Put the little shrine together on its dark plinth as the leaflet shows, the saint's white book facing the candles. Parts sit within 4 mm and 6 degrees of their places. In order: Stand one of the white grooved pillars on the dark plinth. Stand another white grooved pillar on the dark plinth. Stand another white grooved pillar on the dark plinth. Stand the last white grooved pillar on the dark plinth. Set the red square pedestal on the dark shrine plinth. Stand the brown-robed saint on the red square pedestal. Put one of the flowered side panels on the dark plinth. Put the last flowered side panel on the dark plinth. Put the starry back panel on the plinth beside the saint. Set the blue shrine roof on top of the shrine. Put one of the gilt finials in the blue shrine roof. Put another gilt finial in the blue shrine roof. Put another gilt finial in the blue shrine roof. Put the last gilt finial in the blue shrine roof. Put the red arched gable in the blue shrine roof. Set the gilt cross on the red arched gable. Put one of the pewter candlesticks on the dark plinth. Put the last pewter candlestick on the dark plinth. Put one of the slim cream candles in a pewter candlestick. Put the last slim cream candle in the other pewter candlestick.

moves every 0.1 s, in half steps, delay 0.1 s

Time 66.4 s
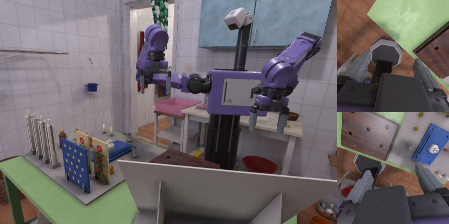C515 R488533440500600500400500503094e468519511 L593560411500600500400500503094e651477465

hold
R500494500 L500496500
R500482500e500484500 L500482500e500484500
R500466500e500466500 L500464500e500466500
R501448502e500450500 L500448500e501450502
R501440502e500442500 L501440502e500446503
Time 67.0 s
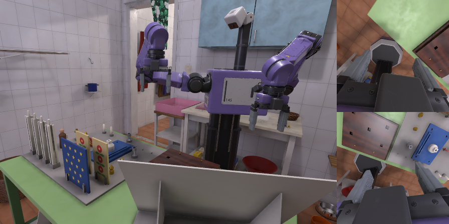C515 R488528440500600500400500503094e469514511 L593555411500600500400500503094e651472465

R501440502e502442499 L501442502e500446503
R500446500e500446500 L500444500e501448502
R500450500e500450500 L500450500e500450500
R500450500e500450500 L500450500e500450500
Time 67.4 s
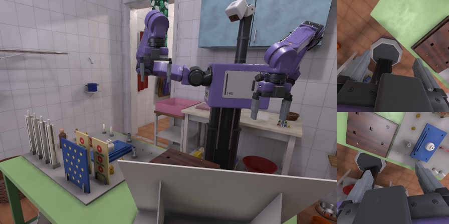C515 R488519440500600500400500503094e469504511 L593546411500600500400500503094e651462465

R500452500e500452500 L500452500e500450500
R500460500e498458501 L500460500e500452497
R500476500 L500476500e499468496
hold
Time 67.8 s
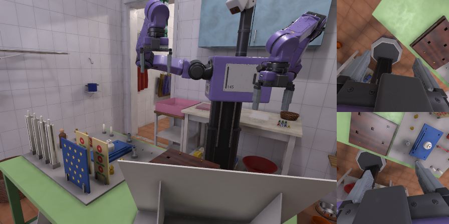C515 R488511440500600500400500503094e468496511 L593537411500600500400500503094e651454465

hold
R502500499
hold
hold
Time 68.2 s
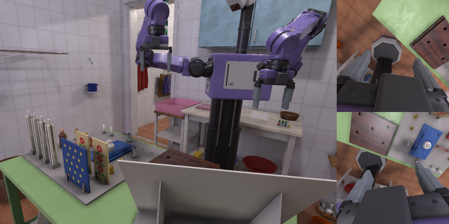C515 R488510440500600500400500503094e468496511 L593537411500600500400500503094e651454465

hold
L501500502 B500500503
B500500509
B500500517
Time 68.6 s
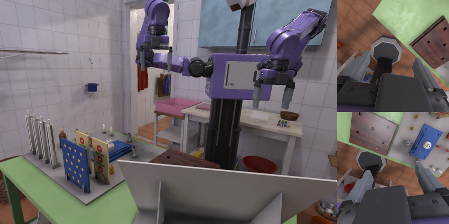C515 R488510440500600500400500502094e469496510 L593537411500600500400500502094e651454465

B500500524
L504500499 B500500532
B500500539
B500500547
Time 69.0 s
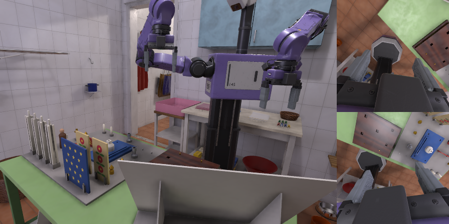C515 R497510430500600500400500493094e471496498 L604537410500600500400500493094e657454469

R502500499 B500500553
L503500500 B500500559
R504498499 B500500564
B500500569
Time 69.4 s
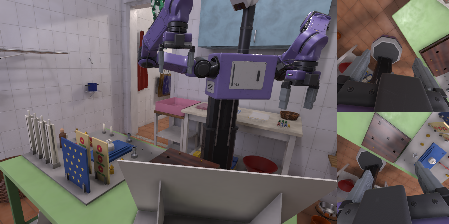C515 R512510416500600500402500480094e478496477 L621537412500600500402500479094e667454479

B500500574
B500500578
B500500582
L501498502 B500500585
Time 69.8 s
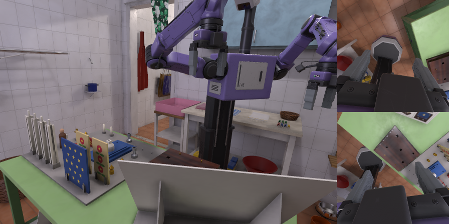C515 R540510400500600500409500459094e493496452 L647537419500600500409500459094e677454495

R503500500 B500500587
B500500589
L501500502 B500500590
B500500590
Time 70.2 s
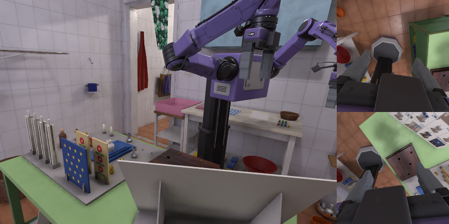C515 R579510387500600500424500435094e517496427 L677537436500600500424500435094e684454514

B500500589
B500500588
B500500587
B500500584
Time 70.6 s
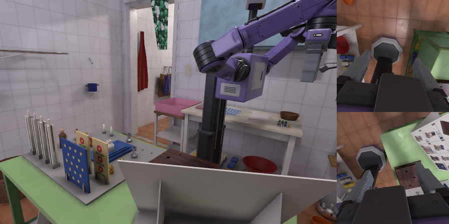C515 R612510386500600500440500420094e546495409 L696537454500600500440500420094e686454535

B500500581
B500500576
B500500572
R497500500 B500500567
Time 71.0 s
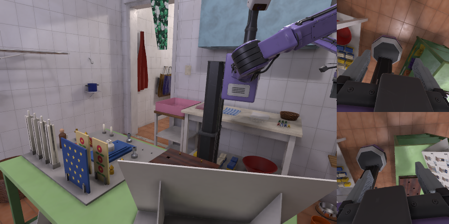C515 R645510392500600500459500409094e575495400 L712537478500600500459500409094e683454554

B500500562
B500500556
B500500550
R497498500 L499500498 B500500543
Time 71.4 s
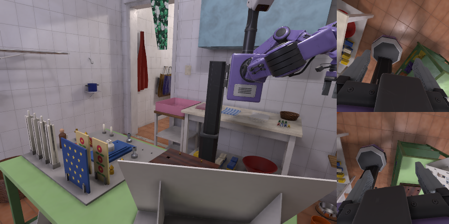C515 R668510401500600500476500403094e597496397 L719537497500600500476500403094e679454567

B500500536
B500500528
L499498498 B500500521
R499500498 B500500513
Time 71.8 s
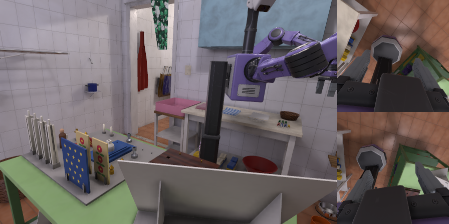C515 R680510408500600500485500401094e608496397 L722537509500600500485500401094e676454573

R497500497 L497498497 B499500506
L499500498 B492500501
B480500499
R493498501 B464500498
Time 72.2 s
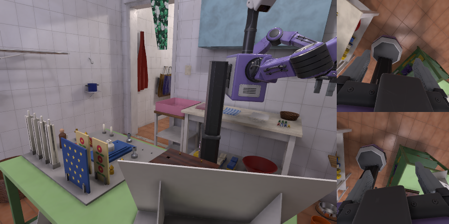C515 R680511409499600500487500401094e606496398 L721538511499600500487500401094e672454574

L488494502 B451500498
B442500499
B438500499
B437500499
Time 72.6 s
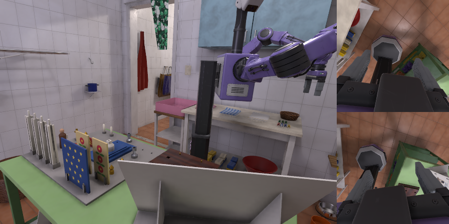C515 R659510412500600500487500401094e584496401 L700537513500600500487500401094e650454577

B440500499
B448500499
B460500499
B474500500
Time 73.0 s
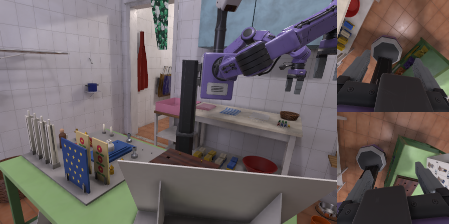C515 R635510415500600500486500401094e562496403 L677537516500600500486500401094e629454579

B489500500
B498500496
B501500489
B501500480
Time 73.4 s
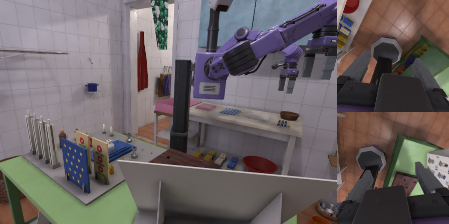C515 R631510415500600500486500401094e558496404 L673537516500600500486500401094e626454579

L493498498 B501500472
L490496498 B500500464
B500500457
L502500499 B500500450
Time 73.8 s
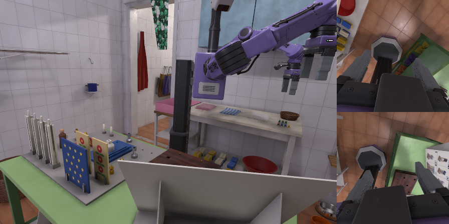C515 R620510409500600500477500403094e545496404 L670537505500600500477500403094e630454572

R502502499 B500500444
B500500438
B500500432
L496498498 B500500427
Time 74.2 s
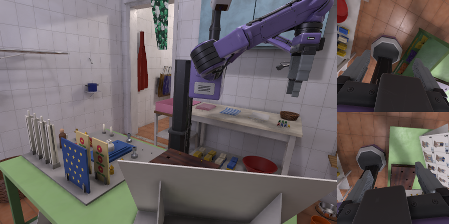C515 R598510399500600500462500408094e522496407 L664537487500600500462500408094e634454558

B500500423
B500500419
B500500416
B500500414
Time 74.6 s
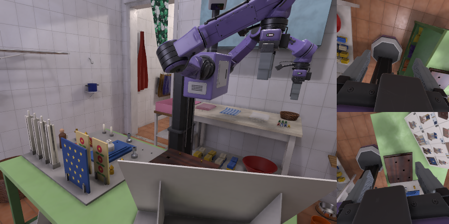C515 R566510393500600500442500418094e493496418 L649537463500600500442500418094e636454539

B500500412
B500500411
B500500411
B500500412
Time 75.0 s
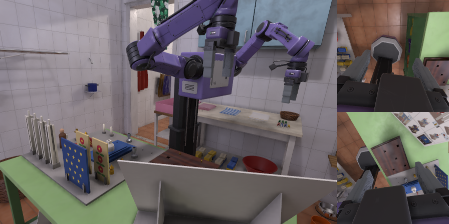C515 R529510394500600500424500435094e464496437 L627537442500600500424500435094e634454518

B500500412
B500500414
B500500417
B500500421
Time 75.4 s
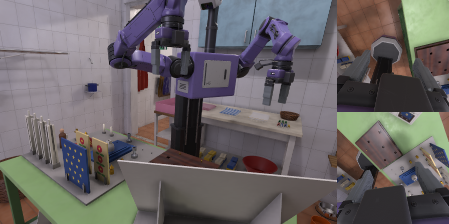C515 R494510404500600500410500456094e442496461 L601537427500600500410500456094e626454499

B500500425
L501500502 B500500430
B500500436
B500500441
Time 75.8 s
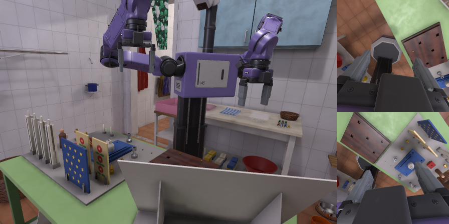C515 R467510420500600500403500476094e429496485 L576537419500600500403500476094e616454485

B500500448
L503500500 B500500454
B500500462
B500500469
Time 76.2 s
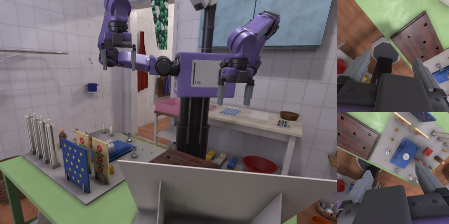C515 R450510435500600500400500491094e422496503 L557537417500600500400500491094e609454477

R503498500 L503500500 B500500477
B500500485
R503498497 L503500500 B500500493
hold
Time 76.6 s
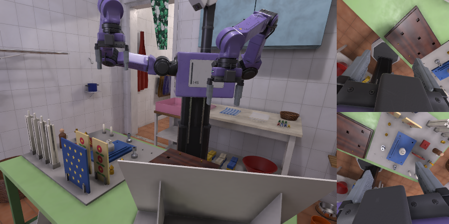C515 R445510440500600500400500496094e421496509 L551537417500600500400500496094e606454475

hold
hold
hold
hold
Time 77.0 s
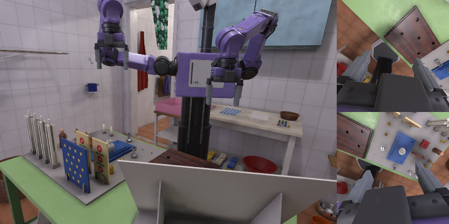C515 R445510440500600500400500496094e421496509 L552537417500600500400500496094e606454475

hold
R499502498498498501500
R497504497497496503500
R494508492497492505500
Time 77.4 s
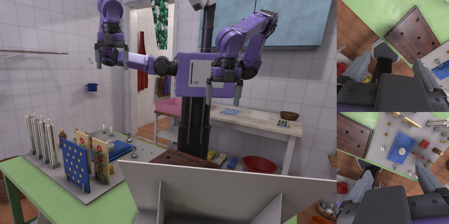C515 R445510439500600500400500495094e421496509 L552537417500600500400500496094e606454475

R491512489494488508500
R487516485492484509500
R485520482489480512500
R482522476487476516500
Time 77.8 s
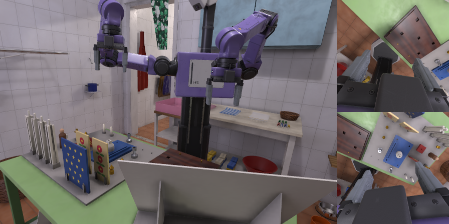C515 R443513437494600494401494486094e421498509 L552537417500600500400500496094e606454475

R483524470484472518500
R486524465483468520500
R489524459478464521500
R493524454475460523500
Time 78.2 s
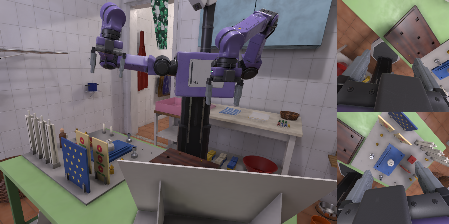C515 R440518431485597482407480469094e420502510 L552537417500600500400500496094e606454475

R496522449474456525500
R504518442469452526500
R514512439465448527500
R525506437462446526500
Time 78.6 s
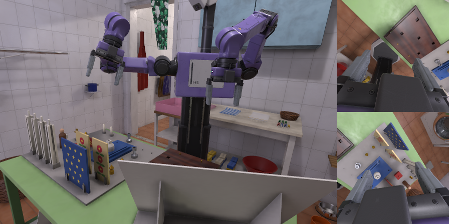C515 R439521422478590463421462452094e420509511 L552537417500600500400500496094e606454475

R540498435459444529500
R554490437455442527500
R571478441451440528500
R583466446445440528500e509556514
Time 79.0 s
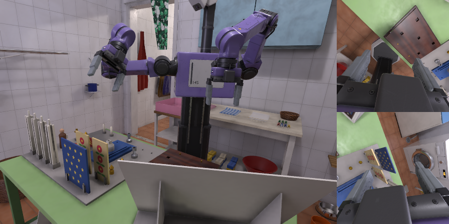C515 R448520409483571432454433442094e420517513 L552537417500600500400500496094e606454475

R589446454439442530500e508552516
R580422462429446533500e512554521
R554384468418458542500e512552521
R519346479406472553500e512548524
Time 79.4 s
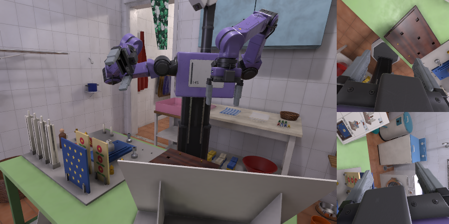C515 R461510402497541409483410460094e422525516 L552537417500600500400500496094e606454475

R489312499396488566500e512540524
R478298526392498580500e512534524
R485306554394504591500e512534527
R511338572405506601500e511528525
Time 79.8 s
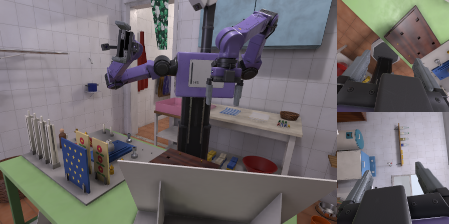C515 R460478402501480402527406520094e424531520 L552537417500600500400500496094e606454475

R540384576420504606500e508520522
R568438566436500611500e504510520
R585486549453494612500
R594526534465488610500
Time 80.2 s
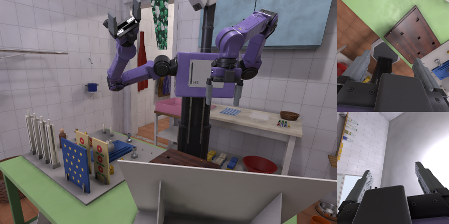C515 R470459416532446422577467555094e424532524 L552537417500600500400500496094e606454475

R593556527472484607500
R586580525476480606500
R572600526480478603500
R557616528482476604500
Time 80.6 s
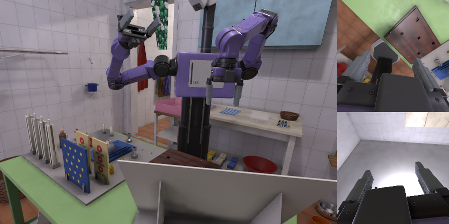C515 R486472420570469435572528564094e423529525 L552537417500600500400500496094e606454475

R538626530485474601500
R520632533487470600500
R500634534489468596500
R480634535491468591500e493466501
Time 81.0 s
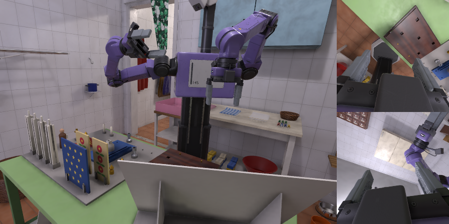C515 R491492425585507448537564568094e422525526 L552537417500600500400500496094e606454475

R461630535494466589500
R447624537497466586500
R433612535498464582500
R422602534500466578500
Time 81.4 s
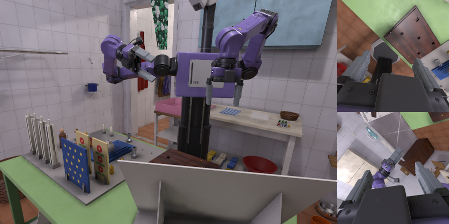C515 R484515432578550464485573567094e421521526 L552537417500600500400500496094e606454475

R415588532502466574500
R409576532505466569500
R407562529507468565500
R407552526508470559500
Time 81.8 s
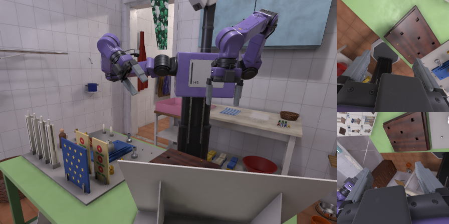C515 R469531438555581479442555560094e421517525 L552537417500600500400500496094e606454475

R410540523507472555500
R413530521508472550500
R419522518509474545500
R426516515508478540500
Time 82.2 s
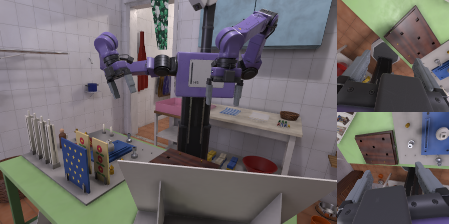C515 R453538442529595491418530549094e420515524 L552537417500600500400500496094e606454475

R435510513507482536500
R444504511507484530500
R452502509506486526500
R461502507505488519500
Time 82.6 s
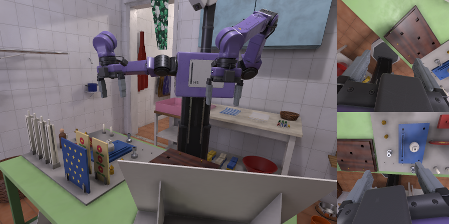C515 R441540445509600497409509540094e420514523 L552537417500600500400500496094e606454475

R471500503504492515500
R481498503503494510500
hold
hold
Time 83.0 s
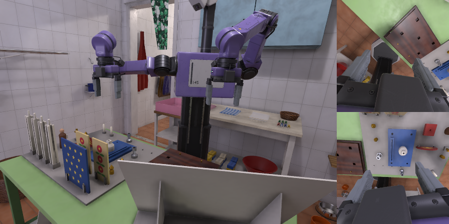C515 R436540446500600500406500535094e420513523 L551537417500600500400500496094e606454475

hold
R483502501497502500460 L511500504498502507500
R460504502494504502460 L524502506497504515500
R427508504493506504460 L540502511495506525500
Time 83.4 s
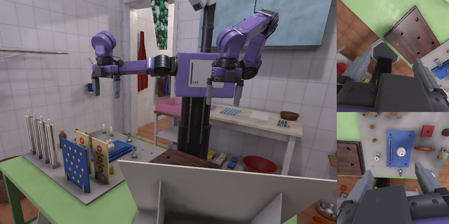C515 R433540446500600499406500535061e420514524 L553537417496600499400496497094e609453475

R407510505491508505483 L553502516496508532500
R389512504488510505500 L562502518495510538500
R382514505484512506500 L565502519495510541500
R376514505479514510500 L565502519495510544500
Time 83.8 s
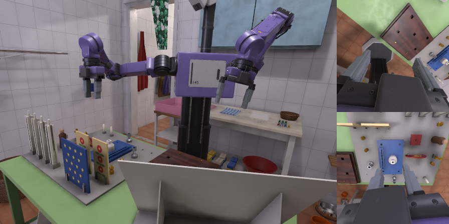C515 R412543447497600491409501541044e421519529 L565538421471596496404471504094e630452478

R375514503476518512500e514552517 L564500520496512542500
R375514503478518514500e512548505 L563500523498512544500
R376514505482514513500e510540497 L565500521498512541500
R376516508486510509500 L565502521499512543500
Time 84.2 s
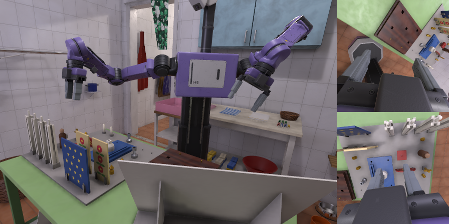C515 R392545447490597480413501549044e423527530 L575538424449586497414450511094e656461484

R376516508489508509500 L566500520501514541500
R375518506491508508500 L565498521501514541500
R376518505492506506500 L565498521501514541500
R376520508492506506500e492482465 L563498523499514540500
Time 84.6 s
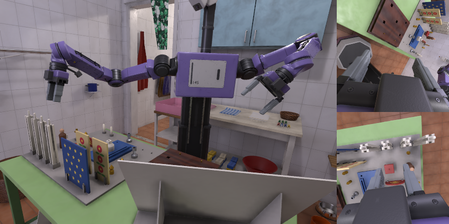C515 R370548449486596476415501553044e423526526 L586537428428570502431429518094e674477492

R379522508494506505500e490468464 L562498521501512538500
R390526506494506505500e489458465 L550496516502510530500
R402526504495504507500e489450465 L537498510501508523500
R424526503 L521498506500506513500
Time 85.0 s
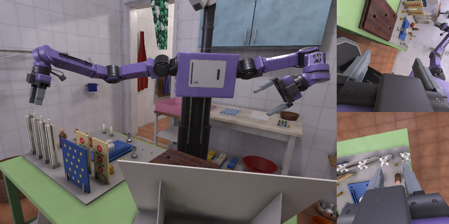C515 R348554450483595473417501556044e420519520 L597537431415553507450416522094e681489499

R444524502497502505500
R470516502
R487506500497502503500
hold
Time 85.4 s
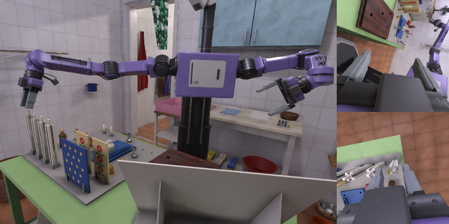C515 R343556451481594472417500556044e420515516 L597537431415552508451416522094e682490499

hold
hold
R500516497
R500536497501500502500
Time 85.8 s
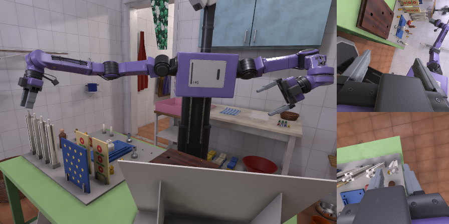C515 R343557450481594471418500557044e420515517 L597537431415552508451416522094e682490499

R502558499
R500570500
R501572502
R500566503
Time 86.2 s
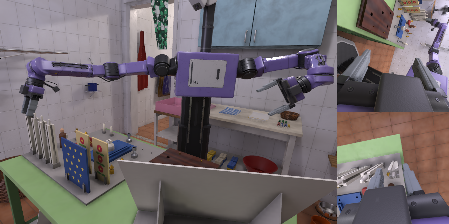C515 R343568450480594472418499557044e420517517 L597537431415552508451416522094e682490499

R500552500
R500538500
R500520500
hold
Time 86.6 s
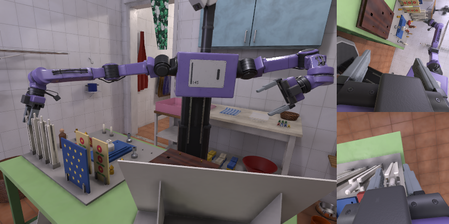C515 R343576450480594472417499557044e420518517 L597537431415552508451416522094e682490499

hold
R500500500
R500500500500500500460
R500500500500500500460
R500500500500500500460
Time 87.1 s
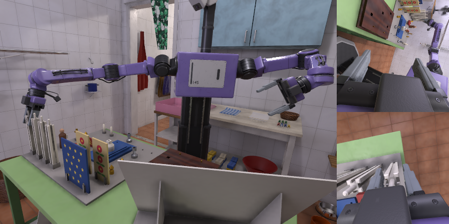C515 R343576450480594472418500557029e420518517 L597537431415552508451416522094e682490499

R500500500500500500490
R500500500500500500490
R500500500500500500490
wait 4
R500480500
R500456500
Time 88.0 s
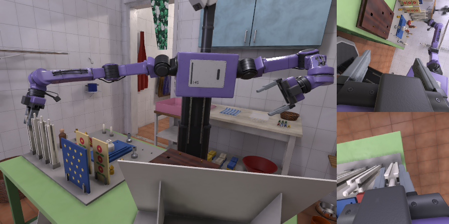C515 R343576450480594472418499557028e420518517 L597537431415552508451416522094e682490499

R502430499
R506416500
R515416508500496500500
R528424515500492500500
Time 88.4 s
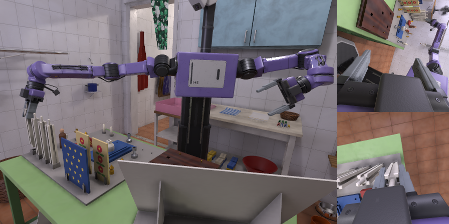C515 R344562450480594472417500556028e420517518 L597537431415552508451416522094e682490499

R555434525500482500500e509548542
R583438527502474499500
R608450517502466499500
R622462502502462499500
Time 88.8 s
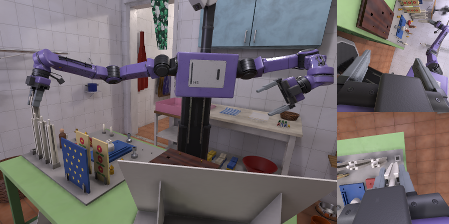C515 R354552454483594469411499547028e423526527 L597537431415552508451416522094e682490499

R629480483500462497500
R632490470500462497500e513526528
R630498462500464497500e511520519
R629500457500464497500e508514509
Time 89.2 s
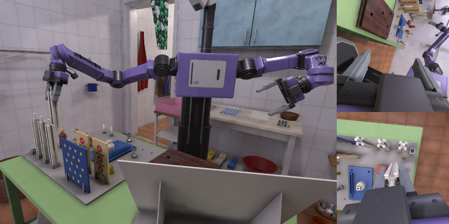C515 R379548451491594466403499523028e425531534 L597537431415552508451416522094e682490499

R629502455500466497500e504506505
R629504452500466497500e500500500
R628506450500468497500e496496493
R627506449500470497500e494492487
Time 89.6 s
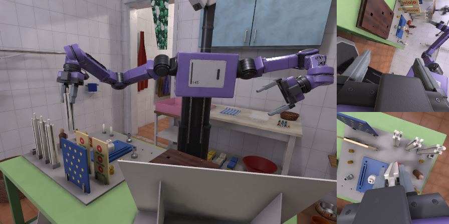C515 R401548442498594466400499503028e426531534 L597537431415552508451416522094e682490499

R627508449500470497500
R625508450500470497500
R626508452500472497500
R626508452499472498500
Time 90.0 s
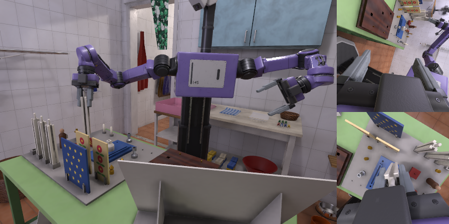C515 R420549434504594466401499487028e424528530 L597537431415552508451416522094e682490499

R626508452499474498500
R625508450499472498500
R625508450500474497500
R626510452499474498500
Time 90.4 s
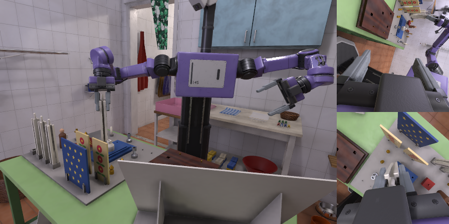C515 R442551425509594467404499472028e421519521 L597537431415552508451416522094e682490499

R625510453499474498500
R626510454499474498500
R625508456500474497500
R625510456500474497500
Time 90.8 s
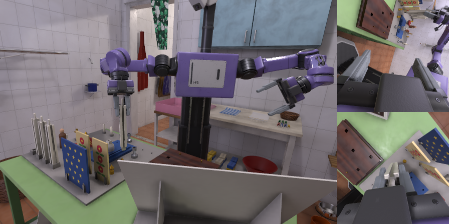C515 R467553415515594469411499455028e421503507 L597537431415552508451416522094e682490499

R625510456500474497500 L500500500
R625512456499474498500
R626512457499474498500
R626512457499474498500
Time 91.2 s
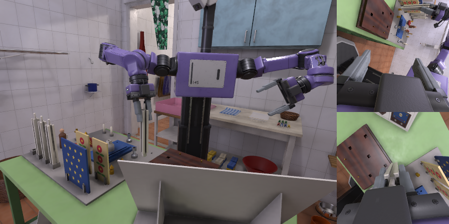C515 R486554408519594472418500443028e429488488 L597537431415552508451416522094e682490499

R624514458499474498500
R624516458499472498500
R618518461499472498500
R613520463499472498500e576504423
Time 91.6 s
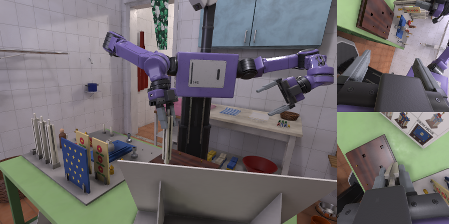C515 R511557400524594476430500429028e443481472 L597537431415552508451416522094e682490499

R593524471499474498500
R571526479499476498500
R542528488499482498500
R523528494499488498500
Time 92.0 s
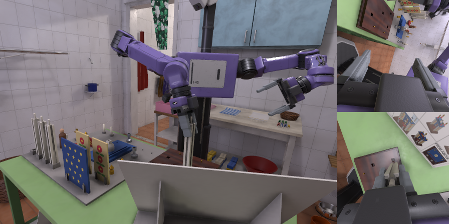C515 R525561396527594480441500420028e453484462 L597537431415552508451416522094e682490499

R509520498
R503508500500498500500
R500500500
hold
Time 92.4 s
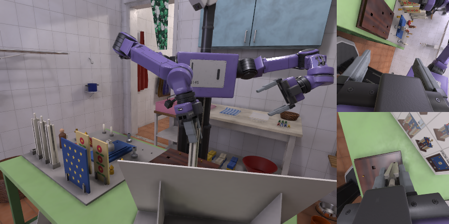C515 R526564395528594481444500417028e454485461 L597537431415552508451416522094e682490499

hold
R500500500
R500504500
R500510500
R500514500
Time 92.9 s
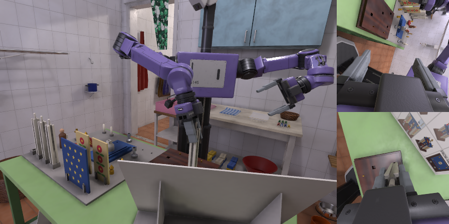C515 R527565395528594481444500417028e454485461 L597537431415552508451416522094e682490499

R500514500
R500514500
R500512500
R500512500
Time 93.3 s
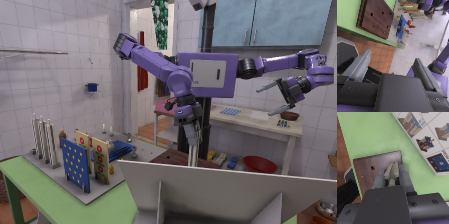C515 R527567395528594481444500417028e455486460 L597537431415552508451416522094e682490499

R500512500
R500512500
R500512500
R500510500
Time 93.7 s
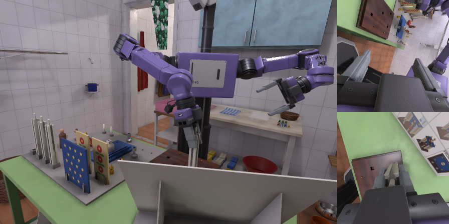C515 R527570395528594481444500417028e455487460 L597537431415552508451416522094e682490499

R501512502
R501512502
R500512500
R500510500e497510500
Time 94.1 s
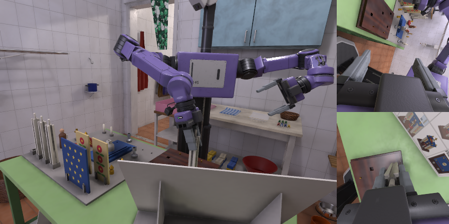C515 R527572395528594481444500417028e456488459 L597537431415552508451416522094e682490499

R500510500
R498512501
R498512501
R498512501
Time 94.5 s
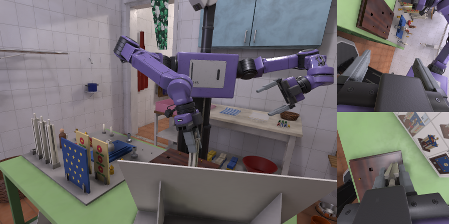C515 R527574395528594481444500417028e455490459 L597537431415552508451416522094e682490499

R500508500
hold
hold
R500506500500500500500
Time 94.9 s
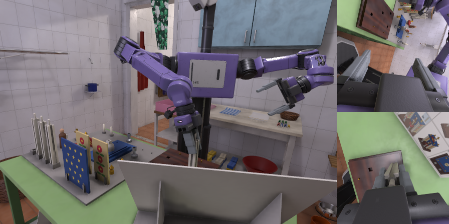C515 R527575395528594480444500417028e455490459 L597537431415552508451416522094e682490499

hold
hold
R500504500500500500517
hold
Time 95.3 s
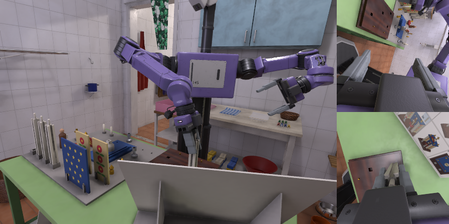C515 R527575395528594480444500417044e455490459 L597537431415552508451416522094e682490499

R502498499
R500492500
R500474500
R500454500
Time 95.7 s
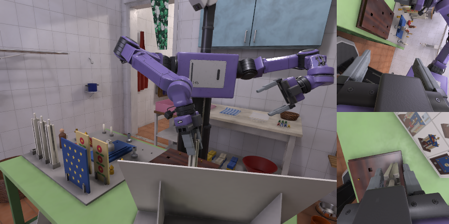C515 R527574395528594480444500417045e455489459 L597537431415552508451416522094e682490499

R500422500e490468516
R498402501e488464520
R496398501500506500500e490460522
R490410503501512502500e490464522
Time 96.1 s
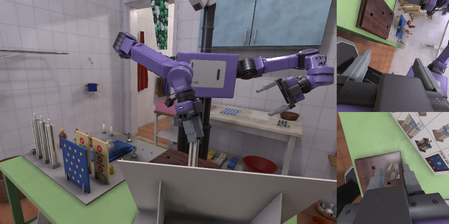C515 R526556395528594479442499419045e453483462 L597537431415552508451416522094e682490499

R469426510501520502500
R446436517501526502500
R416444524501532502500
R395450531503536500500
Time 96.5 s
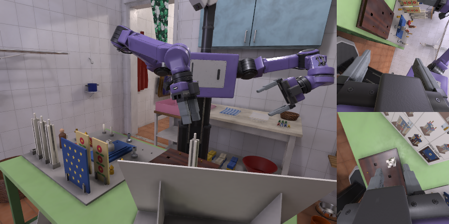C515 R516545398523594475429499429045e448477470 L597537431415552508451416522094e682490499

R379462533504540502500e429498578
R374472533504542502500e431512579
R369486531504542502500e435524578
R368494530503542503500e439534577
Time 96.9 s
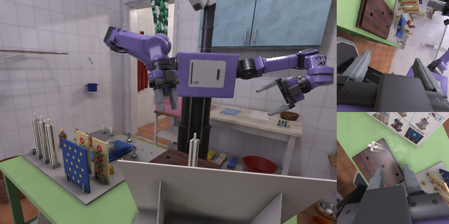C515 R496540403518594472415500447045e435478484 L597537431415552508451416522094e682490499

R368502530504542502500
R367506531504540502500
R367508531504538502500
R367510531503536503500
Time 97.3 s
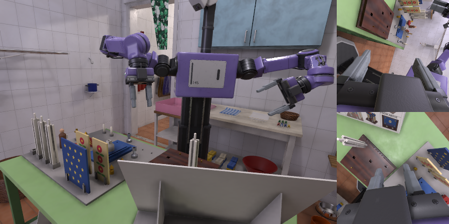C515 R473540409510595470405501469045e425488498 L597537431415552508451416522094e682490499

R369512531503536503500
R368512532504534502500
R369512534504534502500
R366512534504534502500e491590549
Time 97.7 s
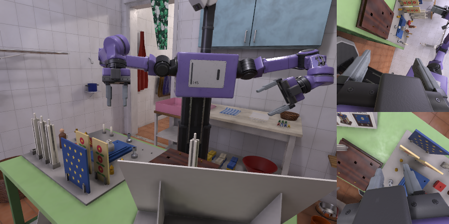C515 R447542415503595470400501492045e420505509 L597537431415552508451416522094e682490499

R369514534503532503500e499572540
R368514535504532502500
R369514537504530502500
R369514537504530502500e503532529
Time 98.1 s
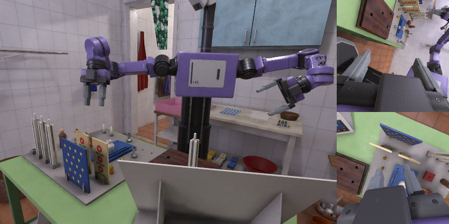C515 R426544421498596471400501509045e420517516 L597537431415552508451416522094e682490499

R368516535503530503500e503524526
R368516535501530502500
R369516537501528502500
R370516538503528500500
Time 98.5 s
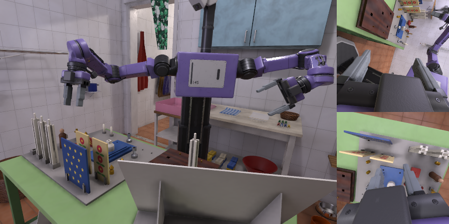C515 R400547428493596473404501528045e421521520 L597537431415552508451416522094e682490499

R370516538503526500500
R369518537503526500500
R370520538501526502500
R372520537503526503500
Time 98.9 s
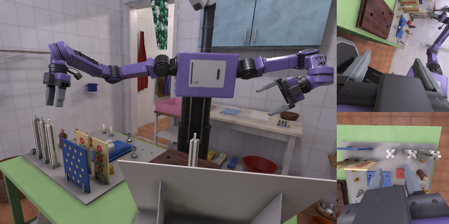C515 R380550434490596476409501542045e421520520 L597537431415552508451416522094e682490499

R379522536501524502500
R391526532501522502500
R414526525500518503500
R437526519500512503500
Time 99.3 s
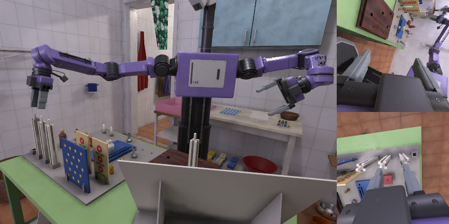C515 R360555440487597478416501554045e420515516 L597537431415552508451416522094e682490499

R465518511
hold
hold
hold
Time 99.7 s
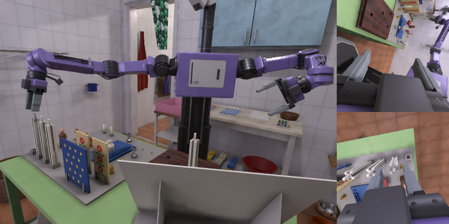C515 R357556441486597478417501556045e420514515 L597537431415552508451416522094e682490499

R500516503501502502500
R501536504
R501558504501502502500
R500570503501502502500
R498572501
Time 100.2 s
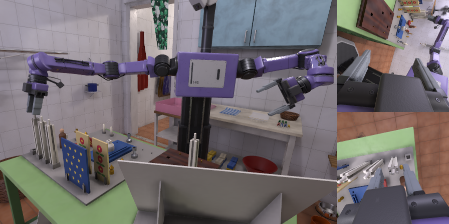C515 R357565442485597479418499557045e420516516 L597537431415552508451416522094e682490499

R498566501
R500552500
R500536500
R500520500
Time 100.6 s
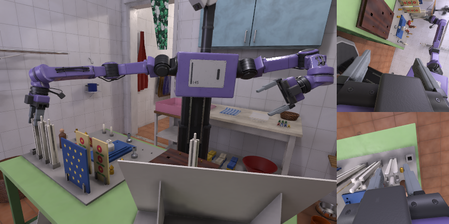C515 R357575442485597479418499557045e420516516 L597537431415552508451416522094e682490499

hold
hold
hold
R500500500500500500460
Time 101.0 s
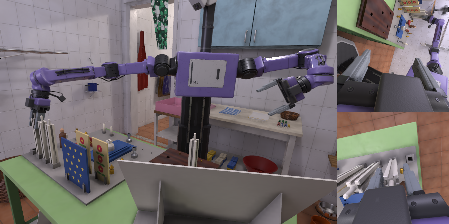C515 R356576442485597479418499557045e420516516 L597537431415552508451416522094e682490499

R500500500500500500460
R500500500500500500470
hold
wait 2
R500480500
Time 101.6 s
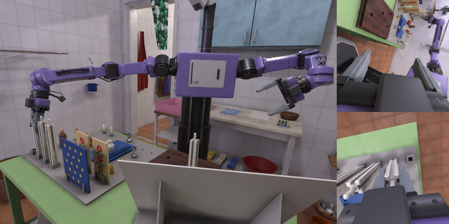C515 R356577442485597479418499557028e420516516 L597537431415552508451416522094e682490499

R500456500
R502430499
R504418502
R515418508
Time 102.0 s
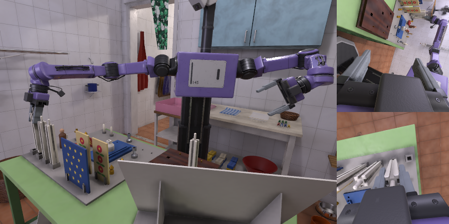C515 R357564442485597479418499557028e420515517 L597537431415552508451416522094e682490499

R528426518
R554436528
R581444534
R607456528e515554552
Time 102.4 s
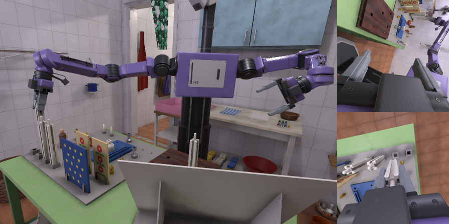C515 R365554446484596479418499557028e421522523 L597537431415552508451416522094e682490499

R622470515
R630486496500498497500
R631496485
R631502476
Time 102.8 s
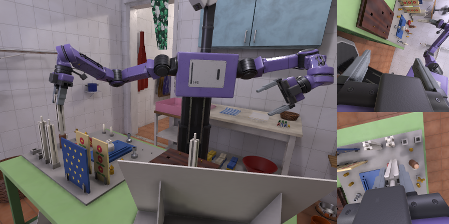C515 R387550446484596478418499557028e424528531 L597537431415552508451416522094e682490499

R632504473e500496506
R632506470e497494497
R632506468
R631508466
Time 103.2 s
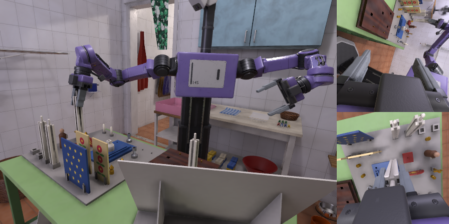C515 R410550441484596479418499557028e423526532 L597537431415552508451416522094e682490499

R631510466
R629512467
R631512466
R629512465
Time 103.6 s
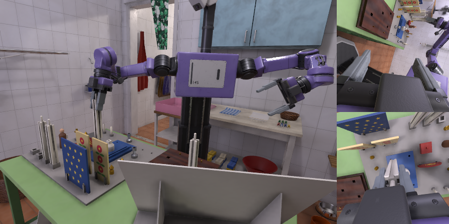C515 R435552434484596479418499557028e421519526 L597537431415552508451416522094e682490499

R629512465
R628514466
R629514467
R629516467
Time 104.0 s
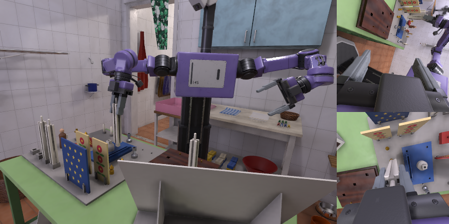C515 R458555428484596479418499557028e420508511 L597537431415552508451416522094e682490499

R629518467
R626520467
R622524468
R607526473
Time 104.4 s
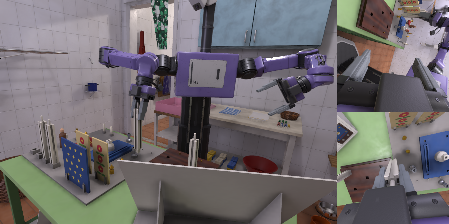C515 R477558422484596479418499557028e426494492 L597537431415552508451416522094e682490499

R587528479
R558530488
R533532493
R514524498
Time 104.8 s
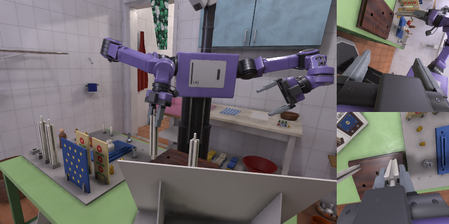C515 R489563419485596479418499557028e433489480 L597537431415552508451416522094e682490499

R506514500500500497500
hold
hold
hold
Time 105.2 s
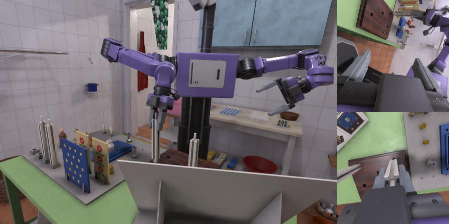C515 R490565419486597479418500557028e434489480 L597537431415552508451416522094e682490499

hold
R497504500
R497508500501500502500
R497512500
R500514500
R500514500501500502500
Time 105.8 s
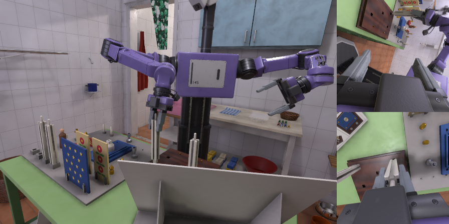C515 R490566419485597479417499557028e434489479 L597537431415552508451416522094e682490499

R500512500
R500512500
R500512500
R500512500
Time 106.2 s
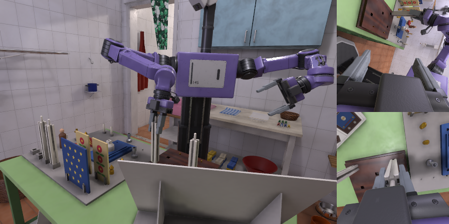C515 R490569419484597480418499557028e434490478 L597537431415552508451416522094e682490499

R498510501
R500510500
R500512500
R500512500
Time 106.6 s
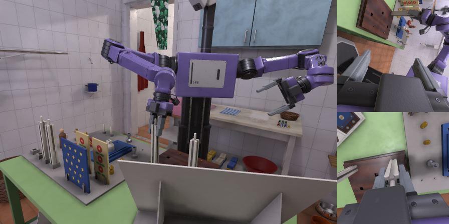C515 R490571419484597480418499556028e435490478 L597537431415552508451416522094e682490499

R500512500
R500510500
R500512500
R500512503
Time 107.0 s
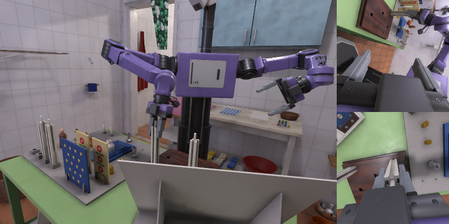C515 R490573419484597480417499556028e435491477 L597537431415552508451416522094e682490499

R500512503
R501512502
R500508500
hold
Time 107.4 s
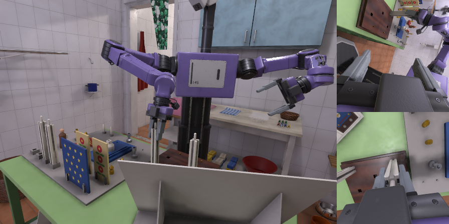C515 R490575419484597480417499556028e435491476 L597537431415552508451416522094e682490499

hold
hold
R500504500500500500517
hold
R499502498
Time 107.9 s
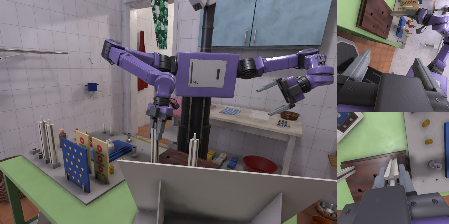C515 R490575419484597479417499556044e435491476 L597537431415552508451416522094e682490499

R499494498
R500476500e494498508
R501454502e492494512
R501426502
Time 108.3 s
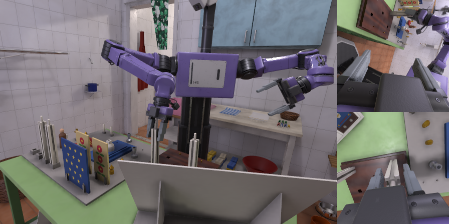C515 R490572419484597479417499556045e434491478 L597537431415552508451416522094e682490499

R500406500
R497406500
R493418501
R474434503504500499500
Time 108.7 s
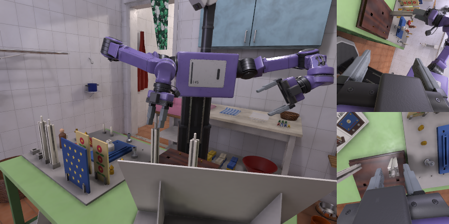C515 R489558419485597479417499556045e433486482 L597537431415552508451416522094e682490499

R450444503505500496500
R417456507505500496500e459530563
R394468511505500496500e454550573
R379480515
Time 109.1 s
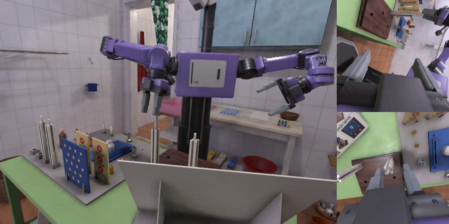C515 R480548420487597481417500556045e427490492 L597537431415552508451416522094e682490499

R375490513504500499500
R374496514
R374500514503500500500
R374502514503500500500
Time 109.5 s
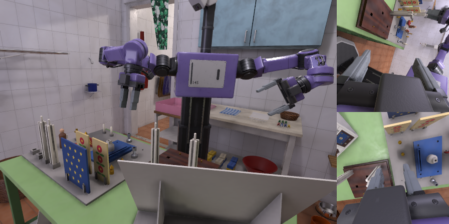C515 R455545423488598483417500556045e421501505 L597537431415552508451416522094e682490499

R373506513
R371506514
R371508514
R373508513
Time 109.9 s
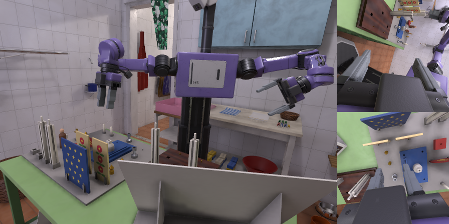C515 R432546425489598484417500556045e420511514 L597537431415552508451416522094e682490499

R373510513
R373510513501500502500
R371510514
R371512514
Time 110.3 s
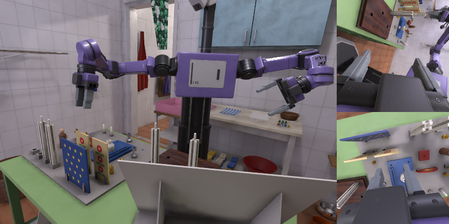C515 R412548428489598484417500555045e420515518 L597537431415552508451416522094e682490499

R371514514500502500500
R373516513
R375518513501502502500
R385522513501500502500
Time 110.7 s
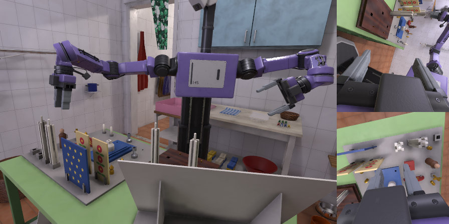C515 R389550430491598484417501556045e420513516 L597537431415552508451416522094e682490499

R400524511
R421526509501500502500
R444524505
R469516503
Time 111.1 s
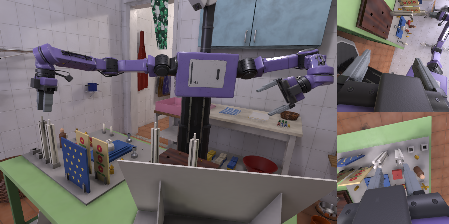C515 R372556432491599486417501556045e420509512 L597537431415552508451416522094e682490499

R486508502
hold
hold
hold
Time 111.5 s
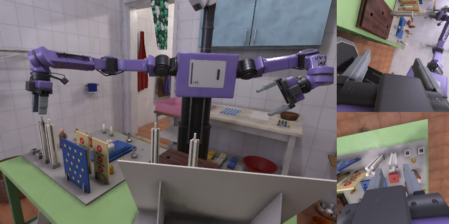C515 R370557432490598486417500556045e420508511 L597537431415552508451416522094e682490499

R501518502
R503536500500502500500
R503558503
R501568502
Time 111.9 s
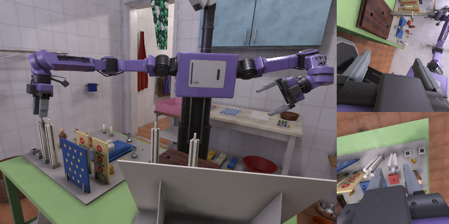C515 R370562433490598486417500556045e420509512 L597537431415552508451416522094e682490499

R501572502
R500566500
R500552500500500500500
R500536500
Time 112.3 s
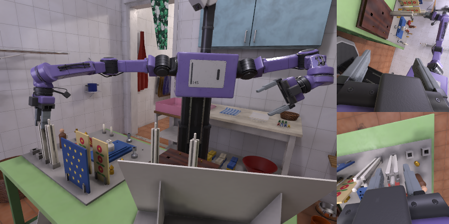C515 R370574433490599486418500557045e420509511 L597537431415552508451416522094e682490499

R500520500
hold
hold
hold
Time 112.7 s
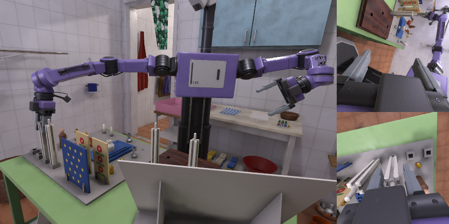C515 R370577433490599486418500557045e420509510 L597537431415552508451416522094e682490499

R500500500500500500460
R500500500500500500460
R500500500500500500472
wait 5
R500480500
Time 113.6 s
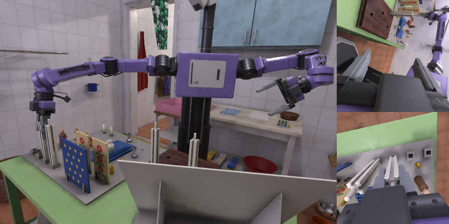C515 R370577433490599486418500557028e420509510 L597537431415552508451416522094e682490499

R500456500
R500428500
R504416502
R515416508
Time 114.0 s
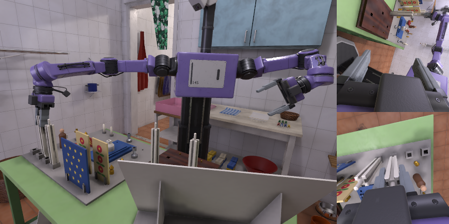C515 R370566433490598486418500557028e420510512 L597537431415552508451416522094e682490499

R530424517
R557432528
R585440533
R606450534
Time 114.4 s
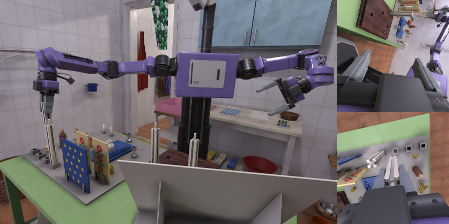C515 R379554437490598485418500557028e420516519 L597537431415552508451416522094e682490499

R619460530
R626470522
R629480517
R631486510
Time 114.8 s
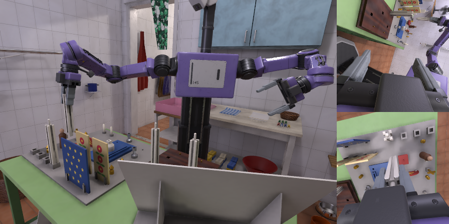C515 R401547441489598485418499557028e421521527 L597537431415552508451416522094e682490499

R633492506
R633494503
R633498500e496486493
R635500496e495484481
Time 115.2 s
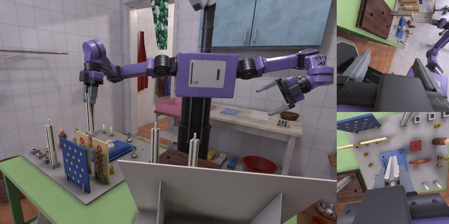C515 R424546442489598485418499557028e421520528 L597537431415552508451416522094e682490499

R635504493
R634504492
R634506489
R635508486
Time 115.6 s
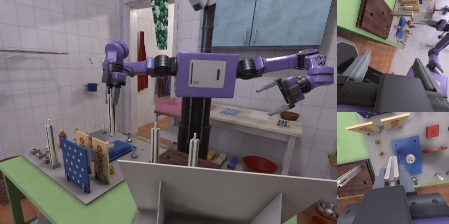C515 R447546440489598486418499557028e420514521 L597537431415552508451416522094e682490499

R632508483
R631510482
R632512480
R633514478
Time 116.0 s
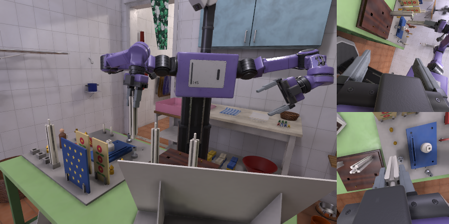C515 R474548436489598486418499557028e421503506 L597537431415552508451416522094e682490499

R631514476
R632514473
R630516472
R629518470e581446391
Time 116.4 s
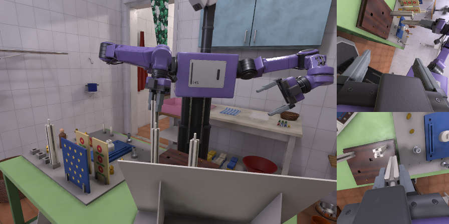C515 R494550431489598486418499557028e430489485 L597537431415552508451416522094e682490499

R628518466e592458395
R627520464e597472401
R627522462e603482408
R626526460e608492417
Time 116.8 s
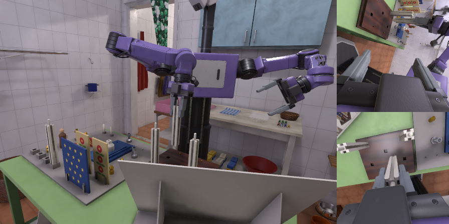C515 R516554425489598486418499557028e447483467 L597537431415552508451416522094e682490499

R620530459e609502427
R604532462e597510442
R585536468e581518456
R554540478e554522471
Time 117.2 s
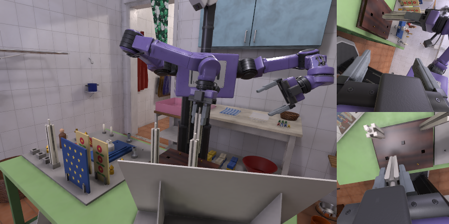C515 R537560417489598486418499557028e465484455 L597537431415552508451416522094e682490499

R531540487e531522481
R512530495
hold
hold
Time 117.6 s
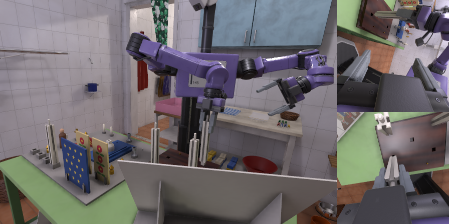C515 R539565416490598486418500557028e470487453 L597537431415552508451416522094e682490499

R501500502
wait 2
R500504500
R500510500
R500514500
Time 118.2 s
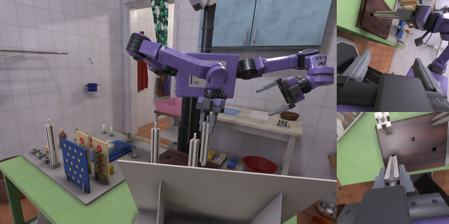C515 R539565416490599486418500557028e470487453 L597537431415552508451416522094e682490499

R500514500
R500512500
R498512501
R498512501
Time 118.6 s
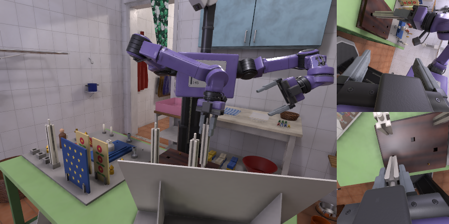C515 R539568416490599486418500557028e470488452 L597537431415552508451416522094e682490499

R501512502
R501512502
R500512500
R500512500
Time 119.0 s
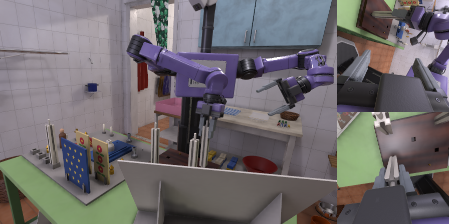C515 R539570416490599486418500557028e470489452 L597537431415552508451416522094e682490499

R500512500
R500510500
R500512500e500512497
R500510500e500512497
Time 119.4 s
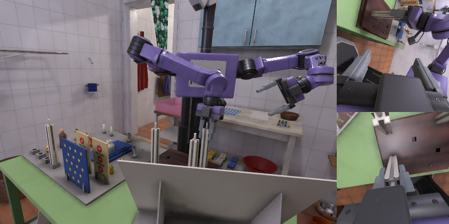C515 R539572416490598486417500556028e471490452 L597537431415552508451416522094e682490499

R500512500e500512497
R500512500
R498512501
R498510501
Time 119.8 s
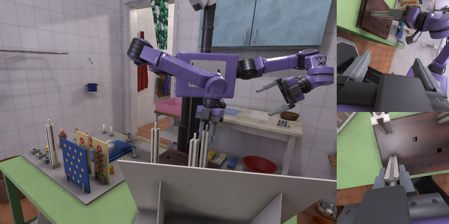C515 R539574416490599486417500557028e471492451 L597537431415552508451416522094e682490499

R500508500
hold
hold
hold
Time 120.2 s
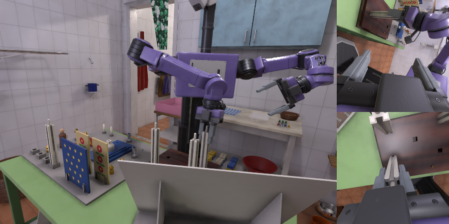C515 R539575416490598486417500557028e471492451 L597537431415552508451416522094e682490499

R500504500502500499517
hold
R499500498
R498492501
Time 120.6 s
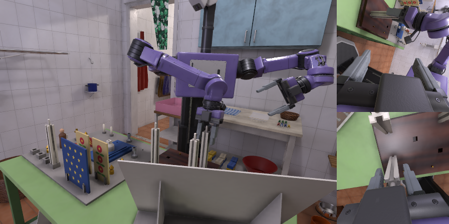C515 R539576416490599486417500557045e471492451 L597537431415552508451416522094e682490499

R498476501
R498456501
R500432500e495468509
R501416502e495462512
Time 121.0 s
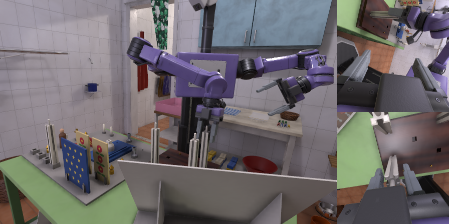C515 R539571416490599486418500557045e470488452 L597537431415552508451416522094e682490499

R500410500e492460515
R494412500e491458518
R477422501e477466522
R456432503504500499500e458474528
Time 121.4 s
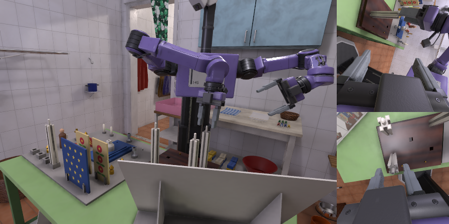C515 R539555416491599486417500556045e468481456 L597537431415552508451416522094e682490499

R424448506509500495500e431490537
R400460508512500493500e412504545
R381476508510500494500e402516554
R373488507509500495500e404522560
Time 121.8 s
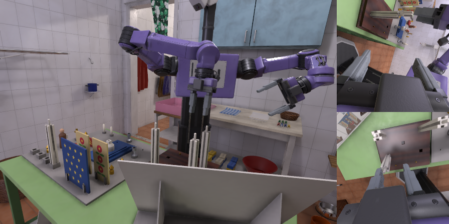C515 R525545417494599491417500556045e453481464 L597537431415552508451416522094e682490499

R372498506e411528565
R372500506504500499500e419530568
R372502506504500499500e426534570
R370504507e434534571
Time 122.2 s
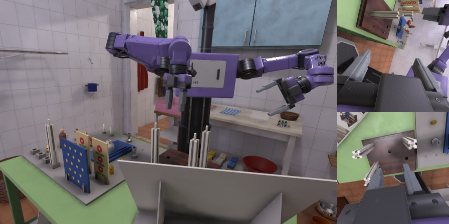C515 R502544418496600494417500556045e437486476 L597537431415552508451416522094e682490499

R369506505504500499500e441538570
R369506505e448540569
R370508504e457540564
R372508506503502500500e463538565
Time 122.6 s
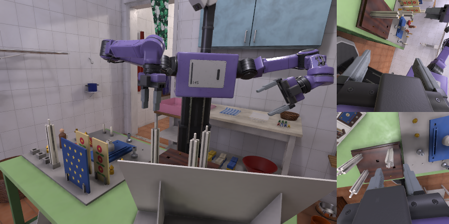C515 R479545419498600496417501556045e427493489 L597537431415552508451416522094e682490499

R372510506e471536558
R370510507
R369510505503500500500
R369510505
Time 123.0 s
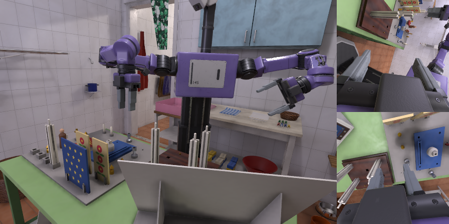C515 R457546420498600497417501556045e422499500 L597537431415552508451416522094e682490499

R370510504
R370512504
R372514506501500502500
R370514507503500500500
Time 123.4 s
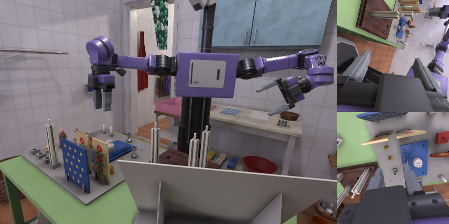C515 R433548421499600498417501556045e421503506 L597537431415552508451416522094e682490499

R372514506
R369516505
R370518504501500502500
R372520506
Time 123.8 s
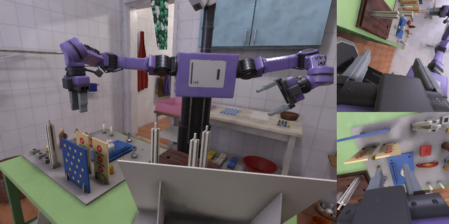C515 R411550422500600499417501556045e421503506 L597537431415552508451416522094e682490499

R380522506501500502500
R392524505501502502500
R414526504
R439526502501500502500
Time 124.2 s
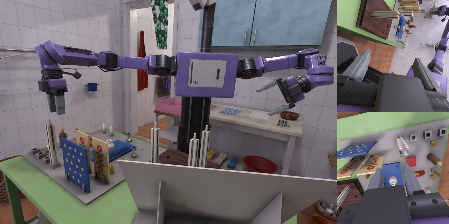C515 R390555424501600500417501556045e422501500 L597537431415552508451416522094e682490499

R464516501
R484508500
hold
hold
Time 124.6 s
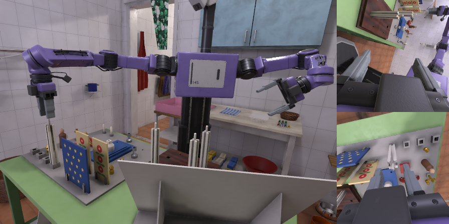C515 R384557424501600501417500556045e423501498 L597537431415552508451416522094e682490499

hold
R501516502
R503534503500502500500
R503558503
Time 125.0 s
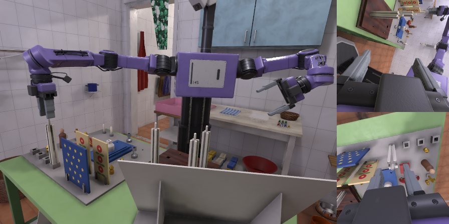C515 R384559424500600500417500556045e423502498 L597537431415552508451416522094e682490499

R500568500
R500570500
R500562500498500501500
R500550500
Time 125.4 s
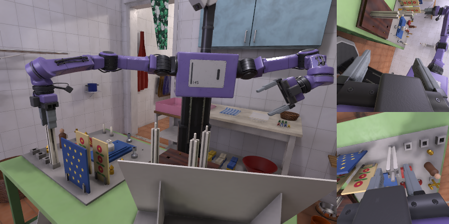C515 R384572424500600501418500557045e423503497 L597537431415552508451416522094e682490499

R500536500e499512498
R500520500e500508497
Re499506498
hold
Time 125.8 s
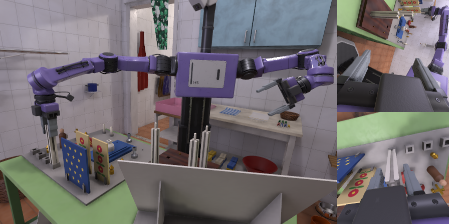C515 R384577424500600500418500557045e423505496 L597537431415552508451416522094e682490499

hold
hold
R500500500500500500460
R500500500500500500460
R500500500500500500461
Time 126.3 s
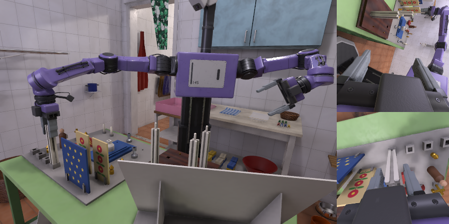C515 R384577424500600500418500557028e423505496 L597537431415552508451416522094e682490499

hold
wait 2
R501480502
R501458502
R500430500
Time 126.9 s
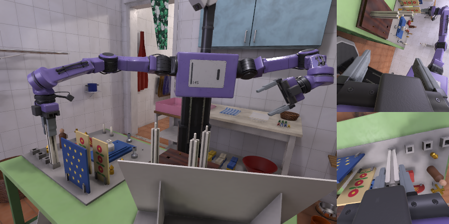C515 R384574424500600500418500557028e423504497 L597537431415552508451416522094e682490499

R501418502
R511418507
R526426515
R550434531
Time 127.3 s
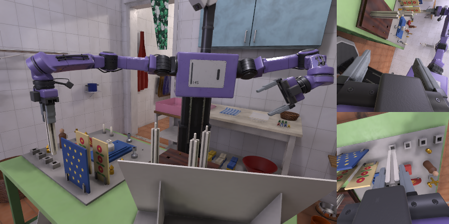C515 R386560425499600500418500557028e422503501 L597537431415552508451416522094e682490499

R576440544
R598452548
R612464547
R621478539
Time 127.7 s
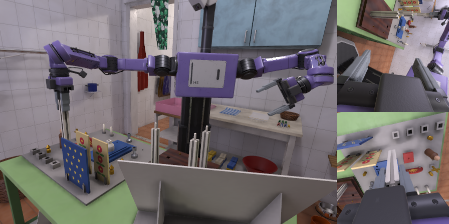C515 R401550433499600499418499557028e420509514 L597537431415552508451416522094e682490499

R624488532
R626494525
R627500524
R630502519
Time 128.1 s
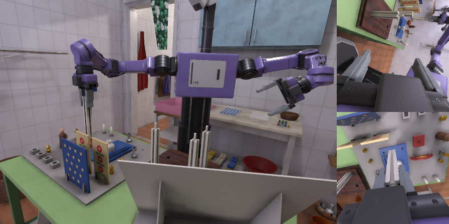C515 R423549437499600499418499557028e420512520 L597537431415552508451416522094e682490499

R631506516
R631508513
R631510510
R630512509
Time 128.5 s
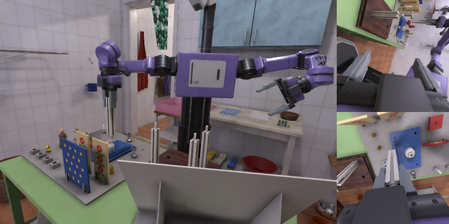C515 R449550440499600500418499557028e420510518 L597537431415552508451416522094e682490499

R630514509
R630516506
R630518506
R630522503
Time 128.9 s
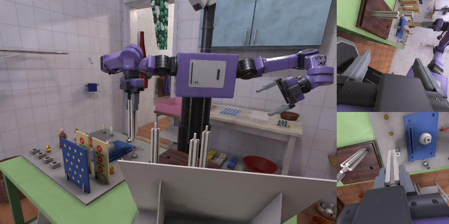C515 R472553441499600500418499557028e420505508 L597537431415552508451416522094e682490499

R629524501e523460413
R626526501e533466405
R623530501e540468404
R608532501e542476413
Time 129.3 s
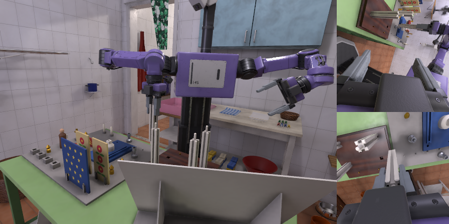C515 R491557440499600500418499557028e426498491 L597537431415552508451416522094e682490499

R587536501
R558536501
R534536500
R514526501
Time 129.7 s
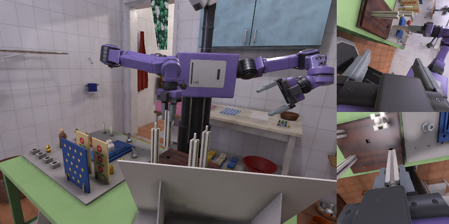C515 R504563440499600500418499557028e431496481 L597537431415552508451416522094e682490499

hold
R501504502
hold
hold
R500502500
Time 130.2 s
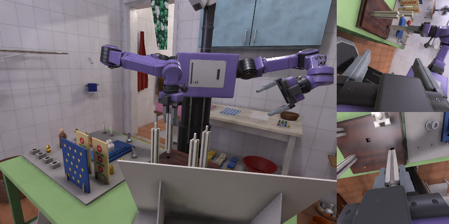C515 R504565440500600500418500557028e432496480 L597537431415552508451416522094e682490499

R500506500
R500510500
R500514500
R500514500
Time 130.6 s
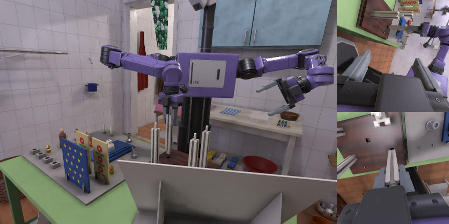C515 R504567440500600500418500557028e432497480 L597537431415552508451416522094e682490499

R500514500
R501512502
R500512500
R500512500
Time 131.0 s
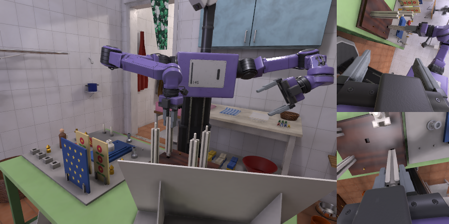C515 R504569440500600500418500557028e432497479 L597537431415552508451416522094e682490499

R500512500
R500512500
R500512500
R500512500
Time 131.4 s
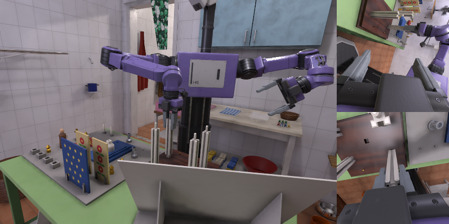C515 R504571440500600500418500557028e432498479 L597537431415552508451416522094e682490499

R501512502
R500512500
R500512500
R500512500
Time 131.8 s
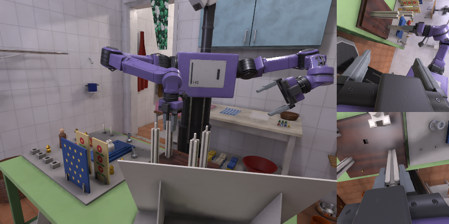C515 R504574440500600500418500557028e432499478 L597537431415552508451416522094e682490499

R500512500
R500510500
R500510500
hold
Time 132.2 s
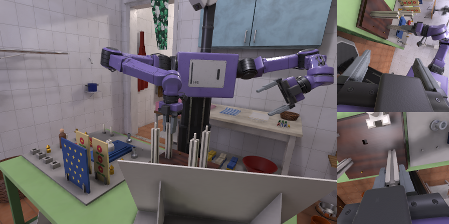C515 R504575440499600500418500557028e433499478 L597537431415552508451416522094e682490499

hold
hold
R500504500502500499516
hold
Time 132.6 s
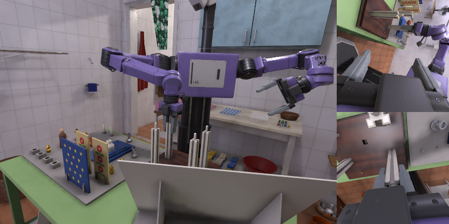C515 R504575440500600500418499557041e433499478 L597537431415552508451416522094e682490499

R500502500
R500494500
R500476500
R500456500e496488508
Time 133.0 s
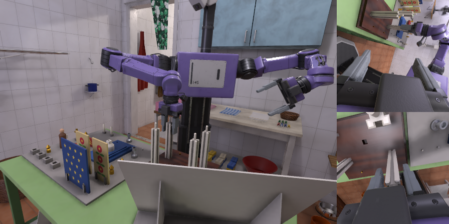C515 R504574440500600501418500557044e433499478 L597537431415552508451416522094e682490499

R500432500e495482512
R498416501e496474514
R498412501e497472513
R496422501
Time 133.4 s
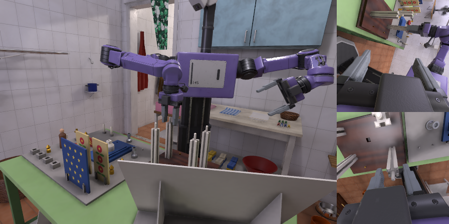C515 R504561440500600500418500557044e432495481 L597537431415552508451416522094e682490499

R481440505
R457456508
R424476512
R397492511500500500522
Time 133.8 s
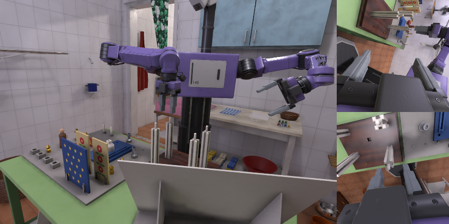C515 R498552441500600500418500557044e428494488 L597537431415552508451416522094e682490499

R380512512
R374524512
R374534514
R375540513
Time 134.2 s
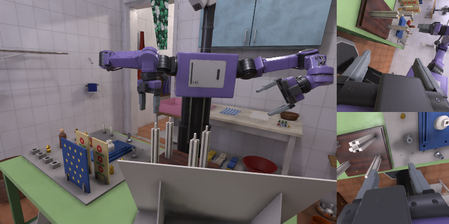C515 R476555444501600500417501556066e421504507 L597537431415552508451416522094e682490499

R377544515
R375546513
R375548513e504532573
R378550513501498502500e506526566
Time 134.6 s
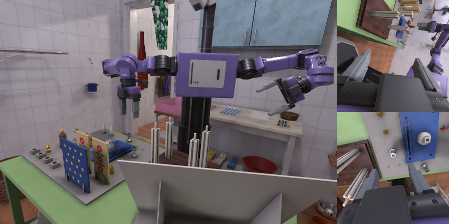C515 R452564446501600500417501556066e420513523 L597537431415552508451416522094e682490499

R378554513e508526556
R378554513
R379556515
R379556515
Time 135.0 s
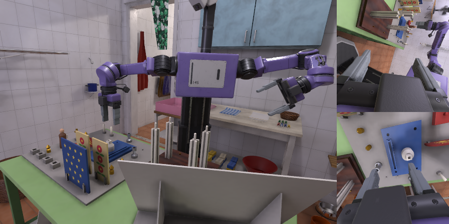C515 R433572449501600501417501556066e421518531 L597537431415552508451416522094e682490499

R381558514
R382560515
R384562514
R385564515e502512496
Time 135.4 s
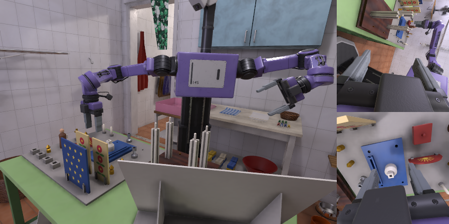C515 R412582451501600501417501556066e422520534 L597537431415552508451416522094e682490499

R391566513e499510483
R401564513e498508478
R422556510
R445546507
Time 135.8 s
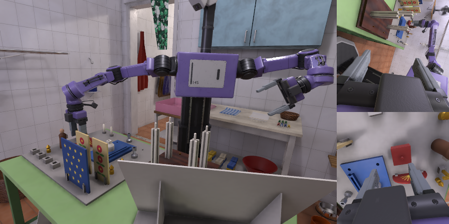C515 R394594453502600501417501556066e422521530 L597537431415552508451416522094e682490499

R470528504
hold
hold
hold
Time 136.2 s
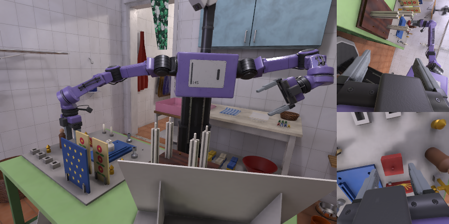C515 R391597454501600501417500556066e421521529 L597537431415552508451416522094e682490499

hold
R501516502498502501500
R504530502
R503540503
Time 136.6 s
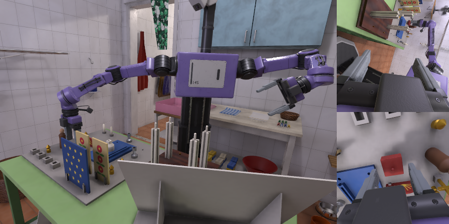C515 R391600454500600500417500556066e422521529 L597537431415552508451416522094e682490499

R500540500
R500536500
R500528500
R500516500
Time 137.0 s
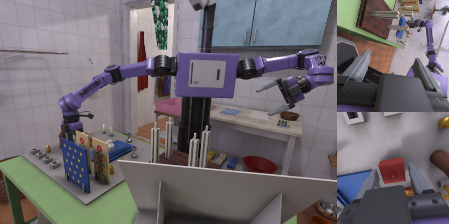C515 R391606454500600500417500556066e421520526 L597537431415552508451416522094e682490499

R500506500
hold
hold
R500500500500500500460
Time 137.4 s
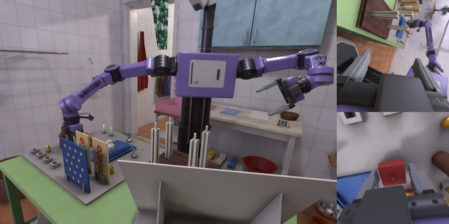C515 R391607454500600500417500556066e421520526 L597537431415552508451416522094e682490499

R500500500500500500460
R500500500500500500460
R500500500500500500490
R500500500500500500490
R500500500500500500490
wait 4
R500478500
R502456499
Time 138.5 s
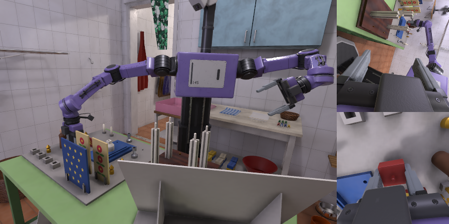C515 R391607454500600500417500556049e421520526 L597537431415552508451416522094e682490499

R502428499
R506414500e504506523
R517404496e505504525
R536402490e503498519
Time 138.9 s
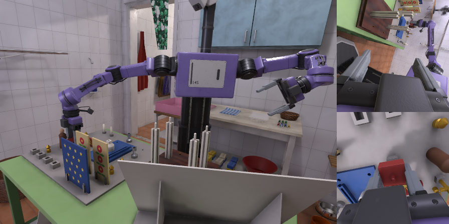C515 R392594454500600500417500556049e422521531 L597537431415552508451416522094e682490499

R564408483e502494514
R586414478
R603424474
R610432473
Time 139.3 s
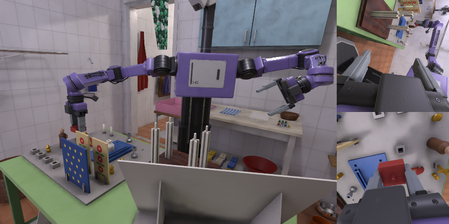C515 R403578451499600499418500557049e422520533 L597537431415552508451416522094e682490499

R616440473502500499500
R619444474
R622446474
R622448474
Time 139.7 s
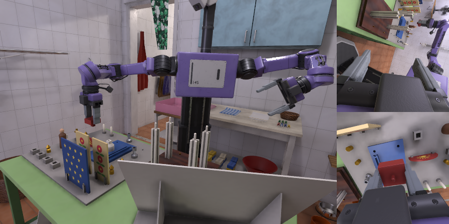C515 R426566446499600500418499557049e421516529 L597537431415552508451416522094e682490499

R623450473
R624452474
R624454474
R624456474
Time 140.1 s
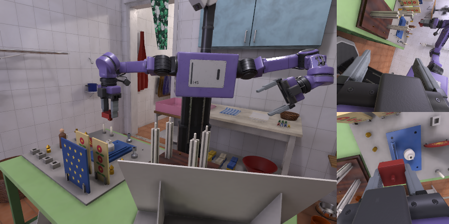C515 R445558441499600500418499557049e420510519 L597537431415552508451416522094e682490499

R624460474
R626462473
R627466471
R627470471
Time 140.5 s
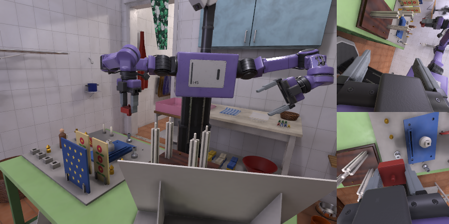C515 R469550436499600500418499557049e421503503 L597537431415552508451416522094e682490499

R629478470
R629486467
R628502463
R623520460
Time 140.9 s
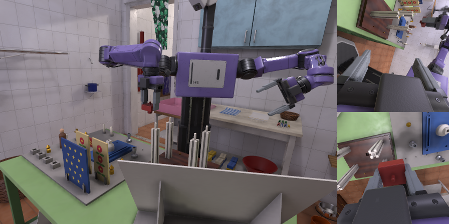C515 R489547431499600500418499557049e430493485 L597537431415552508451416522094e682490499

R610548457e569488405
R595572454e567510415
R573596457e556532430
R553610461e551538442
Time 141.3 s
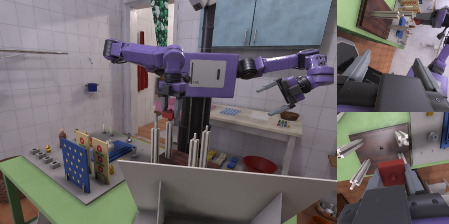C515 R508556423499600501417498556049e442492469 L597537431415552508451416522094e682490499

R532622470e533552459
R519628479e530554467
R508628488e522560476
R502622493e517554483
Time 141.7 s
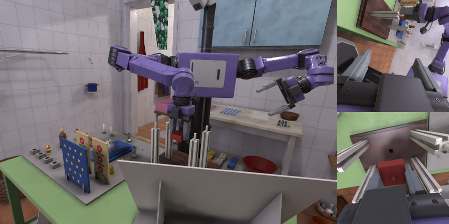C515 R514578417499600501418499557049e448502462 L597537431415552508451416522094e682490499

R500600497e512546490
R498576501e509534492 Le502506499
R498542501e503518497
Re502508499 Le500500497
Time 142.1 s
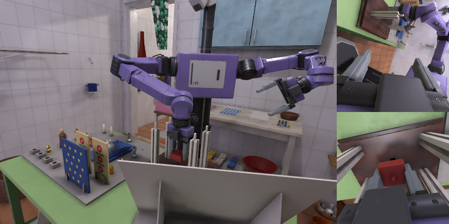C515 R514595417500600500418499557049e450508460 L597537431415552508451416522094e682491499

hold
hold
hold
hold
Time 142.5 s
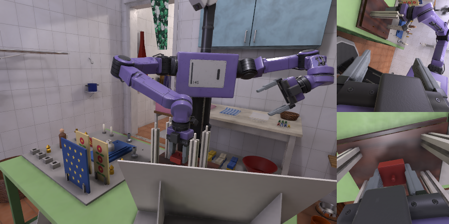C515 R514596417500600500418500557049e450509460 L597537431415552508451416522094e682491499

R500504500
R501510502
R501514502
R501514502
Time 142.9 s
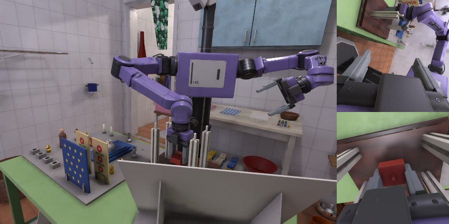C515 R514597417500600500418500557049e450509460 L597537431415552508451416522094e682491499

R500512500
R498512501497500500500
R498514501
R498514501
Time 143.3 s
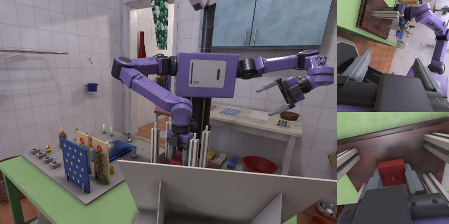C515 R514600417500600499418500557049e450510460 L597537431415552508451416522094e682491499

R500514500
R500514500
R500514500
R500512500
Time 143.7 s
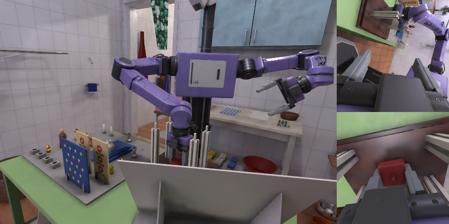C515 R514602417500600499417500556049e451511459 L597537431415552508451416522094e682491499

R500512500
R500512500
R500514500
R500514500
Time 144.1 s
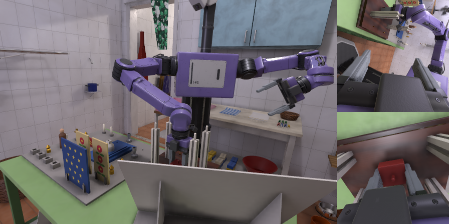C515 R514605417500600499418500557049e452512459 L597537431415552508451416522094e682491499

R500514500
hold
hold
hold
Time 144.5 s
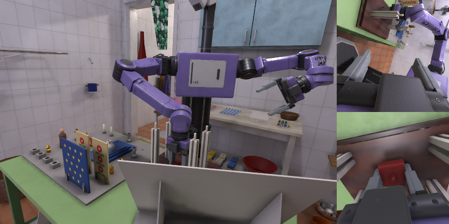C515 R514606417500600499417500557049e452513459 L597537431415552508451416522094e682491499

R500506500500500500517
Re497508503
R500502500
R500494500
R500476500
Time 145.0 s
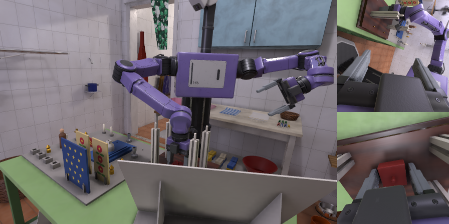C515 R514606417500600499417500556066e452514459 L597537431415552508451416522094e682491500

R500458500
R500434500
R498416501e484460508
R498402501e480458514
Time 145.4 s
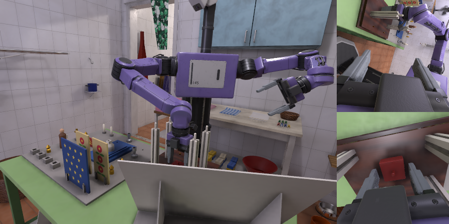C515 R514598417500600499417501556066e450508460 L597537431415552508451416522094e682491500

R497394503e483454514
R489388509501500502500e474454522
R480384520
R457392533
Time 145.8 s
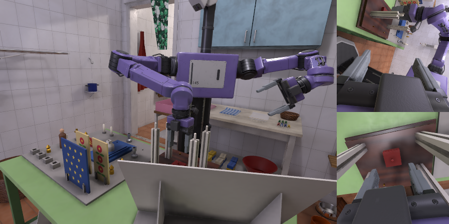C515 R513576419500600499417500556066e445500464 L597537431415552508451416522094e682490499

R439408546503500500486
R417432557503500500500e429488583
R402450561e425506597
R391468560e427520609
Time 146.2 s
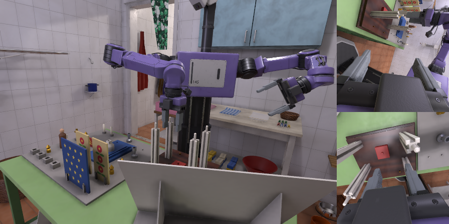C515 R500562428500600499417501556052e433496478 L597537431415552508451416522094e682491499

R387478558e433526616
R386488557e444538617
R384494555
R383500554
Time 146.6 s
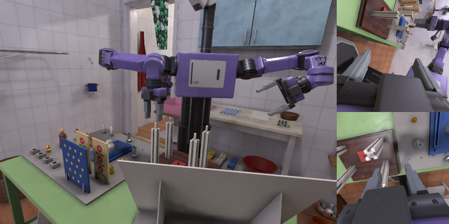C515 R482559437500600499417501556052e422502500 L597537431415552508451416522094e682491499

R381502551
R379504549
R378506547
R378508545
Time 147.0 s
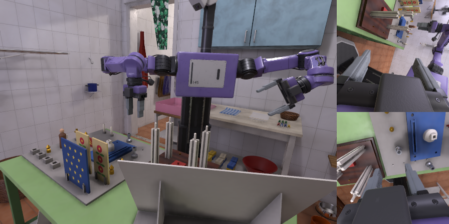C515 R458559447500600499417501556052e420511521 L597537431415552508451416522094e682491499

R378510545
R378512542
R377514540
R376516539
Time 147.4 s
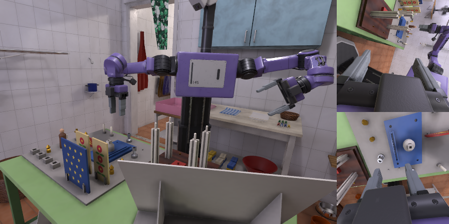C515 R437561454500600499417501556052e422517536 L597537431415552508451416522094e682491499

R375516537e518532540
R375518534
R376522533
R376526533
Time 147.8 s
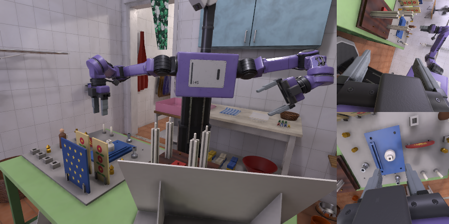C515 R418564460500600500417500556052e425523543 L597537431415552508451416522094e682491499

R375528532e506520500
R375530529e502520490
R377534527e499518483
R379542523e496512477
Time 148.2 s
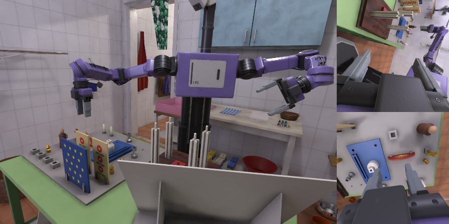C515 R396569465501600500417501556052e426526542 L597537431415552508451416522094e682491499

R382548521e493510467
R392554517e492506462
R405558514e491504461
R432556510e494502471
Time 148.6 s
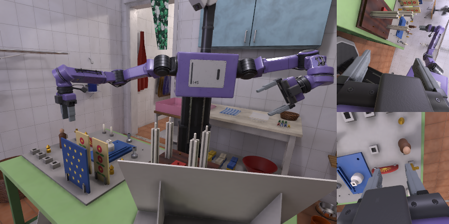C515 R376577469501600500417501556052e424527535 L597537431415552508451416522094e682491499

R457550505e496504477
R481530503
R491514502
hold
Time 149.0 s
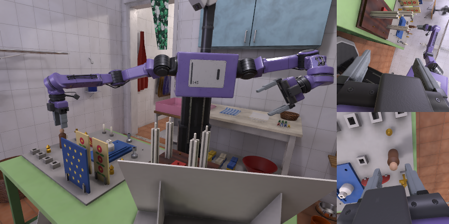C515 R368585469500600500417500556052e424527532 L597537431415552508451416522094e682491499

hold
R500500500
R500504500
R503516500
R504534502
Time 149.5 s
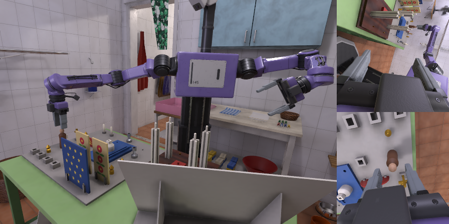C515 R368586470500600500417500556052e424528532 L597537431415552508451416522094e682491499

R503554500
R501568502
R500570500e501512489
R498562501e503516487
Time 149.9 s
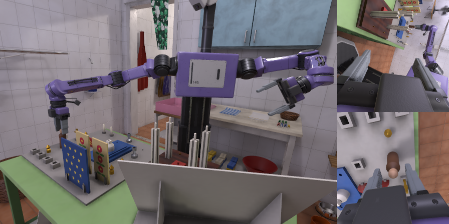C515 R369596470500600500417500556052e424529531 L597537431415552508451416522094e682491499

R500548500e501514489
R500534500e501510492
R500520500e500506494
R500508500
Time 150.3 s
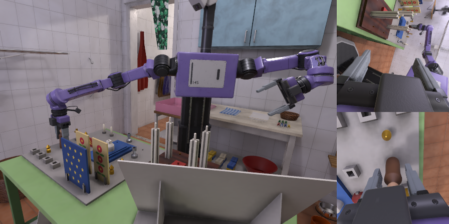C515 R368604470500600500417500556052e424531529 L597537431415552508451416522094e682491499

hold
hold
hold
R500500500500500500460
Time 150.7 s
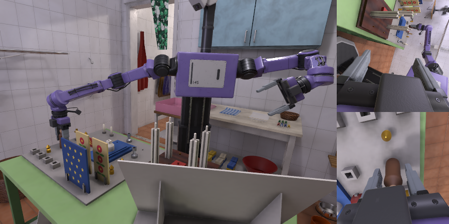C515 R368605470500600500417500556052e425531530 L597537431415552508451416522094e682491499

R500500500500500500460
R500500500500500500460
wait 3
R500478500
R500456500
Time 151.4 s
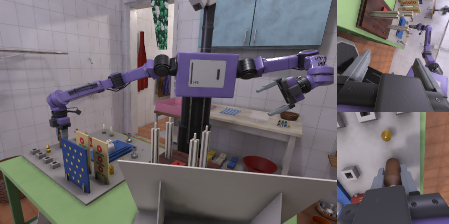C515 R368604470500600500417500556034e425531530 L597537431415552508451416522094e682491499

R502430499e496486514
R507416499e497486515
R520410493e499488517
R537412488e500488518
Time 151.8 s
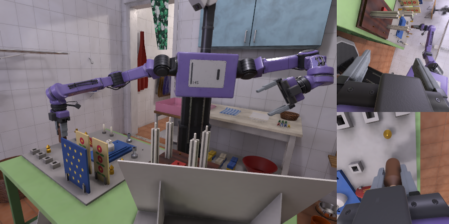C515 R369592469499600499417500556034e424528533 L597537431415552508451416522094e682491499

R562424474502500499500e500488518
R584434463e500490516
R602446454
R610452447
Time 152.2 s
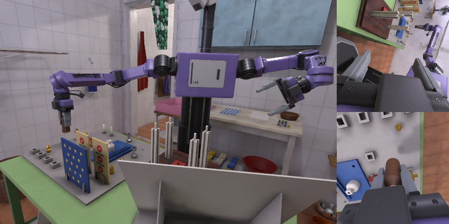C515 R382578464499600500418499557034e425527537 L597537431415552508451416522094e682491499

R611460443
R613466439
R612470437e488478471
R614472436
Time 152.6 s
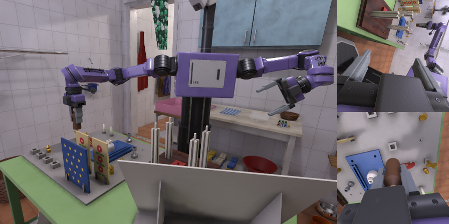C515 R402571453499600500417499556034e423522534 L597537431415552508451416522094e682491499

R612474435
R612476435
R611476433
R610476432
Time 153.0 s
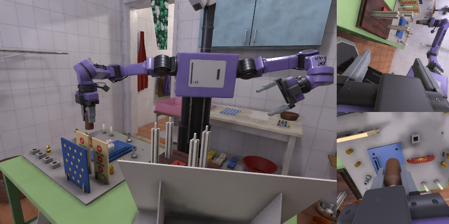C515 R422567441499600500417499556034e420516525 L597537431415552508451416522094e682491499

R611478430
R611480433
R612480432
R611480433
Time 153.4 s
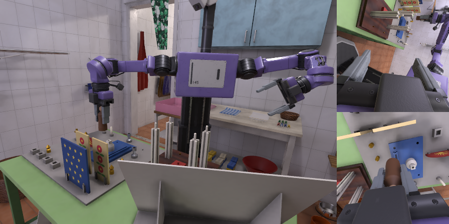C515 R441563429499600501417499556034e420507510 L597537431415552508451416522094e682491499

R612482435
R614482436
R615484438
R616486439
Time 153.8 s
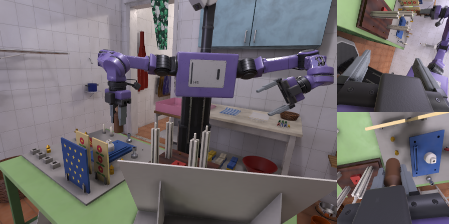C515 R459560419499600501417499556034e425496492 L597537431415552508451416522094e682491499

R617488444
R619490449e563468410
R624496458
R626506470
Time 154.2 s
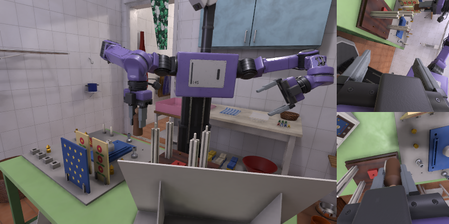C515 R483558408499600501417499556034e436490476 L597537431415552508451416522094e682491499

R625518487
R620532506e557494447
R607550531e543508458
R591568546e533516467
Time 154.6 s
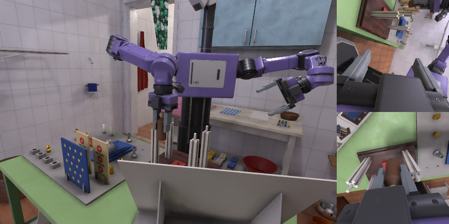C515 R502562407499600500417499556034e447488465 L597537431415552508451416522094e682491499

R565584553e522522476
R544592549e513532481
R524584535e508534485
R510566518
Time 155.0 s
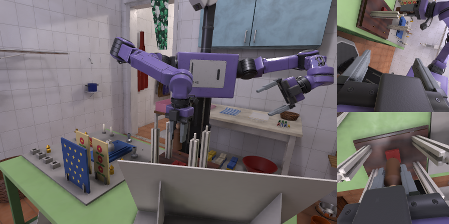C515 R514579416499600500417499556034e451493461 L597537431415552508451416522094e682491499

R502538506
hold
hold
hold
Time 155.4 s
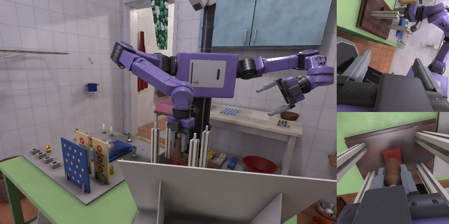C515 R514584417500600500417500556034e451494460 L597537431415552508451416522094e682491499

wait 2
R499504498
R499510498
R500514500
R500514500
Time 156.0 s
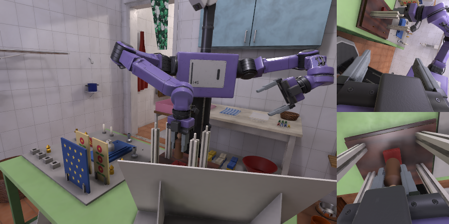C515 R514585417500600500417500556034e451495460 L597537431415552508451416522094e682491499

R498512501
R498512501
R500512500
R500512500
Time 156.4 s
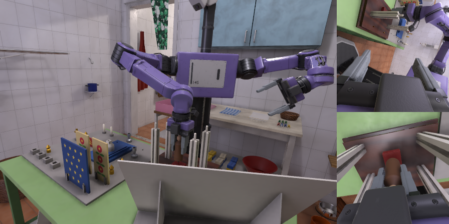C515 R514587417500600500417500556034e452496460 L597537431415552508451416522094e682491499

R500512500
R500510500
R500510500
R500510500
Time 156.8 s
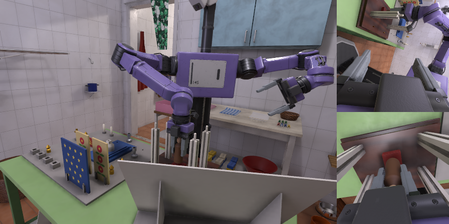C515 R514589417500600500417500556034e452497459 L597537431415552508451416522094e682491499

R498512501
R498512501
R500512500
R500510500
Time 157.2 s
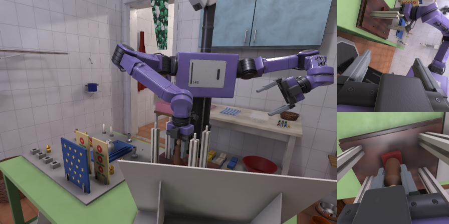C515 R514592417500600500417500556034e453498459 L597537431415552508451416522094e682491499

R500510500
R500508500
hold
hold
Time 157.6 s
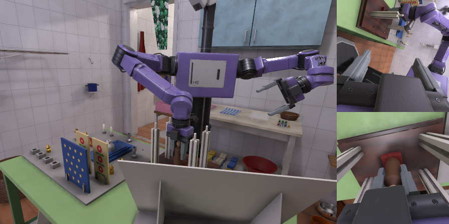C515 R514593417500600500417500556034e453498458 L597537431415552508451416522094e682491499

hold
R500504500502500499518
hold
R500500500
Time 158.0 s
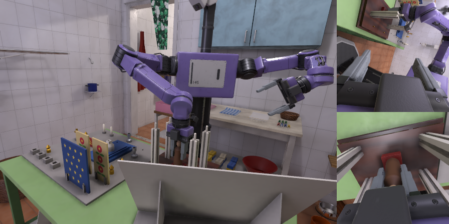C515 R514593417500600501417500556052e453498458 L597537431415552508451416522094e682491499

R500492500
R501474502e494492505
R501454502e488486510
R500432500
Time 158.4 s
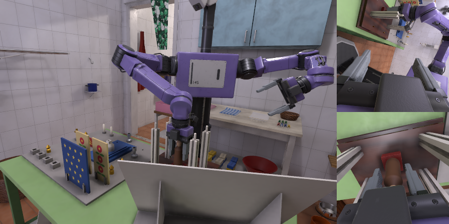C515 R514591417500600500417500556052e452497459 L597537431415552508451416522094e682491499

R500418500
R500414500500496500500
R500420500500490500500
R497438500500478500500e492480512
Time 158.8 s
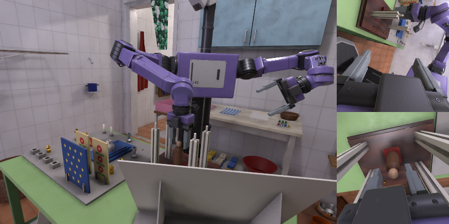C515 R514576417500600500417500555052e450490462 L597537431415552508451416522094e682491499

R496454498501468502500e489494509
R490464498501460502500
R485462494501458502474
R478456492500456500500
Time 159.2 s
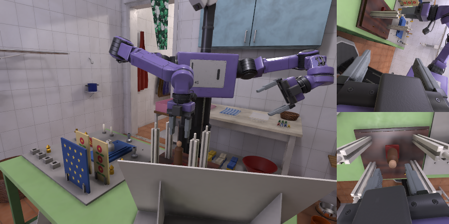C515 R513567417500600500406500534034e448489464 L597537431415552508451416522094e682491499

R470448492500456500500
R457442489500456500500
R443440485500456500500e468502530
R425444482500456500500
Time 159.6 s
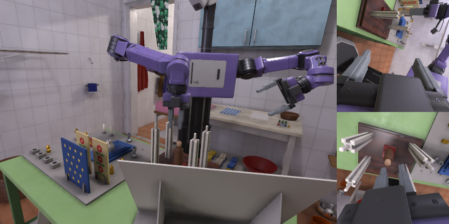C515 R507558415500600500401500511026e443487469 L597537431415552508451416522094e682491499

R412452479501456502500
R400464477501456502500
R393476478501456502500
R385492479500456500500e462528539
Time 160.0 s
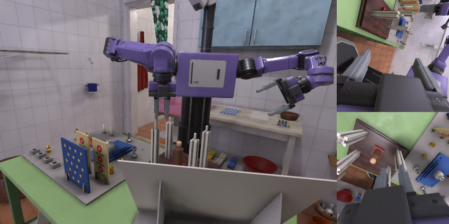C515 R489550411500600500402500479026e436489476 L597537431415552508451416522094e682491499

R380506478500456500500e466534537
R377522478501456502500e472534532
R377532478501454502500e476534528
R381544480500454503500
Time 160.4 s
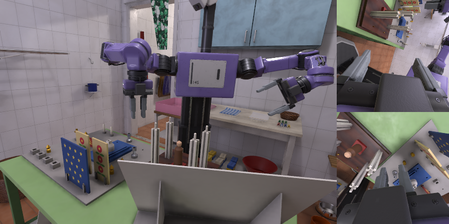C515 R467552407500600501412501453026e431495482 L597537431415552508451416522094e682491499

R388550482498456501500
R398556484498456501500
R410556486498458501500
R431552490498462501500
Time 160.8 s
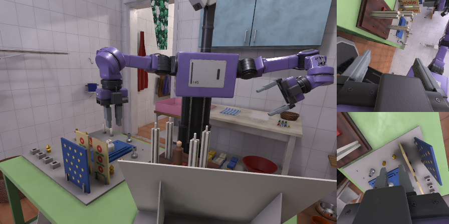C515 R450560404500600501426501433026e428500485 L597537431415552508451416522094e682491499

R452542493498468501500
R473532496498474501500
R487522497500480500500
R496512498500488500500
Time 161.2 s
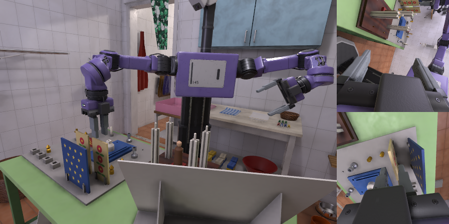C515 R441568403500600501440500420026e428502485 L597537431415552508451416522094e682491499

hold
hold
hold
R501518502498500501500
R501536502
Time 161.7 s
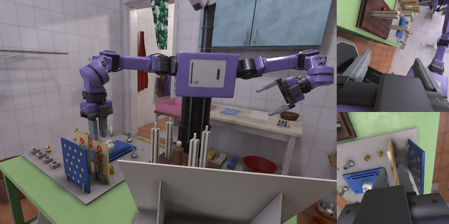C515 R441569403500600501443500418026e428502485 L597537431415552508451416522094e682491499

R501556502
R500558500
R500552500
R500538500
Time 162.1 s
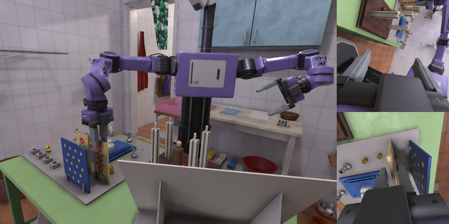C515 R441579403499600500443500418026e429504484 L597537431415552508451416522094e682491499

R501522502
hold
hold
R500500500499500498500
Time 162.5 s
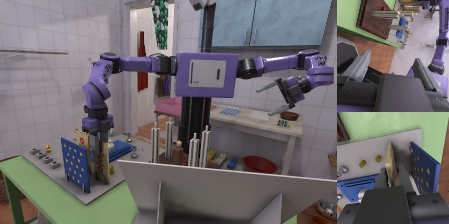C515 R441582403499600500443500418026e429505483 L597537431415552508451416522094e682491499

R500500500499500498474
hold
hold
hold
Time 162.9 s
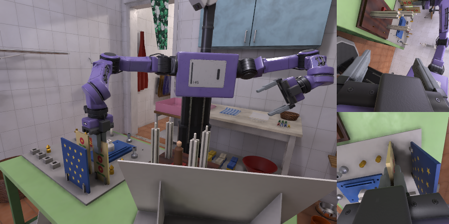C515 R441582403500600500443500418010e429505484 L597537431415552508451416522094e682491499

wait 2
R500480500
R500456500e495496507
R500428500
R500414500500502500500
R506402500500510500500
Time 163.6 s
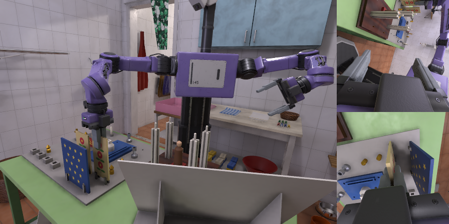C515 R441574403500600499443499418010e428503486 L597537431415552508451416522094e682491499

R513396503501520502500
R528392505501530502500
R543390508500538500500
R560394510502542499500e508470494
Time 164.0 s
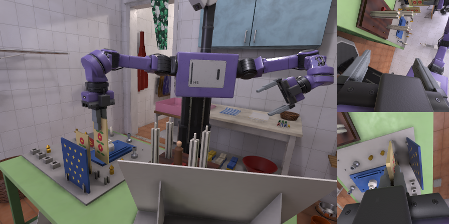C515 R444555404499600499433499426010e428498487 L597537431415552508451416522094e682491499

R571398511502544499500
R583404512503546500500
R590406511501546502500
R596412511502546499500
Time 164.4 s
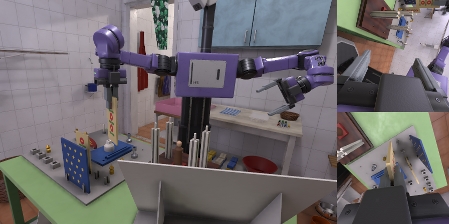C515 R459535406499600500413499450010e430491484 L597537431415552508451416522094e682491499

R600416510502544499500
R603422510502544499500e538448471
R606428508500544500500
R610434507500544500500
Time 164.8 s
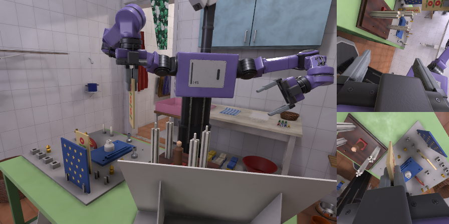C515 R475522407499600500404499472010e437481479 L597537431415552508451416522094e682491499

R613440504500544500500
R615448503500544500500e565440472
R618456500499544498500e569446471
R619466499499544498500e574452470
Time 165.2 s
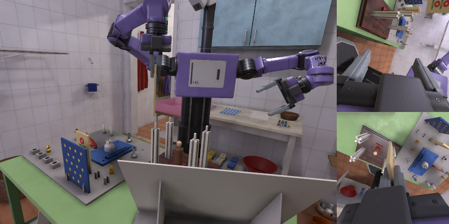C515 R495512408499600500400499499010e448470474 L597537431415552508451416522094e682491499

R620478496500546497500e579456470
R618496495499544498500e582466470
R614512493499544498500e581476472
R603534492499542498500e571488472
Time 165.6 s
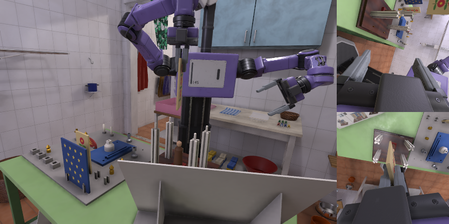C515 R517509407499600500404499527010e463463469 L597537431415552508451416522094e682491499

R586550493499542498500e559496474
R560566494499538498500e539506478
R536572496499534498500e520512483
R514568498e504516486
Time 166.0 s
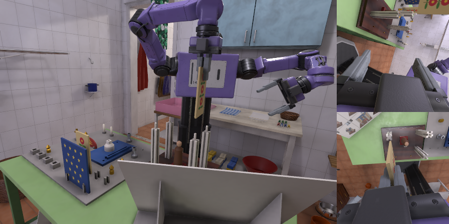C515 R531518406499600500414499551010e472463464 L597537431415552508451416522094e682491499

R503558500499510498500e495516488
R498536501
hold
hold
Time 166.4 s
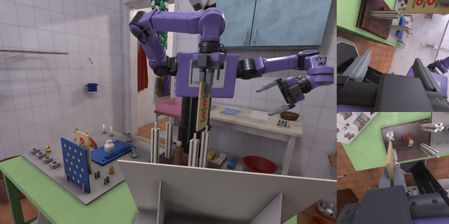C515 R532527406500600500418500557010e471465463 L597537431415552508451416522094e682491499

hold
R500500500
R500504500
R498510501
R500514503
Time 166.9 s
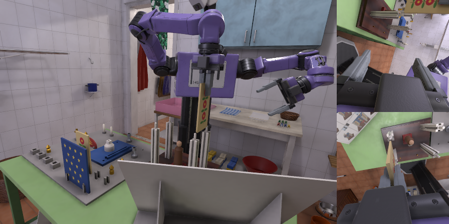C515 R533527406500600500418500557010e471465463 L597537431415552508451416522094e682491499

R500514503
R501512502503500500500
R501512502
R500512500
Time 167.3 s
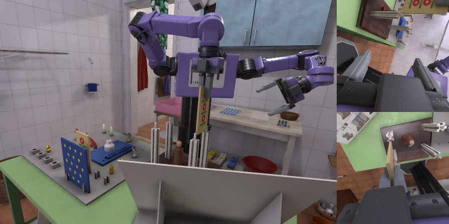C515 R533530406500600501418500557010e471466462 L597537431415552508451416522094e682491499

R500512500
R498510501
R498510501
R498512501
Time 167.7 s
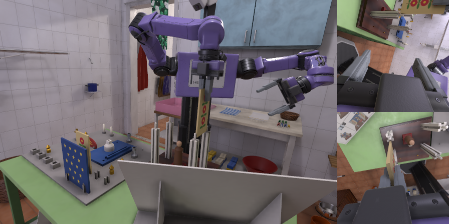C515 R533532406500600501418499557010e471467462 L597537431415552508451416522094e682491499

R500512500
R500512500
R500512500
R500512500
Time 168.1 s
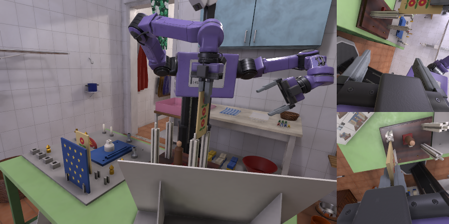C515 R533534406500600501418499557010e471467462 L597537431415552508451416522094e682491499

hold
hold
hold
R498518501e493512495
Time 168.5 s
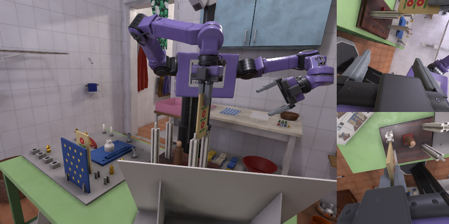C515 R533536406500600501418499557010e471468461 L597537431415552508451416522094e682491499

R498540501e492520491
R498564501e493528485
R500574500e497528484
R500580500e499530483
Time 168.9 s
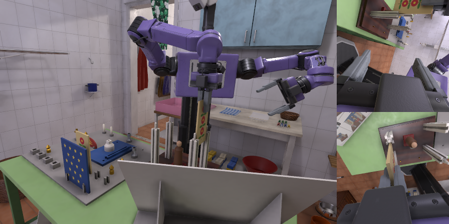C515 R532547406500600501418499557010e470472459 L597537431415552508451416522094e682491499

R500582500e501532483
R500582500e501534483
R498582501e501536483
R498580501e504536483
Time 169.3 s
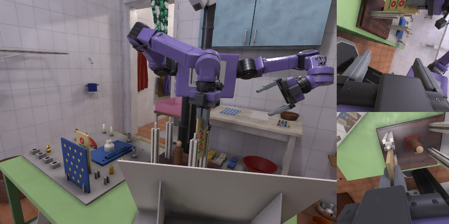C515 R533560406500600501418499557010e471478456 L597537431415552508451416522094e682491499

R500578500e506534485
R501564502e505530488
R501548502
R501532502
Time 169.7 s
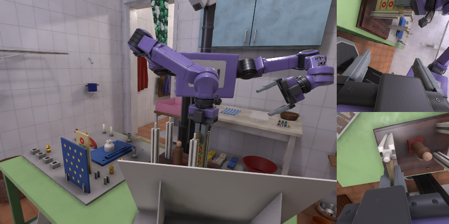C515 R533572406500600501418499557010e472484453 L597537431415552508451416522094e682491499

R500524500
R500516500
hold
hold
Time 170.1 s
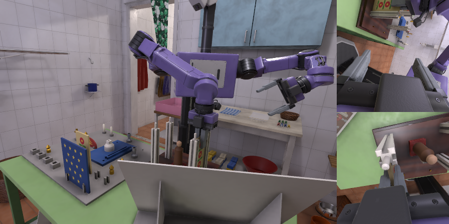C515 R533575406500600500418499557010e473485452 L597537431415552508451416522094e682491499

hold
hold
R497502500500500500516
hold
R497500500
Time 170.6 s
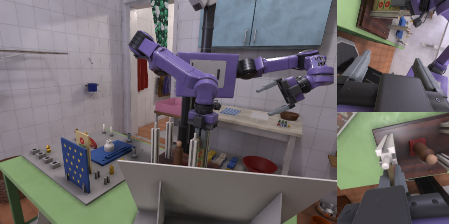C515 R532576406499600500418499557026e473485453 L597537431415552508451416522094e682491499

R500494500
R501476502
R501456502
R500432500e489470515
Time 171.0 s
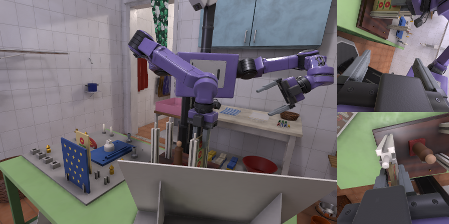C515 R533571406500600500418500557026e472483453 L597537431415552508451416522094e682491499

R498420501500498500500e487468516
R493424501500490500500
R483436501500480500500
R460442502502470499500
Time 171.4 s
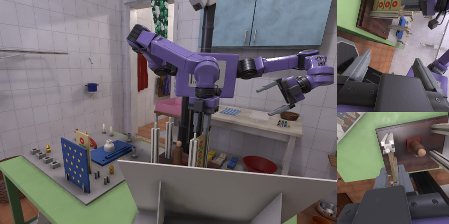C515 R531558406500600500413500550026e469478456 L597537431415552508451416522094e682491499

R436444504500464500500
R409452506500460500500e423500539
R389462507500458500500e412512545
R376476508501458502500e411520549
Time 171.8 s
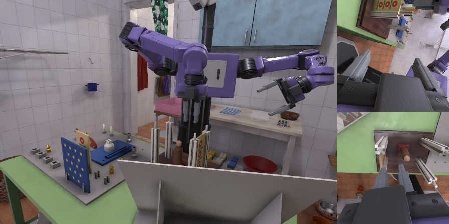C515 R517550407500600500405501530026e457477463 L597537431415552508451416522094e682491499

R373486507501456502500e413526552
R373498510501456502500e419534552
R373506510501456502500e423540557
R373512513501456502500e431542558
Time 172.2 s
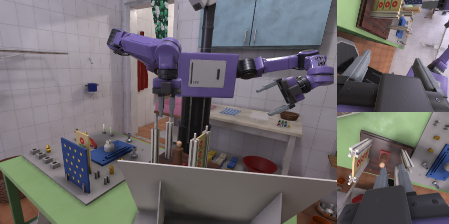C515 R495548409501600500400501504026e441482473 L597537431415552508451416522094e682491499

R373514513501456502500e438542560
R373516513501458502500e444542560
R373518513501458502500e451544560
R374522514501458502500
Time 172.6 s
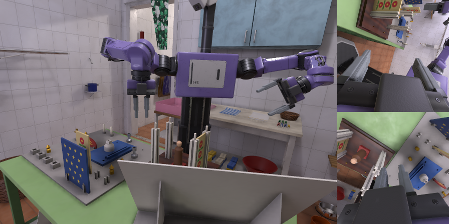C515 R472551411501600500403501477026e430490484 L597537431415552508451416522094e682491499

R374526514501456502500
R374526514500458503500
R375530516498458501500
R375532516498458501500
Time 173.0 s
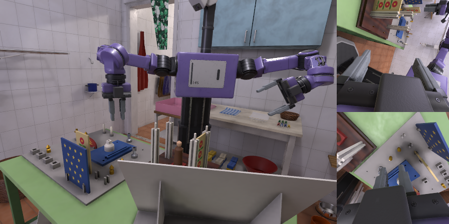C515 R447556414501600500414500449026e425497494 L597537431415552508451416522094e682491500

R378534516501456502500
R385536515501456502500
R392538515501458502500
R411538512498462501500
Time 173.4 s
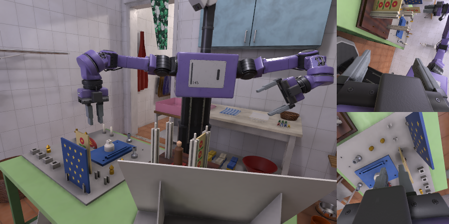C515 R429562417501600501429501430026e422502500 L597537431415552508451416522094e682491500

R430534509498468501500
R455530506498474501500
R473526505501482502500
R488518502501488502500
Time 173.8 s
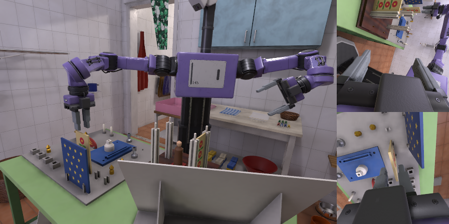C515 R419568419501600500442501419026e422503502 L597537431415552508451416522094e682491500

R494508500
hold
hold
hold
R503516500497502500500
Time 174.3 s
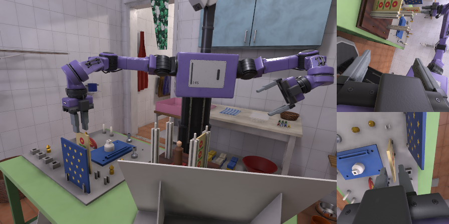C515 R418569419500600501444501417026e422503501 L597537431415552508451416522094e682491499

R506536500
R506554500
R503560500
R500552500
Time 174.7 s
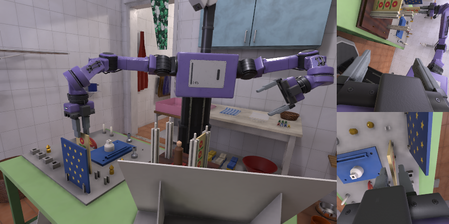C515 R419578419500600500443500418026e422504501 L597537431415552508451416522094e682491500

R500540500
R498522501
hold
hold
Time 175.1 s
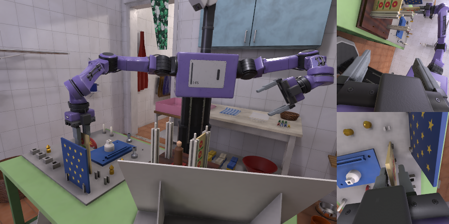C515 R418582419500600500443500418026e422504500 L597537431415552508451416522094e682491500

hold
R502498499500500500474
hold
hold
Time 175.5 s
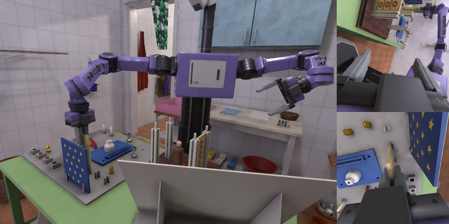C515 R419582418500600500443500418010e422504500 L597537431415552508451416522094e682491499

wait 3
R500480500
R500458500
R500430500
R501418502498502501500
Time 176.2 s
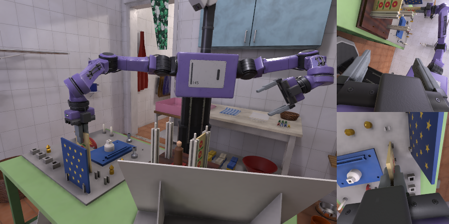C515 R419576418500600500443500418010e422504501 L597537431415552508451416522094e682491499

R504414502500508500500
R507418502500518500500
R517422501502530499500
R529422504501538502500
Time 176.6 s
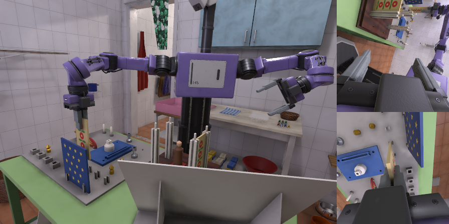C515 R420561419500600499436499423010e421503503 L597537431415552508451416522094e682491499

R544420505500542500500
R555420509500544500500
R564418511502544499500
R573418512502544499500
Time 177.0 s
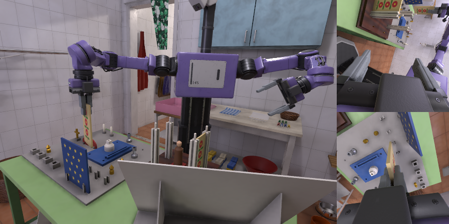C515 R427548420499600499420499440010e421501504 L597537431415552508451416522094e682491499

R580418511502544499500
R588420512502544499500e506480482
R594422513502544499500e509472477
R598426514502544499500
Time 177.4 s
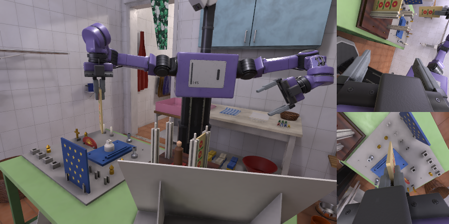C515 R441534422500600499407499464010e422497501 L597537431415552508451416522094e682491499

R602430516502544499500
R608434517502544499500
R611440517502544499500
R613446517502546499500
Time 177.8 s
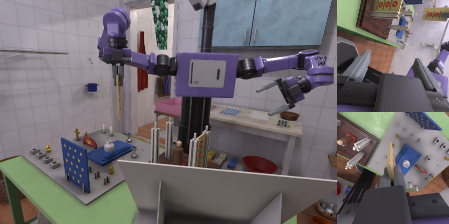C515 R460521424500600499400499491010e425489496 L597537431415552508451416522094e682491499

R613456517502546499500
R613466517500544500500e534442472
R611482517500544500500e535450470
R605496516500542500500e535458470
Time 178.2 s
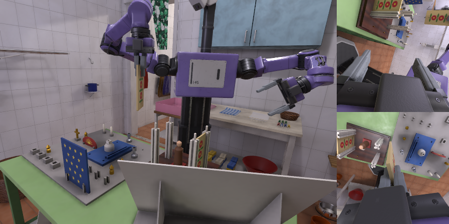C515 R479514427499600500402499518010e431478491 L597537431415552508451416522094e682491499

R587510513500540497500
R566520510500536497500
R543526508500532497500
R526528507500528500500
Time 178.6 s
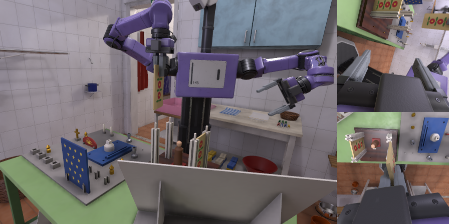C515 R494516429499600500409499541010e436473487 L597537431415552508451416522094e682491499

R514532504500526500500
R508536504500524500500
R504544502
R501546502
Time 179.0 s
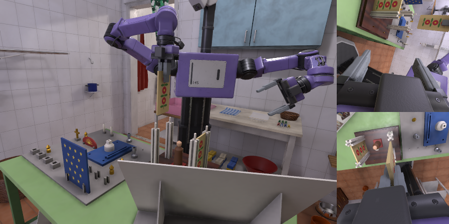C515 R497522430499600500417499555010e436473487 L597537431415552508451416522094e682491499

R500532500
R500514500
hold
hold
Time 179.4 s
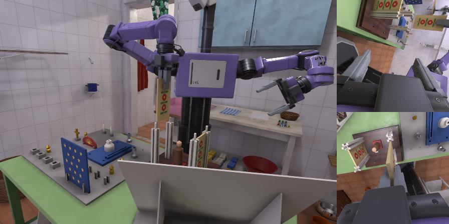C515 R497527430499600500417499556010e436475486 L597537431415552508451416522094e682491499

hold
R500500500
R500502500500502500500
R500508500
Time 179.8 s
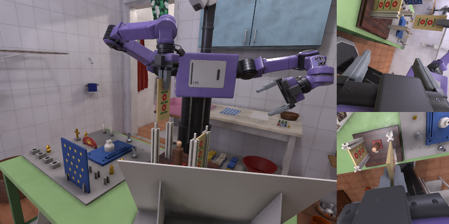C515 R497527430499600500418499557010e436475486 L597537431415552508451416522094e682491499

R501512502499502498500
R501514502
R501512502e493514498
R500512500
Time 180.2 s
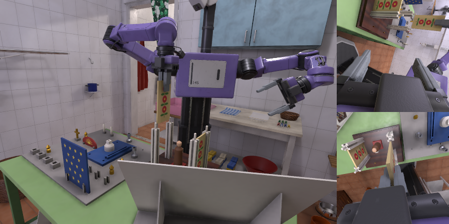C515 R497529430500600500418500557010e435476486 L597537431415552508451416522094e682491499

R500512500500502500500
R500512500
R501512502
R500512503
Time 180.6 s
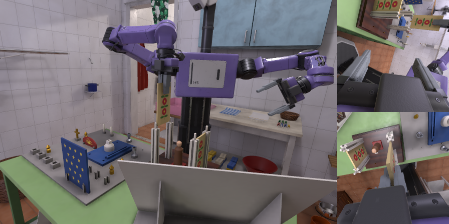C515 R498532430500600500419500558010e435477486 L597537431415552508451416522094e682491499

R500512500
R500512500
R500510500
R500510500
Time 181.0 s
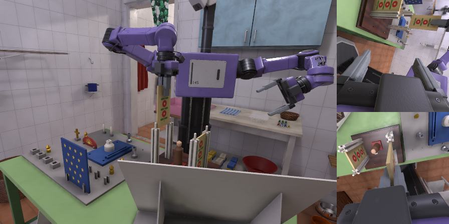C515 R497534430500600500418500558010e434478485 L597537431415552508451416522094e682491499

R500510500
R500510500
hold
hold
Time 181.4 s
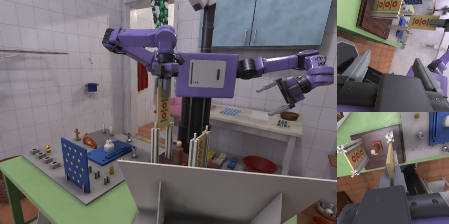C515 R497535430500600500418500558010e434479485 L597537431415552508451416522094e682491499

hold
R500518500
R500540500
R498564501
R498574501e494530490
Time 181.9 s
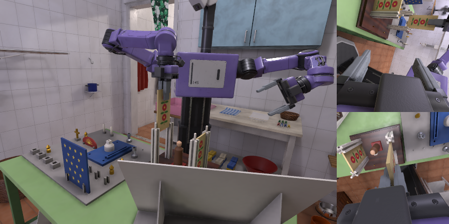C515 R497541430500600500419500558010e434480484 L597537431415552508451416522094e682491499

R500580500e493534488
R500582500
R501582502
R501582502
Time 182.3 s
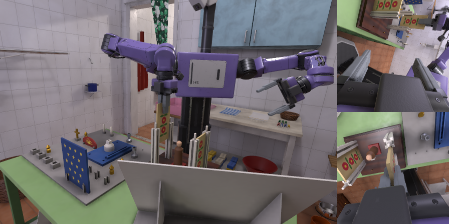C515 R497556430500600500418500558010e433486482 L597537431415552508451416522094e682491499

R501580502
R500576500
R497562500e501524489
R499548498e499524490
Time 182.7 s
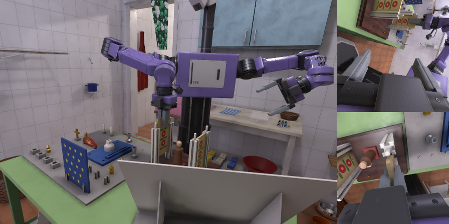C515 R497570430500600500418500558010e434489479 L597537431415552508451416522094e682491499

R500534500e499520493
R501526502e500510494
R500516503
hold
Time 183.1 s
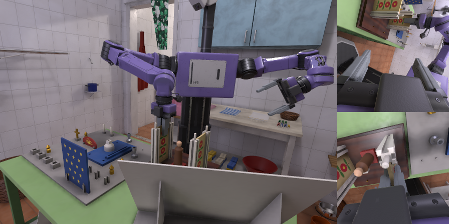C515 R497575430500600500418500558010e434492478 L597537431415552508451416522094e682491499

hold
hold
R500502500500500500516
hold
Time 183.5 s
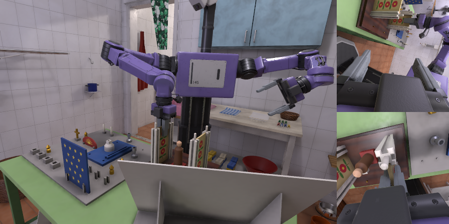C515 R497575430500600499418500558011e434492478 L597537431415552508451416522094e682491499

R500498500
R500492500
R500476500
R500456500
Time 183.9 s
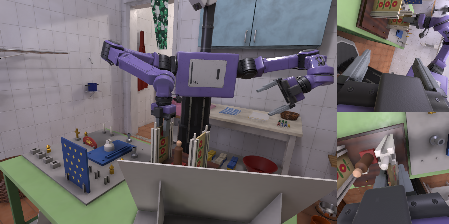C515 R497575430500600499418500558026e434492478 L597537431415552508451416522094e682491499

R500434500500498500500
R500424500500496500500
R498436501502488499500
R497456500503480500500
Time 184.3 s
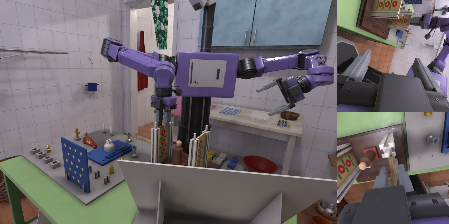C515 R497562430500600499417501556026e433487481 L597537431415552508451416522094e682491499

R493472498501474502500
R488474495500472500500e494508508
R477468491500468500500
R464464486500464500500
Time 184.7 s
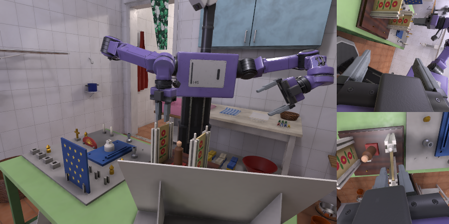C515 R496557430500600500410501543026e432488483 L597537431415552508451416522094e682491499

R449460480500458500500
R434458474500456500500
R421460467501456502500
R412464464501456502500
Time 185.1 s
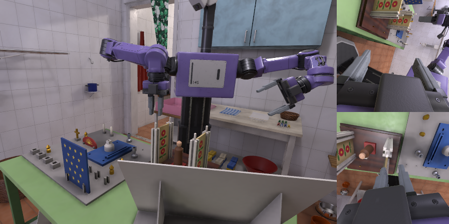C515 R484549425501600500401501515026e429490488 L597537431415552508451416522094e682491499

R404472457501456502500
R399480454500456500500
R395492452498456501500e492518509
R391502451498456501500e496518501
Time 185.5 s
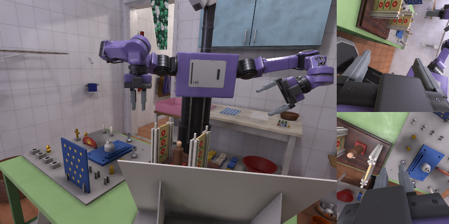C515 R469545418501600500400501490026e427492491 L597537431415552508451416522094e682491499

R387514449500454503500e499516496
R388522448500454503500e503514487
R391534448500454503500e506514482
R394542448498456501500e509514474
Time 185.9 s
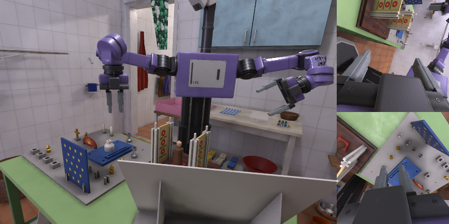C515 R449548409501600501407501463026e427495489 L597537431415552508451416522094e682491499

R398552450498456501500e513516468
R402558452498456501500
R413562458498456501500
R428564464498458501500
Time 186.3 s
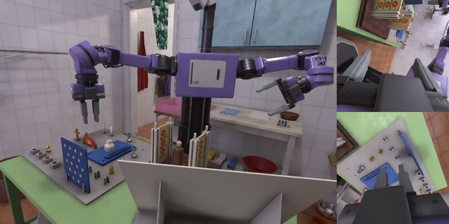C515 R431557401501600501421501439026e430498483 L597537431415552508451416522094e682491500

R447556474497462503500
R465546480497466503500
R480532488497472503500
R489524493498480501500
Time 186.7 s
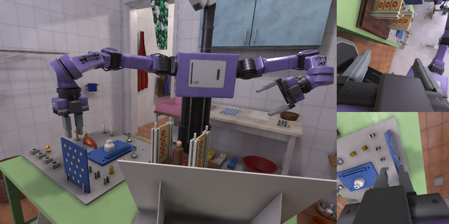C515 R421567396500600501439501420026e432501478 L597537431415552508451416522094e682491499

R497514497498488501500
hold
hold
hold
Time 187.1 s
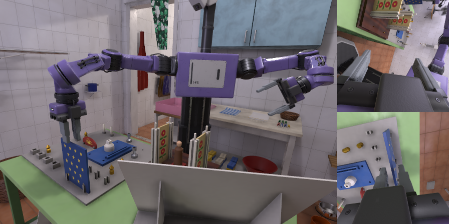C515 R421569396500600500444500417026e433501478 L597537431415552508451416522094e682491499

R501516502
R501536502
R501554502
R500560500
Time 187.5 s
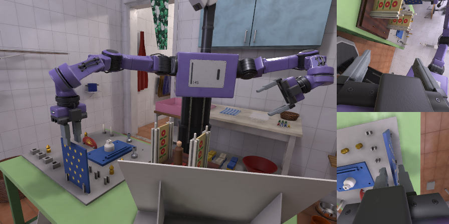C515 R421574396500600500444500417026e433503477 L597537431415552508451416522094e682491499

R500552500
R500540500
R501522502
hold
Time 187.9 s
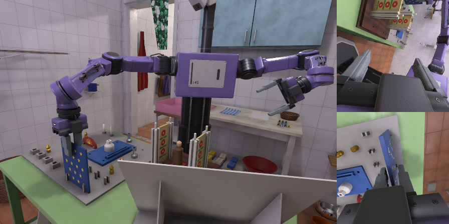C515 R421582396500600500444500417026e434505476 L597537431415552508451416522094e682491499

hold
hold
R500500500500502500474
hold
hold
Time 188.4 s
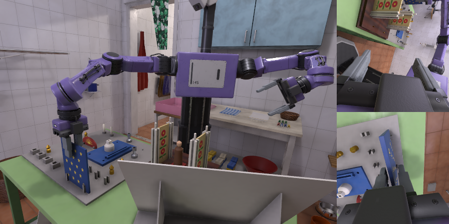C515 R421582396500600500443500418011e434505476 L597537431415552508451416522094e682491499

hold
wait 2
R500480500
R500458500e494490508
R500430500e492482512
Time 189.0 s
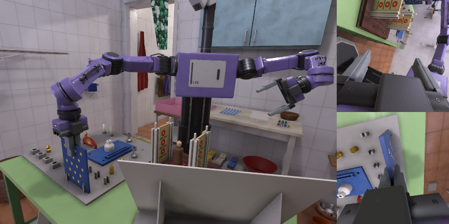C515 R421579396500600500443500418010e433504477 L597537431415552508451416522094e682491499

R500416500e492482512
R504404502e493472514
R511400504e494468515
R530398511e491468521
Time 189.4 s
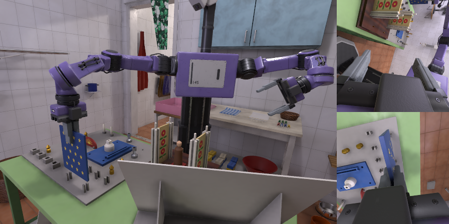C515 R421565396500600500443500418010e432500479 L597537431415552508451416522094e682491499

R551400520
R571406529
R585416533
R595426535
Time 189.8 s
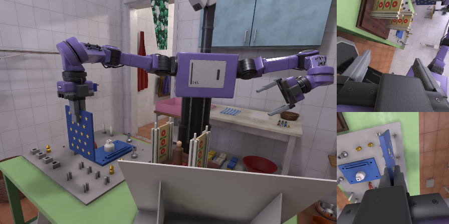C515 R433546400499600499443499418010e429495484 L597537431415552508451416522094e682491499

R602432535502498499500
R605436532
R608438529e507476496
R609440524
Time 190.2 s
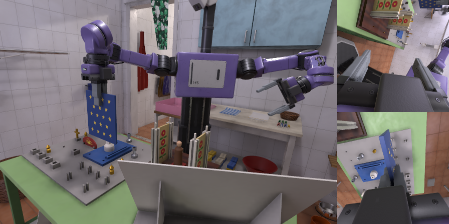C515 R451534406499600499443499418010e429490487 L597537431415552508451416522094e682491499

R610440520
R614442514
R616446510
R617452506e542456463
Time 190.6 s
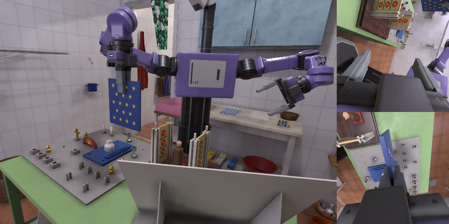C515 R468525408500600500443499418010e434483483 L597537431415552508451416522094e682491499

R618456500e549458459
R621466498e555460457
R621476495e561464454
R614494496
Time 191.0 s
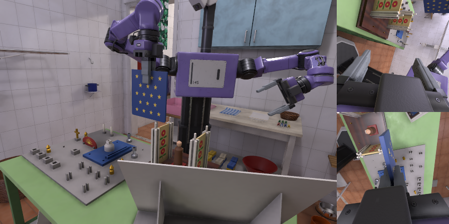C515 R489518408499600500443500418010e443476475 L597537431415552508451416522094e682491499

R598508496
R571526498
R544536500
R521546500
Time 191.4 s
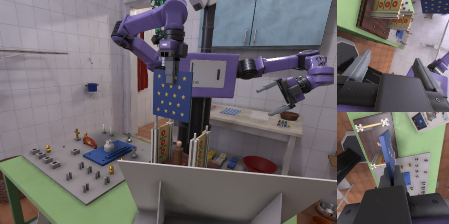C515 R507521408499600500443500418010e451473469 L597537431415552508451416522094e682491499

R506544500
R500532500e495518494
Re495514497
hold
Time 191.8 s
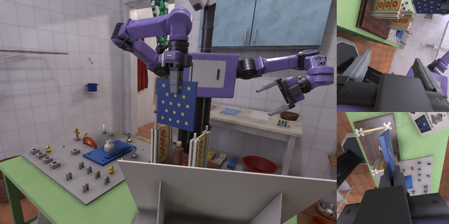C515 R508527408500600500443500417010e450476468 L597537431415552508451416522094e682491499

hold
hold
R498502501
R498506501
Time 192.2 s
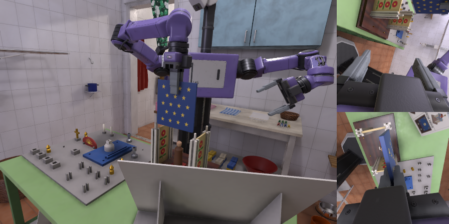C515 R508527408500600500443500417010e450477468 L597537431415552508451416522094e682491499

R500510503
R501512502
R501514502
R500514503
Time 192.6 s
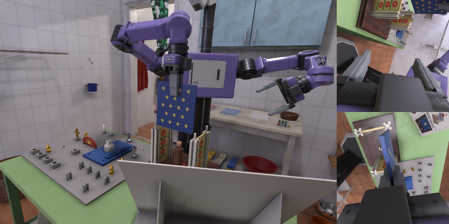C515 R508530408500600500444500417010e449477468 L597537431415552508451416522094e682491499

R500512503
R498510501
R500510500503498500500
R500512500
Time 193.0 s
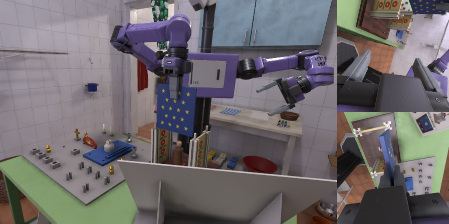C515 R508531408500600500444500417010e449478468 L597537431415552508451416522094e682491499

R500512500
R500512500
R500510500
R501510502
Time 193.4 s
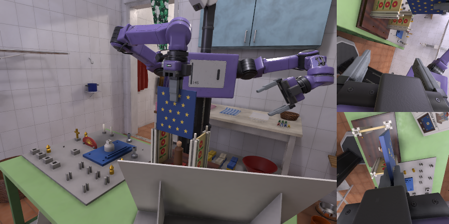C515 R508534408500600501444501417010e449479467 L597537431415552508451416522094e682491499

R500510500
R500510500
hold
hold
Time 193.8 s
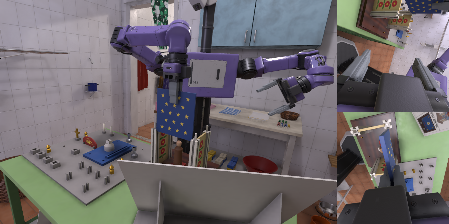C515 R508536408500600501444501417010e449479467 L597537431415552508451416522094e682491499

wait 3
R501518502
R500538500
R498564501e491532492
R497574500
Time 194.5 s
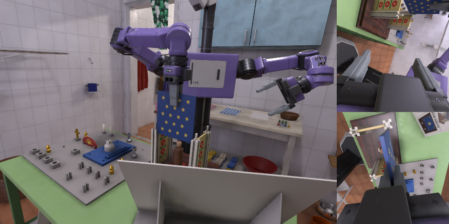C515 R508540408500600501444501417010e449482466 L597537431415552508451416522094e682491499

R498582501
R501582502
R501582502
R500580500e498534491
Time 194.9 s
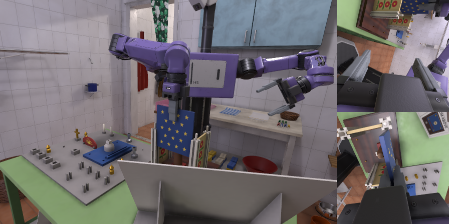C515 R508554408500600501444501417010e448488465 L597537431415552508451416522094e682491499

R500580500e499538490
R500578500e501540489
R500564500
R500546500
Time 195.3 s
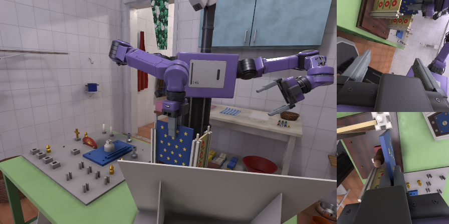C515 R508569408500600501444501417010e448495463 L597537431415552508451416522094e682491499

R501532502
R501526502497500500500
R500518500
hold
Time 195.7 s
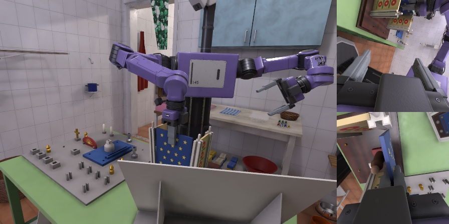C515 R508574408499600500444499417010e449496462 L597537431415552508451416522094e682491499

hold
hold
R497508500
R497504500
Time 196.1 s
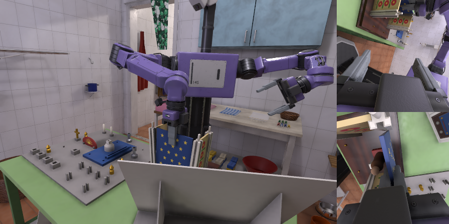C515 R508574408500600500444500417010e449496462 L597537431415552508451416522094e682491499

R497500500
R497496500502502499500
R497492500
R497488500
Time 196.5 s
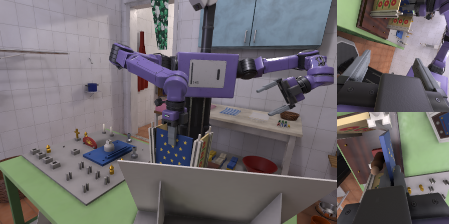C515 R508574408500600501444501417010e448496462 L597537431415552508451416522094e682491499

R497486500
R497484500
R498486501
R498492501
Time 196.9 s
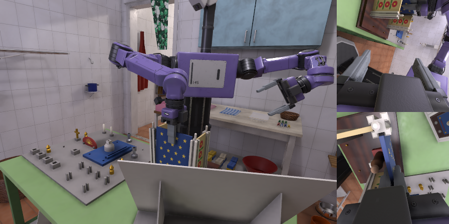C515 R508572408501600500444501417010e448495463 L597537431415552508451416522094e682491499

hold
hold
R498498501
hold
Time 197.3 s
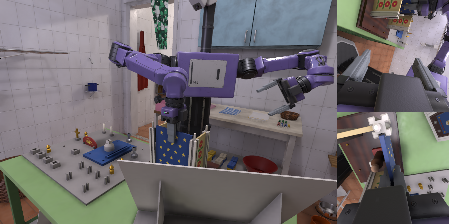C515 R507571408501600500444501417010e448494463 L597537431415552508451416522094e682491499

hold
R498500501
R498504501
R500508503
R500510503
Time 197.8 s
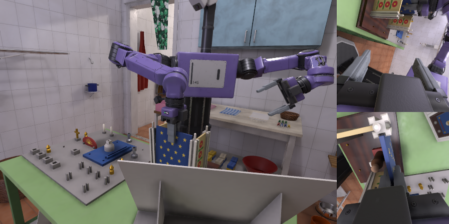C515 R507572408501600500444501417010e448495463 L597537431415552508451416522094e682491499

R501510502
R501510502500502500500
R500512503
R498510501
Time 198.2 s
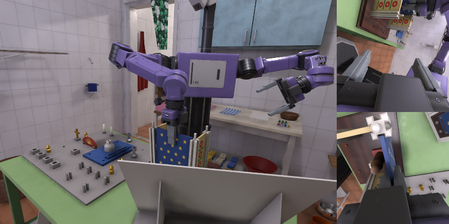C515 R508574408501600500443500418010e448495463 L597537431415552508451416522094e682491499

R498510501
R498508501
R498508501
hold
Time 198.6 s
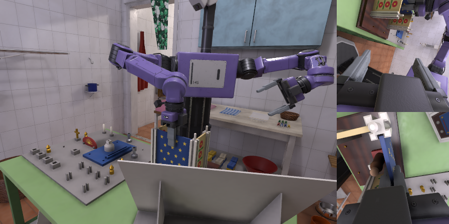C515 R508575408501600500443500418010e448496463 L597537431415552508451416522094e682491499

hold
hold
R498502501501500502516
hold
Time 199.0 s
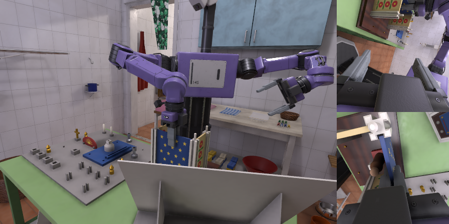C515 R507576408501600500443500418026e448496463 L597537431415552508451416522094e682491499

R500498500
R502492499
R500476500e497498503
R500458500
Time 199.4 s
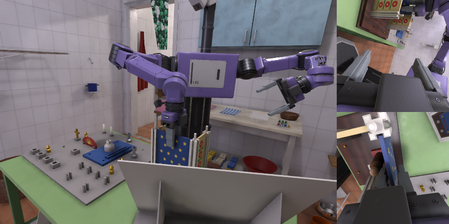C515 R508574408501600500443500418026e448496462 L597537431415552508451416522094e682491499

R500438500
R498426501
R492430506
R483444514501498502500
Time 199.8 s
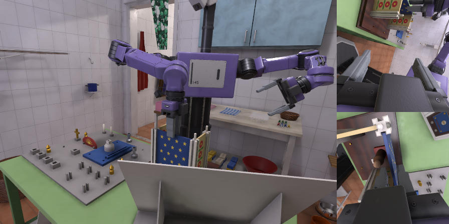C515 R507562408501600500443500418026e447491465 L597537431415552508451416522094e682491499

R460460531
R436472545501496502500e444502555
R414488559e427516574
R402502567501498502540e423530585
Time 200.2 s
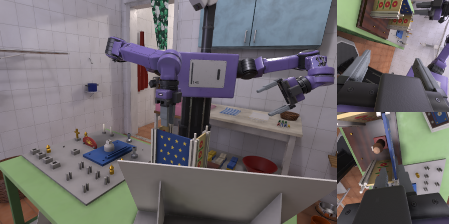C515 R498557415500600500445500417026e438490474 L597537431415552508451416522094e682491499

R396518569
R399528569
R400536568
R402542567501498502500
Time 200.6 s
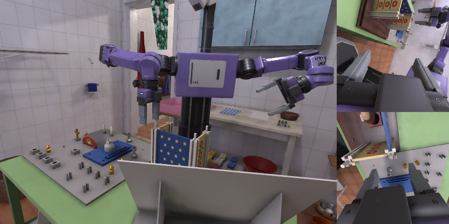C515 R480560428500600500445500417066e426497491 L597537431415552508451416522094e682491499

R402546567
R403550565
R405554564
R405556564
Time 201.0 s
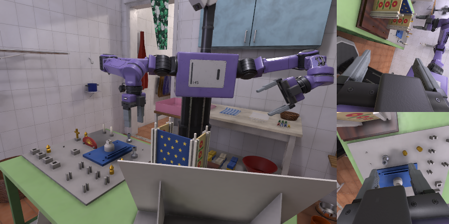C515 R462569439500600500445500416066e420508511 L597537431415552508451416522094e682491499

R406560563
R406562563
R410564560
R412566560
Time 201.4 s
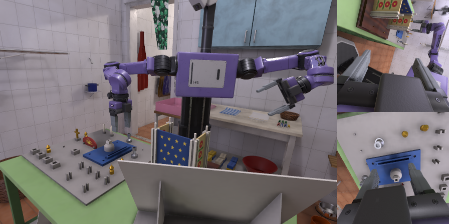C515 R444581452500600500445500416066e421517530 L597537431415552508451416522094e682491499

R417568557
R426568552
R444558539
R464546525
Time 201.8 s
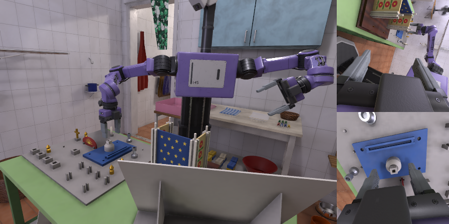C515 R432592460500600500445500416066e425522542 L597537431415552508451416522094e682491499

R481528511
hold
hold
hold
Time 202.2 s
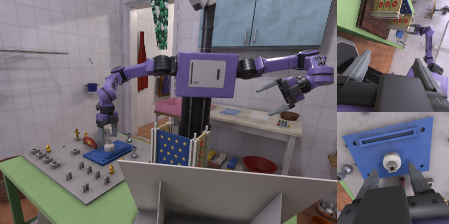C515 R430595461499600500445500416066e425523543 L597537431415552508451416522094e682491499

R503518500
R504538502499500498500
R503556500
R501560502
R500554500
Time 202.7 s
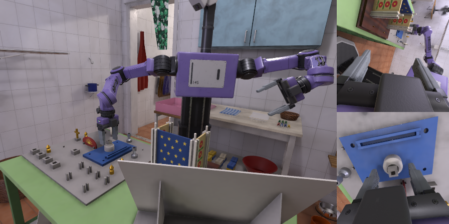C515 R430602461500600500445500416066e425523541 L597537431415552508451416522094e682491499

R500542500
R500522500
hold
hold
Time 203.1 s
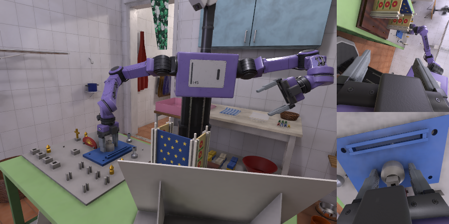C515 R430609461500600500445500416066e424523539 L597537431415552508451416522094e682491499

hold
R500500500500500500460
R500500500500500500460
R500500500500500500460
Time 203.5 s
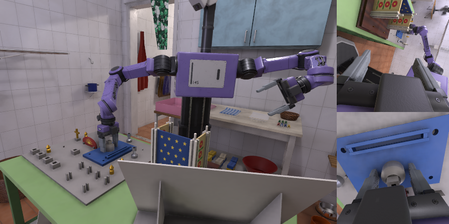C515 R430609461500600500445500416050e424523539 L597537431415552508451416522094e682491499

R500500500500500500490
R500500500500500500490
R500500500500500500490
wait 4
R500480500
R502458499500498500500
R507424496500488500500
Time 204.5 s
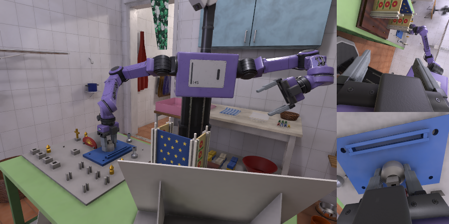C515 R430606461500600500446500416047e424523540 L597537431415552508451416522094e682491499

R517402496500476500500e505496519
R532388494500466500500e503494513
R545384488500460500500e498492501
R555386485500458500500
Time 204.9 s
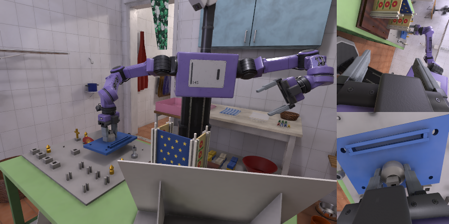C515 R434590460500600500458500409047e425522543 L597537431415552508451416522094e682491499

R563390481500456500500
R569394479500456500500
R573396475500456500500
R576398473500456500500
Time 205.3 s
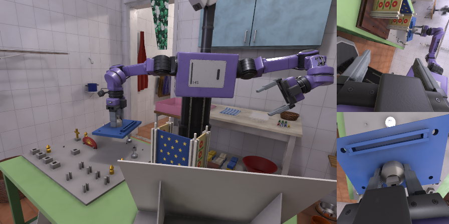C515 R447569457500600499488499401047e423518537 L597537431415552508451416522094e682491499

R578402469502456499500
R581406463502456499500
R585412458500458500500
R589420451500456500500
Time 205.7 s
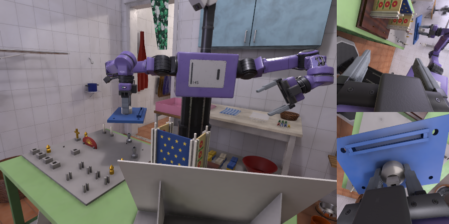C515 R459554451500600500511500401047e420511522 L597537431415552508451416522094e682491499

R594428447500456500500
R596440440500456500500
R601450436499458498500
R603464432499458498500
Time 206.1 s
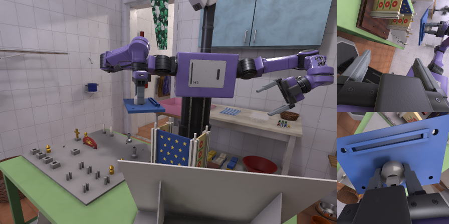C515 R475542442499600500538501407047e422500501 L597537431415552508451416522094e682491499

R604474431499458498500
R604488428499460498500
R604500428499460498500
R603514430499460498500
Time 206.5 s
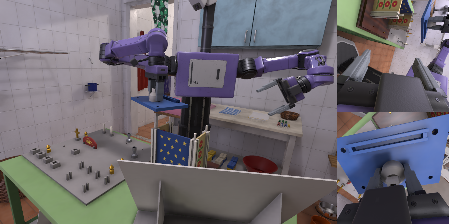C515 R496538427499600501562501422047e432492481 L597537431415552508451416522094e682491499

R598524433499460498500e572500411
R581530448499464498500e560516429
R560534463499470498500e544520450
R535534479499478498500
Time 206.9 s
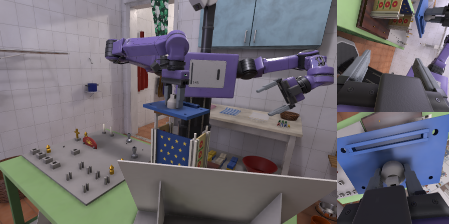C515 R510542418499600501577501436047e444493467 L597537431415552508451416522094e682491499

R517534489499486498500
R506522495499492498500
R502510499
hold
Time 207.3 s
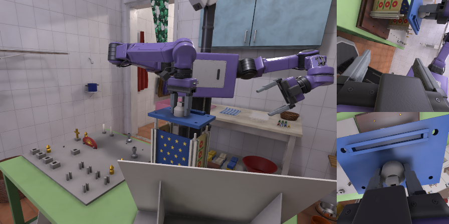C515 R513548415500600500583500443047e445495465 L597537431415552508451416522094e682491499

hold
hold
hold
R498498501
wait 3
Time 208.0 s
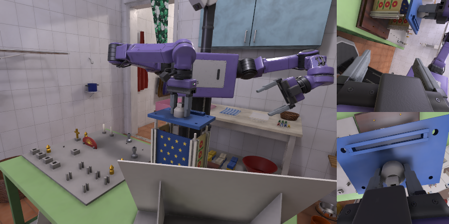C515 R513548416500600500583500444047e445495465 L597537431415552508451416522094e682491499

R501500502
R500506503
R500510503
R498512501
R500512500
R500512500
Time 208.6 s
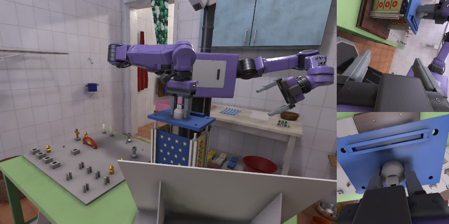C515 R513550416500600500583500443047e445496465 L597537431415552508451416522094e682491499

R501512502
R501510502
R500510503
R498510501
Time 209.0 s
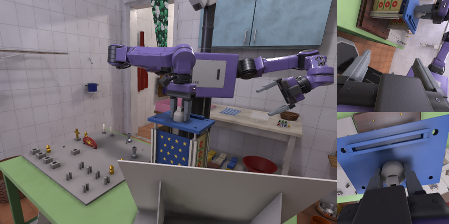C515 R513553416500600500583500443047e445497465 L597537431415552508451416522094e682491499

R498512501
R500512500
R501512502
R501510502
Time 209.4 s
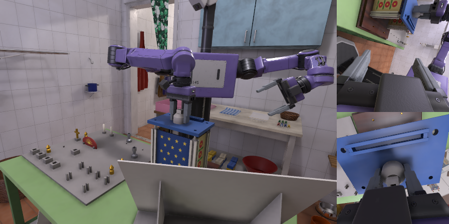C515 R513555416500600500583500444047e445498465 L597537431415552508451416522094e682491499

R501510502
R500510500
R500510500
R500510500
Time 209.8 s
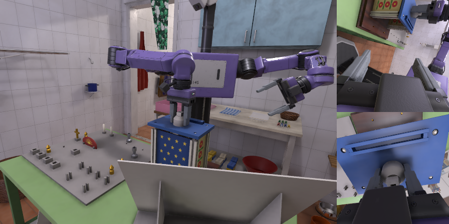C515 R513557416500600500583500444047e445498464 L597537431415552508451416522094e682491499

R500510500
R501512502
R500512503e498510501
R500510503e498512501 Le499498498
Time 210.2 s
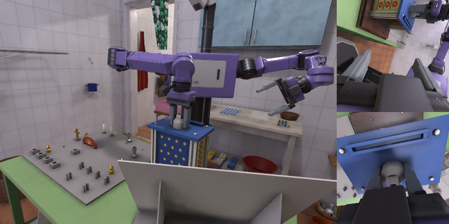C515 R513559416500600500582500443047e445499464 L597537431415552508451416522094e682491499

hold
hold
hold
hold
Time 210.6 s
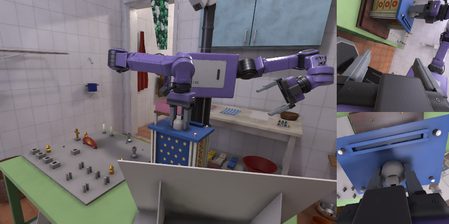C515 R513560416500600500583500444047e445500464 L597537431415552508451416522094e682490499

R500504500500500500519
hold
hold
R498494501
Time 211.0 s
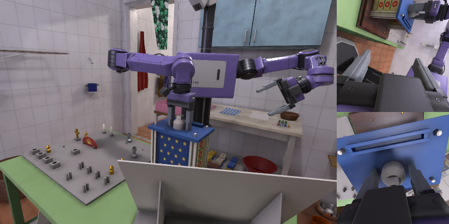C515 R513560416500600500583500444066e445501464 L597537431415552508451416522094e682490499

R498476501
R500456500
R500436500
R498424501
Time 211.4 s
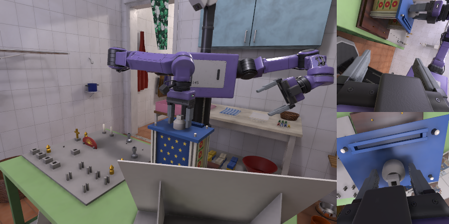C515 R513554416500600500583500444066e445497465 L597537431415552508451416522094e682490499

R490428503
R477442506e486480517
R448462515e466496534
R421476527e447508552
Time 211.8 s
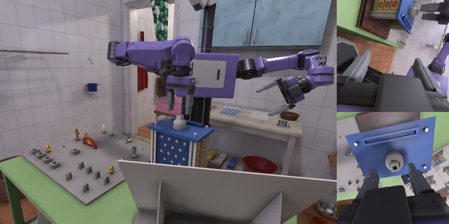C515 R511544417500600500583500444066e442493468 L597537431415552508451416522094e682490499

R397494536
R388510544500500500468
R387532545
R391550542
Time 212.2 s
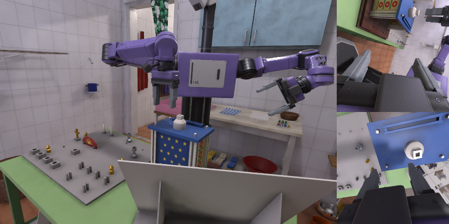C515 R493543423501600499583499444037e430497483 L597537431415552508451416522094e682490499

R397568536
R405580530
R411590522
R419596516
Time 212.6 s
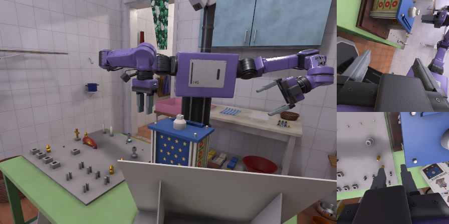C515 R475555429501600500583499444034e423503498 L597537431415552508451416522094e682490499

R427604509
R434608503
R443614498
R451616494498500501500
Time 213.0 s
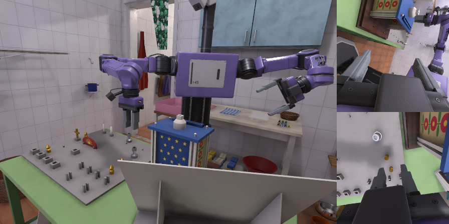C515 R462574431500600500583500444034e421507503 L597537431415552508451416522094e682490499

R460616492
R468610490
R481590493
R491566495
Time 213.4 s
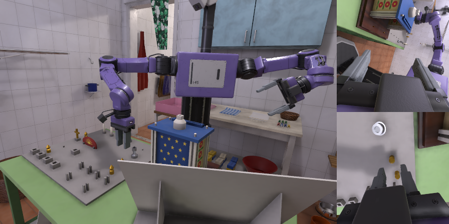C515 R455594430500600500583500444034e422509500 L597537431415552508451416522094e682490499

R497536497
hold
hold
hold
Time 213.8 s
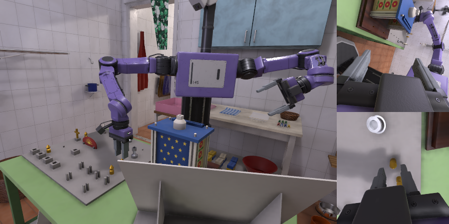C515 R454601429500600500583500444034e423510499 L597537431415552508451416522094e682490499

hold
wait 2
R502500499e501506502
hold
hold
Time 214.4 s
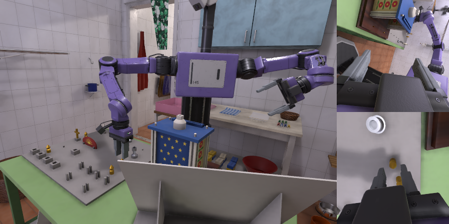C515 R454601429500600500583500444034e423510499 L597537431415552508451416522094e682490499

hold
hold
R501514502
R503530503
R503544503
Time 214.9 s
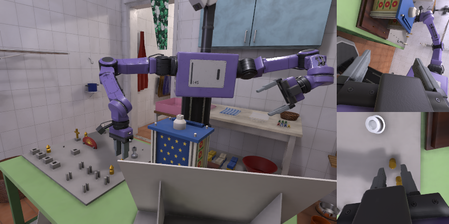C515 R454603429500600500583500444034e423511498 L597537431415552508451416522094e682490499

R501548502
R500542500
R500534500500500500500
R500518500
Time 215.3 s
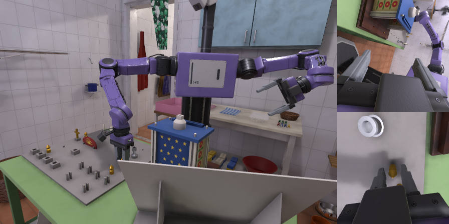C515 R454610429500600500583500444034e424513495 L597537431415552508451416522094e682490499

hold
hold
hold
R500500500500500500466
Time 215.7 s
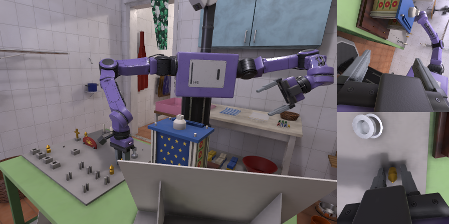C515 R454612430500600500583500443034e424513494 L597537431415552508451416522094e682490499

hold
hold
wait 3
R500480500
R500456500
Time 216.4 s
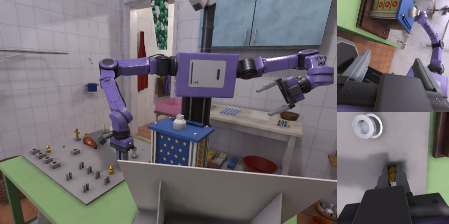C515 R454612430500600500583500444017e424513494 L597537431415552508451416522094e682490499

R503426497
R508408494
R522396479
R534392463
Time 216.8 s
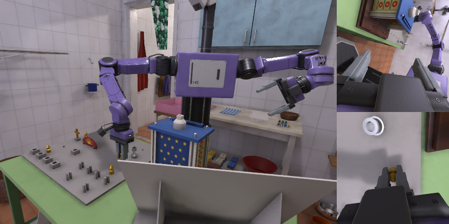C515 R455599429500600499582500443017e422509499 L597537431415552508451416522094e682490499

R549394449
R556400442e518484446
R563404442e521486441
R567408443
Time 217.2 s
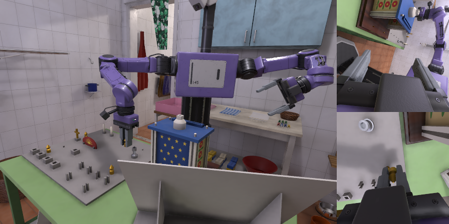C515 R464580420500600500583500444017e425506491 L597537431415552508451416522094e682491499

R574410446
R580414449
R588420452
R592426454
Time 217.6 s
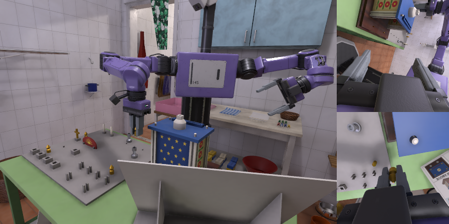C515 R479562409500600500583500444017e432501478 L597537431415552508451416522094e682490499

R597432457
R603438461e567472431
R610446466
R615456469
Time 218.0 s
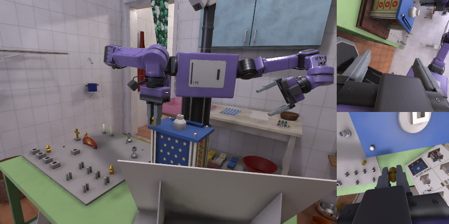C515 R495552402500600500583500444017e444495466 L597537431415552508451416522094e682490499

R617468472
R617480475
R602496482e576494457
R583510487e560506468
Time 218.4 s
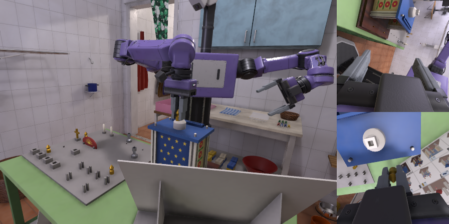C515 R516546397499600500583501444017e459491456 L597537431415552508451416522094e682490499

R552524493
R529532497
R509524498
R503512500
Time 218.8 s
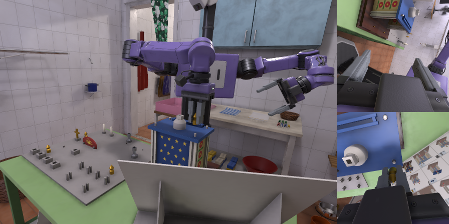C515 R525550396500600500582500443017e464493453 L597537431415552508451416522094e682490499

hold
hold
hold
hold
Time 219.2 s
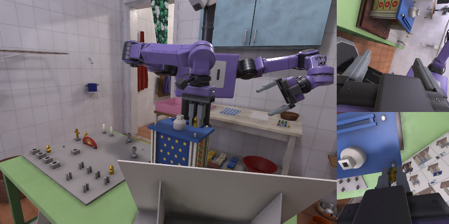C515 R525551396500600500583500444017e464493453 L597537431415552508451416522094e682490499

hold
R497500500
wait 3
R500502500
R500508500
R501512502
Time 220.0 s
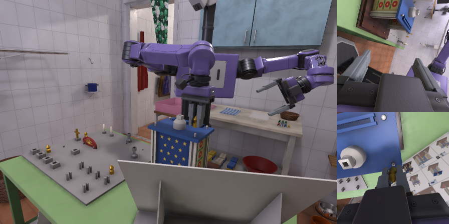C515 R525552396500600500582500443017e464494453 L597537431415552508451416522094e682490499

R501514502
R503512500
R503512500
R501514502
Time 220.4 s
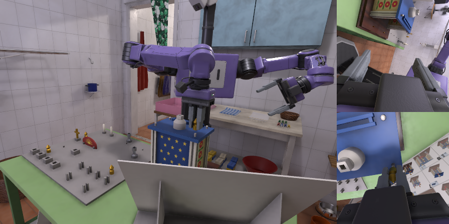C515 R525554396500600500582500443017e464495453 L597537431415552508451416522094e682490499

R500514500
R500514500
R500512500
R500514500
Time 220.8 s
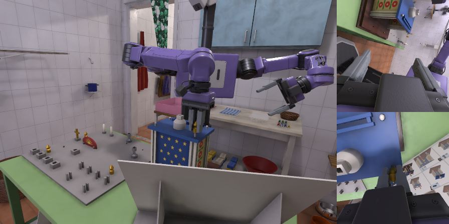C515 R526557396500600500583500444017e464496453 L597537431415552508451416522094e682490499

R500514500
R500514500
R500512500
R498512501
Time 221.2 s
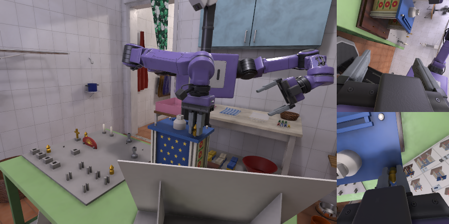C515 R526559396500600500583500444017e464497453 L597537431415552508451416522094e682490499

R498512501
hold
R500506500
hold
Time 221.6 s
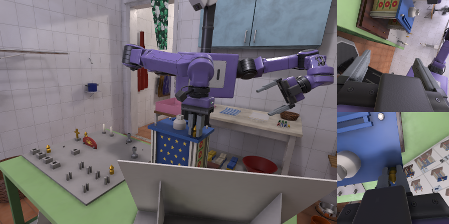C515 R525560396500600500583500444017e464497453 L597537431415552508451416522094e682490499

hold
R500506500502500499517
R500504500e499512498
Re497510500
R500494500
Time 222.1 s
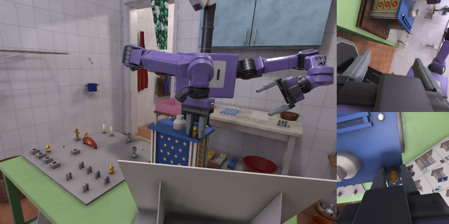C515 R526560396500600500583500444034e464498453 L597537431415552508451416522094e682490499

R498476501
R498454501
R498436501
R496432501
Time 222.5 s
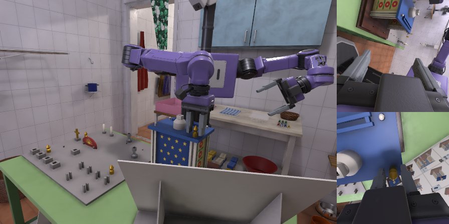C515 R525555396501600500583500444034e464495453 L597537431415552508451416522094e682490499

R483442504
R462458508e472486516
R428480514e447500527
R400498518e427512538
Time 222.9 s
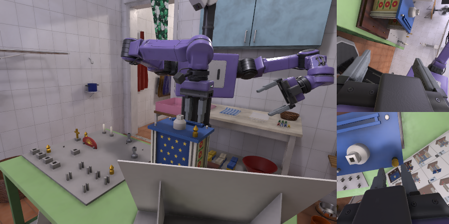C515 R520545397500600500583500444034e459491456 L597537431415552508451416522094e682490499

R383520520
R380540522501500502500
R383556525
R388564526
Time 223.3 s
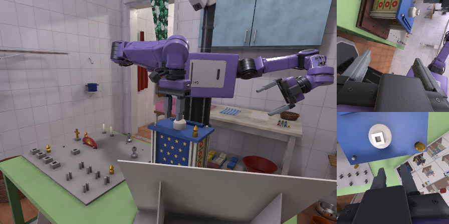C515 R501550401500600500582500443034e444495465 L597537431415552508451416522094e682490499

R394570526e437538558
R396576525e444542558
R398580525e453542553
R401582525
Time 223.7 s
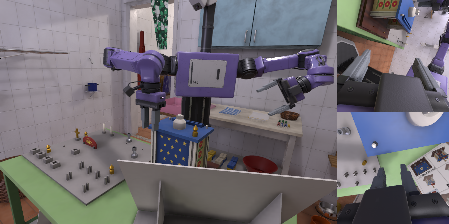C515 R479564406500600500582500443034e434502476 L597537431415552508451416522094e682490499

R404586526
R407588526
R408590525
R411592525
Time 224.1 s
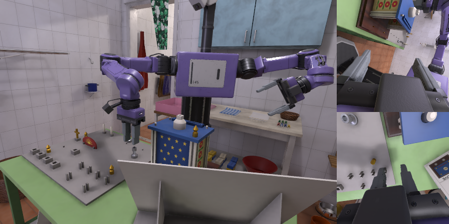C515 R462580410500600501583500444034e428507484 L597537431415552508451416522094e682490499

R418594524
R427590522
R444578518
R462558511
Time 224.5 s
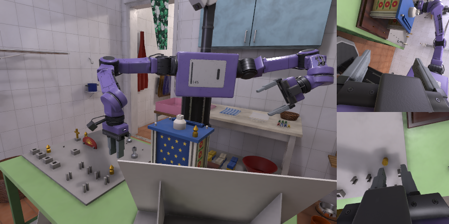C515 R450595414500600501583501444034e426510489 L597537431415552508451416522094e682490499

R481534505
hold
R500502500500500500500
hold
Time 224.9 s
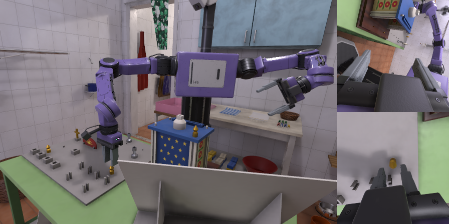C515 R446601415500600501582501443034e426511489 L597537431415552508451416522094e682490499

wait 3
R501500502
hold
R501500502
hold
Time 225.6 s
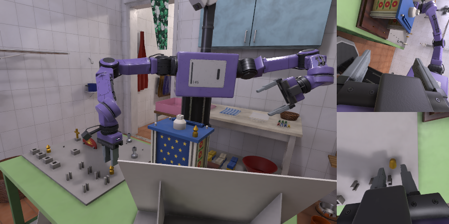C515 R447601415500600501582501443034e426511489 L597537431415552508451416522094e682490499

hold
R503514500e502510499
R504530502499500498500
R503544503
R500546500
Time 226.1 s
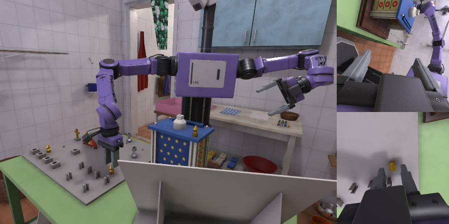C515 R447606416501600500582500443034e427513488 L597537431415552508451416522094e682490499

R500542500
R500534500498500501500
R500520500
hold
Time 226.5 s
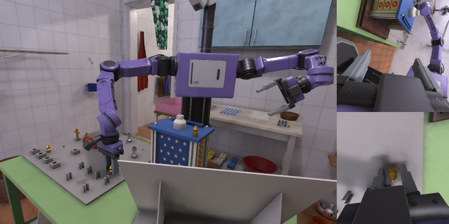C515 R447612415500600500582500443034e428515486 L597537431415552508451416522094e682490499

hold
hold
R500500500500500500466
hold
hold
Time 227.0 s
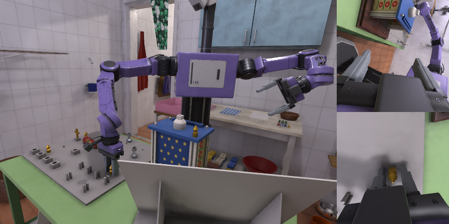C515 R447612415500600500582500443018e428515486 L597537431415552508451416522094e682490499

hold
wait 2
R500478500
R501452502
R507420502
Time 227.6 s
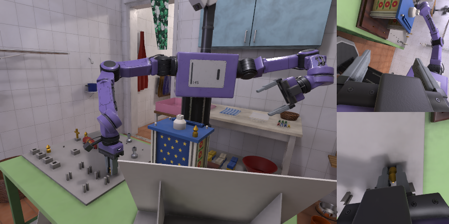C515 R447610415500600500582500443017e427514487 L597537431415552508451416522094e682490499

R515402503
R532388504
R548382507
R560380507e497482513
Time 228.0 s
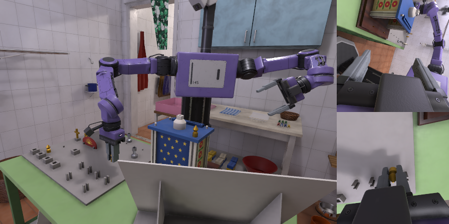C515 R452590416500600499582500443017e425509492 L597537431415552508451416522094e682490499

R565382509
R569386510
R571386511
R574386511
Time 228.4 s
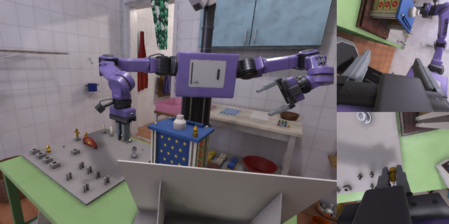C515 R464569418500600499582500443017e425505492 L597537431415552508451416522094e682490499

R577390508
R589404509
R596422508
R593450508
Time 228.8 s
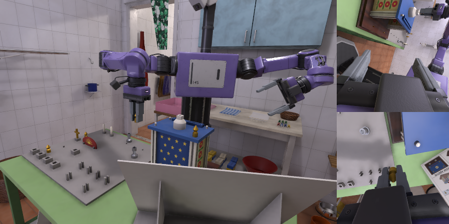C515 R477553419500600499582500443017e428499486 L597537431415552508451416522094e682490499

R578476505e523486462
R551504504e515502474
R528520502
R510520502
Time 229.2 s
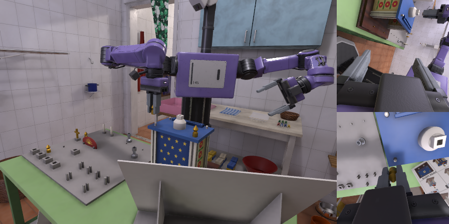C515 R490550420500600500582500443017e431498480 L597537431415552508451416522094e682490499

hold
hold
hold
hold
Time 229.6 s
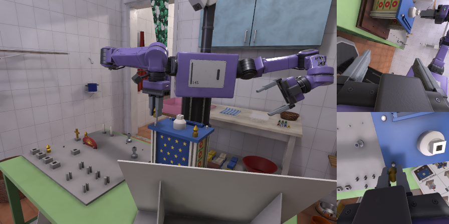C515 R490551420500600500582500443017e431499480 L597537431415552508451416522094e682490499

R499504498
R499510498
R502514499
R502514499
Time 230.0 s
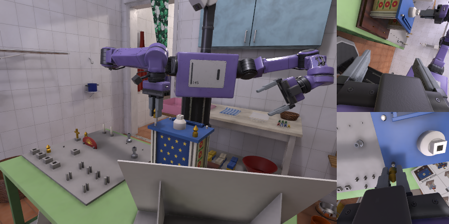C515 R490552420500600500582500443017e431499480 L597537431415552508451416522094e682490499

R502514499
R500514500
R500512500
R500512500
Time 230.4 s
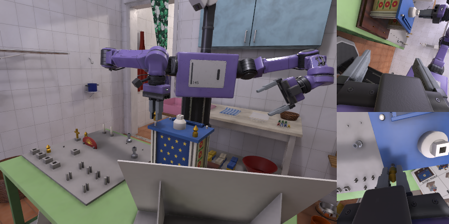C515 R490555420500600500582500443017e431500480 L597537431415552508451416522094e682490499

R500510500
R500510500
R500510500
R500512500
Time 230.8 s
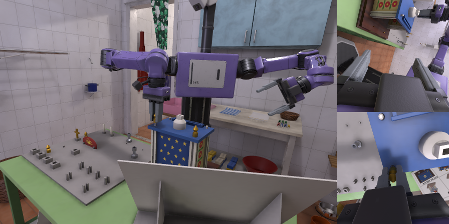C515 R490557420500600500582500443017e431500480 L597537431415552508451416522094e682490499

R500512500
R500512500
R501512502
R501512502
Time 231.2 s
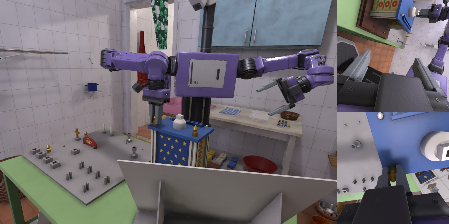C515 R490559420500600500582500443017e431501480 L597537431415552508451416522094e682490499

R500510500
hold
R500506500
hold
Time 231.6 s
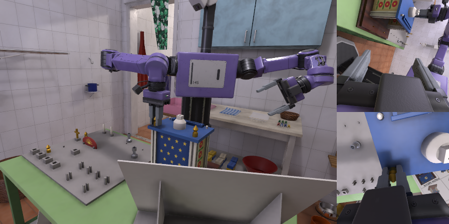C515 R490560420500600500582500443017e431501479 L597537431415552508451416522094e682490499

hold
R499504498502500499517
hold
R499502498
R500494500
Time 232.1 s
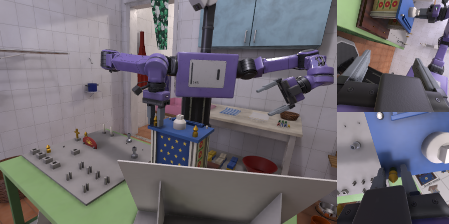C515 R490560420500600501582500443034e432501479 L597537431415552508451416522094e682490499

R500476503
R500456503
R500438500
R498432501
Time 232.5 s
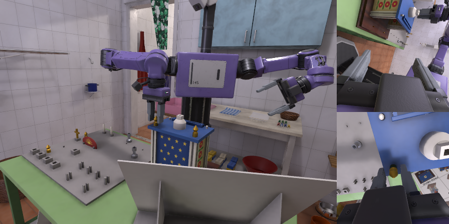C515 R490552420501600500582500443034e431499480 L597537431415552508451416522094e682490499

R486440512
R471456527504500499500
R445476546509500495500
R424494561514500491500
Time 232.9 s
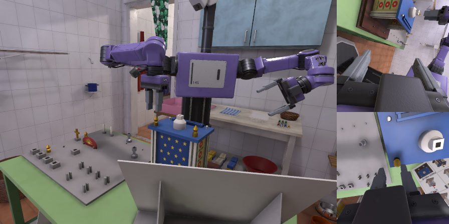C515 R484545425502600503582500443034e429497485 L597537431415552508451416522094e682490499

R406514571515500490500
R401528575516500492500
R401536575515500493500
R403540574513500494500
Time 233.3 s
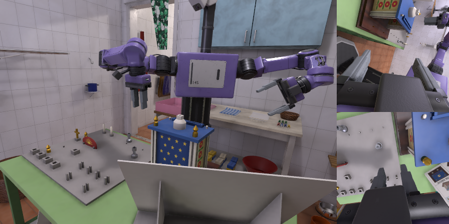C515 R469548437507599510582500443034e422503502 L597537431415552508451416522094e682490499

R403544574510500494500
R401546575509500495500
R401548575509500495500e497526599
R401548575509500495500
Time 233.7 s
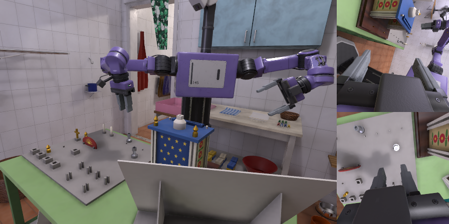C515 R452556450512598515582499443034e420510521 L597537431415552508451416522094e682490499

R401550572509500498500
R403550571509500498500
R404552572
R405552574507500496500
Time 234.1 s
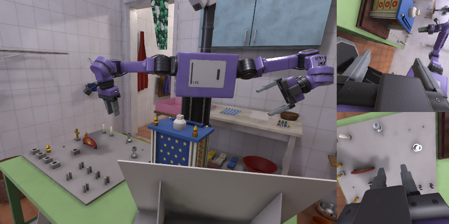C515 R434565463514597520582500443034e422513535 L597537431415552508451416522094e682490499

R405552574
R406552571506498498500
R406554571506498498500
R407556570506500498500
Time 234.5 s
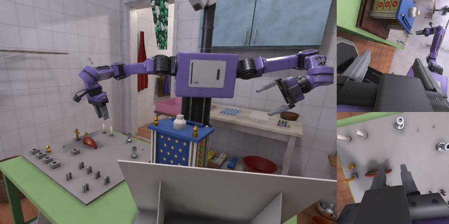C515 R417575476516596523583500444034e425517545 L597537431415552508451416522094e682490499

R407556570506500498500
R409558569504500499500e515534518
R409558569504500499500
R412562569504500499500
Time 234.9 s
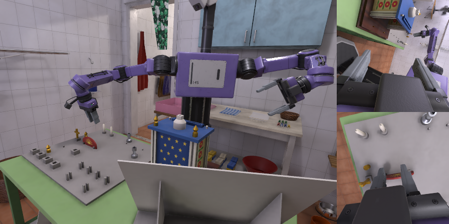C515 R401585489518595526583500444034e428522549 L597537431415552508451416522094e682490499

R415562566504500499500
R422562560
R439554546
R459544529501500502500e503526487
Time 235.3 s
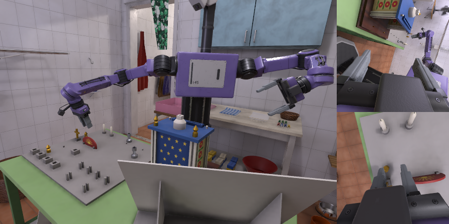C515 R387596500520594528582500443034e428527547 L597537431415552508451416522094e682490499

R478526514
hold
hold
hold
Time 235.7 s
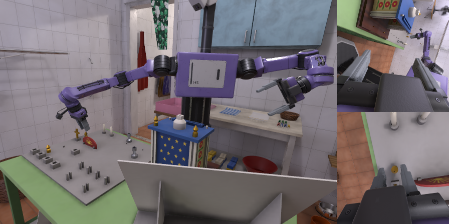C515 R384600502519594529582500443034e429529546 L597537431415552508451416522094e682490499

R503514500
R506530500497500500500
R506546500
R503548500
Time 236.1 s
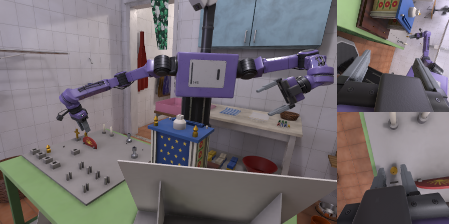C515 R385604502520594528582500443034e429531546 L597537431415552508451416522094e682490499

R500542500
R500532500e504516492
R500518500e505514496
hold
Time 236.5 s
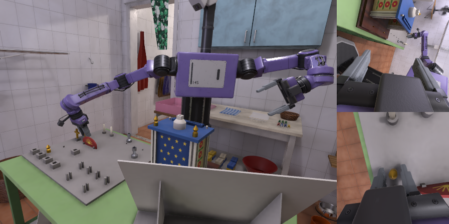C515 R385611502520594528582500443034e430534544 L597537431415552508451416522094e682490499

R500502500
hold
R500500500500500500466
hold
hold
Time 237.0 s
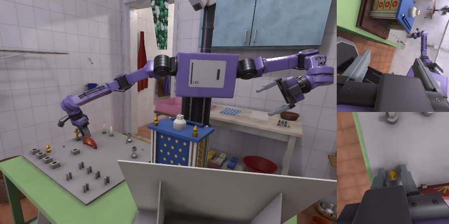C515 R385611502520594528582500443019e430534544 L597537431415552508451416522094e682490499

hold
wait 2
R500478500
R502454499
R509424495500504500500
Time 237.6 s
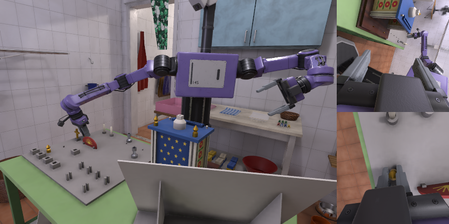C515 R385606501519594527582500443017e429532545 L597537431415552508451416522094e682490499

R521408490500508500500e496464524
R542402478502514499500e498460525
R565406466502518499500
R585416455502522499500
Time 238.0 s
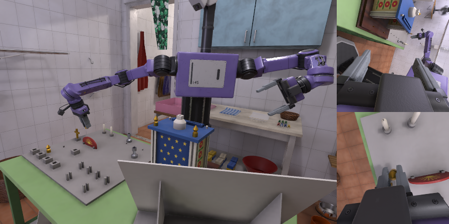C515 R391591498520594526578500438017e429525550 L597537431415552508451416522094e682490499

R600426448502524499500
R607436444500524497500
R610442442500524497500
R612448440500526497500
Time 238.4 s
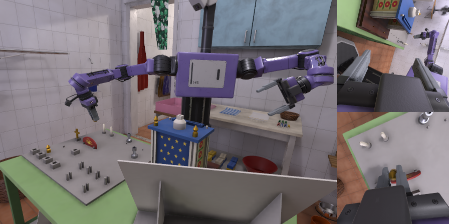C515 R411577487524595522567501426017e429517553 L597537431415552508451416522094e682490499

R613452439500526497500e491478489
R616456439500528497500
R616456439500528497500
R616458439500528497500
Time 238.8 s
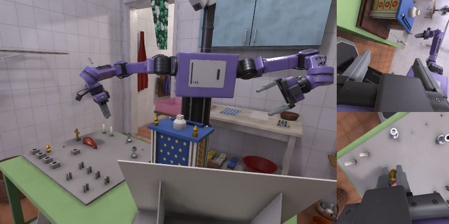C515 R432569476528594518554500416017e427513550 L597537431415552508451416522094e682490499

R618458438500528497500
R618460438500528497500
R618462438500530497500
R616462439499530498500
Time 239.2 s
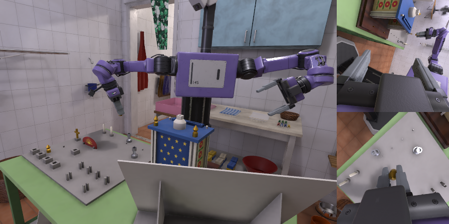C515 R450563467530594514541501409017e423510542 L597537431415552508451416522094e682490499

R618460438499532498500
R618458438499532498500
R616458436499534498500
R615460438499534498500
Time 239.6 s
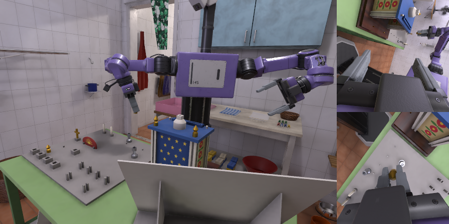C515 R473555454533594507519500402017e420508528 L597537431415552508451416522094e682490499

R615460438499534498500
R618460438499536498500
R618460438499536498500
R618462438499536498500
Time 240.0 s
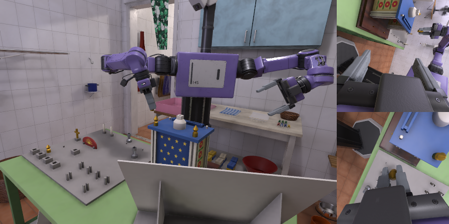C515 R491549444533594501501500400017e420505509 L597537431415552508451416522094e682490499

R616466436499536498500
R617470434499538498500
R618474432499538498500
R618482432499536498500e567472384
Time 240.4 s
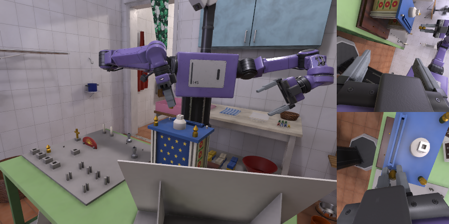C515 R514543431532594493476501403017e427500487 L597537431415552508451416522094e682490499

R618488432499536498500e575476390
R617500434499536498500e584480398
R609510437499536498500e583484412
R587522448497532497500
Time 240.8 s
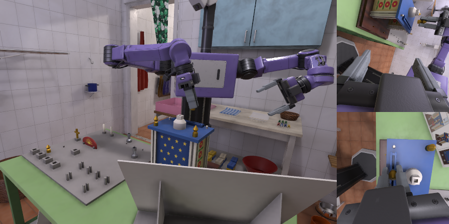C515 R532543421530595487458501409017e442496468 L597537431415552508451416522094e682490499

R562528461497528497500
R533532477497522500500
R515530487497516500500
R505520493
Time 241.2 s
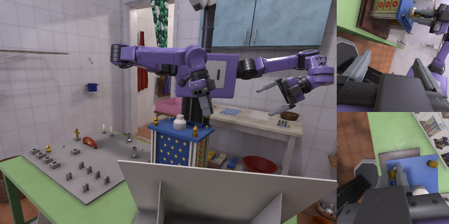C515 R541549416528594482445500416017e449496462 L597537431415552508451416522094e682490499

R500510497
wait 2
R500500500
hold
R500504500
R500510500
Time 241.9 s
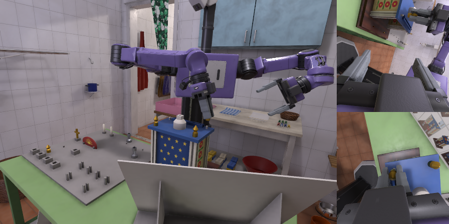C515 R541550415528594481444500417017e449496462 L597537431415552508451416522094e682490499

R500514500
R500514500
R500514503
R500514503
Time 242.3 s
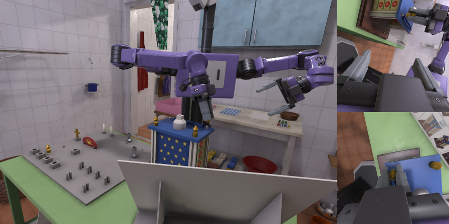C515 R541552415528594481444500417017e449497461 L597537431415552508451416522094e682490499

R500514500
R500512500
R500512500
R500512500
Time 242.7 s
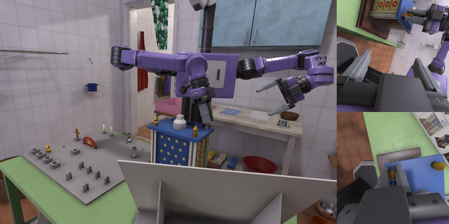C515 R541555416528594481444500417017e449498461 L597537431415552508451416522094e682490499

R500514500
R500514500
R500514500e497512500
R500514500e497512500
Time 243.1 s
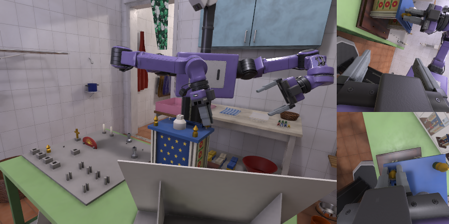C515 R541558416528594481444500417017e449499461 L597537431415552508451416522094e682490499

R500514500e497514500
Re502504499
R498506501
hold
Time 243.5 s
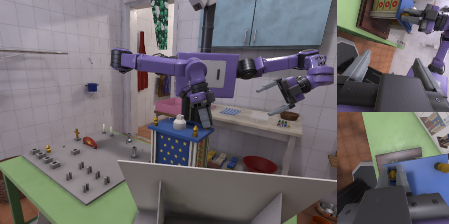C515 R541559416528594480444500417017e449500461 L597537431415552508451416522094e682490499

hold
R500504500500500500517
hold
R500500500
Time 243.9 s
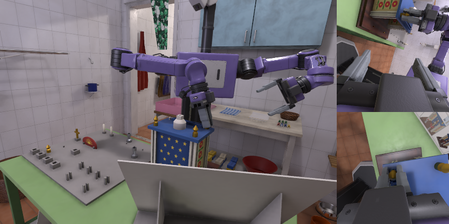C515 R541559415528594480444500417034e449500461 L597537431415552508451416522094e682490499

R500494500
R500474503
R501454502
R500430500e503470503
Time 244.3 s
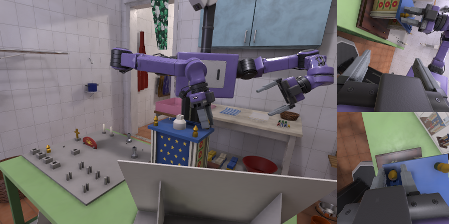C515 R541557416528594480444500417034e449498461 L597537431415552508451416522094e682490499

R498420501e501470504
R491426502501500502500
R480442507503498503500
R449460514506490508500
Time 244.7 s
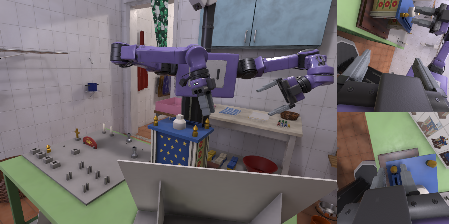C515 R540544416528594481444500417034e448493463 L597537431415552508451416522094e682490499

R418472524510482515500
R388488531511478519500e449500548
R373500536511478519500e441512557
R366512534510480518500e437520565
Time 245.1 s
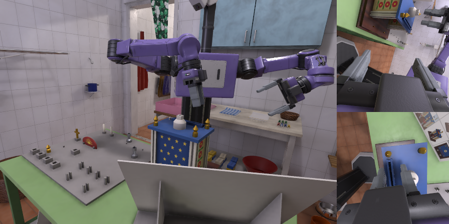C515 R522539421520597489454499411034e440492471 L597537431415552508451416522094e682490499

R366518534510482518500e440524569
R367526531508484516500
R368530530507486515500
R367534528506488513500
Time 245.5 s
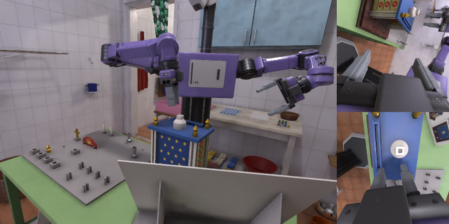C515 R501542426513599495463500407034e429497484 L597537431415552508451416522094e682490499

R368536530504488515500
R368538530504488515500
R370538528505490512500
R370540525505490512500
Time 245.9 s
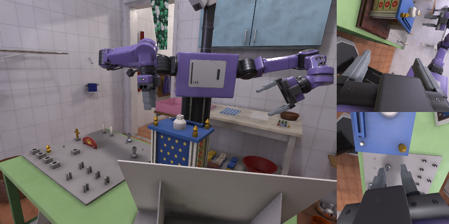C515 R475549432505600498470500404034e422502500 L597537431415552508451416522094e682490499

R370542525503492510500
R371544527503490510500
R371544527503492510500
R373546526503492510500
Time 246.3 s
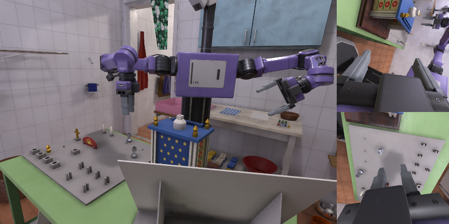C515 R455556436501600500475500403034e420507514 L597537431415552508451416522094e682490499

R373546526502492509500
R373548526502492509500
R373548526501492510500e502510546
R374548524501494510500e502504537
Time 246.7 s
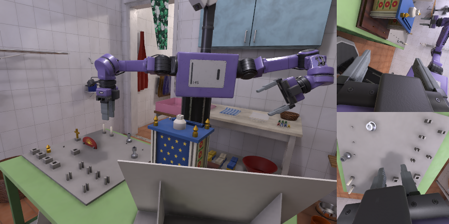C515 R433564440496600501480500402034e420510523 L597537431415552508451416522094e682490499

R374550524501494510500
R374550524501494507500
R374552524501494507500
R376552523501494507500
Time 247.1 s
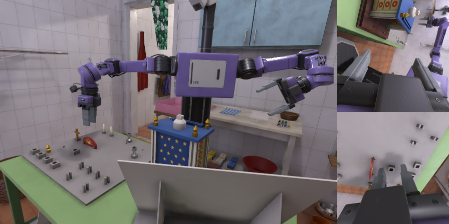C515 R407574445491600502484501401034e420511528 L597537431415552508451416522094e682490499

R376554523499494508500
R376554523499494508500
R376554523499494508500
R377556522501494507500
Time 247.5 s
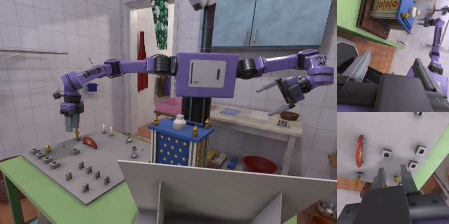C515 R385584450488599502488500401034e420512526 L597537431415552508451416522094e682490499

R382558521501494507500
R386562520
R393562519498496507500
R413554515498496507500
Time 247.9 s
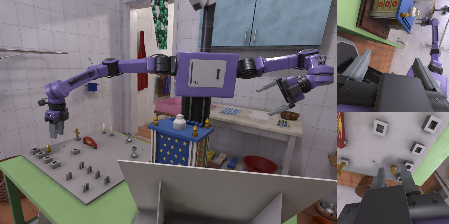C515 R365595454486599502491501400034e420510516 L597537431415552508451416522094e682490499

R438540510
R465524505
hold
R496502501500500503500
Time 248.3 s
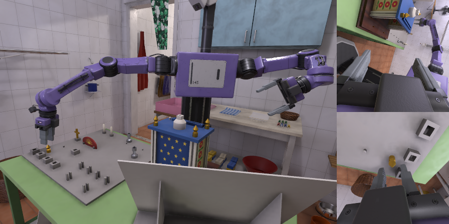C515 R357600455483599502492500400034e420510507 L597537431415552508451416522094e682490499

hold
hold
R502514499
R504530499
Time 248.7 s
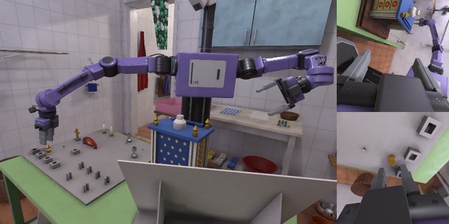C515 R357600455483598501492500400034e420510507 L597537431415552508451416522094e682490499

R504544499
R502548499
R500544500
R500534500
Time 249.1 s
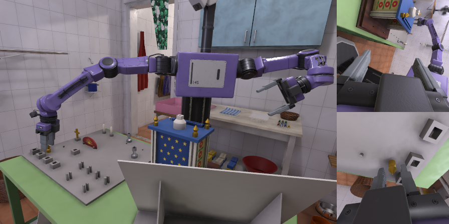C515 R358609455483598502492500400034e422512501 L597537431415552508451416522094e682490499

R500518500
hold
hold
hold
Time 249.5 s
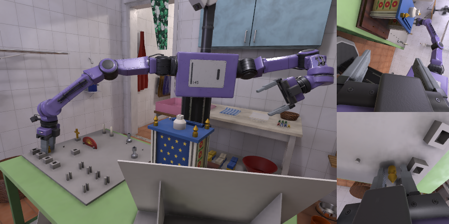C515 R357611455482598502492500400034e423513499 L597537431415552508451416522094e682490499

R500500500498500501466
hold
hold
hold
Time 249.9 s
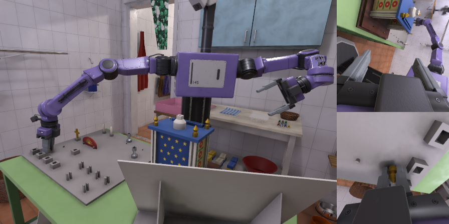C515 R357611455482598501492499400017e422513500 L597537431415552508451416522094e682490499

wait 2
R500480500
R501456502
R506426500502502499500
R517410501500506497500
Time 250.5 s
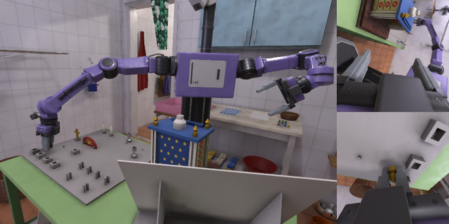C515 R358603455482598501491500400017e421511505 L597537431415552508451416522094e682490499

R541402497500514497500
R564404496500520500500
R586414491501524502500
R600424489503524500500
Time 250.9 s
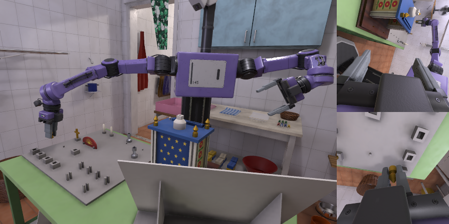C515 R367588454482598502481499402017e420513522 L597537431415552508451416522094e682490499

R612436487502522499500
R618446488502520499500
R620454488502518499500
R622456489503516497500
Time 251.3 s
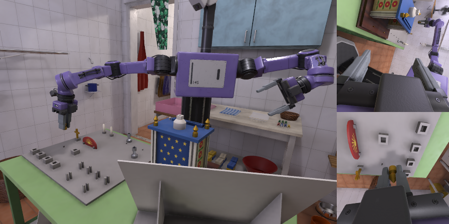C515 R388577451482598504469498405017e421514529 L597537431415552508451416522094e682490499

R623458488503516497500
R624462490503514497500
R626464488503512497500
R626464488502512499500
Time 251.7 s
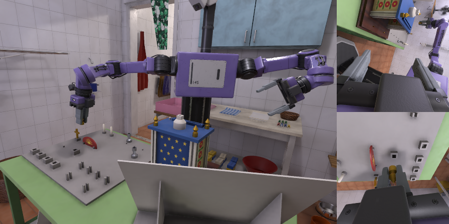C515 R409570449483598506461499408017e420512530 L597537431415552508451416522094e682490499

R626464488502510499500
R626464488502510499500
R626466488502508496500
R626466488502508496500
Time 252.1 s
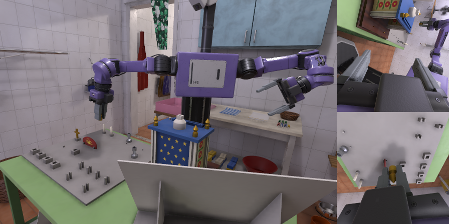C515 R431563447483598507455499411017e420510524 L597537431415552508451416522094e682490499

R627466490503508497500
R627466490502508499500
R629468491502506499500
R626468491502506499500
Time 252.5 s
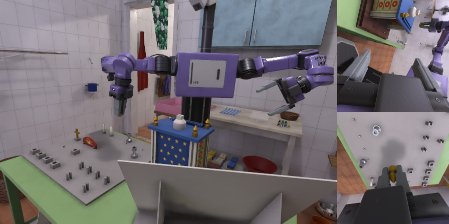C515 R454557445484598508451499413017e420507512 L597537431415552508451416522094e682490499

R626468491502506499500
R626468491502506499500
R629470491502506499500e531470401
R629472491e542470397
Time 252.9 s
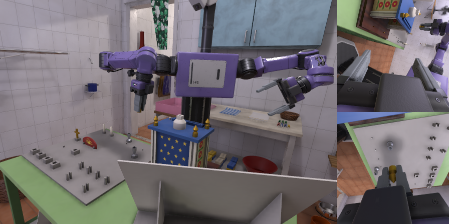C515 R479551443484598509447499415017e424501495 L597537431415552508451416522094e682490499

R627476493500504497500e550470401
R619480492500504497500e554472408
R600490495
R578498497502504499500
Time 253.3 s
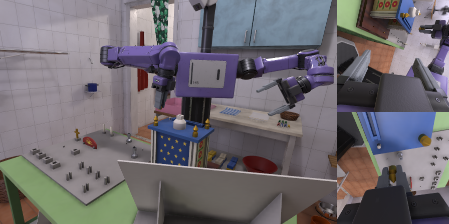C515 R499547441485598509445499416017e433496478 L597537431415552508451416522094e682490499

R551512499
R530520501
R511520501500502497500
hold
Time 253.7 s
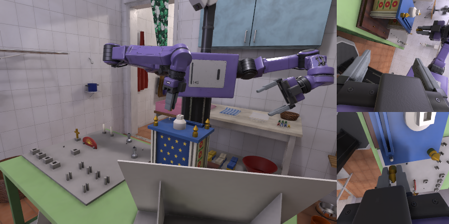C515 R504550441485598510444500417017e437496473 L597537431415552508451416522094e682490499

hold
R501500502
hold
hold
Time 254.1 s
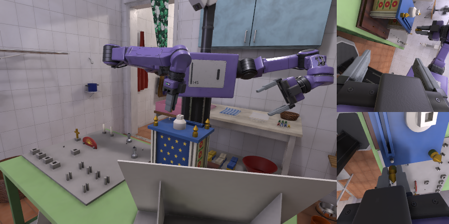C515 R504550441486598510444500417017e437496473 L597537431415552508451416522094e682490499

hold
R500502500
R500506500
R500512500501500502500
R500514500
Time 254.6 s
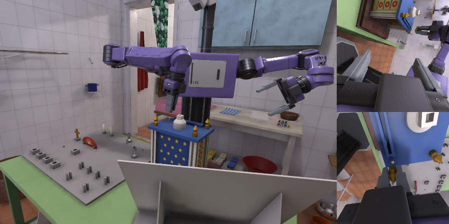C515 R504551441486598510444500417017e437496473 L597537431415552508451416522094e682490499

R500514500
R500512500498500501500
R500512500
R500512500
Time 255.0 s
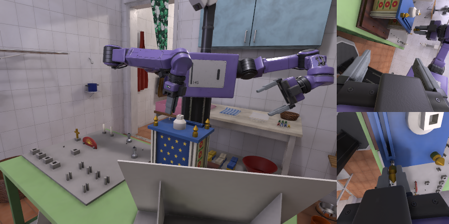C515 R504554441485598510444500417017e437497473 L597537431415552508451416522094e682490499

R500512500
R500512500
R500512500
R498510501
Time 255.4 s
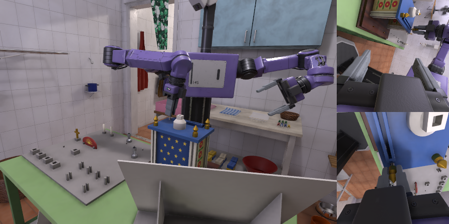C515 R504556441485598510444500417017e437498472 L597537431415552508451416522094e682490499

R498510501
R500510500
R500512500
R500512500
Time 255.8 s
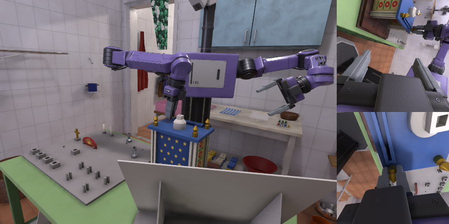C515 R504558441485598510444500417017e437499472 L597537431415552508451416522094e682490499

R500512500
R500510500
hold
hold
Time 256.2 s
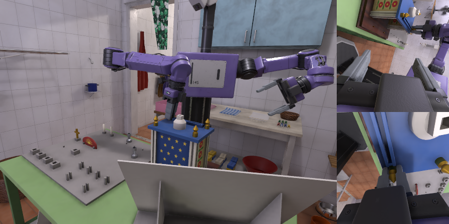C515 R504559441485598510444499417017e437499472 L597537431415552508451416522094e682490499

hold
R500504500502500499517
hold
R500502500
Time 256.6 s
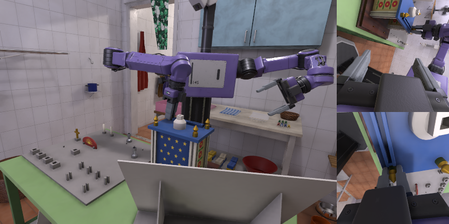C515 R504560441485598510444500417034e437499472 L597537431415552508451416522094e682490499

R500494500
R500476500e498498501
R500458500
R500438500
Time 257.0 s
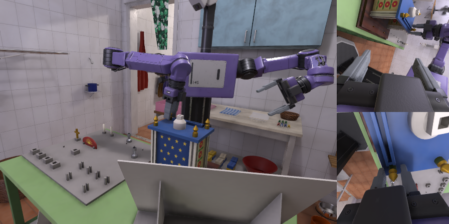C515 R504556441485598510444500417034e437499472 L597537431415552508451416522094e682490499

R500430500
R497444503499500498500
R491468505497500497500
R465492508495500494500
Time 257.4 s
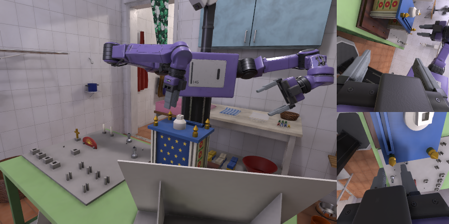C515 R503546441486599509444500417034e436494474 L597537431415552508451416522094e682490499

R439506512496500493490
R410518518496500493500
R394528526498500494500e440548605
R388536531496500495500
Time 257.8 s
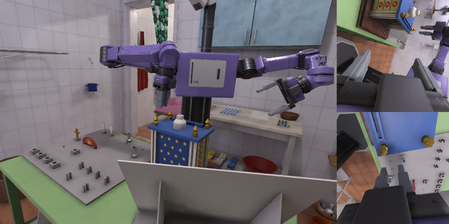C515 R490549444491599507444500417024e427499489 L597537431415552508451416522094e682490499

R386540533497500497500
R388540534497500497500
R389544536
R389546536497500497500
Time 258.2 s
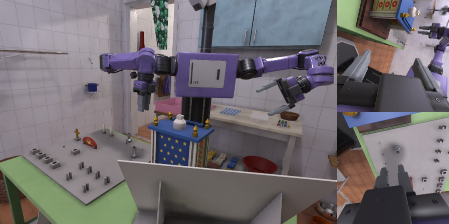C515 R467557451494600505444500417024e420506512 L597537431415552508451416522094e682490499

R390548534
R392550536497500497500
R392552536
R393552537499500498500
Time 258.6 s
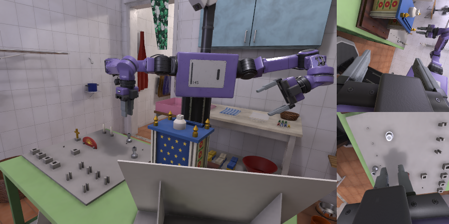C515 R450565457496600503444501417024e421511532 L597537431415552508451416522094e682490499

R393554537499500498500
R395556536499500498500
R395558536499500498500
R397558536499500498500
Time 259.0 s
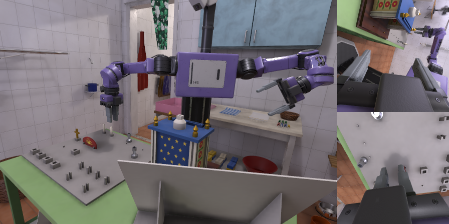C515 R431575463498600503444501417024e425515545 L597537431415552508451416522094e682490499

R397560539496500498500
R399562538
R400564537497500500500
R408566533499500498500e511528509
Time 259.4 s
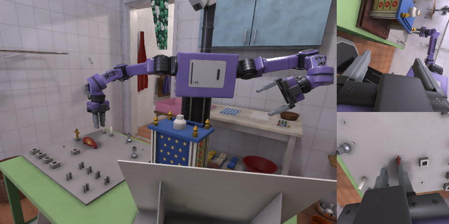C515 R413586470499600501444501417024e428519551 L597537431415552508451416522094e682490499

R416564531
R437556521
R458544515498500501500
R480526507
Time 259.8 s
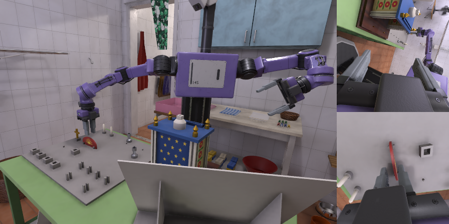C515 R400598475501600501444501417024e429523551 L597537431415552508451416522094e682490499

hold
hold
hold
R502514499
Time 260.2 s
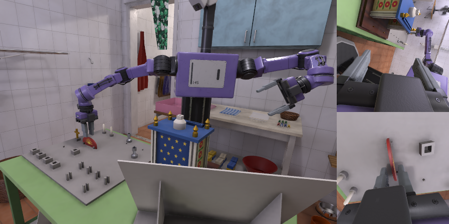C515 R399598475500600501444501417024e429524551 L597537431415552508451416522094e682490499

R503530497498502501500
R502544499e501516492
R502546499
R500542500
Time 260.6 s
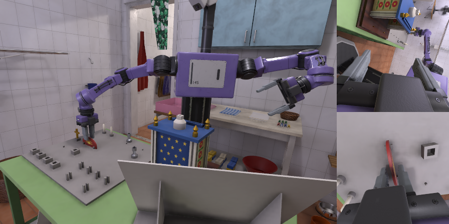C515 R400605475500600500443500418024e429525550 L597537431415552508451416522094e682490499

R500532500
R500518500
hold
hold
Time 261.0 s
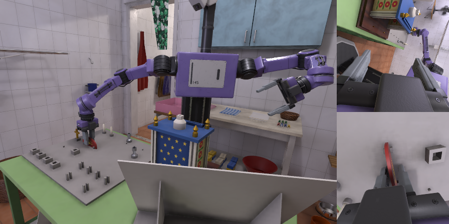C515 R400609475500600500443500418024e429526549 L597537431415552508451416522094e682490499

R500500500
R500500500500500500476
hold
hold
hold
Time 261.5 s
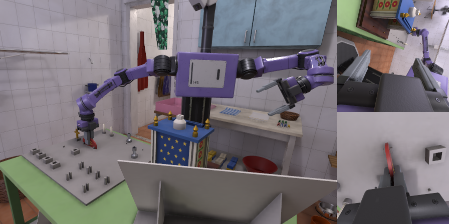C515 R400609475500600500443500418010e429526549 L597537431415552508451416522094e682490499

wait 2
R500478500
R500456500
R500428500e504488517
R504412499e504486517
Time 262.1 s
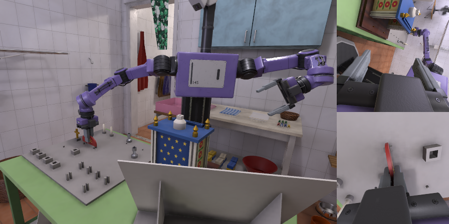C515 R400601475499600499443499418010e429525551 L597537431415552508451416522094e682490499

R516398494e503480516
R535392489e499472511
R560396478
R579408470
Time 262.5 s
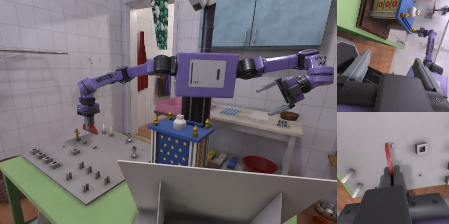C515 R405584473499600499443499418010e430521554 L597537431415552508451416522094e682490499

R597420463
R606432461
R612440459
R613444457
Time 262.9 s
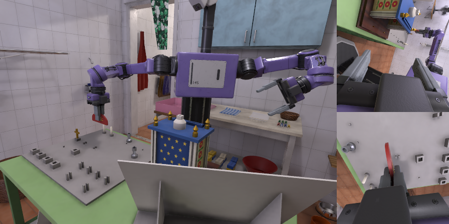C515 R423571466499600500443499418010e427515551 L597537431415552508451416522094e682490499

R615446456
R615446456
R616446458
R616446458
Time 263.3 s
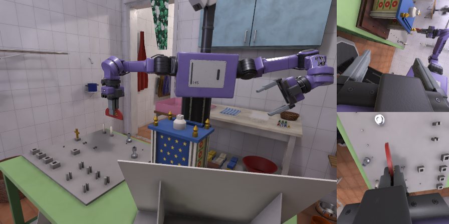C515 R443561459499600500443499418010e422510540 L597537431415552508451416522094e682490499

R613446457
R612446456
R612444456
R612444456
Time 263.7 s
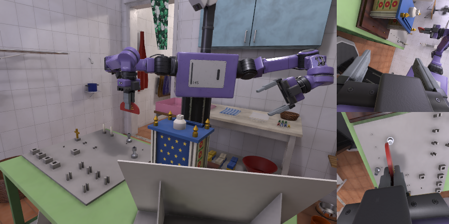C515 R466550450499600500443499418010e419507521 L597537431415552508451416522094e682490499

R612444459
R612446459
R613448457
R615452456
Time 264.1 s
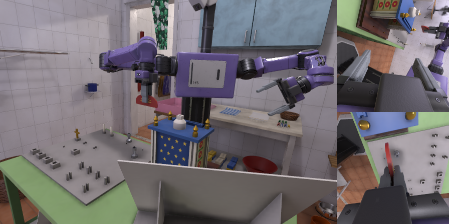C515 R483541443499600500443500418010e423503498 L597537431415552508451416522094e682490499

R617462456
R619474455
R622492455
R619510455
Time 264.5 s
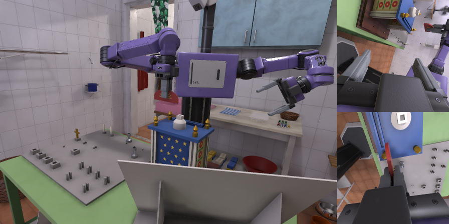C515 R507536434499600501443500418010e434496477 L597537431415552508451416522094e682490499

R604536462e571506420
R584552469e558522438
R553560479e536532462
R527554488e516530482
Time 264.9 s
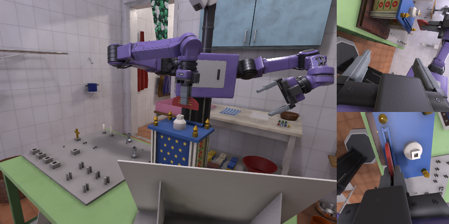C515 R522545429499600500443500418010e446497464 L597537431415552508451416522094e682490499

R507538496
hold
hold
hold
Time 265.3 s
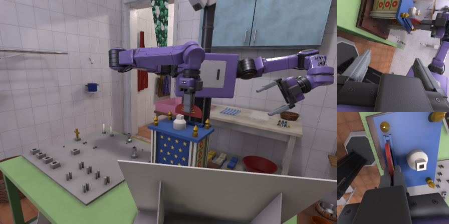C515 R522548428500600500443500418010e446500463 L597537431415552508451416522094e682490499

hold
R499502498
R499508498
R499512498
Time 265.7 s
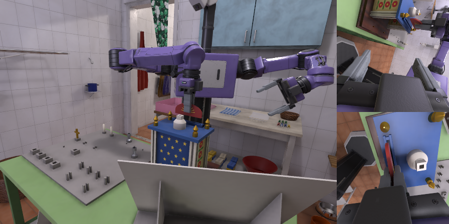C515 R522549428500600500443500418010e446500463 L597537431415552508451416522094e682490499

R500514500498500501500
R500514500
R500514500
R500512500
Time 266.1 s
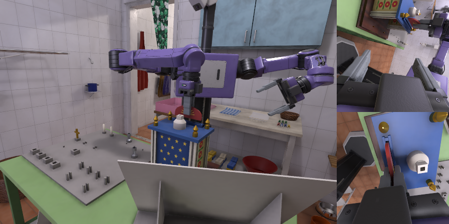C515 R522551428499600499443499418010e446502463 L597537431415552508451416522094e682490499

R500512500
R498512501
R498512501
R500510500
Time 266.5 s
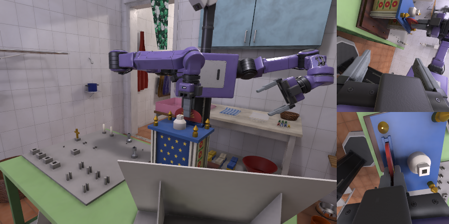C515 R522553428499600499443499418010e446502463 L597537431415552508451416522094e682490499

R500510500
R500512500
R500512500
R500512500
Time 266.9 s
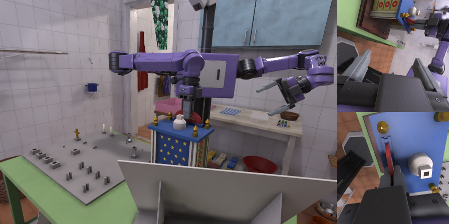C515 R522556428499600499443499418010e446503463 L597537431415552508451416522094e682490499

R500510500
R500512500
R500510500
hold
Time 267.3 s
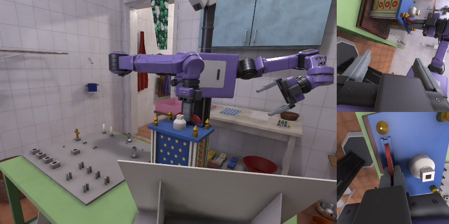C515 R522557428499600499443499418010e446504463 L597537431415552508451416522094e682490499

hold
hold
R500506500500500500515
R500504500
R500502500
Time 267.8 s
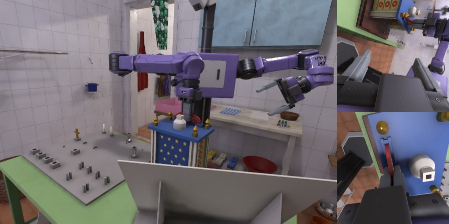C515 R522558428499600499443498418025e446504463 L597537431415552508451416522094e682490499

R500492500
R498476501e498494501
R498458501e498488501
R500440500
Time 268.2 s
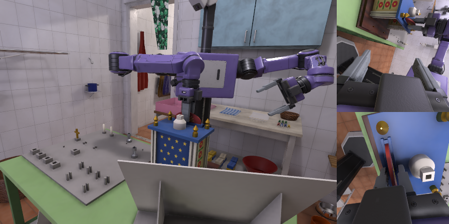C515 R522555428499600499443499418025e446503463 L597537431415552508451416522094e682490499

R496432501
R484438508
R463450518502500499500
R432468528
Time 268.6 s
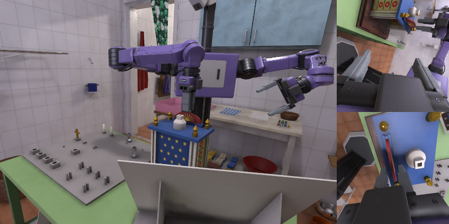C515 R520544429499600499443498418025e444497465 L597537431415552508451416522094e682490499

R406480534502498499500e430510572
R387498540
R381512545
R380522546
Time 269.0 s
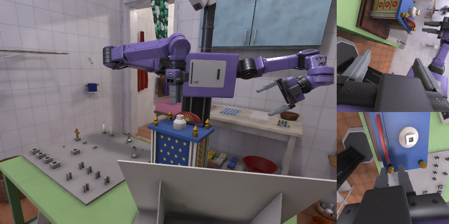C515 R501542436500600499444499417025e431500481 L597537431415552508451416522094e682490499

R382528546503500500500
R384532548
R384536548
R384538548
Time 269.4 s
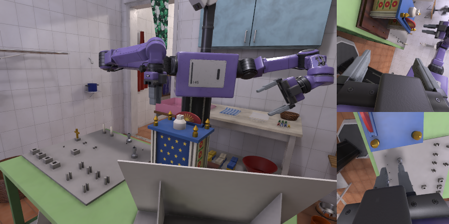C515 R483546444501600500444500417025e421504504 L597537431415552508451416522094e682490499

R384538548
R385538549
R385540549
R385540549
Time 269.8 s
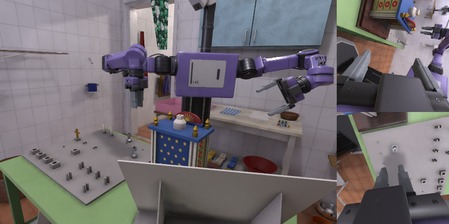C515 R460553453501600500444500417025e420508527 L597537431415552508451416522094e682490499

R386542548e519510607
R388542550e526514596
R386544551e528516581
R388544550
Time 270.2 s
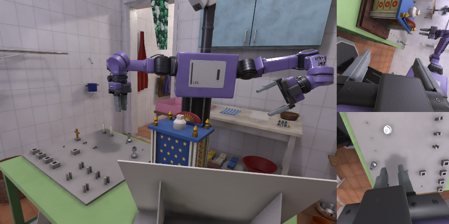C515 R442560461501600500444500417025e424510545 L597537431415552508451416522094e682490499

R388546550
R389544548
R389546548
R391548550
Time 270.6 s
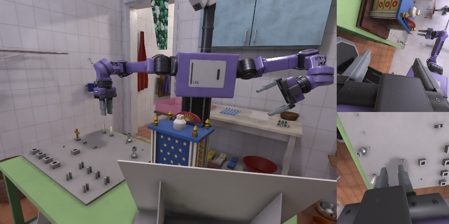C515 R422568470501600500444501417025e429514554 L597537431415552508451416522094e682490499

R391548550
R391548550e516534516
R391550550
R392552549
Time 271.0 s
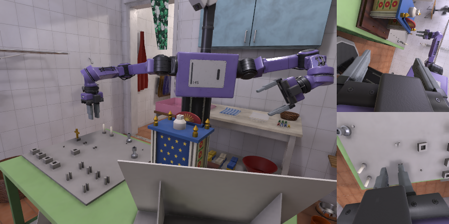C515 R403577479501600500444501417025e432520558 L597537431415552508451416522094e682490499

R394554547
R398554544
R408554540e496528480
R429550531
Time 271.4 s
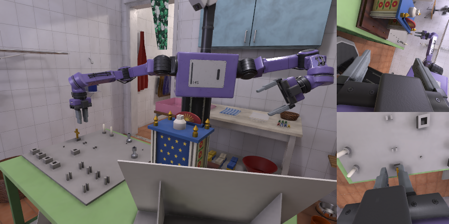C515 R384587488501600500444501417025e431524555 L597537431415552508451416522094e682490499

R450542521
R474524509
hold
R499500498
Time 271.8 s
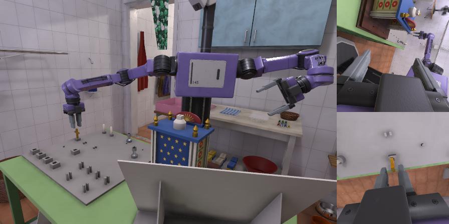C515 R375593492501600500444501417025e431526553 L597537431415552508451416522094e682490499

hold
R500500500
R500502500
R501514502
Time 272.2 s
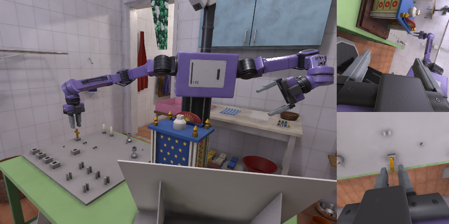C515 R375594492500600500444500417025e431526553 L597537431415552508451416522094e682490499

R504530502498500501500
R503542500
R503546500
R500540500e502516493
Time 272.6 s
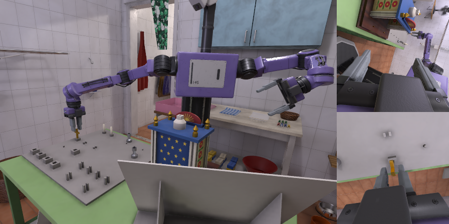C515 R376600492500600500444500417025e431528553 L597537431415552508451416522094e682490499

R500532500e502516493
R500520500
hold
hold
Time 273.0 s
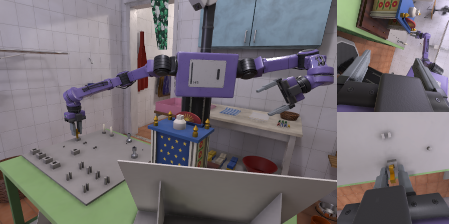C515 R376604492500600500444500417025e432530552 L597537431415552508451416522094e682490499

hold
R500498500500500500475
hold
hold
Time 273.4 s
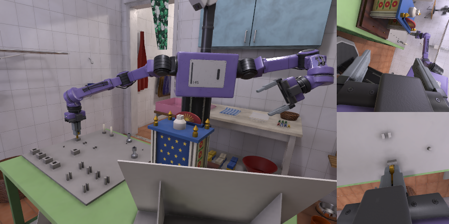C515 R376604492500600500444500417008e432530552 L597537431415552508451416522094e682490499

hold
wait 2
R500480500
R500456500
R502428499e499478514
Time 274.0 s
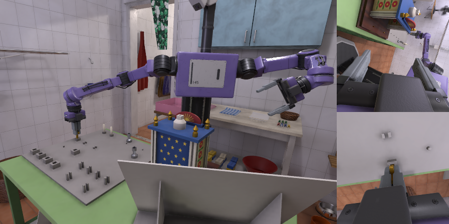C515 R376600492500600500444500417008e431529553 L597537431415552508451416522094e682490499

R504410499e499476514
R516398492e500472516
R534394482e497466513
R558402467502502499500
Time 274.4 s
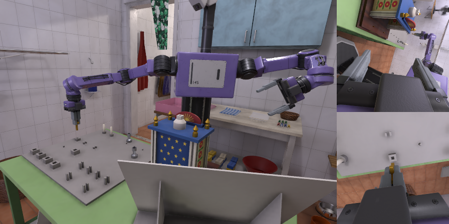C515 R380582490499600499444499417008e432524556 L597537431415552508451416522094e682490499

R578412456
R594426447
R603436445
R606444443e489472491
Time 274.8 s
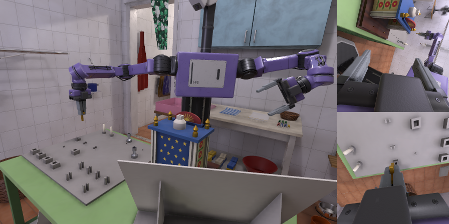C515 R394570482499600500443499418008e431517557 L597537431415552508451416522094e682490499

R607450441
R609452440
R612454440
R613456439
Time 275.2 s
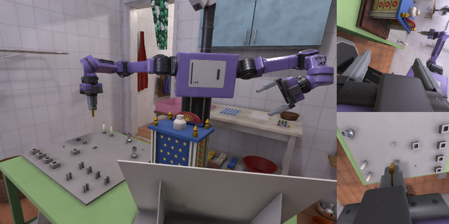C515 R413561471499600500443499418008e428511554 L597537431415552508451416522094e682490499

R613458439
R613458439
R612458440
R612460440
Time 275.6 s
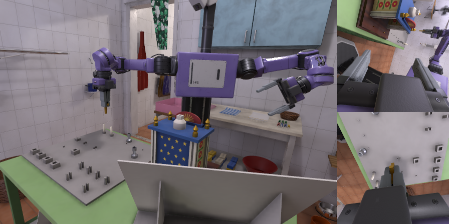C515 R433553460499600500443499418008e423507543 L597537431415552508451416522094e682490499

R612460440
R612460437
R610460439
R610462439
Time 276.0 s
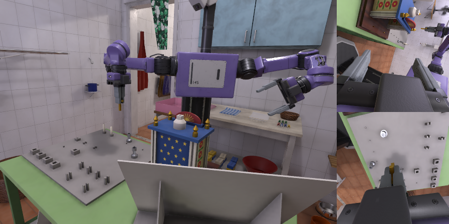C515 R455545448499600500443500418008e420504525 L597537431415552508451416522094e682490499

R612462440
R613464439
R613464439
R613466439
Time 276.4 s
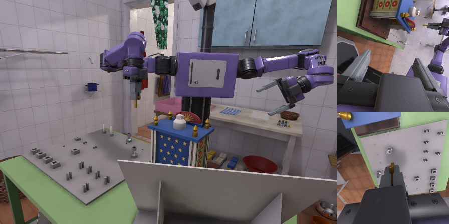C515 R473539438499600500443500418008e422504501 L597537431415552508451416522094e682490499

R612468440
R612468437
R612470437
R610474439499500498500e573480400
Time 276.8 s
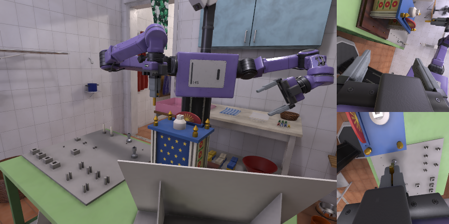C515 R493533427499600500443500418008e432500479 L597537431415552508451416522094e682490499

R606482443e576488410
R589490451e569492429
R570500462e557496447
R543512474e532508470
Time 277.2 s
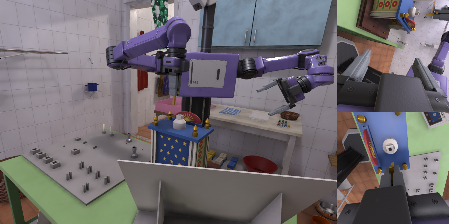C515 R511531417500600501443500418008e445498465 L597537431415552508451416522094e682491499

R524522485
R508520494
hold
hold
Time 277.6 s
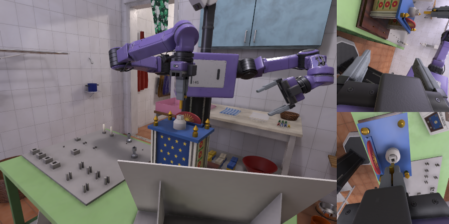C515 R513534416500600500443500418008e447500463 L597537431415552508451416522094e682490499

hold
hold
R500502500
R500508500
R498512501
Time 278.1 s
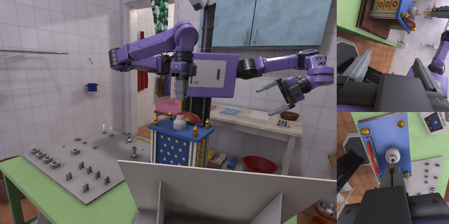C515 R513535416500600500443500418008e447500463 L597537431415552508451416522094e682490499

R498514501
R498512501
R500514500
R500512500
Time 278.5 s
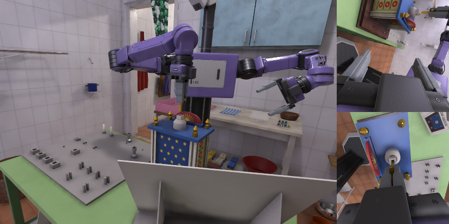C515 R513537416500600500443500418008e446501463 L597537431415552508451416522094e682490499

R500512500
R500512500
R500512500
R500512500
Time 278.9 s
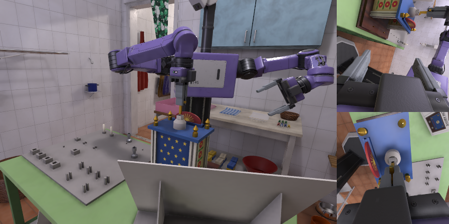C515 R513539416500600500443500418008e446503463 L597537431415552508451416522094e682490499

R500512500
R498512501
R498512501
R500512500
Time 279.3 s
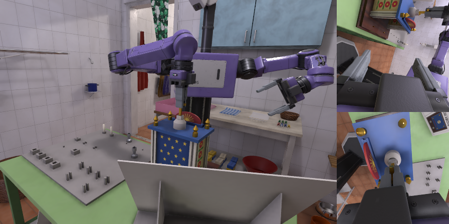C515 R513541416500600500443500418008e446504463 L597537431415552508451416522094e682490499

R500512500
R500512500
R500510500e499516498
R500508500e500514500
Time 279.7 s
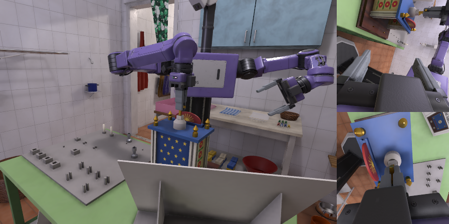C515 R513543416500600500443500418008e446505463 L597537431415552508451416522094e682490499

Re501508502
hold
R500506500
hold
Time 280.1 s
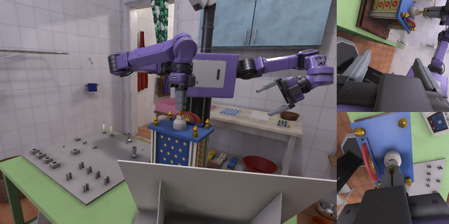C515 R513543416500600500443500418008e446506463 L597537431415552508451416522094e682490499

R500504500500500500519
hold
R500500500
R500496500
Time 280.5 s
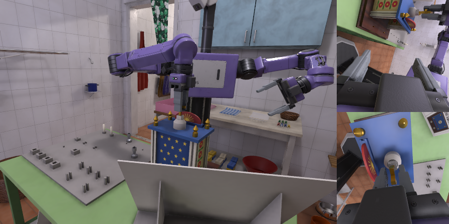C515 R513544416500600500443500418027e446506463 L597537431415552508451416522094e682490499

R498488501
R500474500
R500454500
R500432500
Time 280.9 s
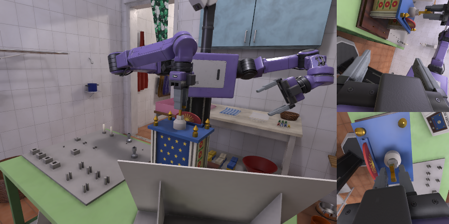C515 R513540416500600500443500418027e446503463 L597537431415552508451416522094e682490499

R500422500e512456495
R501430502e510462497
R501450502e510472497
R500474500e504484499
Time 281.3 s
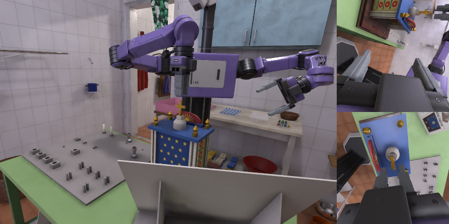C515 R513527416500600499443500418027e448496463 L597537431415552508451416522094e682490499

R499490498
hold
hold
hold
B498500500
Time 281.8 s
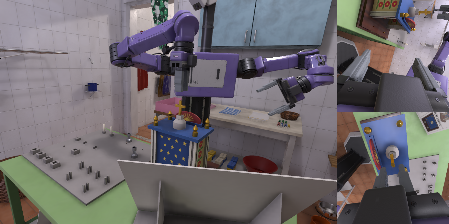C515 R513526416500600500443500418027e448495463 L597537431415552508451416522094e682490499

B488500500
B474500500
R499496508500500500500 B458500500
B447500500
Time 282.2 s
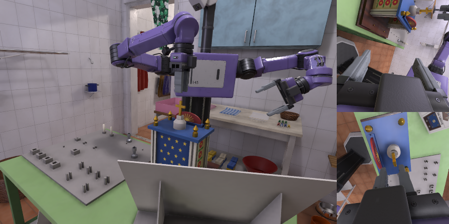C515 R513527421500600500443500418027e447495472 L597538436415552509451416521094e681490508

B440500500
B439500500
B442500500
B450500500
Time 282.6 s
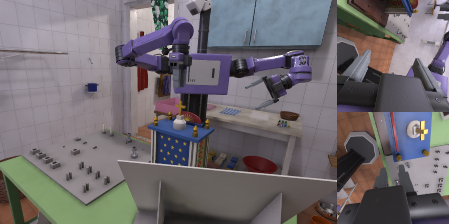C515 R512526450500600500443500418027e446495496 L596537465415552508451416522094e680490533

B462500500
B478500500
hold
hold
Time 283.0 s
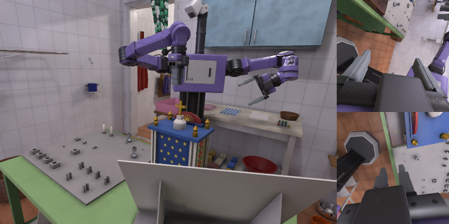C515 R511525462500600499443499418027e446495507 L595536477415552508451416523094e680490544

hold
hold
hold
hold
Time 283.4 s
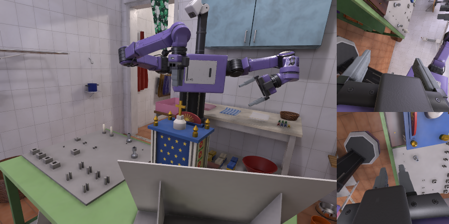C515 R511526459500600500443500418027e446495507 L595537474415552508451416522094e680490543

hold
hold
hold
hold
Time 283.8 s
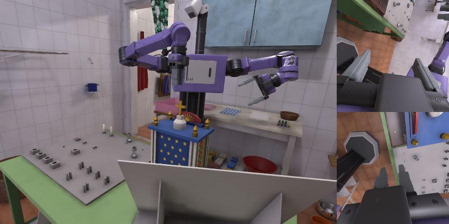C515 R511526460500600500443500418027e446495507 L595537475415552508451416522094e680490543

hold
R487514500499504498513
R475532495497508497500
R454560489495516494500
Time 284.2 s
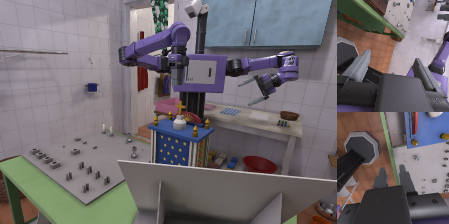C515 R510527460500600499442500418040e444497508 L595537475415552508451416522094e680490543

R440576485491522489500
R429588484490528488500e441564554 Le500500500
R425592485488532486500e443560563
R423594483487534487500e447554568
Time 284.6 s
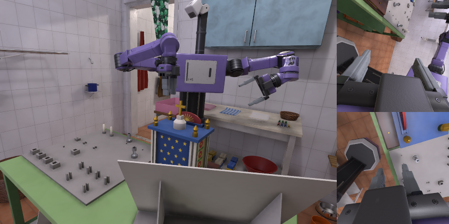C515 R498543457507600493429500429040e435507517 L595537475415552508451416522094e680490543

R424596480484536487500
R425596479483536489500
R424596480483536489500
R425598482483534489500
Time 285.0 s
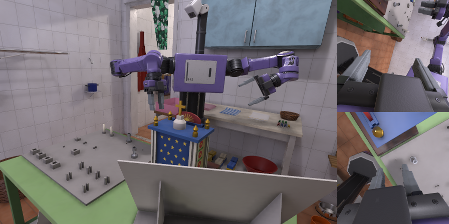C515 R486558454511598483417500444040e426513530 L595537475415552508451416522094e680490543

R426598484481534490500
R430602485482532491500
R433602486482532494500
R442604486485530494500
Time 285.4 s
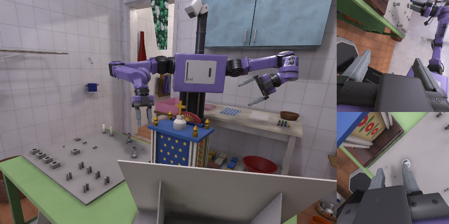C515 R473577451512595470407500463040e422514539 L595537475415552508451416522094e680490543

R450600490485528494500
R468584493486522496500e499520511
R481564495490518498500
R493536498
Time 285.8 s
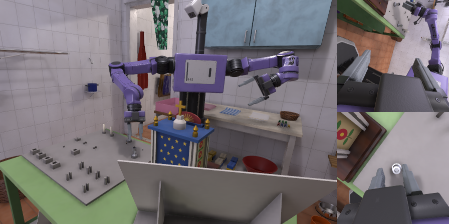C515 R464593449509591460402500478040e422517541 L595537475415552508451416522094e680490543

R497514500497506500500
hold
hold
hold
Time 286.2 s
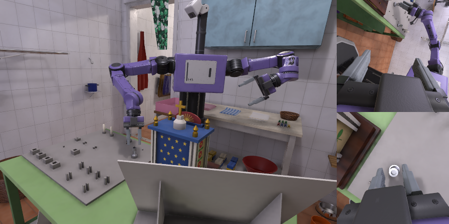C515 R464597449508591458402500482040e422518541 L595537475415552508451416522094e680490543

R500514497
R502528496
R500540497
R502540499
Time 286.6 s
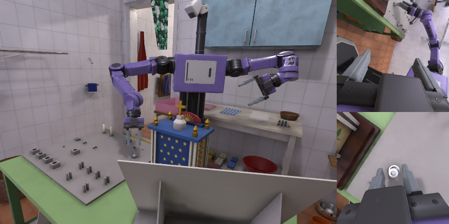C515 R464600448508591458402500482040e423519540 L595537475415552508451416522094e680490543

R498536501
R501528502
hold
R500506500
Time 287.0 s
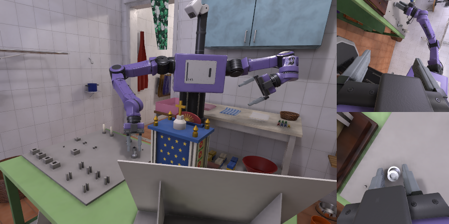C515 R464606448508591458402500482040e424521539 L595537475415552508451416522094e680490543

hold
R500500500500500500461
hold
hold
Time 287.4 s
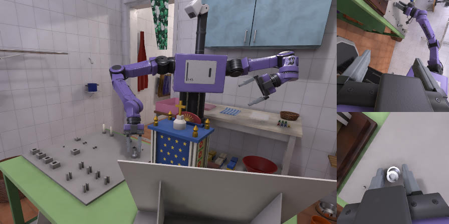C515 R464606448508591458402500482021e424521539 L595537475415552508451416522094e680490543

hold
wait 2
R500480500
R500460500
R500434500
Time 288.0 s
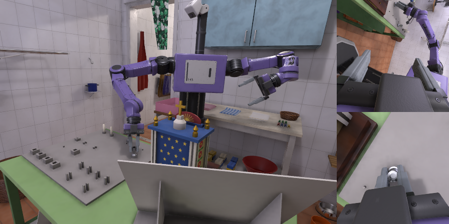C515 R464602448508591458402500482021e423520539 L595537475415552508451416522094e680490543

R503424503
R518424506
R536432512
R565442521
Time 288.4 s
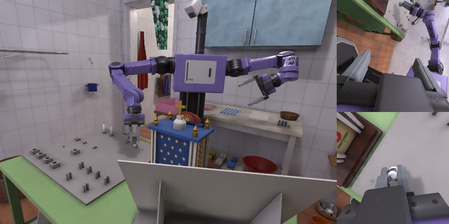C515 R466590449508591458402500482021e422516542 L595537475415552508451416522094e680490543

R588446528e505504488
R608454529e511516475
R617462527
R623472519
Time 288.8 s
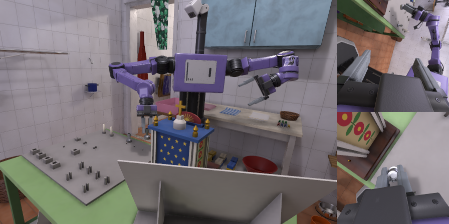C515 R484582454507591458402500482021e423518538 L595537475415552508451416522094e680490543

R624478511
R625484502
R625488494e563538416
R625494484
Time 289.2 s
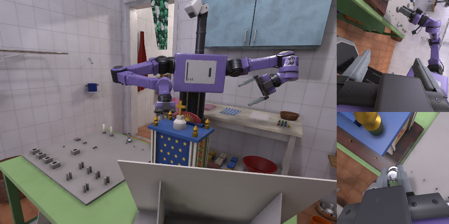C515 R506578455507591458402500482021e432523524 L595537475415552508451416522094e680490543

R622502474
R616508458499498498500
R609514443e597526429
R597522429e600528439
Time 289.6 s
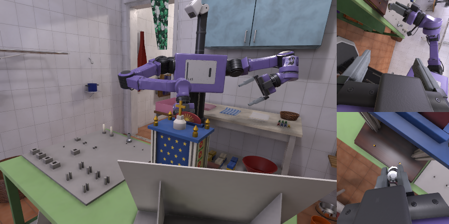C515 R527580448508591459402500481021e448528509 L595537475415552508451416522094e680490543

R584530419e598524449
R561536420e584520463
R542538428e568516475
R520540449e545518488
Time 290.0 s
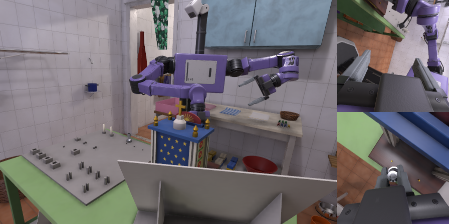C515 R540586434508591459402500481021e464532501 L595537475415552508451416522094e680490543

R507538471
R500526487
hold
hold
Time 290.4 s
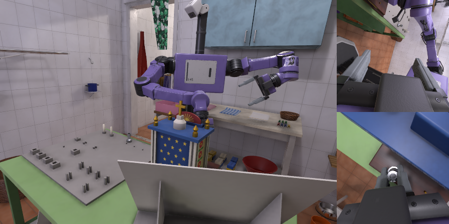C515 R542591430508590458402500481021e468534500 L595537475415552508451416522094e680490543

hold
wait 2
R497502500
R498506501
R498512501501500502500
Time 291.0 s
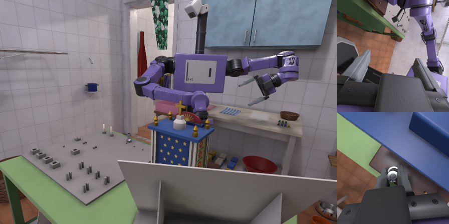C515 R541592430508590458402500481021e468534500 L595537475415552508451416522094e680490543

R498514501
R498512501
R498512501
R500512500
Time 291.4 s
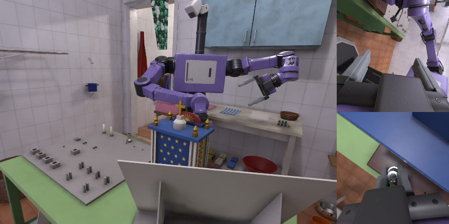C515 R541594430508591459402500481021e468535500 L595537475415552508451416522094e680490543

R500512500
R500510500
R500512500
R500512500
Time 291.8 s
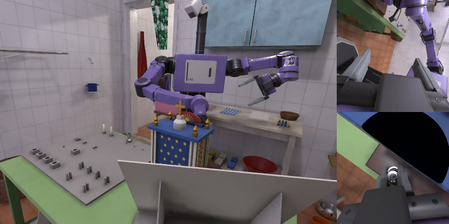C515 R541597430508591459402500481021e469535501 L595537475415552508451416522094e680490543

R501512502
R500512503
R498512501
R498512501
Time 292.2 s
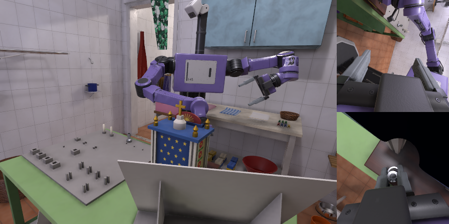C515 R541599430508591459402500481021e469536501 L595537475415552508451416522094e680490543

R500510500
hold
hold
hold
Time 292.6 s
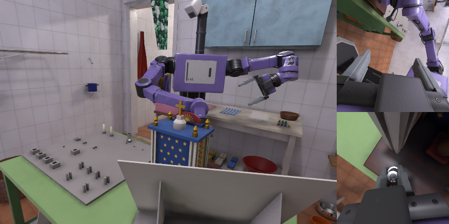C515 R541599430508591458402499481021e469536501 L595537475415552508451416522094e680490543

R498506501500500500518
R498504501
hold
R500492500
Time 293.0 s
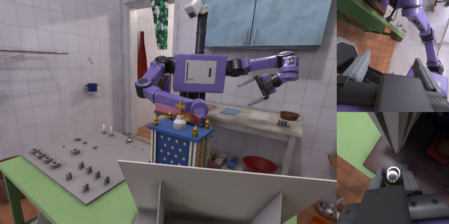C515 R541600430507591458402499481039e469536501 L595537475415552508451416522094e680490543

R500476500e499498498
R500456500e495490497
R498438504e489484496
R493428511e481474495
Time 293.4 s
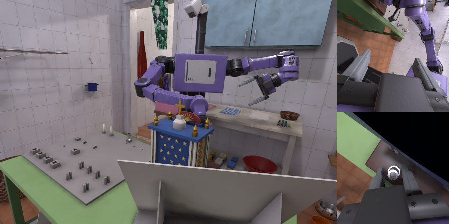C515 R541592431508591458402500481039e468535501 L595537475415552508451416522094e680490543

R480424532e461472504
R465426555e441470513
R442440574e419472528
R425456581503502500500e408478543
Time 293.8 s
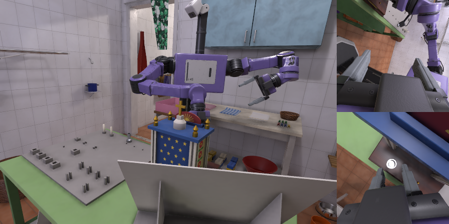C515 R534579441508590458402500481039e458530503 L595537475415552508451416522094e680490543

R406480581503502500500e401482559
R397498576e400484574
R389512570e402482585
R386518564e407474591
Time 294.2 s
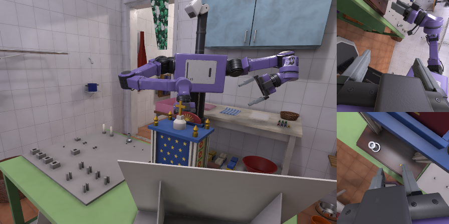C515 R516579454508590458402500482039e440527515 L595537475415552508451416522094e680490543

R384522561e413468599
R384524561e422466607
R384524561
R385524562
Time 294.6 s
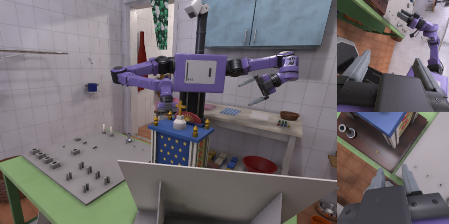C515 R495583465508591458402500482039e426521534 L595537475415552508451416522094e680490543

R387524561
R387524561
R388524563
R388524563
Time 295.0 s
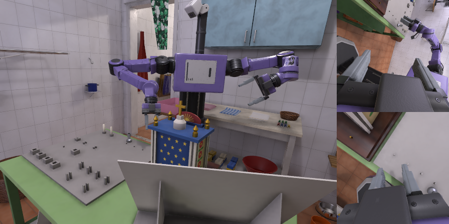C515 R477586475508591458402500482039e418509554 L595537475415552508451416522094e680490543

R389526564
R391528563
R400530558
R415530551e510454552
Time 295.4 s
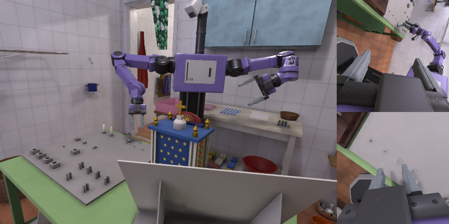C515 R456592487508591459402500482039e419498571 L595537475415552508451416522094e680490543

R436532538e508470525
R457532526
R478522514
hold
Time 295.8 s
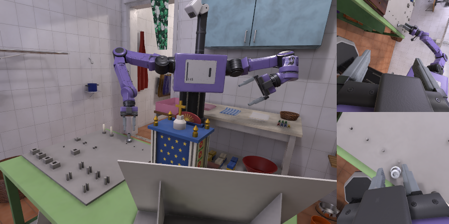C515 R449597492508591459402500482039e420494574 L595537475415552508451416522094e680490543

R498502501
hold
hold
R502512499
R502526499
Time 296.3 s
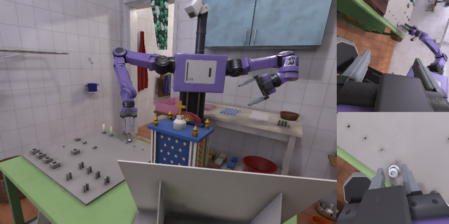C515 R449597492507591459402500482039e419494574 L595537475415552508451416522094e680490543

R503536500
R501538502
R500534500
R500526500
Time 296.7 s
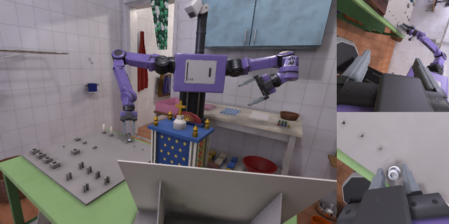C515 R449604492507591459402500482039e419498571 L595537475415552508451416522094e680490543

R501516502
hold
hold
hold
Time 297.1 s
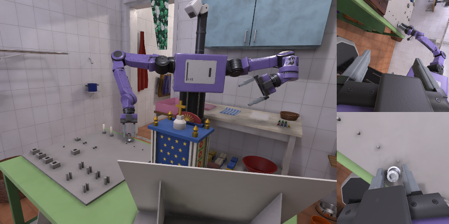C515 R449606492507591459402500482039e418499570 L595537475415552508451416522094e680490543

R500500500500500500461
hold
hold
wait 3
R500480500
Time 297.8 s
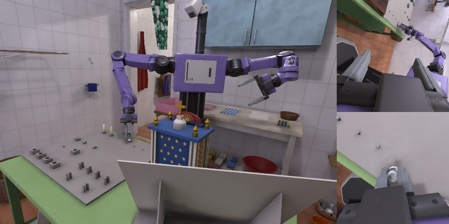C515 R449606492507591459402500482021e418499570 L595537475415552508451416522094e680490543

R502458499
R503434495
R511426491
R528428477
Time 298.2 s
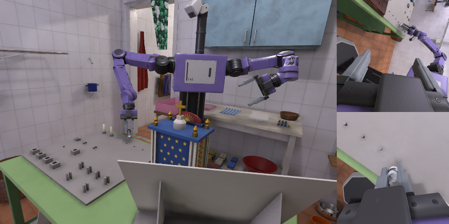C515 R449597491507591459402500482021e419495574 L595537475415552508451416522094e680490543

R549438462
R574450446
R591460437
R602466435
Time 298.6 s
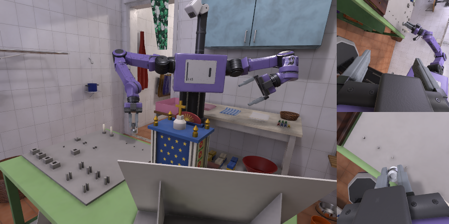C515 R463586481507591459402500482021e418499569 L595537475415552508451416522094e680490543

R606472437499500498500
R612474440
R611478443
R613478445e527570392
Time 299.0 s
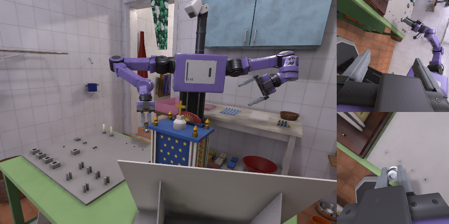C515 R480582472508591459402500482021e419510552 L595537475415552508451416522094e680490543

R613480445
R613488445
R612492440
R607504434
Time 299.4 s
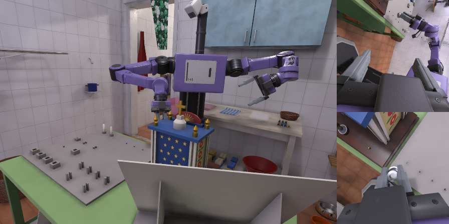C515 R503580460508591459402500482021e427522531 L595537475415552508451416522094e680490543

R601516431e579548405
R583534431e575546424
R564546439e566542445
R535550458e544532471
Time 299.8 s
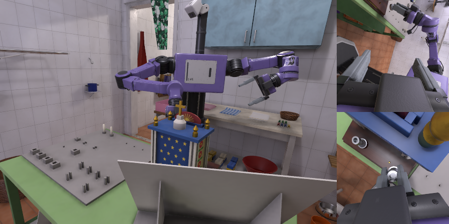C515 R516585449508591459402500482021e441530516 L595537475415552508451416522094e680490543

R516546479
R502532493
hold
hold
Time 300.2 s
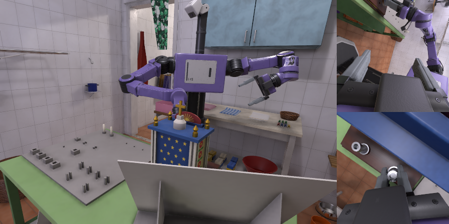C515 R519591446508591459402500482021e444533514 L595537475415552508451416522094e680490543

hold
hold
R500502500
R500506500
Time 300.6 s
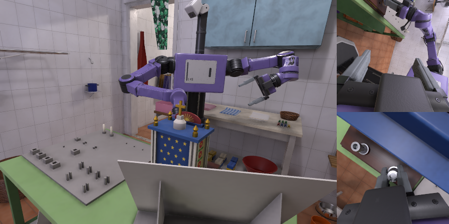C515 R518591446508591459402500482021e444533514 L595537475415552508451416522094e680490543

R500510500
R501512502
R500514503
R500514503
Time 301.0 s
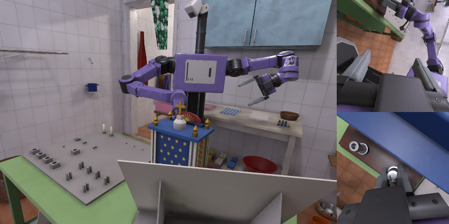C515 R519593446508591459402500482021e445534514 L595537475415552508451416522094e680490543

R498512501
R500510500
R500510500
R500512500
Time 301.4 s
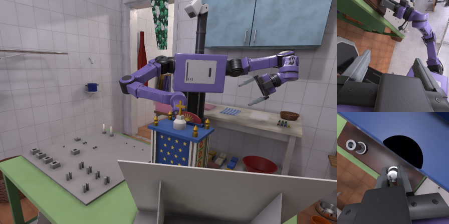C515 R518596446508591459402500482021e445534515 L595537475415552508451416522094e680490543

R500512500
R500512500
R500510500
R500510500
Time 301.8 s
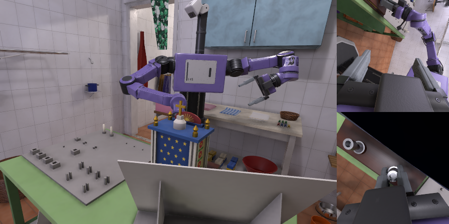C515 R519598446508591459402500482021e445535515 L595537475415552508451416522094e680490543

R500510500
R498510501
hold
hold
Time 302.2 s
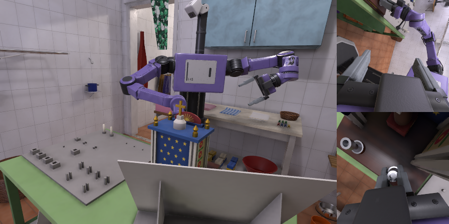C515 R519599446508591458402500482021e445535515 L595537475415552508451416522094e680490543

hold
R498504501501500502518
hold
R500502500
R500494500
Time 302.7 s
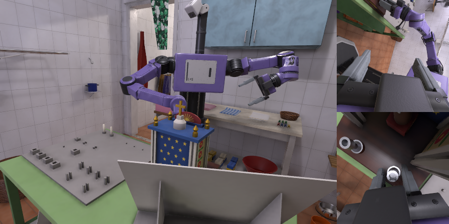C515 R518600446507591459402500482039e446536514 L595537475415552508451416522094e680490543

R501476502e496498501
R500458503
R498440504
R496432511500502500500
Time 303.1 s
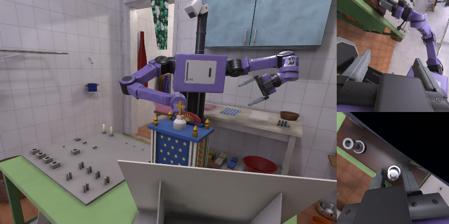C515 R518594446507591459402500482039e444534514 L595537475415552508451416522094e680490543

R487434532500506500500
R473440552500510500500e462474526
R448450569500520500500e446472545
R424460577500528500489e436466561
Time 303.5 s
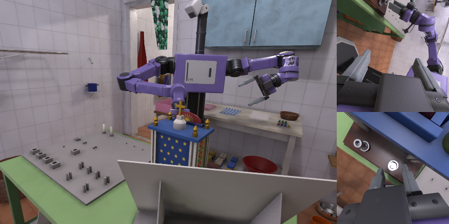C515 R514582454505591458401500487039e438529518 L595537475415552508451416522094e680490543

R400476571501536502500e434462571
R386490557501540502500e436460580
R377504543503540500500e443458584
R372510534503540500500e448456588
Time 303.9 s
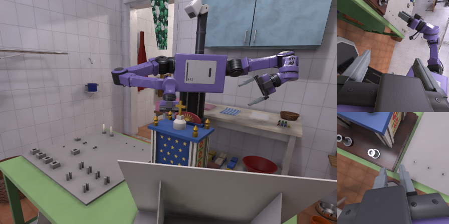C515 R498579464497590457400500507028e427521532 L595537475415552508451416522094e680490543

R371514533501538502500
R372516537501534502500
R374516540500530500500
R377514546500528500500
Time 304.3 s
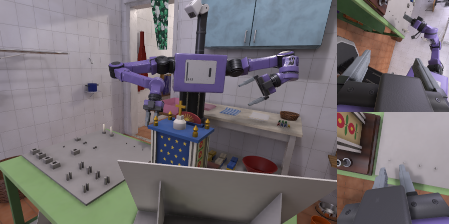C515 R475581470487591460404500530028e420512548 L595537475415552508451416522094e680490543

R381514551500526500500
R383514556501522502500
R387514561501520502500
R389512567501518502500e508434587
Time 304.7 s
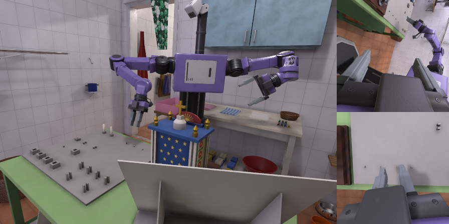C515 R453584480481591462410500544028e418501565 L595537475415552508451416522094e680490543

R393510571500516500500e517432582
R397510576500512500500
R401512581500512500500
R405514582500510500500
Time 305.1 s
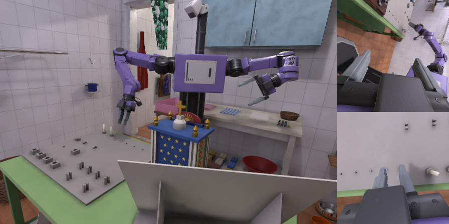C515 R432586495478591464415500553028e422490580 L595537475415552508451416522094e680490543

R418518579500508500500
R431520571
R451524554501504502500
R467526535
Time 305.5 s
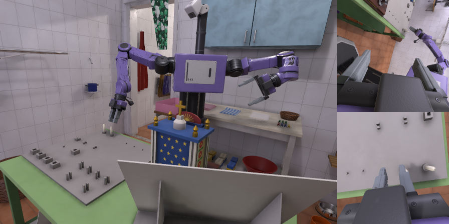C515 R420589507476591465417500556028e426484589 L595537475415552508451416522094e680490543

R484518518
hold
R500502503
hold
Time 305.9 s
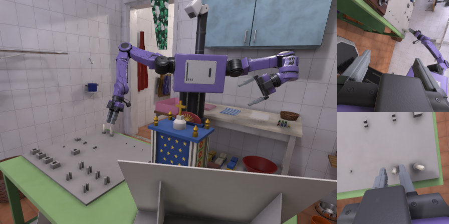C515 R417592510476591466418499557028e426484589 L595537475415552508451416522094e680490543

R500500500
R499502498
R499516498499500498500e494504490
R500534500
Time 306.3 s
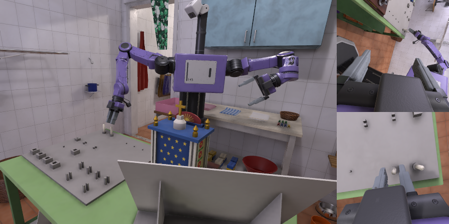C515 R417593510476591466418499557028e426485589 L595537475415552508451416522094e680490543

R500550500
R502554499
R502548499
R501536502
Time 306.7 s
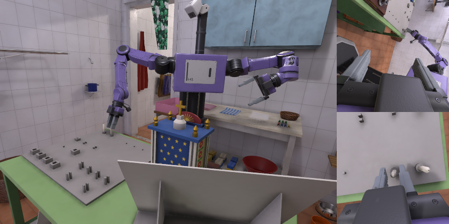C515 R417602510476591465418500557028e423490585 L595537475415552508451416522094e680490543

R500520503
R501508502
hold
hold
R500500500500500500472
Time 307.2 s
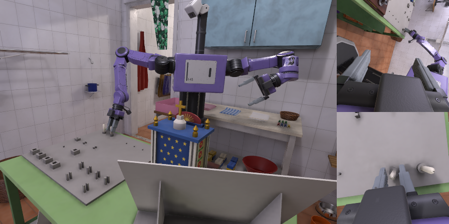C515 R417605510476591465418500557028e422492584 L595537475415552508451416522094e680490543

hold
hold
hold
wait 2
R500480500
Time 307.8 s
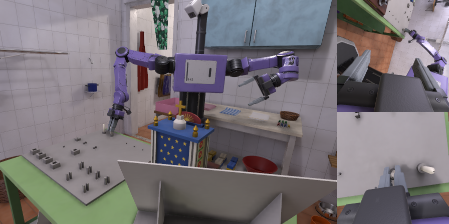C515 R417605510476591465418500557011e422492584 L595537475415552508451416522094e680490543

R500458500
R500432500e520452520
R502422499e524446522
R510422487
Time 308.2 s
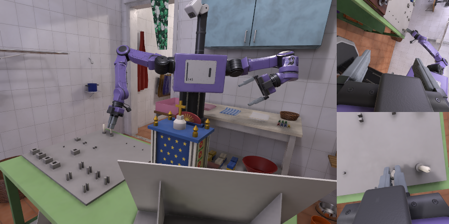C515 R417597510476591465418500557011e425485588 L595537475415552508451416522094e680490543

R520434470
R537446445
R553456427
R571466414
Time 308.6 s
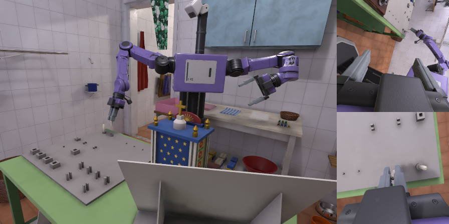C515 R421585504476591465418500557011e425483587 L595537475415552508451416522094e680490543

R583472412
R594478416
R601480421
R607484429
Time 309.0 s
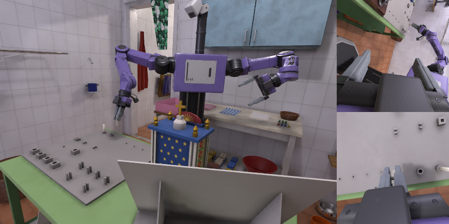C515 R436580488476591466418500557011e420493574 L595537475415552508451416522094e680490543

R611486436
R613488442
R616486445
R618488448
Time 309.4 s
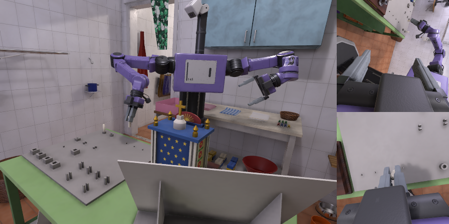C515 R459577476476591465418500557011e418507556 L595537475415552508451416522094e680490543

R619488449e531582385
R618490451e544578385
R618490451e557574387
R617488449e571564388
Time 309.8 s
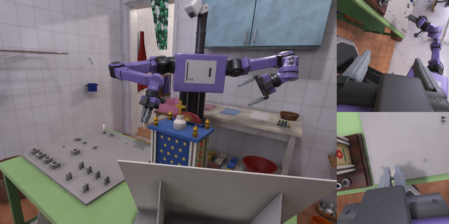C515 R477576468476591466418500557011e425521535 L595537475415552508451416522094e680490543

R617490446
R616492445
R616494442
R613494439e598522415
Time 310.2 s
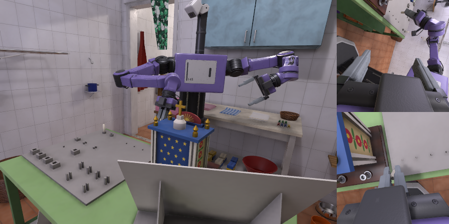C515 R498574458476591466418500557011e441528515 L595537475415552508451416522094e680490543

R612496437e603518424
R609500434e607516434
R608502433e610508442
R606504430e611506452
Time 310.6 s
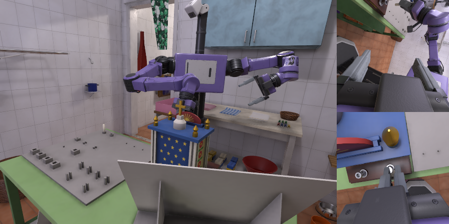C515 R521574444476591466418499557011e460531502 L595537475415552508451416522094e680490543

R600508432e611502462
R585516439e597502473
R565520450e578502484
R540528467
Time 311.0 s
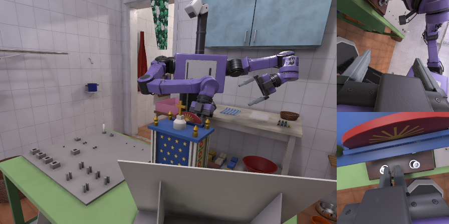C515 R537576433475591466418499557011e479531496 L595537475415552508451416522094e680490543

R522530479
R505524491
hold
hold
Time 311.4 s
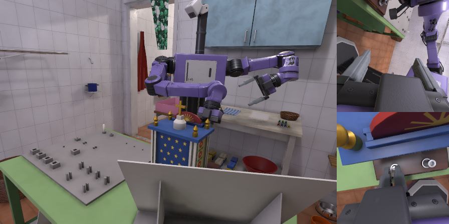C515 R540580431476591465418500557011e483532496 L595537475415552508451416522094e680490543

hold
hold
R500502500
R500506500
R500510500
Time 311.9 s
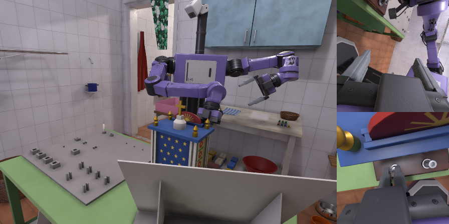C515 R540580431476591465418500557011e483532496 L595537475415552508451416522094e680490543

R500512500
R500512500
R500514500
R500514500
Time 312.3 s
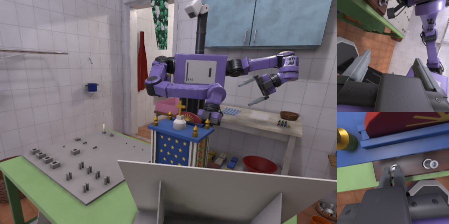C515 R540582431476591465418500557011e483533496 L595537475415552508451416522094e680490543

R500514500
R498512501
R498512501
R498512501e503510503
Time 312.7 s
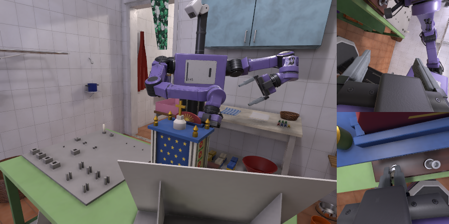C515 R540585431476591465418500557011e483533496 L595537475415552508451416522094e680490543

R500512500e504510505
R500512500
R500512500
R500512500
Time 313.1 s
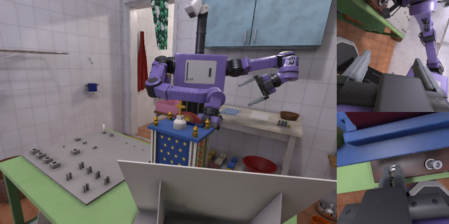C515 R540587431476591465418500557011e484535497 L595537475415552508451416522094e680490543

R500512500
R500512500
R500512500
R500508500
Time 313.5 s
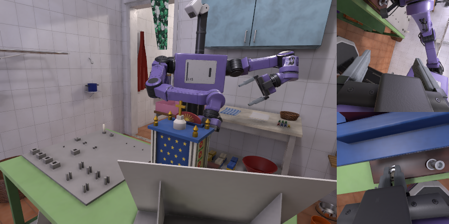C515 R540589431476591465418500557011e484535497 L595537475415552508451416522094e680490543

hold
hold
R500504500500500500517
hold
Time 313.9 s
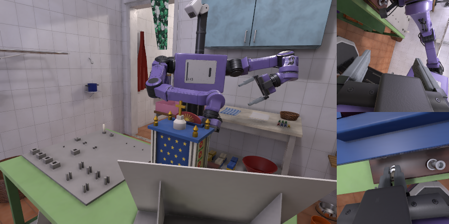C515 R540589431476590465418500557011e484535497 L595537475415552508451416522094e680490543

R500502500
R500494500
R498476501
R498456501e498490494
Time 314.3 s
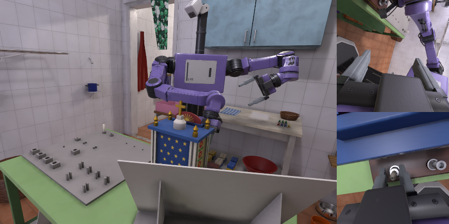C515 R540589431476590465418500557028e484535497 L595537475415552508451416522094e680490543

R498436501e494482492
R497426503e492478491
R485434513501500502500e478478495
R468452527e457486502
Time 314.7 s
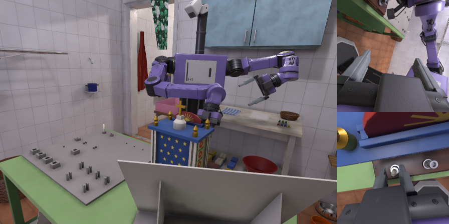C515 R540578431476590465418501557028e481531496 L595537475415552508451416522094e680490543

R445470546e429494512
R426480562e409498522
R410488573e395500533
R401492578e388498544
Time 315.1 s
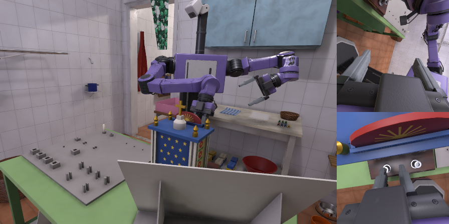C515 R530572439476590464417500556028e467531499 L595537475415552508451416522094e680490543

R394500576e389498554
R392506570e392496564
R388514563e397494573
R384520555e399488582
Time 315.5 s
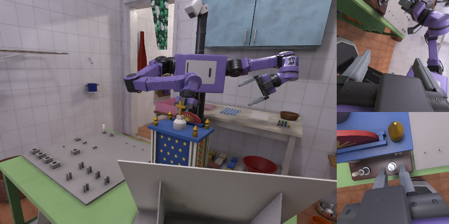C515 R509572454476590464417500556028e447530510 L595537475415552508451416522094e680490543

R381526548e405484590
R380528543e411474596
R378530542e419466602
R380528543
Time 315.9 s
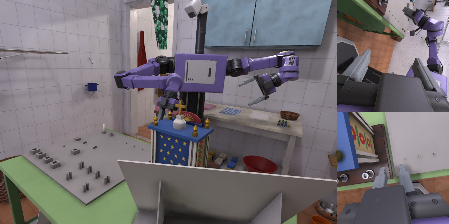C515 R490576461476590465417500556028e430526527 L595537475415552508451416522094e680490543

R382526546
R383522551
R386520557
R390516561
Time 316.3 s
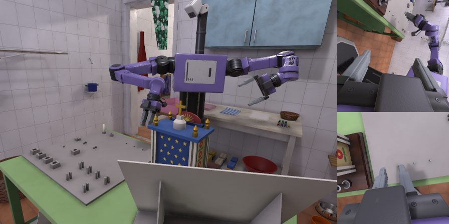C515 R466581471476590465417500556028e420514547 L595537475415552508451416522094e680490543

R392514567
R393512569
R394512573e506408597
R395512575
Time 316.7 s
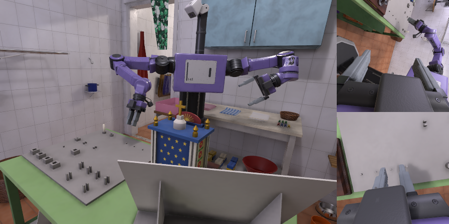C515 R449583482476590465417500556028e418498566 L595537475415552508451416522094e680490543

R397512576
R398512575
R401512578
R401512581e533442555
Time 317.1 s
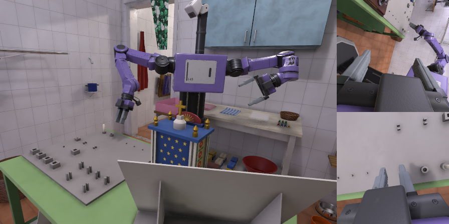C515 R431586495476590465417500556028e423485580 L595537475415552508451416522094e680490543

R402512582
R403514581
R412516576
R422518568
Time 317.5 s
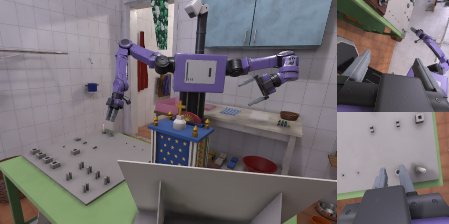C515 R411588512476590465417500556028e428477588 L595537475415552508451416522094e680490543

R440522553
R458524537
R478516521
R489508509
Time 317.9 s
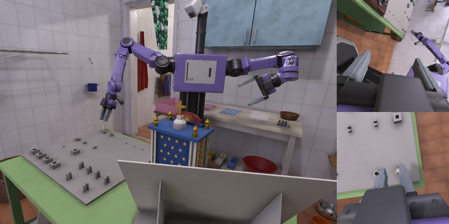C515 R403592519476591465417500556028e429476589 L595537475415552508451416522094e680490543

hold
hold
hold
R503516500502500499500
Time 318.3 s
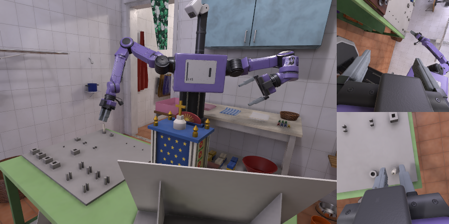C515 R402592520476591465418499557028e429476589 L595537475415552508451416522094e680490543

R504534499
R503550500
R502554499e481546495
R500548500
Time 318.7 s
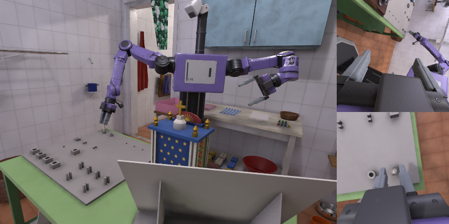C515 R403601520476591466417500556028e426483588 L595537475415552508451416522094e680490543

R500536500
R500520500
hold
hold
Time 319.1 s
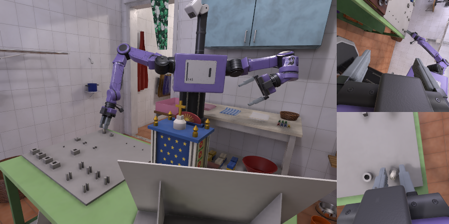C515 R403605520476591466417500556028e424487587 L595537475415552508451416522094e680490543

hold
R500500500500500500472
hold
hold
hold
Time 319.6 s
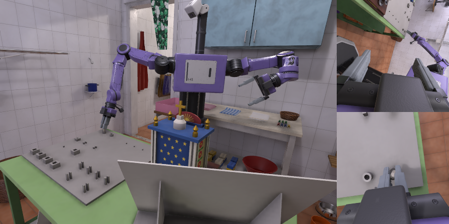C515 R403605520476591466417500556011e424487587 L595537475415552508451416522094e680490543

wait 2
R500478500
R500454500
R500426500e525432502
R503414500e535416495
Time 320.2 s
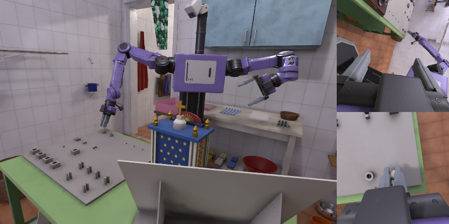C515 R403598520476591466418500557011e427481588 L595537475415552508451416522094e680490543

R506414492
R516426479499500498500
R531440459
R549454440
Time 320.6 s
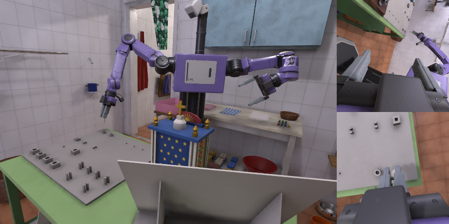C515 R405584517476591466418500557011e432469586 L595537475415552508451416522094e680490543

R566462424e492502484
R580466412e481516474
R588470408e473526465
R593474409e467538457
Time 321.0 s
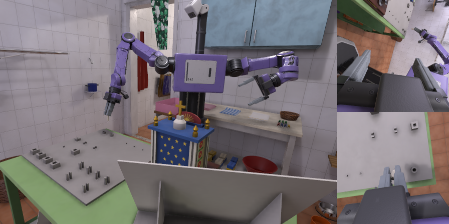C515 R419578502476591466418500557011e430470582 L595537475415552508451416522094e680490543

R599478412e463546450
R601480415e460558442
R606484421
R609484427e459600433
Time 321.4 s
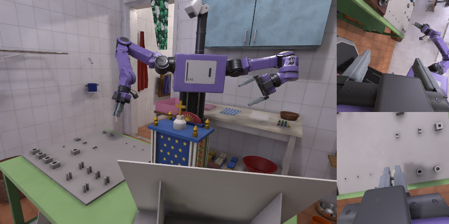C515 R439574485476591466418500557011e423480572 L595537475415552508451416522094e680490543

R614488433e464624426
R616488439e475636417
R620490447
R624490451
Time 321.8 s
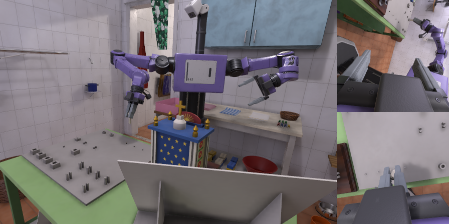C515 R457572475477591466418501557011e418503557 L595537475415552508451416522094e680490543

R627494456e529610382
R627496459e548596376
R627498459e560584379
R626500457e574576383
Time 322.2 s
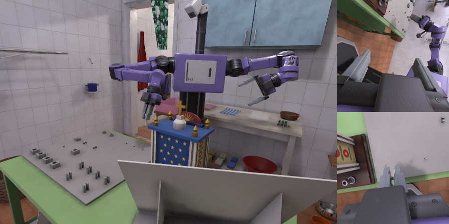C515 R480571467476591466418500557011e425522536 L595537475415552508451416522094e680490543

R624502451e587564388
R621506445e594550398
R616510439e600540408
R611516436e601532421
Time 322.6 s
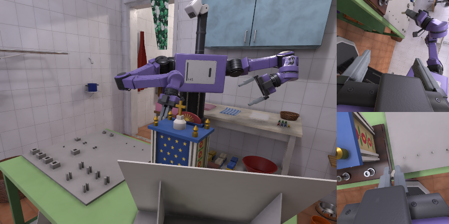C515 R504572456476591466418500557011e442532516 L595537475415552508451416522094e680490543

R592524439e590528440
R573528447e575524458
R546534461
R525536477
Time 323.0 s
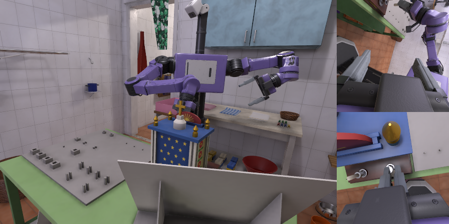C515 R517577447476591466418500557011e457536507 L595537475415552508451416522094e680490543

R508528491
hold
hold
hold
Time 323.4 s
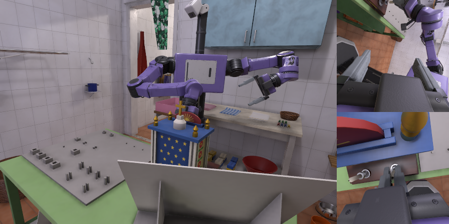C515 R518580446476591465418500557011e458538507 L595537475415552508451416522094e680490543

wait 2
R499504498
R499510498
R499514498
R500514500498500501500
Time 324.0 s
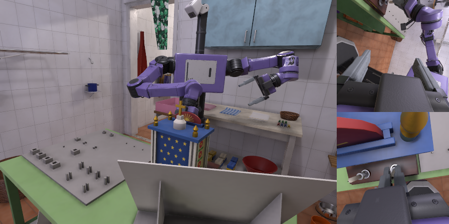C515 R517581446476591465418500557011e458538507 L595537475415552508451416522094e680490543

R500512500
R500512500
R500512500
R500512500
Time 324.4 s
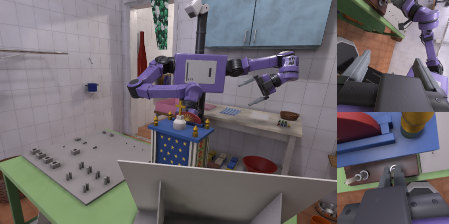C515 R517583446476590465418500557011e458539507 L595537475415552508451416522094e680490543

R500512500e503510503
R500512500e504512505
R500512500
R500512500
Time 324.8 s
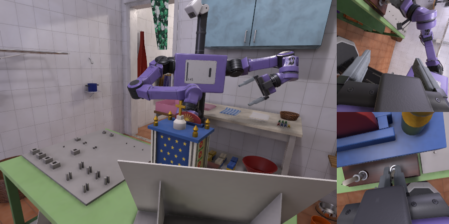C515 R517586446476590465418500557011e458540508 L595537475415552508451416522094e680490543

R498512501
R500512500
R500512500
R500512500
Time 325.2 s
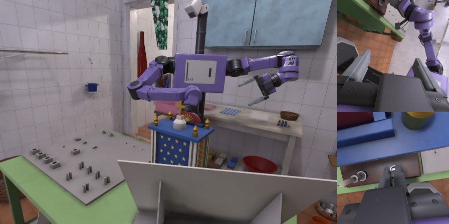C515 R517588446476590465418500557011e459541508 L595537475415552508451416522094e680490543

R498512501
R498508501
R500506500
hold
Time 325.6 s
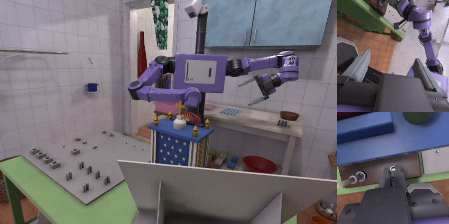C515 R517589446476590464418500557011e458541508 L595537475415552508451416522094e680490543

hold
R500504500500500500517
hold
R500502500
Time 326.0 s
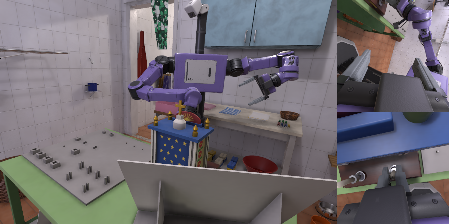C515 R517590446476590464418500557028e459541508 L595537475415552508451416522094e680490543

R500494500
R498478501
R498460501
R500438500e497480490
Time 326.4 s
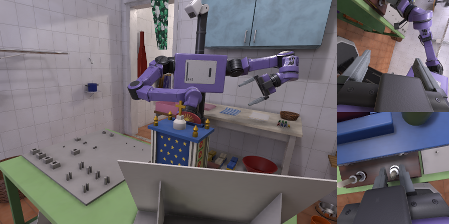C515 R517585446476590464418500557028e458540508 L595537475415552508451416522094e680490543

R504422502e501476486
R520418512e512474480
R540424526e522470474
R562438542
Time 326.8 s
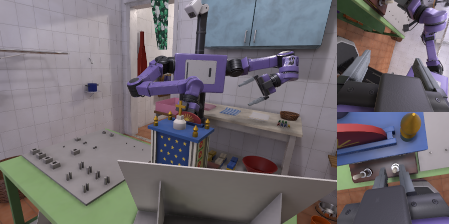C515 R520573448476590464418501557028e459535505 L595537475415552508451416522094e680490543

R574450551501500502500e536444459
R579460554e542424454
R575466549e542414457
R560472541e540422467
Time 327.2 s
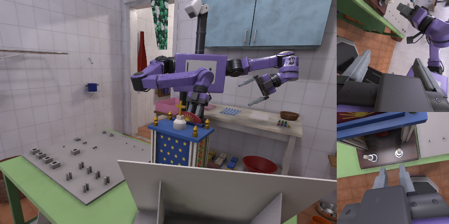C515 R534565457475590464417500556028e466524497 L595537475415552508451416522094e680490543

R544480531e530436477
R524488519e518458487
hold
hold
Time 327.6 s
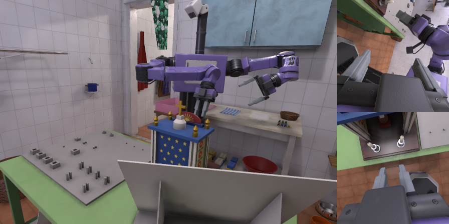C515 R540562461475590464418500557028e470515494 L595537475415552508451416522094e680490543

hold
hold
hold
hold
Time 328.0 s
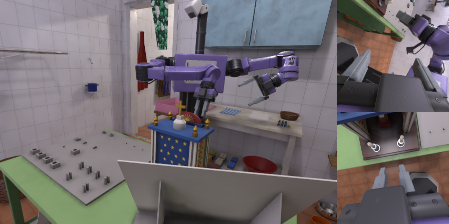C515 R540562461475590465418500557028e470515494 L595537475415552508451416522094e680490543

hold
hold
hold
hold
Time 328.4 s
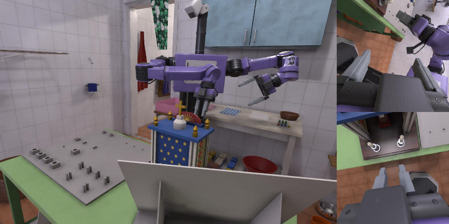C515 R540562461476590465418500557028e470515494 L595537475415552508451416522094e680490543

hold
hold
hold
hold
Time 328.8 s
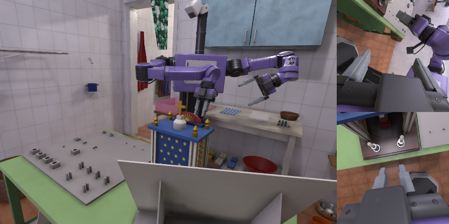C515 R540562461476590465418500557028e470515494 L595537475415552508451416522094e680490543

done
